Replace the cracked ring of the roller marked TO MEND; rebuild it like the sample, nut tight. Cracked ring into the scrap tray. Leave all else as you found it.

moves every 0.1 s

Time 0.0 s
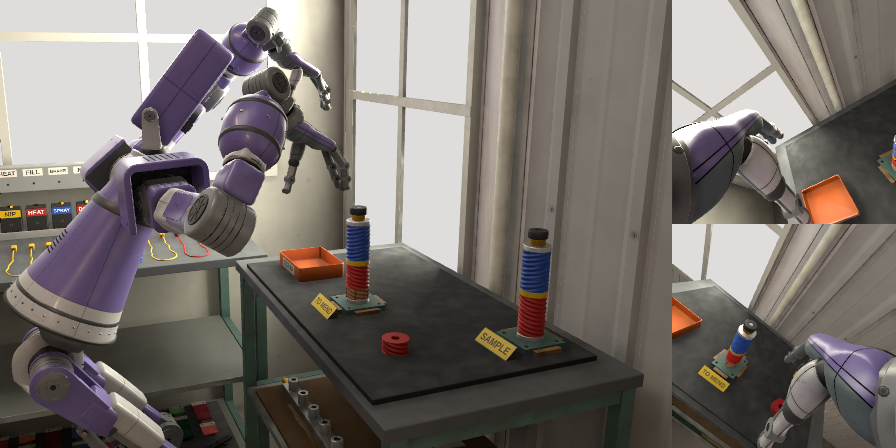C514 R491563594500600500589500546096t515488623i521606624m504606625r487607622e454567531 L483531692500600500411500454096t515512623i521394624m504394625r487393622e415523725

hold
R500497500 L499496500e506503500
R499489500e498490499 L499488499e514504499
R499481499500500499500e497481498 L499480499500500499500e517500496
R499476499e495475498 L499476499e512492494
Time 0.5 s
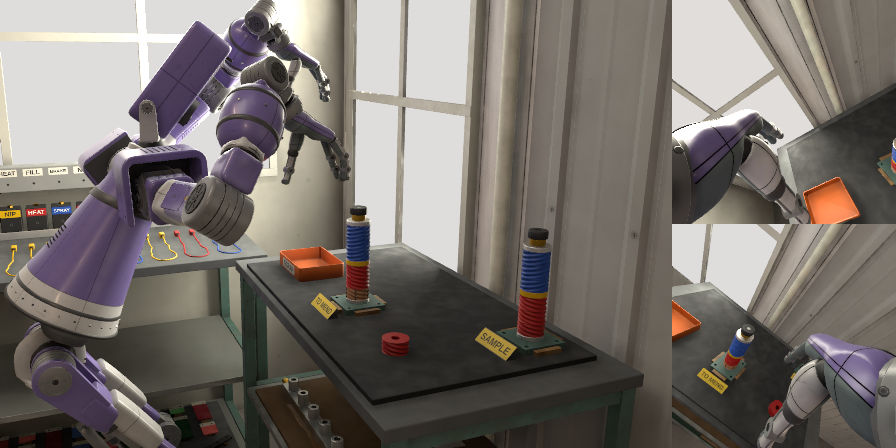C514 R491557593501600500589499546096t515488623i521606624m504606625r487607622e453562530 L483524692501600500411501454096t515512623i521394624m504394625r487393622e419523724

R499474500e494471497 L499475500e505485493
R500478500e493473497 L500479500e501483495
R501485501e495480497 L501486501e500485499
R502496501500500501500e498491498 L503498501500500501500e501493502
L503502501
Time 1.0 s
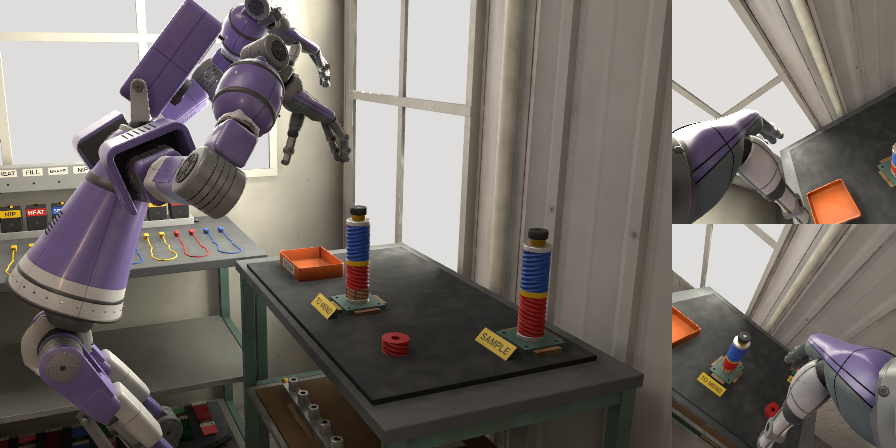C514 R491549593500600500589500546096t515488623i521606624m504606625r487607622e450550529 L483517692500600500411500454096t515512623i521394624m504394625r487393622e420516722

hold
hold
hold
hold
B502498491
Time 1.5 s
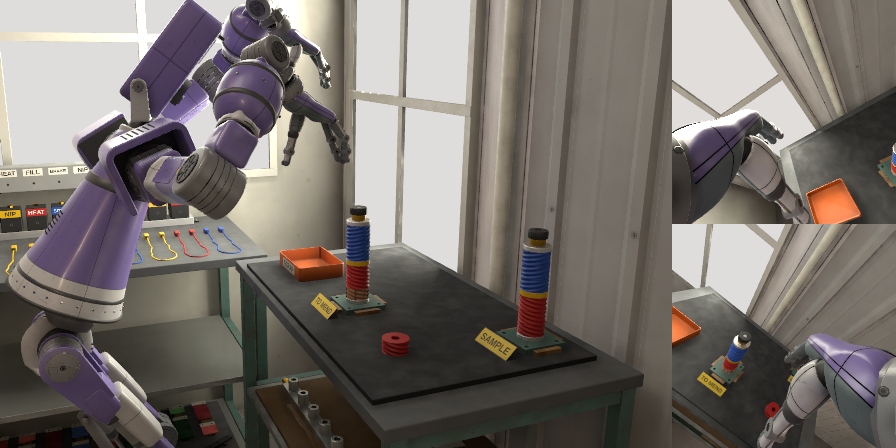C514 R491549593500600500589500546096t515488623i521606624m504606625r487607622e450550529 L483517692500600500411500454096t515512623i521394624m504394625r487393622e421517722

B506495475
B510492458
B513489445
B515488439
B515488438
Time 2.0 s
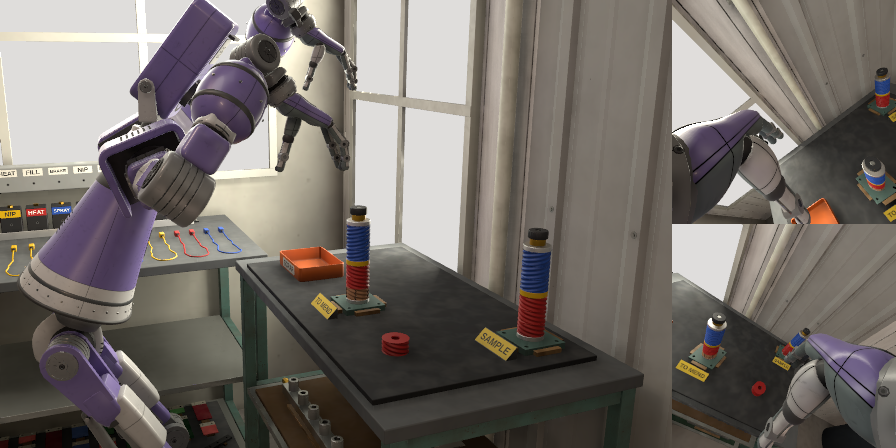C514 R490549574500600500595500531096t515488623i521606624m504606625r487607622e440550517 L498517672500600500405500469096t515512623i521394624m504394625r487393622e441517712

B512489446
B509492458
B505496476
hold
hold
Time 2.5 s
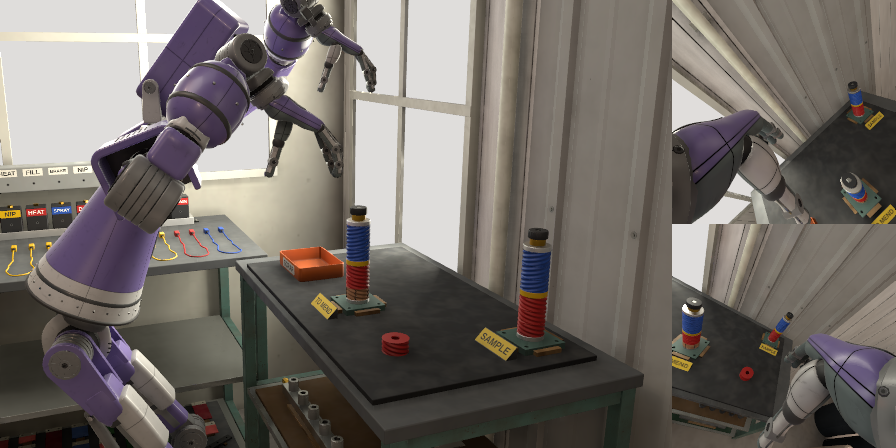C514 R487549558500600500598500518096t515488623i521606624m504606625r487607622e429550508 L508517655500600500402500482096t515512623i521394624m504394625r487393622e457517701

hold
hold
hold
hold
L500500501
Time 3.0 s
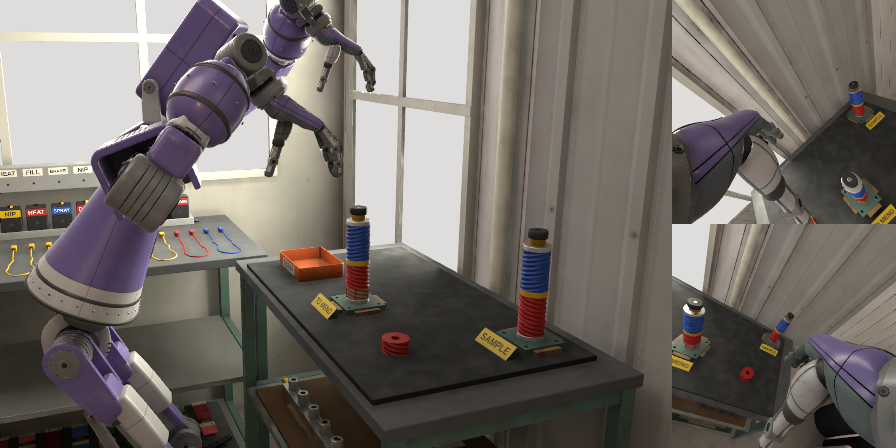C514 R487549558500600500598500518096t515488623i521606624m504606625r487607622e430550508 L508517655500600500402500481096t515512623i521394624m504394625r487393622e456517702

hold
hold
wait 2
Li501500500r500507501
Li502500500m501500500r500533498
Lm502500500r502561474
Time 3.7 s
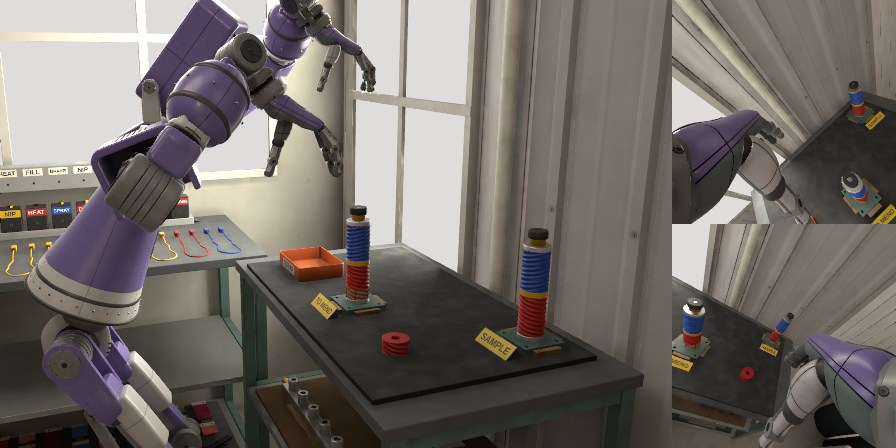C514 R487549558500600500598500518096t515488623i521606624m504606625r487607622e430550508 L508517655500600500402500481096t515512623i522395624m504394625r487406623e456517702

Li502500500r502554453
Lr504528451
Lr501507474
hold
Lr500500495
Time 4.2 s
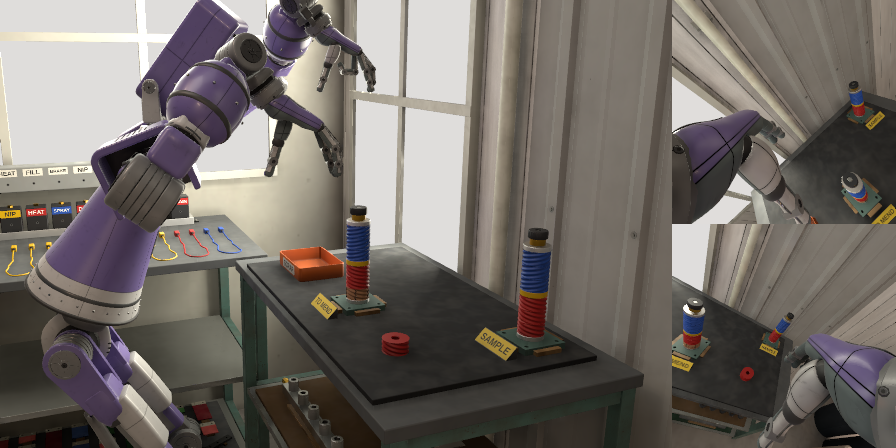C514 R487549558500600500598500518096t515488623i521606624m504606625r487607622e430550508 L508517655500600500402500481096t515512623i524395624m506394625r490461570e456517702

hold
Ri501500500r500494501
Ri502500500m501500500r500467498
Rm502500500r502439474
Ri502500500m502500500r502446453
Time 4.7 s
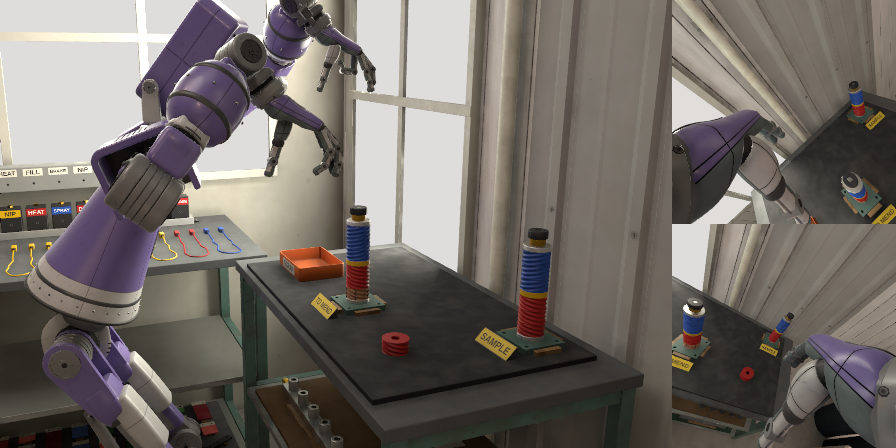C514 R487549558500600500598500518096t515488623i523605624m505606625r486555608e430550508 L508517655500600500402500481096t515512623i524395624m506394625r490460566e456517702

Rr505472451
Rr502493474
Rr500498492
Rr500500495
R497501502502504506500t500505501i500492501m500495500 L502503500499501498500i500503501
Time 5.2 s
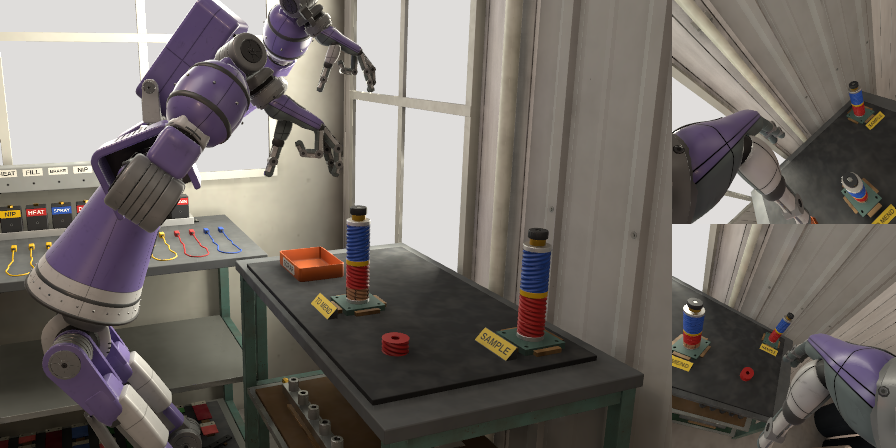C514 R487549559499600501598501518096t515488623i524605624m506606625r490540568e430550508 L508517655501600500402501482096t515512623i524395624m506394625r490460566e456517702

R492503505506511517500t500510501m500489500 L505509499496503493500t500492502i500507502m500504500r500500499e497507518
R487505508507521527500t500508501i500493500 L506514499494503490500t500498501i500503501m500502500r501500500e494510526
R483507511505531533500t500505500i500497500m500495500 L506519500493500489500t500493502i500503501m500505500e494511526
R481508511502540533500t500504501i500498500 L506522499494498490500t500501500i500498500m500501500r500500501e495512523
R481507508499544527500t500501500m500499500e485447521 L506522498496495491500e498511514
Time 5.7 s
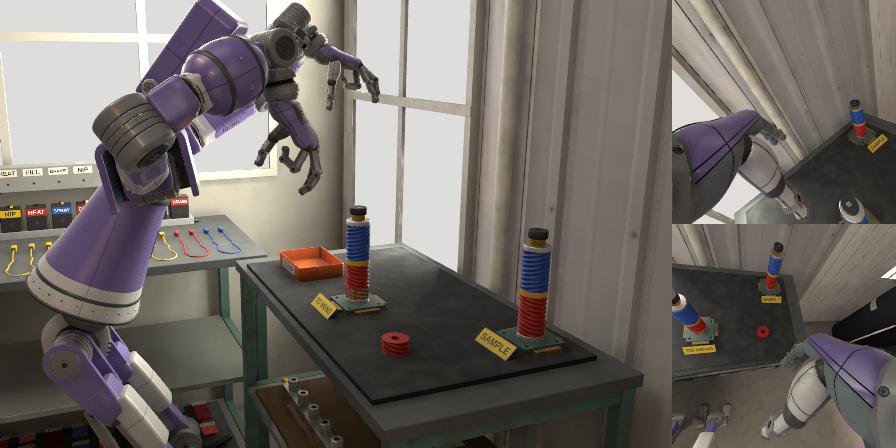C514 R477552565455586524581550469082t515499625i524595625m506596625r490540566e426528513 L512526654519598490403516481094t515507625i524399626m506398625r490460566e454522713

R481505504498549521500e477452521 L506523497498493492500
R481500500498552512500e474470514 L503522498499492493500
R482499498501554505500e470487506 L502522498499492493500
R483499497505553500500 L502522498499493493500
R483500496510551496500e457514492 L502523499499494493500
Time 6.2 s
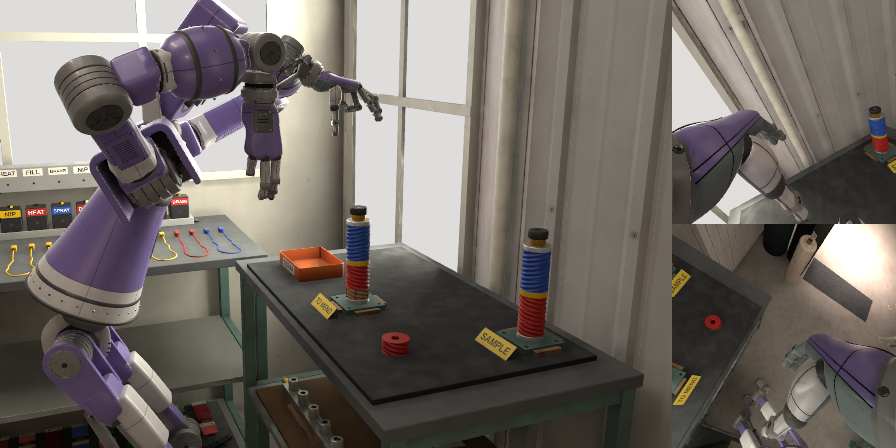C514 R469553566481578559519562424082t515498624i524595625m506595625r490540566e409514519 L514538653532594491409528468095t515509624i524400626m506397625r490460566e455528717

R484505498516544493500e453528488 L501525500500494492500
R487511500522535491500e448538489 L501527500499494492500
R492516500526519489500e450546492 L501526500499496492500
R496519501529508485500 L501525501499498492500
R501519502530499481500 L501523501498499492500
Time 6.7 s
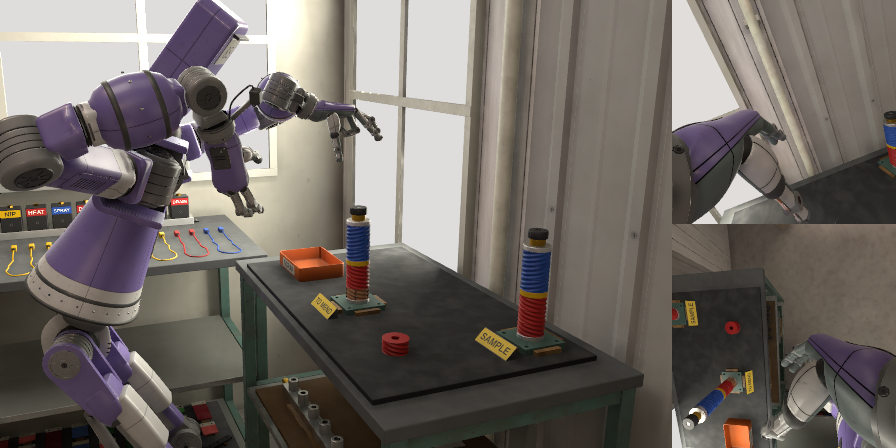C514 R465558567530543585498589455082t515498624i524595625m506595625r490540566e382536515 L515551653547588492418541460095t515509624i524400626m506397625r490460566e457535720

R505519504531494476500 L500523501497500493500
R513520511531488478500 L500525501496502493500
R525521522532481482500 L500530503494504492500e493524518
R533522533527475492500 L500533504493506493500e490530521
R534521540514470507500 L500531503492507496500e489534520
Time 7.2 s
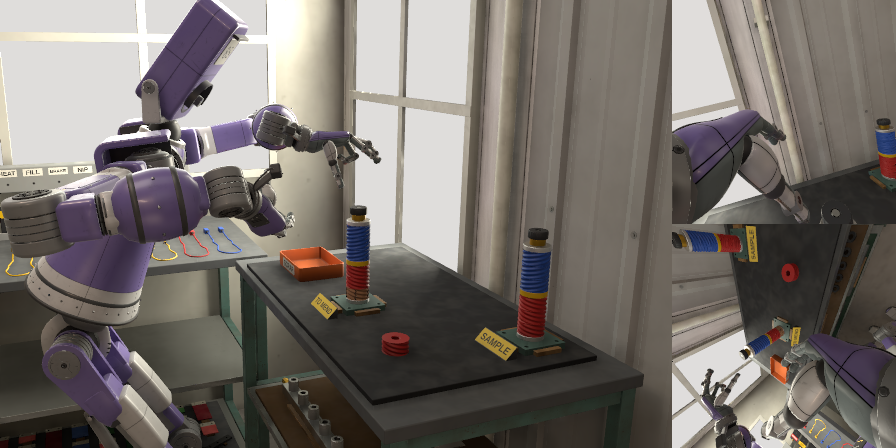C514 R475567579502476597531592522082t515498624i524595625m506595625r490540566e388562510 L515567654559578479422548461095t515509624i524400626m506397625r490460566e455548727

R534520546503468518500 L500529503491508498500e486532519
R533518550495469522500 L499527504491508499500e483526518
R534516553489472522500 L498527503490508501500e481523518
R535513553482477520500 L499527502489509503500e480521517
R536510553474482517500 L499528502488510505500e479519515
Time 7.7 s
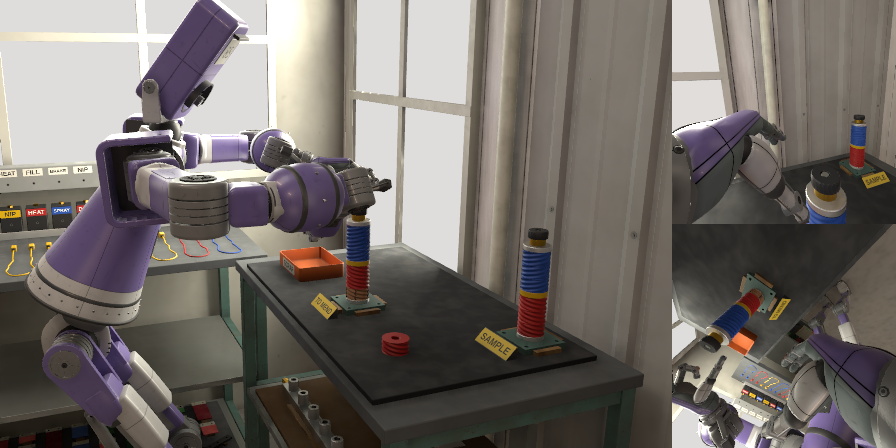C514 R493576605460485591482598508082t515498624i524595625m506595625r490540566e448557515 L515582654552573456415539465095t515509624i524400626m506397625r490460566e446563737

R535506553466489513500 L499527501488509506500e480516514
R532502554457494509500 L499525500487508508500
R527498549450499504500e553454585 L499523500488508509500
R521495542448504499500e533449588 L499520500489506509500
R516493534447509492500e517450587 L498517499490505508500
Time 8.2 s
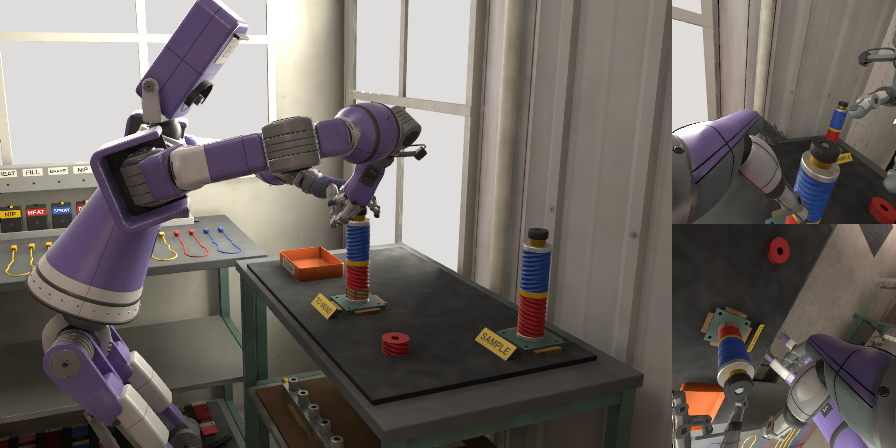C514 R509578630456553572470568432082t515498624i524595625m506595625r490540566e482538556 L514595653533568435406518471095t515509624i524400626m506397625r490460566e438569743

R513494528447511486500e505458588 L499516498491504508500
R511494524449512481500e492462589 L500514499492503507500
R509495521453511477500e484473585 L500513499492503507500
R507497518460509476500e482487574 L499512499493502507500
R504498515471506480500e482495557 L499508499495501505500
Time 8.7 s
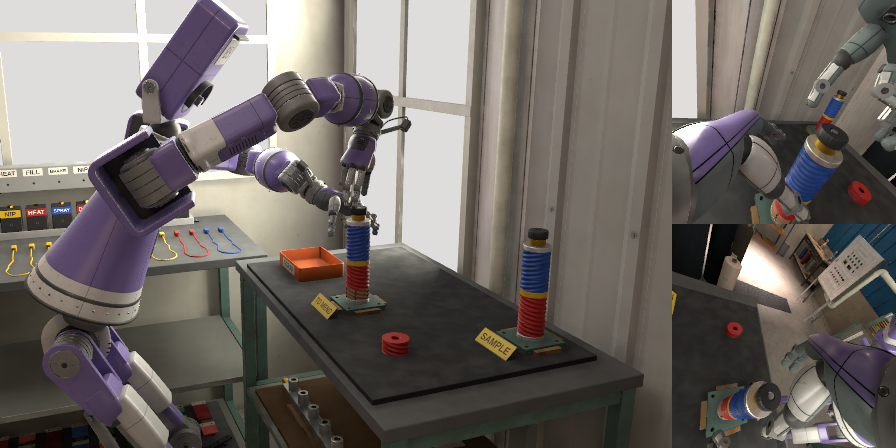C514 R515578639494599508466506406082t515498624i524595625m506595625r490540566e479522601 L513602652521561424403501475095t515509624i524400626m506397625r490460566e436572744

R502499507485503489500e488497532
L500502499
R500500499 L501500499500500500500
hold
hold
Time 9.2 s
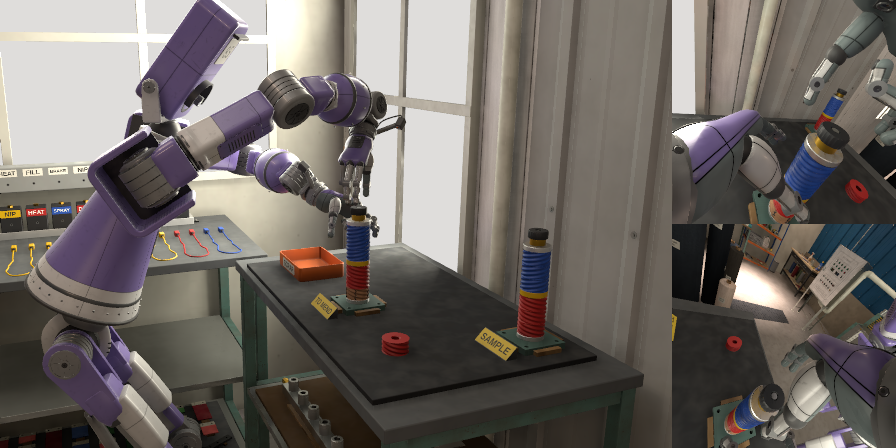C514 R516578639500600500464500407082t515498624i524595625m506595625r490540566e476521609 L513602652520561423403500475095t515509624i524400626m506397625r490460566e435572744

hold
R500507500t500501500i500499500m500499500 L503501490t500499500i500497499m500501500
R500514500t500507500i500493500m500493500e507510495 L505502480t500493500i500503499m500507500
R500515500t500512500i500488500m500488500e508512494 L506503478t500488500i500508499m500512500
R500512500t500512500i500488500m500488500e506509496 L505502481t500488500i500509499m500512500
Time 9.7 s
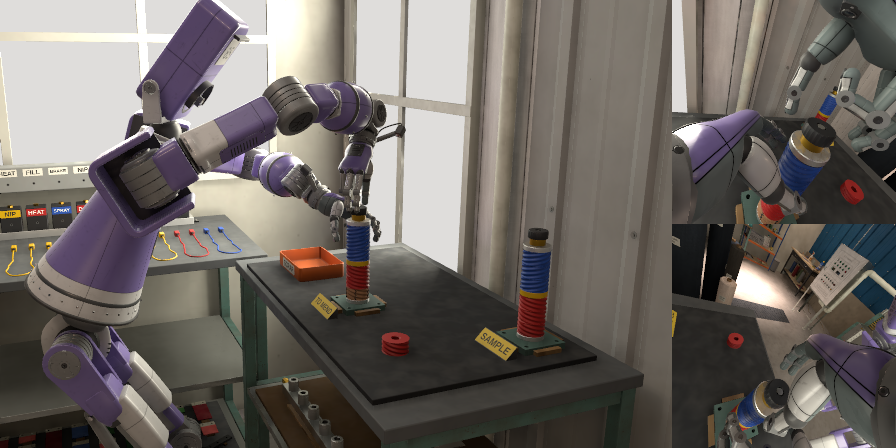C514 R516583640500600500464500407064t515507624i524586625m506586625r490540566e478525608 L515603644520561423403500475078t515499625i524406625m506407625r490460566e440575740

R500508500t500511500i500488500m500488500e504506497 L503501486t500489500i500510500m500512500
R500506500t500511500i500488500m500488500e503505497 L502501492t500488500i500512500m500512500
Rt500510500i500488500m500488500e502503498 Lt500487500i500512500m500512500
Rt500509500i500488500m500488500 L500500499t500489500i500511500m500512500
Rt500510500i500495500m500495500 Lt500503500i500512500m501504500
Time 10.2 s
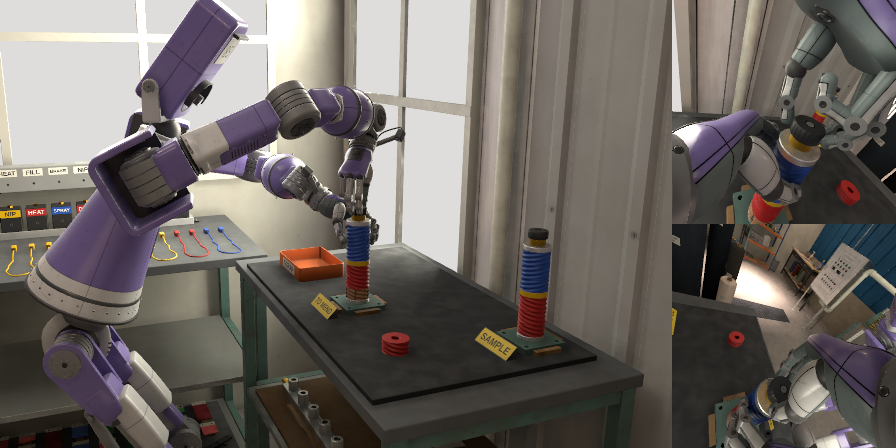C514 R516585640500600500464500407034t515520625i524569626m506569626r490540566e480527607 L515604641520561423403500475051t515487625i524421626m506421626r490460566e443576737

Rt500499500i500499500m500499500 Lt501485498i499506499m500508498r500500498
R500500500500499500500t501516496i499492498m500492497r500500498 Lt502466491i498513497m500516494r500500497
R500501500500497500500t503533488i497483494m500483492r500500497 Lt504452483i498520495m499522492r500500497
R500500500500493500500t505545480i497477491m499477489e502501496 Lr500500497
R500500500500485500500r500500497 Lt505453482i498525494m499526491r500500497
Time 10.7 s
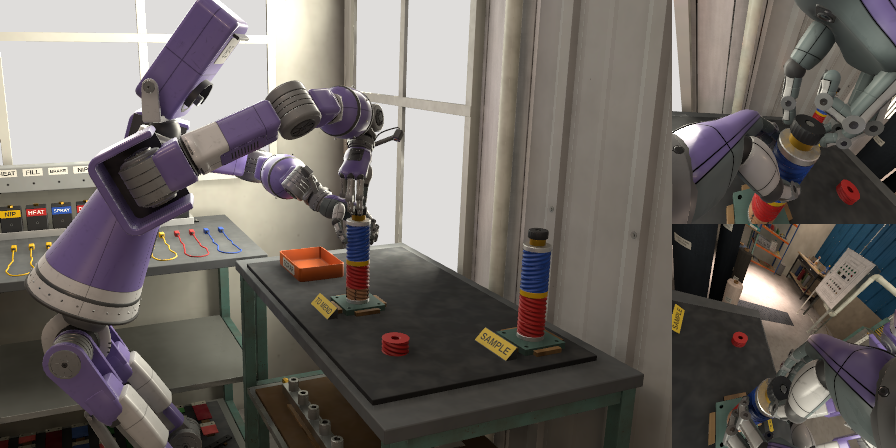C514 R516585640500600500472500404030t516523624i524568625m505568625r490540563e480527606 L515604641520561423403500475048t515484624i524422625m506421625r490460562e443576737

R500500500500468500500t504544480i497475491m499476490r500500497e495483489 Lr500500497
R500500499500450500500r500500497 Lr500500497
R501500499500442500500m501477490r500500497
R501500500500442500500t503543481i496476492m501479491 Lr500499497
R501500500500441500500t502540484i497478493m501481492r500501497
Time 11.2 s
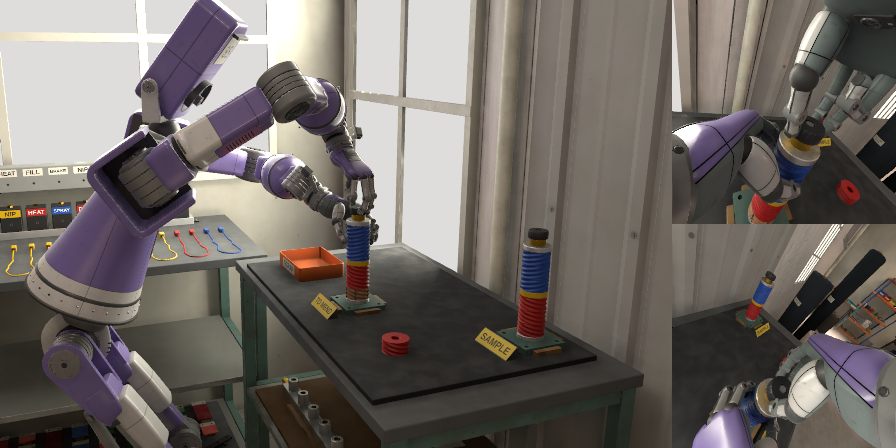C514 R516585640500600500563500422029t517523624i524568625m505567625r490540559e478517593 L515604641520561423403500475047t515484624i524422625m505422625r490459558e443576737

R501500500500442500500t501537485i497480493m500482492
R501500500500441500500t500534487i498481494m501484493e498500446 Lr500499499
R501500500501440500500t500532489i497483495m501485494r499501499
R500500500500441501500t500531490i498484495m501486494e497514443
R500500500500442501500t501530490r500501499 Lr500499499
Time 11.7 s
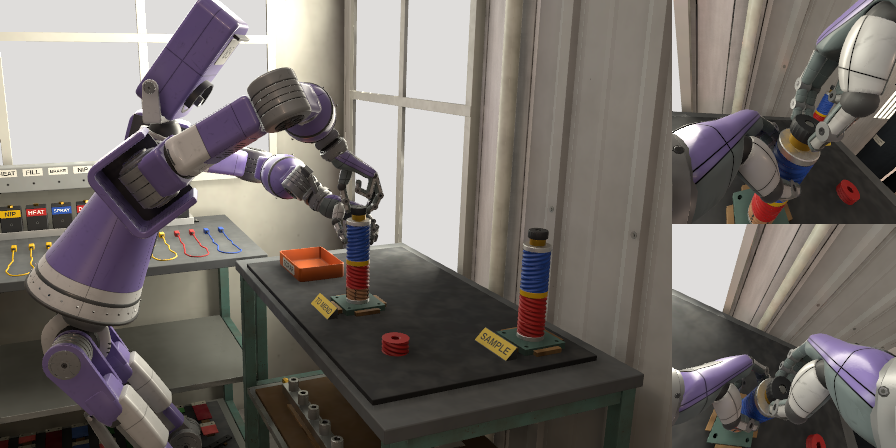C514 R516585640500600499597500523030t515522624i525567626m507568625r490542556e477519564 L515604641520561423403500475047t515484624i524422625m505422625r490458556e444576737

R500500500500447500500i497485495r500501499e497522458
R500500500501453500500t502532490i497484495
R500500500501455501500t502535487i496481494m499482493
R501500500500456501500t503538486i497480493m499481492
R501500500500456500500e512540495
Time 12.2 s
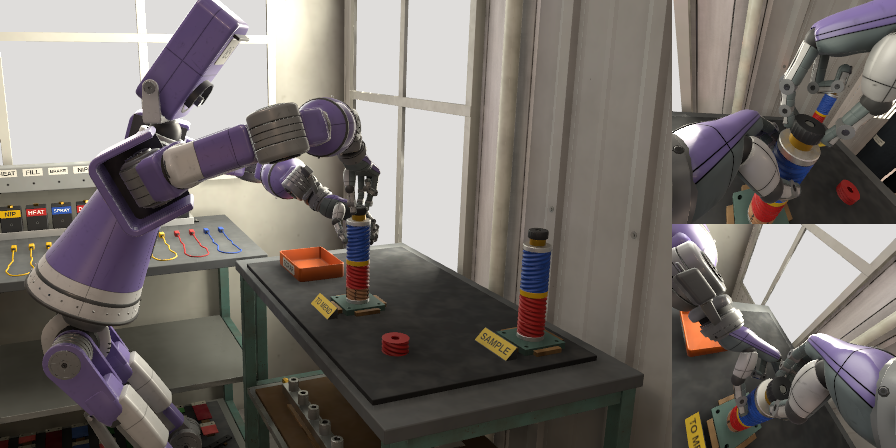C514 R516585640500600499544500590030t515522624i525567625m507568625r490543556e477532549 L515604641520561423403500475047t515484624i524422625m505422625r490457556e444576737

R501500500500453500500t503538485e518554507
R501500500500450501500e519549520
R500500500500459501500t503537486
R500500500500480501500 Lt505454483m500525492
hold
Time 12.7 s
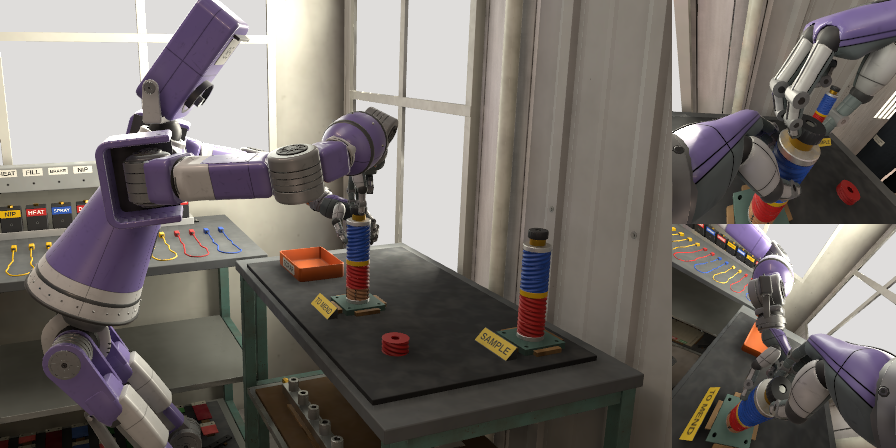C514 R516585640500600500481500598030t515522624i525567625m507567625r490543556e484551556 L515604641520561423403500475048t515484624i524422625m505422625r490457556e444576737

Rt503530490i496485495m499486494
R500500500500500500500t502526492i496487496m499487495
hold
R501500500500501500500t501514497i499493498m500493498
R501500500500502500500t500501500i501500500m501500500
R501500500500504500500t500499500i501501500m500501500 Lt504455483i497524494
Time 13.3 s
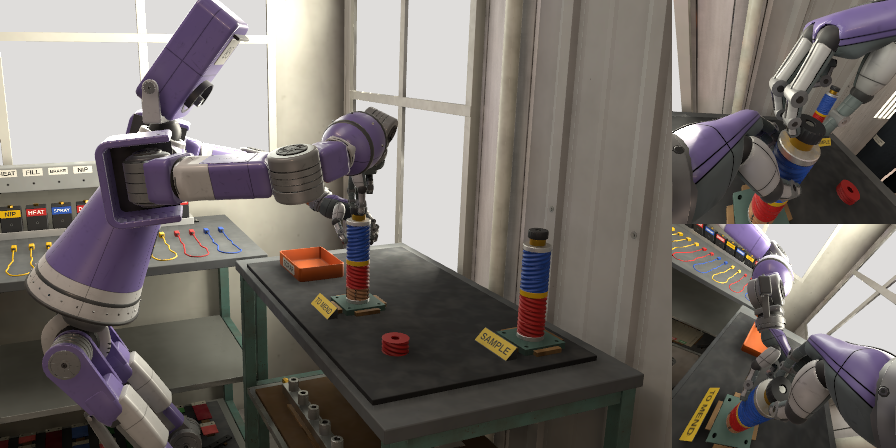C514 R516585640500600500483500599033t515520624i525568626m507569626r490543556e484551556 L515604641520561423403500475048t515484624i524422625m505422625r490457556e444576737

R500500500500508500500t500499500i500501500m500501500
R500501499499520500500t500499500i500502500m500502500
R500500500499536500500t500498500i500502500m500502500 L500500500
R500500500500545500500t500495500i500508500m500507500r500498504e489481482
R500500500501548500500t500497500i499508500r500499505
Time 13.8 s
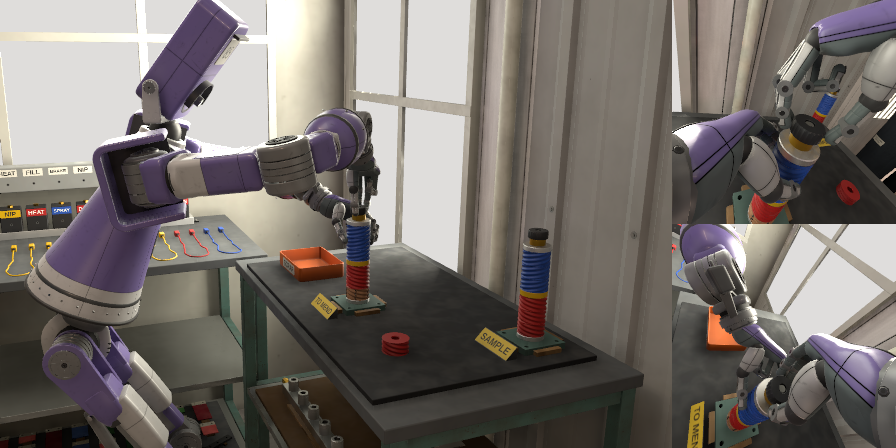C514 R516585640500600499540501592043t515516624i525575626m507574626r490542558e481546549 L515604641520561423403500475048t515484624i523422625m505422625r490457556e444576737

R499500500501547500500t500499500i499505500r500499505
R500500500500550500500t500501500i499500500r500499506e503489510
R500499501500553500500
R501499501500557500500r500499504
R501499501500559500500e509478545
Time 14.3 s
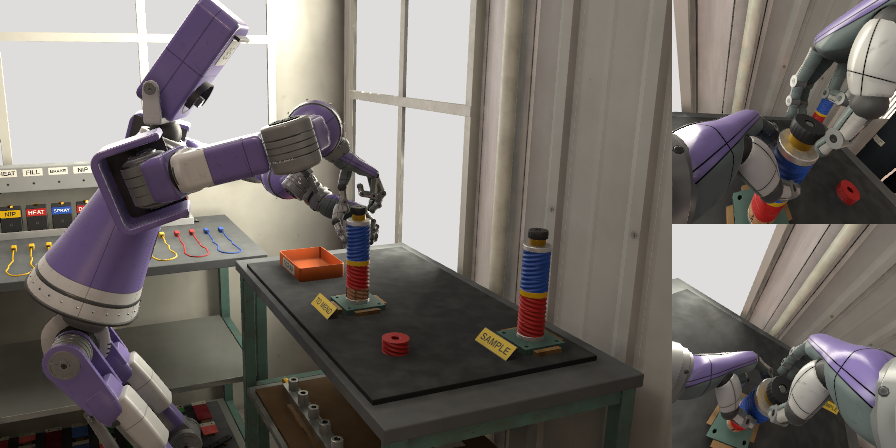C514 R516585640499600500598501518045t515517624i524577626m507577626r490540565e482538557 L515604641520561423403500475048t515484624i523422625m505422625r490457556e444576737

R500500500500561500500
R500500500499560500500e504481555
R499502500499559501500e496473558
R499500500499560500500e487466558
R500499500499559500500e487478554
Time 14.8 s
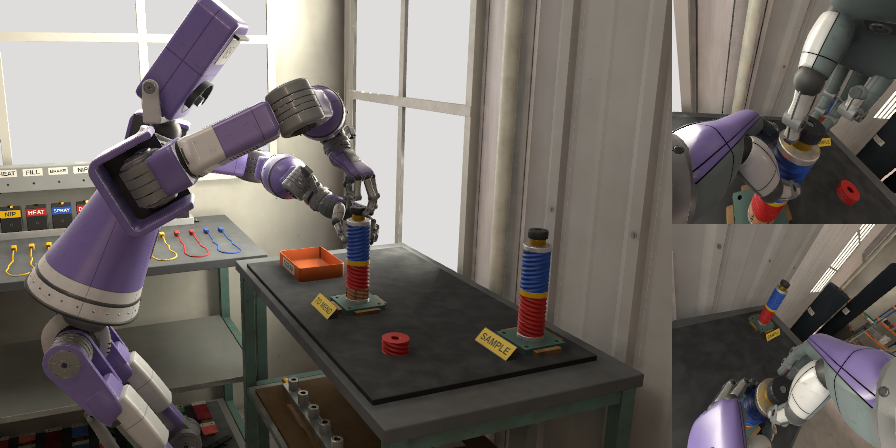C514 R516585640500600501558500418045t515517624i524577626m507577626r490540566e482524586 L515604641520561423403500475048t515484624i523422625m505422625r490457556e444576737

R500499500499559500500e490493549
R500499500500559500500e494504541
R500499501500559500500e498514534
R500500501500545500500e499513523
R500500501500522500500
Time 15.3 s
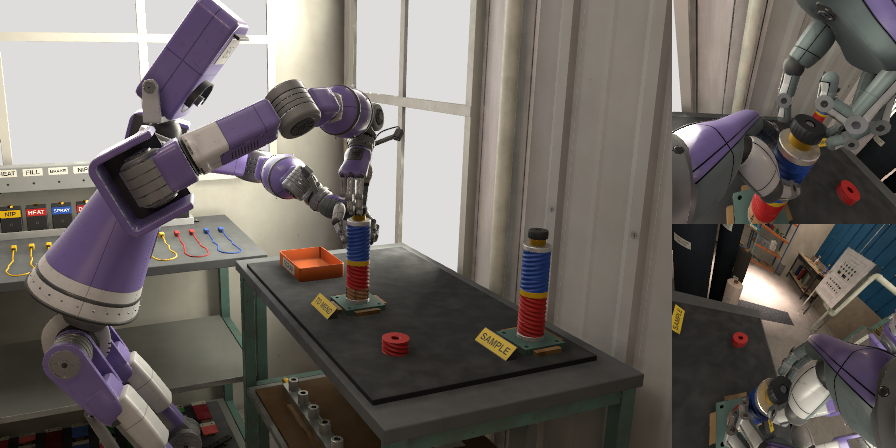C514 R516585640500600500469500405045t515517624i524577626m507577626r490540566e480526606 L515604641520561423403500475048t515484624i523422625m505422625r490457556e444576737

hold
hold
hold
R500501500500499500500t500506500i500493500m499493500
R500501499500498500500t500511500i500488500m499488500
R500500499500497500500t500512500i500489500m500488500
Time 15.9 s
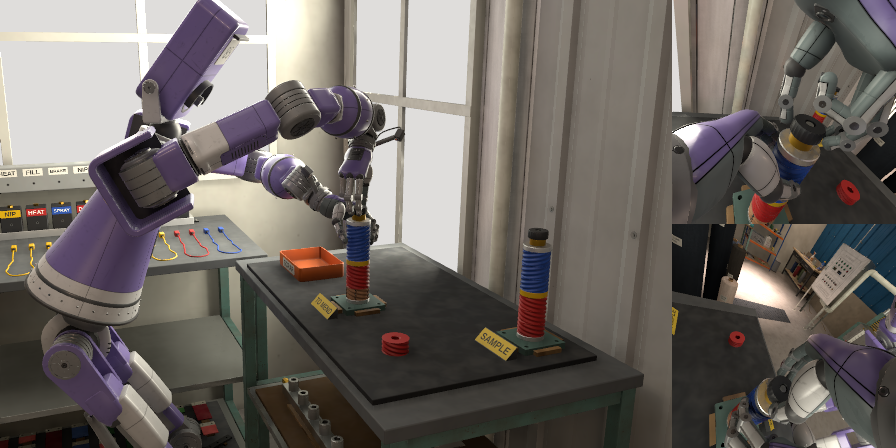C514 R516585640500600500466500406034t515521625i524571626m506571626r490540566e480527607 L515604641520561423403500475048t515484624i523422625m505422625r490457556e444576737

R500500500500495500500t500500499i500498499m500498499
R500500501500489500500t501507498i499496498m500497497r500500499
R501500501500481500500t501514496i499493497m500494496r500500497
R501499500500466500500t501518496i499491498m500492497e495483487 Lt504454483i498525494
R500499500500451500500m500491497r500500497
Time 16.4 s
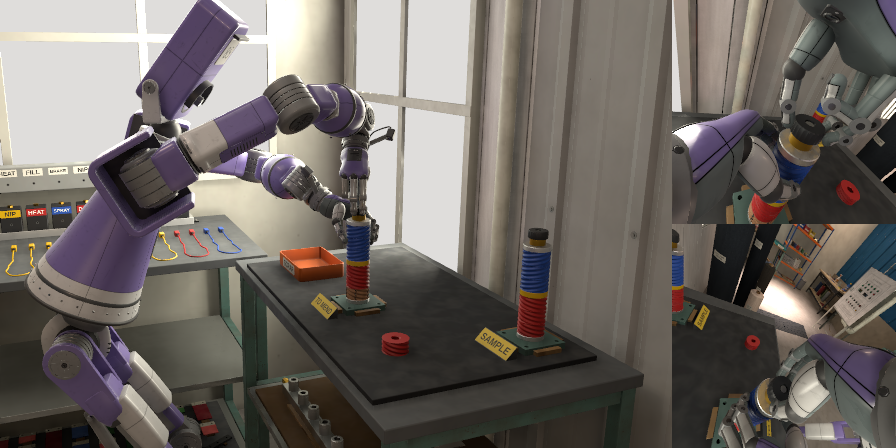C514 R516585640500600500498500400032t515523624i524569625m506570625r490540563e479522603 L515604641520561423403500475048t515484624i523422625m505422625r490457556e444576737

R500499500500443500500r500500497
R501499500500443500500
R500499500500443500500i498491498r500501497e505499452
R500499500500442500500
R501499500500442500500r500501497
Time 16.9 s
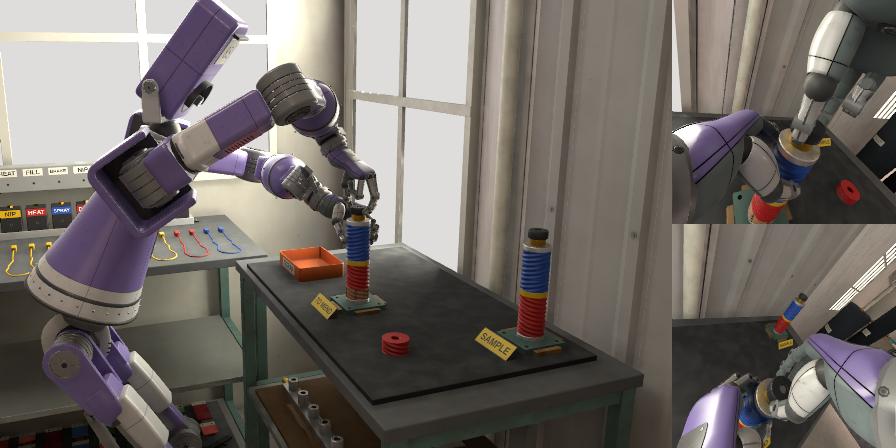C514 R516585640500600500587500451032t515523624i524569625m506570625r490541559e479518580 L515604641520561423403500475048t515484624i523422625m505422625r490457556e444576737

R500499500500442500500e498510444
R500499500500442501500
R500500500500443501500t500516496m500492498r500501498e495519451
R500499500501448500500
R500499500501451500500
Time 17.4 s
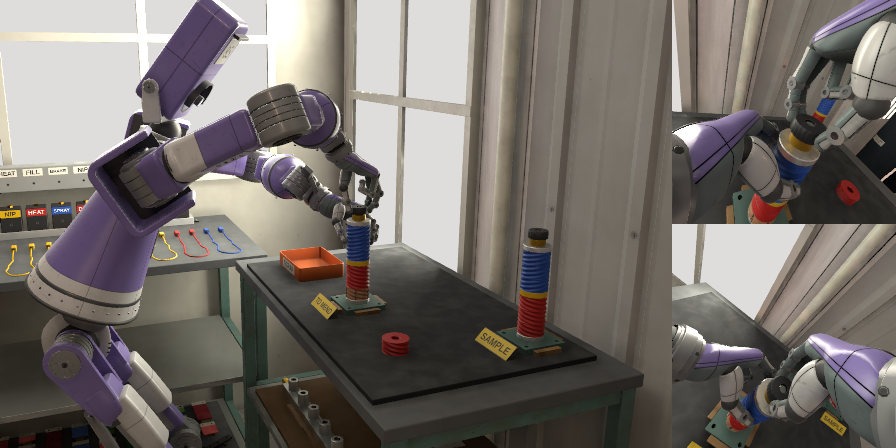C514 R516585640500600499585500553032t515523624i523570626m506570626r490542556e477527554 L515604641520561423403500475048t515484624i523422625m505422625r490457556e444576737

R500500500500454501500
R500499500500455501500
R500499500500455501500e512541499 Le500501500
R501499500500451500500e518554511
R501500499500448500500e518544524
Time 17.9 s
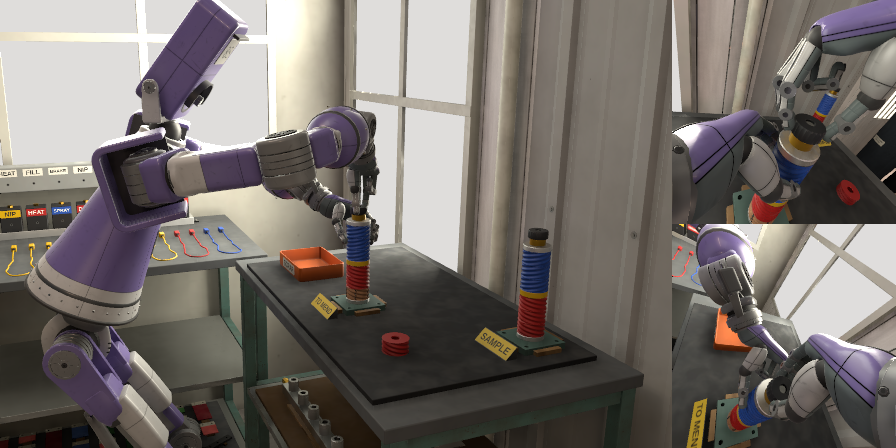C514 R516585640500600499514501599032t516523624i523569626m506570626r490542556e482547551 L515604641520561423403500475048t515484624i523422625m505422625r490457556e443576737

R500499500501464500500
R500499500500484500500
hold
hold
R500499500500502500500t499513497i500492498m500493498r500501500
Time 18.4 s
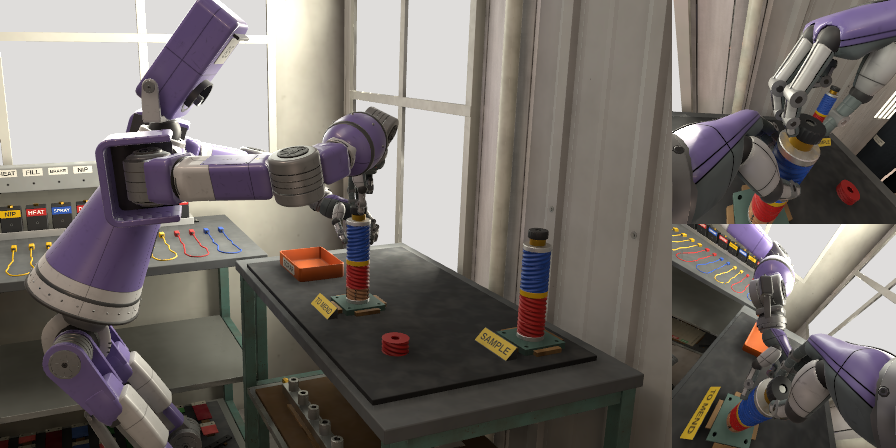C514 R516585640500600500481500598032t516523624i523570626m506570626r490542556e485552556 L515604641520561423403500475048t515484624i523422625m505422625r490457556e443576737

R500499500500503500500t499506499i500497499m500497499
R500499500500506500500t501500500i500501500m500501500r500499500
R500500500500512500500t500499500i499501500m500501500r500499500
R500500500500527500500t501498500i499502500m500502500
R500500500499541500500t501498500i500503500m500502500
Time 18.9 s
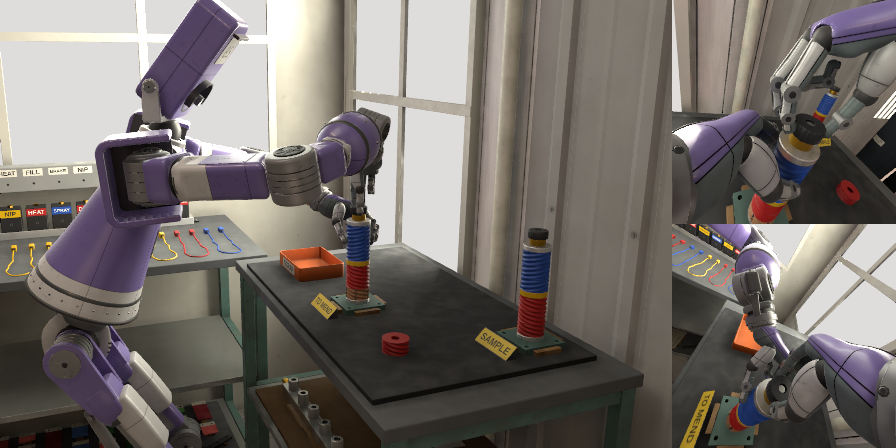C514 R516584640500600500498500600035t515521624i524571626m506571626r490542556e483550552 L515604641520561423403500475048t515484624i523422625m505422625r490457556e443576737

R499500500500548500500t501496500i500505500m500505500r500500501
R499500500501549500500t500496500i500505500m500505500r500499505e493478493
R500500500500551500500t499498500i500503500r500499506e499484505
R501500500500553500500r500499505
R501500501501557500500m500500499r500499505
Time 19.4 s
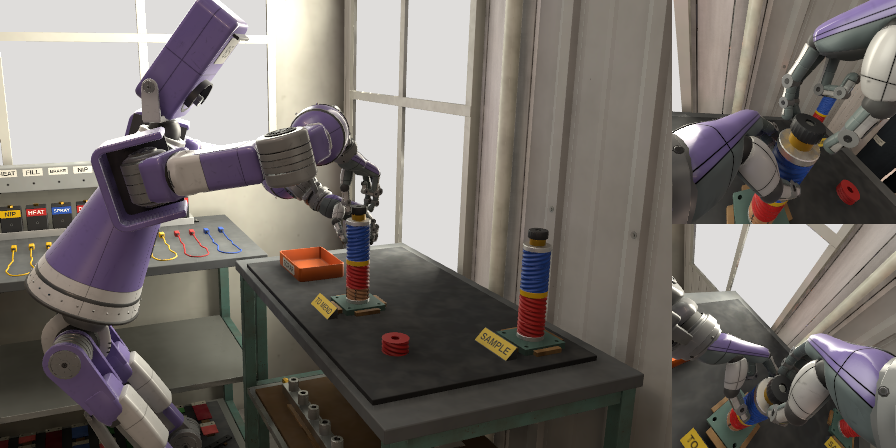C514 R516584640500600499583500555045t515517624i523577626m506577626r490541561e481542552 L515604641520561423403500475048t515484624i523422625m505422625r490457556e443576737

R500500501500558500500r500499504
R500499501500560500500r500500503e509481550 Le500500501
R500501500499560500500e505477555
R500500500499560500500e496465559
R500500500499560500500r500500501e489463559
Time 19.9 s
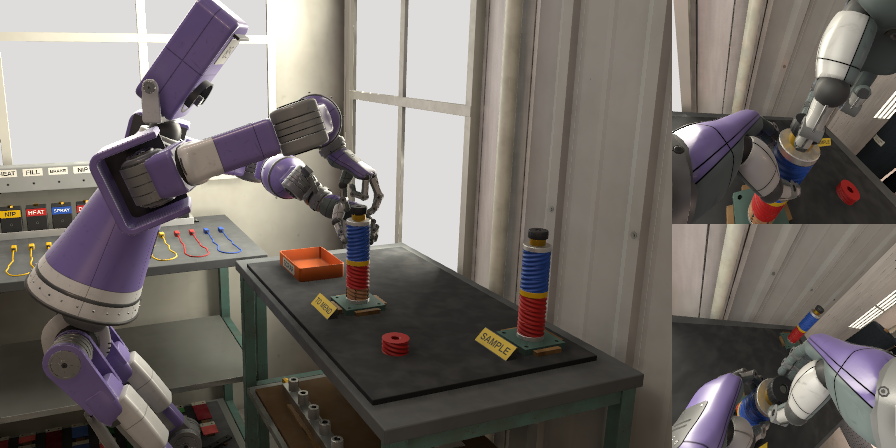C514 R516585640500600501587500450045t515517624i524577626m506577625r490541565e484529578 L515604641520561423403500475048t515484624i523422625m505422625r490457556e444576737

R500499499499560500500e488476555
R499500500499560500500e488487552 Lt503455483i498524494m501524492
R499500500500559500500e491497546
R500499501500559500500e495508539
R500500501500553500500e499515528
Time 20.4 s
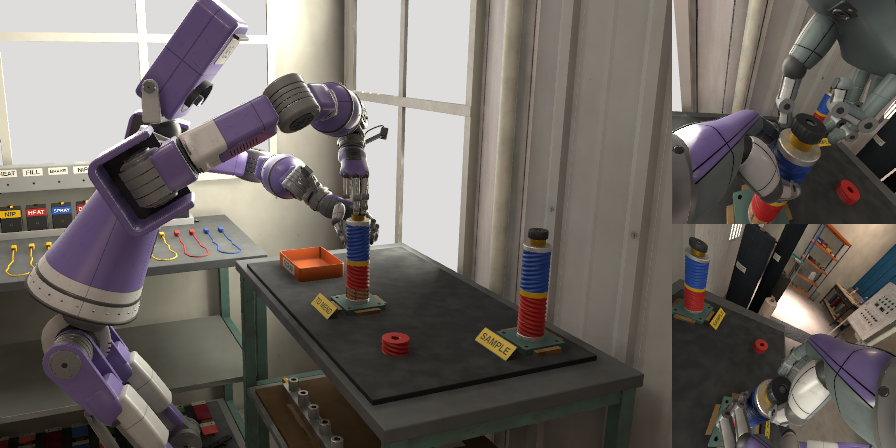C514 R516584639500600500503500400045t515517624i524577626m506577625r490540566e480524603 L515604641520561423403500475048t515485624i524422625m507422625r490457556e444576737

R500499500500532500500
R500499500500510500500
hold
R500501500
hold
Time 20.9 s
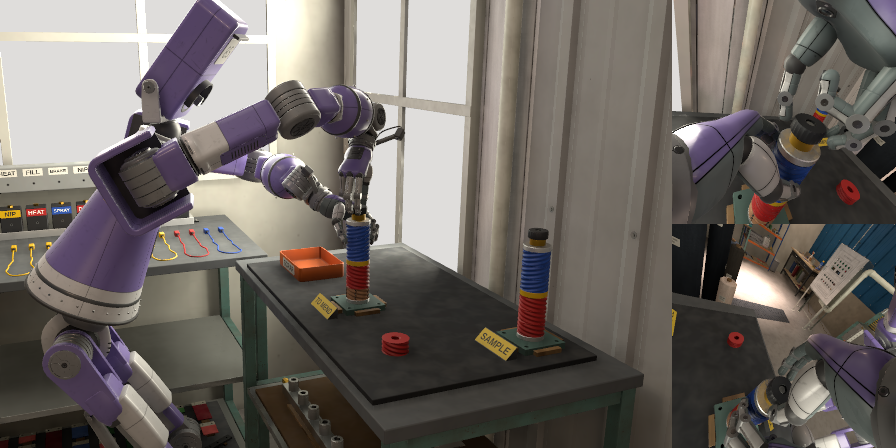C514 R516584640500600500464500407045t515517624i524577626m506577625r490540566e480527607 L515604641520561423403500475048t515485624i524423625m507422625r490457556e444576737

hold
hold
R500501500
Lt505454483
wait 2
Rt500503500i500496500m500497500
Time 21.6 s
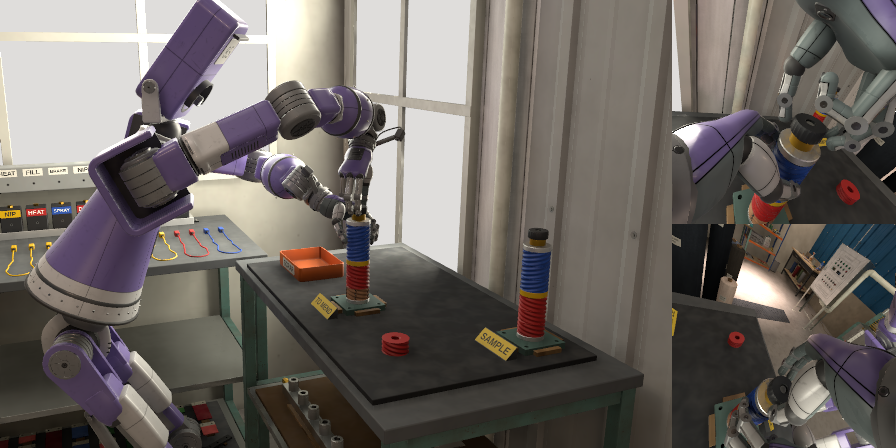C514 R516585640500600500465500406045t515517624i524577626m506577625r490540566e480527607 L515604641520561423403500475048t515485624i524423625m507422625r490457556e444576737

R500500500500498500500t500509500i500490500m500492500
R500500499500497500500t500512500i500488500m500489500
R500499500500495500500t500501500i500499500m500499500
R500499500500489500500t500506499i500499499m500501500r500500499
R500500500500481500500t501512497i499496498m500498498r500500497
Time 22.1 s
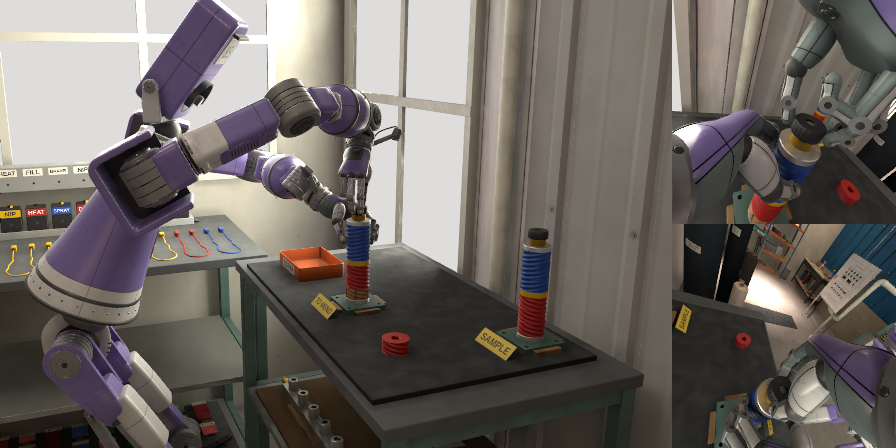C514 R516585640500600500478500403033t516522625i524570625m506571625r490540566e480526606 L515604641520561423403500475048t515485624i524423625m507422625r490457556e444576737

R500500500500466500500t500515496i499494498m500495498e495483486
R500500499500450500500t500515496i499494498m500495498r500500497
R500499499500443500500r500500497
R500499499500441500500t499517496i499492499m500493499
R500499499500441500500r500500497e504497450
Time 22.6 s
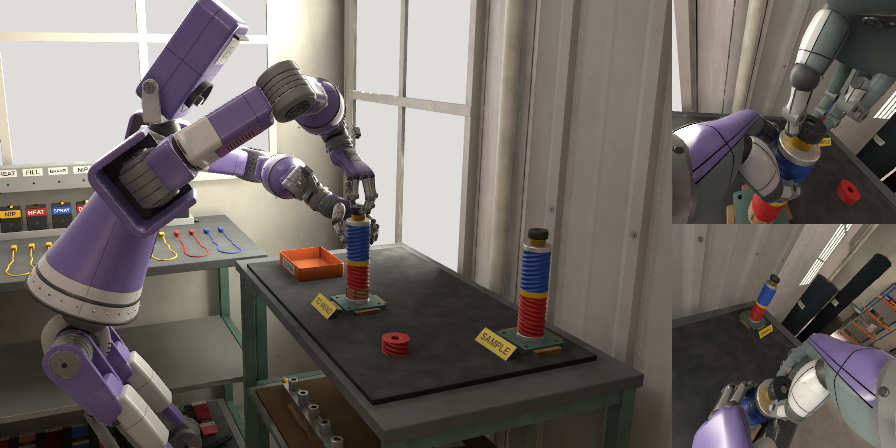C514 R516585640500600500558500418031t517523624i523569625m506570624r490541561e478517592 L515604641520561423403500475048t515485624i524422625m507422625r490457556e444576737

R500499498500441500500
R500499498501442500500r500501497
R500500499500442500500
R500500499500442500500e496516446
R500500498500443501500m500494498r500501498
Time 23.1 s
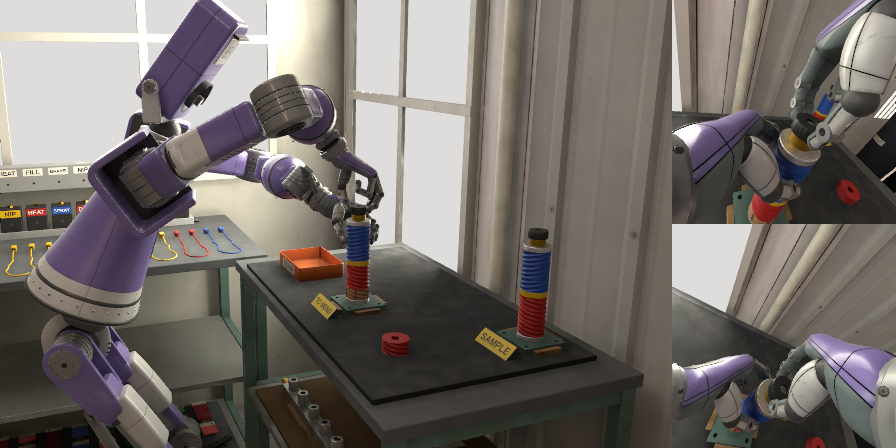C514 R515584640500600499597500525031t517523624i523568625m506570625r490542558e478522563 L515604641520561423403500475048t515485624i524422625m507422625r490457556e444576737

R501500498501447500500e495521459
R501500499501451500500
R501500499500454500500 Lt506454483m498524493
R502500499500454500500e507532489
R502499499501454501500e513545498 Le500500500
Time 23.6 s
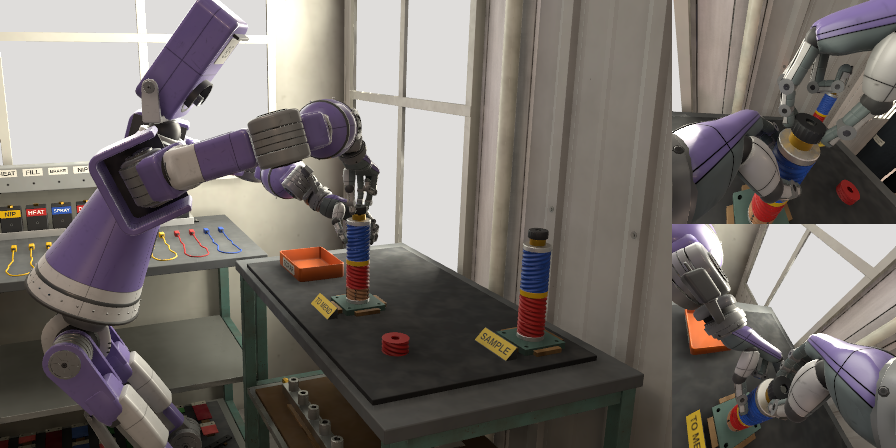C514 R515584640501600499541501591031t517523624i523569626m506570625r490542556e478535549 L515603641520561423403500475048t516485624i523422625m505422625r490457556e444576737

R502499500501451501500e518556510
R502500499500449501500
R501500500501463500500
R501500501501485500500
Rt497517496r500501500
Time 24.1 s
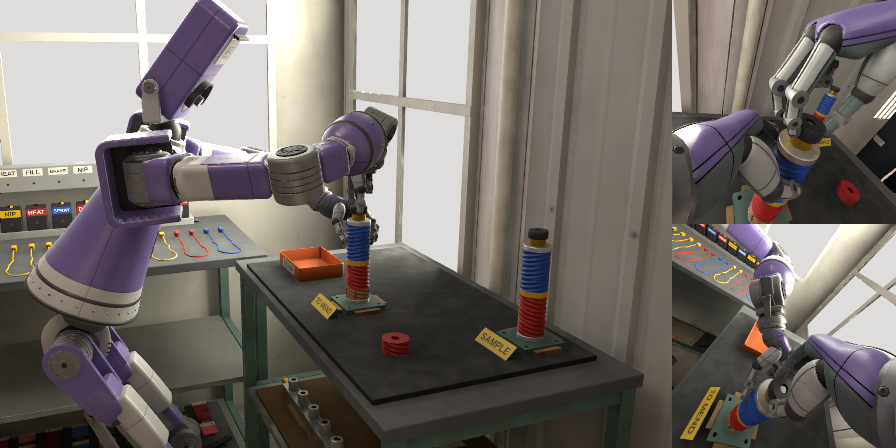C514 R515584640501600500481500598031t517523624i524569626m506570625r490542556e484551556 L515604641520561423403500475048t516485624i523422625m505422625r490457556e444576737

hold
Rt498514497i500493498m500494498
R501499500500501501500t499506499i500497499m500498499
R502500500500503500500t501500500i500501500m500501500r500499500 Lt504455483
R502500500500506500500t501499500i499502500m500501500
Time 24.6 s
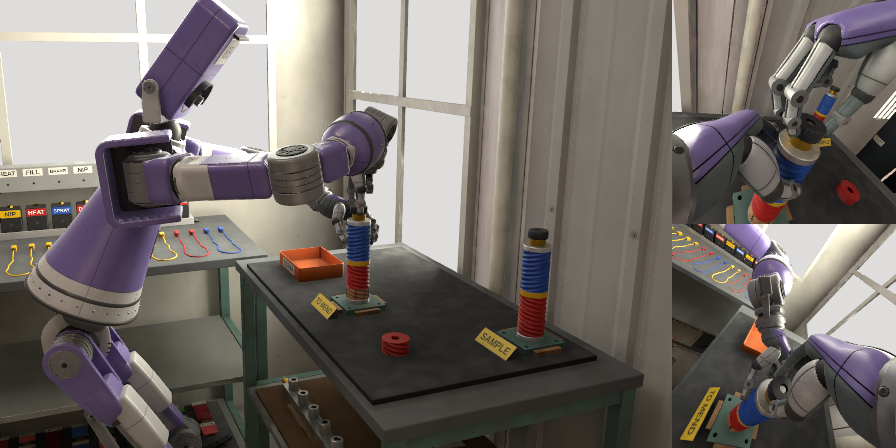C514 R516584640500600500484500599033t517522625i524570625m506571625r490543556e484551556 L515604641520561423403500475048t516485624i523422625m505422625r490457556e444576737

R501500500500510500500t500499500i499502500m500502500
R500500500499524500500t500498500i499502500m500502500
R500500500499540500500t500496500i500504500m500504500
R500499500500547500500t499495500i500506500m500504500r500499505
R500500500501548500500t498497500r500498506
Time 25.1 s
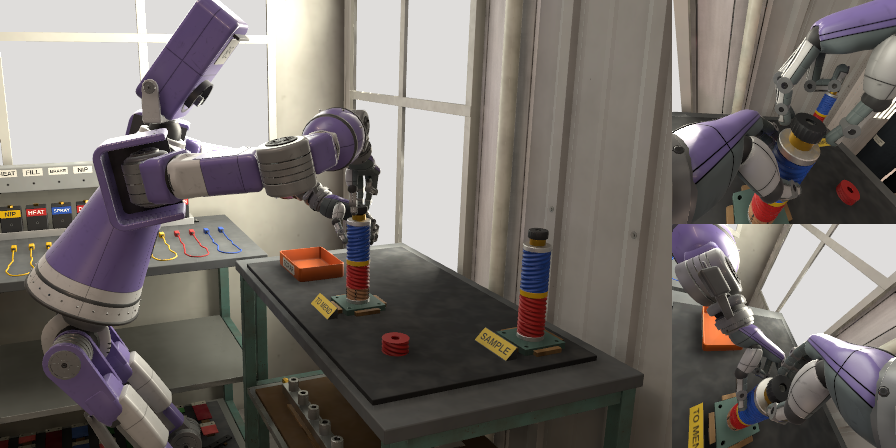C514 R516584640500600499545501589043t517517625i524576626m507576625r490541559e481546549 L515604641520561423403500475048t515485624i523422625m505422625r490457556e444576737

R500500500501547500500i500502500r500498506
R500500500501551500500r500499505e504491513 Le500500500
R500500501500555500500i500499500r500500504
R500499501500557500500
R500499501500560500500e509479548
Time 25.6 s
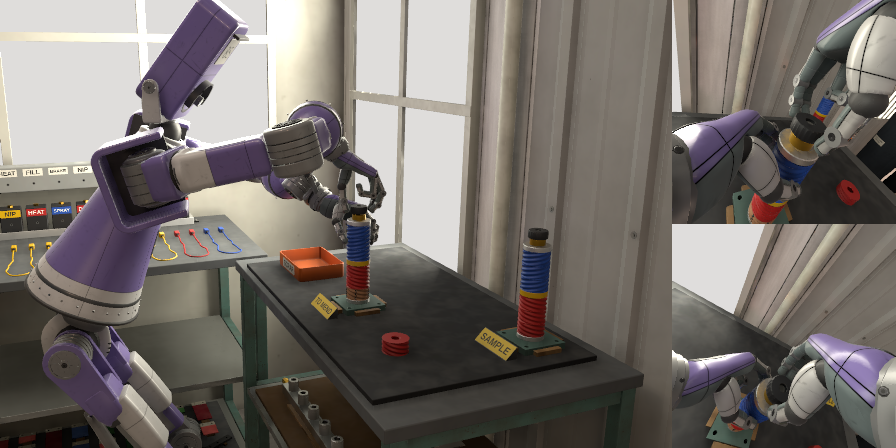C514 R516584640499600500597500522045t515517625i524577626m507576625r490540565e483540558 L515604641520561423403500475048t515485624i523422625m505422625r490457556e444576737

R501500500500561500500e507479553
R500500500499561500500e501474557
R499500501499559501500e491463559
R499500500499559500500e487468557
R500499500499559500500e487481553
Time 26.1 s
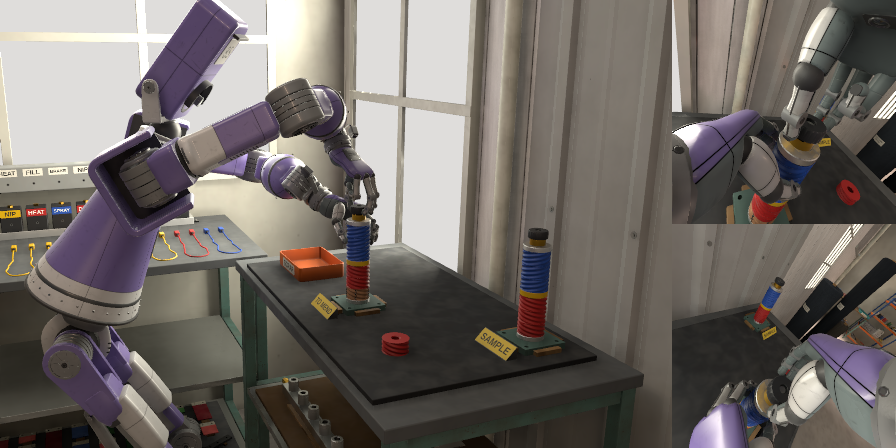C514 R516585639500600500553500415045t515517625i524577626m507576625r490540566e482524587 L515604641520561423403500475048t515485624i523422625m505422625r490457556e444576737

R500500500499560500500e490495548
R500498500500560500500e493503542
R500500500500557500500e497512532 Lt503455483m501524492
R500499501500540500500
R500500501500514500500
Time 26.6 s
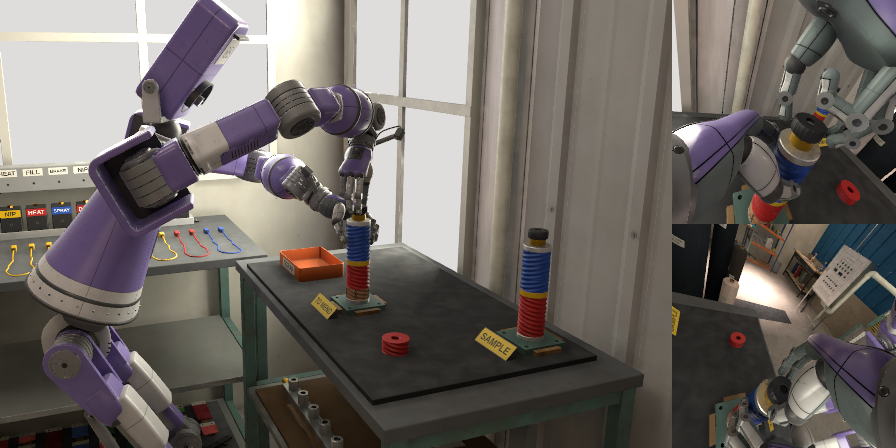C514 R516584640500600500464500407045t515517625i524577626m507576625r490540566e480526607 L515604641520561423403500475048t515485624i524423625m507422625r490457556e444576737

R500500500500502500500
hold
Rt500502500i500498500m500499500
R500500500500499500500t500508500i500492500m500493500
R499500499500498500500t500513500i500488500m500488500
R500500499500497500500t500503500i500497500m500498500
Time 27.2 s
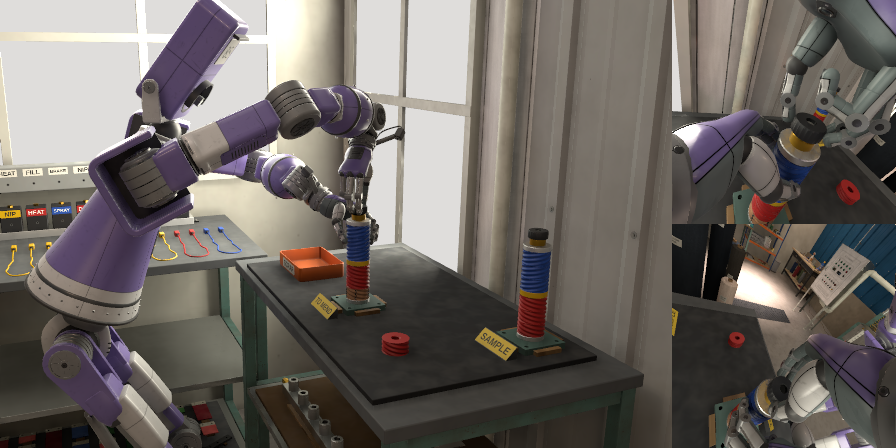C514 R516584640500600500465500406036t515521625i524572626m507572625r490540566e480527607 L515604641520561423403500475048t515485624i524423625m507422625r490457556e444576737

R500500500500496500500t500506498i500500499m500500499r500500499
R500501500500491500500t501513496i499497498m500498498r500500497
R500500500500484500500t501517495i499493498m500494497
R500499499500469500500t500516496r500500497e495483488 Lt504455484
R500500499500452500500t500516496i499492498m500493498r500500497
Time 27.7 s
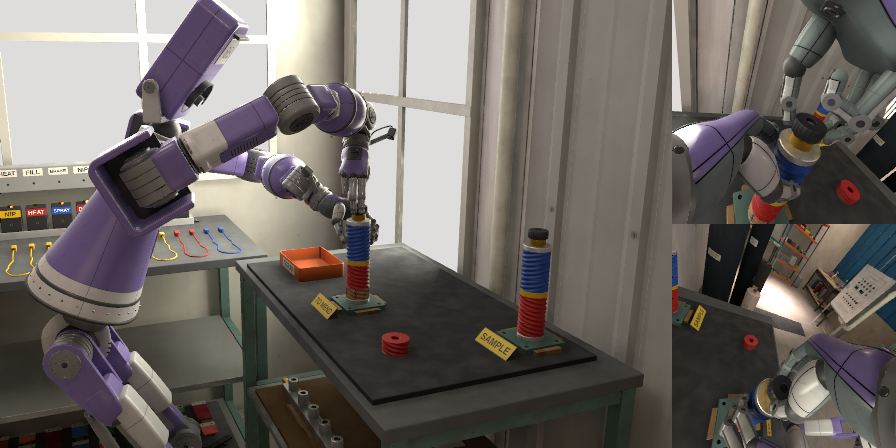C514 R516584640500600500494500400032t516524624i523570625m506571624r490540563e479523604 L515604641520561423403500475048t515485624i524423625m507422625r490457556e444576737

R501499498500444500500
R501499499500442500500r500501497
R501500499500443500500t500517496i500493499r500501497e504497453
R501499499500442500500
R501499499501443500500r500501498
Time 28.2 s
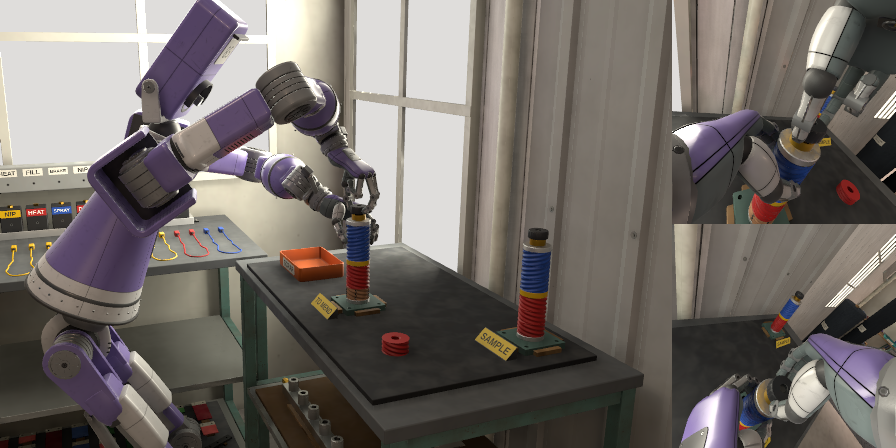C514 R516584640500600500585500447031t516523624i524569625m506570624r490541558e478517582 L515604641520561423403500475048t515485624i524423625m507422625r490457556e444576737

R501499500501442500500
R501500500500443501500e497515446
R500500500500442501500r500501499
R500500500501447500500e496522458
R500500500501450500500
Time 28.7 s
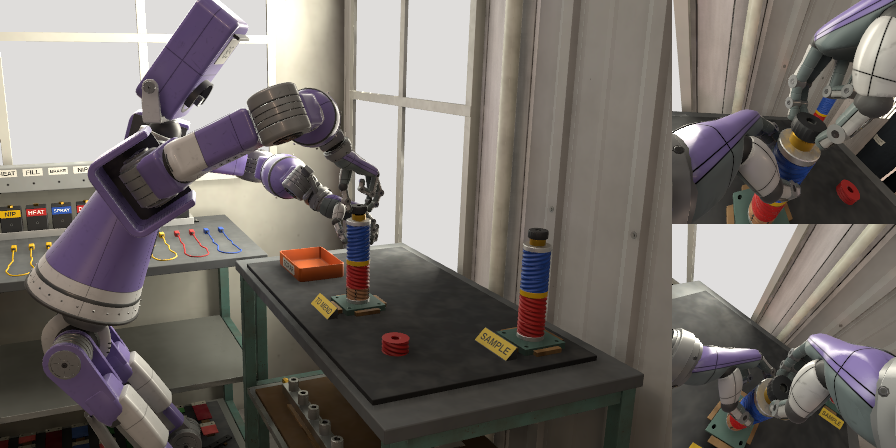C514 R516584640500600499587500549031t515523624i524570625m507570624r490543556e477526555 L515604641520561423403500475048t515485624i524423625m507422625r490457556e444576737

R501500500501454501500
R501499500501455501500
R501499501501455500500e512540496 Lt505455484
R500499501500452500500e518552510
R500500500500448500500e519546523
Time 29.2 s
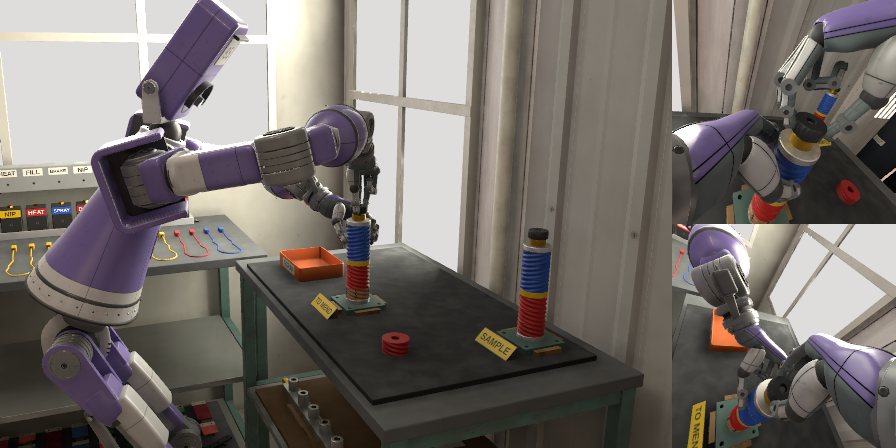C514 R516584640500600500519500598031t515523624i524569625m507570625r490543556e481545550 L515604641520561423403500475048t515485624i524422625m507422625r490457556e444576737

R500500500501458500500
R500500500500481500500
R499500500499496500500
hold
hold
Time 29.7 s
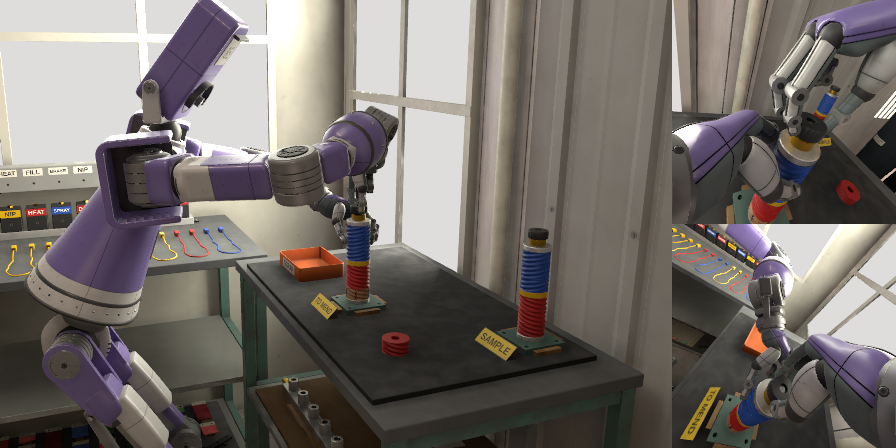C514 R516584640500600500482500598031t515523624i524569625m507570624r490543556e485552556 L515604641520561423403500475048t515485624i524423625m507422625r490457556e444576737

hold
hold
R499499500
hold
Rt502516496i498492498
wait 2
Rt502512498i499495499m500496499
R500499501500502500500t500503500i500498500m500499500
R500499501500506500500t500499500i500501500m500501500
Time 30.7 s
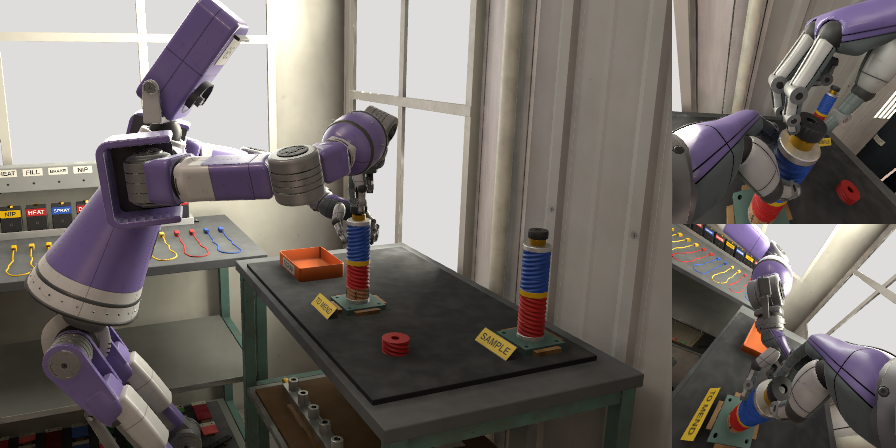C514 R516584640500600500484500599033t514522624i523570625m506570625r490543556e485551556 L515604641520561423403500475048t515485624i524423625m507422625r490457556e444576737

R500499500500513500500t500499500i500502500
R500500500500528500500t500499500i500503500m500502500
R500500500500542500500t501499500i500503500m500503500
R499500500500548499500t501497500i500504500m500504500
R499500500500549500500r500499501
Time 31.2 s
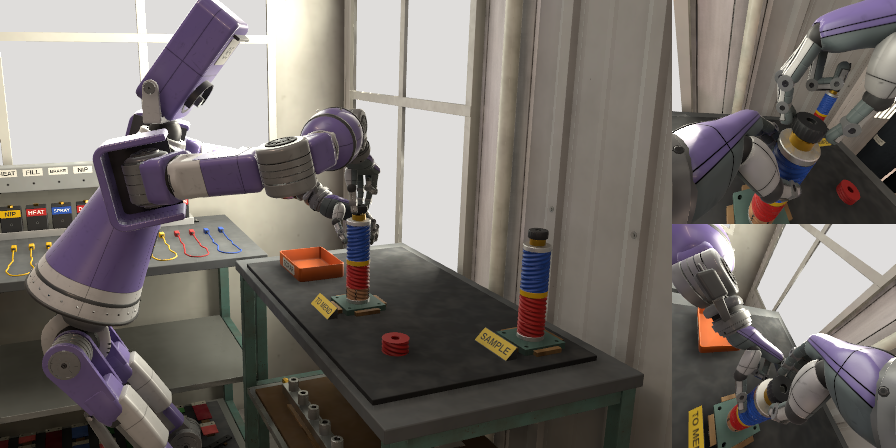C514 R516584640500600499540501592039t515519624i523574625m507574625r490543556e481546549 L515604641520561423403500475048t515485624i524422625m507422625r490457556e444576737

R500500500500550500500i500502500m500502500r500498505 Lt506455484m499524492
R500500500500552500500i500501500r500497506e505488517 Le500500499
R500499500500556500500r500498506
R500499501500558500500i500501500r500500505e510482541
R500500501500559500500e509480550
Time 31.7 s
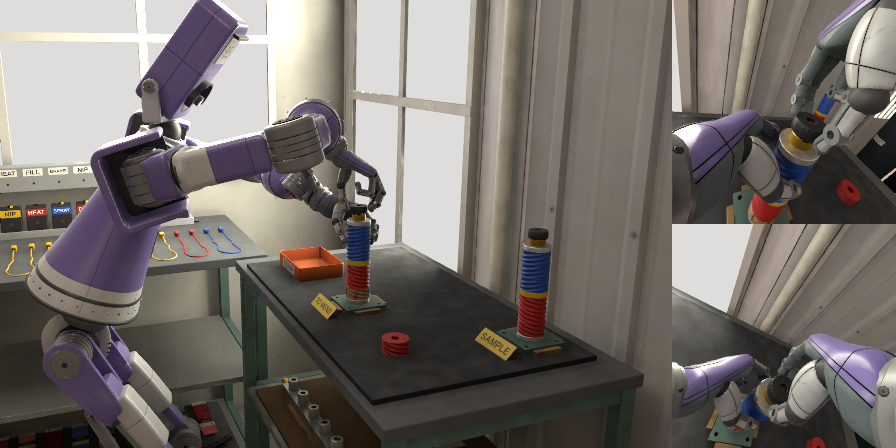C514 R515584640499600500600501505044t515517624i523576625m507576625r490540564e483538560 L515604641520561423403500475048t516485624i524422625m506422625r490457556e444576737

R500500500499560500500e505478553
R500501500499561500500m500501501r500500501e496466559
R500500500499561500500e488462558
R500498499499560500500e487473557
R499499499499560500500e488486553
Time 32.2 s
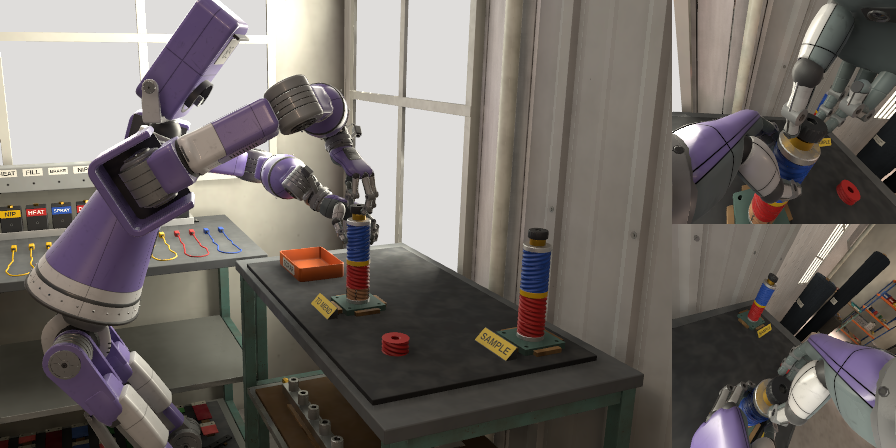C514 R516584639500600500547500412044t515517624i523576625m507577626r490540566e481523589 L515604641520561423403500475048t516485624i524422625m506422625r490457556e444576737

R499500500499560500500e491499546
R500499501500560500500e495509539
R500500501500553500500e498514527
R500499500500531499500
R500500500500510500500
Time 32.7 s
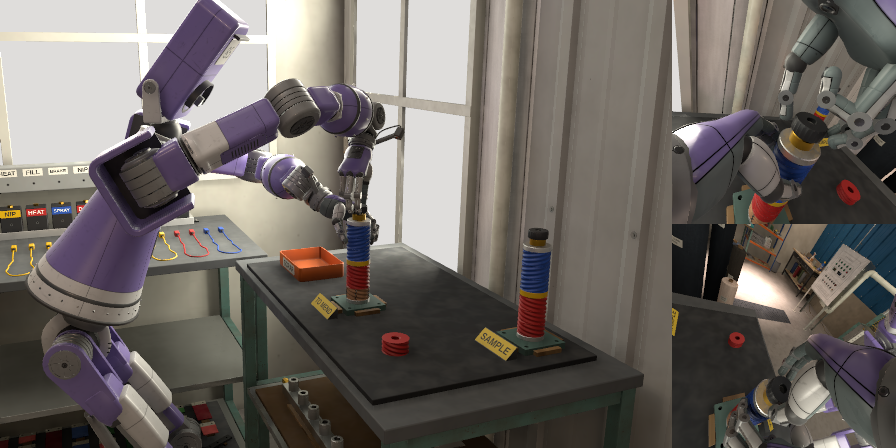C514 R516584640500600500465500407044t515517624i523576625m507577626r490540566e479526607 L515604641520561423403500475048t516485624i524422625m506422625r490457556e444576737

hold
hold
R500501500500498500500t500504500i500497500m500496500
R500501499500497500500t500509500i500491500m500490500
R500500499500496500500t500512500i500488500m500488500
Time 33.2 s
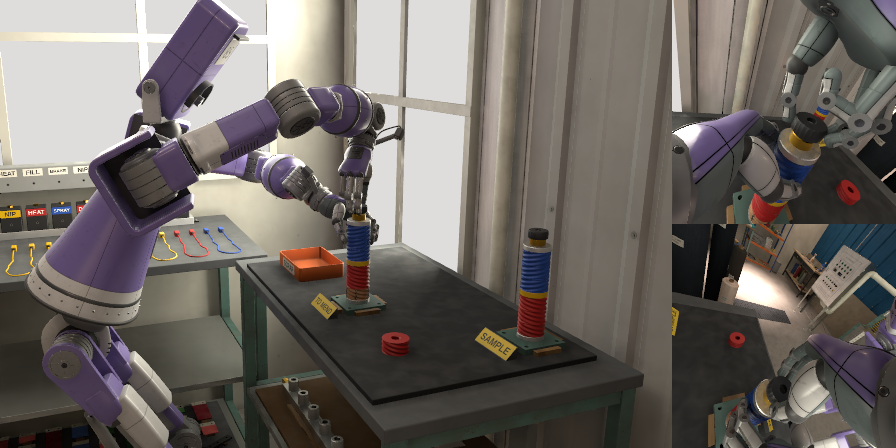C514 R516584640500600500467500406034t515521625i523571626m507571626r490540566e479526607 L515604641520561423403500475048t516485624i524422625m506422625r490457556e444576737

R500499500500495500500t500503500i500499500m500498499
R500500500500490500500t501509498i500499499m500498498r500500498
R500500500500482500500t501515496i499496498m499495497r500500497 Lt504455483
R500500500500467500500t500517495i499493498m499494497
R500499499500453500500t499518495i499491498m500491497r500500497
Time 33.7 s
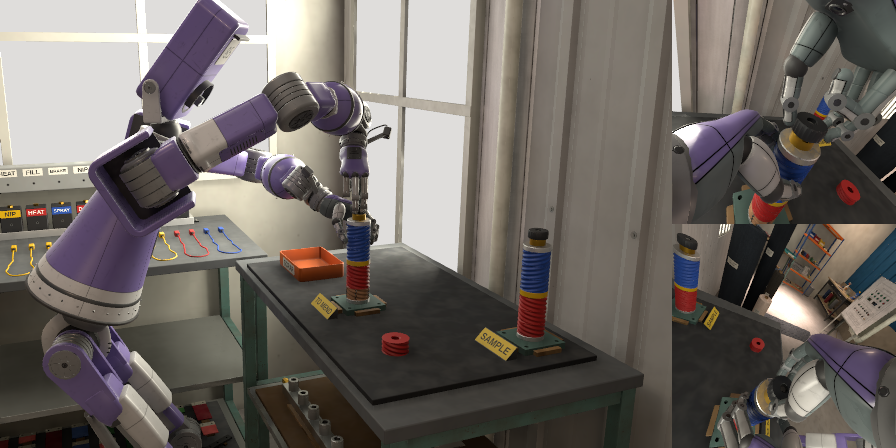C514 R516584640500600500506500400031t516524624i523570625m506570625r490540563e479522603 L515604641520561423403500475048t516485624i524422625m506422625r490457556e444576737

R499499499500446500500r500500497
R500499499500443500500t499517496e496481462
R500499499500445500500r500501497e501493455
R500499499501445500500i499493499m500492498
R500499499501445500500
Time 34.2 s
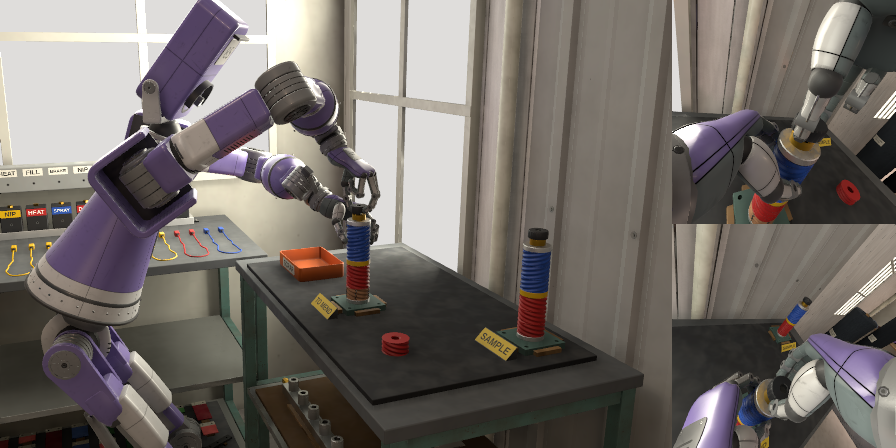C514 R516584640500600500584500446031t516523624i524569625m506569625r490541559e478517582 L515604641520561423403500475048t516485624i524422625m506422625r490457556e444576737

R500499499500445500500t498518496r500501498
R500500500500445500500e497513447
R500500500501445500500
R500500499501447500500r500501499
R500500499500450501500e497522466
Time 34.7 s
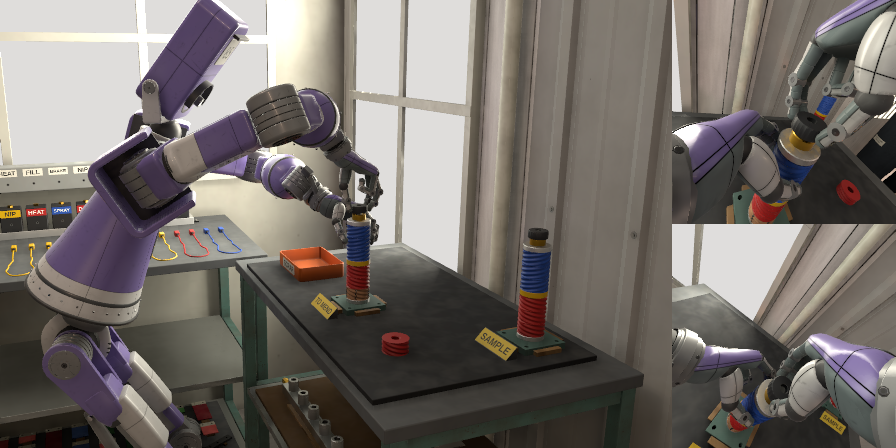C514 R515584640500600500585500552031t515524625i524570625m506570625r490543556e477525556 L515604641520561423403500475048t516485624i524422625m506422625r490457556e444576737

R501500499500452501500
R501500500501455500500
R501499500501454500500e510537493
R501499500500452500500e516549505 Le500499500
R501500500500450501500
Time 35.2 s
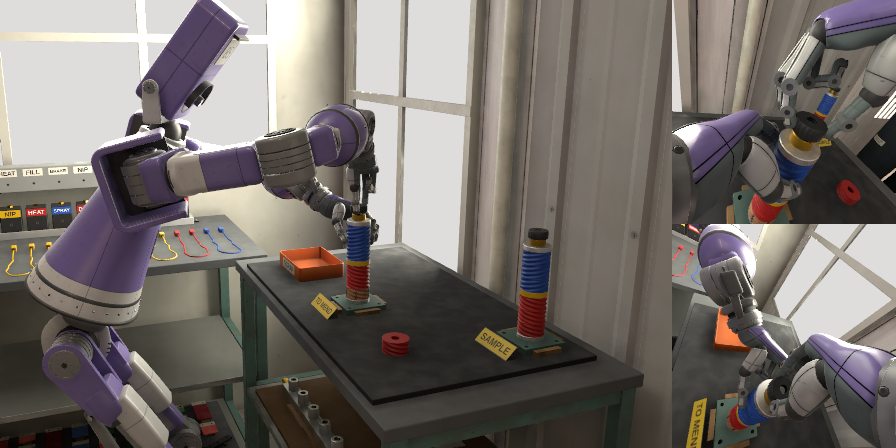C514 R515584640501600499514501599031t515524625i524569625m506570625r490543556e480543550 L515604641520561423403500475048t516485624i524422625m506422625r490457556e444576737

R501500500500447501500
R500500500501449501500
R500500501501467501500
R500500501500487501500
hold
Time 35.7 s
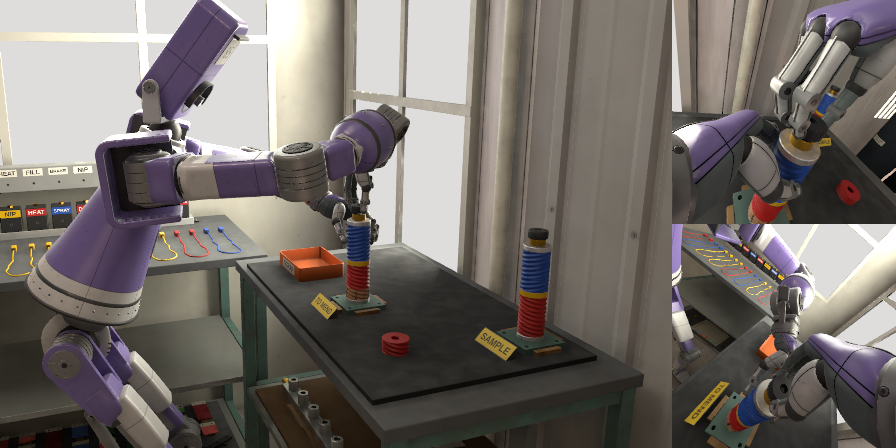C514 R516584640500600501456500590031t515524625i524569625m506570625r490543556e486551562 L515604641520561423403500475048t516485624i524422625m506422625r490457556e444576737

hold
R500500501500502500500t499513497i499494499m500494498
R500500501500503500500t500505499i500498499m500498499
R500500501500506501500t500499500i500501500m500501500
R500500501500513501500t500499500i500502500m500501500
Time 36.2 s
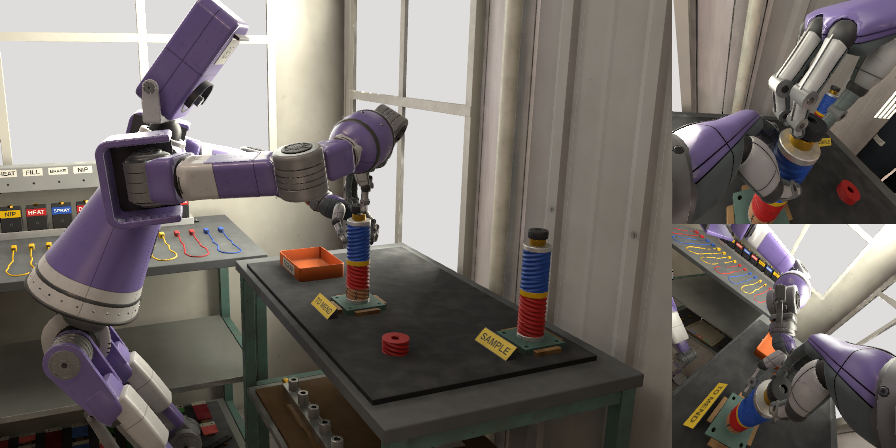C514 R515584640500600500463500593034t515521625i524570625m507571625r490543556e486551561 L515604641520561423403500475048t516485624i524422625m506422625r490457556e444576737

R500500500499531500500t500499500i500502500m500502500 Lt504455484
R500500499499547500500t501499500i500503500m500503500e486484468
R500499499500551500500t501495500i500505500m500506500r500499501
R499499500501549500500t500495499m500504500r500499505
R499500500501547500500r500497506
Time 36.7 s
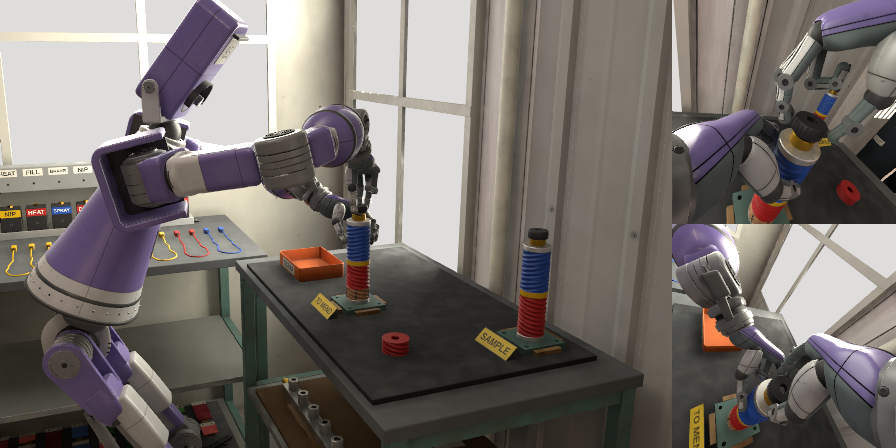C514 R515584640500600499544501590044t515517624i524576625m507576625r490542559e480543549 L515604641520561423403500475048t515485624i524422625m506422625r490457556e444576737

R500500500501547500500t500499500r500498507
R500500500500549500500t500501500
R500499501500553500500r500500503e504476526
R501499501500555500500
R501500500500556500500e507479545
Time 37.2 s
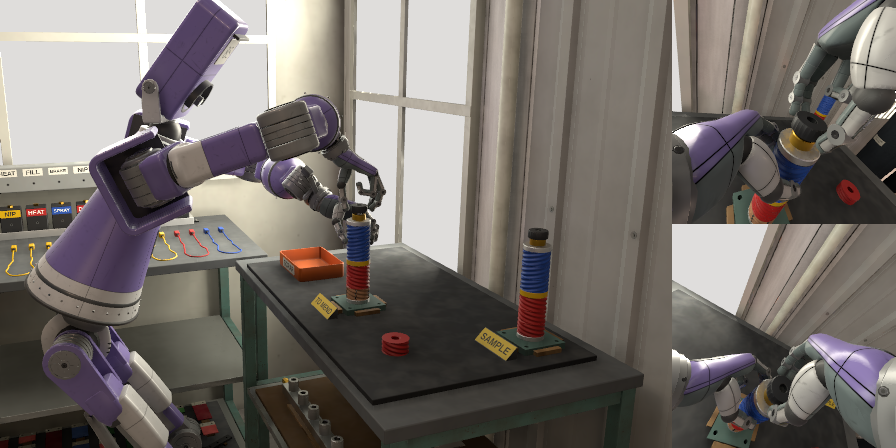C514 R516584640499600500597500524044t515517624i524576625m507576625r490540565e481532558 L515604641520561423403500475048t515485624i524422625m506422625r490457556e444576737

R500500500499557500500r500500501
R500499500499557500500
R499500500499557500500e499484556
R499501500499557501500e492479555
R499499500499557500500e490485551
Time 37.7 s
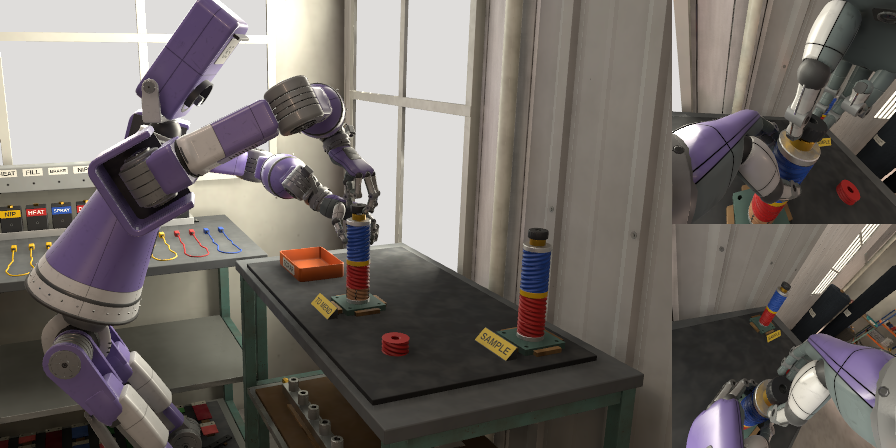C514 R516584640500600501559501420044t515517624i524576625m507576625r490540566e482523586 L515604641520561423403500475048t515485624i524422625m506422625r490457556e444576737

R499500500499556500500e492496546
R500499500500556500500e494503541
R500499500500557500500
R500500501500549500500e499513527
R500501500500528500500
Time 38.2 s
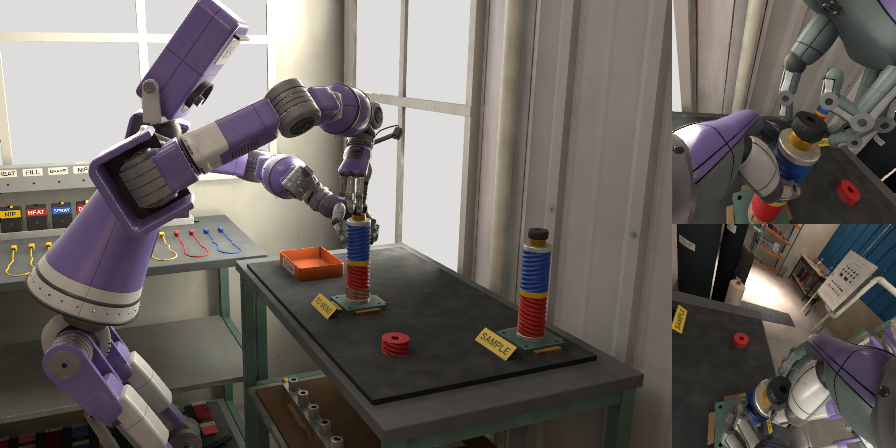C514 R516584640500600500471500404044t515517624i524576625m507576625r490540566e480526606 L515604641520561423403500475048t515485624i524423625m506422625r490457556e444576737

hold
hold
R500500500
Rt500504500i500496500m500496500
R500500500500499500500t500509500i500490500m500490500
R500500500500498500500t500512500i500488500m500488500
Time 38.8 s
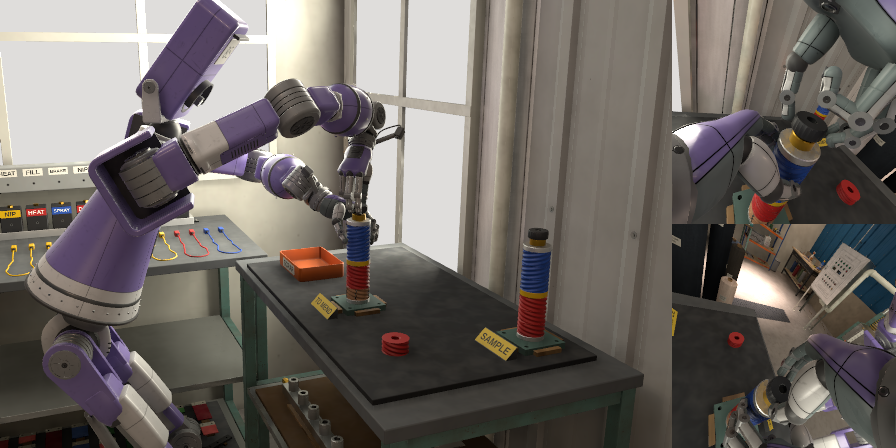C514 R515584640500600500465500406036t515520624i524572625m507572625r490540566e479526607 L515604641520561423403500475048t515485624i524422625m506422625r490457556e444576737

R500500500500496500500t500501500i499500500m500500499
R500500500500493500500t500505499i499500499m500500499r500500499
R500500500500488500500t501512497i499497498m499497498r500500497
R500500500499480500500t500516496i499493498m499494498
R500500500500464500500r500500497
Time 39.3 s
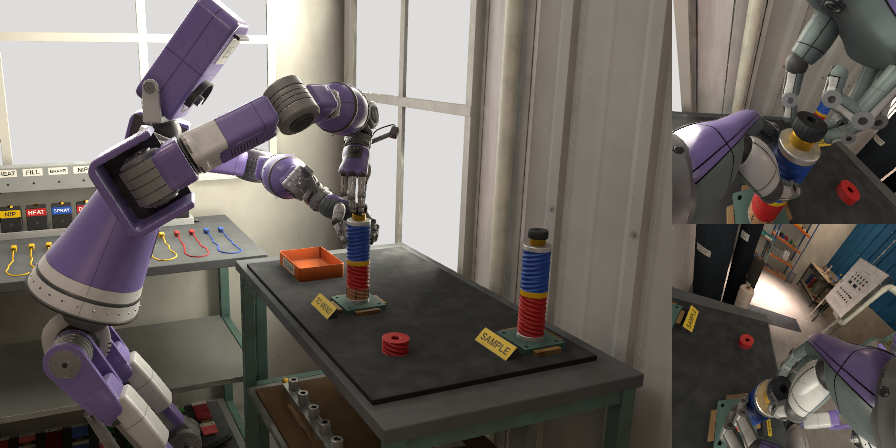C514 R516584640500600500484500401031t517523624i524570625m506570625r490540564e479524605 L515604641520561423403500475048t515485624i524422625m506422625r490457556e444576737

R500499499500450500500t499516496i499491499m500492498r500500497
R500499499500445500500e496480468
R500500499500444500500r500500497
R500500499500445500500i499493498r500501497e503496453
R500500500500445500500
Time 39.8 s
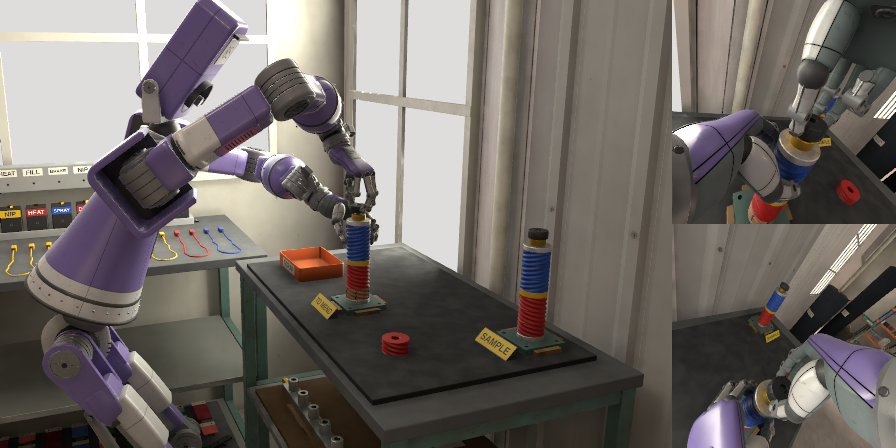C514 R516583640500600500574500433031t516523624i524569625m506569625r490541559e478516587 L515604641520561423403500475048t515485624i524422625m506422625r490457556e444576737

R500500500500444501500t498517496r500501497
R500500499501445501500e498510446
R500500499501446500500
R500500499501446500500r500501499e496519451
R500500499500449500500
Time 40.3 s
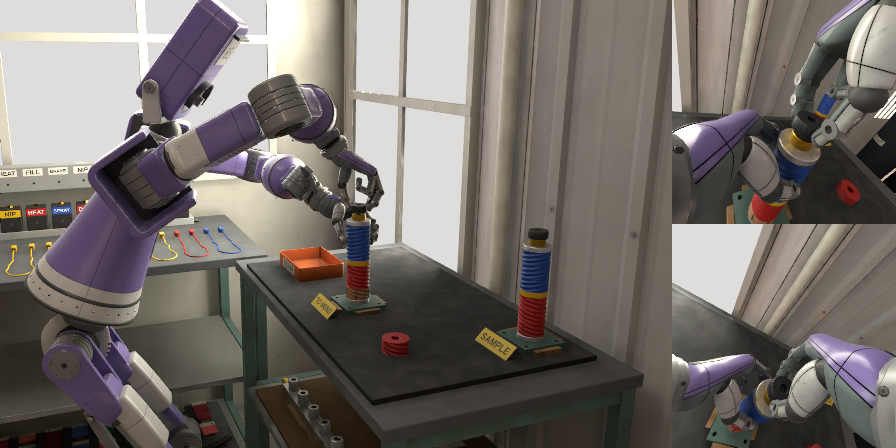C514 R516583640500600500595500530031t515523624i523569625m506569625r490542556e477523559 L515604641520561423403500475048t515485624i524422625m506422625r490457556e444576737

R500500499500451501500
R501500499501453501500
R501500500501455501500
R501500500501454501500e512540496
R501500500500452501500e516549506
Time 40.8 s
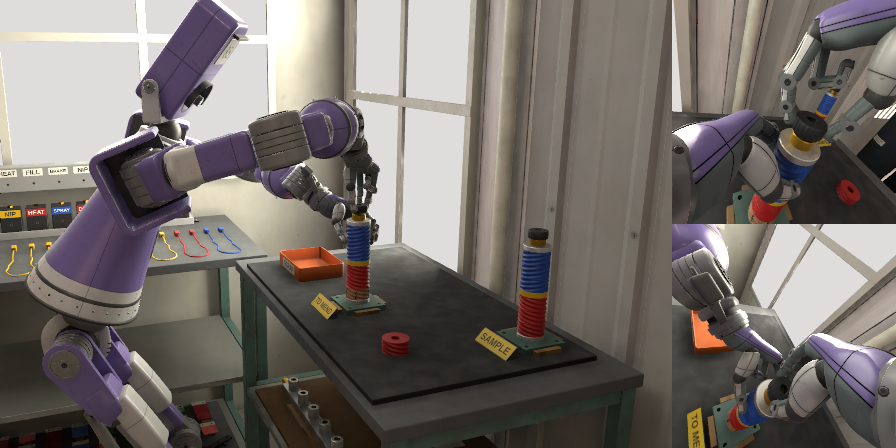C514 R515583640501600499545501589031t515524624i523569625m506570625r490543556e479538549 L515604641520561423403500475048t515485624i524422625m506422625r490457556e444576737

R501500500500450501500
R501500500500447501500
R501500500501452501500
R500500501501473501500
R500500501500491501500
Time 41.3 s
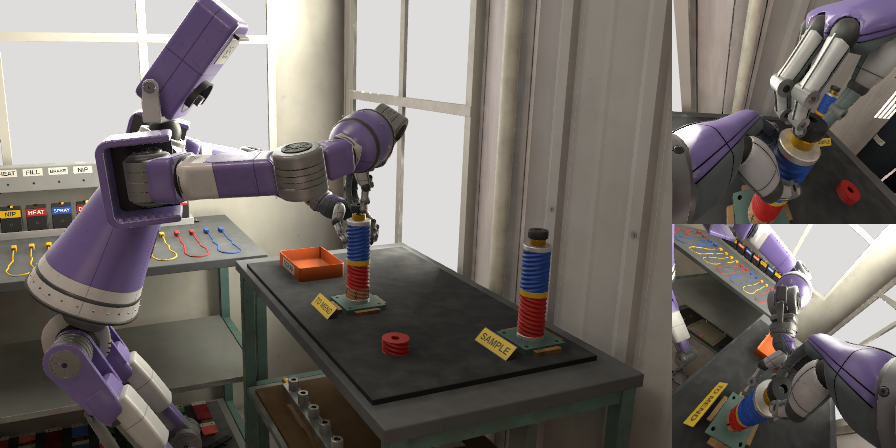C514 R516583640501600501459500591031t515523624i524569625m506569625r490543556e486551561 L515604641520561423403500475048t515485624i524422625m506422625r490457556e444576737

hold
hold
Rt499511498i500495499m500495498
R500500501500503500500t500503500i500499500m500499500
R500500501500507500500t500499500i500501500m500501500
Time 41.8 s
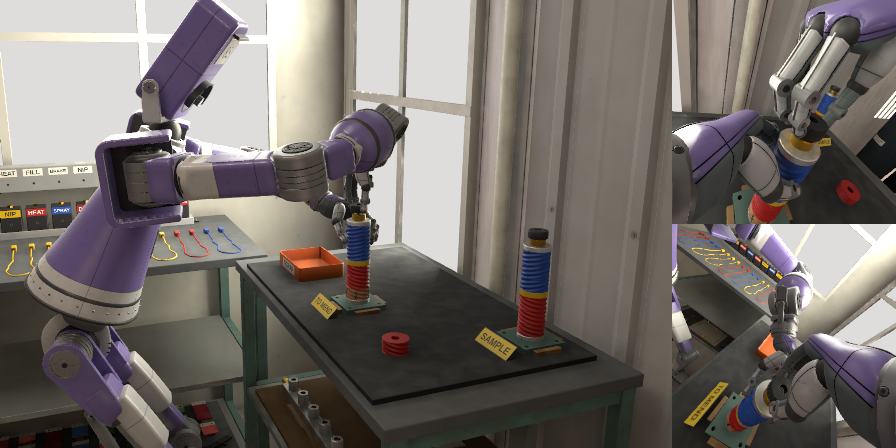C514 R515583640501600500460500591033t515522625i524569625m506570625r490543556e486551562 L515604641520561423403500475048t515485624i524422625m506422625r490457556e444576737

R500500500500513501500t500499500i500502500m500502500
R501500500499530501500t500499500i500503500m500502500e491492477
R501500500499547500500t500499500i500503500m500503500
R500500499500551499500t500496500i499505500m500505500r500499502
R499500499501549500500r500499505
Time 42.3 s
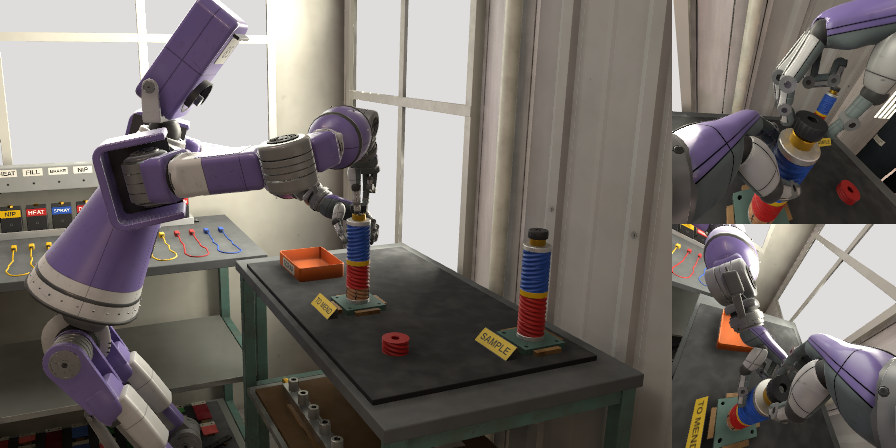C514 R516583640500600499528501596041t515518625i524575625m506575625r490542557e481546551 L515604641520561423403500475048t515485624i524422625m506422625r490457556e444576737

R499500500501547500500r500498506e492478491
R500500501501547500500t500499500i500501500r500498506
R500499501501548500500r500499505
R500500500500552500500e504478525
R500499500500556500500
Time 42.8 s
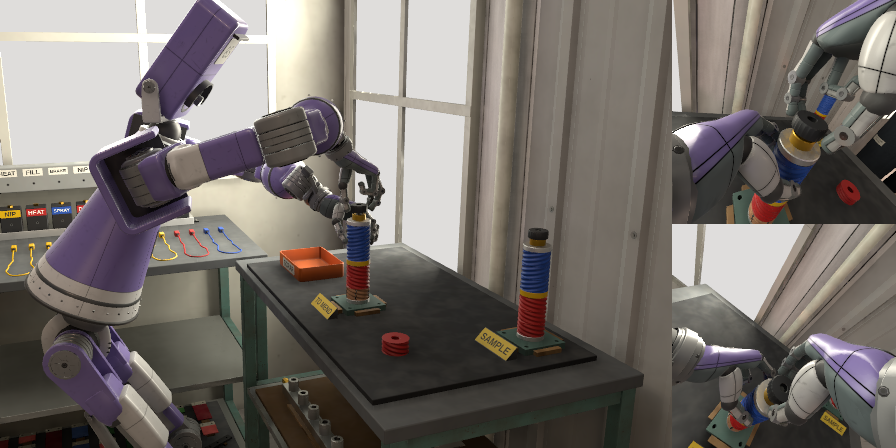C514 R516584640500600500589501545045t515517625i523576625m506576625r490540565e480534554 L515604641520561423403500475048t515485624i524422625m506422625r490457556e444576737

R501499500500557500500r500500501e507478547
R501500500500557500500
R500500500499557500500
R499501500499557500500e499484557
R499500501499557500500e491478556
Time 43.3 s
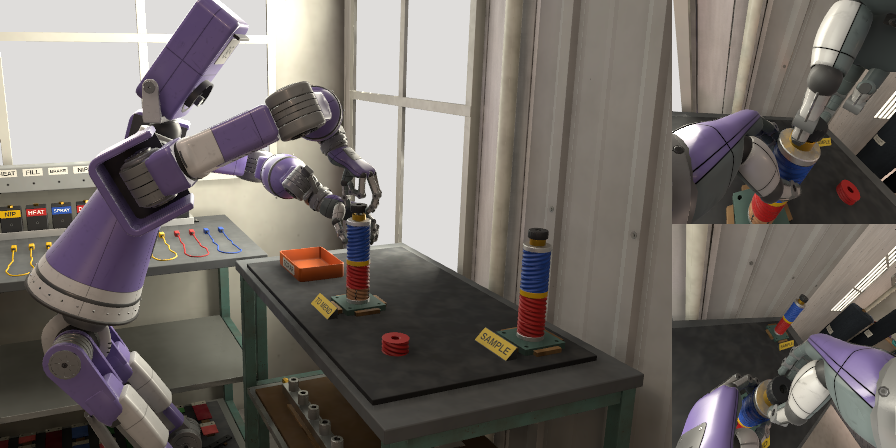C514 R516584640500600500576500435045t515517625i523576625m506576625r490540566e483525580 L515604641520561423403500475048t515485624i524422625m506422625r490457556e444576737

R499499500499557500500e491487552
R499500500500557501500e493497547
R500499500500557500500e493502541
R500500500500556500500
R499500501500549500500e499513526
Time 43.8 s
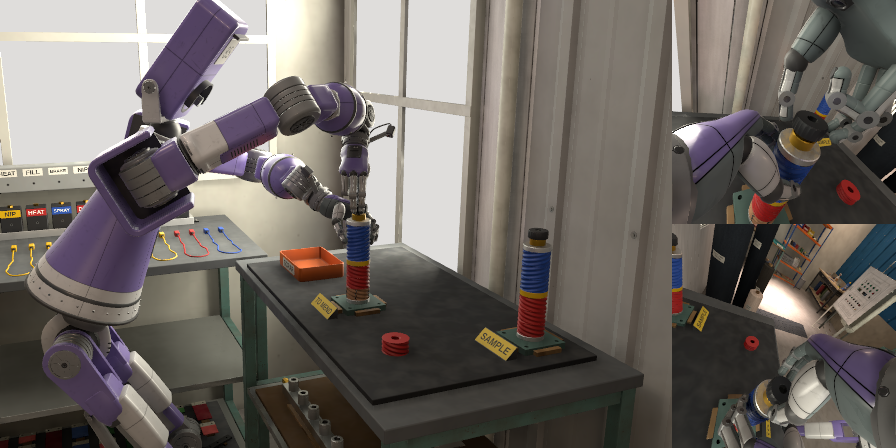C514 R516583640500600500479500402045t515517625i523577625m506576625r490540566e480524603 L515604641520561423403500475048t515485624i524422625m506422625r490457556e444576737

R500500500500527500500
hold
hold
hold
hold
R500500500500499500500t500502500i500499500m500499500
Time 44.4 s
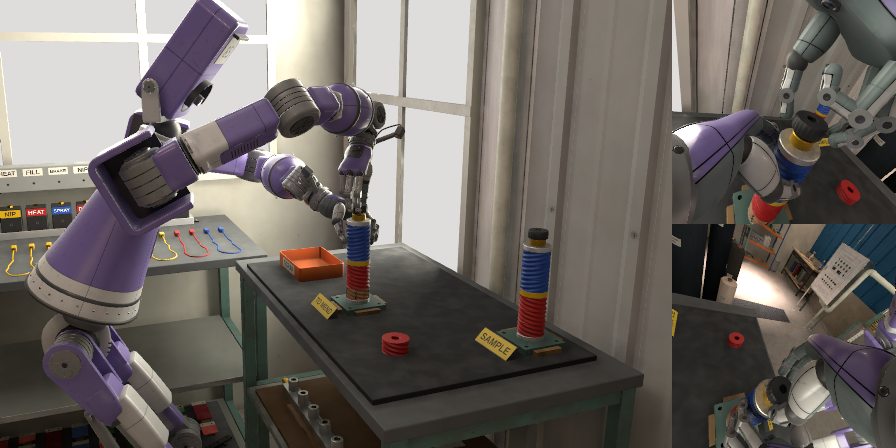C514 R516583640500600500465500406045t515517625i523577625m506576625r490540566e479526607 L515604641520561423403500475048t515485624i524422625m506422625r490457556e444576737

R500500500500498500500t500508500i500494500m500493500
R500500500500497500500t500513500i500488500m500488500
R500500500500495500500i500489500m500489500
R500500500500489500500t500503499i500501500m500501499
R500500500500482500500t500510497i499500499m500499498r500501498
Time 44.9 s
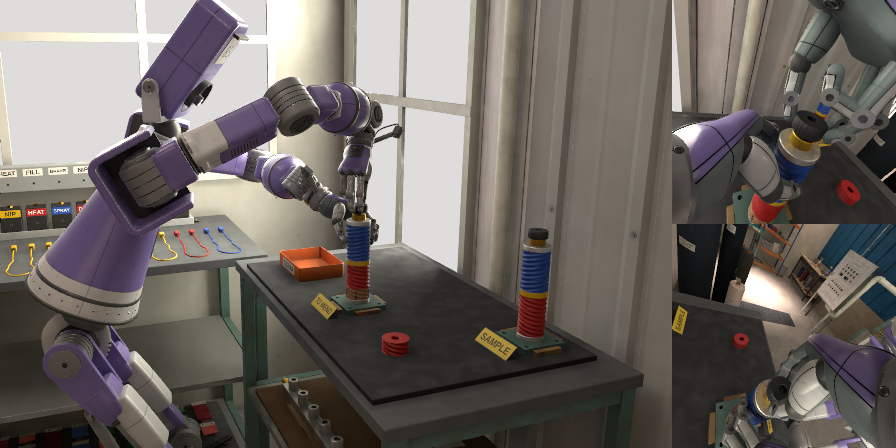C514 R516583640500600500474500403033t515522625i524570626m506569626r490540566e479525606 L515604641520561423403500475048t515485624i524422625m506422625r490457556e444576737

R500501500500467500500t501517495i499497498m500496497r500500497 Lt506455484i498523494m499524492
R500500499500452500500i499495498
R500499498500446500500t500517495i500491498m500491497r500500497
R500499498500445500500t500517496r500500497
R500499499500445500500
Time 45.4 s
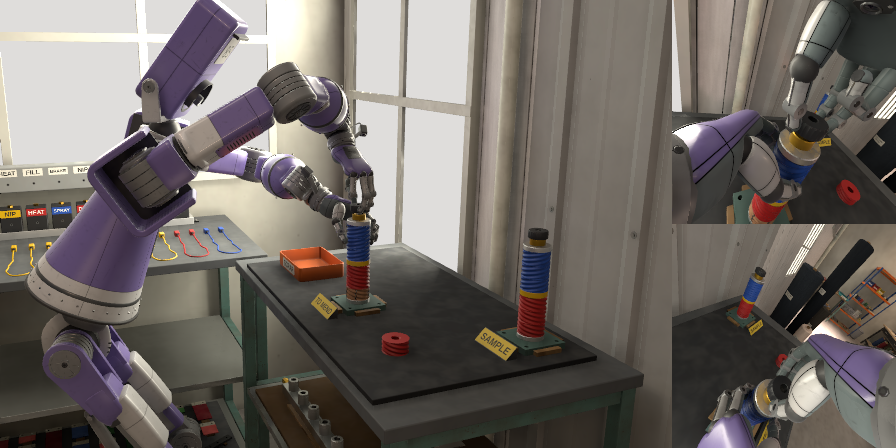C514 R516583640500600500546500411031t516524624i524570625m506570625r490540562e478517592 L515604641520561423403500475048t516485624i524422625m506422625r490457556e444576737

R500499499500444500500t499518496i499493499m500492498r500501497e497492453
R500499499500444500500
R500500499500444500500e498506447
R501500500501445500500r500501498
R501500500501446500500e497518450
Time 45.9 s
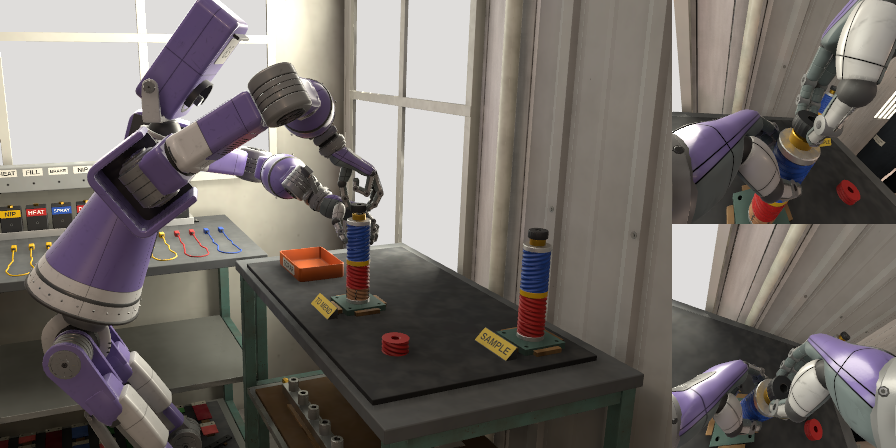C514 R516583640500600500600501506031t516523624i524569625m506570625r490542558e476518565 L515604641520561423403500475048t516485624i524422625m506422625r490457556e444576737

R500500499501448500500
R500500499500449500500r500501499 Lt504455484
R501500500501453500500
R501500500501455500500
R501500500501455500500e511537494
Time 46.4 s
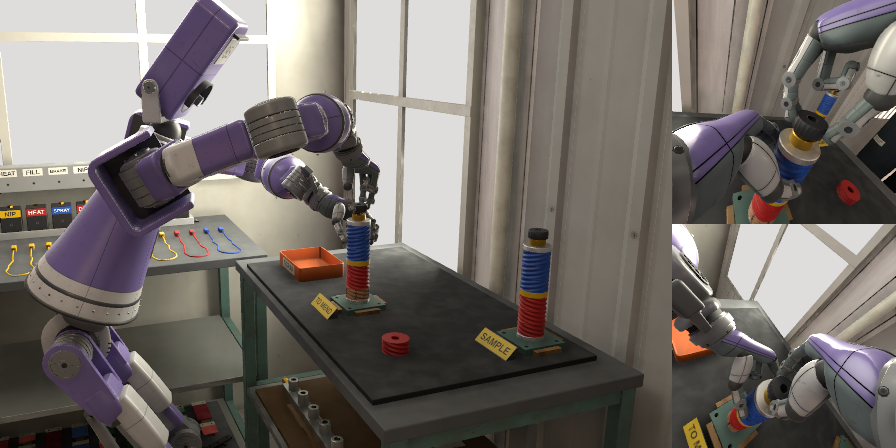C514 R515583640500600499562500579031t515524625i524569625m506570625r490543556e477532549 L515604641520561423403500475048t516485624i524422625m506422625r490457556e444576737

R501500501500454501500e517548505 Le500500500
R501500500500450501500
R501500500501448501500
R500500501501449501500
R500498501500467501500
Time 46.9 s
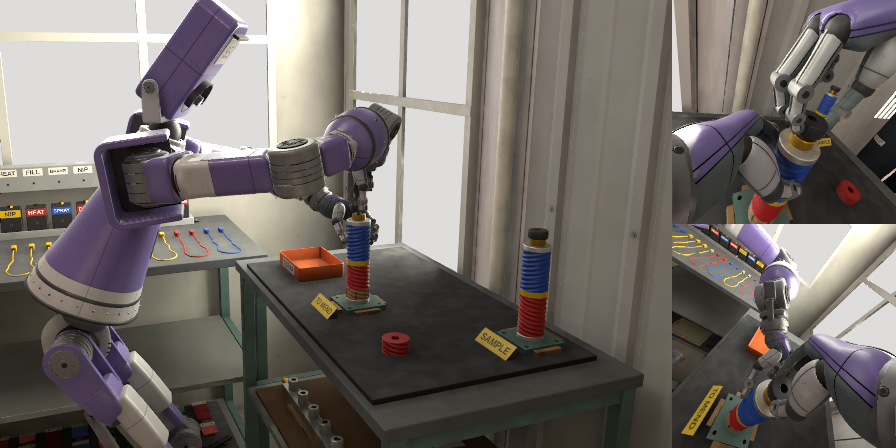C514 R516583640500600500466500594031t515524625i524569625m506570625r490543556e485549560 L515604641520561423403500475048t516485624i524422625m505422625r490457556e444576737

R500497501
R500497500500498500500
hold
hold
hold
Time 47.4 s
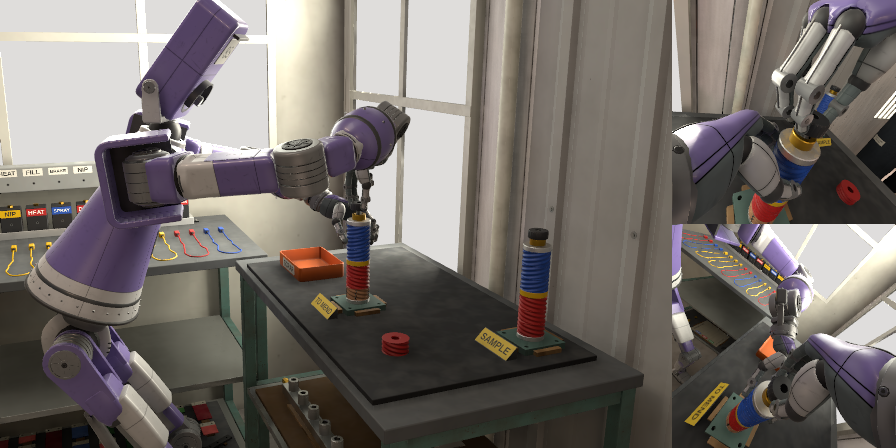C514 R516582640500600500456500590031t515524625i524569625m506570625r490543556e486549562 L515604641520561423403500475048t516485624i524422625m505422625r490457556e444576737

R500490499500501500500 Lt503455484
R501481496500502500500
R505486486500507500500
R509496476500512500500 L500499500
R511502467500516500500t502518495e489499469 L500491500
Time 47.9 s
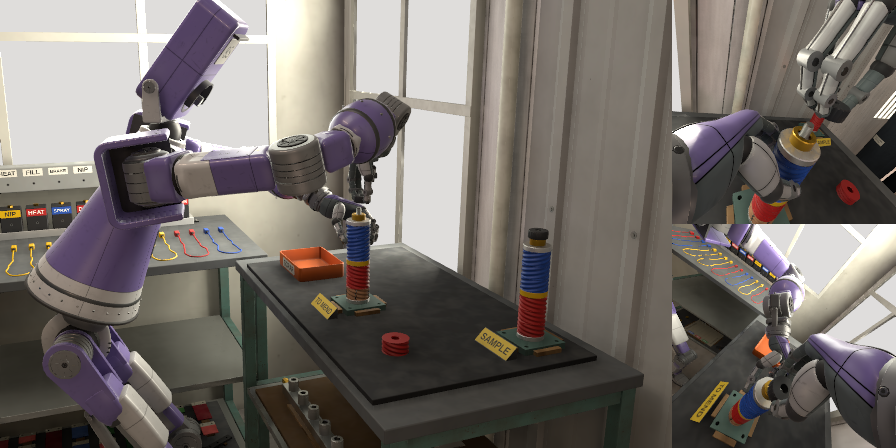C514 R518577634500600500466500594031t514524624i524569625m506570625r490543556e484547558 L515604641520561423403500475048t515485624i524423625m505422625r490457556e444576737

R512504462500518500500e485500464 L500481500
R512508462500519500500e484505465 L500471500
R512514465500519500500e484506469 L500464500
R511525469500519500500 L500460500
R509534473500518500500 L500460501
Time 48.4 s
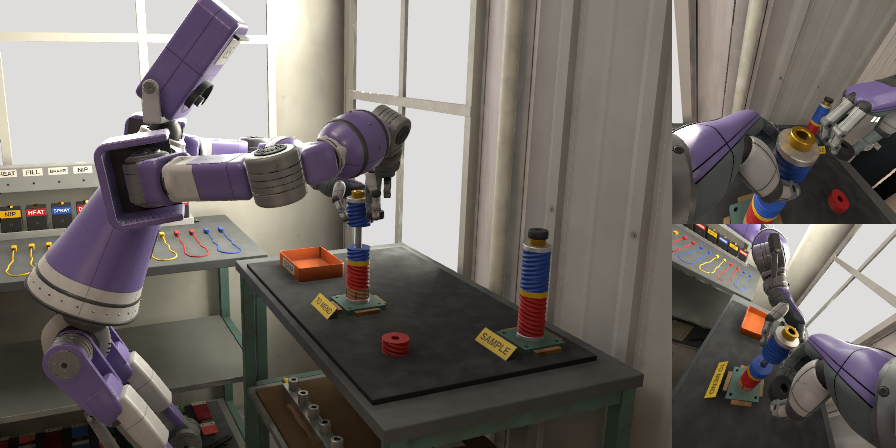C514 R524584615500600500500500600031t515524624i524569625m506570625r490543556e476550540 L515588641520561423403500475047t514485624i524423625m505422625r490457556e445566737

R506546479499517501500 L500465501e502477500
R504550487500515500500 L502468503e500478501
R503553492500514500500 L504478509500499500500
R502554493500514500500 L507487516500498500500
R502556493500513500500 L511493525500496500500
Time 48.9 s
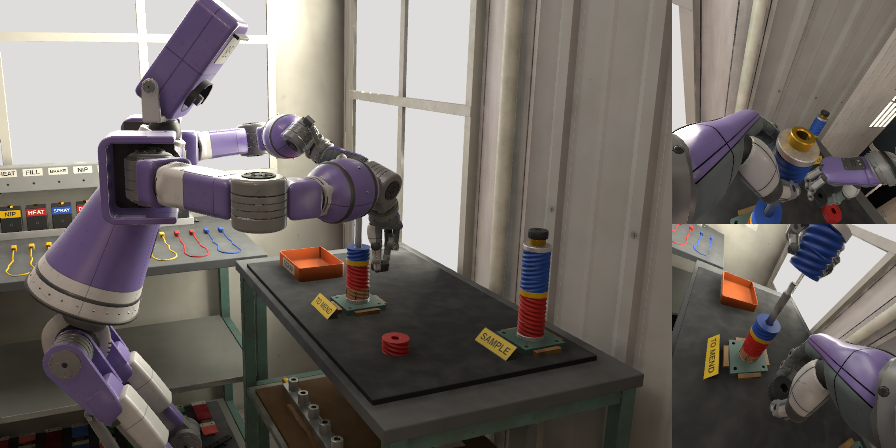C514 R526608607499600500527500596031t515524624i524569625m506570625r490543556e470560532 L517574643520561423403500474047t514485624i524423625m505422625r490457556e444558739

R502555493500513499500t503517496e495515495 L514497530500495500500
R501553493500512499500e496514497 L512499527500496500500t506456484
R501547495500510499500e498514500 L509499520500497500500
R501538497500507500500e501512503 L505499511500498499500
R500528498500503500500
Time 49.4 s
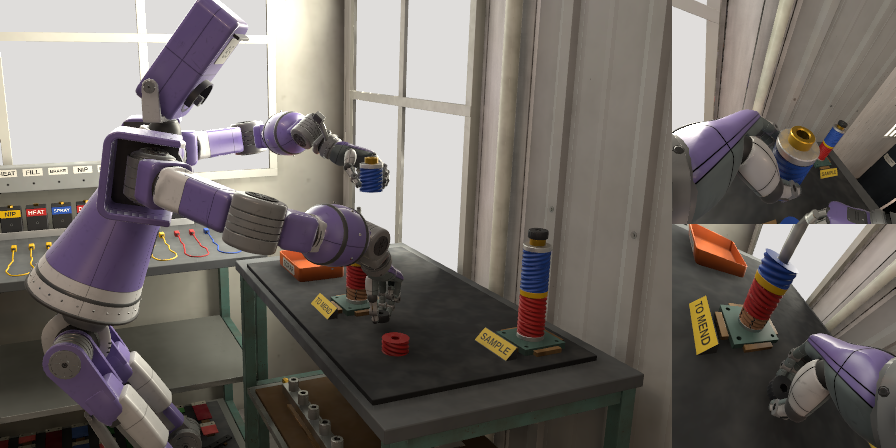C514 R527638604500600500548500588031t516524624i524570625m506570625r490543556e468568531 L523573657526561425405500467048t515485624i524423625m505422625r490457556e440557742

R500515499
hold
hold
hold
R500500500500499500500t500513497i499494498m500494498 L502506504500499500500
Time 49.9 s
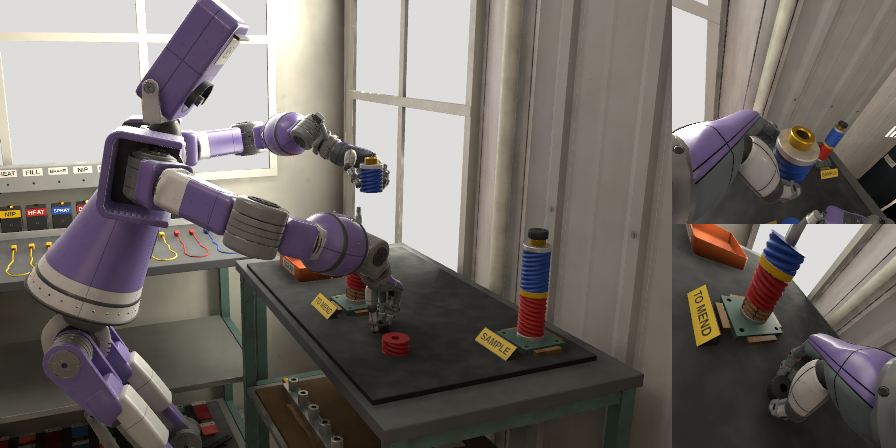C514 R527642604500600500548500588031t516524624i524570625m506570625r490543556e468569531 L523573657526561425406500467048t515485624i524423625m505422625r490457556e440558742

Rt500504499i500498499m500498499 L504512510
R500500500500499500500t500499500i500501500m500501500 L507519516500498500500
R500498500t500499500i500501500m500501500 L509526521500496501500e492509505
R500486501t500499500i500502500m500502500 L511532525500495500500e491511505
R500473502501501501500t500498500i500503500m500502500 L512534527500496500500
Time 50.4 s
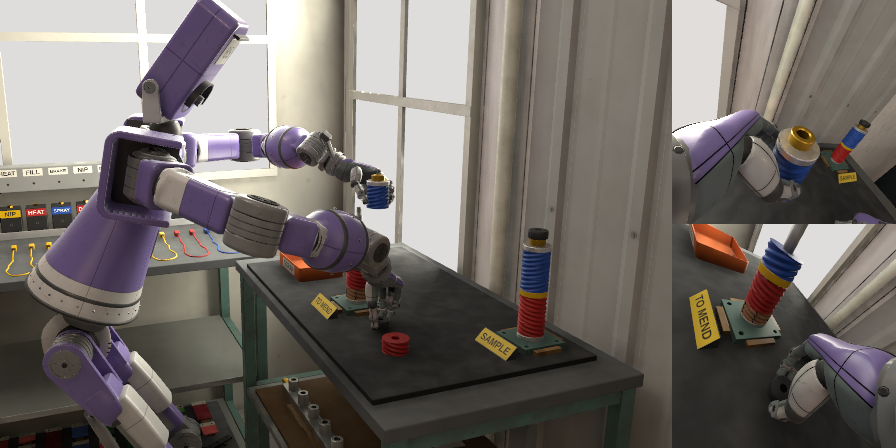C514 R527640604500600500547500588035t516522624i524571625m506572625r490543556e468569531 L528585665530561426407500462048t515485624i524423625m505422625r490457556e437563744

R500470507503503506500t500494500i500505500m500505500r500499501 L512538527500496500500
R500475513506504511500t500489500i500510500m500510500r500499505 L511539525500496500500
R501484518508504515500t499486500i500514500m500515500r500499505 L510543521500496500500
R501493519509504516500t499487500i500513500m500513500r500499505 L508543517500497500500e497519498
R500497520509504516500r500499505 L505545511500498500500e499520496
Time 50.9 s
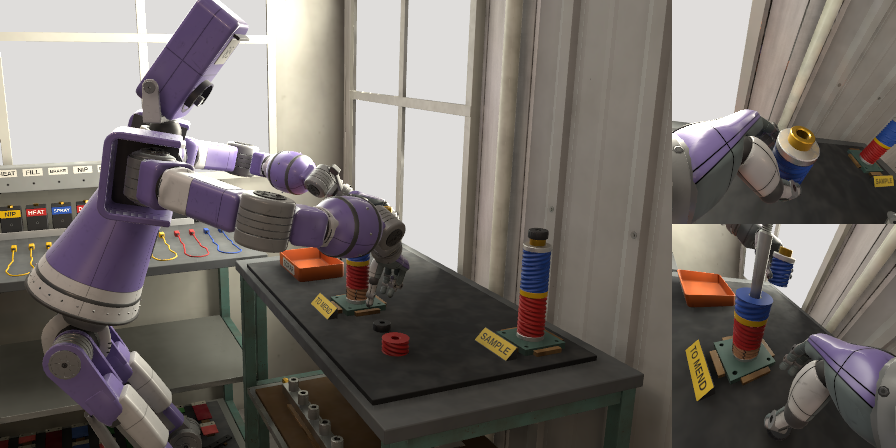C514 R526628613477596514554500584068t515506625i524588625m506589625r490541562e472568535 L534610679535561429410500456048t515485624i524423625m505422625r490457556e434573745

R500498519509504515500r500499504 L502545506e499523494
R500499519510503515500t500499500 L500547503e499526492
R501499519510504514500 L500545501e499527491
R500500520510504515500r500500501 L500541500e500525490
R499499520511504515500 L500534500e499521491
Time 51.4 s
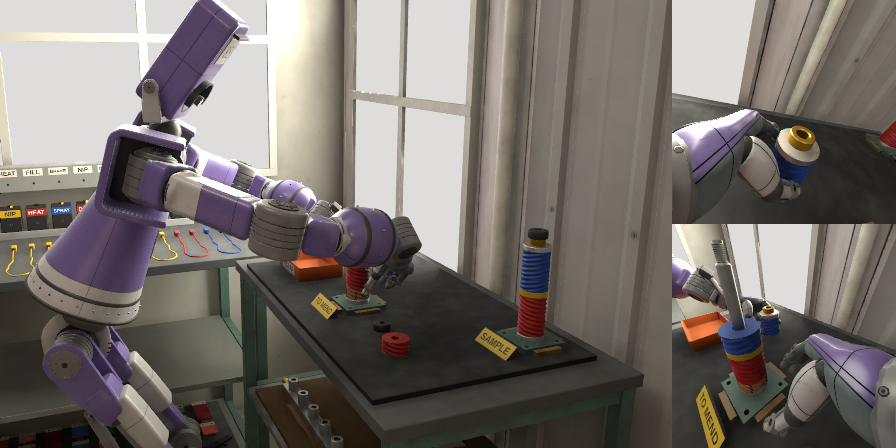C514 R526627624453582534559500581071t515503625i524590625m506590625r490541566e477574544 L534634680535561429410500456048t515485624i524423625m505422625r490457556e433586740

R498499520511504514500 L500524500e499516493
R495501521510504513500 L499518500e499512495
R489501521507503509500 L500508500e500506497
R484502519504501505500 Le500501499
R482503517502501503500
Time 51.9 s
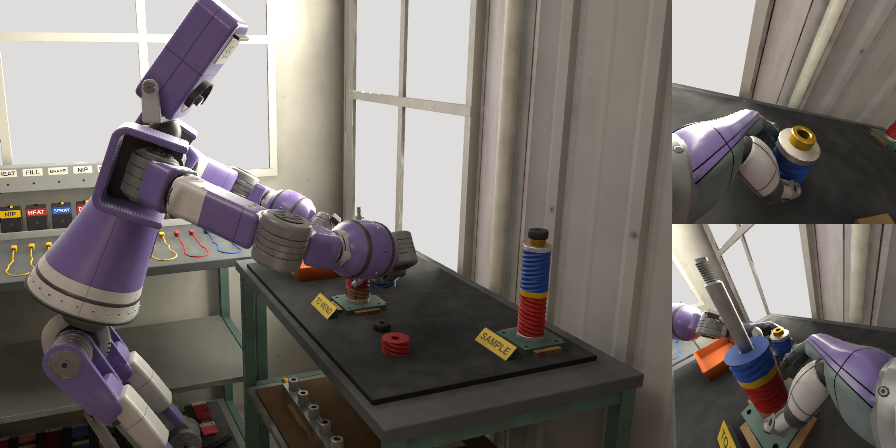C514 R520627636442567547563500578071t515503625i524590625m506590625r490541566e478580549 L534641680535561429410500456048t516485624i524423625m506422625r490457556e433591738

R483503514 Lt504455484
R489502508500500500500
hold
hold
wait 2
R500500500500499500500t500505500i500494500m500494500 L500501500500499500500t501476495i499512498m500512497
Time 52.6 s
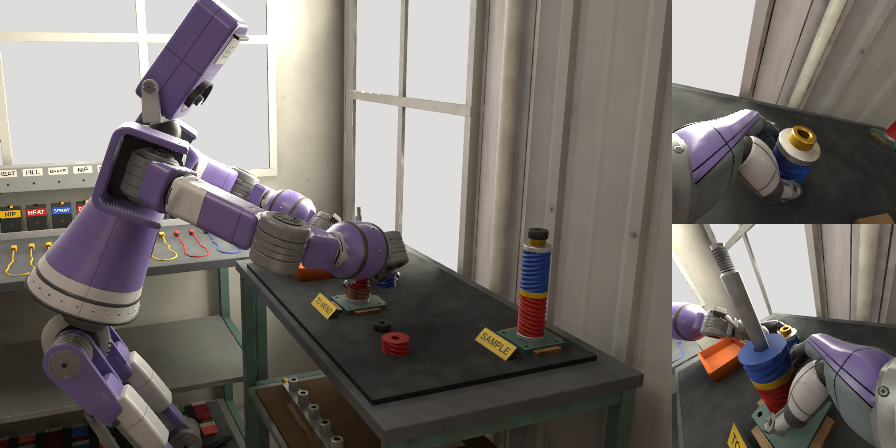C514 R516628639442567547563500577071t515503625i524590625m506590625r490541566e477580548 L534641680535561429410500456048t516485624i524423625m506422625r490457556e433591738

R500500501500498500500t500510500i500488500m500489500 L500501500500498500500t500501500i500501500m500501500
R501500501500500500500t500511500i500487500m500488500 Li500499500m500499500
R500500500t500510500i500488500m500488500 Lt500501500i500498500m500498500
R500500499500501500500t500499500i499499500m500490500 Li500498500m500498500
Rt501516498i499493499m500493498r500500499 L499499501t500501500i500497500m500497500
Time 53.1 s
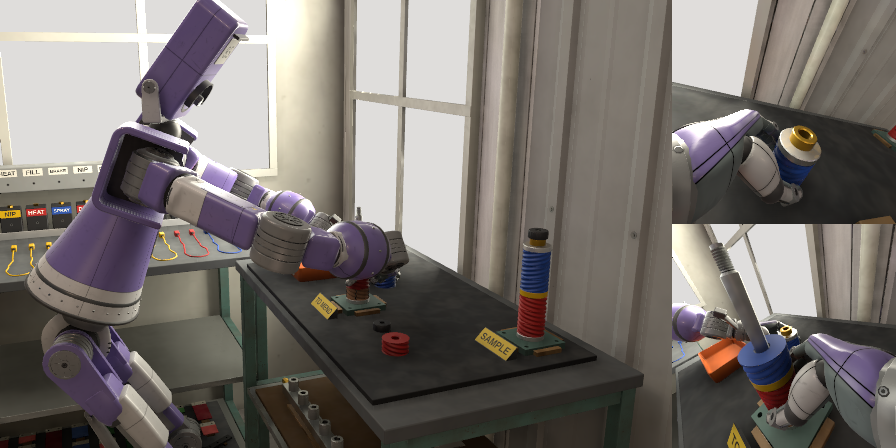C514 R517627639442567547563500578051t515512625i525578626m506578626r490541566e477581548 L534641680537561430411500454053t516488624i524420625m506420625r490457556e432592738

Rt503535492i498484497m500486495r500500497 L496496508t500508499i500492500m500491500r500501504
R499499499t505548484i498477495m499479492 L492493515t500511500i499488500m500485500r500501505
R500492500t504546484i497477494r500500497 L490491519500501500500t500508500i499491500m500491500r500501505
R500482500t505547483i497473493m499474491r500500497 L488490520t499503500i500497500m500498500r500501505
R501470500e502482494 L484489516501501500500t499499500i500501500m500503500r500501505
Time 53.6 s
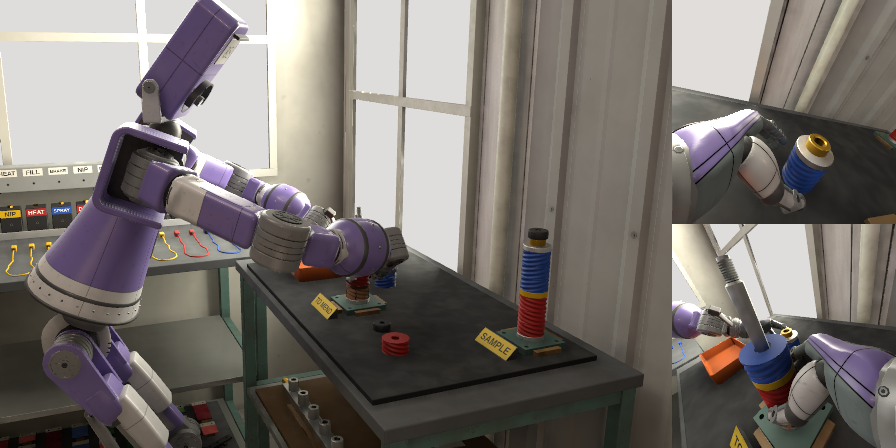C514 R516624639442567547563500578047t515515624i523577625m505578625r490541562e477579547 L530637688536561429411500455075t515498624i524409625m506407625r490459562e427587743

R501461500500500499500r500500497e502477493 L480489509501502501500r500501504
R500456499e501476492 L476489500501502501500t500499500
R500453499m500475491r500501497 L473489492502502501500
R500451499 L470490488502502501500
R501450499500500500500t504545484i498475494m500476492r500501498 L470489487502502501500e483491508
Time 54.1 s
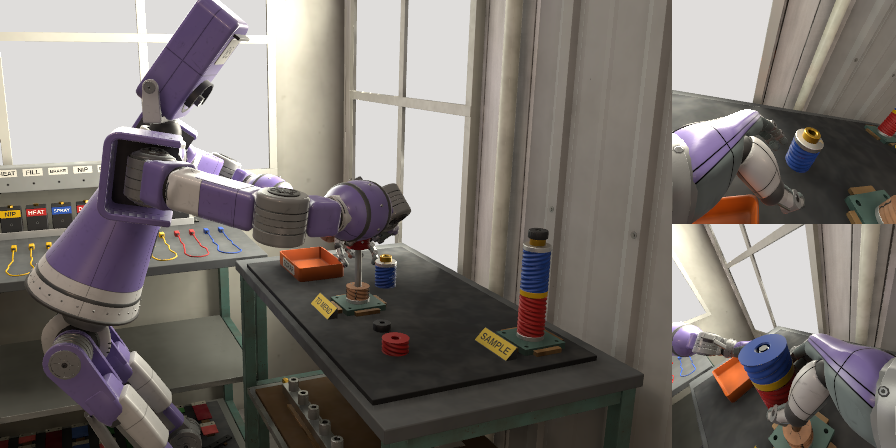C514 R517601639443567547563500577047t515515625i524577625m506577625r490541558e478567544 L517631687533564430410500457072t515496624i524410625m506410625r490460566e417583749

R500452500 L471490485502502501500
R500453500500500500500t504544485m499477492r500501498 L474491483503502502500
R501459499e501479501 L478493479503502502500
R501466497t506543486i496477494r500501499 L484495475503503501500
R502476492500502500500m499478492 L493499472502503501500
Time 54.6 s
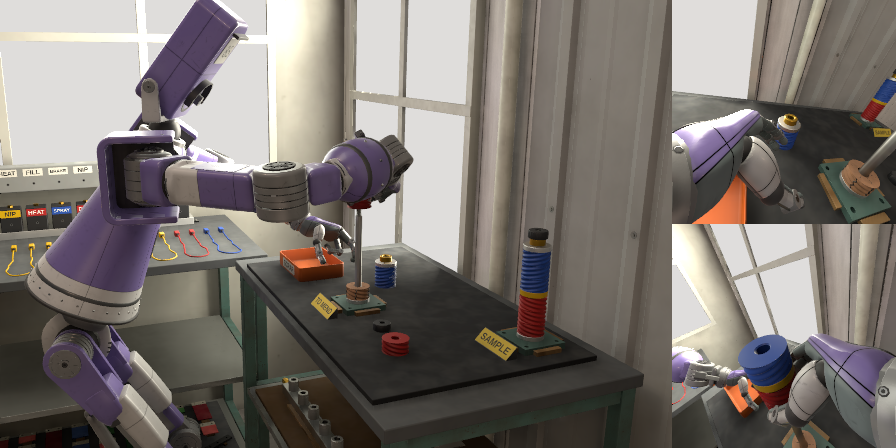C514 R517579639443568547563500577047t514514625i525576625m506577625r490543556e478556544 L504627679530568432408500460072t515496624i524410625m506410625r490460566e413581751

R504486486500504500500t506542486 L501501472502502502500
R506493477500506500500t505543486 L506502473502502502500
R508498468500509500500t505544485i498476494m500477492 L509504474502502501500e525509488
R510502459500512500500t505545484 L511505476502502500500
R512505453500513500500e475501470 L511504477502501500500
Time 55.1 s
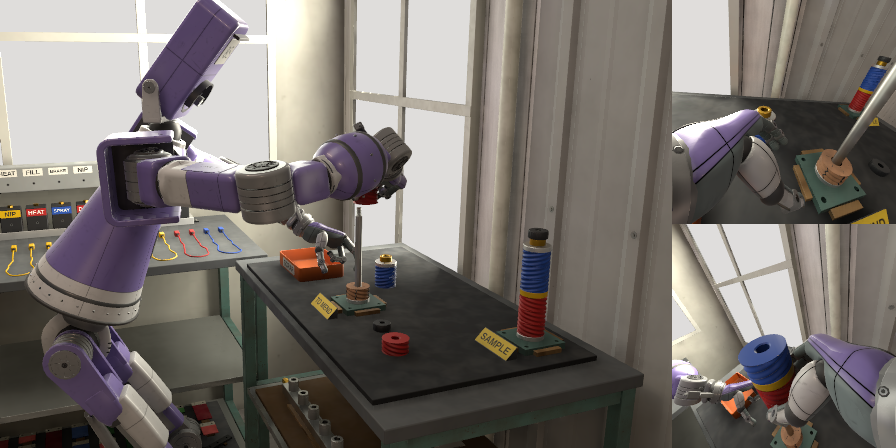C514 R520574627449568553572500569047t515514625i524577625m506577625r490543555e471555534 L505629664525571434407500464072t515496624i524410625m506410625r490460566e425586745

R513510450500514500500e473501471 L511504477502501501500
R511516453500513500500 L511505478502501501500
R510524457500513500500 L510505479502501501500
R510531461499512500500 L509505480
R508536468499511500500 L507504483
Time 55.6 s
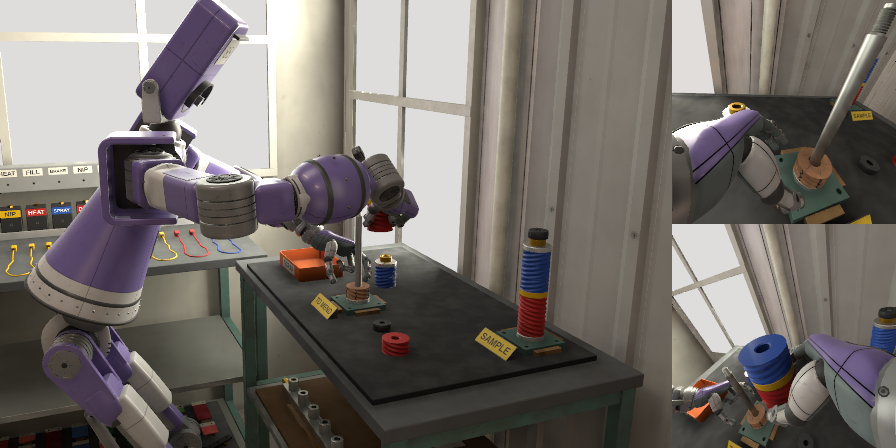C514 R527585600466568565588500547047t515514624i524577625m506577625r490543555e458559521 L511631651523574436406500466072t515496624i524410625m506410625r490460566e436591736

R507540471500510500500 L507504484e513504488
R506541474500509500500 L506504485
R506543474500509500500 L505503486
R506543475500509500500 L505504486
R506542476500508500500 L505504487
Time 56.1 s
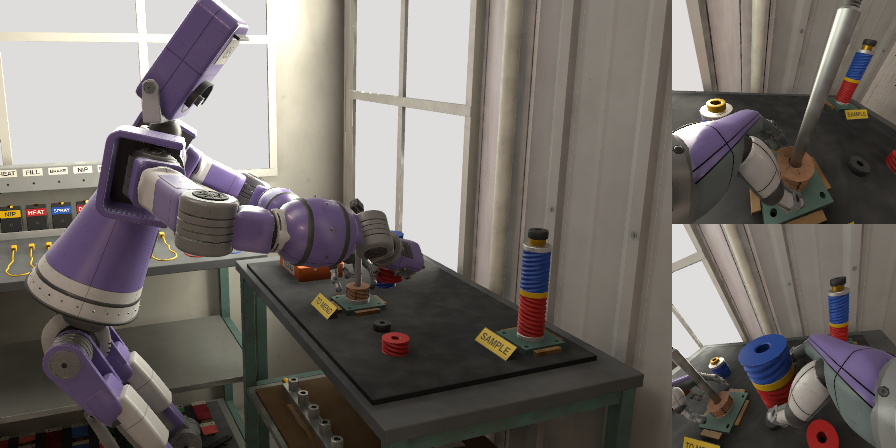C514 R530608585478568570595500530047t515514624i524577625m506577625r490543555e450564516 L515634643523574436406500466072t515496624i524410625m506410625r490460566e441594729

R505539478500508500500e497507499 L503502492
R504535480499507500500
R503526485499506500500
R502519490500504500500 L499501500500501500500
R502509494
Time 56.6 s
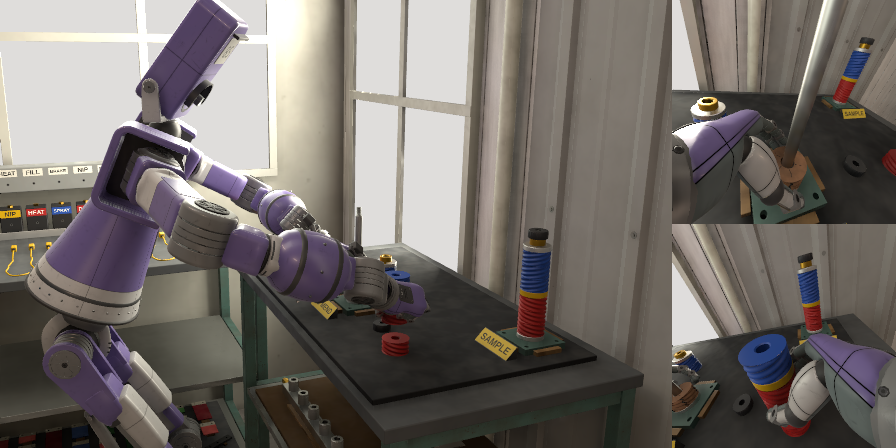C514 R533625576486568572598500519047t515514624i524577625m506577625r490543555e449568516 L515634640523574436406500466072t515496624i524410625m506410625r490460566e443595728

hold
hold
hold
hold
R500505500t504544485 L500500501t500497500i500503500m500503500
R499511500 Lt500491500i500508500m500508500
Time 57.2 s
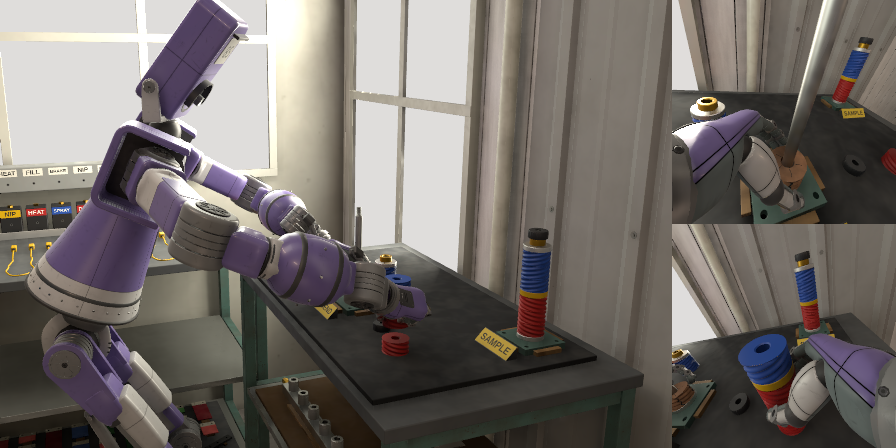C514 R533626576486568572598500519047t515514624i524577625m506577625r490543555e450569517 L515634640522574436406500467071t515496624i524410625m506410625r490460566e442595728

R499513500 Lt500487500i500512500m500512500
R500512500500501500500 Lt500488500i500512500m500512500
R500512501 Lt500490500i500512500m500512500
R500510501 Lt501493500i500503500m500503499
L500500500t502473495i499510498m500510496r500500498
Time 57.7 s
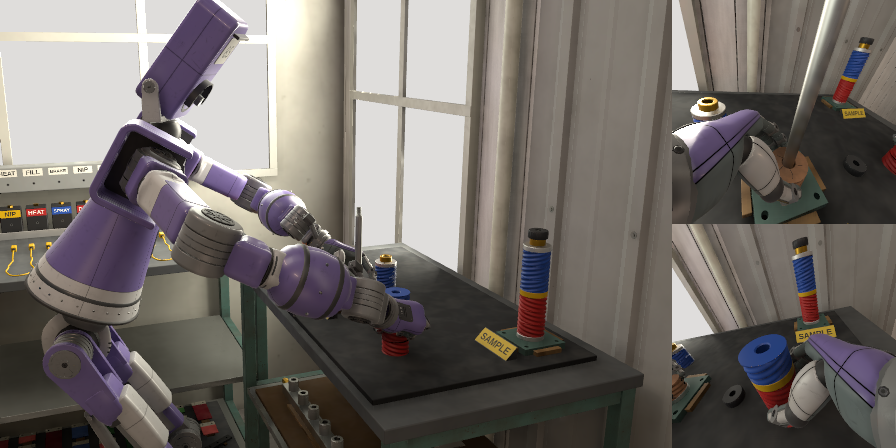C514 R533633576486568572598500518047t514514624i524576625m506577625r490543555e451572518 L515634641523574436406500466050t515487625i524422626m506422626r490460566e442595728

R500500499 Lt504456486i498518495m500518493r500500497
Lt504453483i498522495m500521493
Lt505452482i497526494m500525492r500500497
R500501500t503535491i498482496m500483495e499504500 L501497500r500500497
R500501500500499500500t501512499i499494499m500494499e498506500 L501486500m499525492
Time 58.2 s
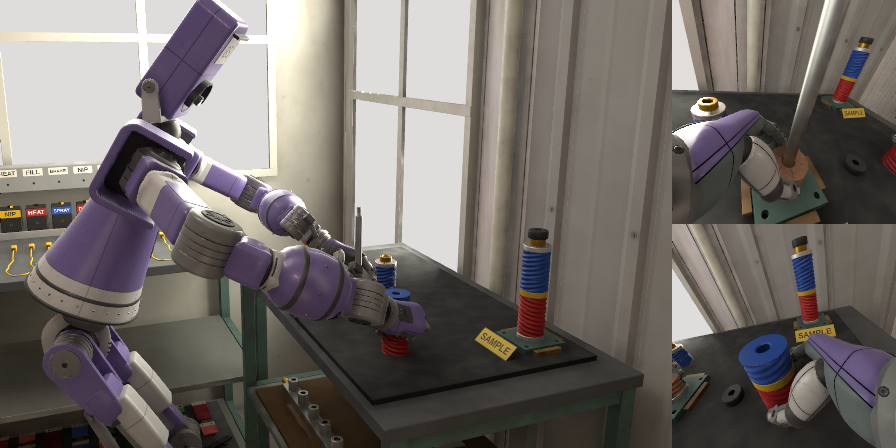C514 R533633576487568572598500518048t515514624i524577625m506577625r490543555e450573518 L515634641522574436406500467047t515484625i524422625m507422625r490459561e443595728

R500500500500498500500t500499500i500501500m500501500 L500473500t505452481r500499497
R500500500500498500500t500499500i500501500m500501500 L500461500e509480505
Rt500499500i500502500m500502500 L500453499t505454482i498524494m500523492r500499497e511474505
Rt500499500i500502500m500502500 L500449500e511472504
Rt500495499i500505500m500505500r500499502 L500447500t504455483m500523493r500499498e510472503
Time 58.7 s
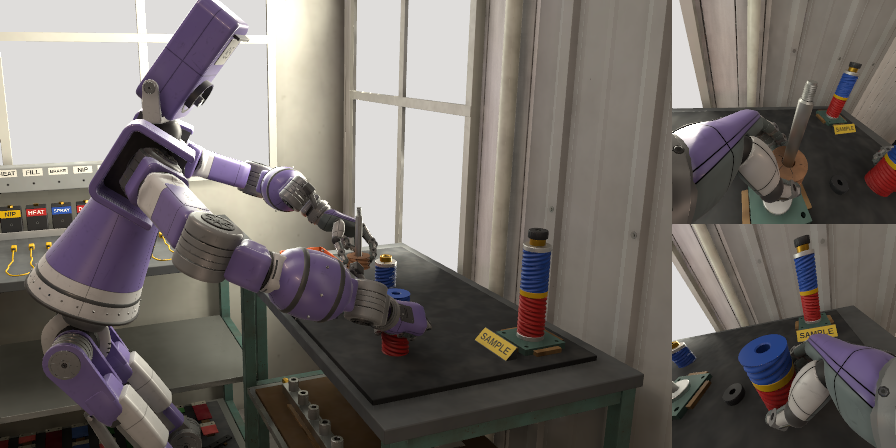C514 R533633576485568572598500520053t515511625i524579625m506580626r490543555e451574518 L515615641523574436406500466047t515484625i524422625m506422625r490458557e447584731

Rt500491499i500510500m500510500r500499505 L500449500e510473501
R500501500t500493500m500509500r500497506 L500450500e509472500
R500507500t500497500i500505500m500504500r500498506 L500448500t505456484i497523494r500499499e509471499
R500513500501501500500i500501500r500499505e499511503 L500450500e509471498
R500517500t500501500r500500504e498515503 L500458500e507475497
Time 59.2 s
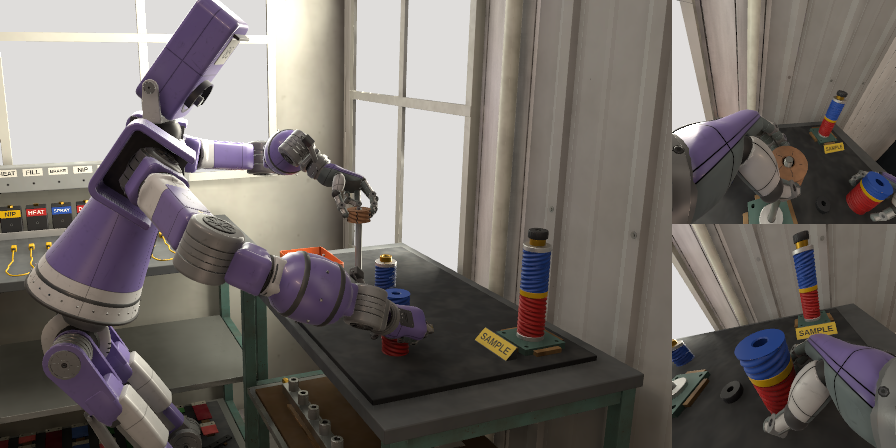C514 R533636576485567573598500520070t515504624i524589626m506589626r490540563e451576519 L515585641523574436406500466047t515484624i524422625m506422625r490457555e452569731

R500515500501501500500t500501500e499514504 L500466499m499522493
R500509500 L500481500
R500503500500501500500
hold
hold
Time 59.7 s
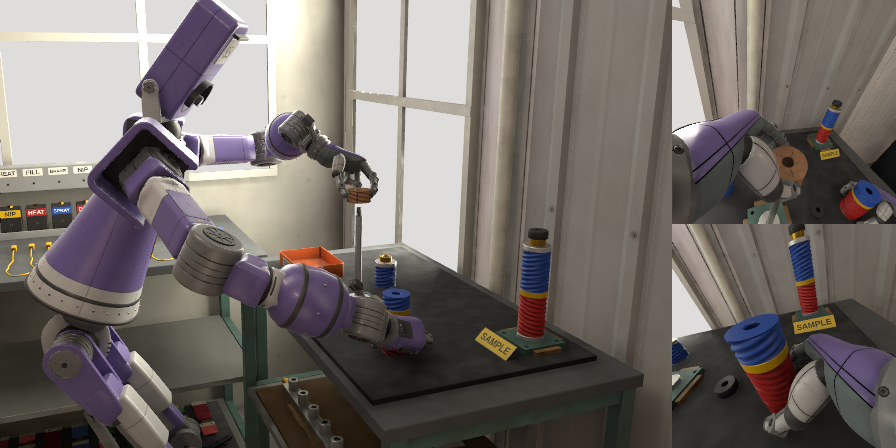C514 R533641576486567573598500518069t515504624i524589626m506589626r490540566e450580520 L515576641522574436406500467047t515484624i524422625m506422625r490457555e453563730

R500500499500499500500t500504501i500498500m500497500 L494500512
Rt500510501i500492500m500492500 L487500526501499500500
R499499500t500512500i500489500m500488500e498504500 L481502537
R499499501500501500500t500510500i500489500m500488500 L478505544
Rt500509500i500488500m500489500 L477511544
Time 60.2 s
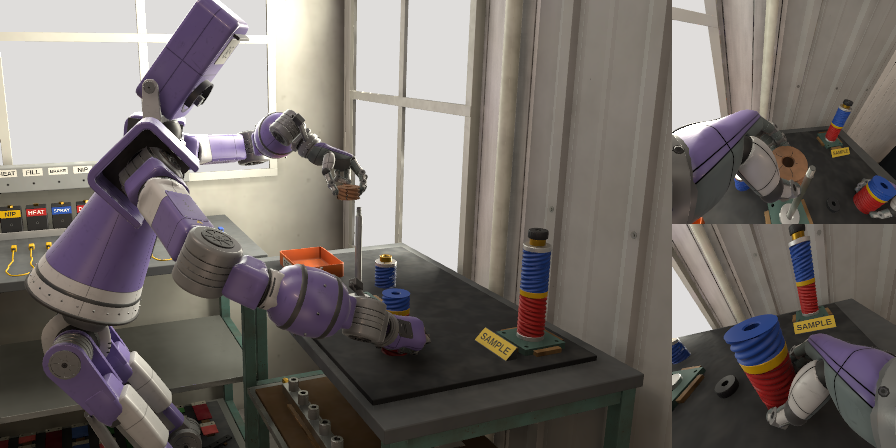C514 R533640576486567573598500519051t515514625i524580626m506579626r490540566e450581520 L508577656523574437406500466047t515484625i524422625m506422625r490457555e440564742

Rt501515498i499493499m500493498r500500499 L479518541
Rt503534491i498487497m500486495r500500497 L481526537
R500499499t505549483i497480495m499480492 L483532535500499500500e451503519
R500492499t505546483i498478495m499479492r500500497 L485535530
R500483500t505547482i498473494m499474491r500500497 L486538528
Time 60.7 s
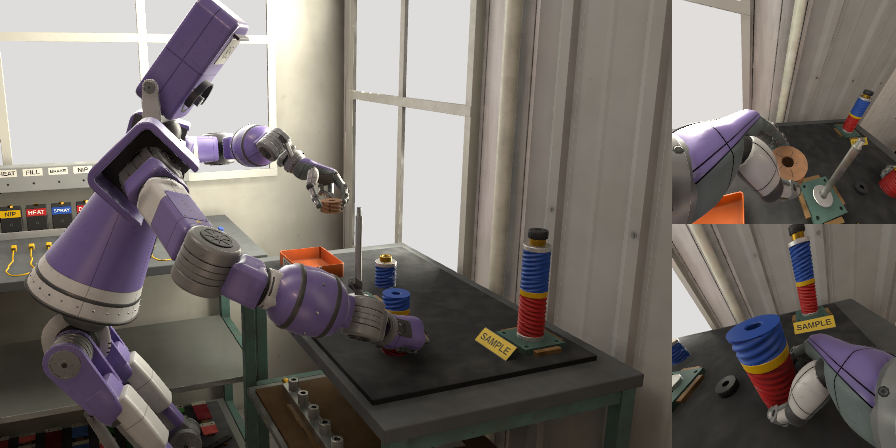C514 R533639576486567573598500518047t514516625i523579625m505578625r490540563e449580519 L498592676524574437406500465047t515484625i524422625m506422625r490457555e414567754

R500471502 L485540528
R499462505500498500500r500501497 L486539527
R498456510500496500500 L486540527
R496455516500495500500t506546482i497475493m500475491r500501497 L486540527
R494455523500493500500t506545483i497476494 L486539527501499501500
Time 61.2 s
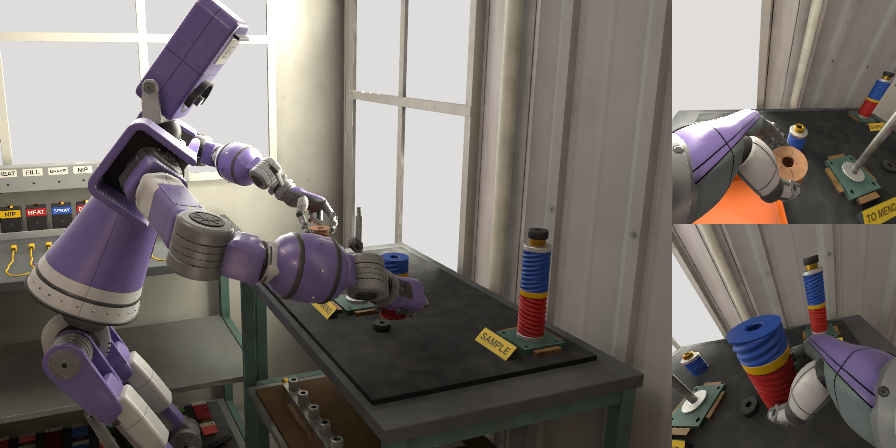C514 R532620580483567572597500523047t514516625i524578626m505578625r490541558e448572516 L491613691524574437406500465047t515484625i524422625m506422625r490457555e396567757

R493456528500491500500t505544484m500476492r500501498 L487538525
R493458531500490500500 L491536518
R493459532500489500500 L496533510
R492459533500489499500e516491509 L498530504
R492459532500490499500 L499527501
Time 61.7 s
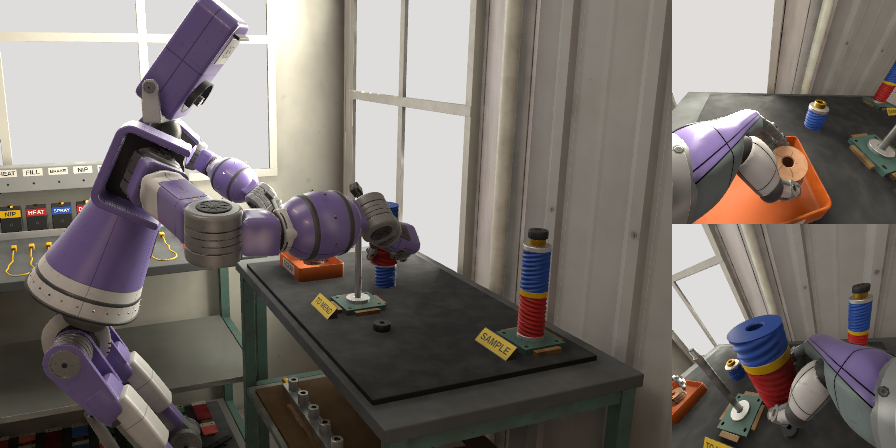C514 R527597597470568567591500541047t514515624i524578625m506578625r490542556e454568519 L487633699524575438407500464047t515484625i524422625m506422625r490457555e393569756

R492460532500490500500 L500520500
R492463534500489501500 L500514499
R492468537500488500500 L500507500
R491474540500488500500
R490484541500487500500e525495525 L500500500
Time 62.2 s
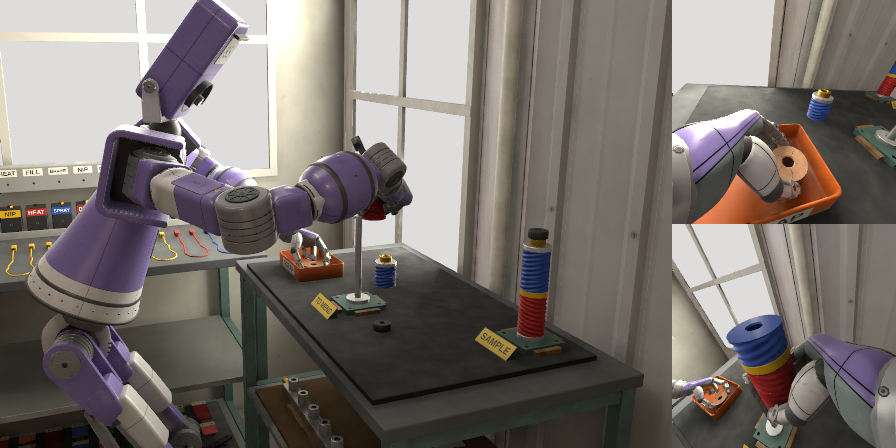C514 R522579616457568559581500559047t514515624i524578625m506578625r490542556e467565529 L487639699524575438407500464047t515484625i524422625m506422625r490457555e394573756

R490491542500487500500
R489496541500487500500
R491499538501489499500
R493501530501491500500
R495501520500494500500
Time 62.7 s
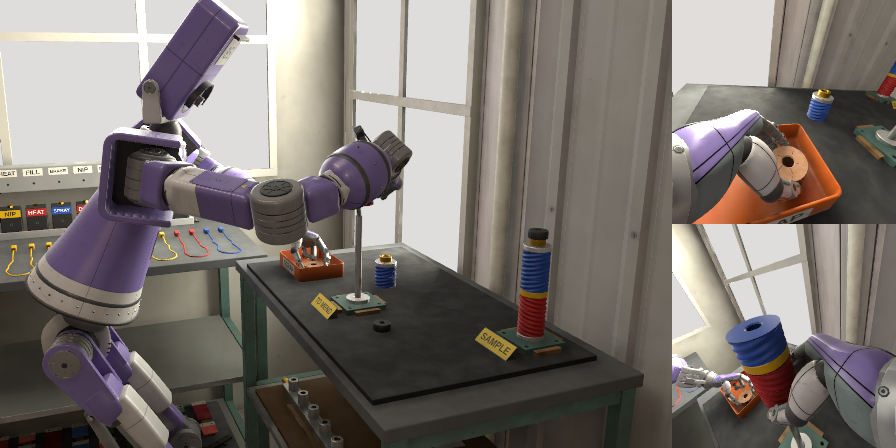C514 R517577636445568548566500575047t514515624i524578625m506578625r490542556e478565543 L487639699524575438407500464047t516484625i524422625m506422625r490457555e394573756

R497500510500497500500 Lt503455483i498524494
R499499503500499500500
hold
hold
R500506500 L500500500500499499500t503465490i498518496m500517495
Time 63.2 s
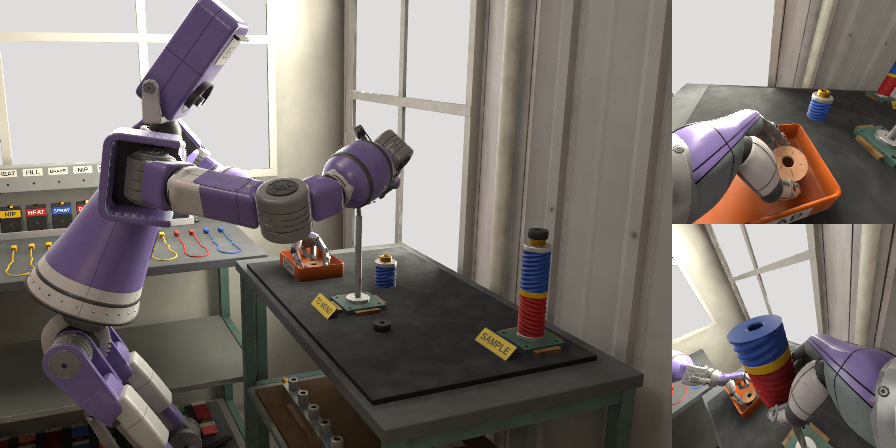C514 R517577639443568546563500577047t514515624i524578625m506578625r490542556e480565546 L487639699524575438407500464047t515484624i525422625m506422625r490457555e394573756

R500513500499500499500 L500500501500498499500t501488498i499506499m500506499
R500517500 L500500500t500501500i500499500m500499500
R500520500e498505498 Lt500501500i500499500m500499500
R500525500 Lt500501500i500498500m500498500
R500529500 Lt500501500i500498500m500498500
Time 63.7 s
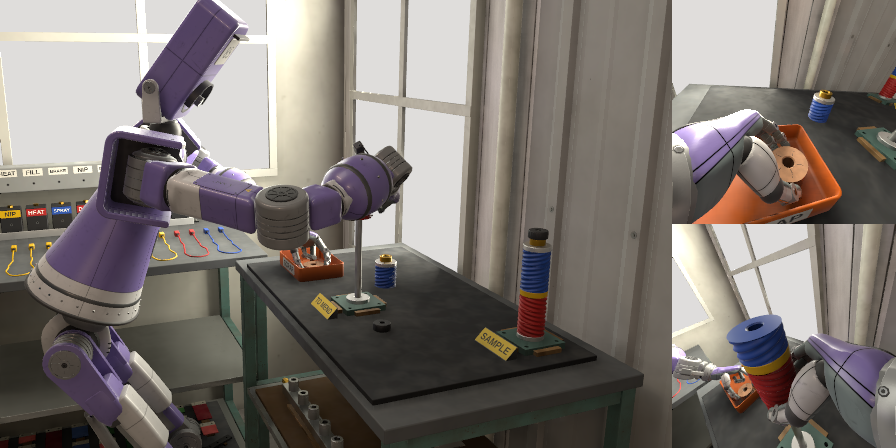C514 R517587639444569546563500578047t514515624i524578625m506578625r490542556e479569545 L487639699525575438407500462053t515488624i525420625m506420625r490457555e394573756

R500535499 Lt500505500i500495500m500494500r500501502
R500537499 L500498500t500510499i500490500m500490500r500501505
R500538500 L500487500t500510500i499489500m500489500r500501505
R500539500e497515502 L500475500500501500500t500505500i499494500m500494500r500501505
R500538500e497514503 L502470500i499500500m501500500r500501505
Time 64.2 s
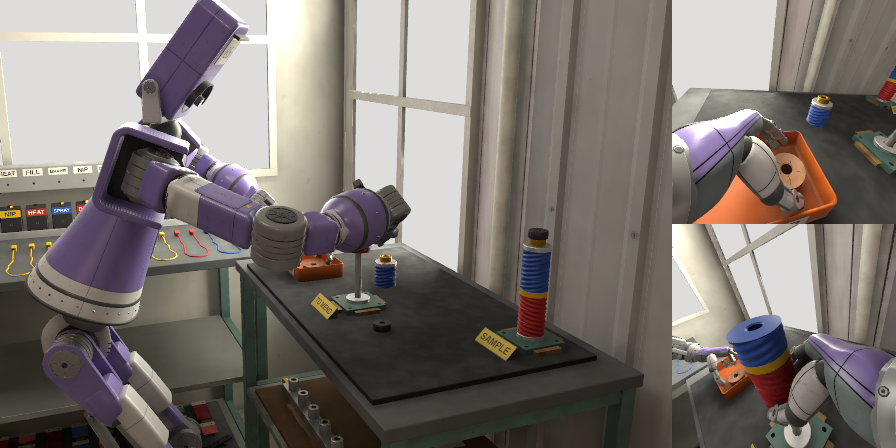C514 R517605639444569546563500577047t514515624i524578625m506578625r490542556e477578545 L487635699525574438407500463073t515497624i524409626m506408625r490458560e393570756

R500539500e497516504 L506472499499501500500t500499500m500502500r500501504
R501539500 L515483497498500500500m500502500r500501503
R501538499 L525494496497499499500r500501502e519508499
R500531500 L534504494496498498500e527516497
R500526499 L540510494495497497500e532522494
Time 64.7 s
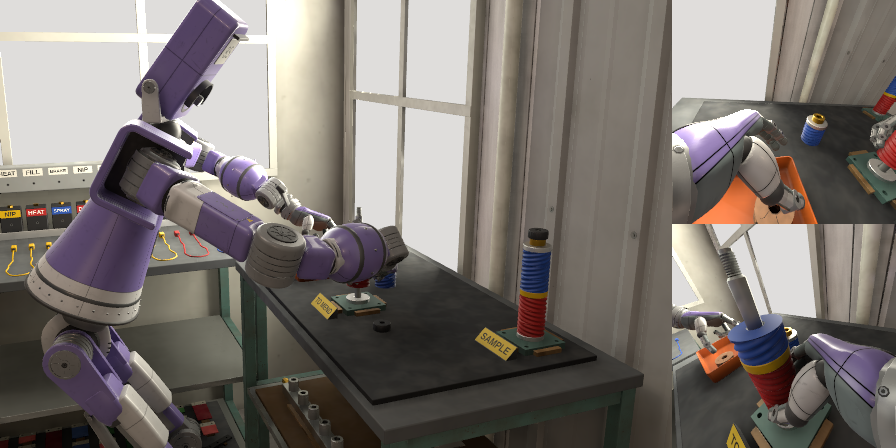C514 R517626639444569546563500578047t514515624i524578625m506578625r490542556e475587548 L495626698526572436407500463072t515497624i523410626m506410625r490460566e400572756

R500520499 L541513493495497498500
R501513500 L541512493495497498500
R500507500 L543511493495497497500
L540512494495496497500
L536511494496497497500
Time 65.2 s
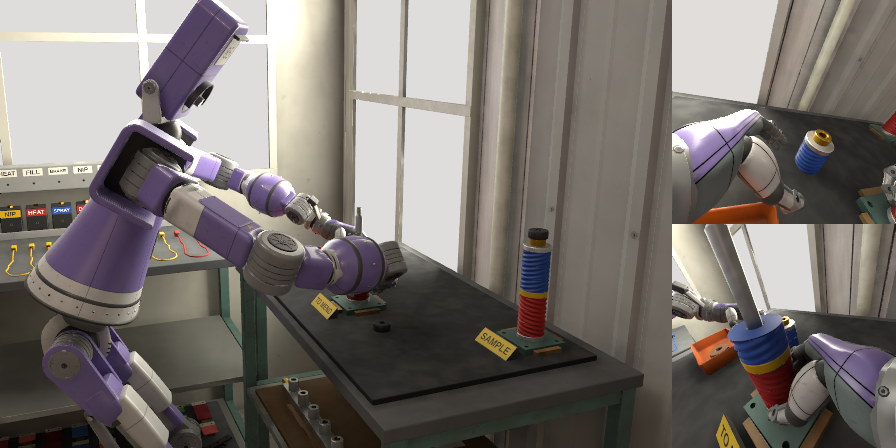C514 R517634639444569546563500577047t514515624i524578625m506578625r490542556e474591550 L518632693532564430409500458072t515497624i523410626m506410625r490460566e418584749

L530509495497497498500
L517504498498498499500
hold
L500500501
hold
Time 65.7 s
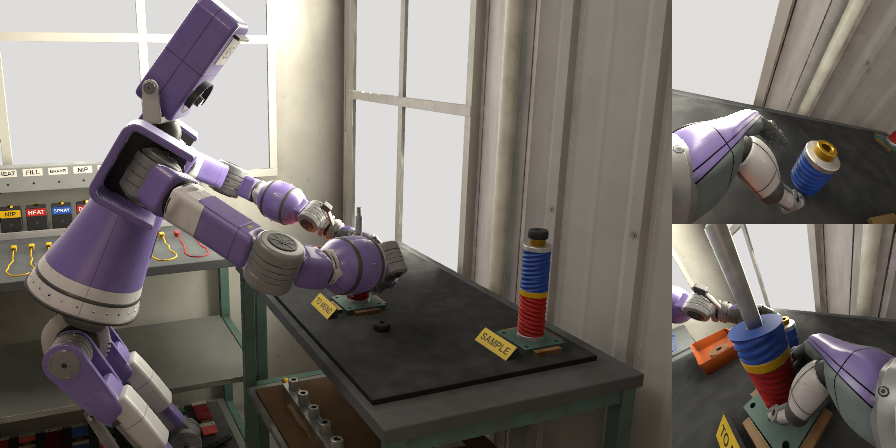C514 R517634639444569546563500577047t515515624i524578625m506578625r490542556e474591550 L529635691536560429411500455072t515497624i523410626m506410625r490460566e424588745

Rt504535491i498482497m500482495r500501499 L501501499
R500501500499499501500t501512499i499494500m500494499r500501500 L503505493
R500501500499498501500t500499500i500501500m500501500r500499500 L507509486
Rt500499500i500501500r500499501 L509510483
Rt500499500i500502500m500502500 L509509483
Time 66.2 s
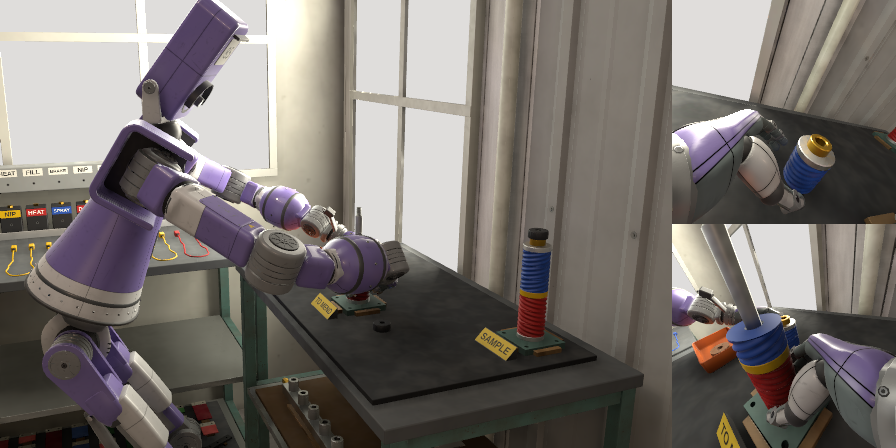C514 R517635639443569544562501578052t515513625i524580626m506580626r490542556e475591551 L531638686536560429411500455072t515497624i523410626m506410625r490460566e427592741

Rt499499500i500502500m500502500 L509507483e511509488
Rt500495499i500505500m500505500r500500501 L508505483e511507489
Rt500491499i500510499m500510499r500499505 L506503489
R502499499t500488500i500514500m500514500r500499505
R510494492t500489500i500512500m500512500r500499506
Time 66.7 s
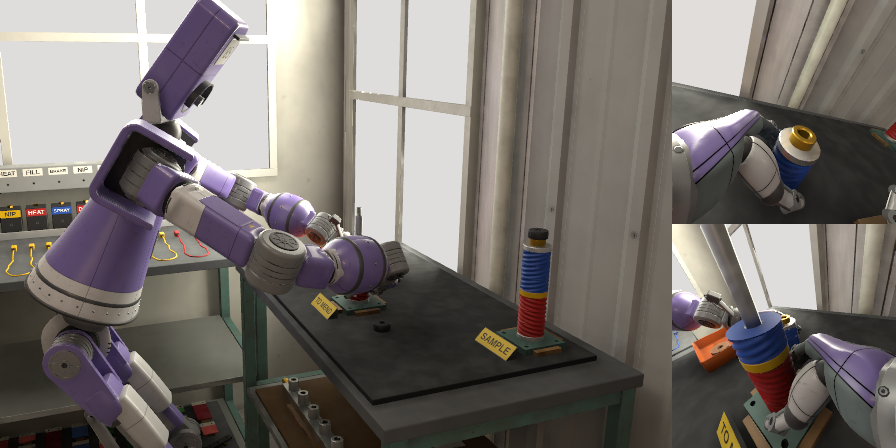C514 R517635639442569544562501579067t515506624i524588625m506588625r490541560e475590551 L535641679536560429411500455072t515497624i523410626m506410625r490460566e431596737

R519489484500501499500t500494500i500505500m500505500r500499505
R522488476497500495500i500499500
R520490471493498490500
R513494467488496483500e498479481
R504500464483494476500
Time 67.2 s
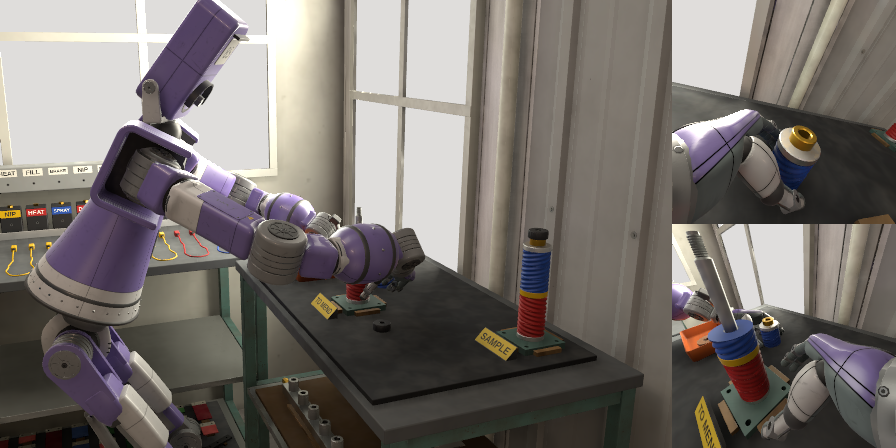C514 R527630625453581535560500580082t515498624i524595626m506596625r490540566e475584547 L535641680536560429411500455072t515497624i523410626m506410625r490460566e431595737

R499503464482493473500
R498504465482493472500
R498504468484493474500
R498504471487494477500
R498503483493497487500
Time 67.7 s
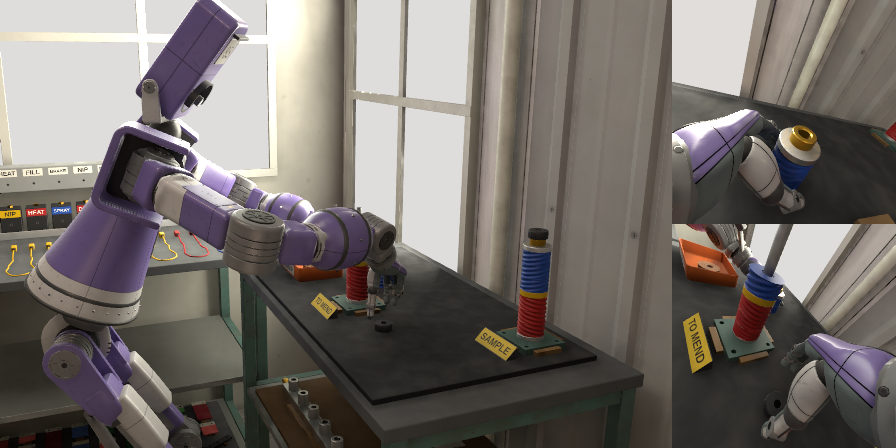C514 R527633607493600504550500586082t515498624i524595626m506596625r490540566e466575531 L534641680536560429411500455072t515497624i523410626m506410625r490460566e431595737

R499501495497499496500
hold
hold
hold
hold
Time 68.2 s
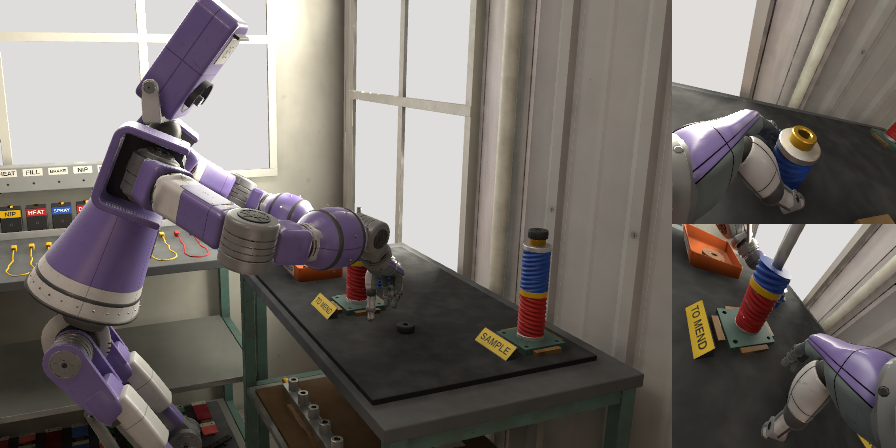C514 R527633604500600500549500587082t515498624i524595626m506596625r490540566e466575530 L534641680536560429411500455072t515497624i523410626m506410625r490460566e431595737

R514502498t500507500i500496500m500494500
R528505496t500512500i500490500m500489500
R531508496t500505501i500499500m500498500
R526511496t501520499i499491500m500491499r500500498 L500500500
R515516497t500503500i500497500m500496500r500500501e507505511
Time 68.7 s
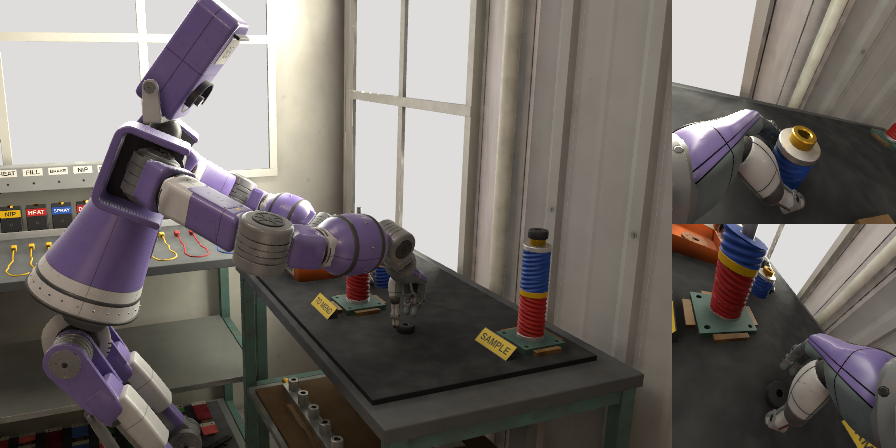C514 R540637602500600500549500587056t515514625i524586626m506585625r490540565e471578537 L534641680536560429411500455072t515497624i523410626m506410625r490460566e431595737

R506519499r500500501e503505506
R502513500i500499499
hold
Ri500499500
hold
Rt500503500i500497500m500497500 Lt500497500i500502500m500503500
R499500501500499500500t500508500i500491500m500492500 L499500500500499500500t500491500i500508500m500508500
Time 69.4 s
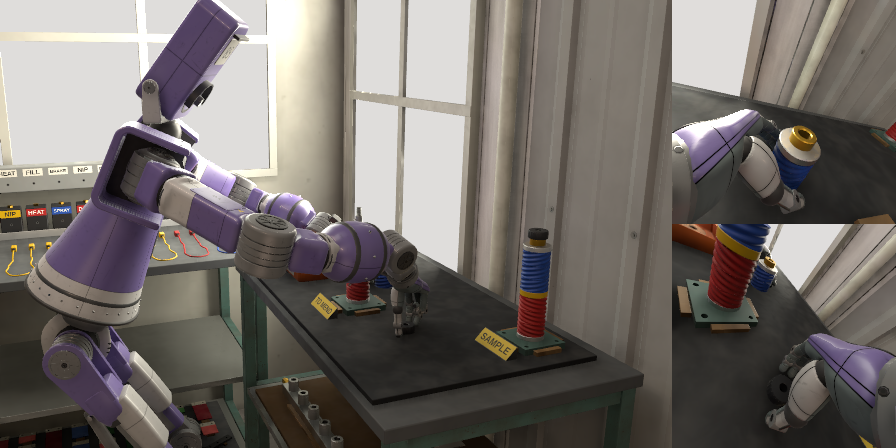C514 R541642602500600500549500587058t515510624i524583625m506583625r490540566e472579538 L534641680536560429411500455071t515496624i523411626m506411625r490460566e431596737

R499500501500498500500t500512500i500488500m500488500 L499500500500498500500t500488500i500511500m500512500
R500500501501499500500t500511500i500488500m500488500 L499500500500500500500t500488500i500511500m500512500
R500500500501501500500t500509500i500495500m500495500 Lt500489500i500512500m500512500
Rt500503500i500496500m500496500 L500500500500501500500t501494500i500503500m500504499
R500500500t501506498i499496499m500496498 Lt502474495i499510498m500511496r500500498
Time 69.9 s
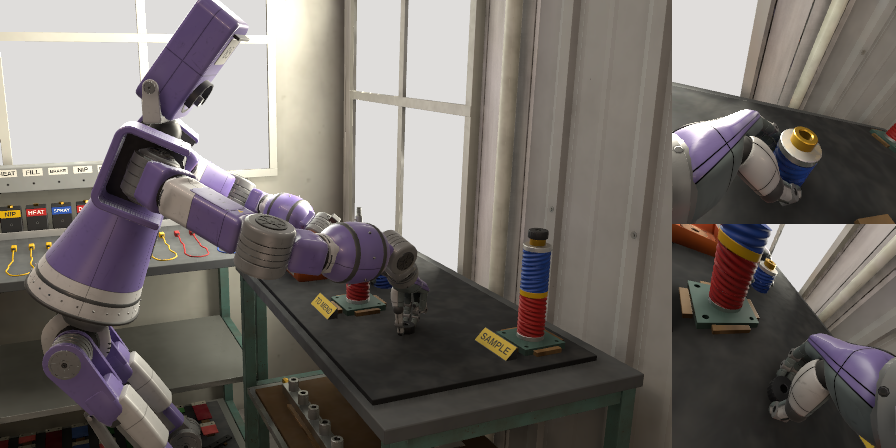C514 R540642602500600501548500588034t515522625i524570626m506571626r490540566e471580538 L534641680536560429411500455050t515488625i524423626m506422626r490460566e430596737

Rt502523493i498487496m500487495r500500497 L500500500t504457487i498518496m499518493r500500497
R500498500t504536486i498482494m499482493 L500498500t504453483i498521495m499521492r500500497
R500486500t503534488m499484494r500500497 L500491500t505451482i498525494m499525492r500500497
R500473500i498483495m500483494r500500497 L500482500r500500497
R499461500499499500500t503530490i498484496m500484495 L500470499r500500497
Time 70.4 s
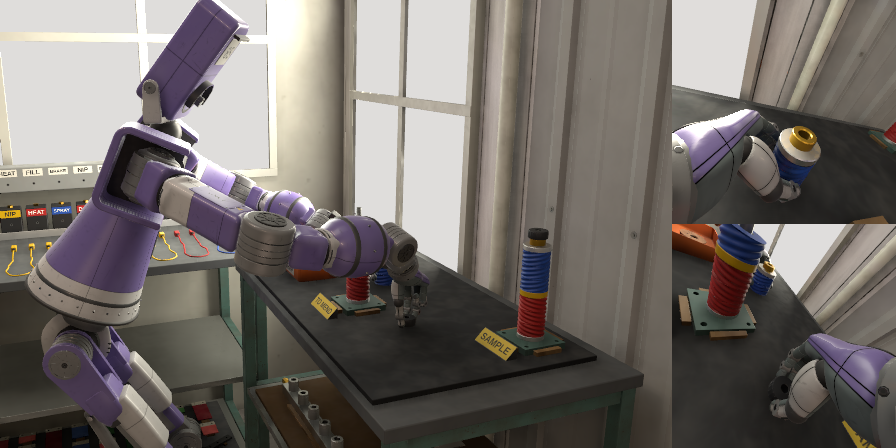C514 R541636602500600500548499588029t515524624i524568625m506569625r490540562e471577537 L534637680536560429411500455047t514485625i524423626m505422625r490460561e430594738

R497454501500497500500t503527491i498486496m500486495r500500497 L498461498500501500500t506452481r500500497
R494453503500494500500t502522493i498489497m499489496r500501497e501480496 L497454495t505453482r500499497
R491453504500492500500t502517496i499492498m500491497 L496451492500502500500t505454483i498524494m500524492
R488453507500488500500t501514497i499494499m500493498r500501497 L496449488500503500500e506473508
R486454508500485501500t501512498i499495499m500494498 L494450486501504500500t505456484i498523494m501523492r500499498e507473507
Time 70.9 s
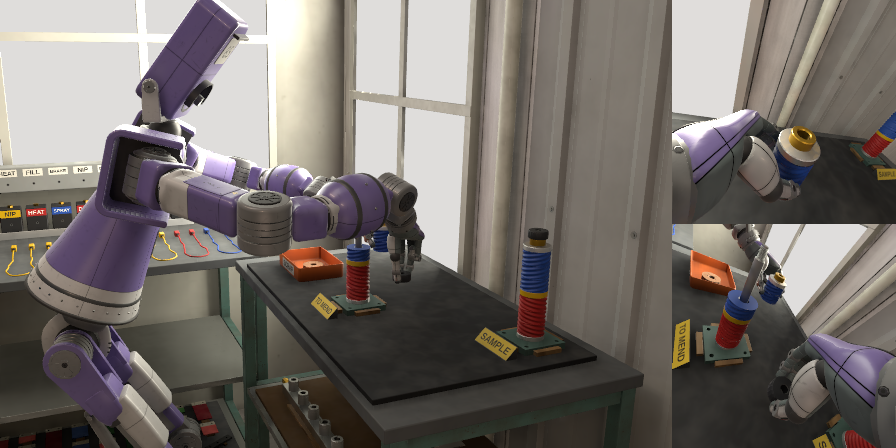C514 R537610604501600500536500593031t515523624i524568625m506569625r490541558e472568535 L532613676534561428410500457047t514484625i524422626m505422625r490459558e432582743

R486455508500485501500t501510498m500495498r500501498 L493450485501504500500t505457485e507476504
R486455508500485500500t501511498 L493451485500504500500i498522495m500522493r500499499e507477502
R485455508500484500500t501513497m500494498r500502499 L493451483500504501500t505458486r500499500
R485455508500484500500t501516496i499493498m500492498 L492453481500504500500
R488462507500487500500t502517496i499492498 L490462478500505500500
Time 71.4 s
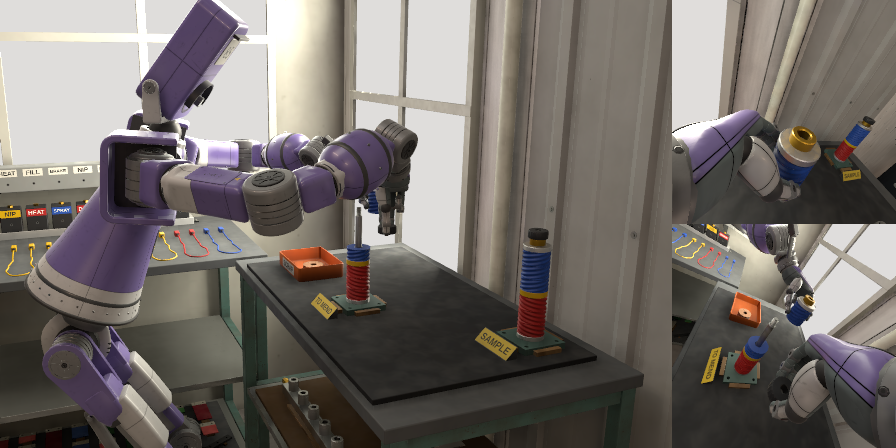C514 R529585608501600500507500600031t515523624i524568625m506569625r490543556e476559539 L528586667528562426407500464047t514485625i524423625m506422625r490457556e436570744

R491471505500490501500t502519496i499490498m500490497e506485509 L489471475500505500500
R494483503500494501500 L486478468500505500500
L484487464500504500500e514493490
R500499500t501517496i499492498 L484494463500504500500
Rt501515497i499493498m499492498 L485499465500504500500
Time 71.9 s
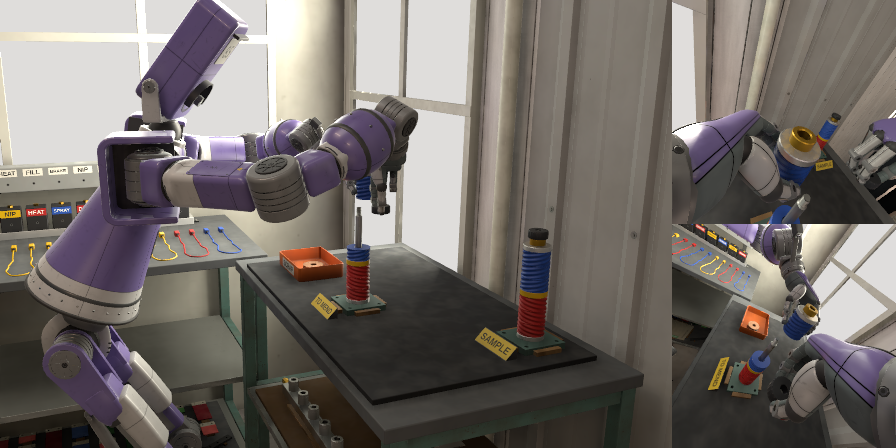C514 R526577610500600500498500600030t515523624i524568626m507569625r490544556e477555542 L521576651523562425404500471047t514485625i524423625m506422625r490457556e443566739

Rt501513497i499494498m499493498 L488502473500503500500
Rt501511497m500494498 L491500481500502500500
Rt501511498i499495499 L495500490
Rt501512498
Rt502517496i499493498m500492497
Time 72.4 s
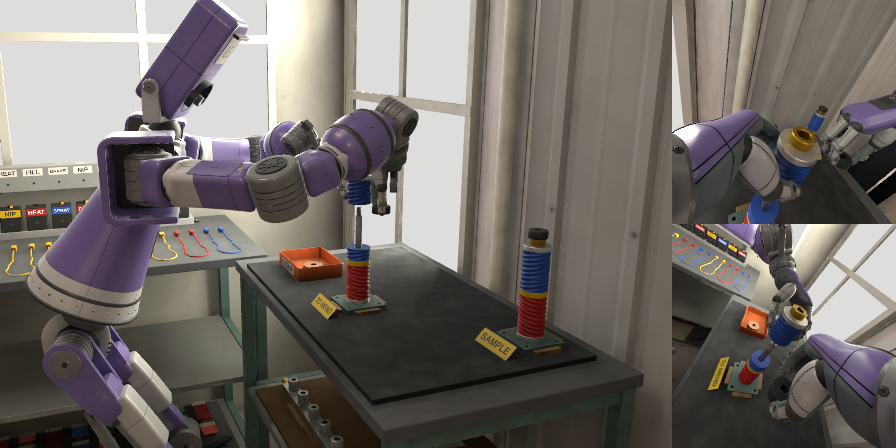C514 R526577610500600500498500600031t515522624i524568625m506569625r490544556e477555542 L516577640520562424403500475047t514485625i524423625m506422625r490457556e447567735

Ri499492498
Ri499493498 L500501501
Rt501516497 L499507501
R500501500 L499513502
L499519501
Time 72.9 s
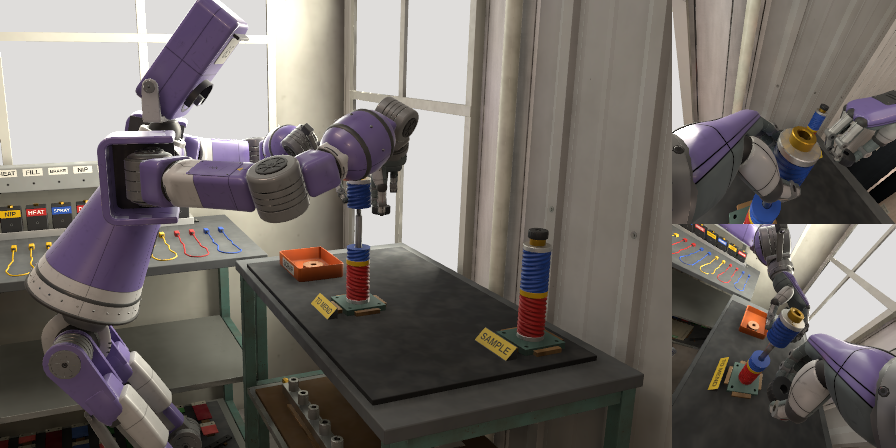C514 R526577610500600500498500600031t515522624i524567625m507569625r490544556e477555542 L515579641519562424403500475047t514485625i524423625m506422625r490457556e447569736

R499500502500499500500 L500522501e496510502
R495500512500494500500t501514497m499493498 L500529500e496513501
R491500524500490500500i499494499 L500534500e495518500
R488501533499487500500t501513497 L500533500e494519499
R486502537499484500500 L500530500e495518498
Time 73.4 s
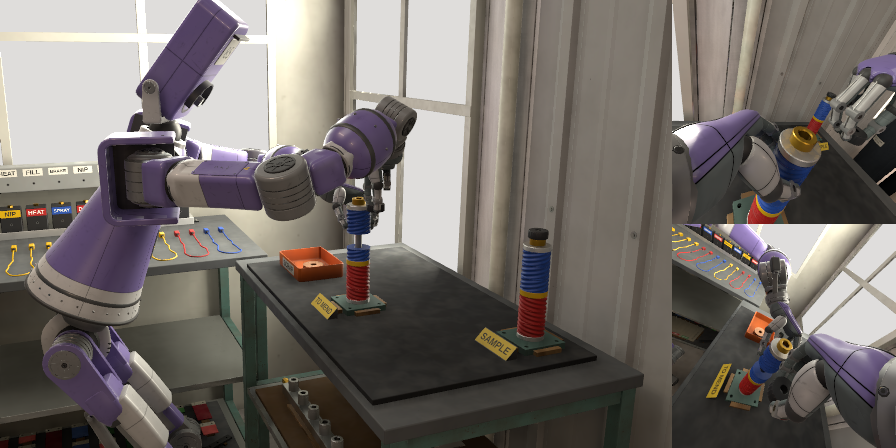C514 R523578619500600500484500599031t515522625i524568625m506569625r490544556e481555548 L515596641519562424403500475047t514485625i524423625m506422625r490457556e444577736

R485502538500484500500t501512497m500494498 L500523500e496513498
R485502538501484500500 L500518499e497510499
R486500535501485500500 L500508500
R489502528500488500500t501514497m500493498
R493500517500493500500t501516497i499493498m500492498
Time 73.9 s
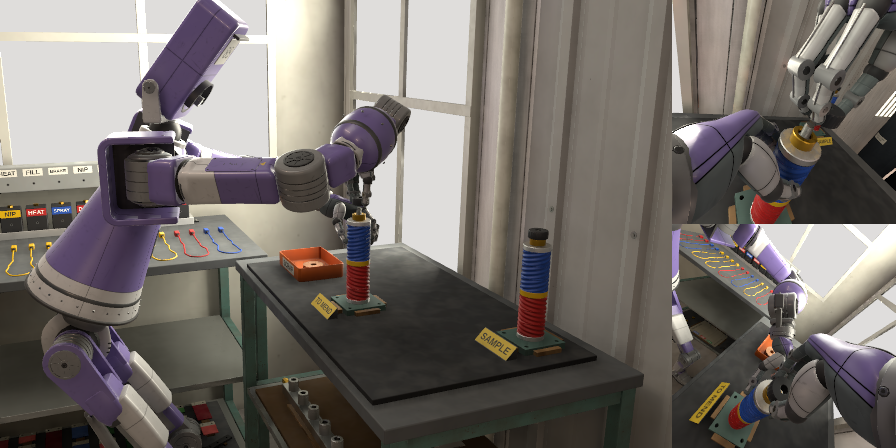C514 R516579637500600500459500591031t515522624i524568625m506569625r490544556e487555564 L515604641519562424403500475047t515485625i524423625m506422625r490457556e442582736

hold
hold
Rt501515497
Rt501514497m500493497
Rt501513498i499494499m500493498
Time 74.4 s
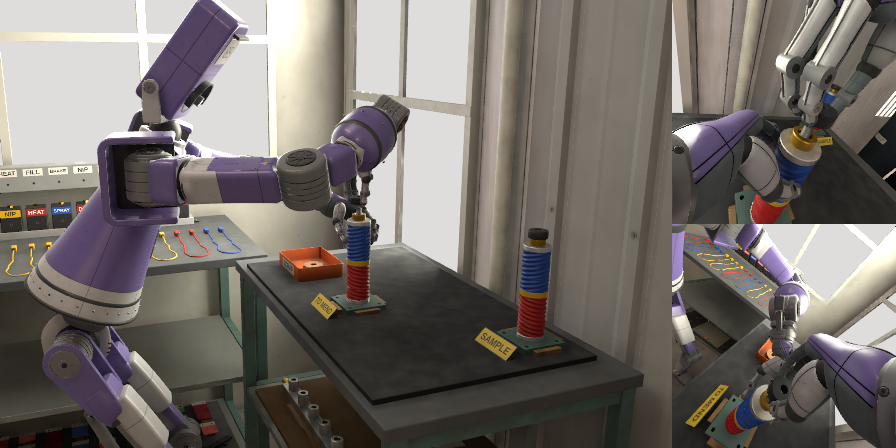C514 R515579640500600500456500590031t515522624i524567625m506569626r490544556e488555565 L515604641519562424403500475047t515485625i524423625m506422625r490457556e442582736

R500503500t501517496i498492498m500492497
R501507500t501518496
R501509499m500491497
R501510499
R500508500
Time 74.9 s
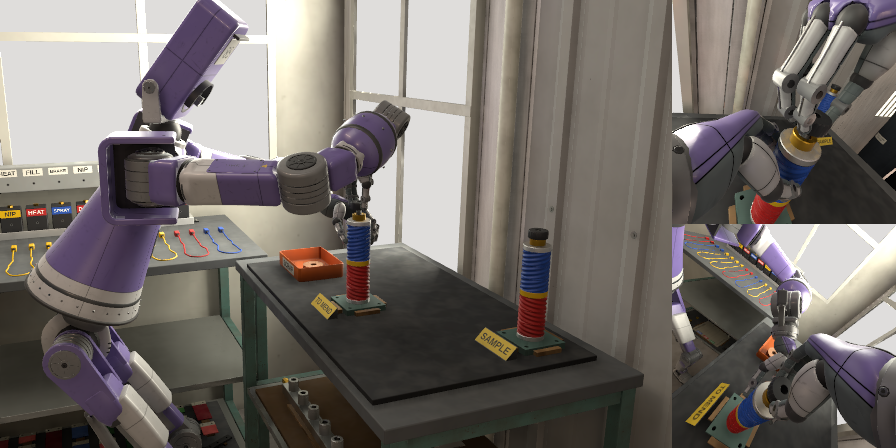C514 R515582640500600500456500590031t515522625i524568625m506569625r490544556e487557564 L515604641519562424403500475047t515485625i524423625m506422625r490457556e442582736

R500504500500501499500
R501500500500505499500
R501500500500510500500
R501501500500523500500
R501501500500541500500e490495469
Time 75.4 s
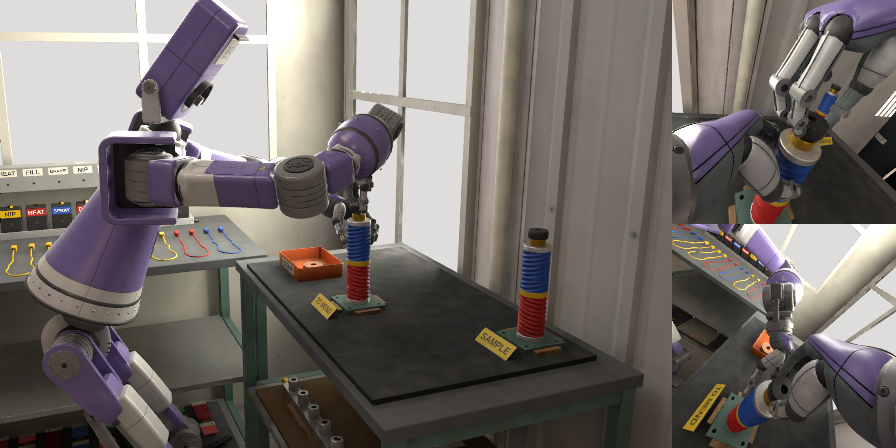C514 R515583640500600500467500594030t515522625i524568625m506569625r490544556e486558560 L515604641519562424403500475047t515485625i524423625m506422625r490457556e442582736

R501501500500551500500 L500500499
R501501500501553500500
R501500500501552500500
R501501500500551500500
R501501500500552500500
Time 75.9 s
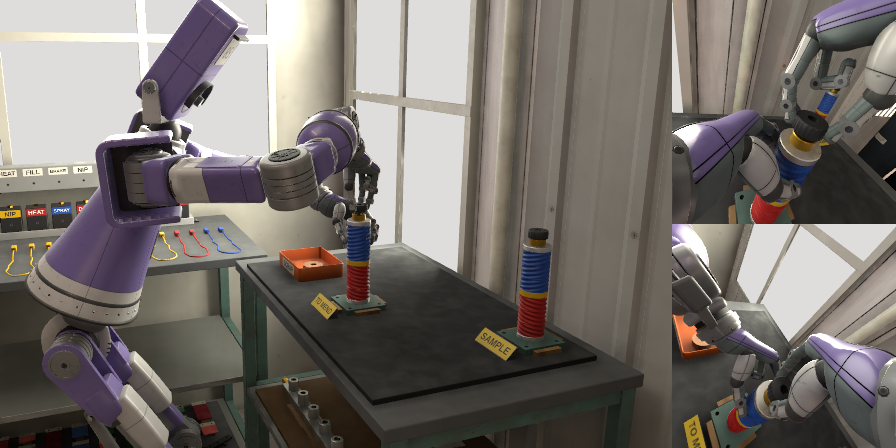C514 R516583640500600499563500577030t515522625i524567625m506569625r490544556e482551550 L515604641519562424403500475047t515485625i524423625m506422625r490457556e443582736

R501501500500555500500e507482522
R501500499500557500500
R501500499500557500500
R501501500500557500500e507477546
R500501499500557500500e499460549 Le500499500
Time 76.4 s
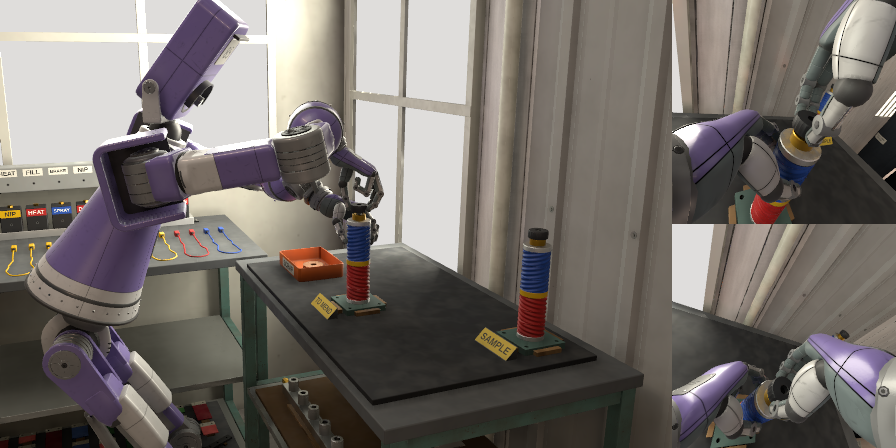C514 R516583640499600500600501494030t515522624i524567625m506569625r490544556e487541569 L515604641519562424403500475047t515485625i524423625m506422625r490457556e442582735

R500501499500556500500e491452551
R500501499499557500500e485455553
R500500498500556500500e485469551
R500500498500556499500e487484547
R500500498500557500500e490495543
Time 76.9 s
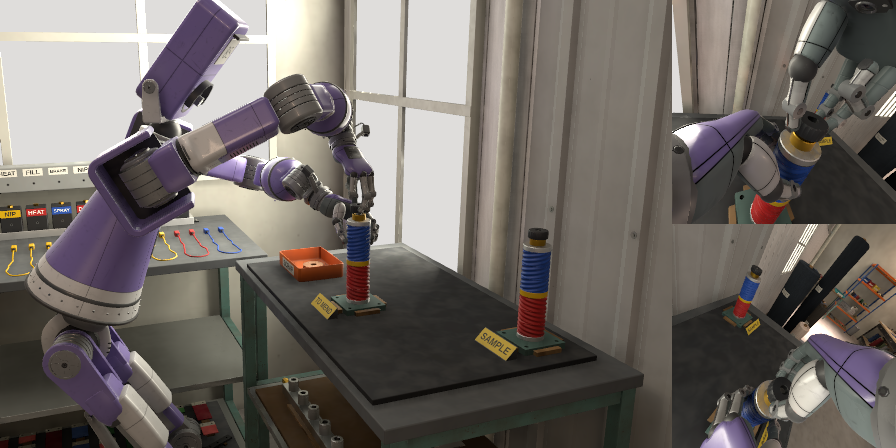C514 R516583640500600500543500410030t515522625i524567625m506568625r490544556e480522596 L515604641519562424403500475047t515485625i524423625m506422625r490457556e443582735

R500500499500556500500e496509534
R500500499500551500500e499514525
R500500500500530500500
hold
hold
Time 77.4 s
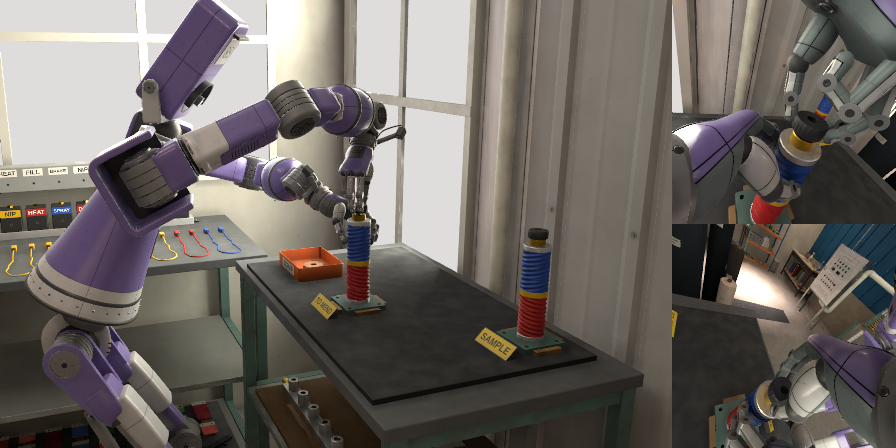C514 R516583639500600500464500407030t514522624i524567625m506569625r490544556e480527607 L515604641519562424403500475047t515485625i524423625m506422625r490457556e443582736

Ri499493498
Rt501508498i500497499m500496498
R500500500500498500500t500499500i500501500m500500501
R500500500500494500500m500501500
R500500500500487500500t500498500i500501500m500501500
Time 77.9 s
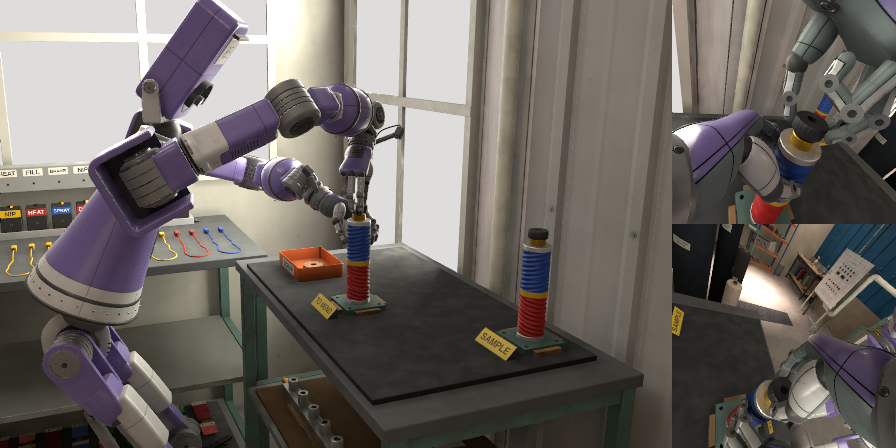C514 R516583639500600500471500404034t515520625i524569625m506570626r490544556e480526606 L515604641519562424403500475047t515485625i524423625m506422625r490457556e443582736

R500500500501470500500t499498500i500502500m500502499e495483488
R500500499500452500500t499497500i500503500m500503500
R500500499500445500500t500495500i500507500m500507500r500498504
R500499500500444500500t501498500m500505500r500499505
R500500500500444500500r500499505e501492456
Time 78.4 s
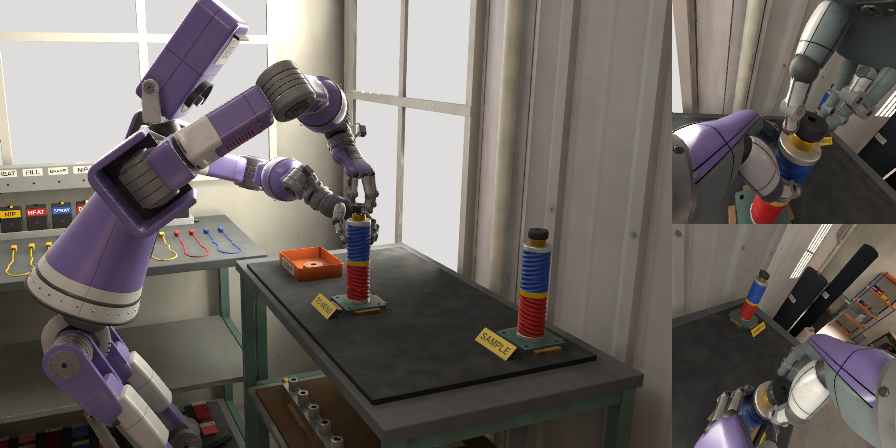C514 R516583639500600500559500419045t515516625i524576625m506577626r490542560e477517594 L515604641519562424403500475047t515485625i524423625m506422625r490457556e443582736

R499500500500443500500r500499505e505502449
R499500500500444500500r500499505
R500500500500444500500r500499504
R500501500500444501500e497513446
R500500500501444501500m500499500r500499501
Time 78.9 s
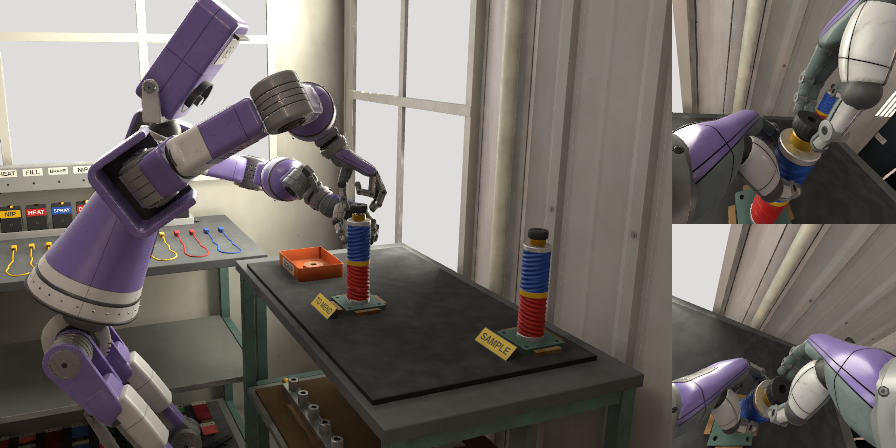C514 R516583640500600499599500513045t515517625i524577625m506577625r490541566e478520565 L515604641519562424403500475047t515485625i524423625m506422625r490457556e443582736

R500500500501448500500e495519456
R500501499500449500500
R500501499500453501500
R501501499500455501500
R501500500501456501500e510537493
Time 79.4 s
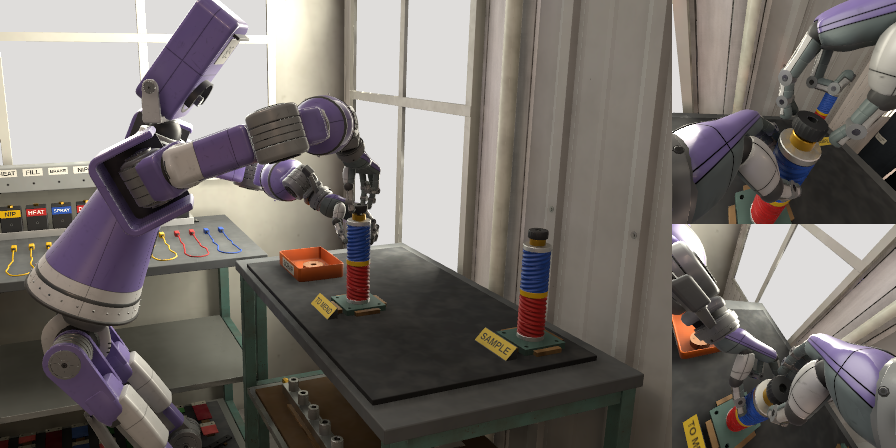C514 R516583639501600499557500582045t515517625i524577625m506576625r490540566e477532549 L515604641519562424403500475047t515485625i524423625m506422625r490457556e443582736

R501501501500454501500e516549504 Le500500500
R501502499500452500500
R500502500500448500500
R500500501500446500500
R499500501500461500500
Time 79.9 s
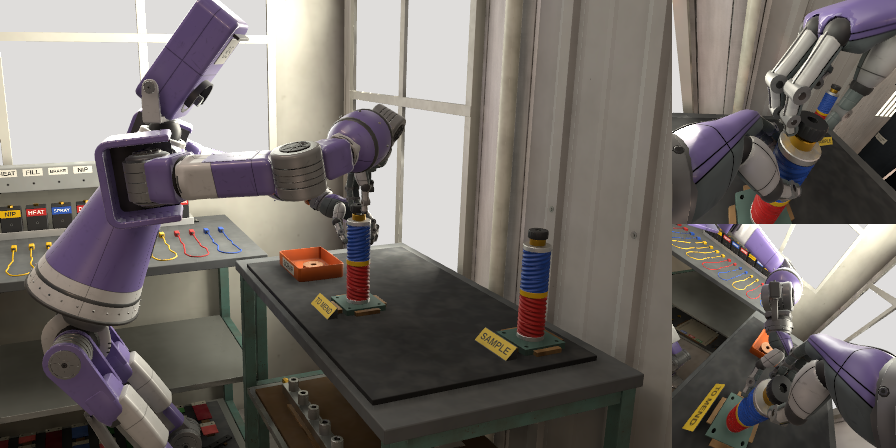C514 R516583640500600500462499592045t515517625i524577625m506576625r490540566e485550559 L515604641519562424403500475047t515485625i524423625m506423625r490457556e443581736

R499500500500485500500
hold
hold
hold
hold
R501500500
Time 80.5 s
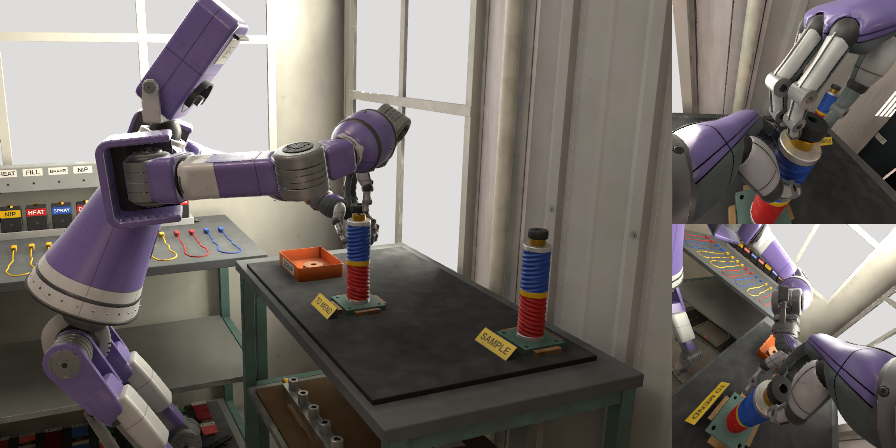C514 R516583640500600500456500590045t515517625i524577625m506576625r490540566e487551563 L515604641519562424403500475047t515485625i524423625m506423625r490457556e443581736

hold
hold
hold
R500500500500501500500t500505500i500495500m500495500
R500500500500502500500t500510500i500490500m500490500
R500500500500503500500t500512500i500488500m500488500
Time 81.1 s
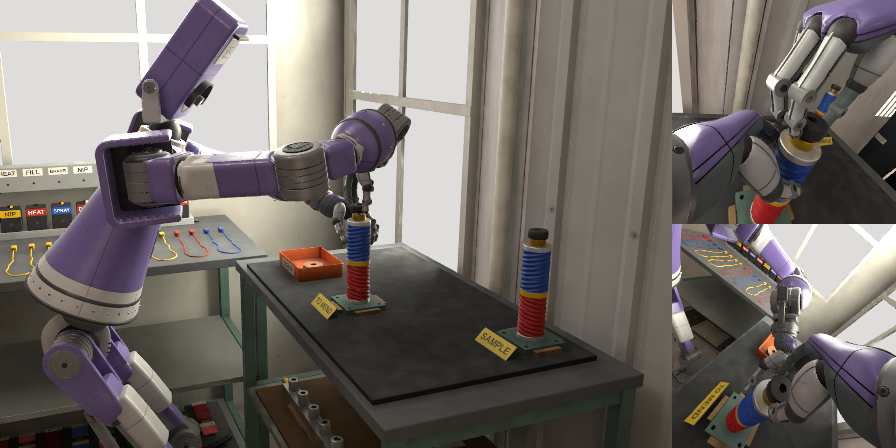C514 R516583640500600500457500590039t515519625i524574625m506573626r490540566e486551562 L515604641519562424403500475047t515485625i524423625m506422625r490457556e443581736

R500500500500505500500t500503499i500500499m500499499
R500500500500510500500t501509498i499499499m500499498r500500498
R500501500500518500500t502516496i498496498m499496497r500500497
R501500500500534499500t502517496i499493499m499494498e490491474
R500500500500547499500t502518496i499491499m500492498r500500497
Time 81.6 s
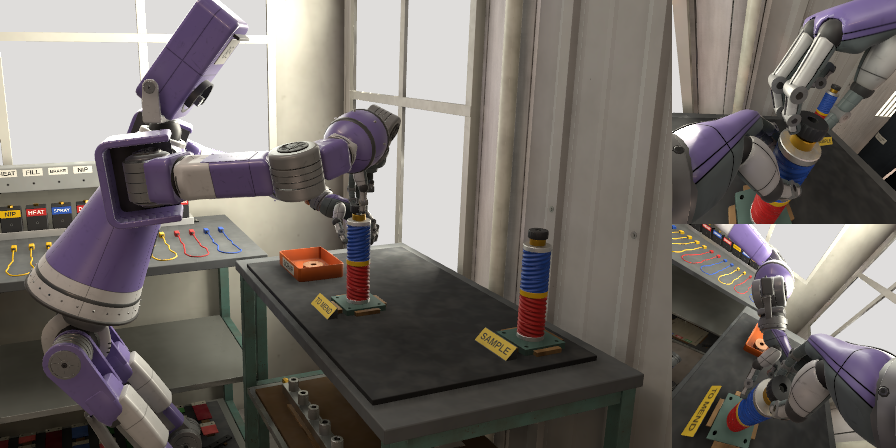C514 R516584640500600499487501599032t515523624i524571625m506570625r490540563e484549555 L515604641519562424403500475047t515485625i524423625m506423625r490457556e443582736

R500500500501551500500t501517496m500492498r500500497
R501500500501549501500e489477486
R500500500501549500500t502517496r500501497
R500500500500549500500
R501500501500550500500
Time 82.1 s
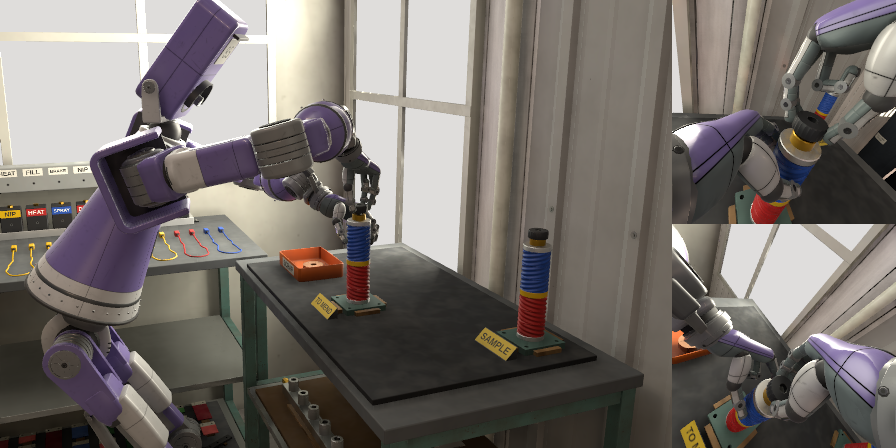C514 R516584639500600500572500570031t514523624i524570626m506569625r490541559e479538550 L515604641519562424403500475047t515485625i524423625m506422625r490457556e443581736

R501500501500554500500r500501498
R501500500500555500500e507478540
R501500500500557500500
R501500500500556500500t503518496r500501499
R501500500499557500500e504489554
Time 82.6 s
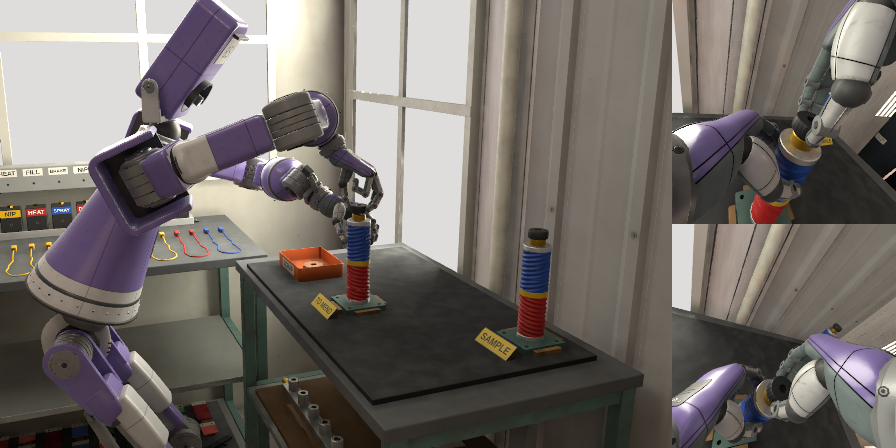C514 R516584640500600501597500475031t514522624i524569626m506569625r490542557e483529570 L515604641519562424403500475047t515485625i524422625m506422625r490457556e443581735

R501501500499556500500e495479557 Lt503458485m500521494
R501500500499556500500e492483553
R500500500500556501500e493493548
R500500500500557501500e493499545
R500500500500557500500t505518496e494504540
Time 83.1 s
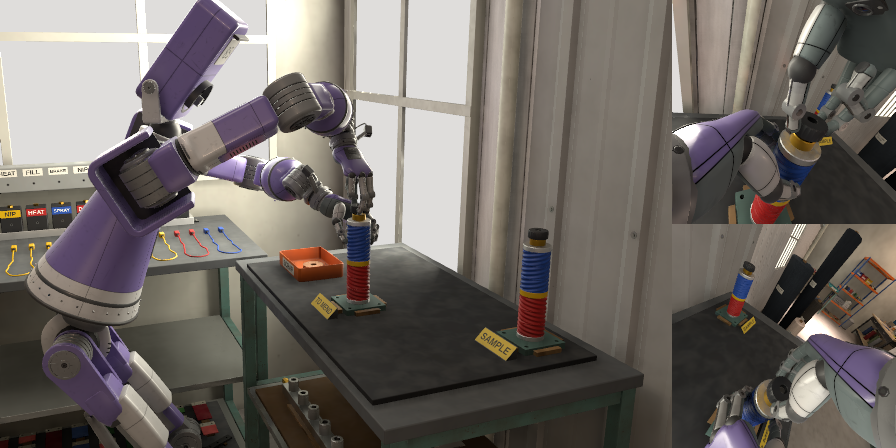C514 R516584639500600500527500404031t513522624i524569626m506569625r490543556e480522597 L515604641519562424403500475047t515484624i524422626m507422626r490457556e443582735

R500500500500557500500e497511535
R500500500500545501500e498511526
R501500501500523501500
Rt506518496i499493498m500493498 Lt504457485i497523495m499522493
R500500500
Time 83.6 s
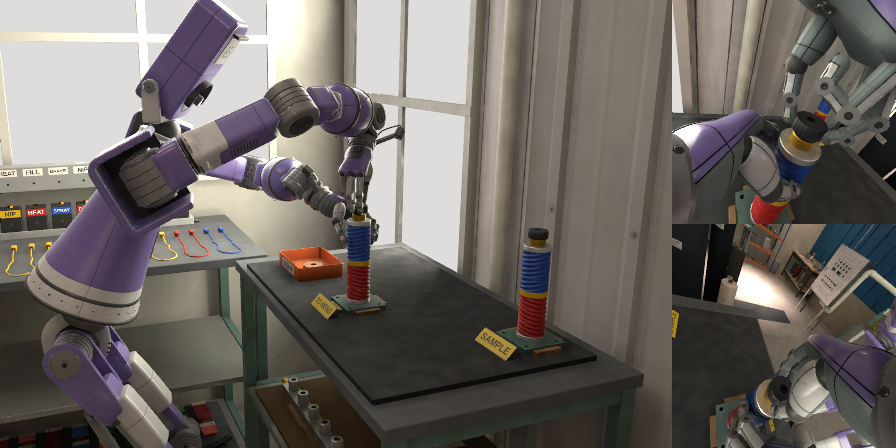C514 R516584639501600499465500406031t513523624i524569626m506569625r490543556e479526607 L515604641519562424403500475047t515484624i524422626m506422626r490457556e443581735

hold
hold
Rt503510498i499496499m500496499
R501500500501498501500t500501500i500499500m500499500
R501500500501494501500t500499500i500501500m500501500e502501496
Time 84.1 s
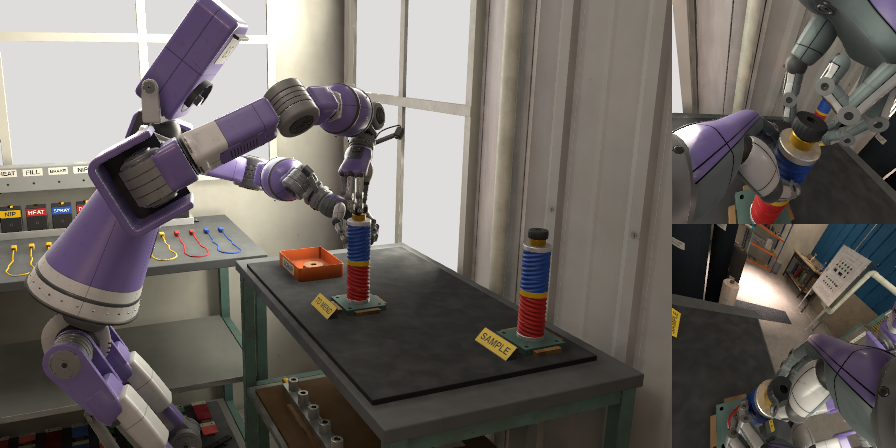C514 R516584639501600500467500406033t514522625i524570625m506570626r490543556e479526607 L515604641519562424403500475047t515484624i523422626m506422626r490457556e443581735

R500500500500487501500t500499500i500502500m500502500
R500500500500470501500t500498500i500503500m500502500e496486488
R499500500500453501500t500498500i500503500m500503500
R498500500500445501500t500495500i500505500m500505500r500499503
R499499500500443500500r500498506
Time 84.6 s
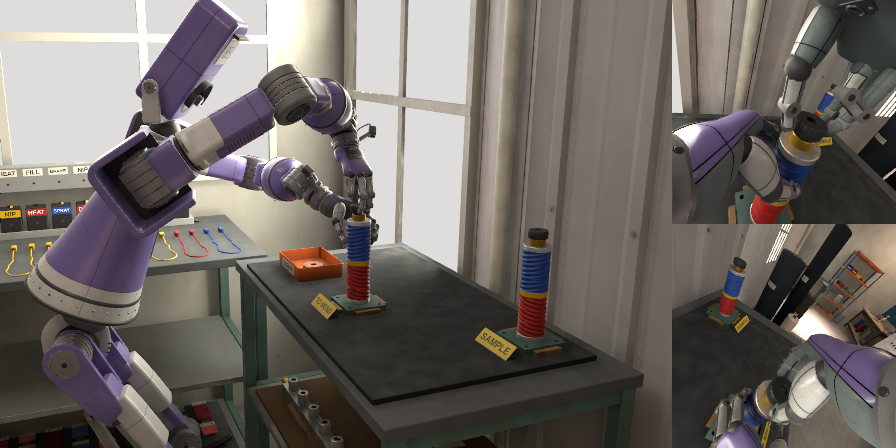C514 R516584639500600500540500408043t514517625i524575625m506575625r490542558e478519598 L515604641520562424403500475047t515484624i523422626m506422626r490457556e443582736

R500500500500443500500t501498500r500498507
R500501501500444501500t501501500r500499505e504501450
R500500501500443501500r500500504
R500500500500444500500
R499500499500444500500e497512446
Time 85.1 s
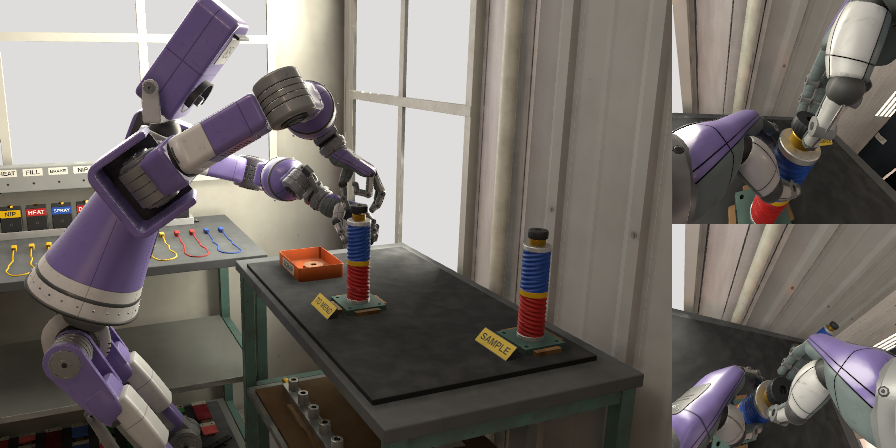C514 R516584640500600499600500491044t515517625i524576625m506577625r490541566e478519572 L515604641519562424403500475047t515484624i523422626m506422626r490457556e443582736

R499501499500444501500
R500501500500446501500e496521455
R501501500501450501500
R501500500501453501500
R501500499501455501500
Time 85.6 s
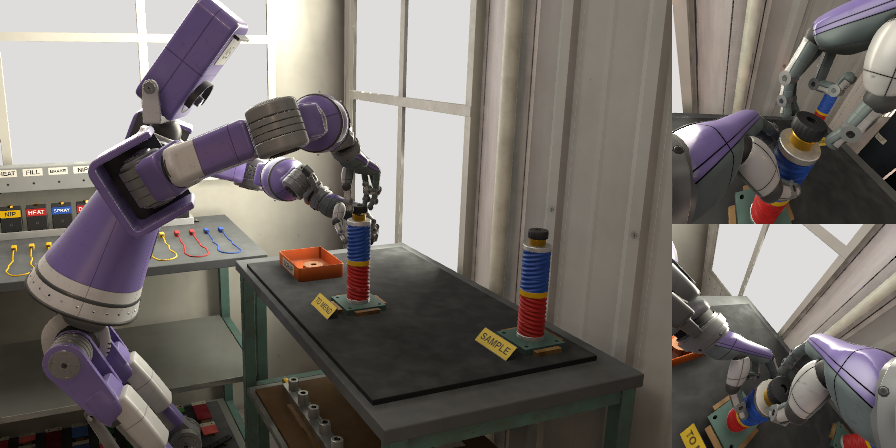C514 R516584640500600499564500577044t515517625i524576625m506577625r490541566e477530551 L515604641520562424403500475047t515484624i523422626m506422626r490457556e443582736

R501501500500456500500e509534493
R501501500500454500500e515547504 Le500499500
R501501499500452501500
R501502499500447501500
R500500501500447500500
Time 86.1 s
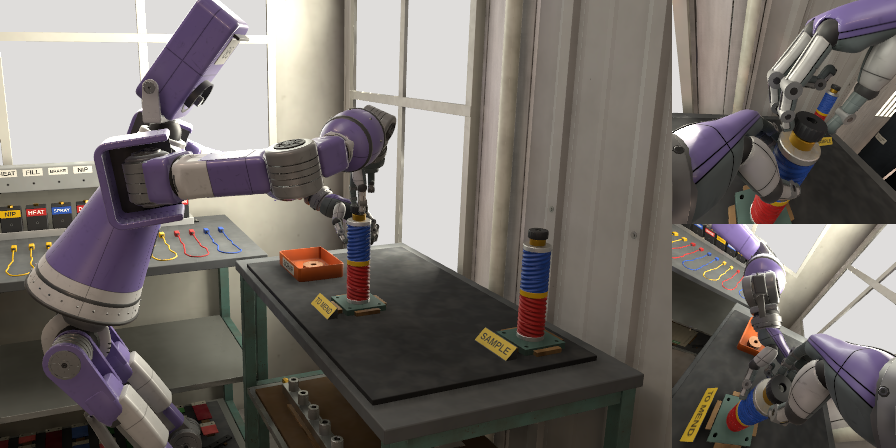C514 R516584639500600500488500599044t515517625i524576625m506577625r490541566e484548555 L515604641520562424403500475047t515484624i523422626m506422626r490457556e443581736

R499501501500462500500
R499501501500484500500
hold
R500500499
Rt500502500i500498500m500498500
R500500500499501500500t500508500i500492500m500492500
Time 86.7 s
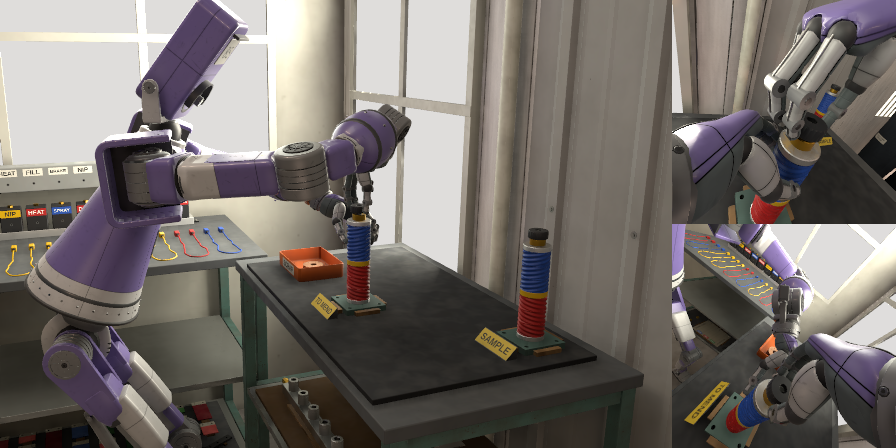C514 R516584640500600500455500589043t515518625i524576625m506576625r490541566e487551563 L515604641519562424403500475047t515484624i523422626m506422626r490457556e443581736

R500500500500502500500t500513500i500488500m500488500
R500500500500503500500t500504499i500498499m500498499
R500500500500505500500t501510498i499498499m500498499r500500498
R501500500500510500500t502516495i499495498m500495497r500500497
R500500500500516500500t502517496i499493499m500493498
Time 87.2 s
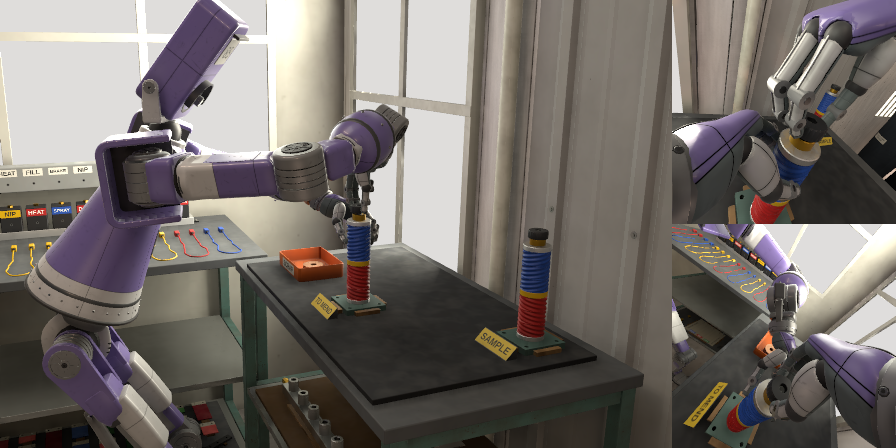C514 R516584640500600500464500593032t515523624i524571625m506571625r490541564e486551561 L515604641519562424403500475047t515484624i523422626m506422626r490457556e443581736

R500500500500529499500t502517495i499491498m500492497r500500497e492492478
R500500500500544499500t501517496r500500497
R500500500501549500500
R501500500501549500500r500501497e488478483
R501500500500548500500
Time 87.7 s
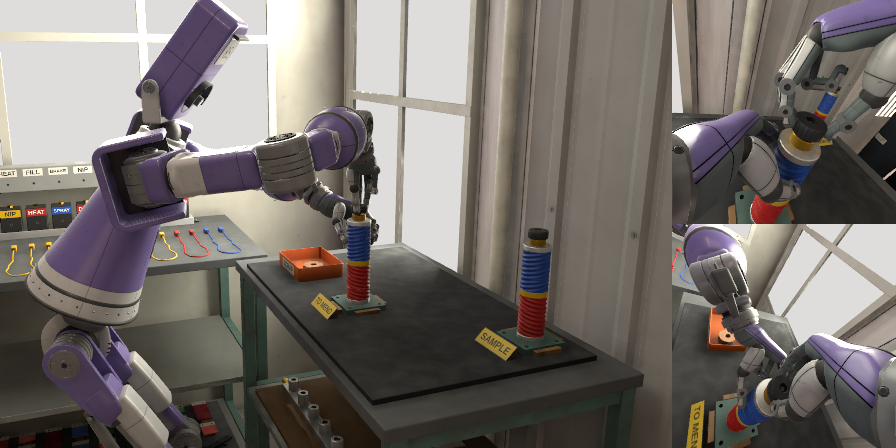C514 R516584639501600500529500596031t515524624i524570625m506570625r490541560e480543549 L515604641520562424403500475047t515484624i523422626m506422626r490457556e443581736

R501500500500549500500
R501500500501550500500t502517496r500501497
R501500500501553500500e505480526
R501500500501554500500
R501500500500556500500e507479545
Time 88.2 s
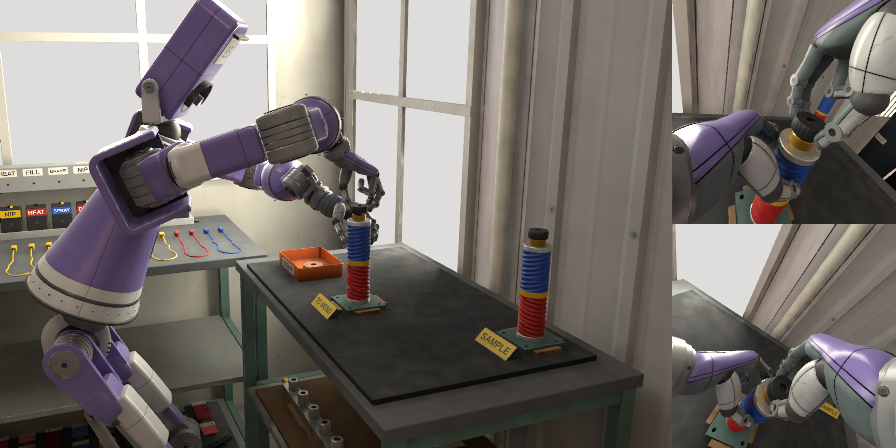C514 R516584640500600500597500522031t515524624i524570625m506570625r490543556e481532558 L515604641520562424403500475047t515484624i523422626m506422626r490457556e443581736

R501500500500556500500
R501500500500557500500e505489553
R501500500500556500500e497481555
R501500500500556500500e492480553
R501500499500556500500e494492548
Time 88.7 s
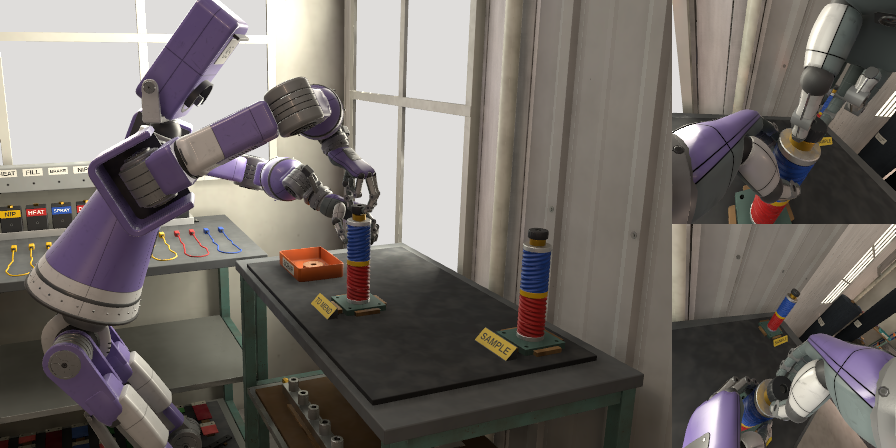C514 R516584640500600500568500427031t514523624i524569625m506570625r490543556e482523586 L515604641520562424403500475047t515484624i523422626m506422626r490457556e443581736

R501500499500557500500e494499545
R500500499500556501500e494503541
R500500499500556501500t504518496r500501500e496510534
R500500500500551500500e497512526
R500500500500530500500
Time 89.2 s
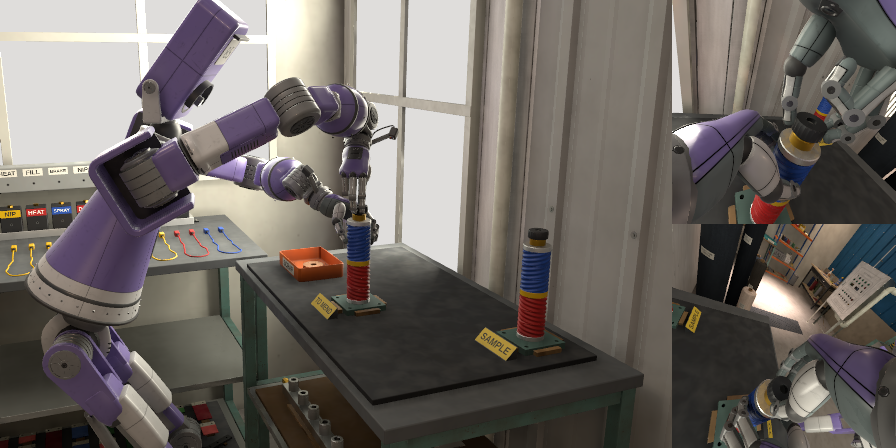C514 R516584640501600499473499404031t514523624i524569625m506570625r490543556e480526606 L515604641519562424403500475047t515484624i523422626m506422626r490457556e443581736

R500500500501510500500
R500500499501502501500
hold
hold
R500500500501499500500t503513497i499495499m500495499
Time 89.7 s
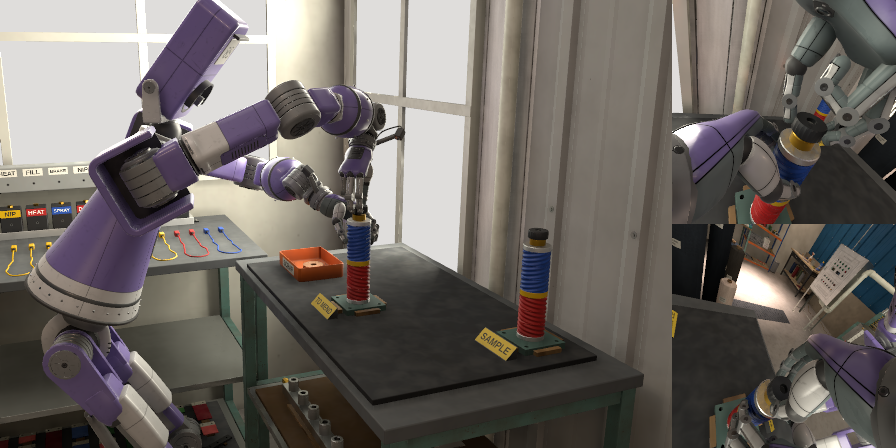C514 R516584640501600499465499406031t514523624i524569625m506569625r490544556e480527607 L515604641519562424403500475047t515484624i523422626m506422626r490457556e443581736

R500500499501498500500t501504500i500499500m500499500
R501500499501494501500t500499500i500501500m500501500
R501500500500487501500t500499500i500501500
R500500500500470501500t500499500i500502500m500502500e496486489
R500500500501453501500t500498500i500503500m500503500
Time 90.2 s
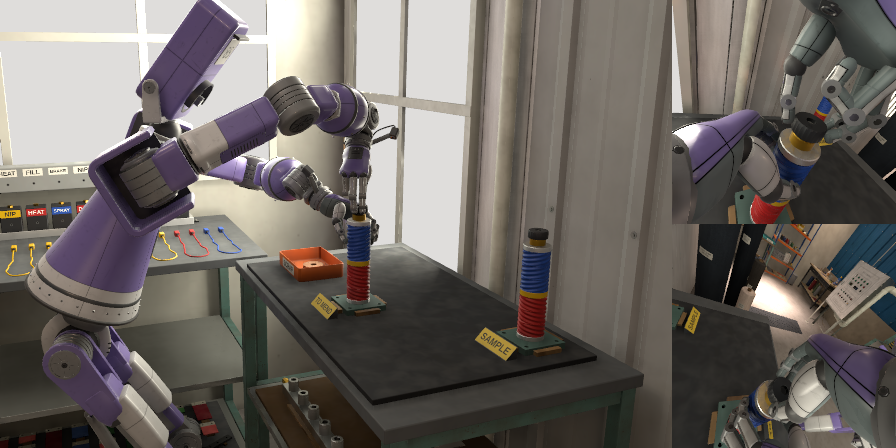C514 R516584639501600499489499401036t515520625i524570625m506571625r490544556e479523604 L515604641519562424403500475047t515484624i523422626m506422626r490457556e443581736

R499500500500445501500t499496499i500505500m500505500r500499502
R500500500500444500500r500498506
R500500501501443500500t500498500i500503500r500497507
R500500501500443501500r500498506e503499450
R500500500500444500500t501501500m500501500r500499504
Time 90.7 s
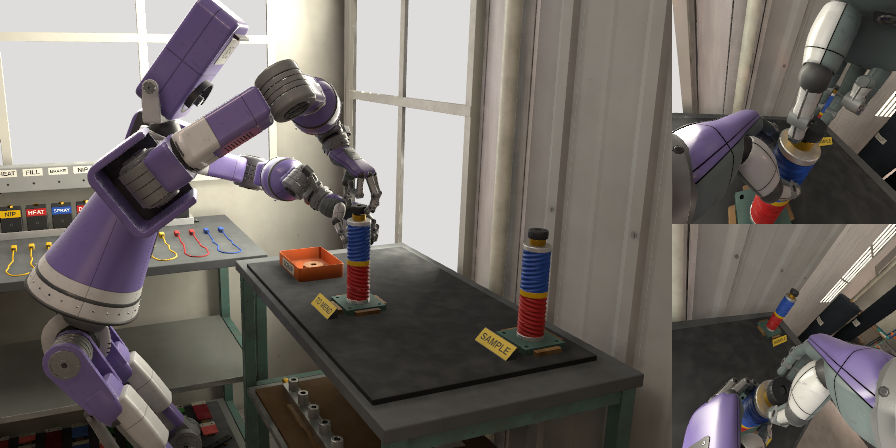C514 R516584640500600500575500434044t514516624i524576625m506576625r490541562e478517583 L515604641519562424403500475047t515484624i523422626m506422626r490457556e443581736

R500501500500444500500r500500503
R499500500500444500500e497512446
R499500500500445501500
R500501499500447501500
R501501499501450501500e497523465
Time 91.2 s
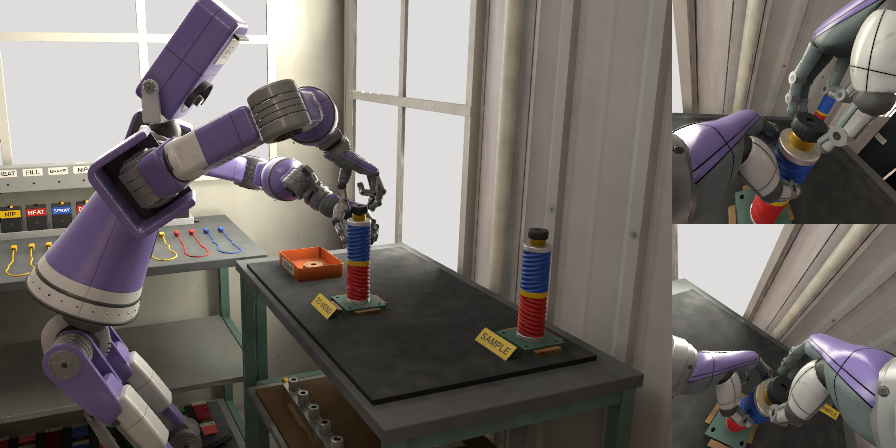C514 R516584640501600499591500542044t515517624i524576625m506577625r490540566e477525556 L515604641520562424403500475047t515484624i523422626m506422626r490457556e443581736

R501501500501453501500
R501500500501455501500
R501500500500456501500e510535494
R501501500500453500500e516548503 Le500498500
R501502499500451500500
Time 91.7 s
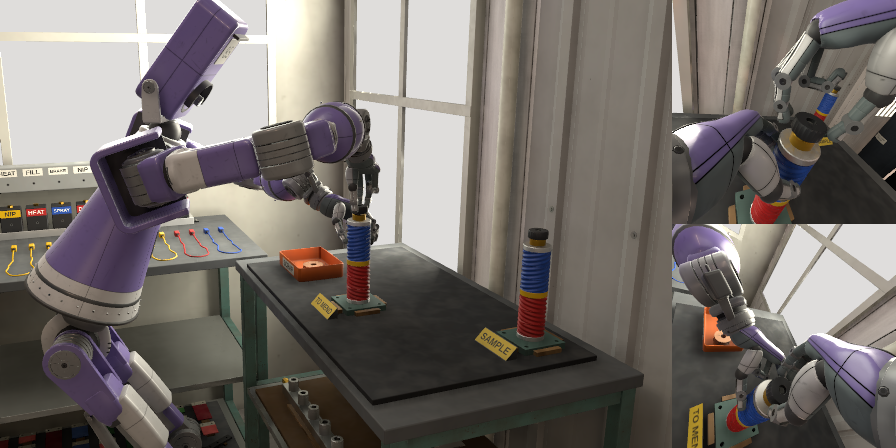C514 R516584640501600499526500597044t515517624i524576625m506577625r490540566e480542550 L515604641520562424403500475047t515484624i523422626m506422626r490457556e443581736

R501502499500449500500
R500500501500446500500
R500500501500463500500
R500500501500484500500
hold
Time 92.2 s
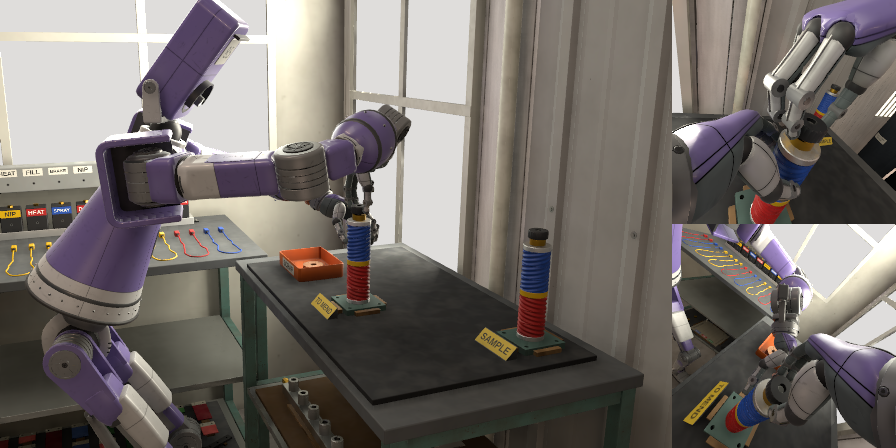C514 R516584640500600501456499590044t515517624i524576625m506577625r490540566e487551563 L515604641519562424403500475047t515484624i523422626m506422626r490457556e443581736

hold
R500500499499501500500t500501500i499499500m500499500
R500500500499502500500t500507500i499493500m500493500
R500500500500504500500t500512500i500489500m500489500
R500501500500506500500t500511500i500490500m500489500
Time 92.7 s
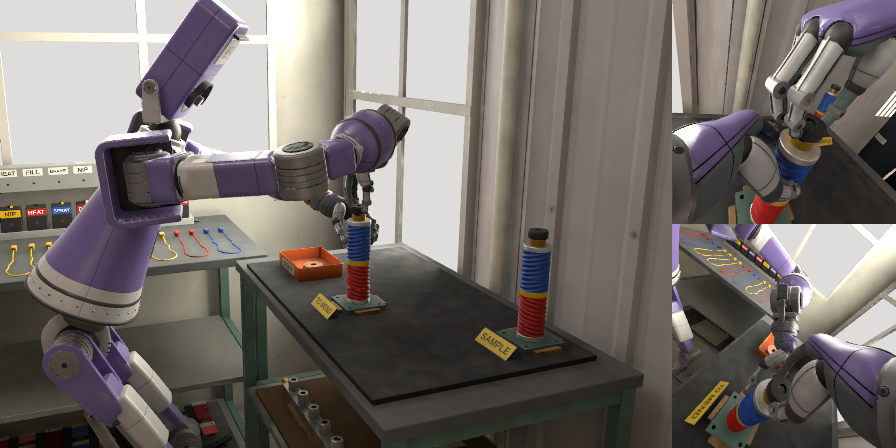C514 R516584640500600500458500591034t515522624i524571625m506571625r490540566e486550562 L515604641520562424403500475047t515484624i523422626m506422626r490457556e443581736

R500501500500510500500t500502500i500500499m500501500
R500501499500518500500t501509497i499498498m500499498r500500498
R501501499500533500500t503516495i498495498m499496497r500500497
R501500500500546500500t502510498i499496500m500497499e487484472
R500500500500550500500t502511498i499493499m500494499r500500497
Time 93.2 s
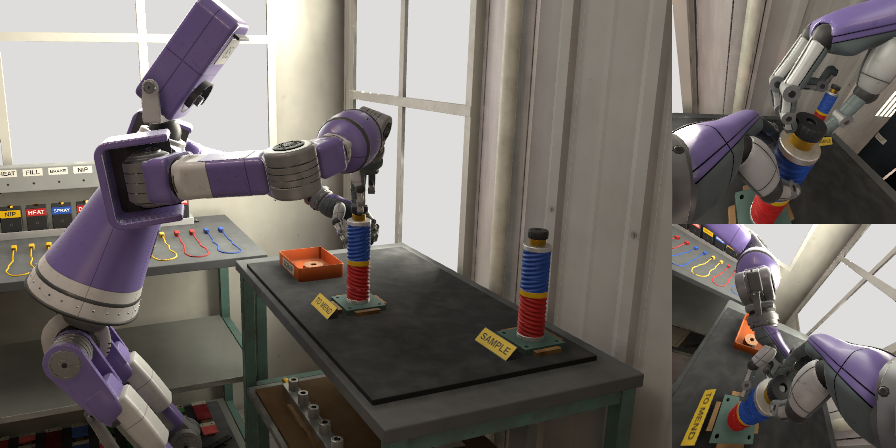C514 R516584639500600499505501600032t516524624i524571625m506571625r490540563e482547552 L515604641520562424403500475047t515484624i523422626m506422626r490457556e443581736

R500500500501550500500t501513498i499492499r500500497
R500500500501548500500t501515497i499491498m500492498
R500500500500548500500t502516496r500501497
R500500500500550500500e502478518
R501500500500552500500r500501497 Le499504499
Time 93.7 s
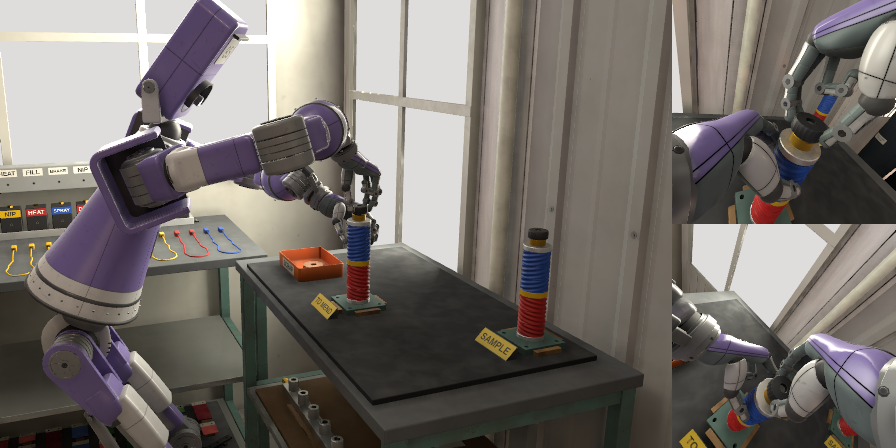C514 R516584640500600499578500563031t515524624i524570625m507570625r490541559e479536552 L515604641520562424403500475047t515484624i523422626m506422626r490457556e443581736

R501500500500554500500
R501500500500555500500e507481546
R501500500500557499500r500501499
R501500500500555499500e504489553
R500501500500555500500e496481554
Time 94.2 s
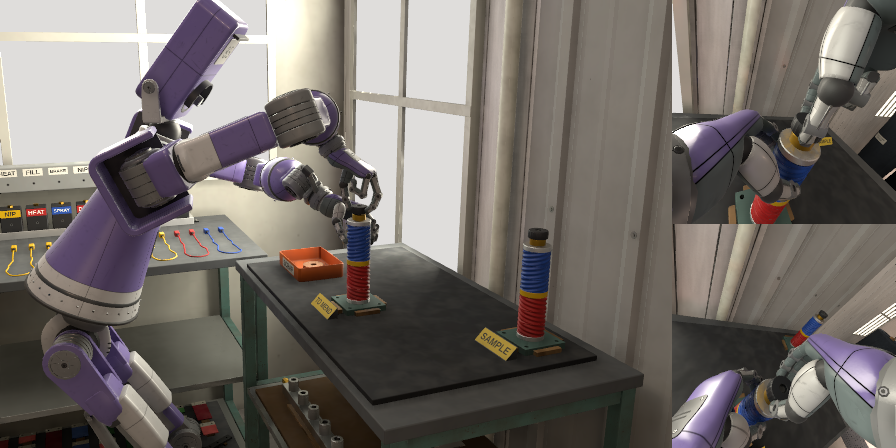C514 R516584640501600500590500456032t515523624i524570625m507570625r490543556e483527576 L515604641520562424403500475047t515484624i523422626m506422626r490457556e443582735

R500500499500556500500e492482552
R500500499500557500500e493492549
R501500500500556501500e492497546
R501500500500555500500e494504539
R500500500500556499500e498513532 L500500500
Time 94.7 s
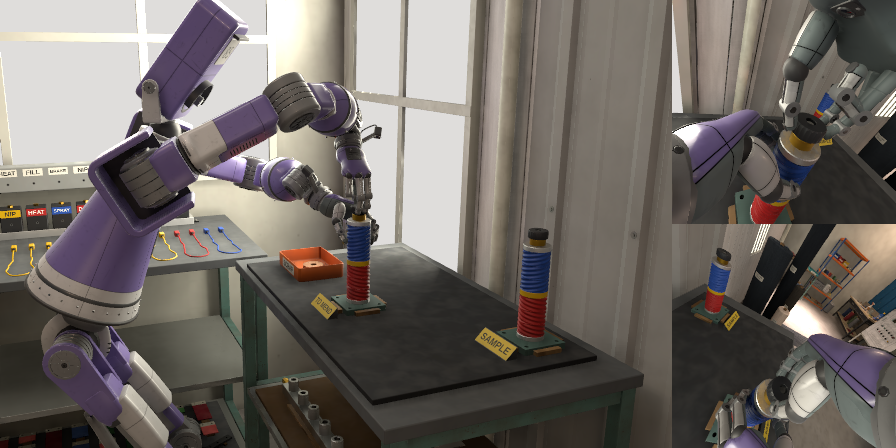C514 R516584639500600500507500400031t515523624i524569625m507570625r490543556e480523601 L515604641520562424403500475047t515484624i523422626m506422626r490457556e443582735

R500500500500547500500e499513524
R501499500500524500500
hold
Rt504515497i498494499m499494498r500501499
R500500500500500500500t504517496i498493498m499493497
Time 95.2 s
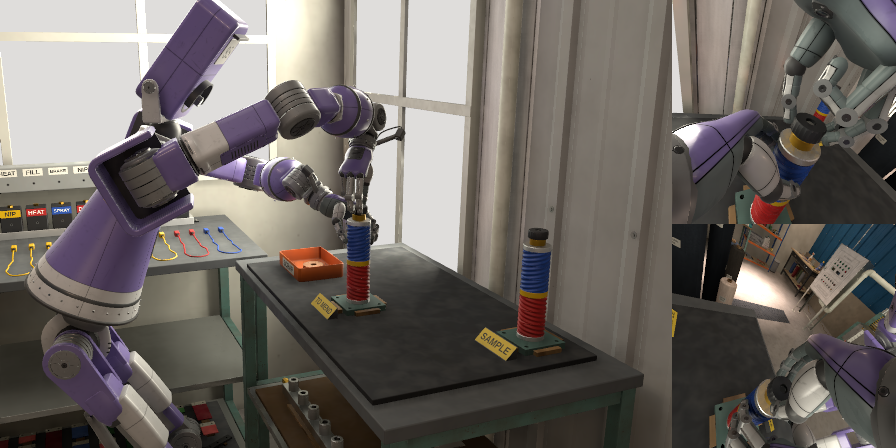C514 R516584640500600499465500406032t514523624i524570625m506570625r490543556e480527607 L515604641520562424403500475047t515484624i523422626m506422626r490457556e442582735

hold
Rt503515497i499493499m500494498
Rt502508498i500496499m500497499
R500500499500499500500t500501500i500499500m500499500
R500500499500496500500t500499500i500501500m500501500
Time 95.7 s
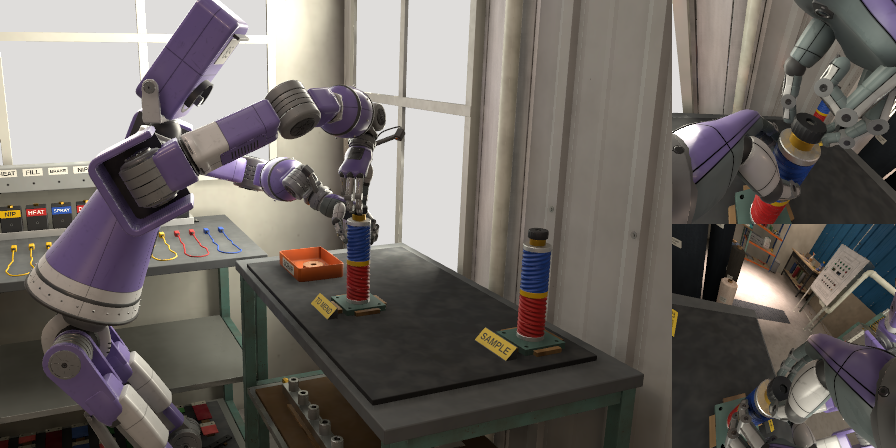C514 R516584639500600499466500406033t515522624i524570625m506570625r490544555e480527607 L515604641519562424403500475047t515484624i523422626m506422626r490457556e442582735

R500500499500492500500t500499500i500502500m500502500
R501500500500483500500t500499500i500503500m500503500
R501500500500465500500t500498500i500503500m500503500e495483486
R500500500500449501500t499496500i500503500m500504500
R499499499500444501500
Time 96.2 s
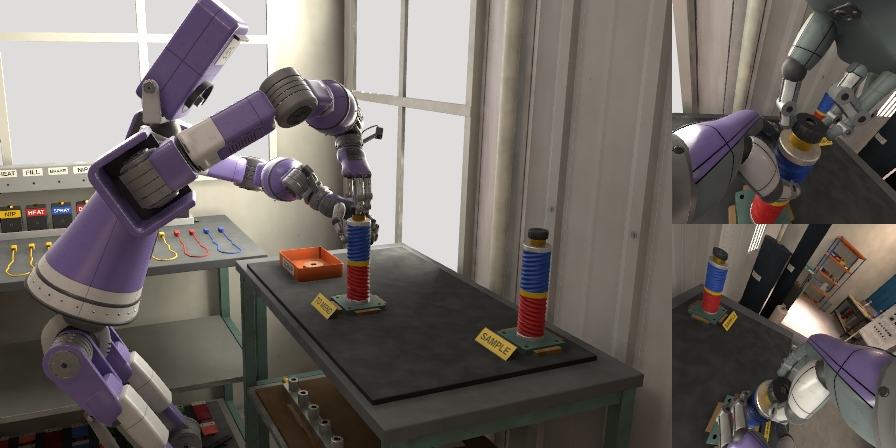C514 R516584639500600499516499401040t516519624i524574625m506574625r490544555e478520601 L515604641519562424403500475047t515484624i523422626m506422626r490457556e443582736

R500499500500444500500r500499502
R500500500500444500500i500501500r500498506e503495454
R499500500500444501500r500497506
R500500500500444501500r500498507
R500501500500444500500
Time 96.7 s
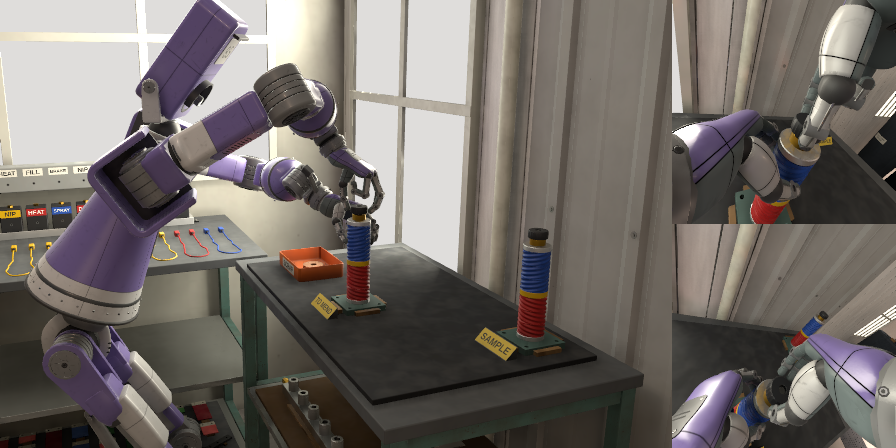C514 R516584640500600499597500477044t515517624i524576625m506576625r490540563e478518576 L515604641519562424403500475047t515484624i523422626m506422626r490457556e442582735

R500501500500444500500r500500503e497514447
R500501500500445501500r500500502
R500500499500448501500m501501500
R500501499501451501500e497523466
R501501500501454501500
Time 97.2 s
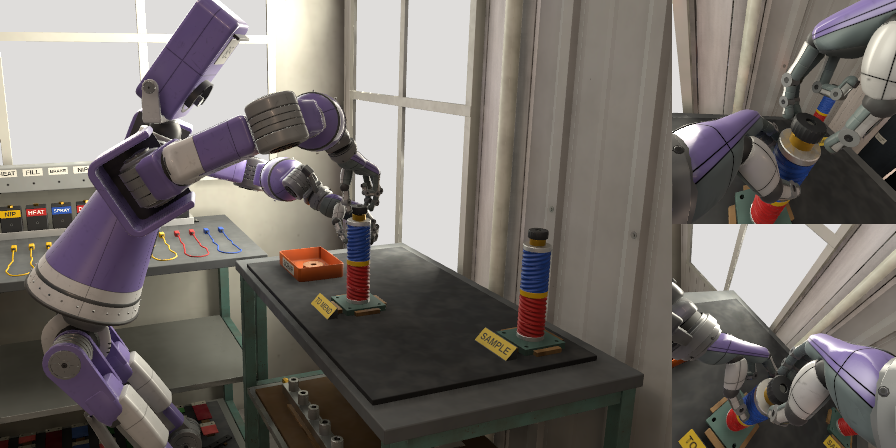C514 R516584639501600499572500569045t515517624i524576625m507577625r490540566e476528552 L515604641519562424403500475047t515484624i523422626m506422626r490457556e442582736

R501500500500456501500
R501501500500455501500e513542495
R501501500500453501500e517552506
R501502499500451501500
R500501500500447501500
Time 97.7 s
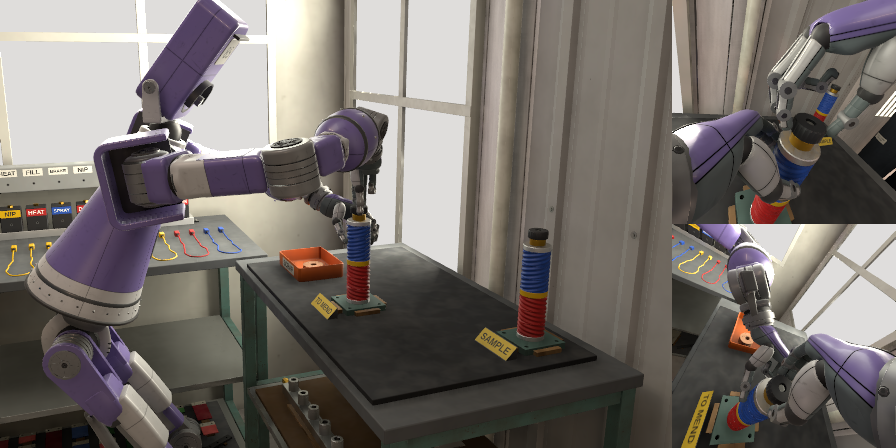C514 R516584639500600499503501600045t515517624i524576625m507577625r490540566e482547552 L515604641520562424403500475047t515484624i523422626m506422626r490457556e442582736

R499501501500449500500
R500500501500470500500
R500500500
R499500500500499500500
hold
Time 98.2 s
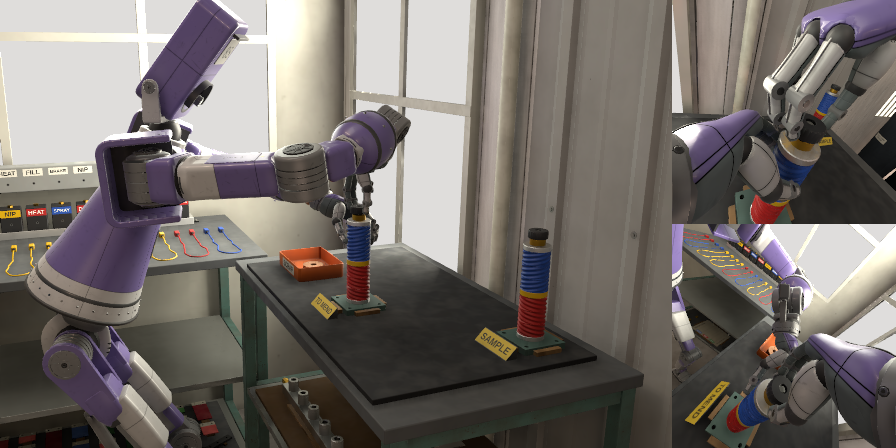C514 R516584640500600500456500590045t515517624i524576625m507577625r490540566e487551563 L515604641520562424403500475047t515484624i523422626m506422626r490457556e442582735

Rt500504500i500497500m500497500
Rt500509500i500492500m500491500
R500500499499502500500t500512500i500489500m500488500
R500500500499504500500t500501500i500500501m499500500
R501501500500506500500t501505498i499500499m499500499r500500499
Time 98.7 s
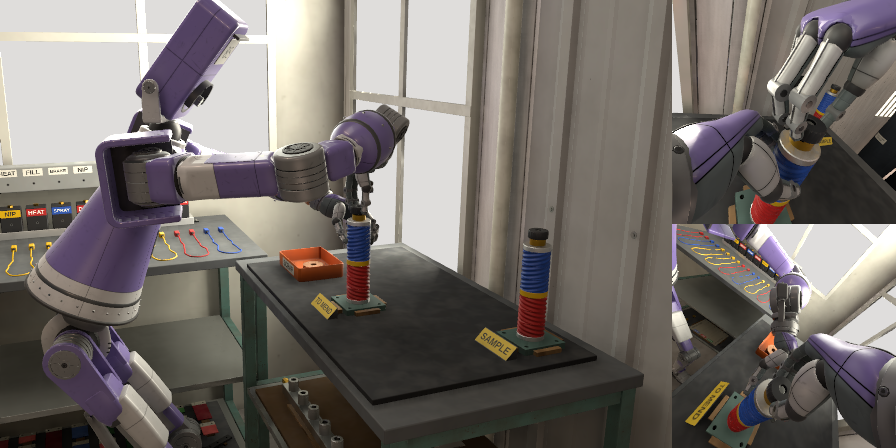C514 R516584640500600499460501591035t514521625i524571626m506571625r490540566e486551562 L515604641520562424403500475047t515484624i523422626m506422626r490457556e442582735

R501501500501511500500t502512497i499497499m499497498r500500497
R500500500500519500500t502516496i499493498m500494498e494494483
R500500500500534500500i499492498r500500497
R500500500500546499500t502516497i499490498m500492498r500500497
R500499500500549499500i499491498e486479476
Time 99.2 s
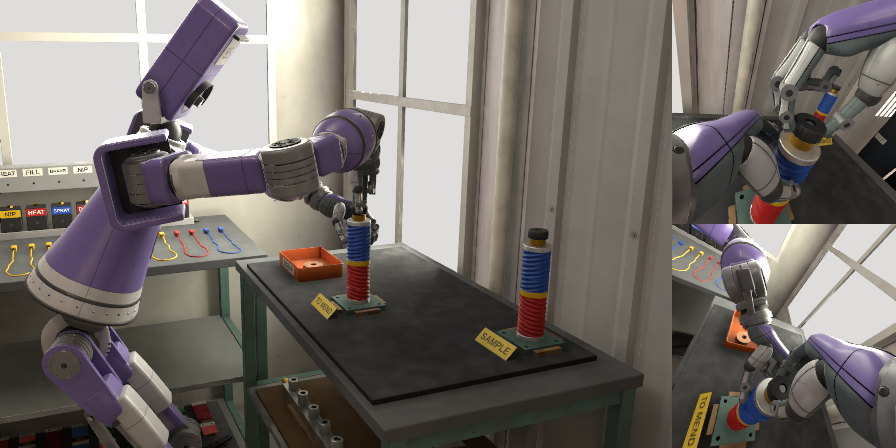C514 R516584639501600499517501598032t515524624i524571625m506570625r490540561e482548552 L515604641520562424403500475047t515484624i523422626m506422626r490457556e443582736

R500500500501547500500r500500497
R500500500501546500500m500493498r500501497
R500500500501547500500
R501500500500549500500t502516496r500501498
R501500500500553500500e506479529
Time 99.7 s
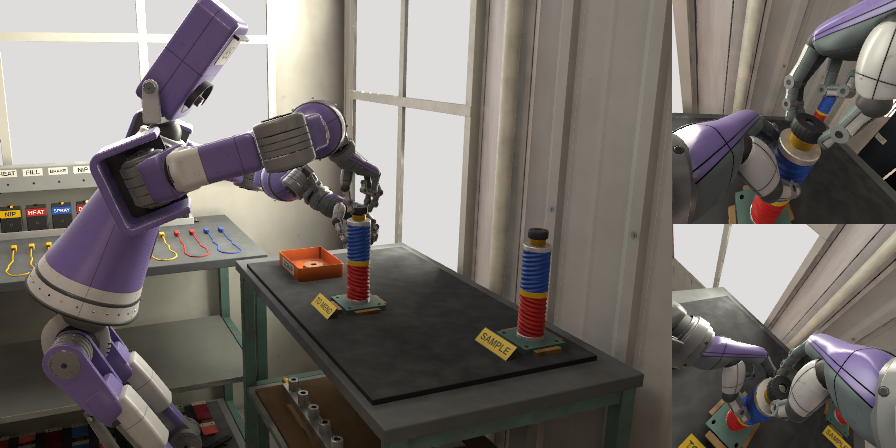C514 R516584639500600499588500548032t515524624i524571625m506570625r490542558e480536552 L515604641520562424403500475047t515484624i523422626m506422626r490457556e443582736

R501500500501555500500r500501498
R501500500501557500500e507480546
R501500500500557500500
R501500500499556500500e504489553
R500501500500555500500e496481554
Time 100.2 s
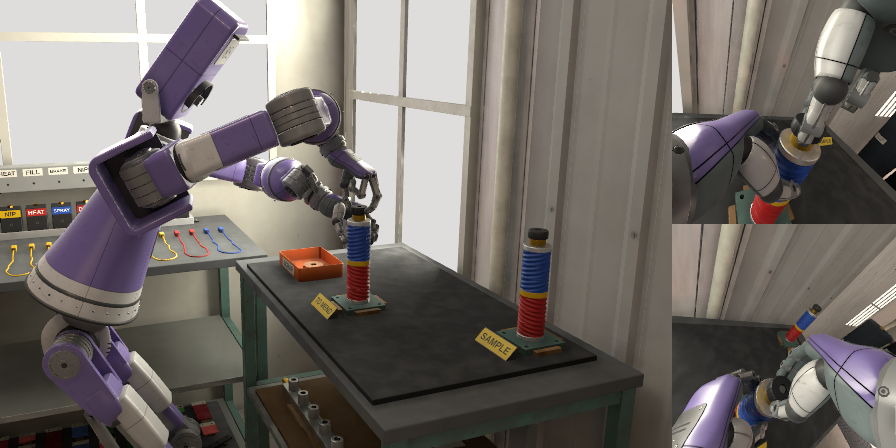C514 R516585640500600500585500448032t515523624i524570625m506570625r490542556e483528576 L515604641520562424403500475047t515484624i523422626m506422626r490457556e443582735

R500500500500557499500e493483553
R501500500499556500500e493493547
R501500499500557500500e492496547
R500500499500555500500e493502538
R500500500500555500500
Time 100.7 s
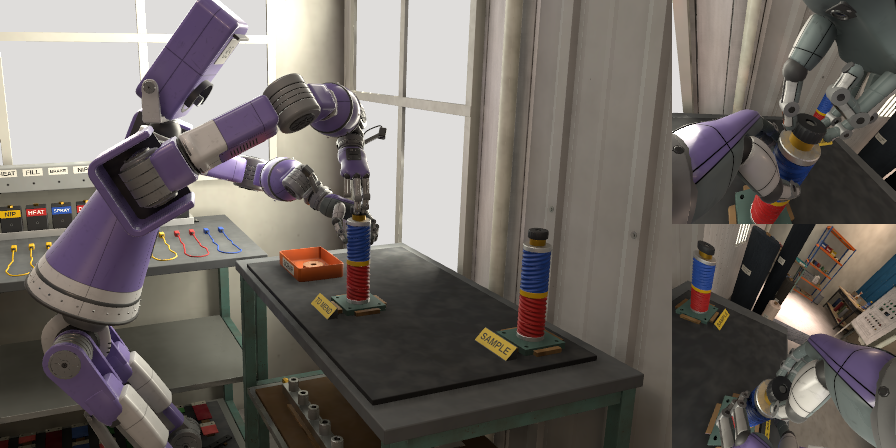C514 R516585640500600500497500400032t514523624i524570625m506570625r490542556e480523601 L515604641519562424403500475047t515484624i523422626m506422626r490457556e443582735

R500500500500547500500e499513524
R500500500500526500500
hold
hold
R500500500500499500500t504515497i499493499m500494498r500501500
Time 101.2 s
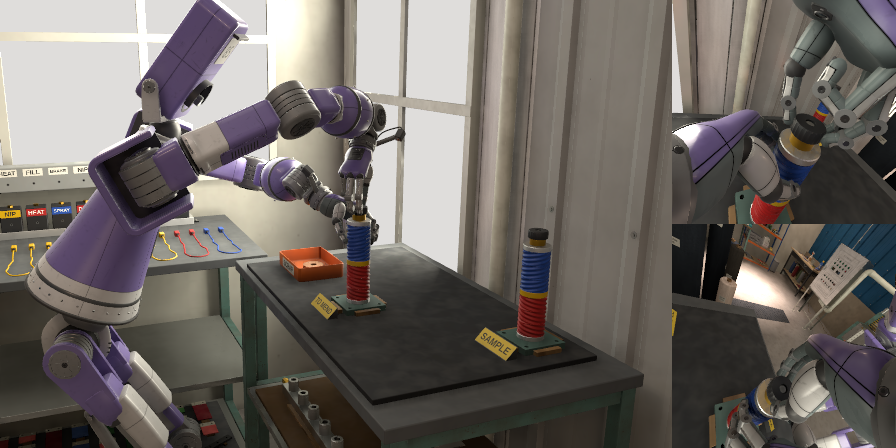C514 R516585640500600499464500407032t514523624i524570625m506570625r490542556e480527607 L515604641519562424403500475047t515484624i523422626m506422626r490457556e442582735

R500500499500497500500t501506499i499497499m500498499
R500500499500494500500t500499500i500501500m500501500r500499500
R501500499500487500500t499499500r500499500
R501500500500470500500t499499500i500502500m500502500
R500500500500453500500t499498500i500503500m500503500e495479479
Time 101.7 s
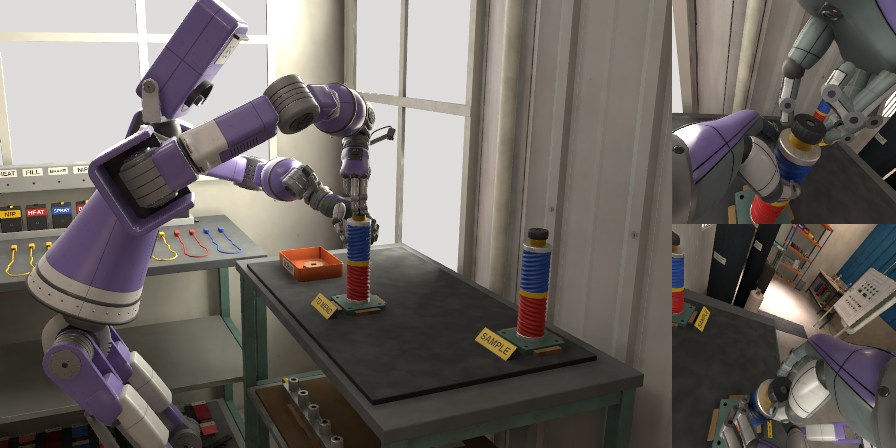C514 R516585640500600500499500400037t514520625i524572625m506572625r490542556e479524604 L515604641519562424403500475047t515484624i523422626m506422626r490457556e442582735

R499500500500444501500t500496500i500505500m500505500
R499499500500444501500r500499505
R500500500500443500500r500498506e501491456
R500501500500444500500r500498506e505502450
R500500500500444500500t501500500r500499505
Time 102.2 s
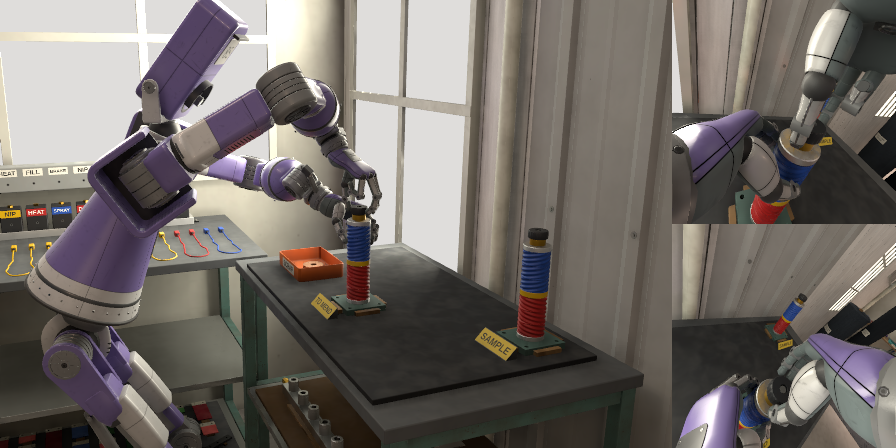C514 R516585640500600499581499442044t514517624i524576625m506576625r490540562e479517584 L515604641519562424403500475047t515484624i523422626m506422626r490457556e442582736

R500500500500443501500r500500504
R500501500500444501500e497512446
R500500500500444501500
R500500499500446501500e495520454
R500501499501449501500 Lm500523492
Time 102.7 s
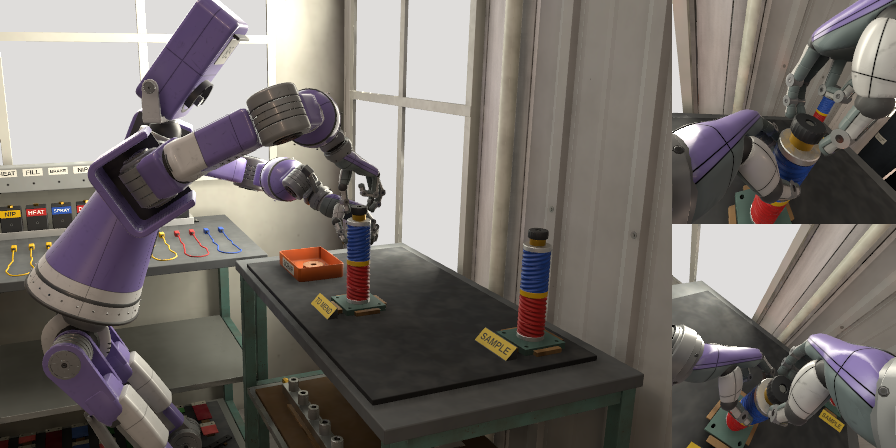C514 R516584640500600499590500543044t515517624i524576625m506576625r490540566e477525556 L515604641519562424403500475047t515484624i523422626m506422626r490457556e442582736

R501501500501453501500
R502501500501456501500
R501500500501456501500e509535493
R501500500500454500500e515547503 Le500499500
R501501499500452500500e518549516
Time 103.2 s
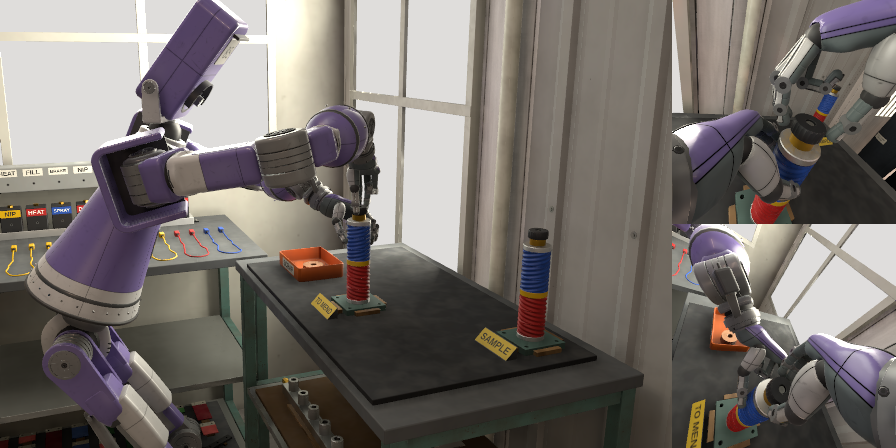C514 R516584640501600499517501599044t515517624i524576625m506576625r490540566e480543550 L515604641520562424403500475047t515484624i523422626m506422626r490457556e443582736

R500502499500448501500
R499501500500446500500
R499499501500462499500
R500500501500484500500
hold
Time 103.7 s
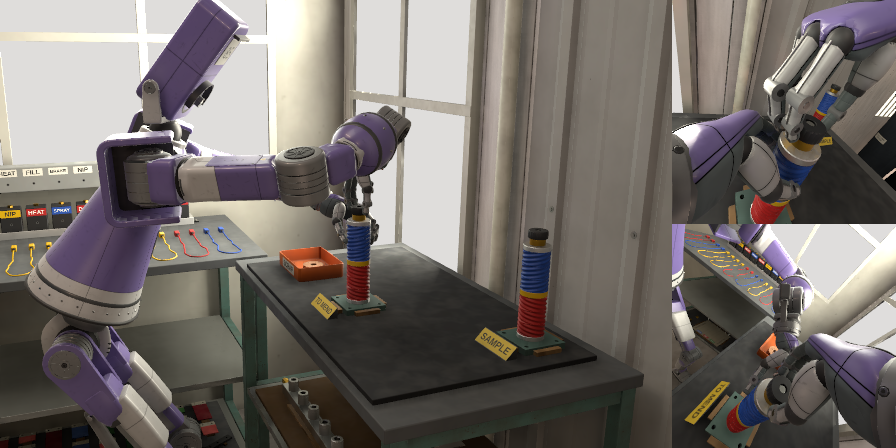C514 R516584640500600500455500590044t515517624i524576625m506576625r490540566e487553563 L515604641519562424403500475047t515484624i523422626m506422626r490457556e443582736

hold
R500500500499502500500t500502500i500499500m500499500
R500500500499503500500t500508500i500493500m500493500
R500500500500504499500t500512500i500488500m500488500
R500500500500505499500t500508500i500492500m500492500
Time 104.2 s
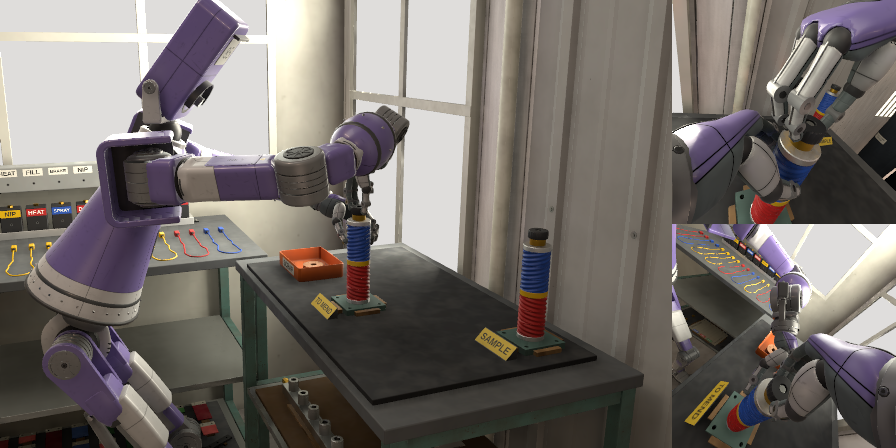C514 R516584640501600500459500591033t515522625i524570626m506570626r490540566e487553562 L515604641519562424403500475047t515484624i523422626m506422626r490457556e443582736

R500500500500510500500t500504499i499500500m500500499
R501501500500518500500t501511497i499498499m500498498r500500497
R501501499500534500500t502517495i499495498m499495497e490492474
R500500500500547500500i499493498r500500497
R500500500501552500500t502517496i499490498m499491498r500500497
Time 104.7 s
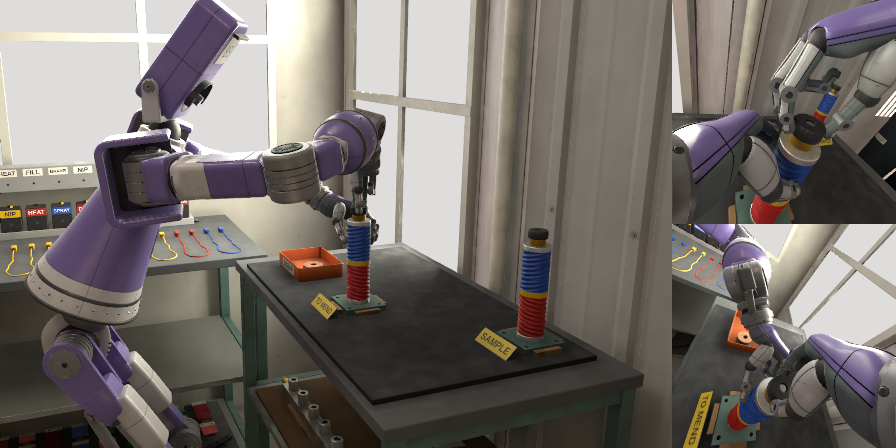C514 R516585639500600499516501599032t515524624i524571625m506571625r490540562e483550552 L515604641519562424403500475047t515484624i523422626m506422626r490457556e442581735

R500499500501550500500
R500499500500549500500m500491498r500501497
R501500501500548500500i498491498r500501497e499478506
R501500500501550500500
R500500500500554500500r500501498
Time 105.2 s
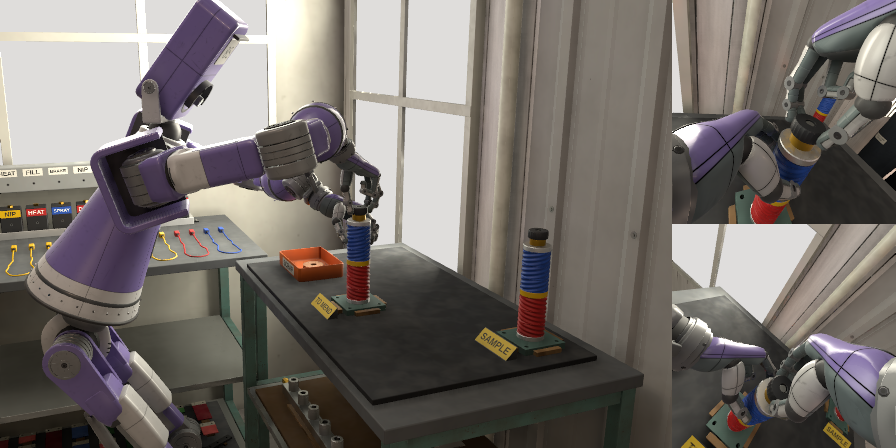C514 R516585639500600500589500546032t515524624i524571625m506570625r490541558e481540552 L515604641519562424403500475047t515484624i523422626m506422626r490457556e443582736

R501500500500555500500e509481540
R501500500500557499500
R501500500500556499500r500501499e507486550
R500500500500556500500e501480554
R500500500500556500500e492470554
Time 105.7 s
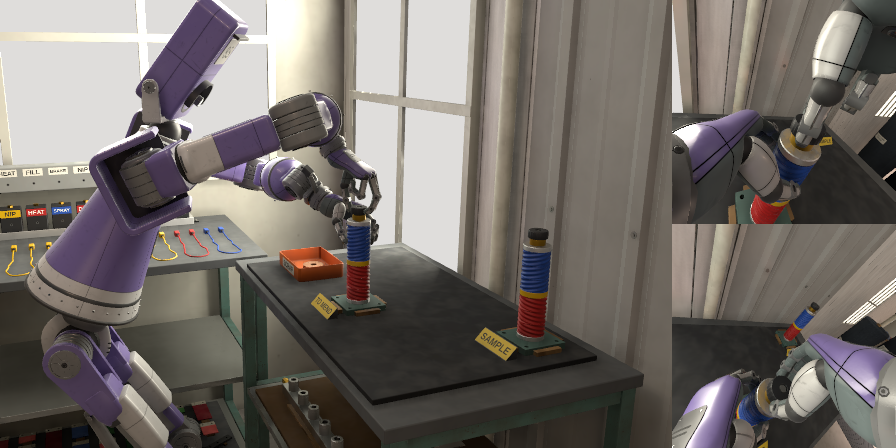C514 R516585640500600500584500446031t515523624i524570625m506570625r490543556e484530576 L515604641519562424403500475047t515484624i523422626m506422626r490457556e443582735

R500500499500556500500e489474553
R500500499500556500500e490486549
R500500499500556500500e492496545
R500500499499555500500e493503540
R500500500500555499500e497511532
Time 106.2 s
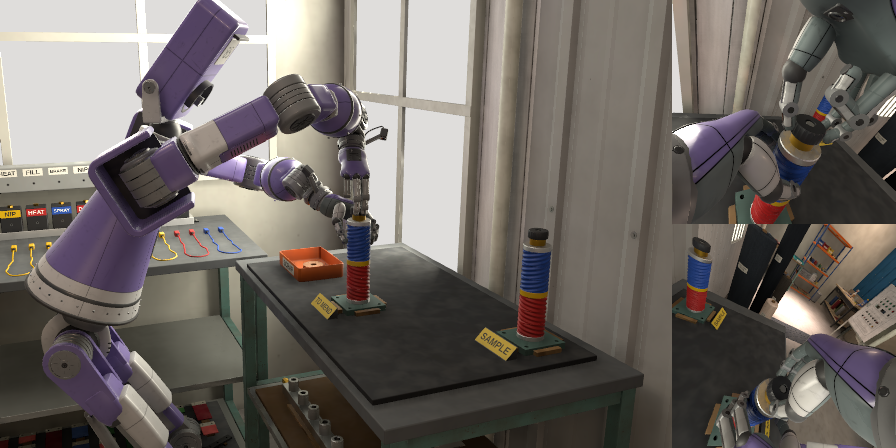C514 R516585640500600500494500400032t515523624i524570625m506570625r490543556e480523601 L515604641519562424403500475047t515484624i523422626m506422626r490457556e443582735

R500499500500545499500
R500499500500523500500e500508509
hold
hold
hold
hold
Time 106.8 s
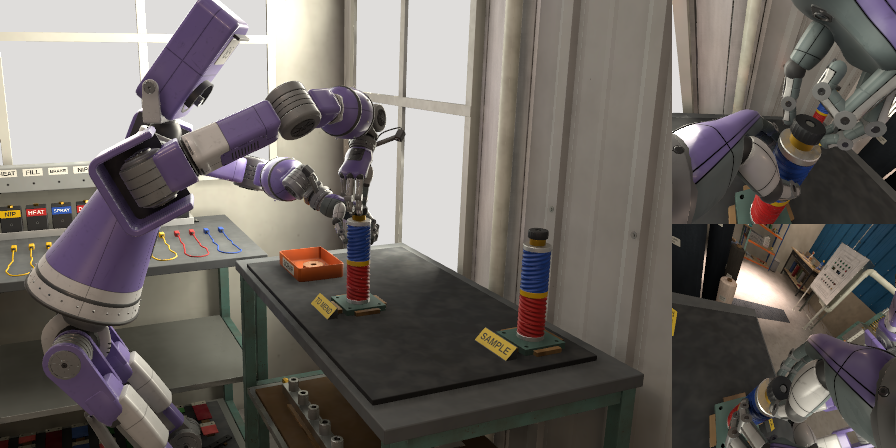C514 R516585640500600500464500407032t515523624i524570625m506570625r490543556e480527607 L515604641519562424403500475047t515484624i523422626m506422626r490457556e443582736

R500499499
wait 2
Rt501510498i500495499m500496499
R500499499500498500500t500501500i500499500m500499500
R500499499500494500500t500499500i500501500m500501500
R500499500500487500500t500499500i500502500m500502500
R500500500500469500500t500499500i500503500m500503500
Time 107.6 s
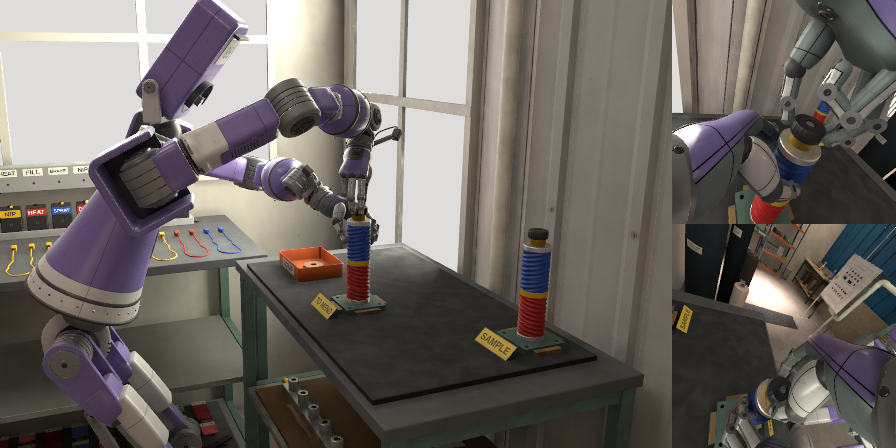C514 R516585639500600500481500402036t515521625i524572625m506571625r490543556e480526606 L515604641519562424403500475047t515484624i523422626m506422626r490457556e443582736

R500500500500453500500t500498500i500503500m500503500e494477480
R499500500500446500500t499496500i500504500m500505500r500499503
R499500499500444500500t499496499r500499505
R500500500500444501500t500498500r500499505e503495456
R500500500500444501500r500499505e505503450
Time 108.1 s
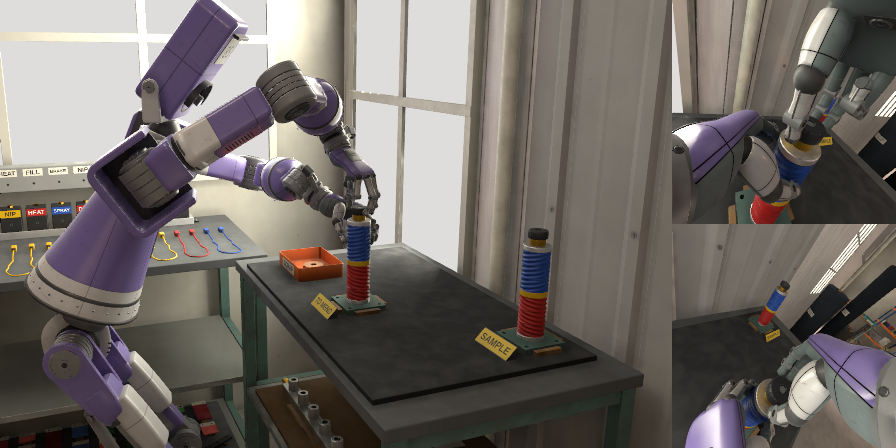C514 R516585639500600500574500433045t515516624i524576625m506577626r490542561e478517589 L515604641519562424403500475047t515484624i523422626m506422626r490457556e442582735

R500500500500443500500r500499505
R500499500500443500500
R499500500500443500500e497512446
R499501500500444501500
R500501499500447501500
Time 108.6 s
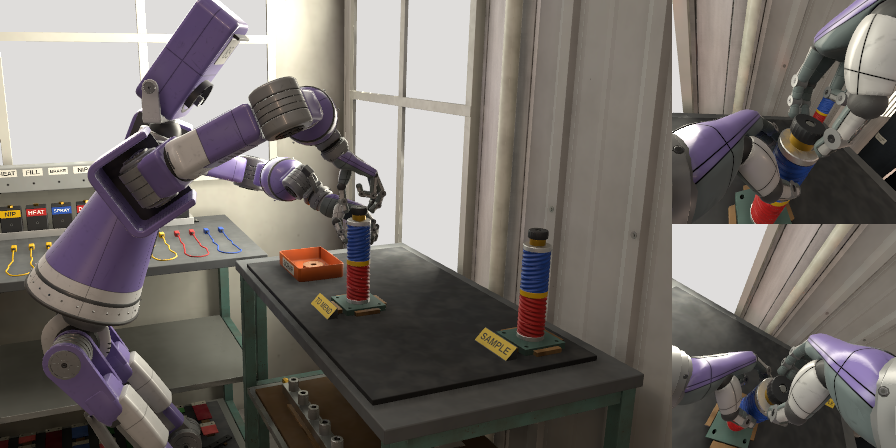C514 R516584640500600499595500532045t515517625i524576625m506577626r490541566e477523561 L515604641519562424403500475047t515484624i523422626m506422626r490457556e443582736

R501501499501450501500e497523465
R501501500501452501500
R501500500501455501500
R501500500500456501500e508531493
R501501500500455500500e514544503 Le500499500
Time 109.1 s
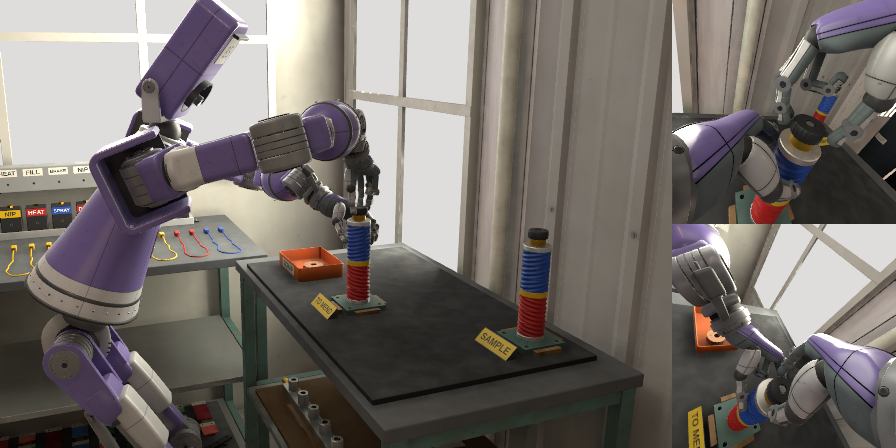C514 R516584640500600499535501594045t515517625i524576625m506577626r490541566e478536549 L515604641519562424403500475047t515484624i523422626m506422626r490457556e442581736

R501501500500452500500e517546514
R500502499500447501500
R499500500500446501500
R499500501500461500500 Lt505457485
R500500501500484500500
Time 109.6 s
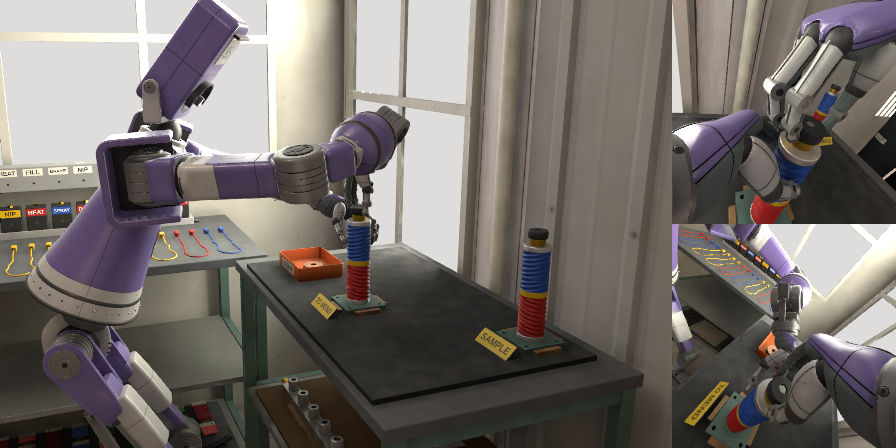C514 R516584640500600500456500590045t515517625i524576625m506577626r490541566e486552562 L515604641519562424403500475047t515484624i523422626m506422626r490457556e443581736

R500500500
hold
hold
hold
hold
R500501500
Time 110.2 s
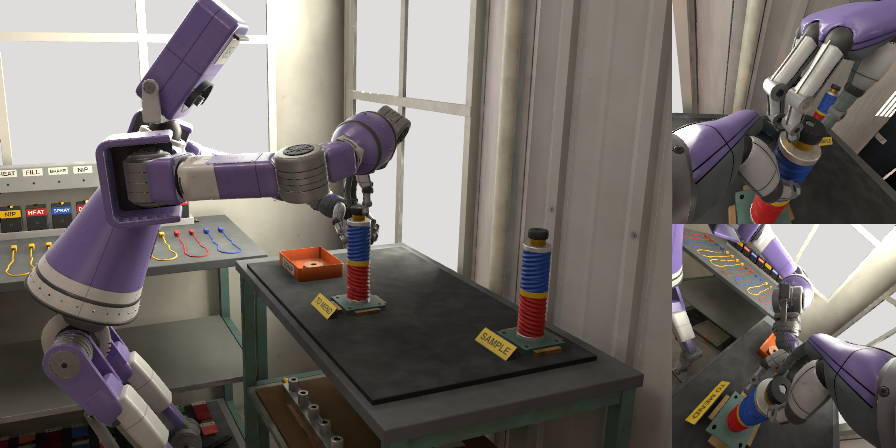C514 R516585640500600500456500590045t515517625i524576625m506577626r490541566e487552563 L515604641519562424403500475047t515484624i523422626m506422626r490457556e443581736

hold
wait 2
R500500500500501500500t500505500i500496500m500495500
R500500500500502500500t500511500i500490500m500490500
R500500499500503500500t500513500i500488500m500488500
R500500500500505500500t500506499i499498500m500498499
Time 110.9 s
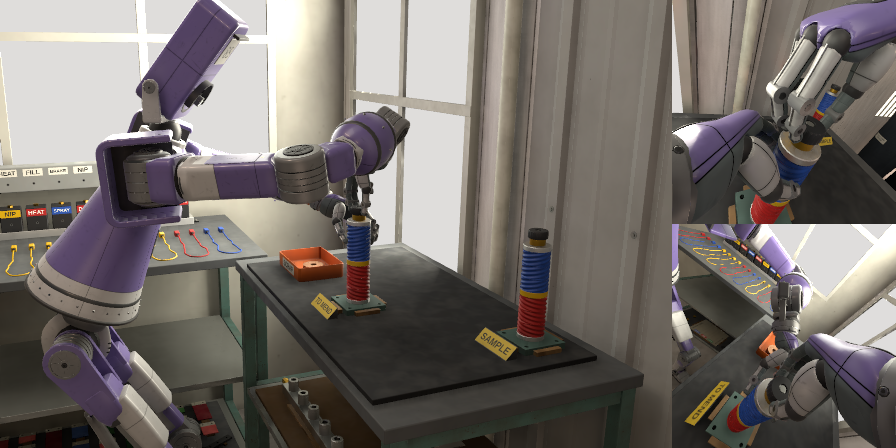C514 R516585640500600500458500591033t515522625i524570626m506570626r490541566e486552562 L515604641519562424403500475047t515484624i523422626m506422626r490457556e443581736

R500500500500510500500t501514496i498495498m500495497r500500498e497495491
R501500500500518500500t503524492i498491497m500491495r500500497
R501500500500533499500t503525492i499489497m500490496
R500499500500546499500t502526492i499486497m500487496r500500497
R500499500500549500500r500500497e487480477
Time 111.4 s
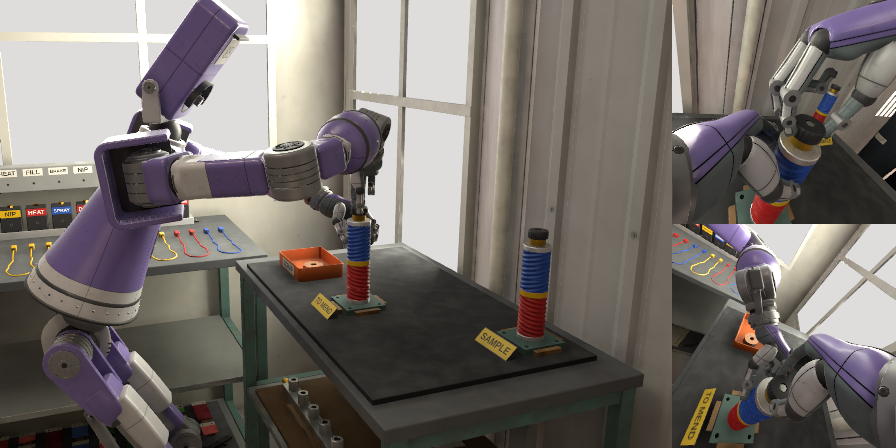C514 R516585639501600499506501600031t516524624i525570625m506570625r490541562e482548552 L515604641519562424403500475047t515484624i523422626m506422626r490457556e443581736

R500499500501548500500
R500499500501548500500r500501497
R500499500501548500500
R501500500500547500500
R501500500500552500500t504526492r500501498e505478526
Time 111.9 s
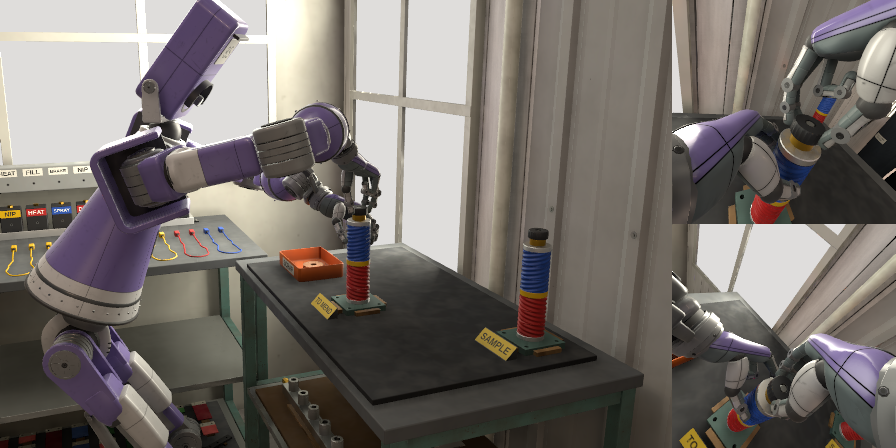C514 R516585640500600499581500558030t514524624i525569626m507570625r490542558e480538551 L515604641519562424403500475047t515484624i523422626m506422626r490457556e443581736

R501499500500555500500
R501499500500557500500e508481546
R501499499500558500500
R501499499500558500500e504487554
R500500499500557500500e495477555
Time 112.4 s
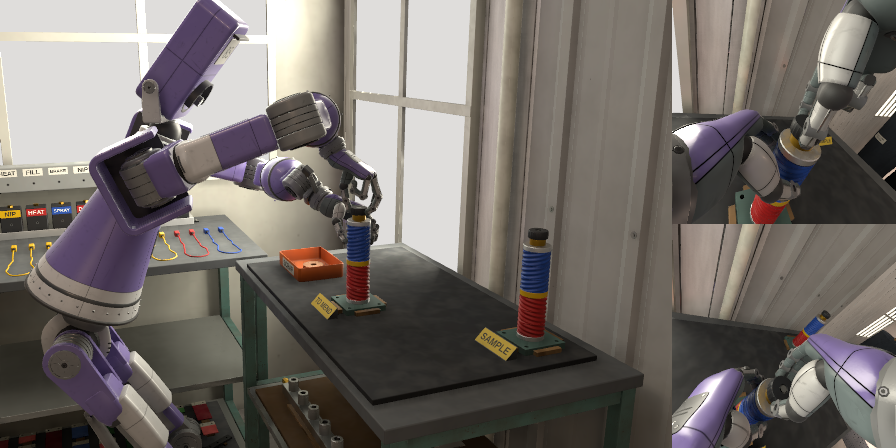C514 R516585640500600500595501468030t514524624i525569625m507570625r490543557e484528576 L515604641519562424403500475047t515484624i523422626m506422626r490457556e443581736

R500499499499556499500t506527492r500501499e492481552
R500499499499556500500e492490550
R500500499500557500500e492496546
R500499499500555499500t510527491i497488496e495505537
R501499500500545499500t514526492m499490496e497508527
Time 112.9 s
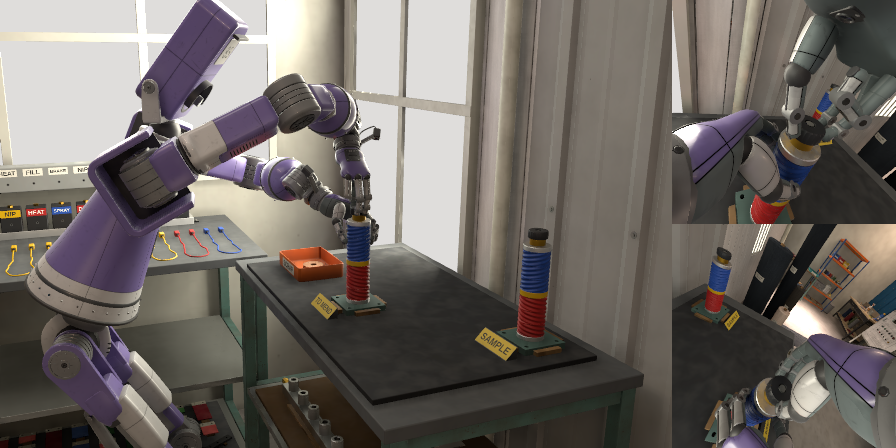C514 R515585639500600499509499400028t507525624i525568625m507568625r490544556e480524600 L515604641519562424403500476047t514484624i523422626m507422626r490457556e443581736

R502499500500535500500
R502499499501528500500t517526491
R502499499501520499500t518526491i496488496e499503509
R502499499500511499500
Rt519526492i497487496m499489496
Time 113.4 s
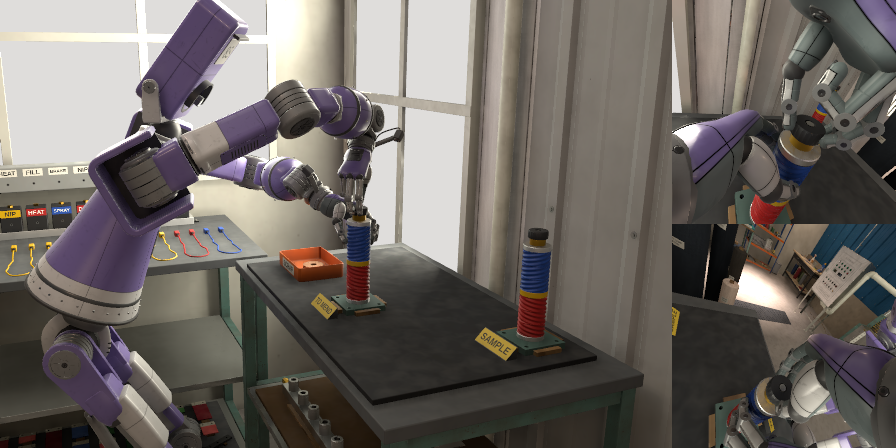C514 R515585640500600499466499406028t508526623i524569625m506569625r490544556e479527607 L515604641519562424403500476047t514484624i523422626m507422626r490457556e443581736

hold
R502498498501501500500
Rt514518495i497490497m500492497 Lt505469492i499516497m499516495
R502499499501500500500t504505499i499497499m500498499 L500501500500498500500t501491499i500505499m500505499
R502499499501499500500t500499500i500501500m500501500 L500500500500497500500t500501500i500499500m500499500
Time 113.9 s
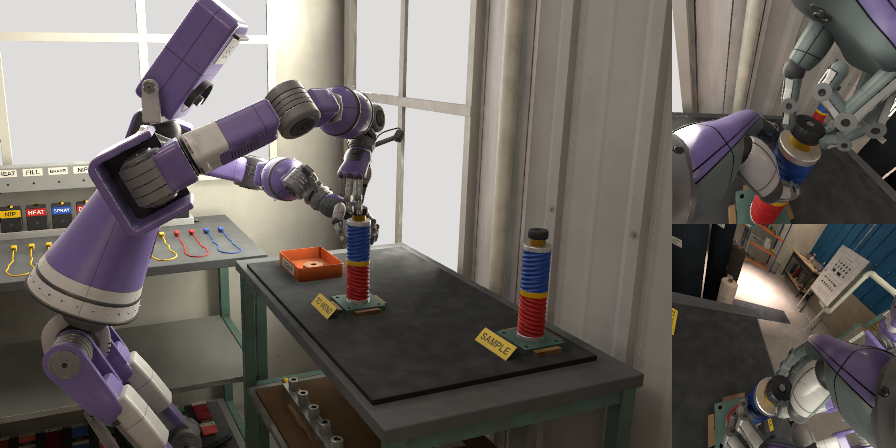C514 R515585640500600499466499406030t508525624i525570625m506569625r490544556e480527607 L515604641519562424403499475049t514486624i524421626m506421626r490457556e443581736

Rt500499500i500501500m500502500 Lt500501500i499499500m500499500
Rt500499500i500502500m500502500 Lt500501500i499498500m500498500
R501500499500500500500t501499500i500503500m500502500 Lt501501500i500498500m500498500
R501498499t503493500i500506500m500506500r500499502 Lt501506500i500494500m500494500r500501502
R500487499t506487500i499511500m500511500r500498506e494490503 Lt501511500i500490500m500490500r500501505
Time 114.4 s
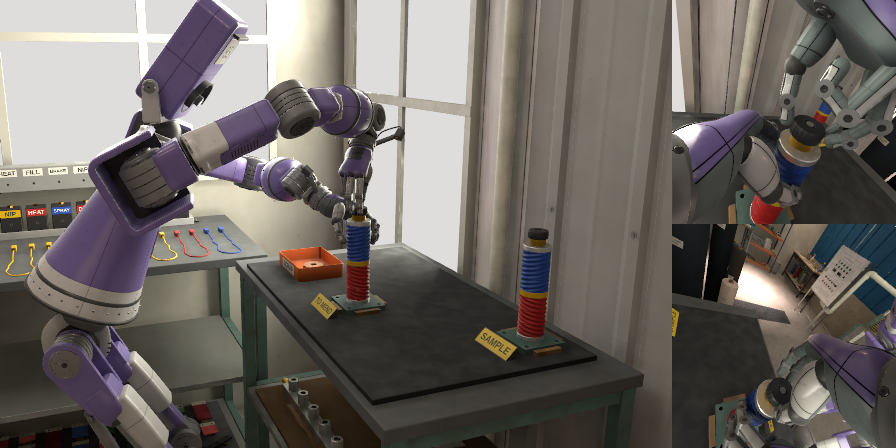C514 R516584639500600499466499406041t509518624i525575625m506575625r490543557e480526607 L515604641520562424404500474060t514491624i523416626m506416626r490458557e443582735

R500475498t508482500i499515500m500515500r500497507e487480505 L499500502t501513500i500486500m500486500r500502506
R501470492500495500500t505485500i499516500m500516500r500498506e488477498 L496496513t501508500i500491500m500492500r500502506
R504472483500488500500t502492500i500509500m500509500r500499504e491477484 L493493525t500503500i500498499m500498499r500501505
R507479469500478500500i500503500r500500503 L491490534500501500500
R509485457500470500500 L490488538t500499500
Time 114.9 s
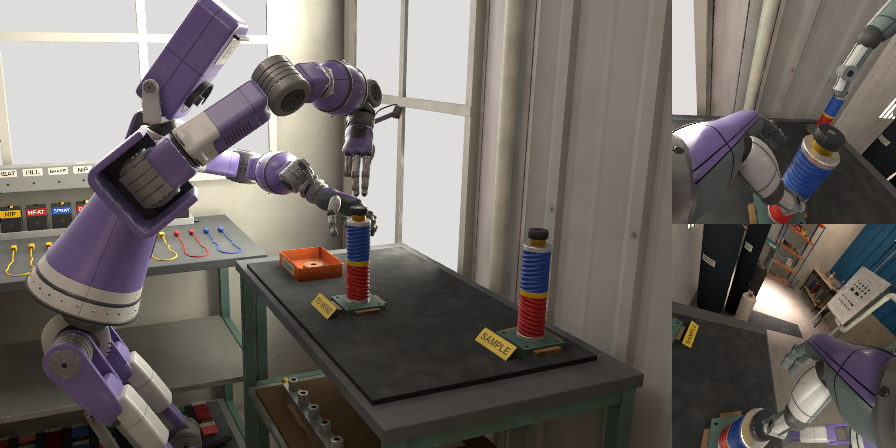C514 R518570629500600500490500401074t515502624i524591625m506591625r490540565e474514601 L512600653520562424403500474078t515501624i523407625m506407625r490460565e436578742

R509486451500466500500 L489487540
R509488452500467500500 L489489538500501500500
R508490459500471500500e493494443 L491490536
R506493470499478500500e497504454 L493492528
R503497485499489500500e500506475 L496496515
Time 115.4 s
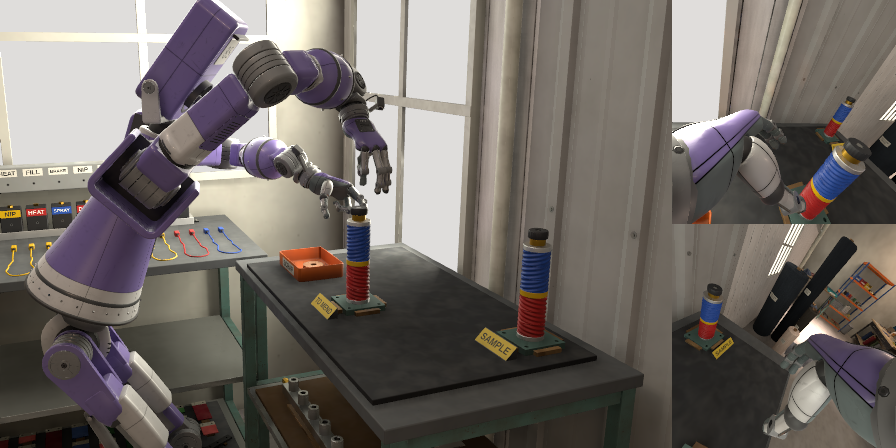C514 R522565608501600500540500408074t515502624i524591625m506591625r490540566e470508570 L508595671520562424403500475078t515500624i523407625m506407625r490460566e419569752

R501499496500497500500e500502493
hold
R500500500
hold
hold
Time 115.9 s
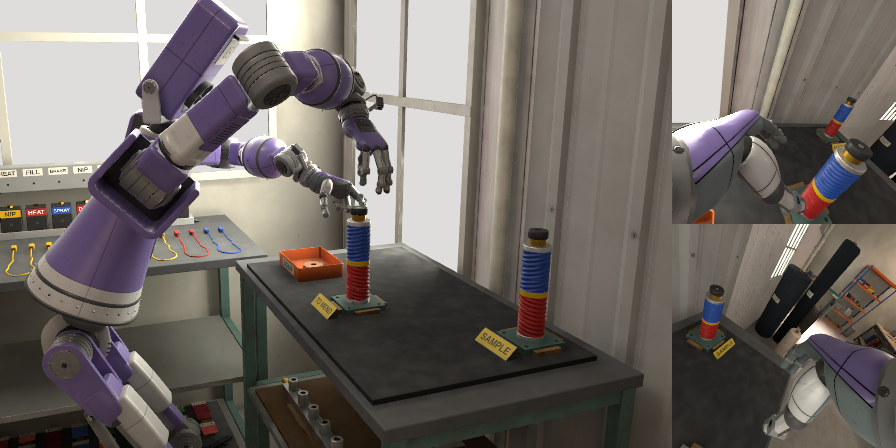C514 R522565607501600500541500409074t515502624i524591625m506591625r490540566e470508568 L508595671520562424403500475078t515500624i523407625m506407625r490460566e419569752

hold
hold
hold
hold
hold
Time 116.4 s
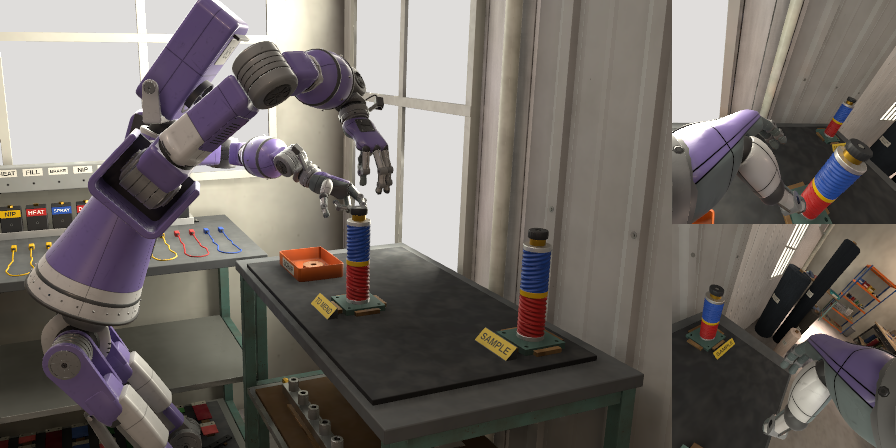C514 R522565607501600500541500409074t515502624i524591625m506591625r490540566e470508568 L508595671520562424403500475078t515500624i523407625m506407625r490460566e419569752

done
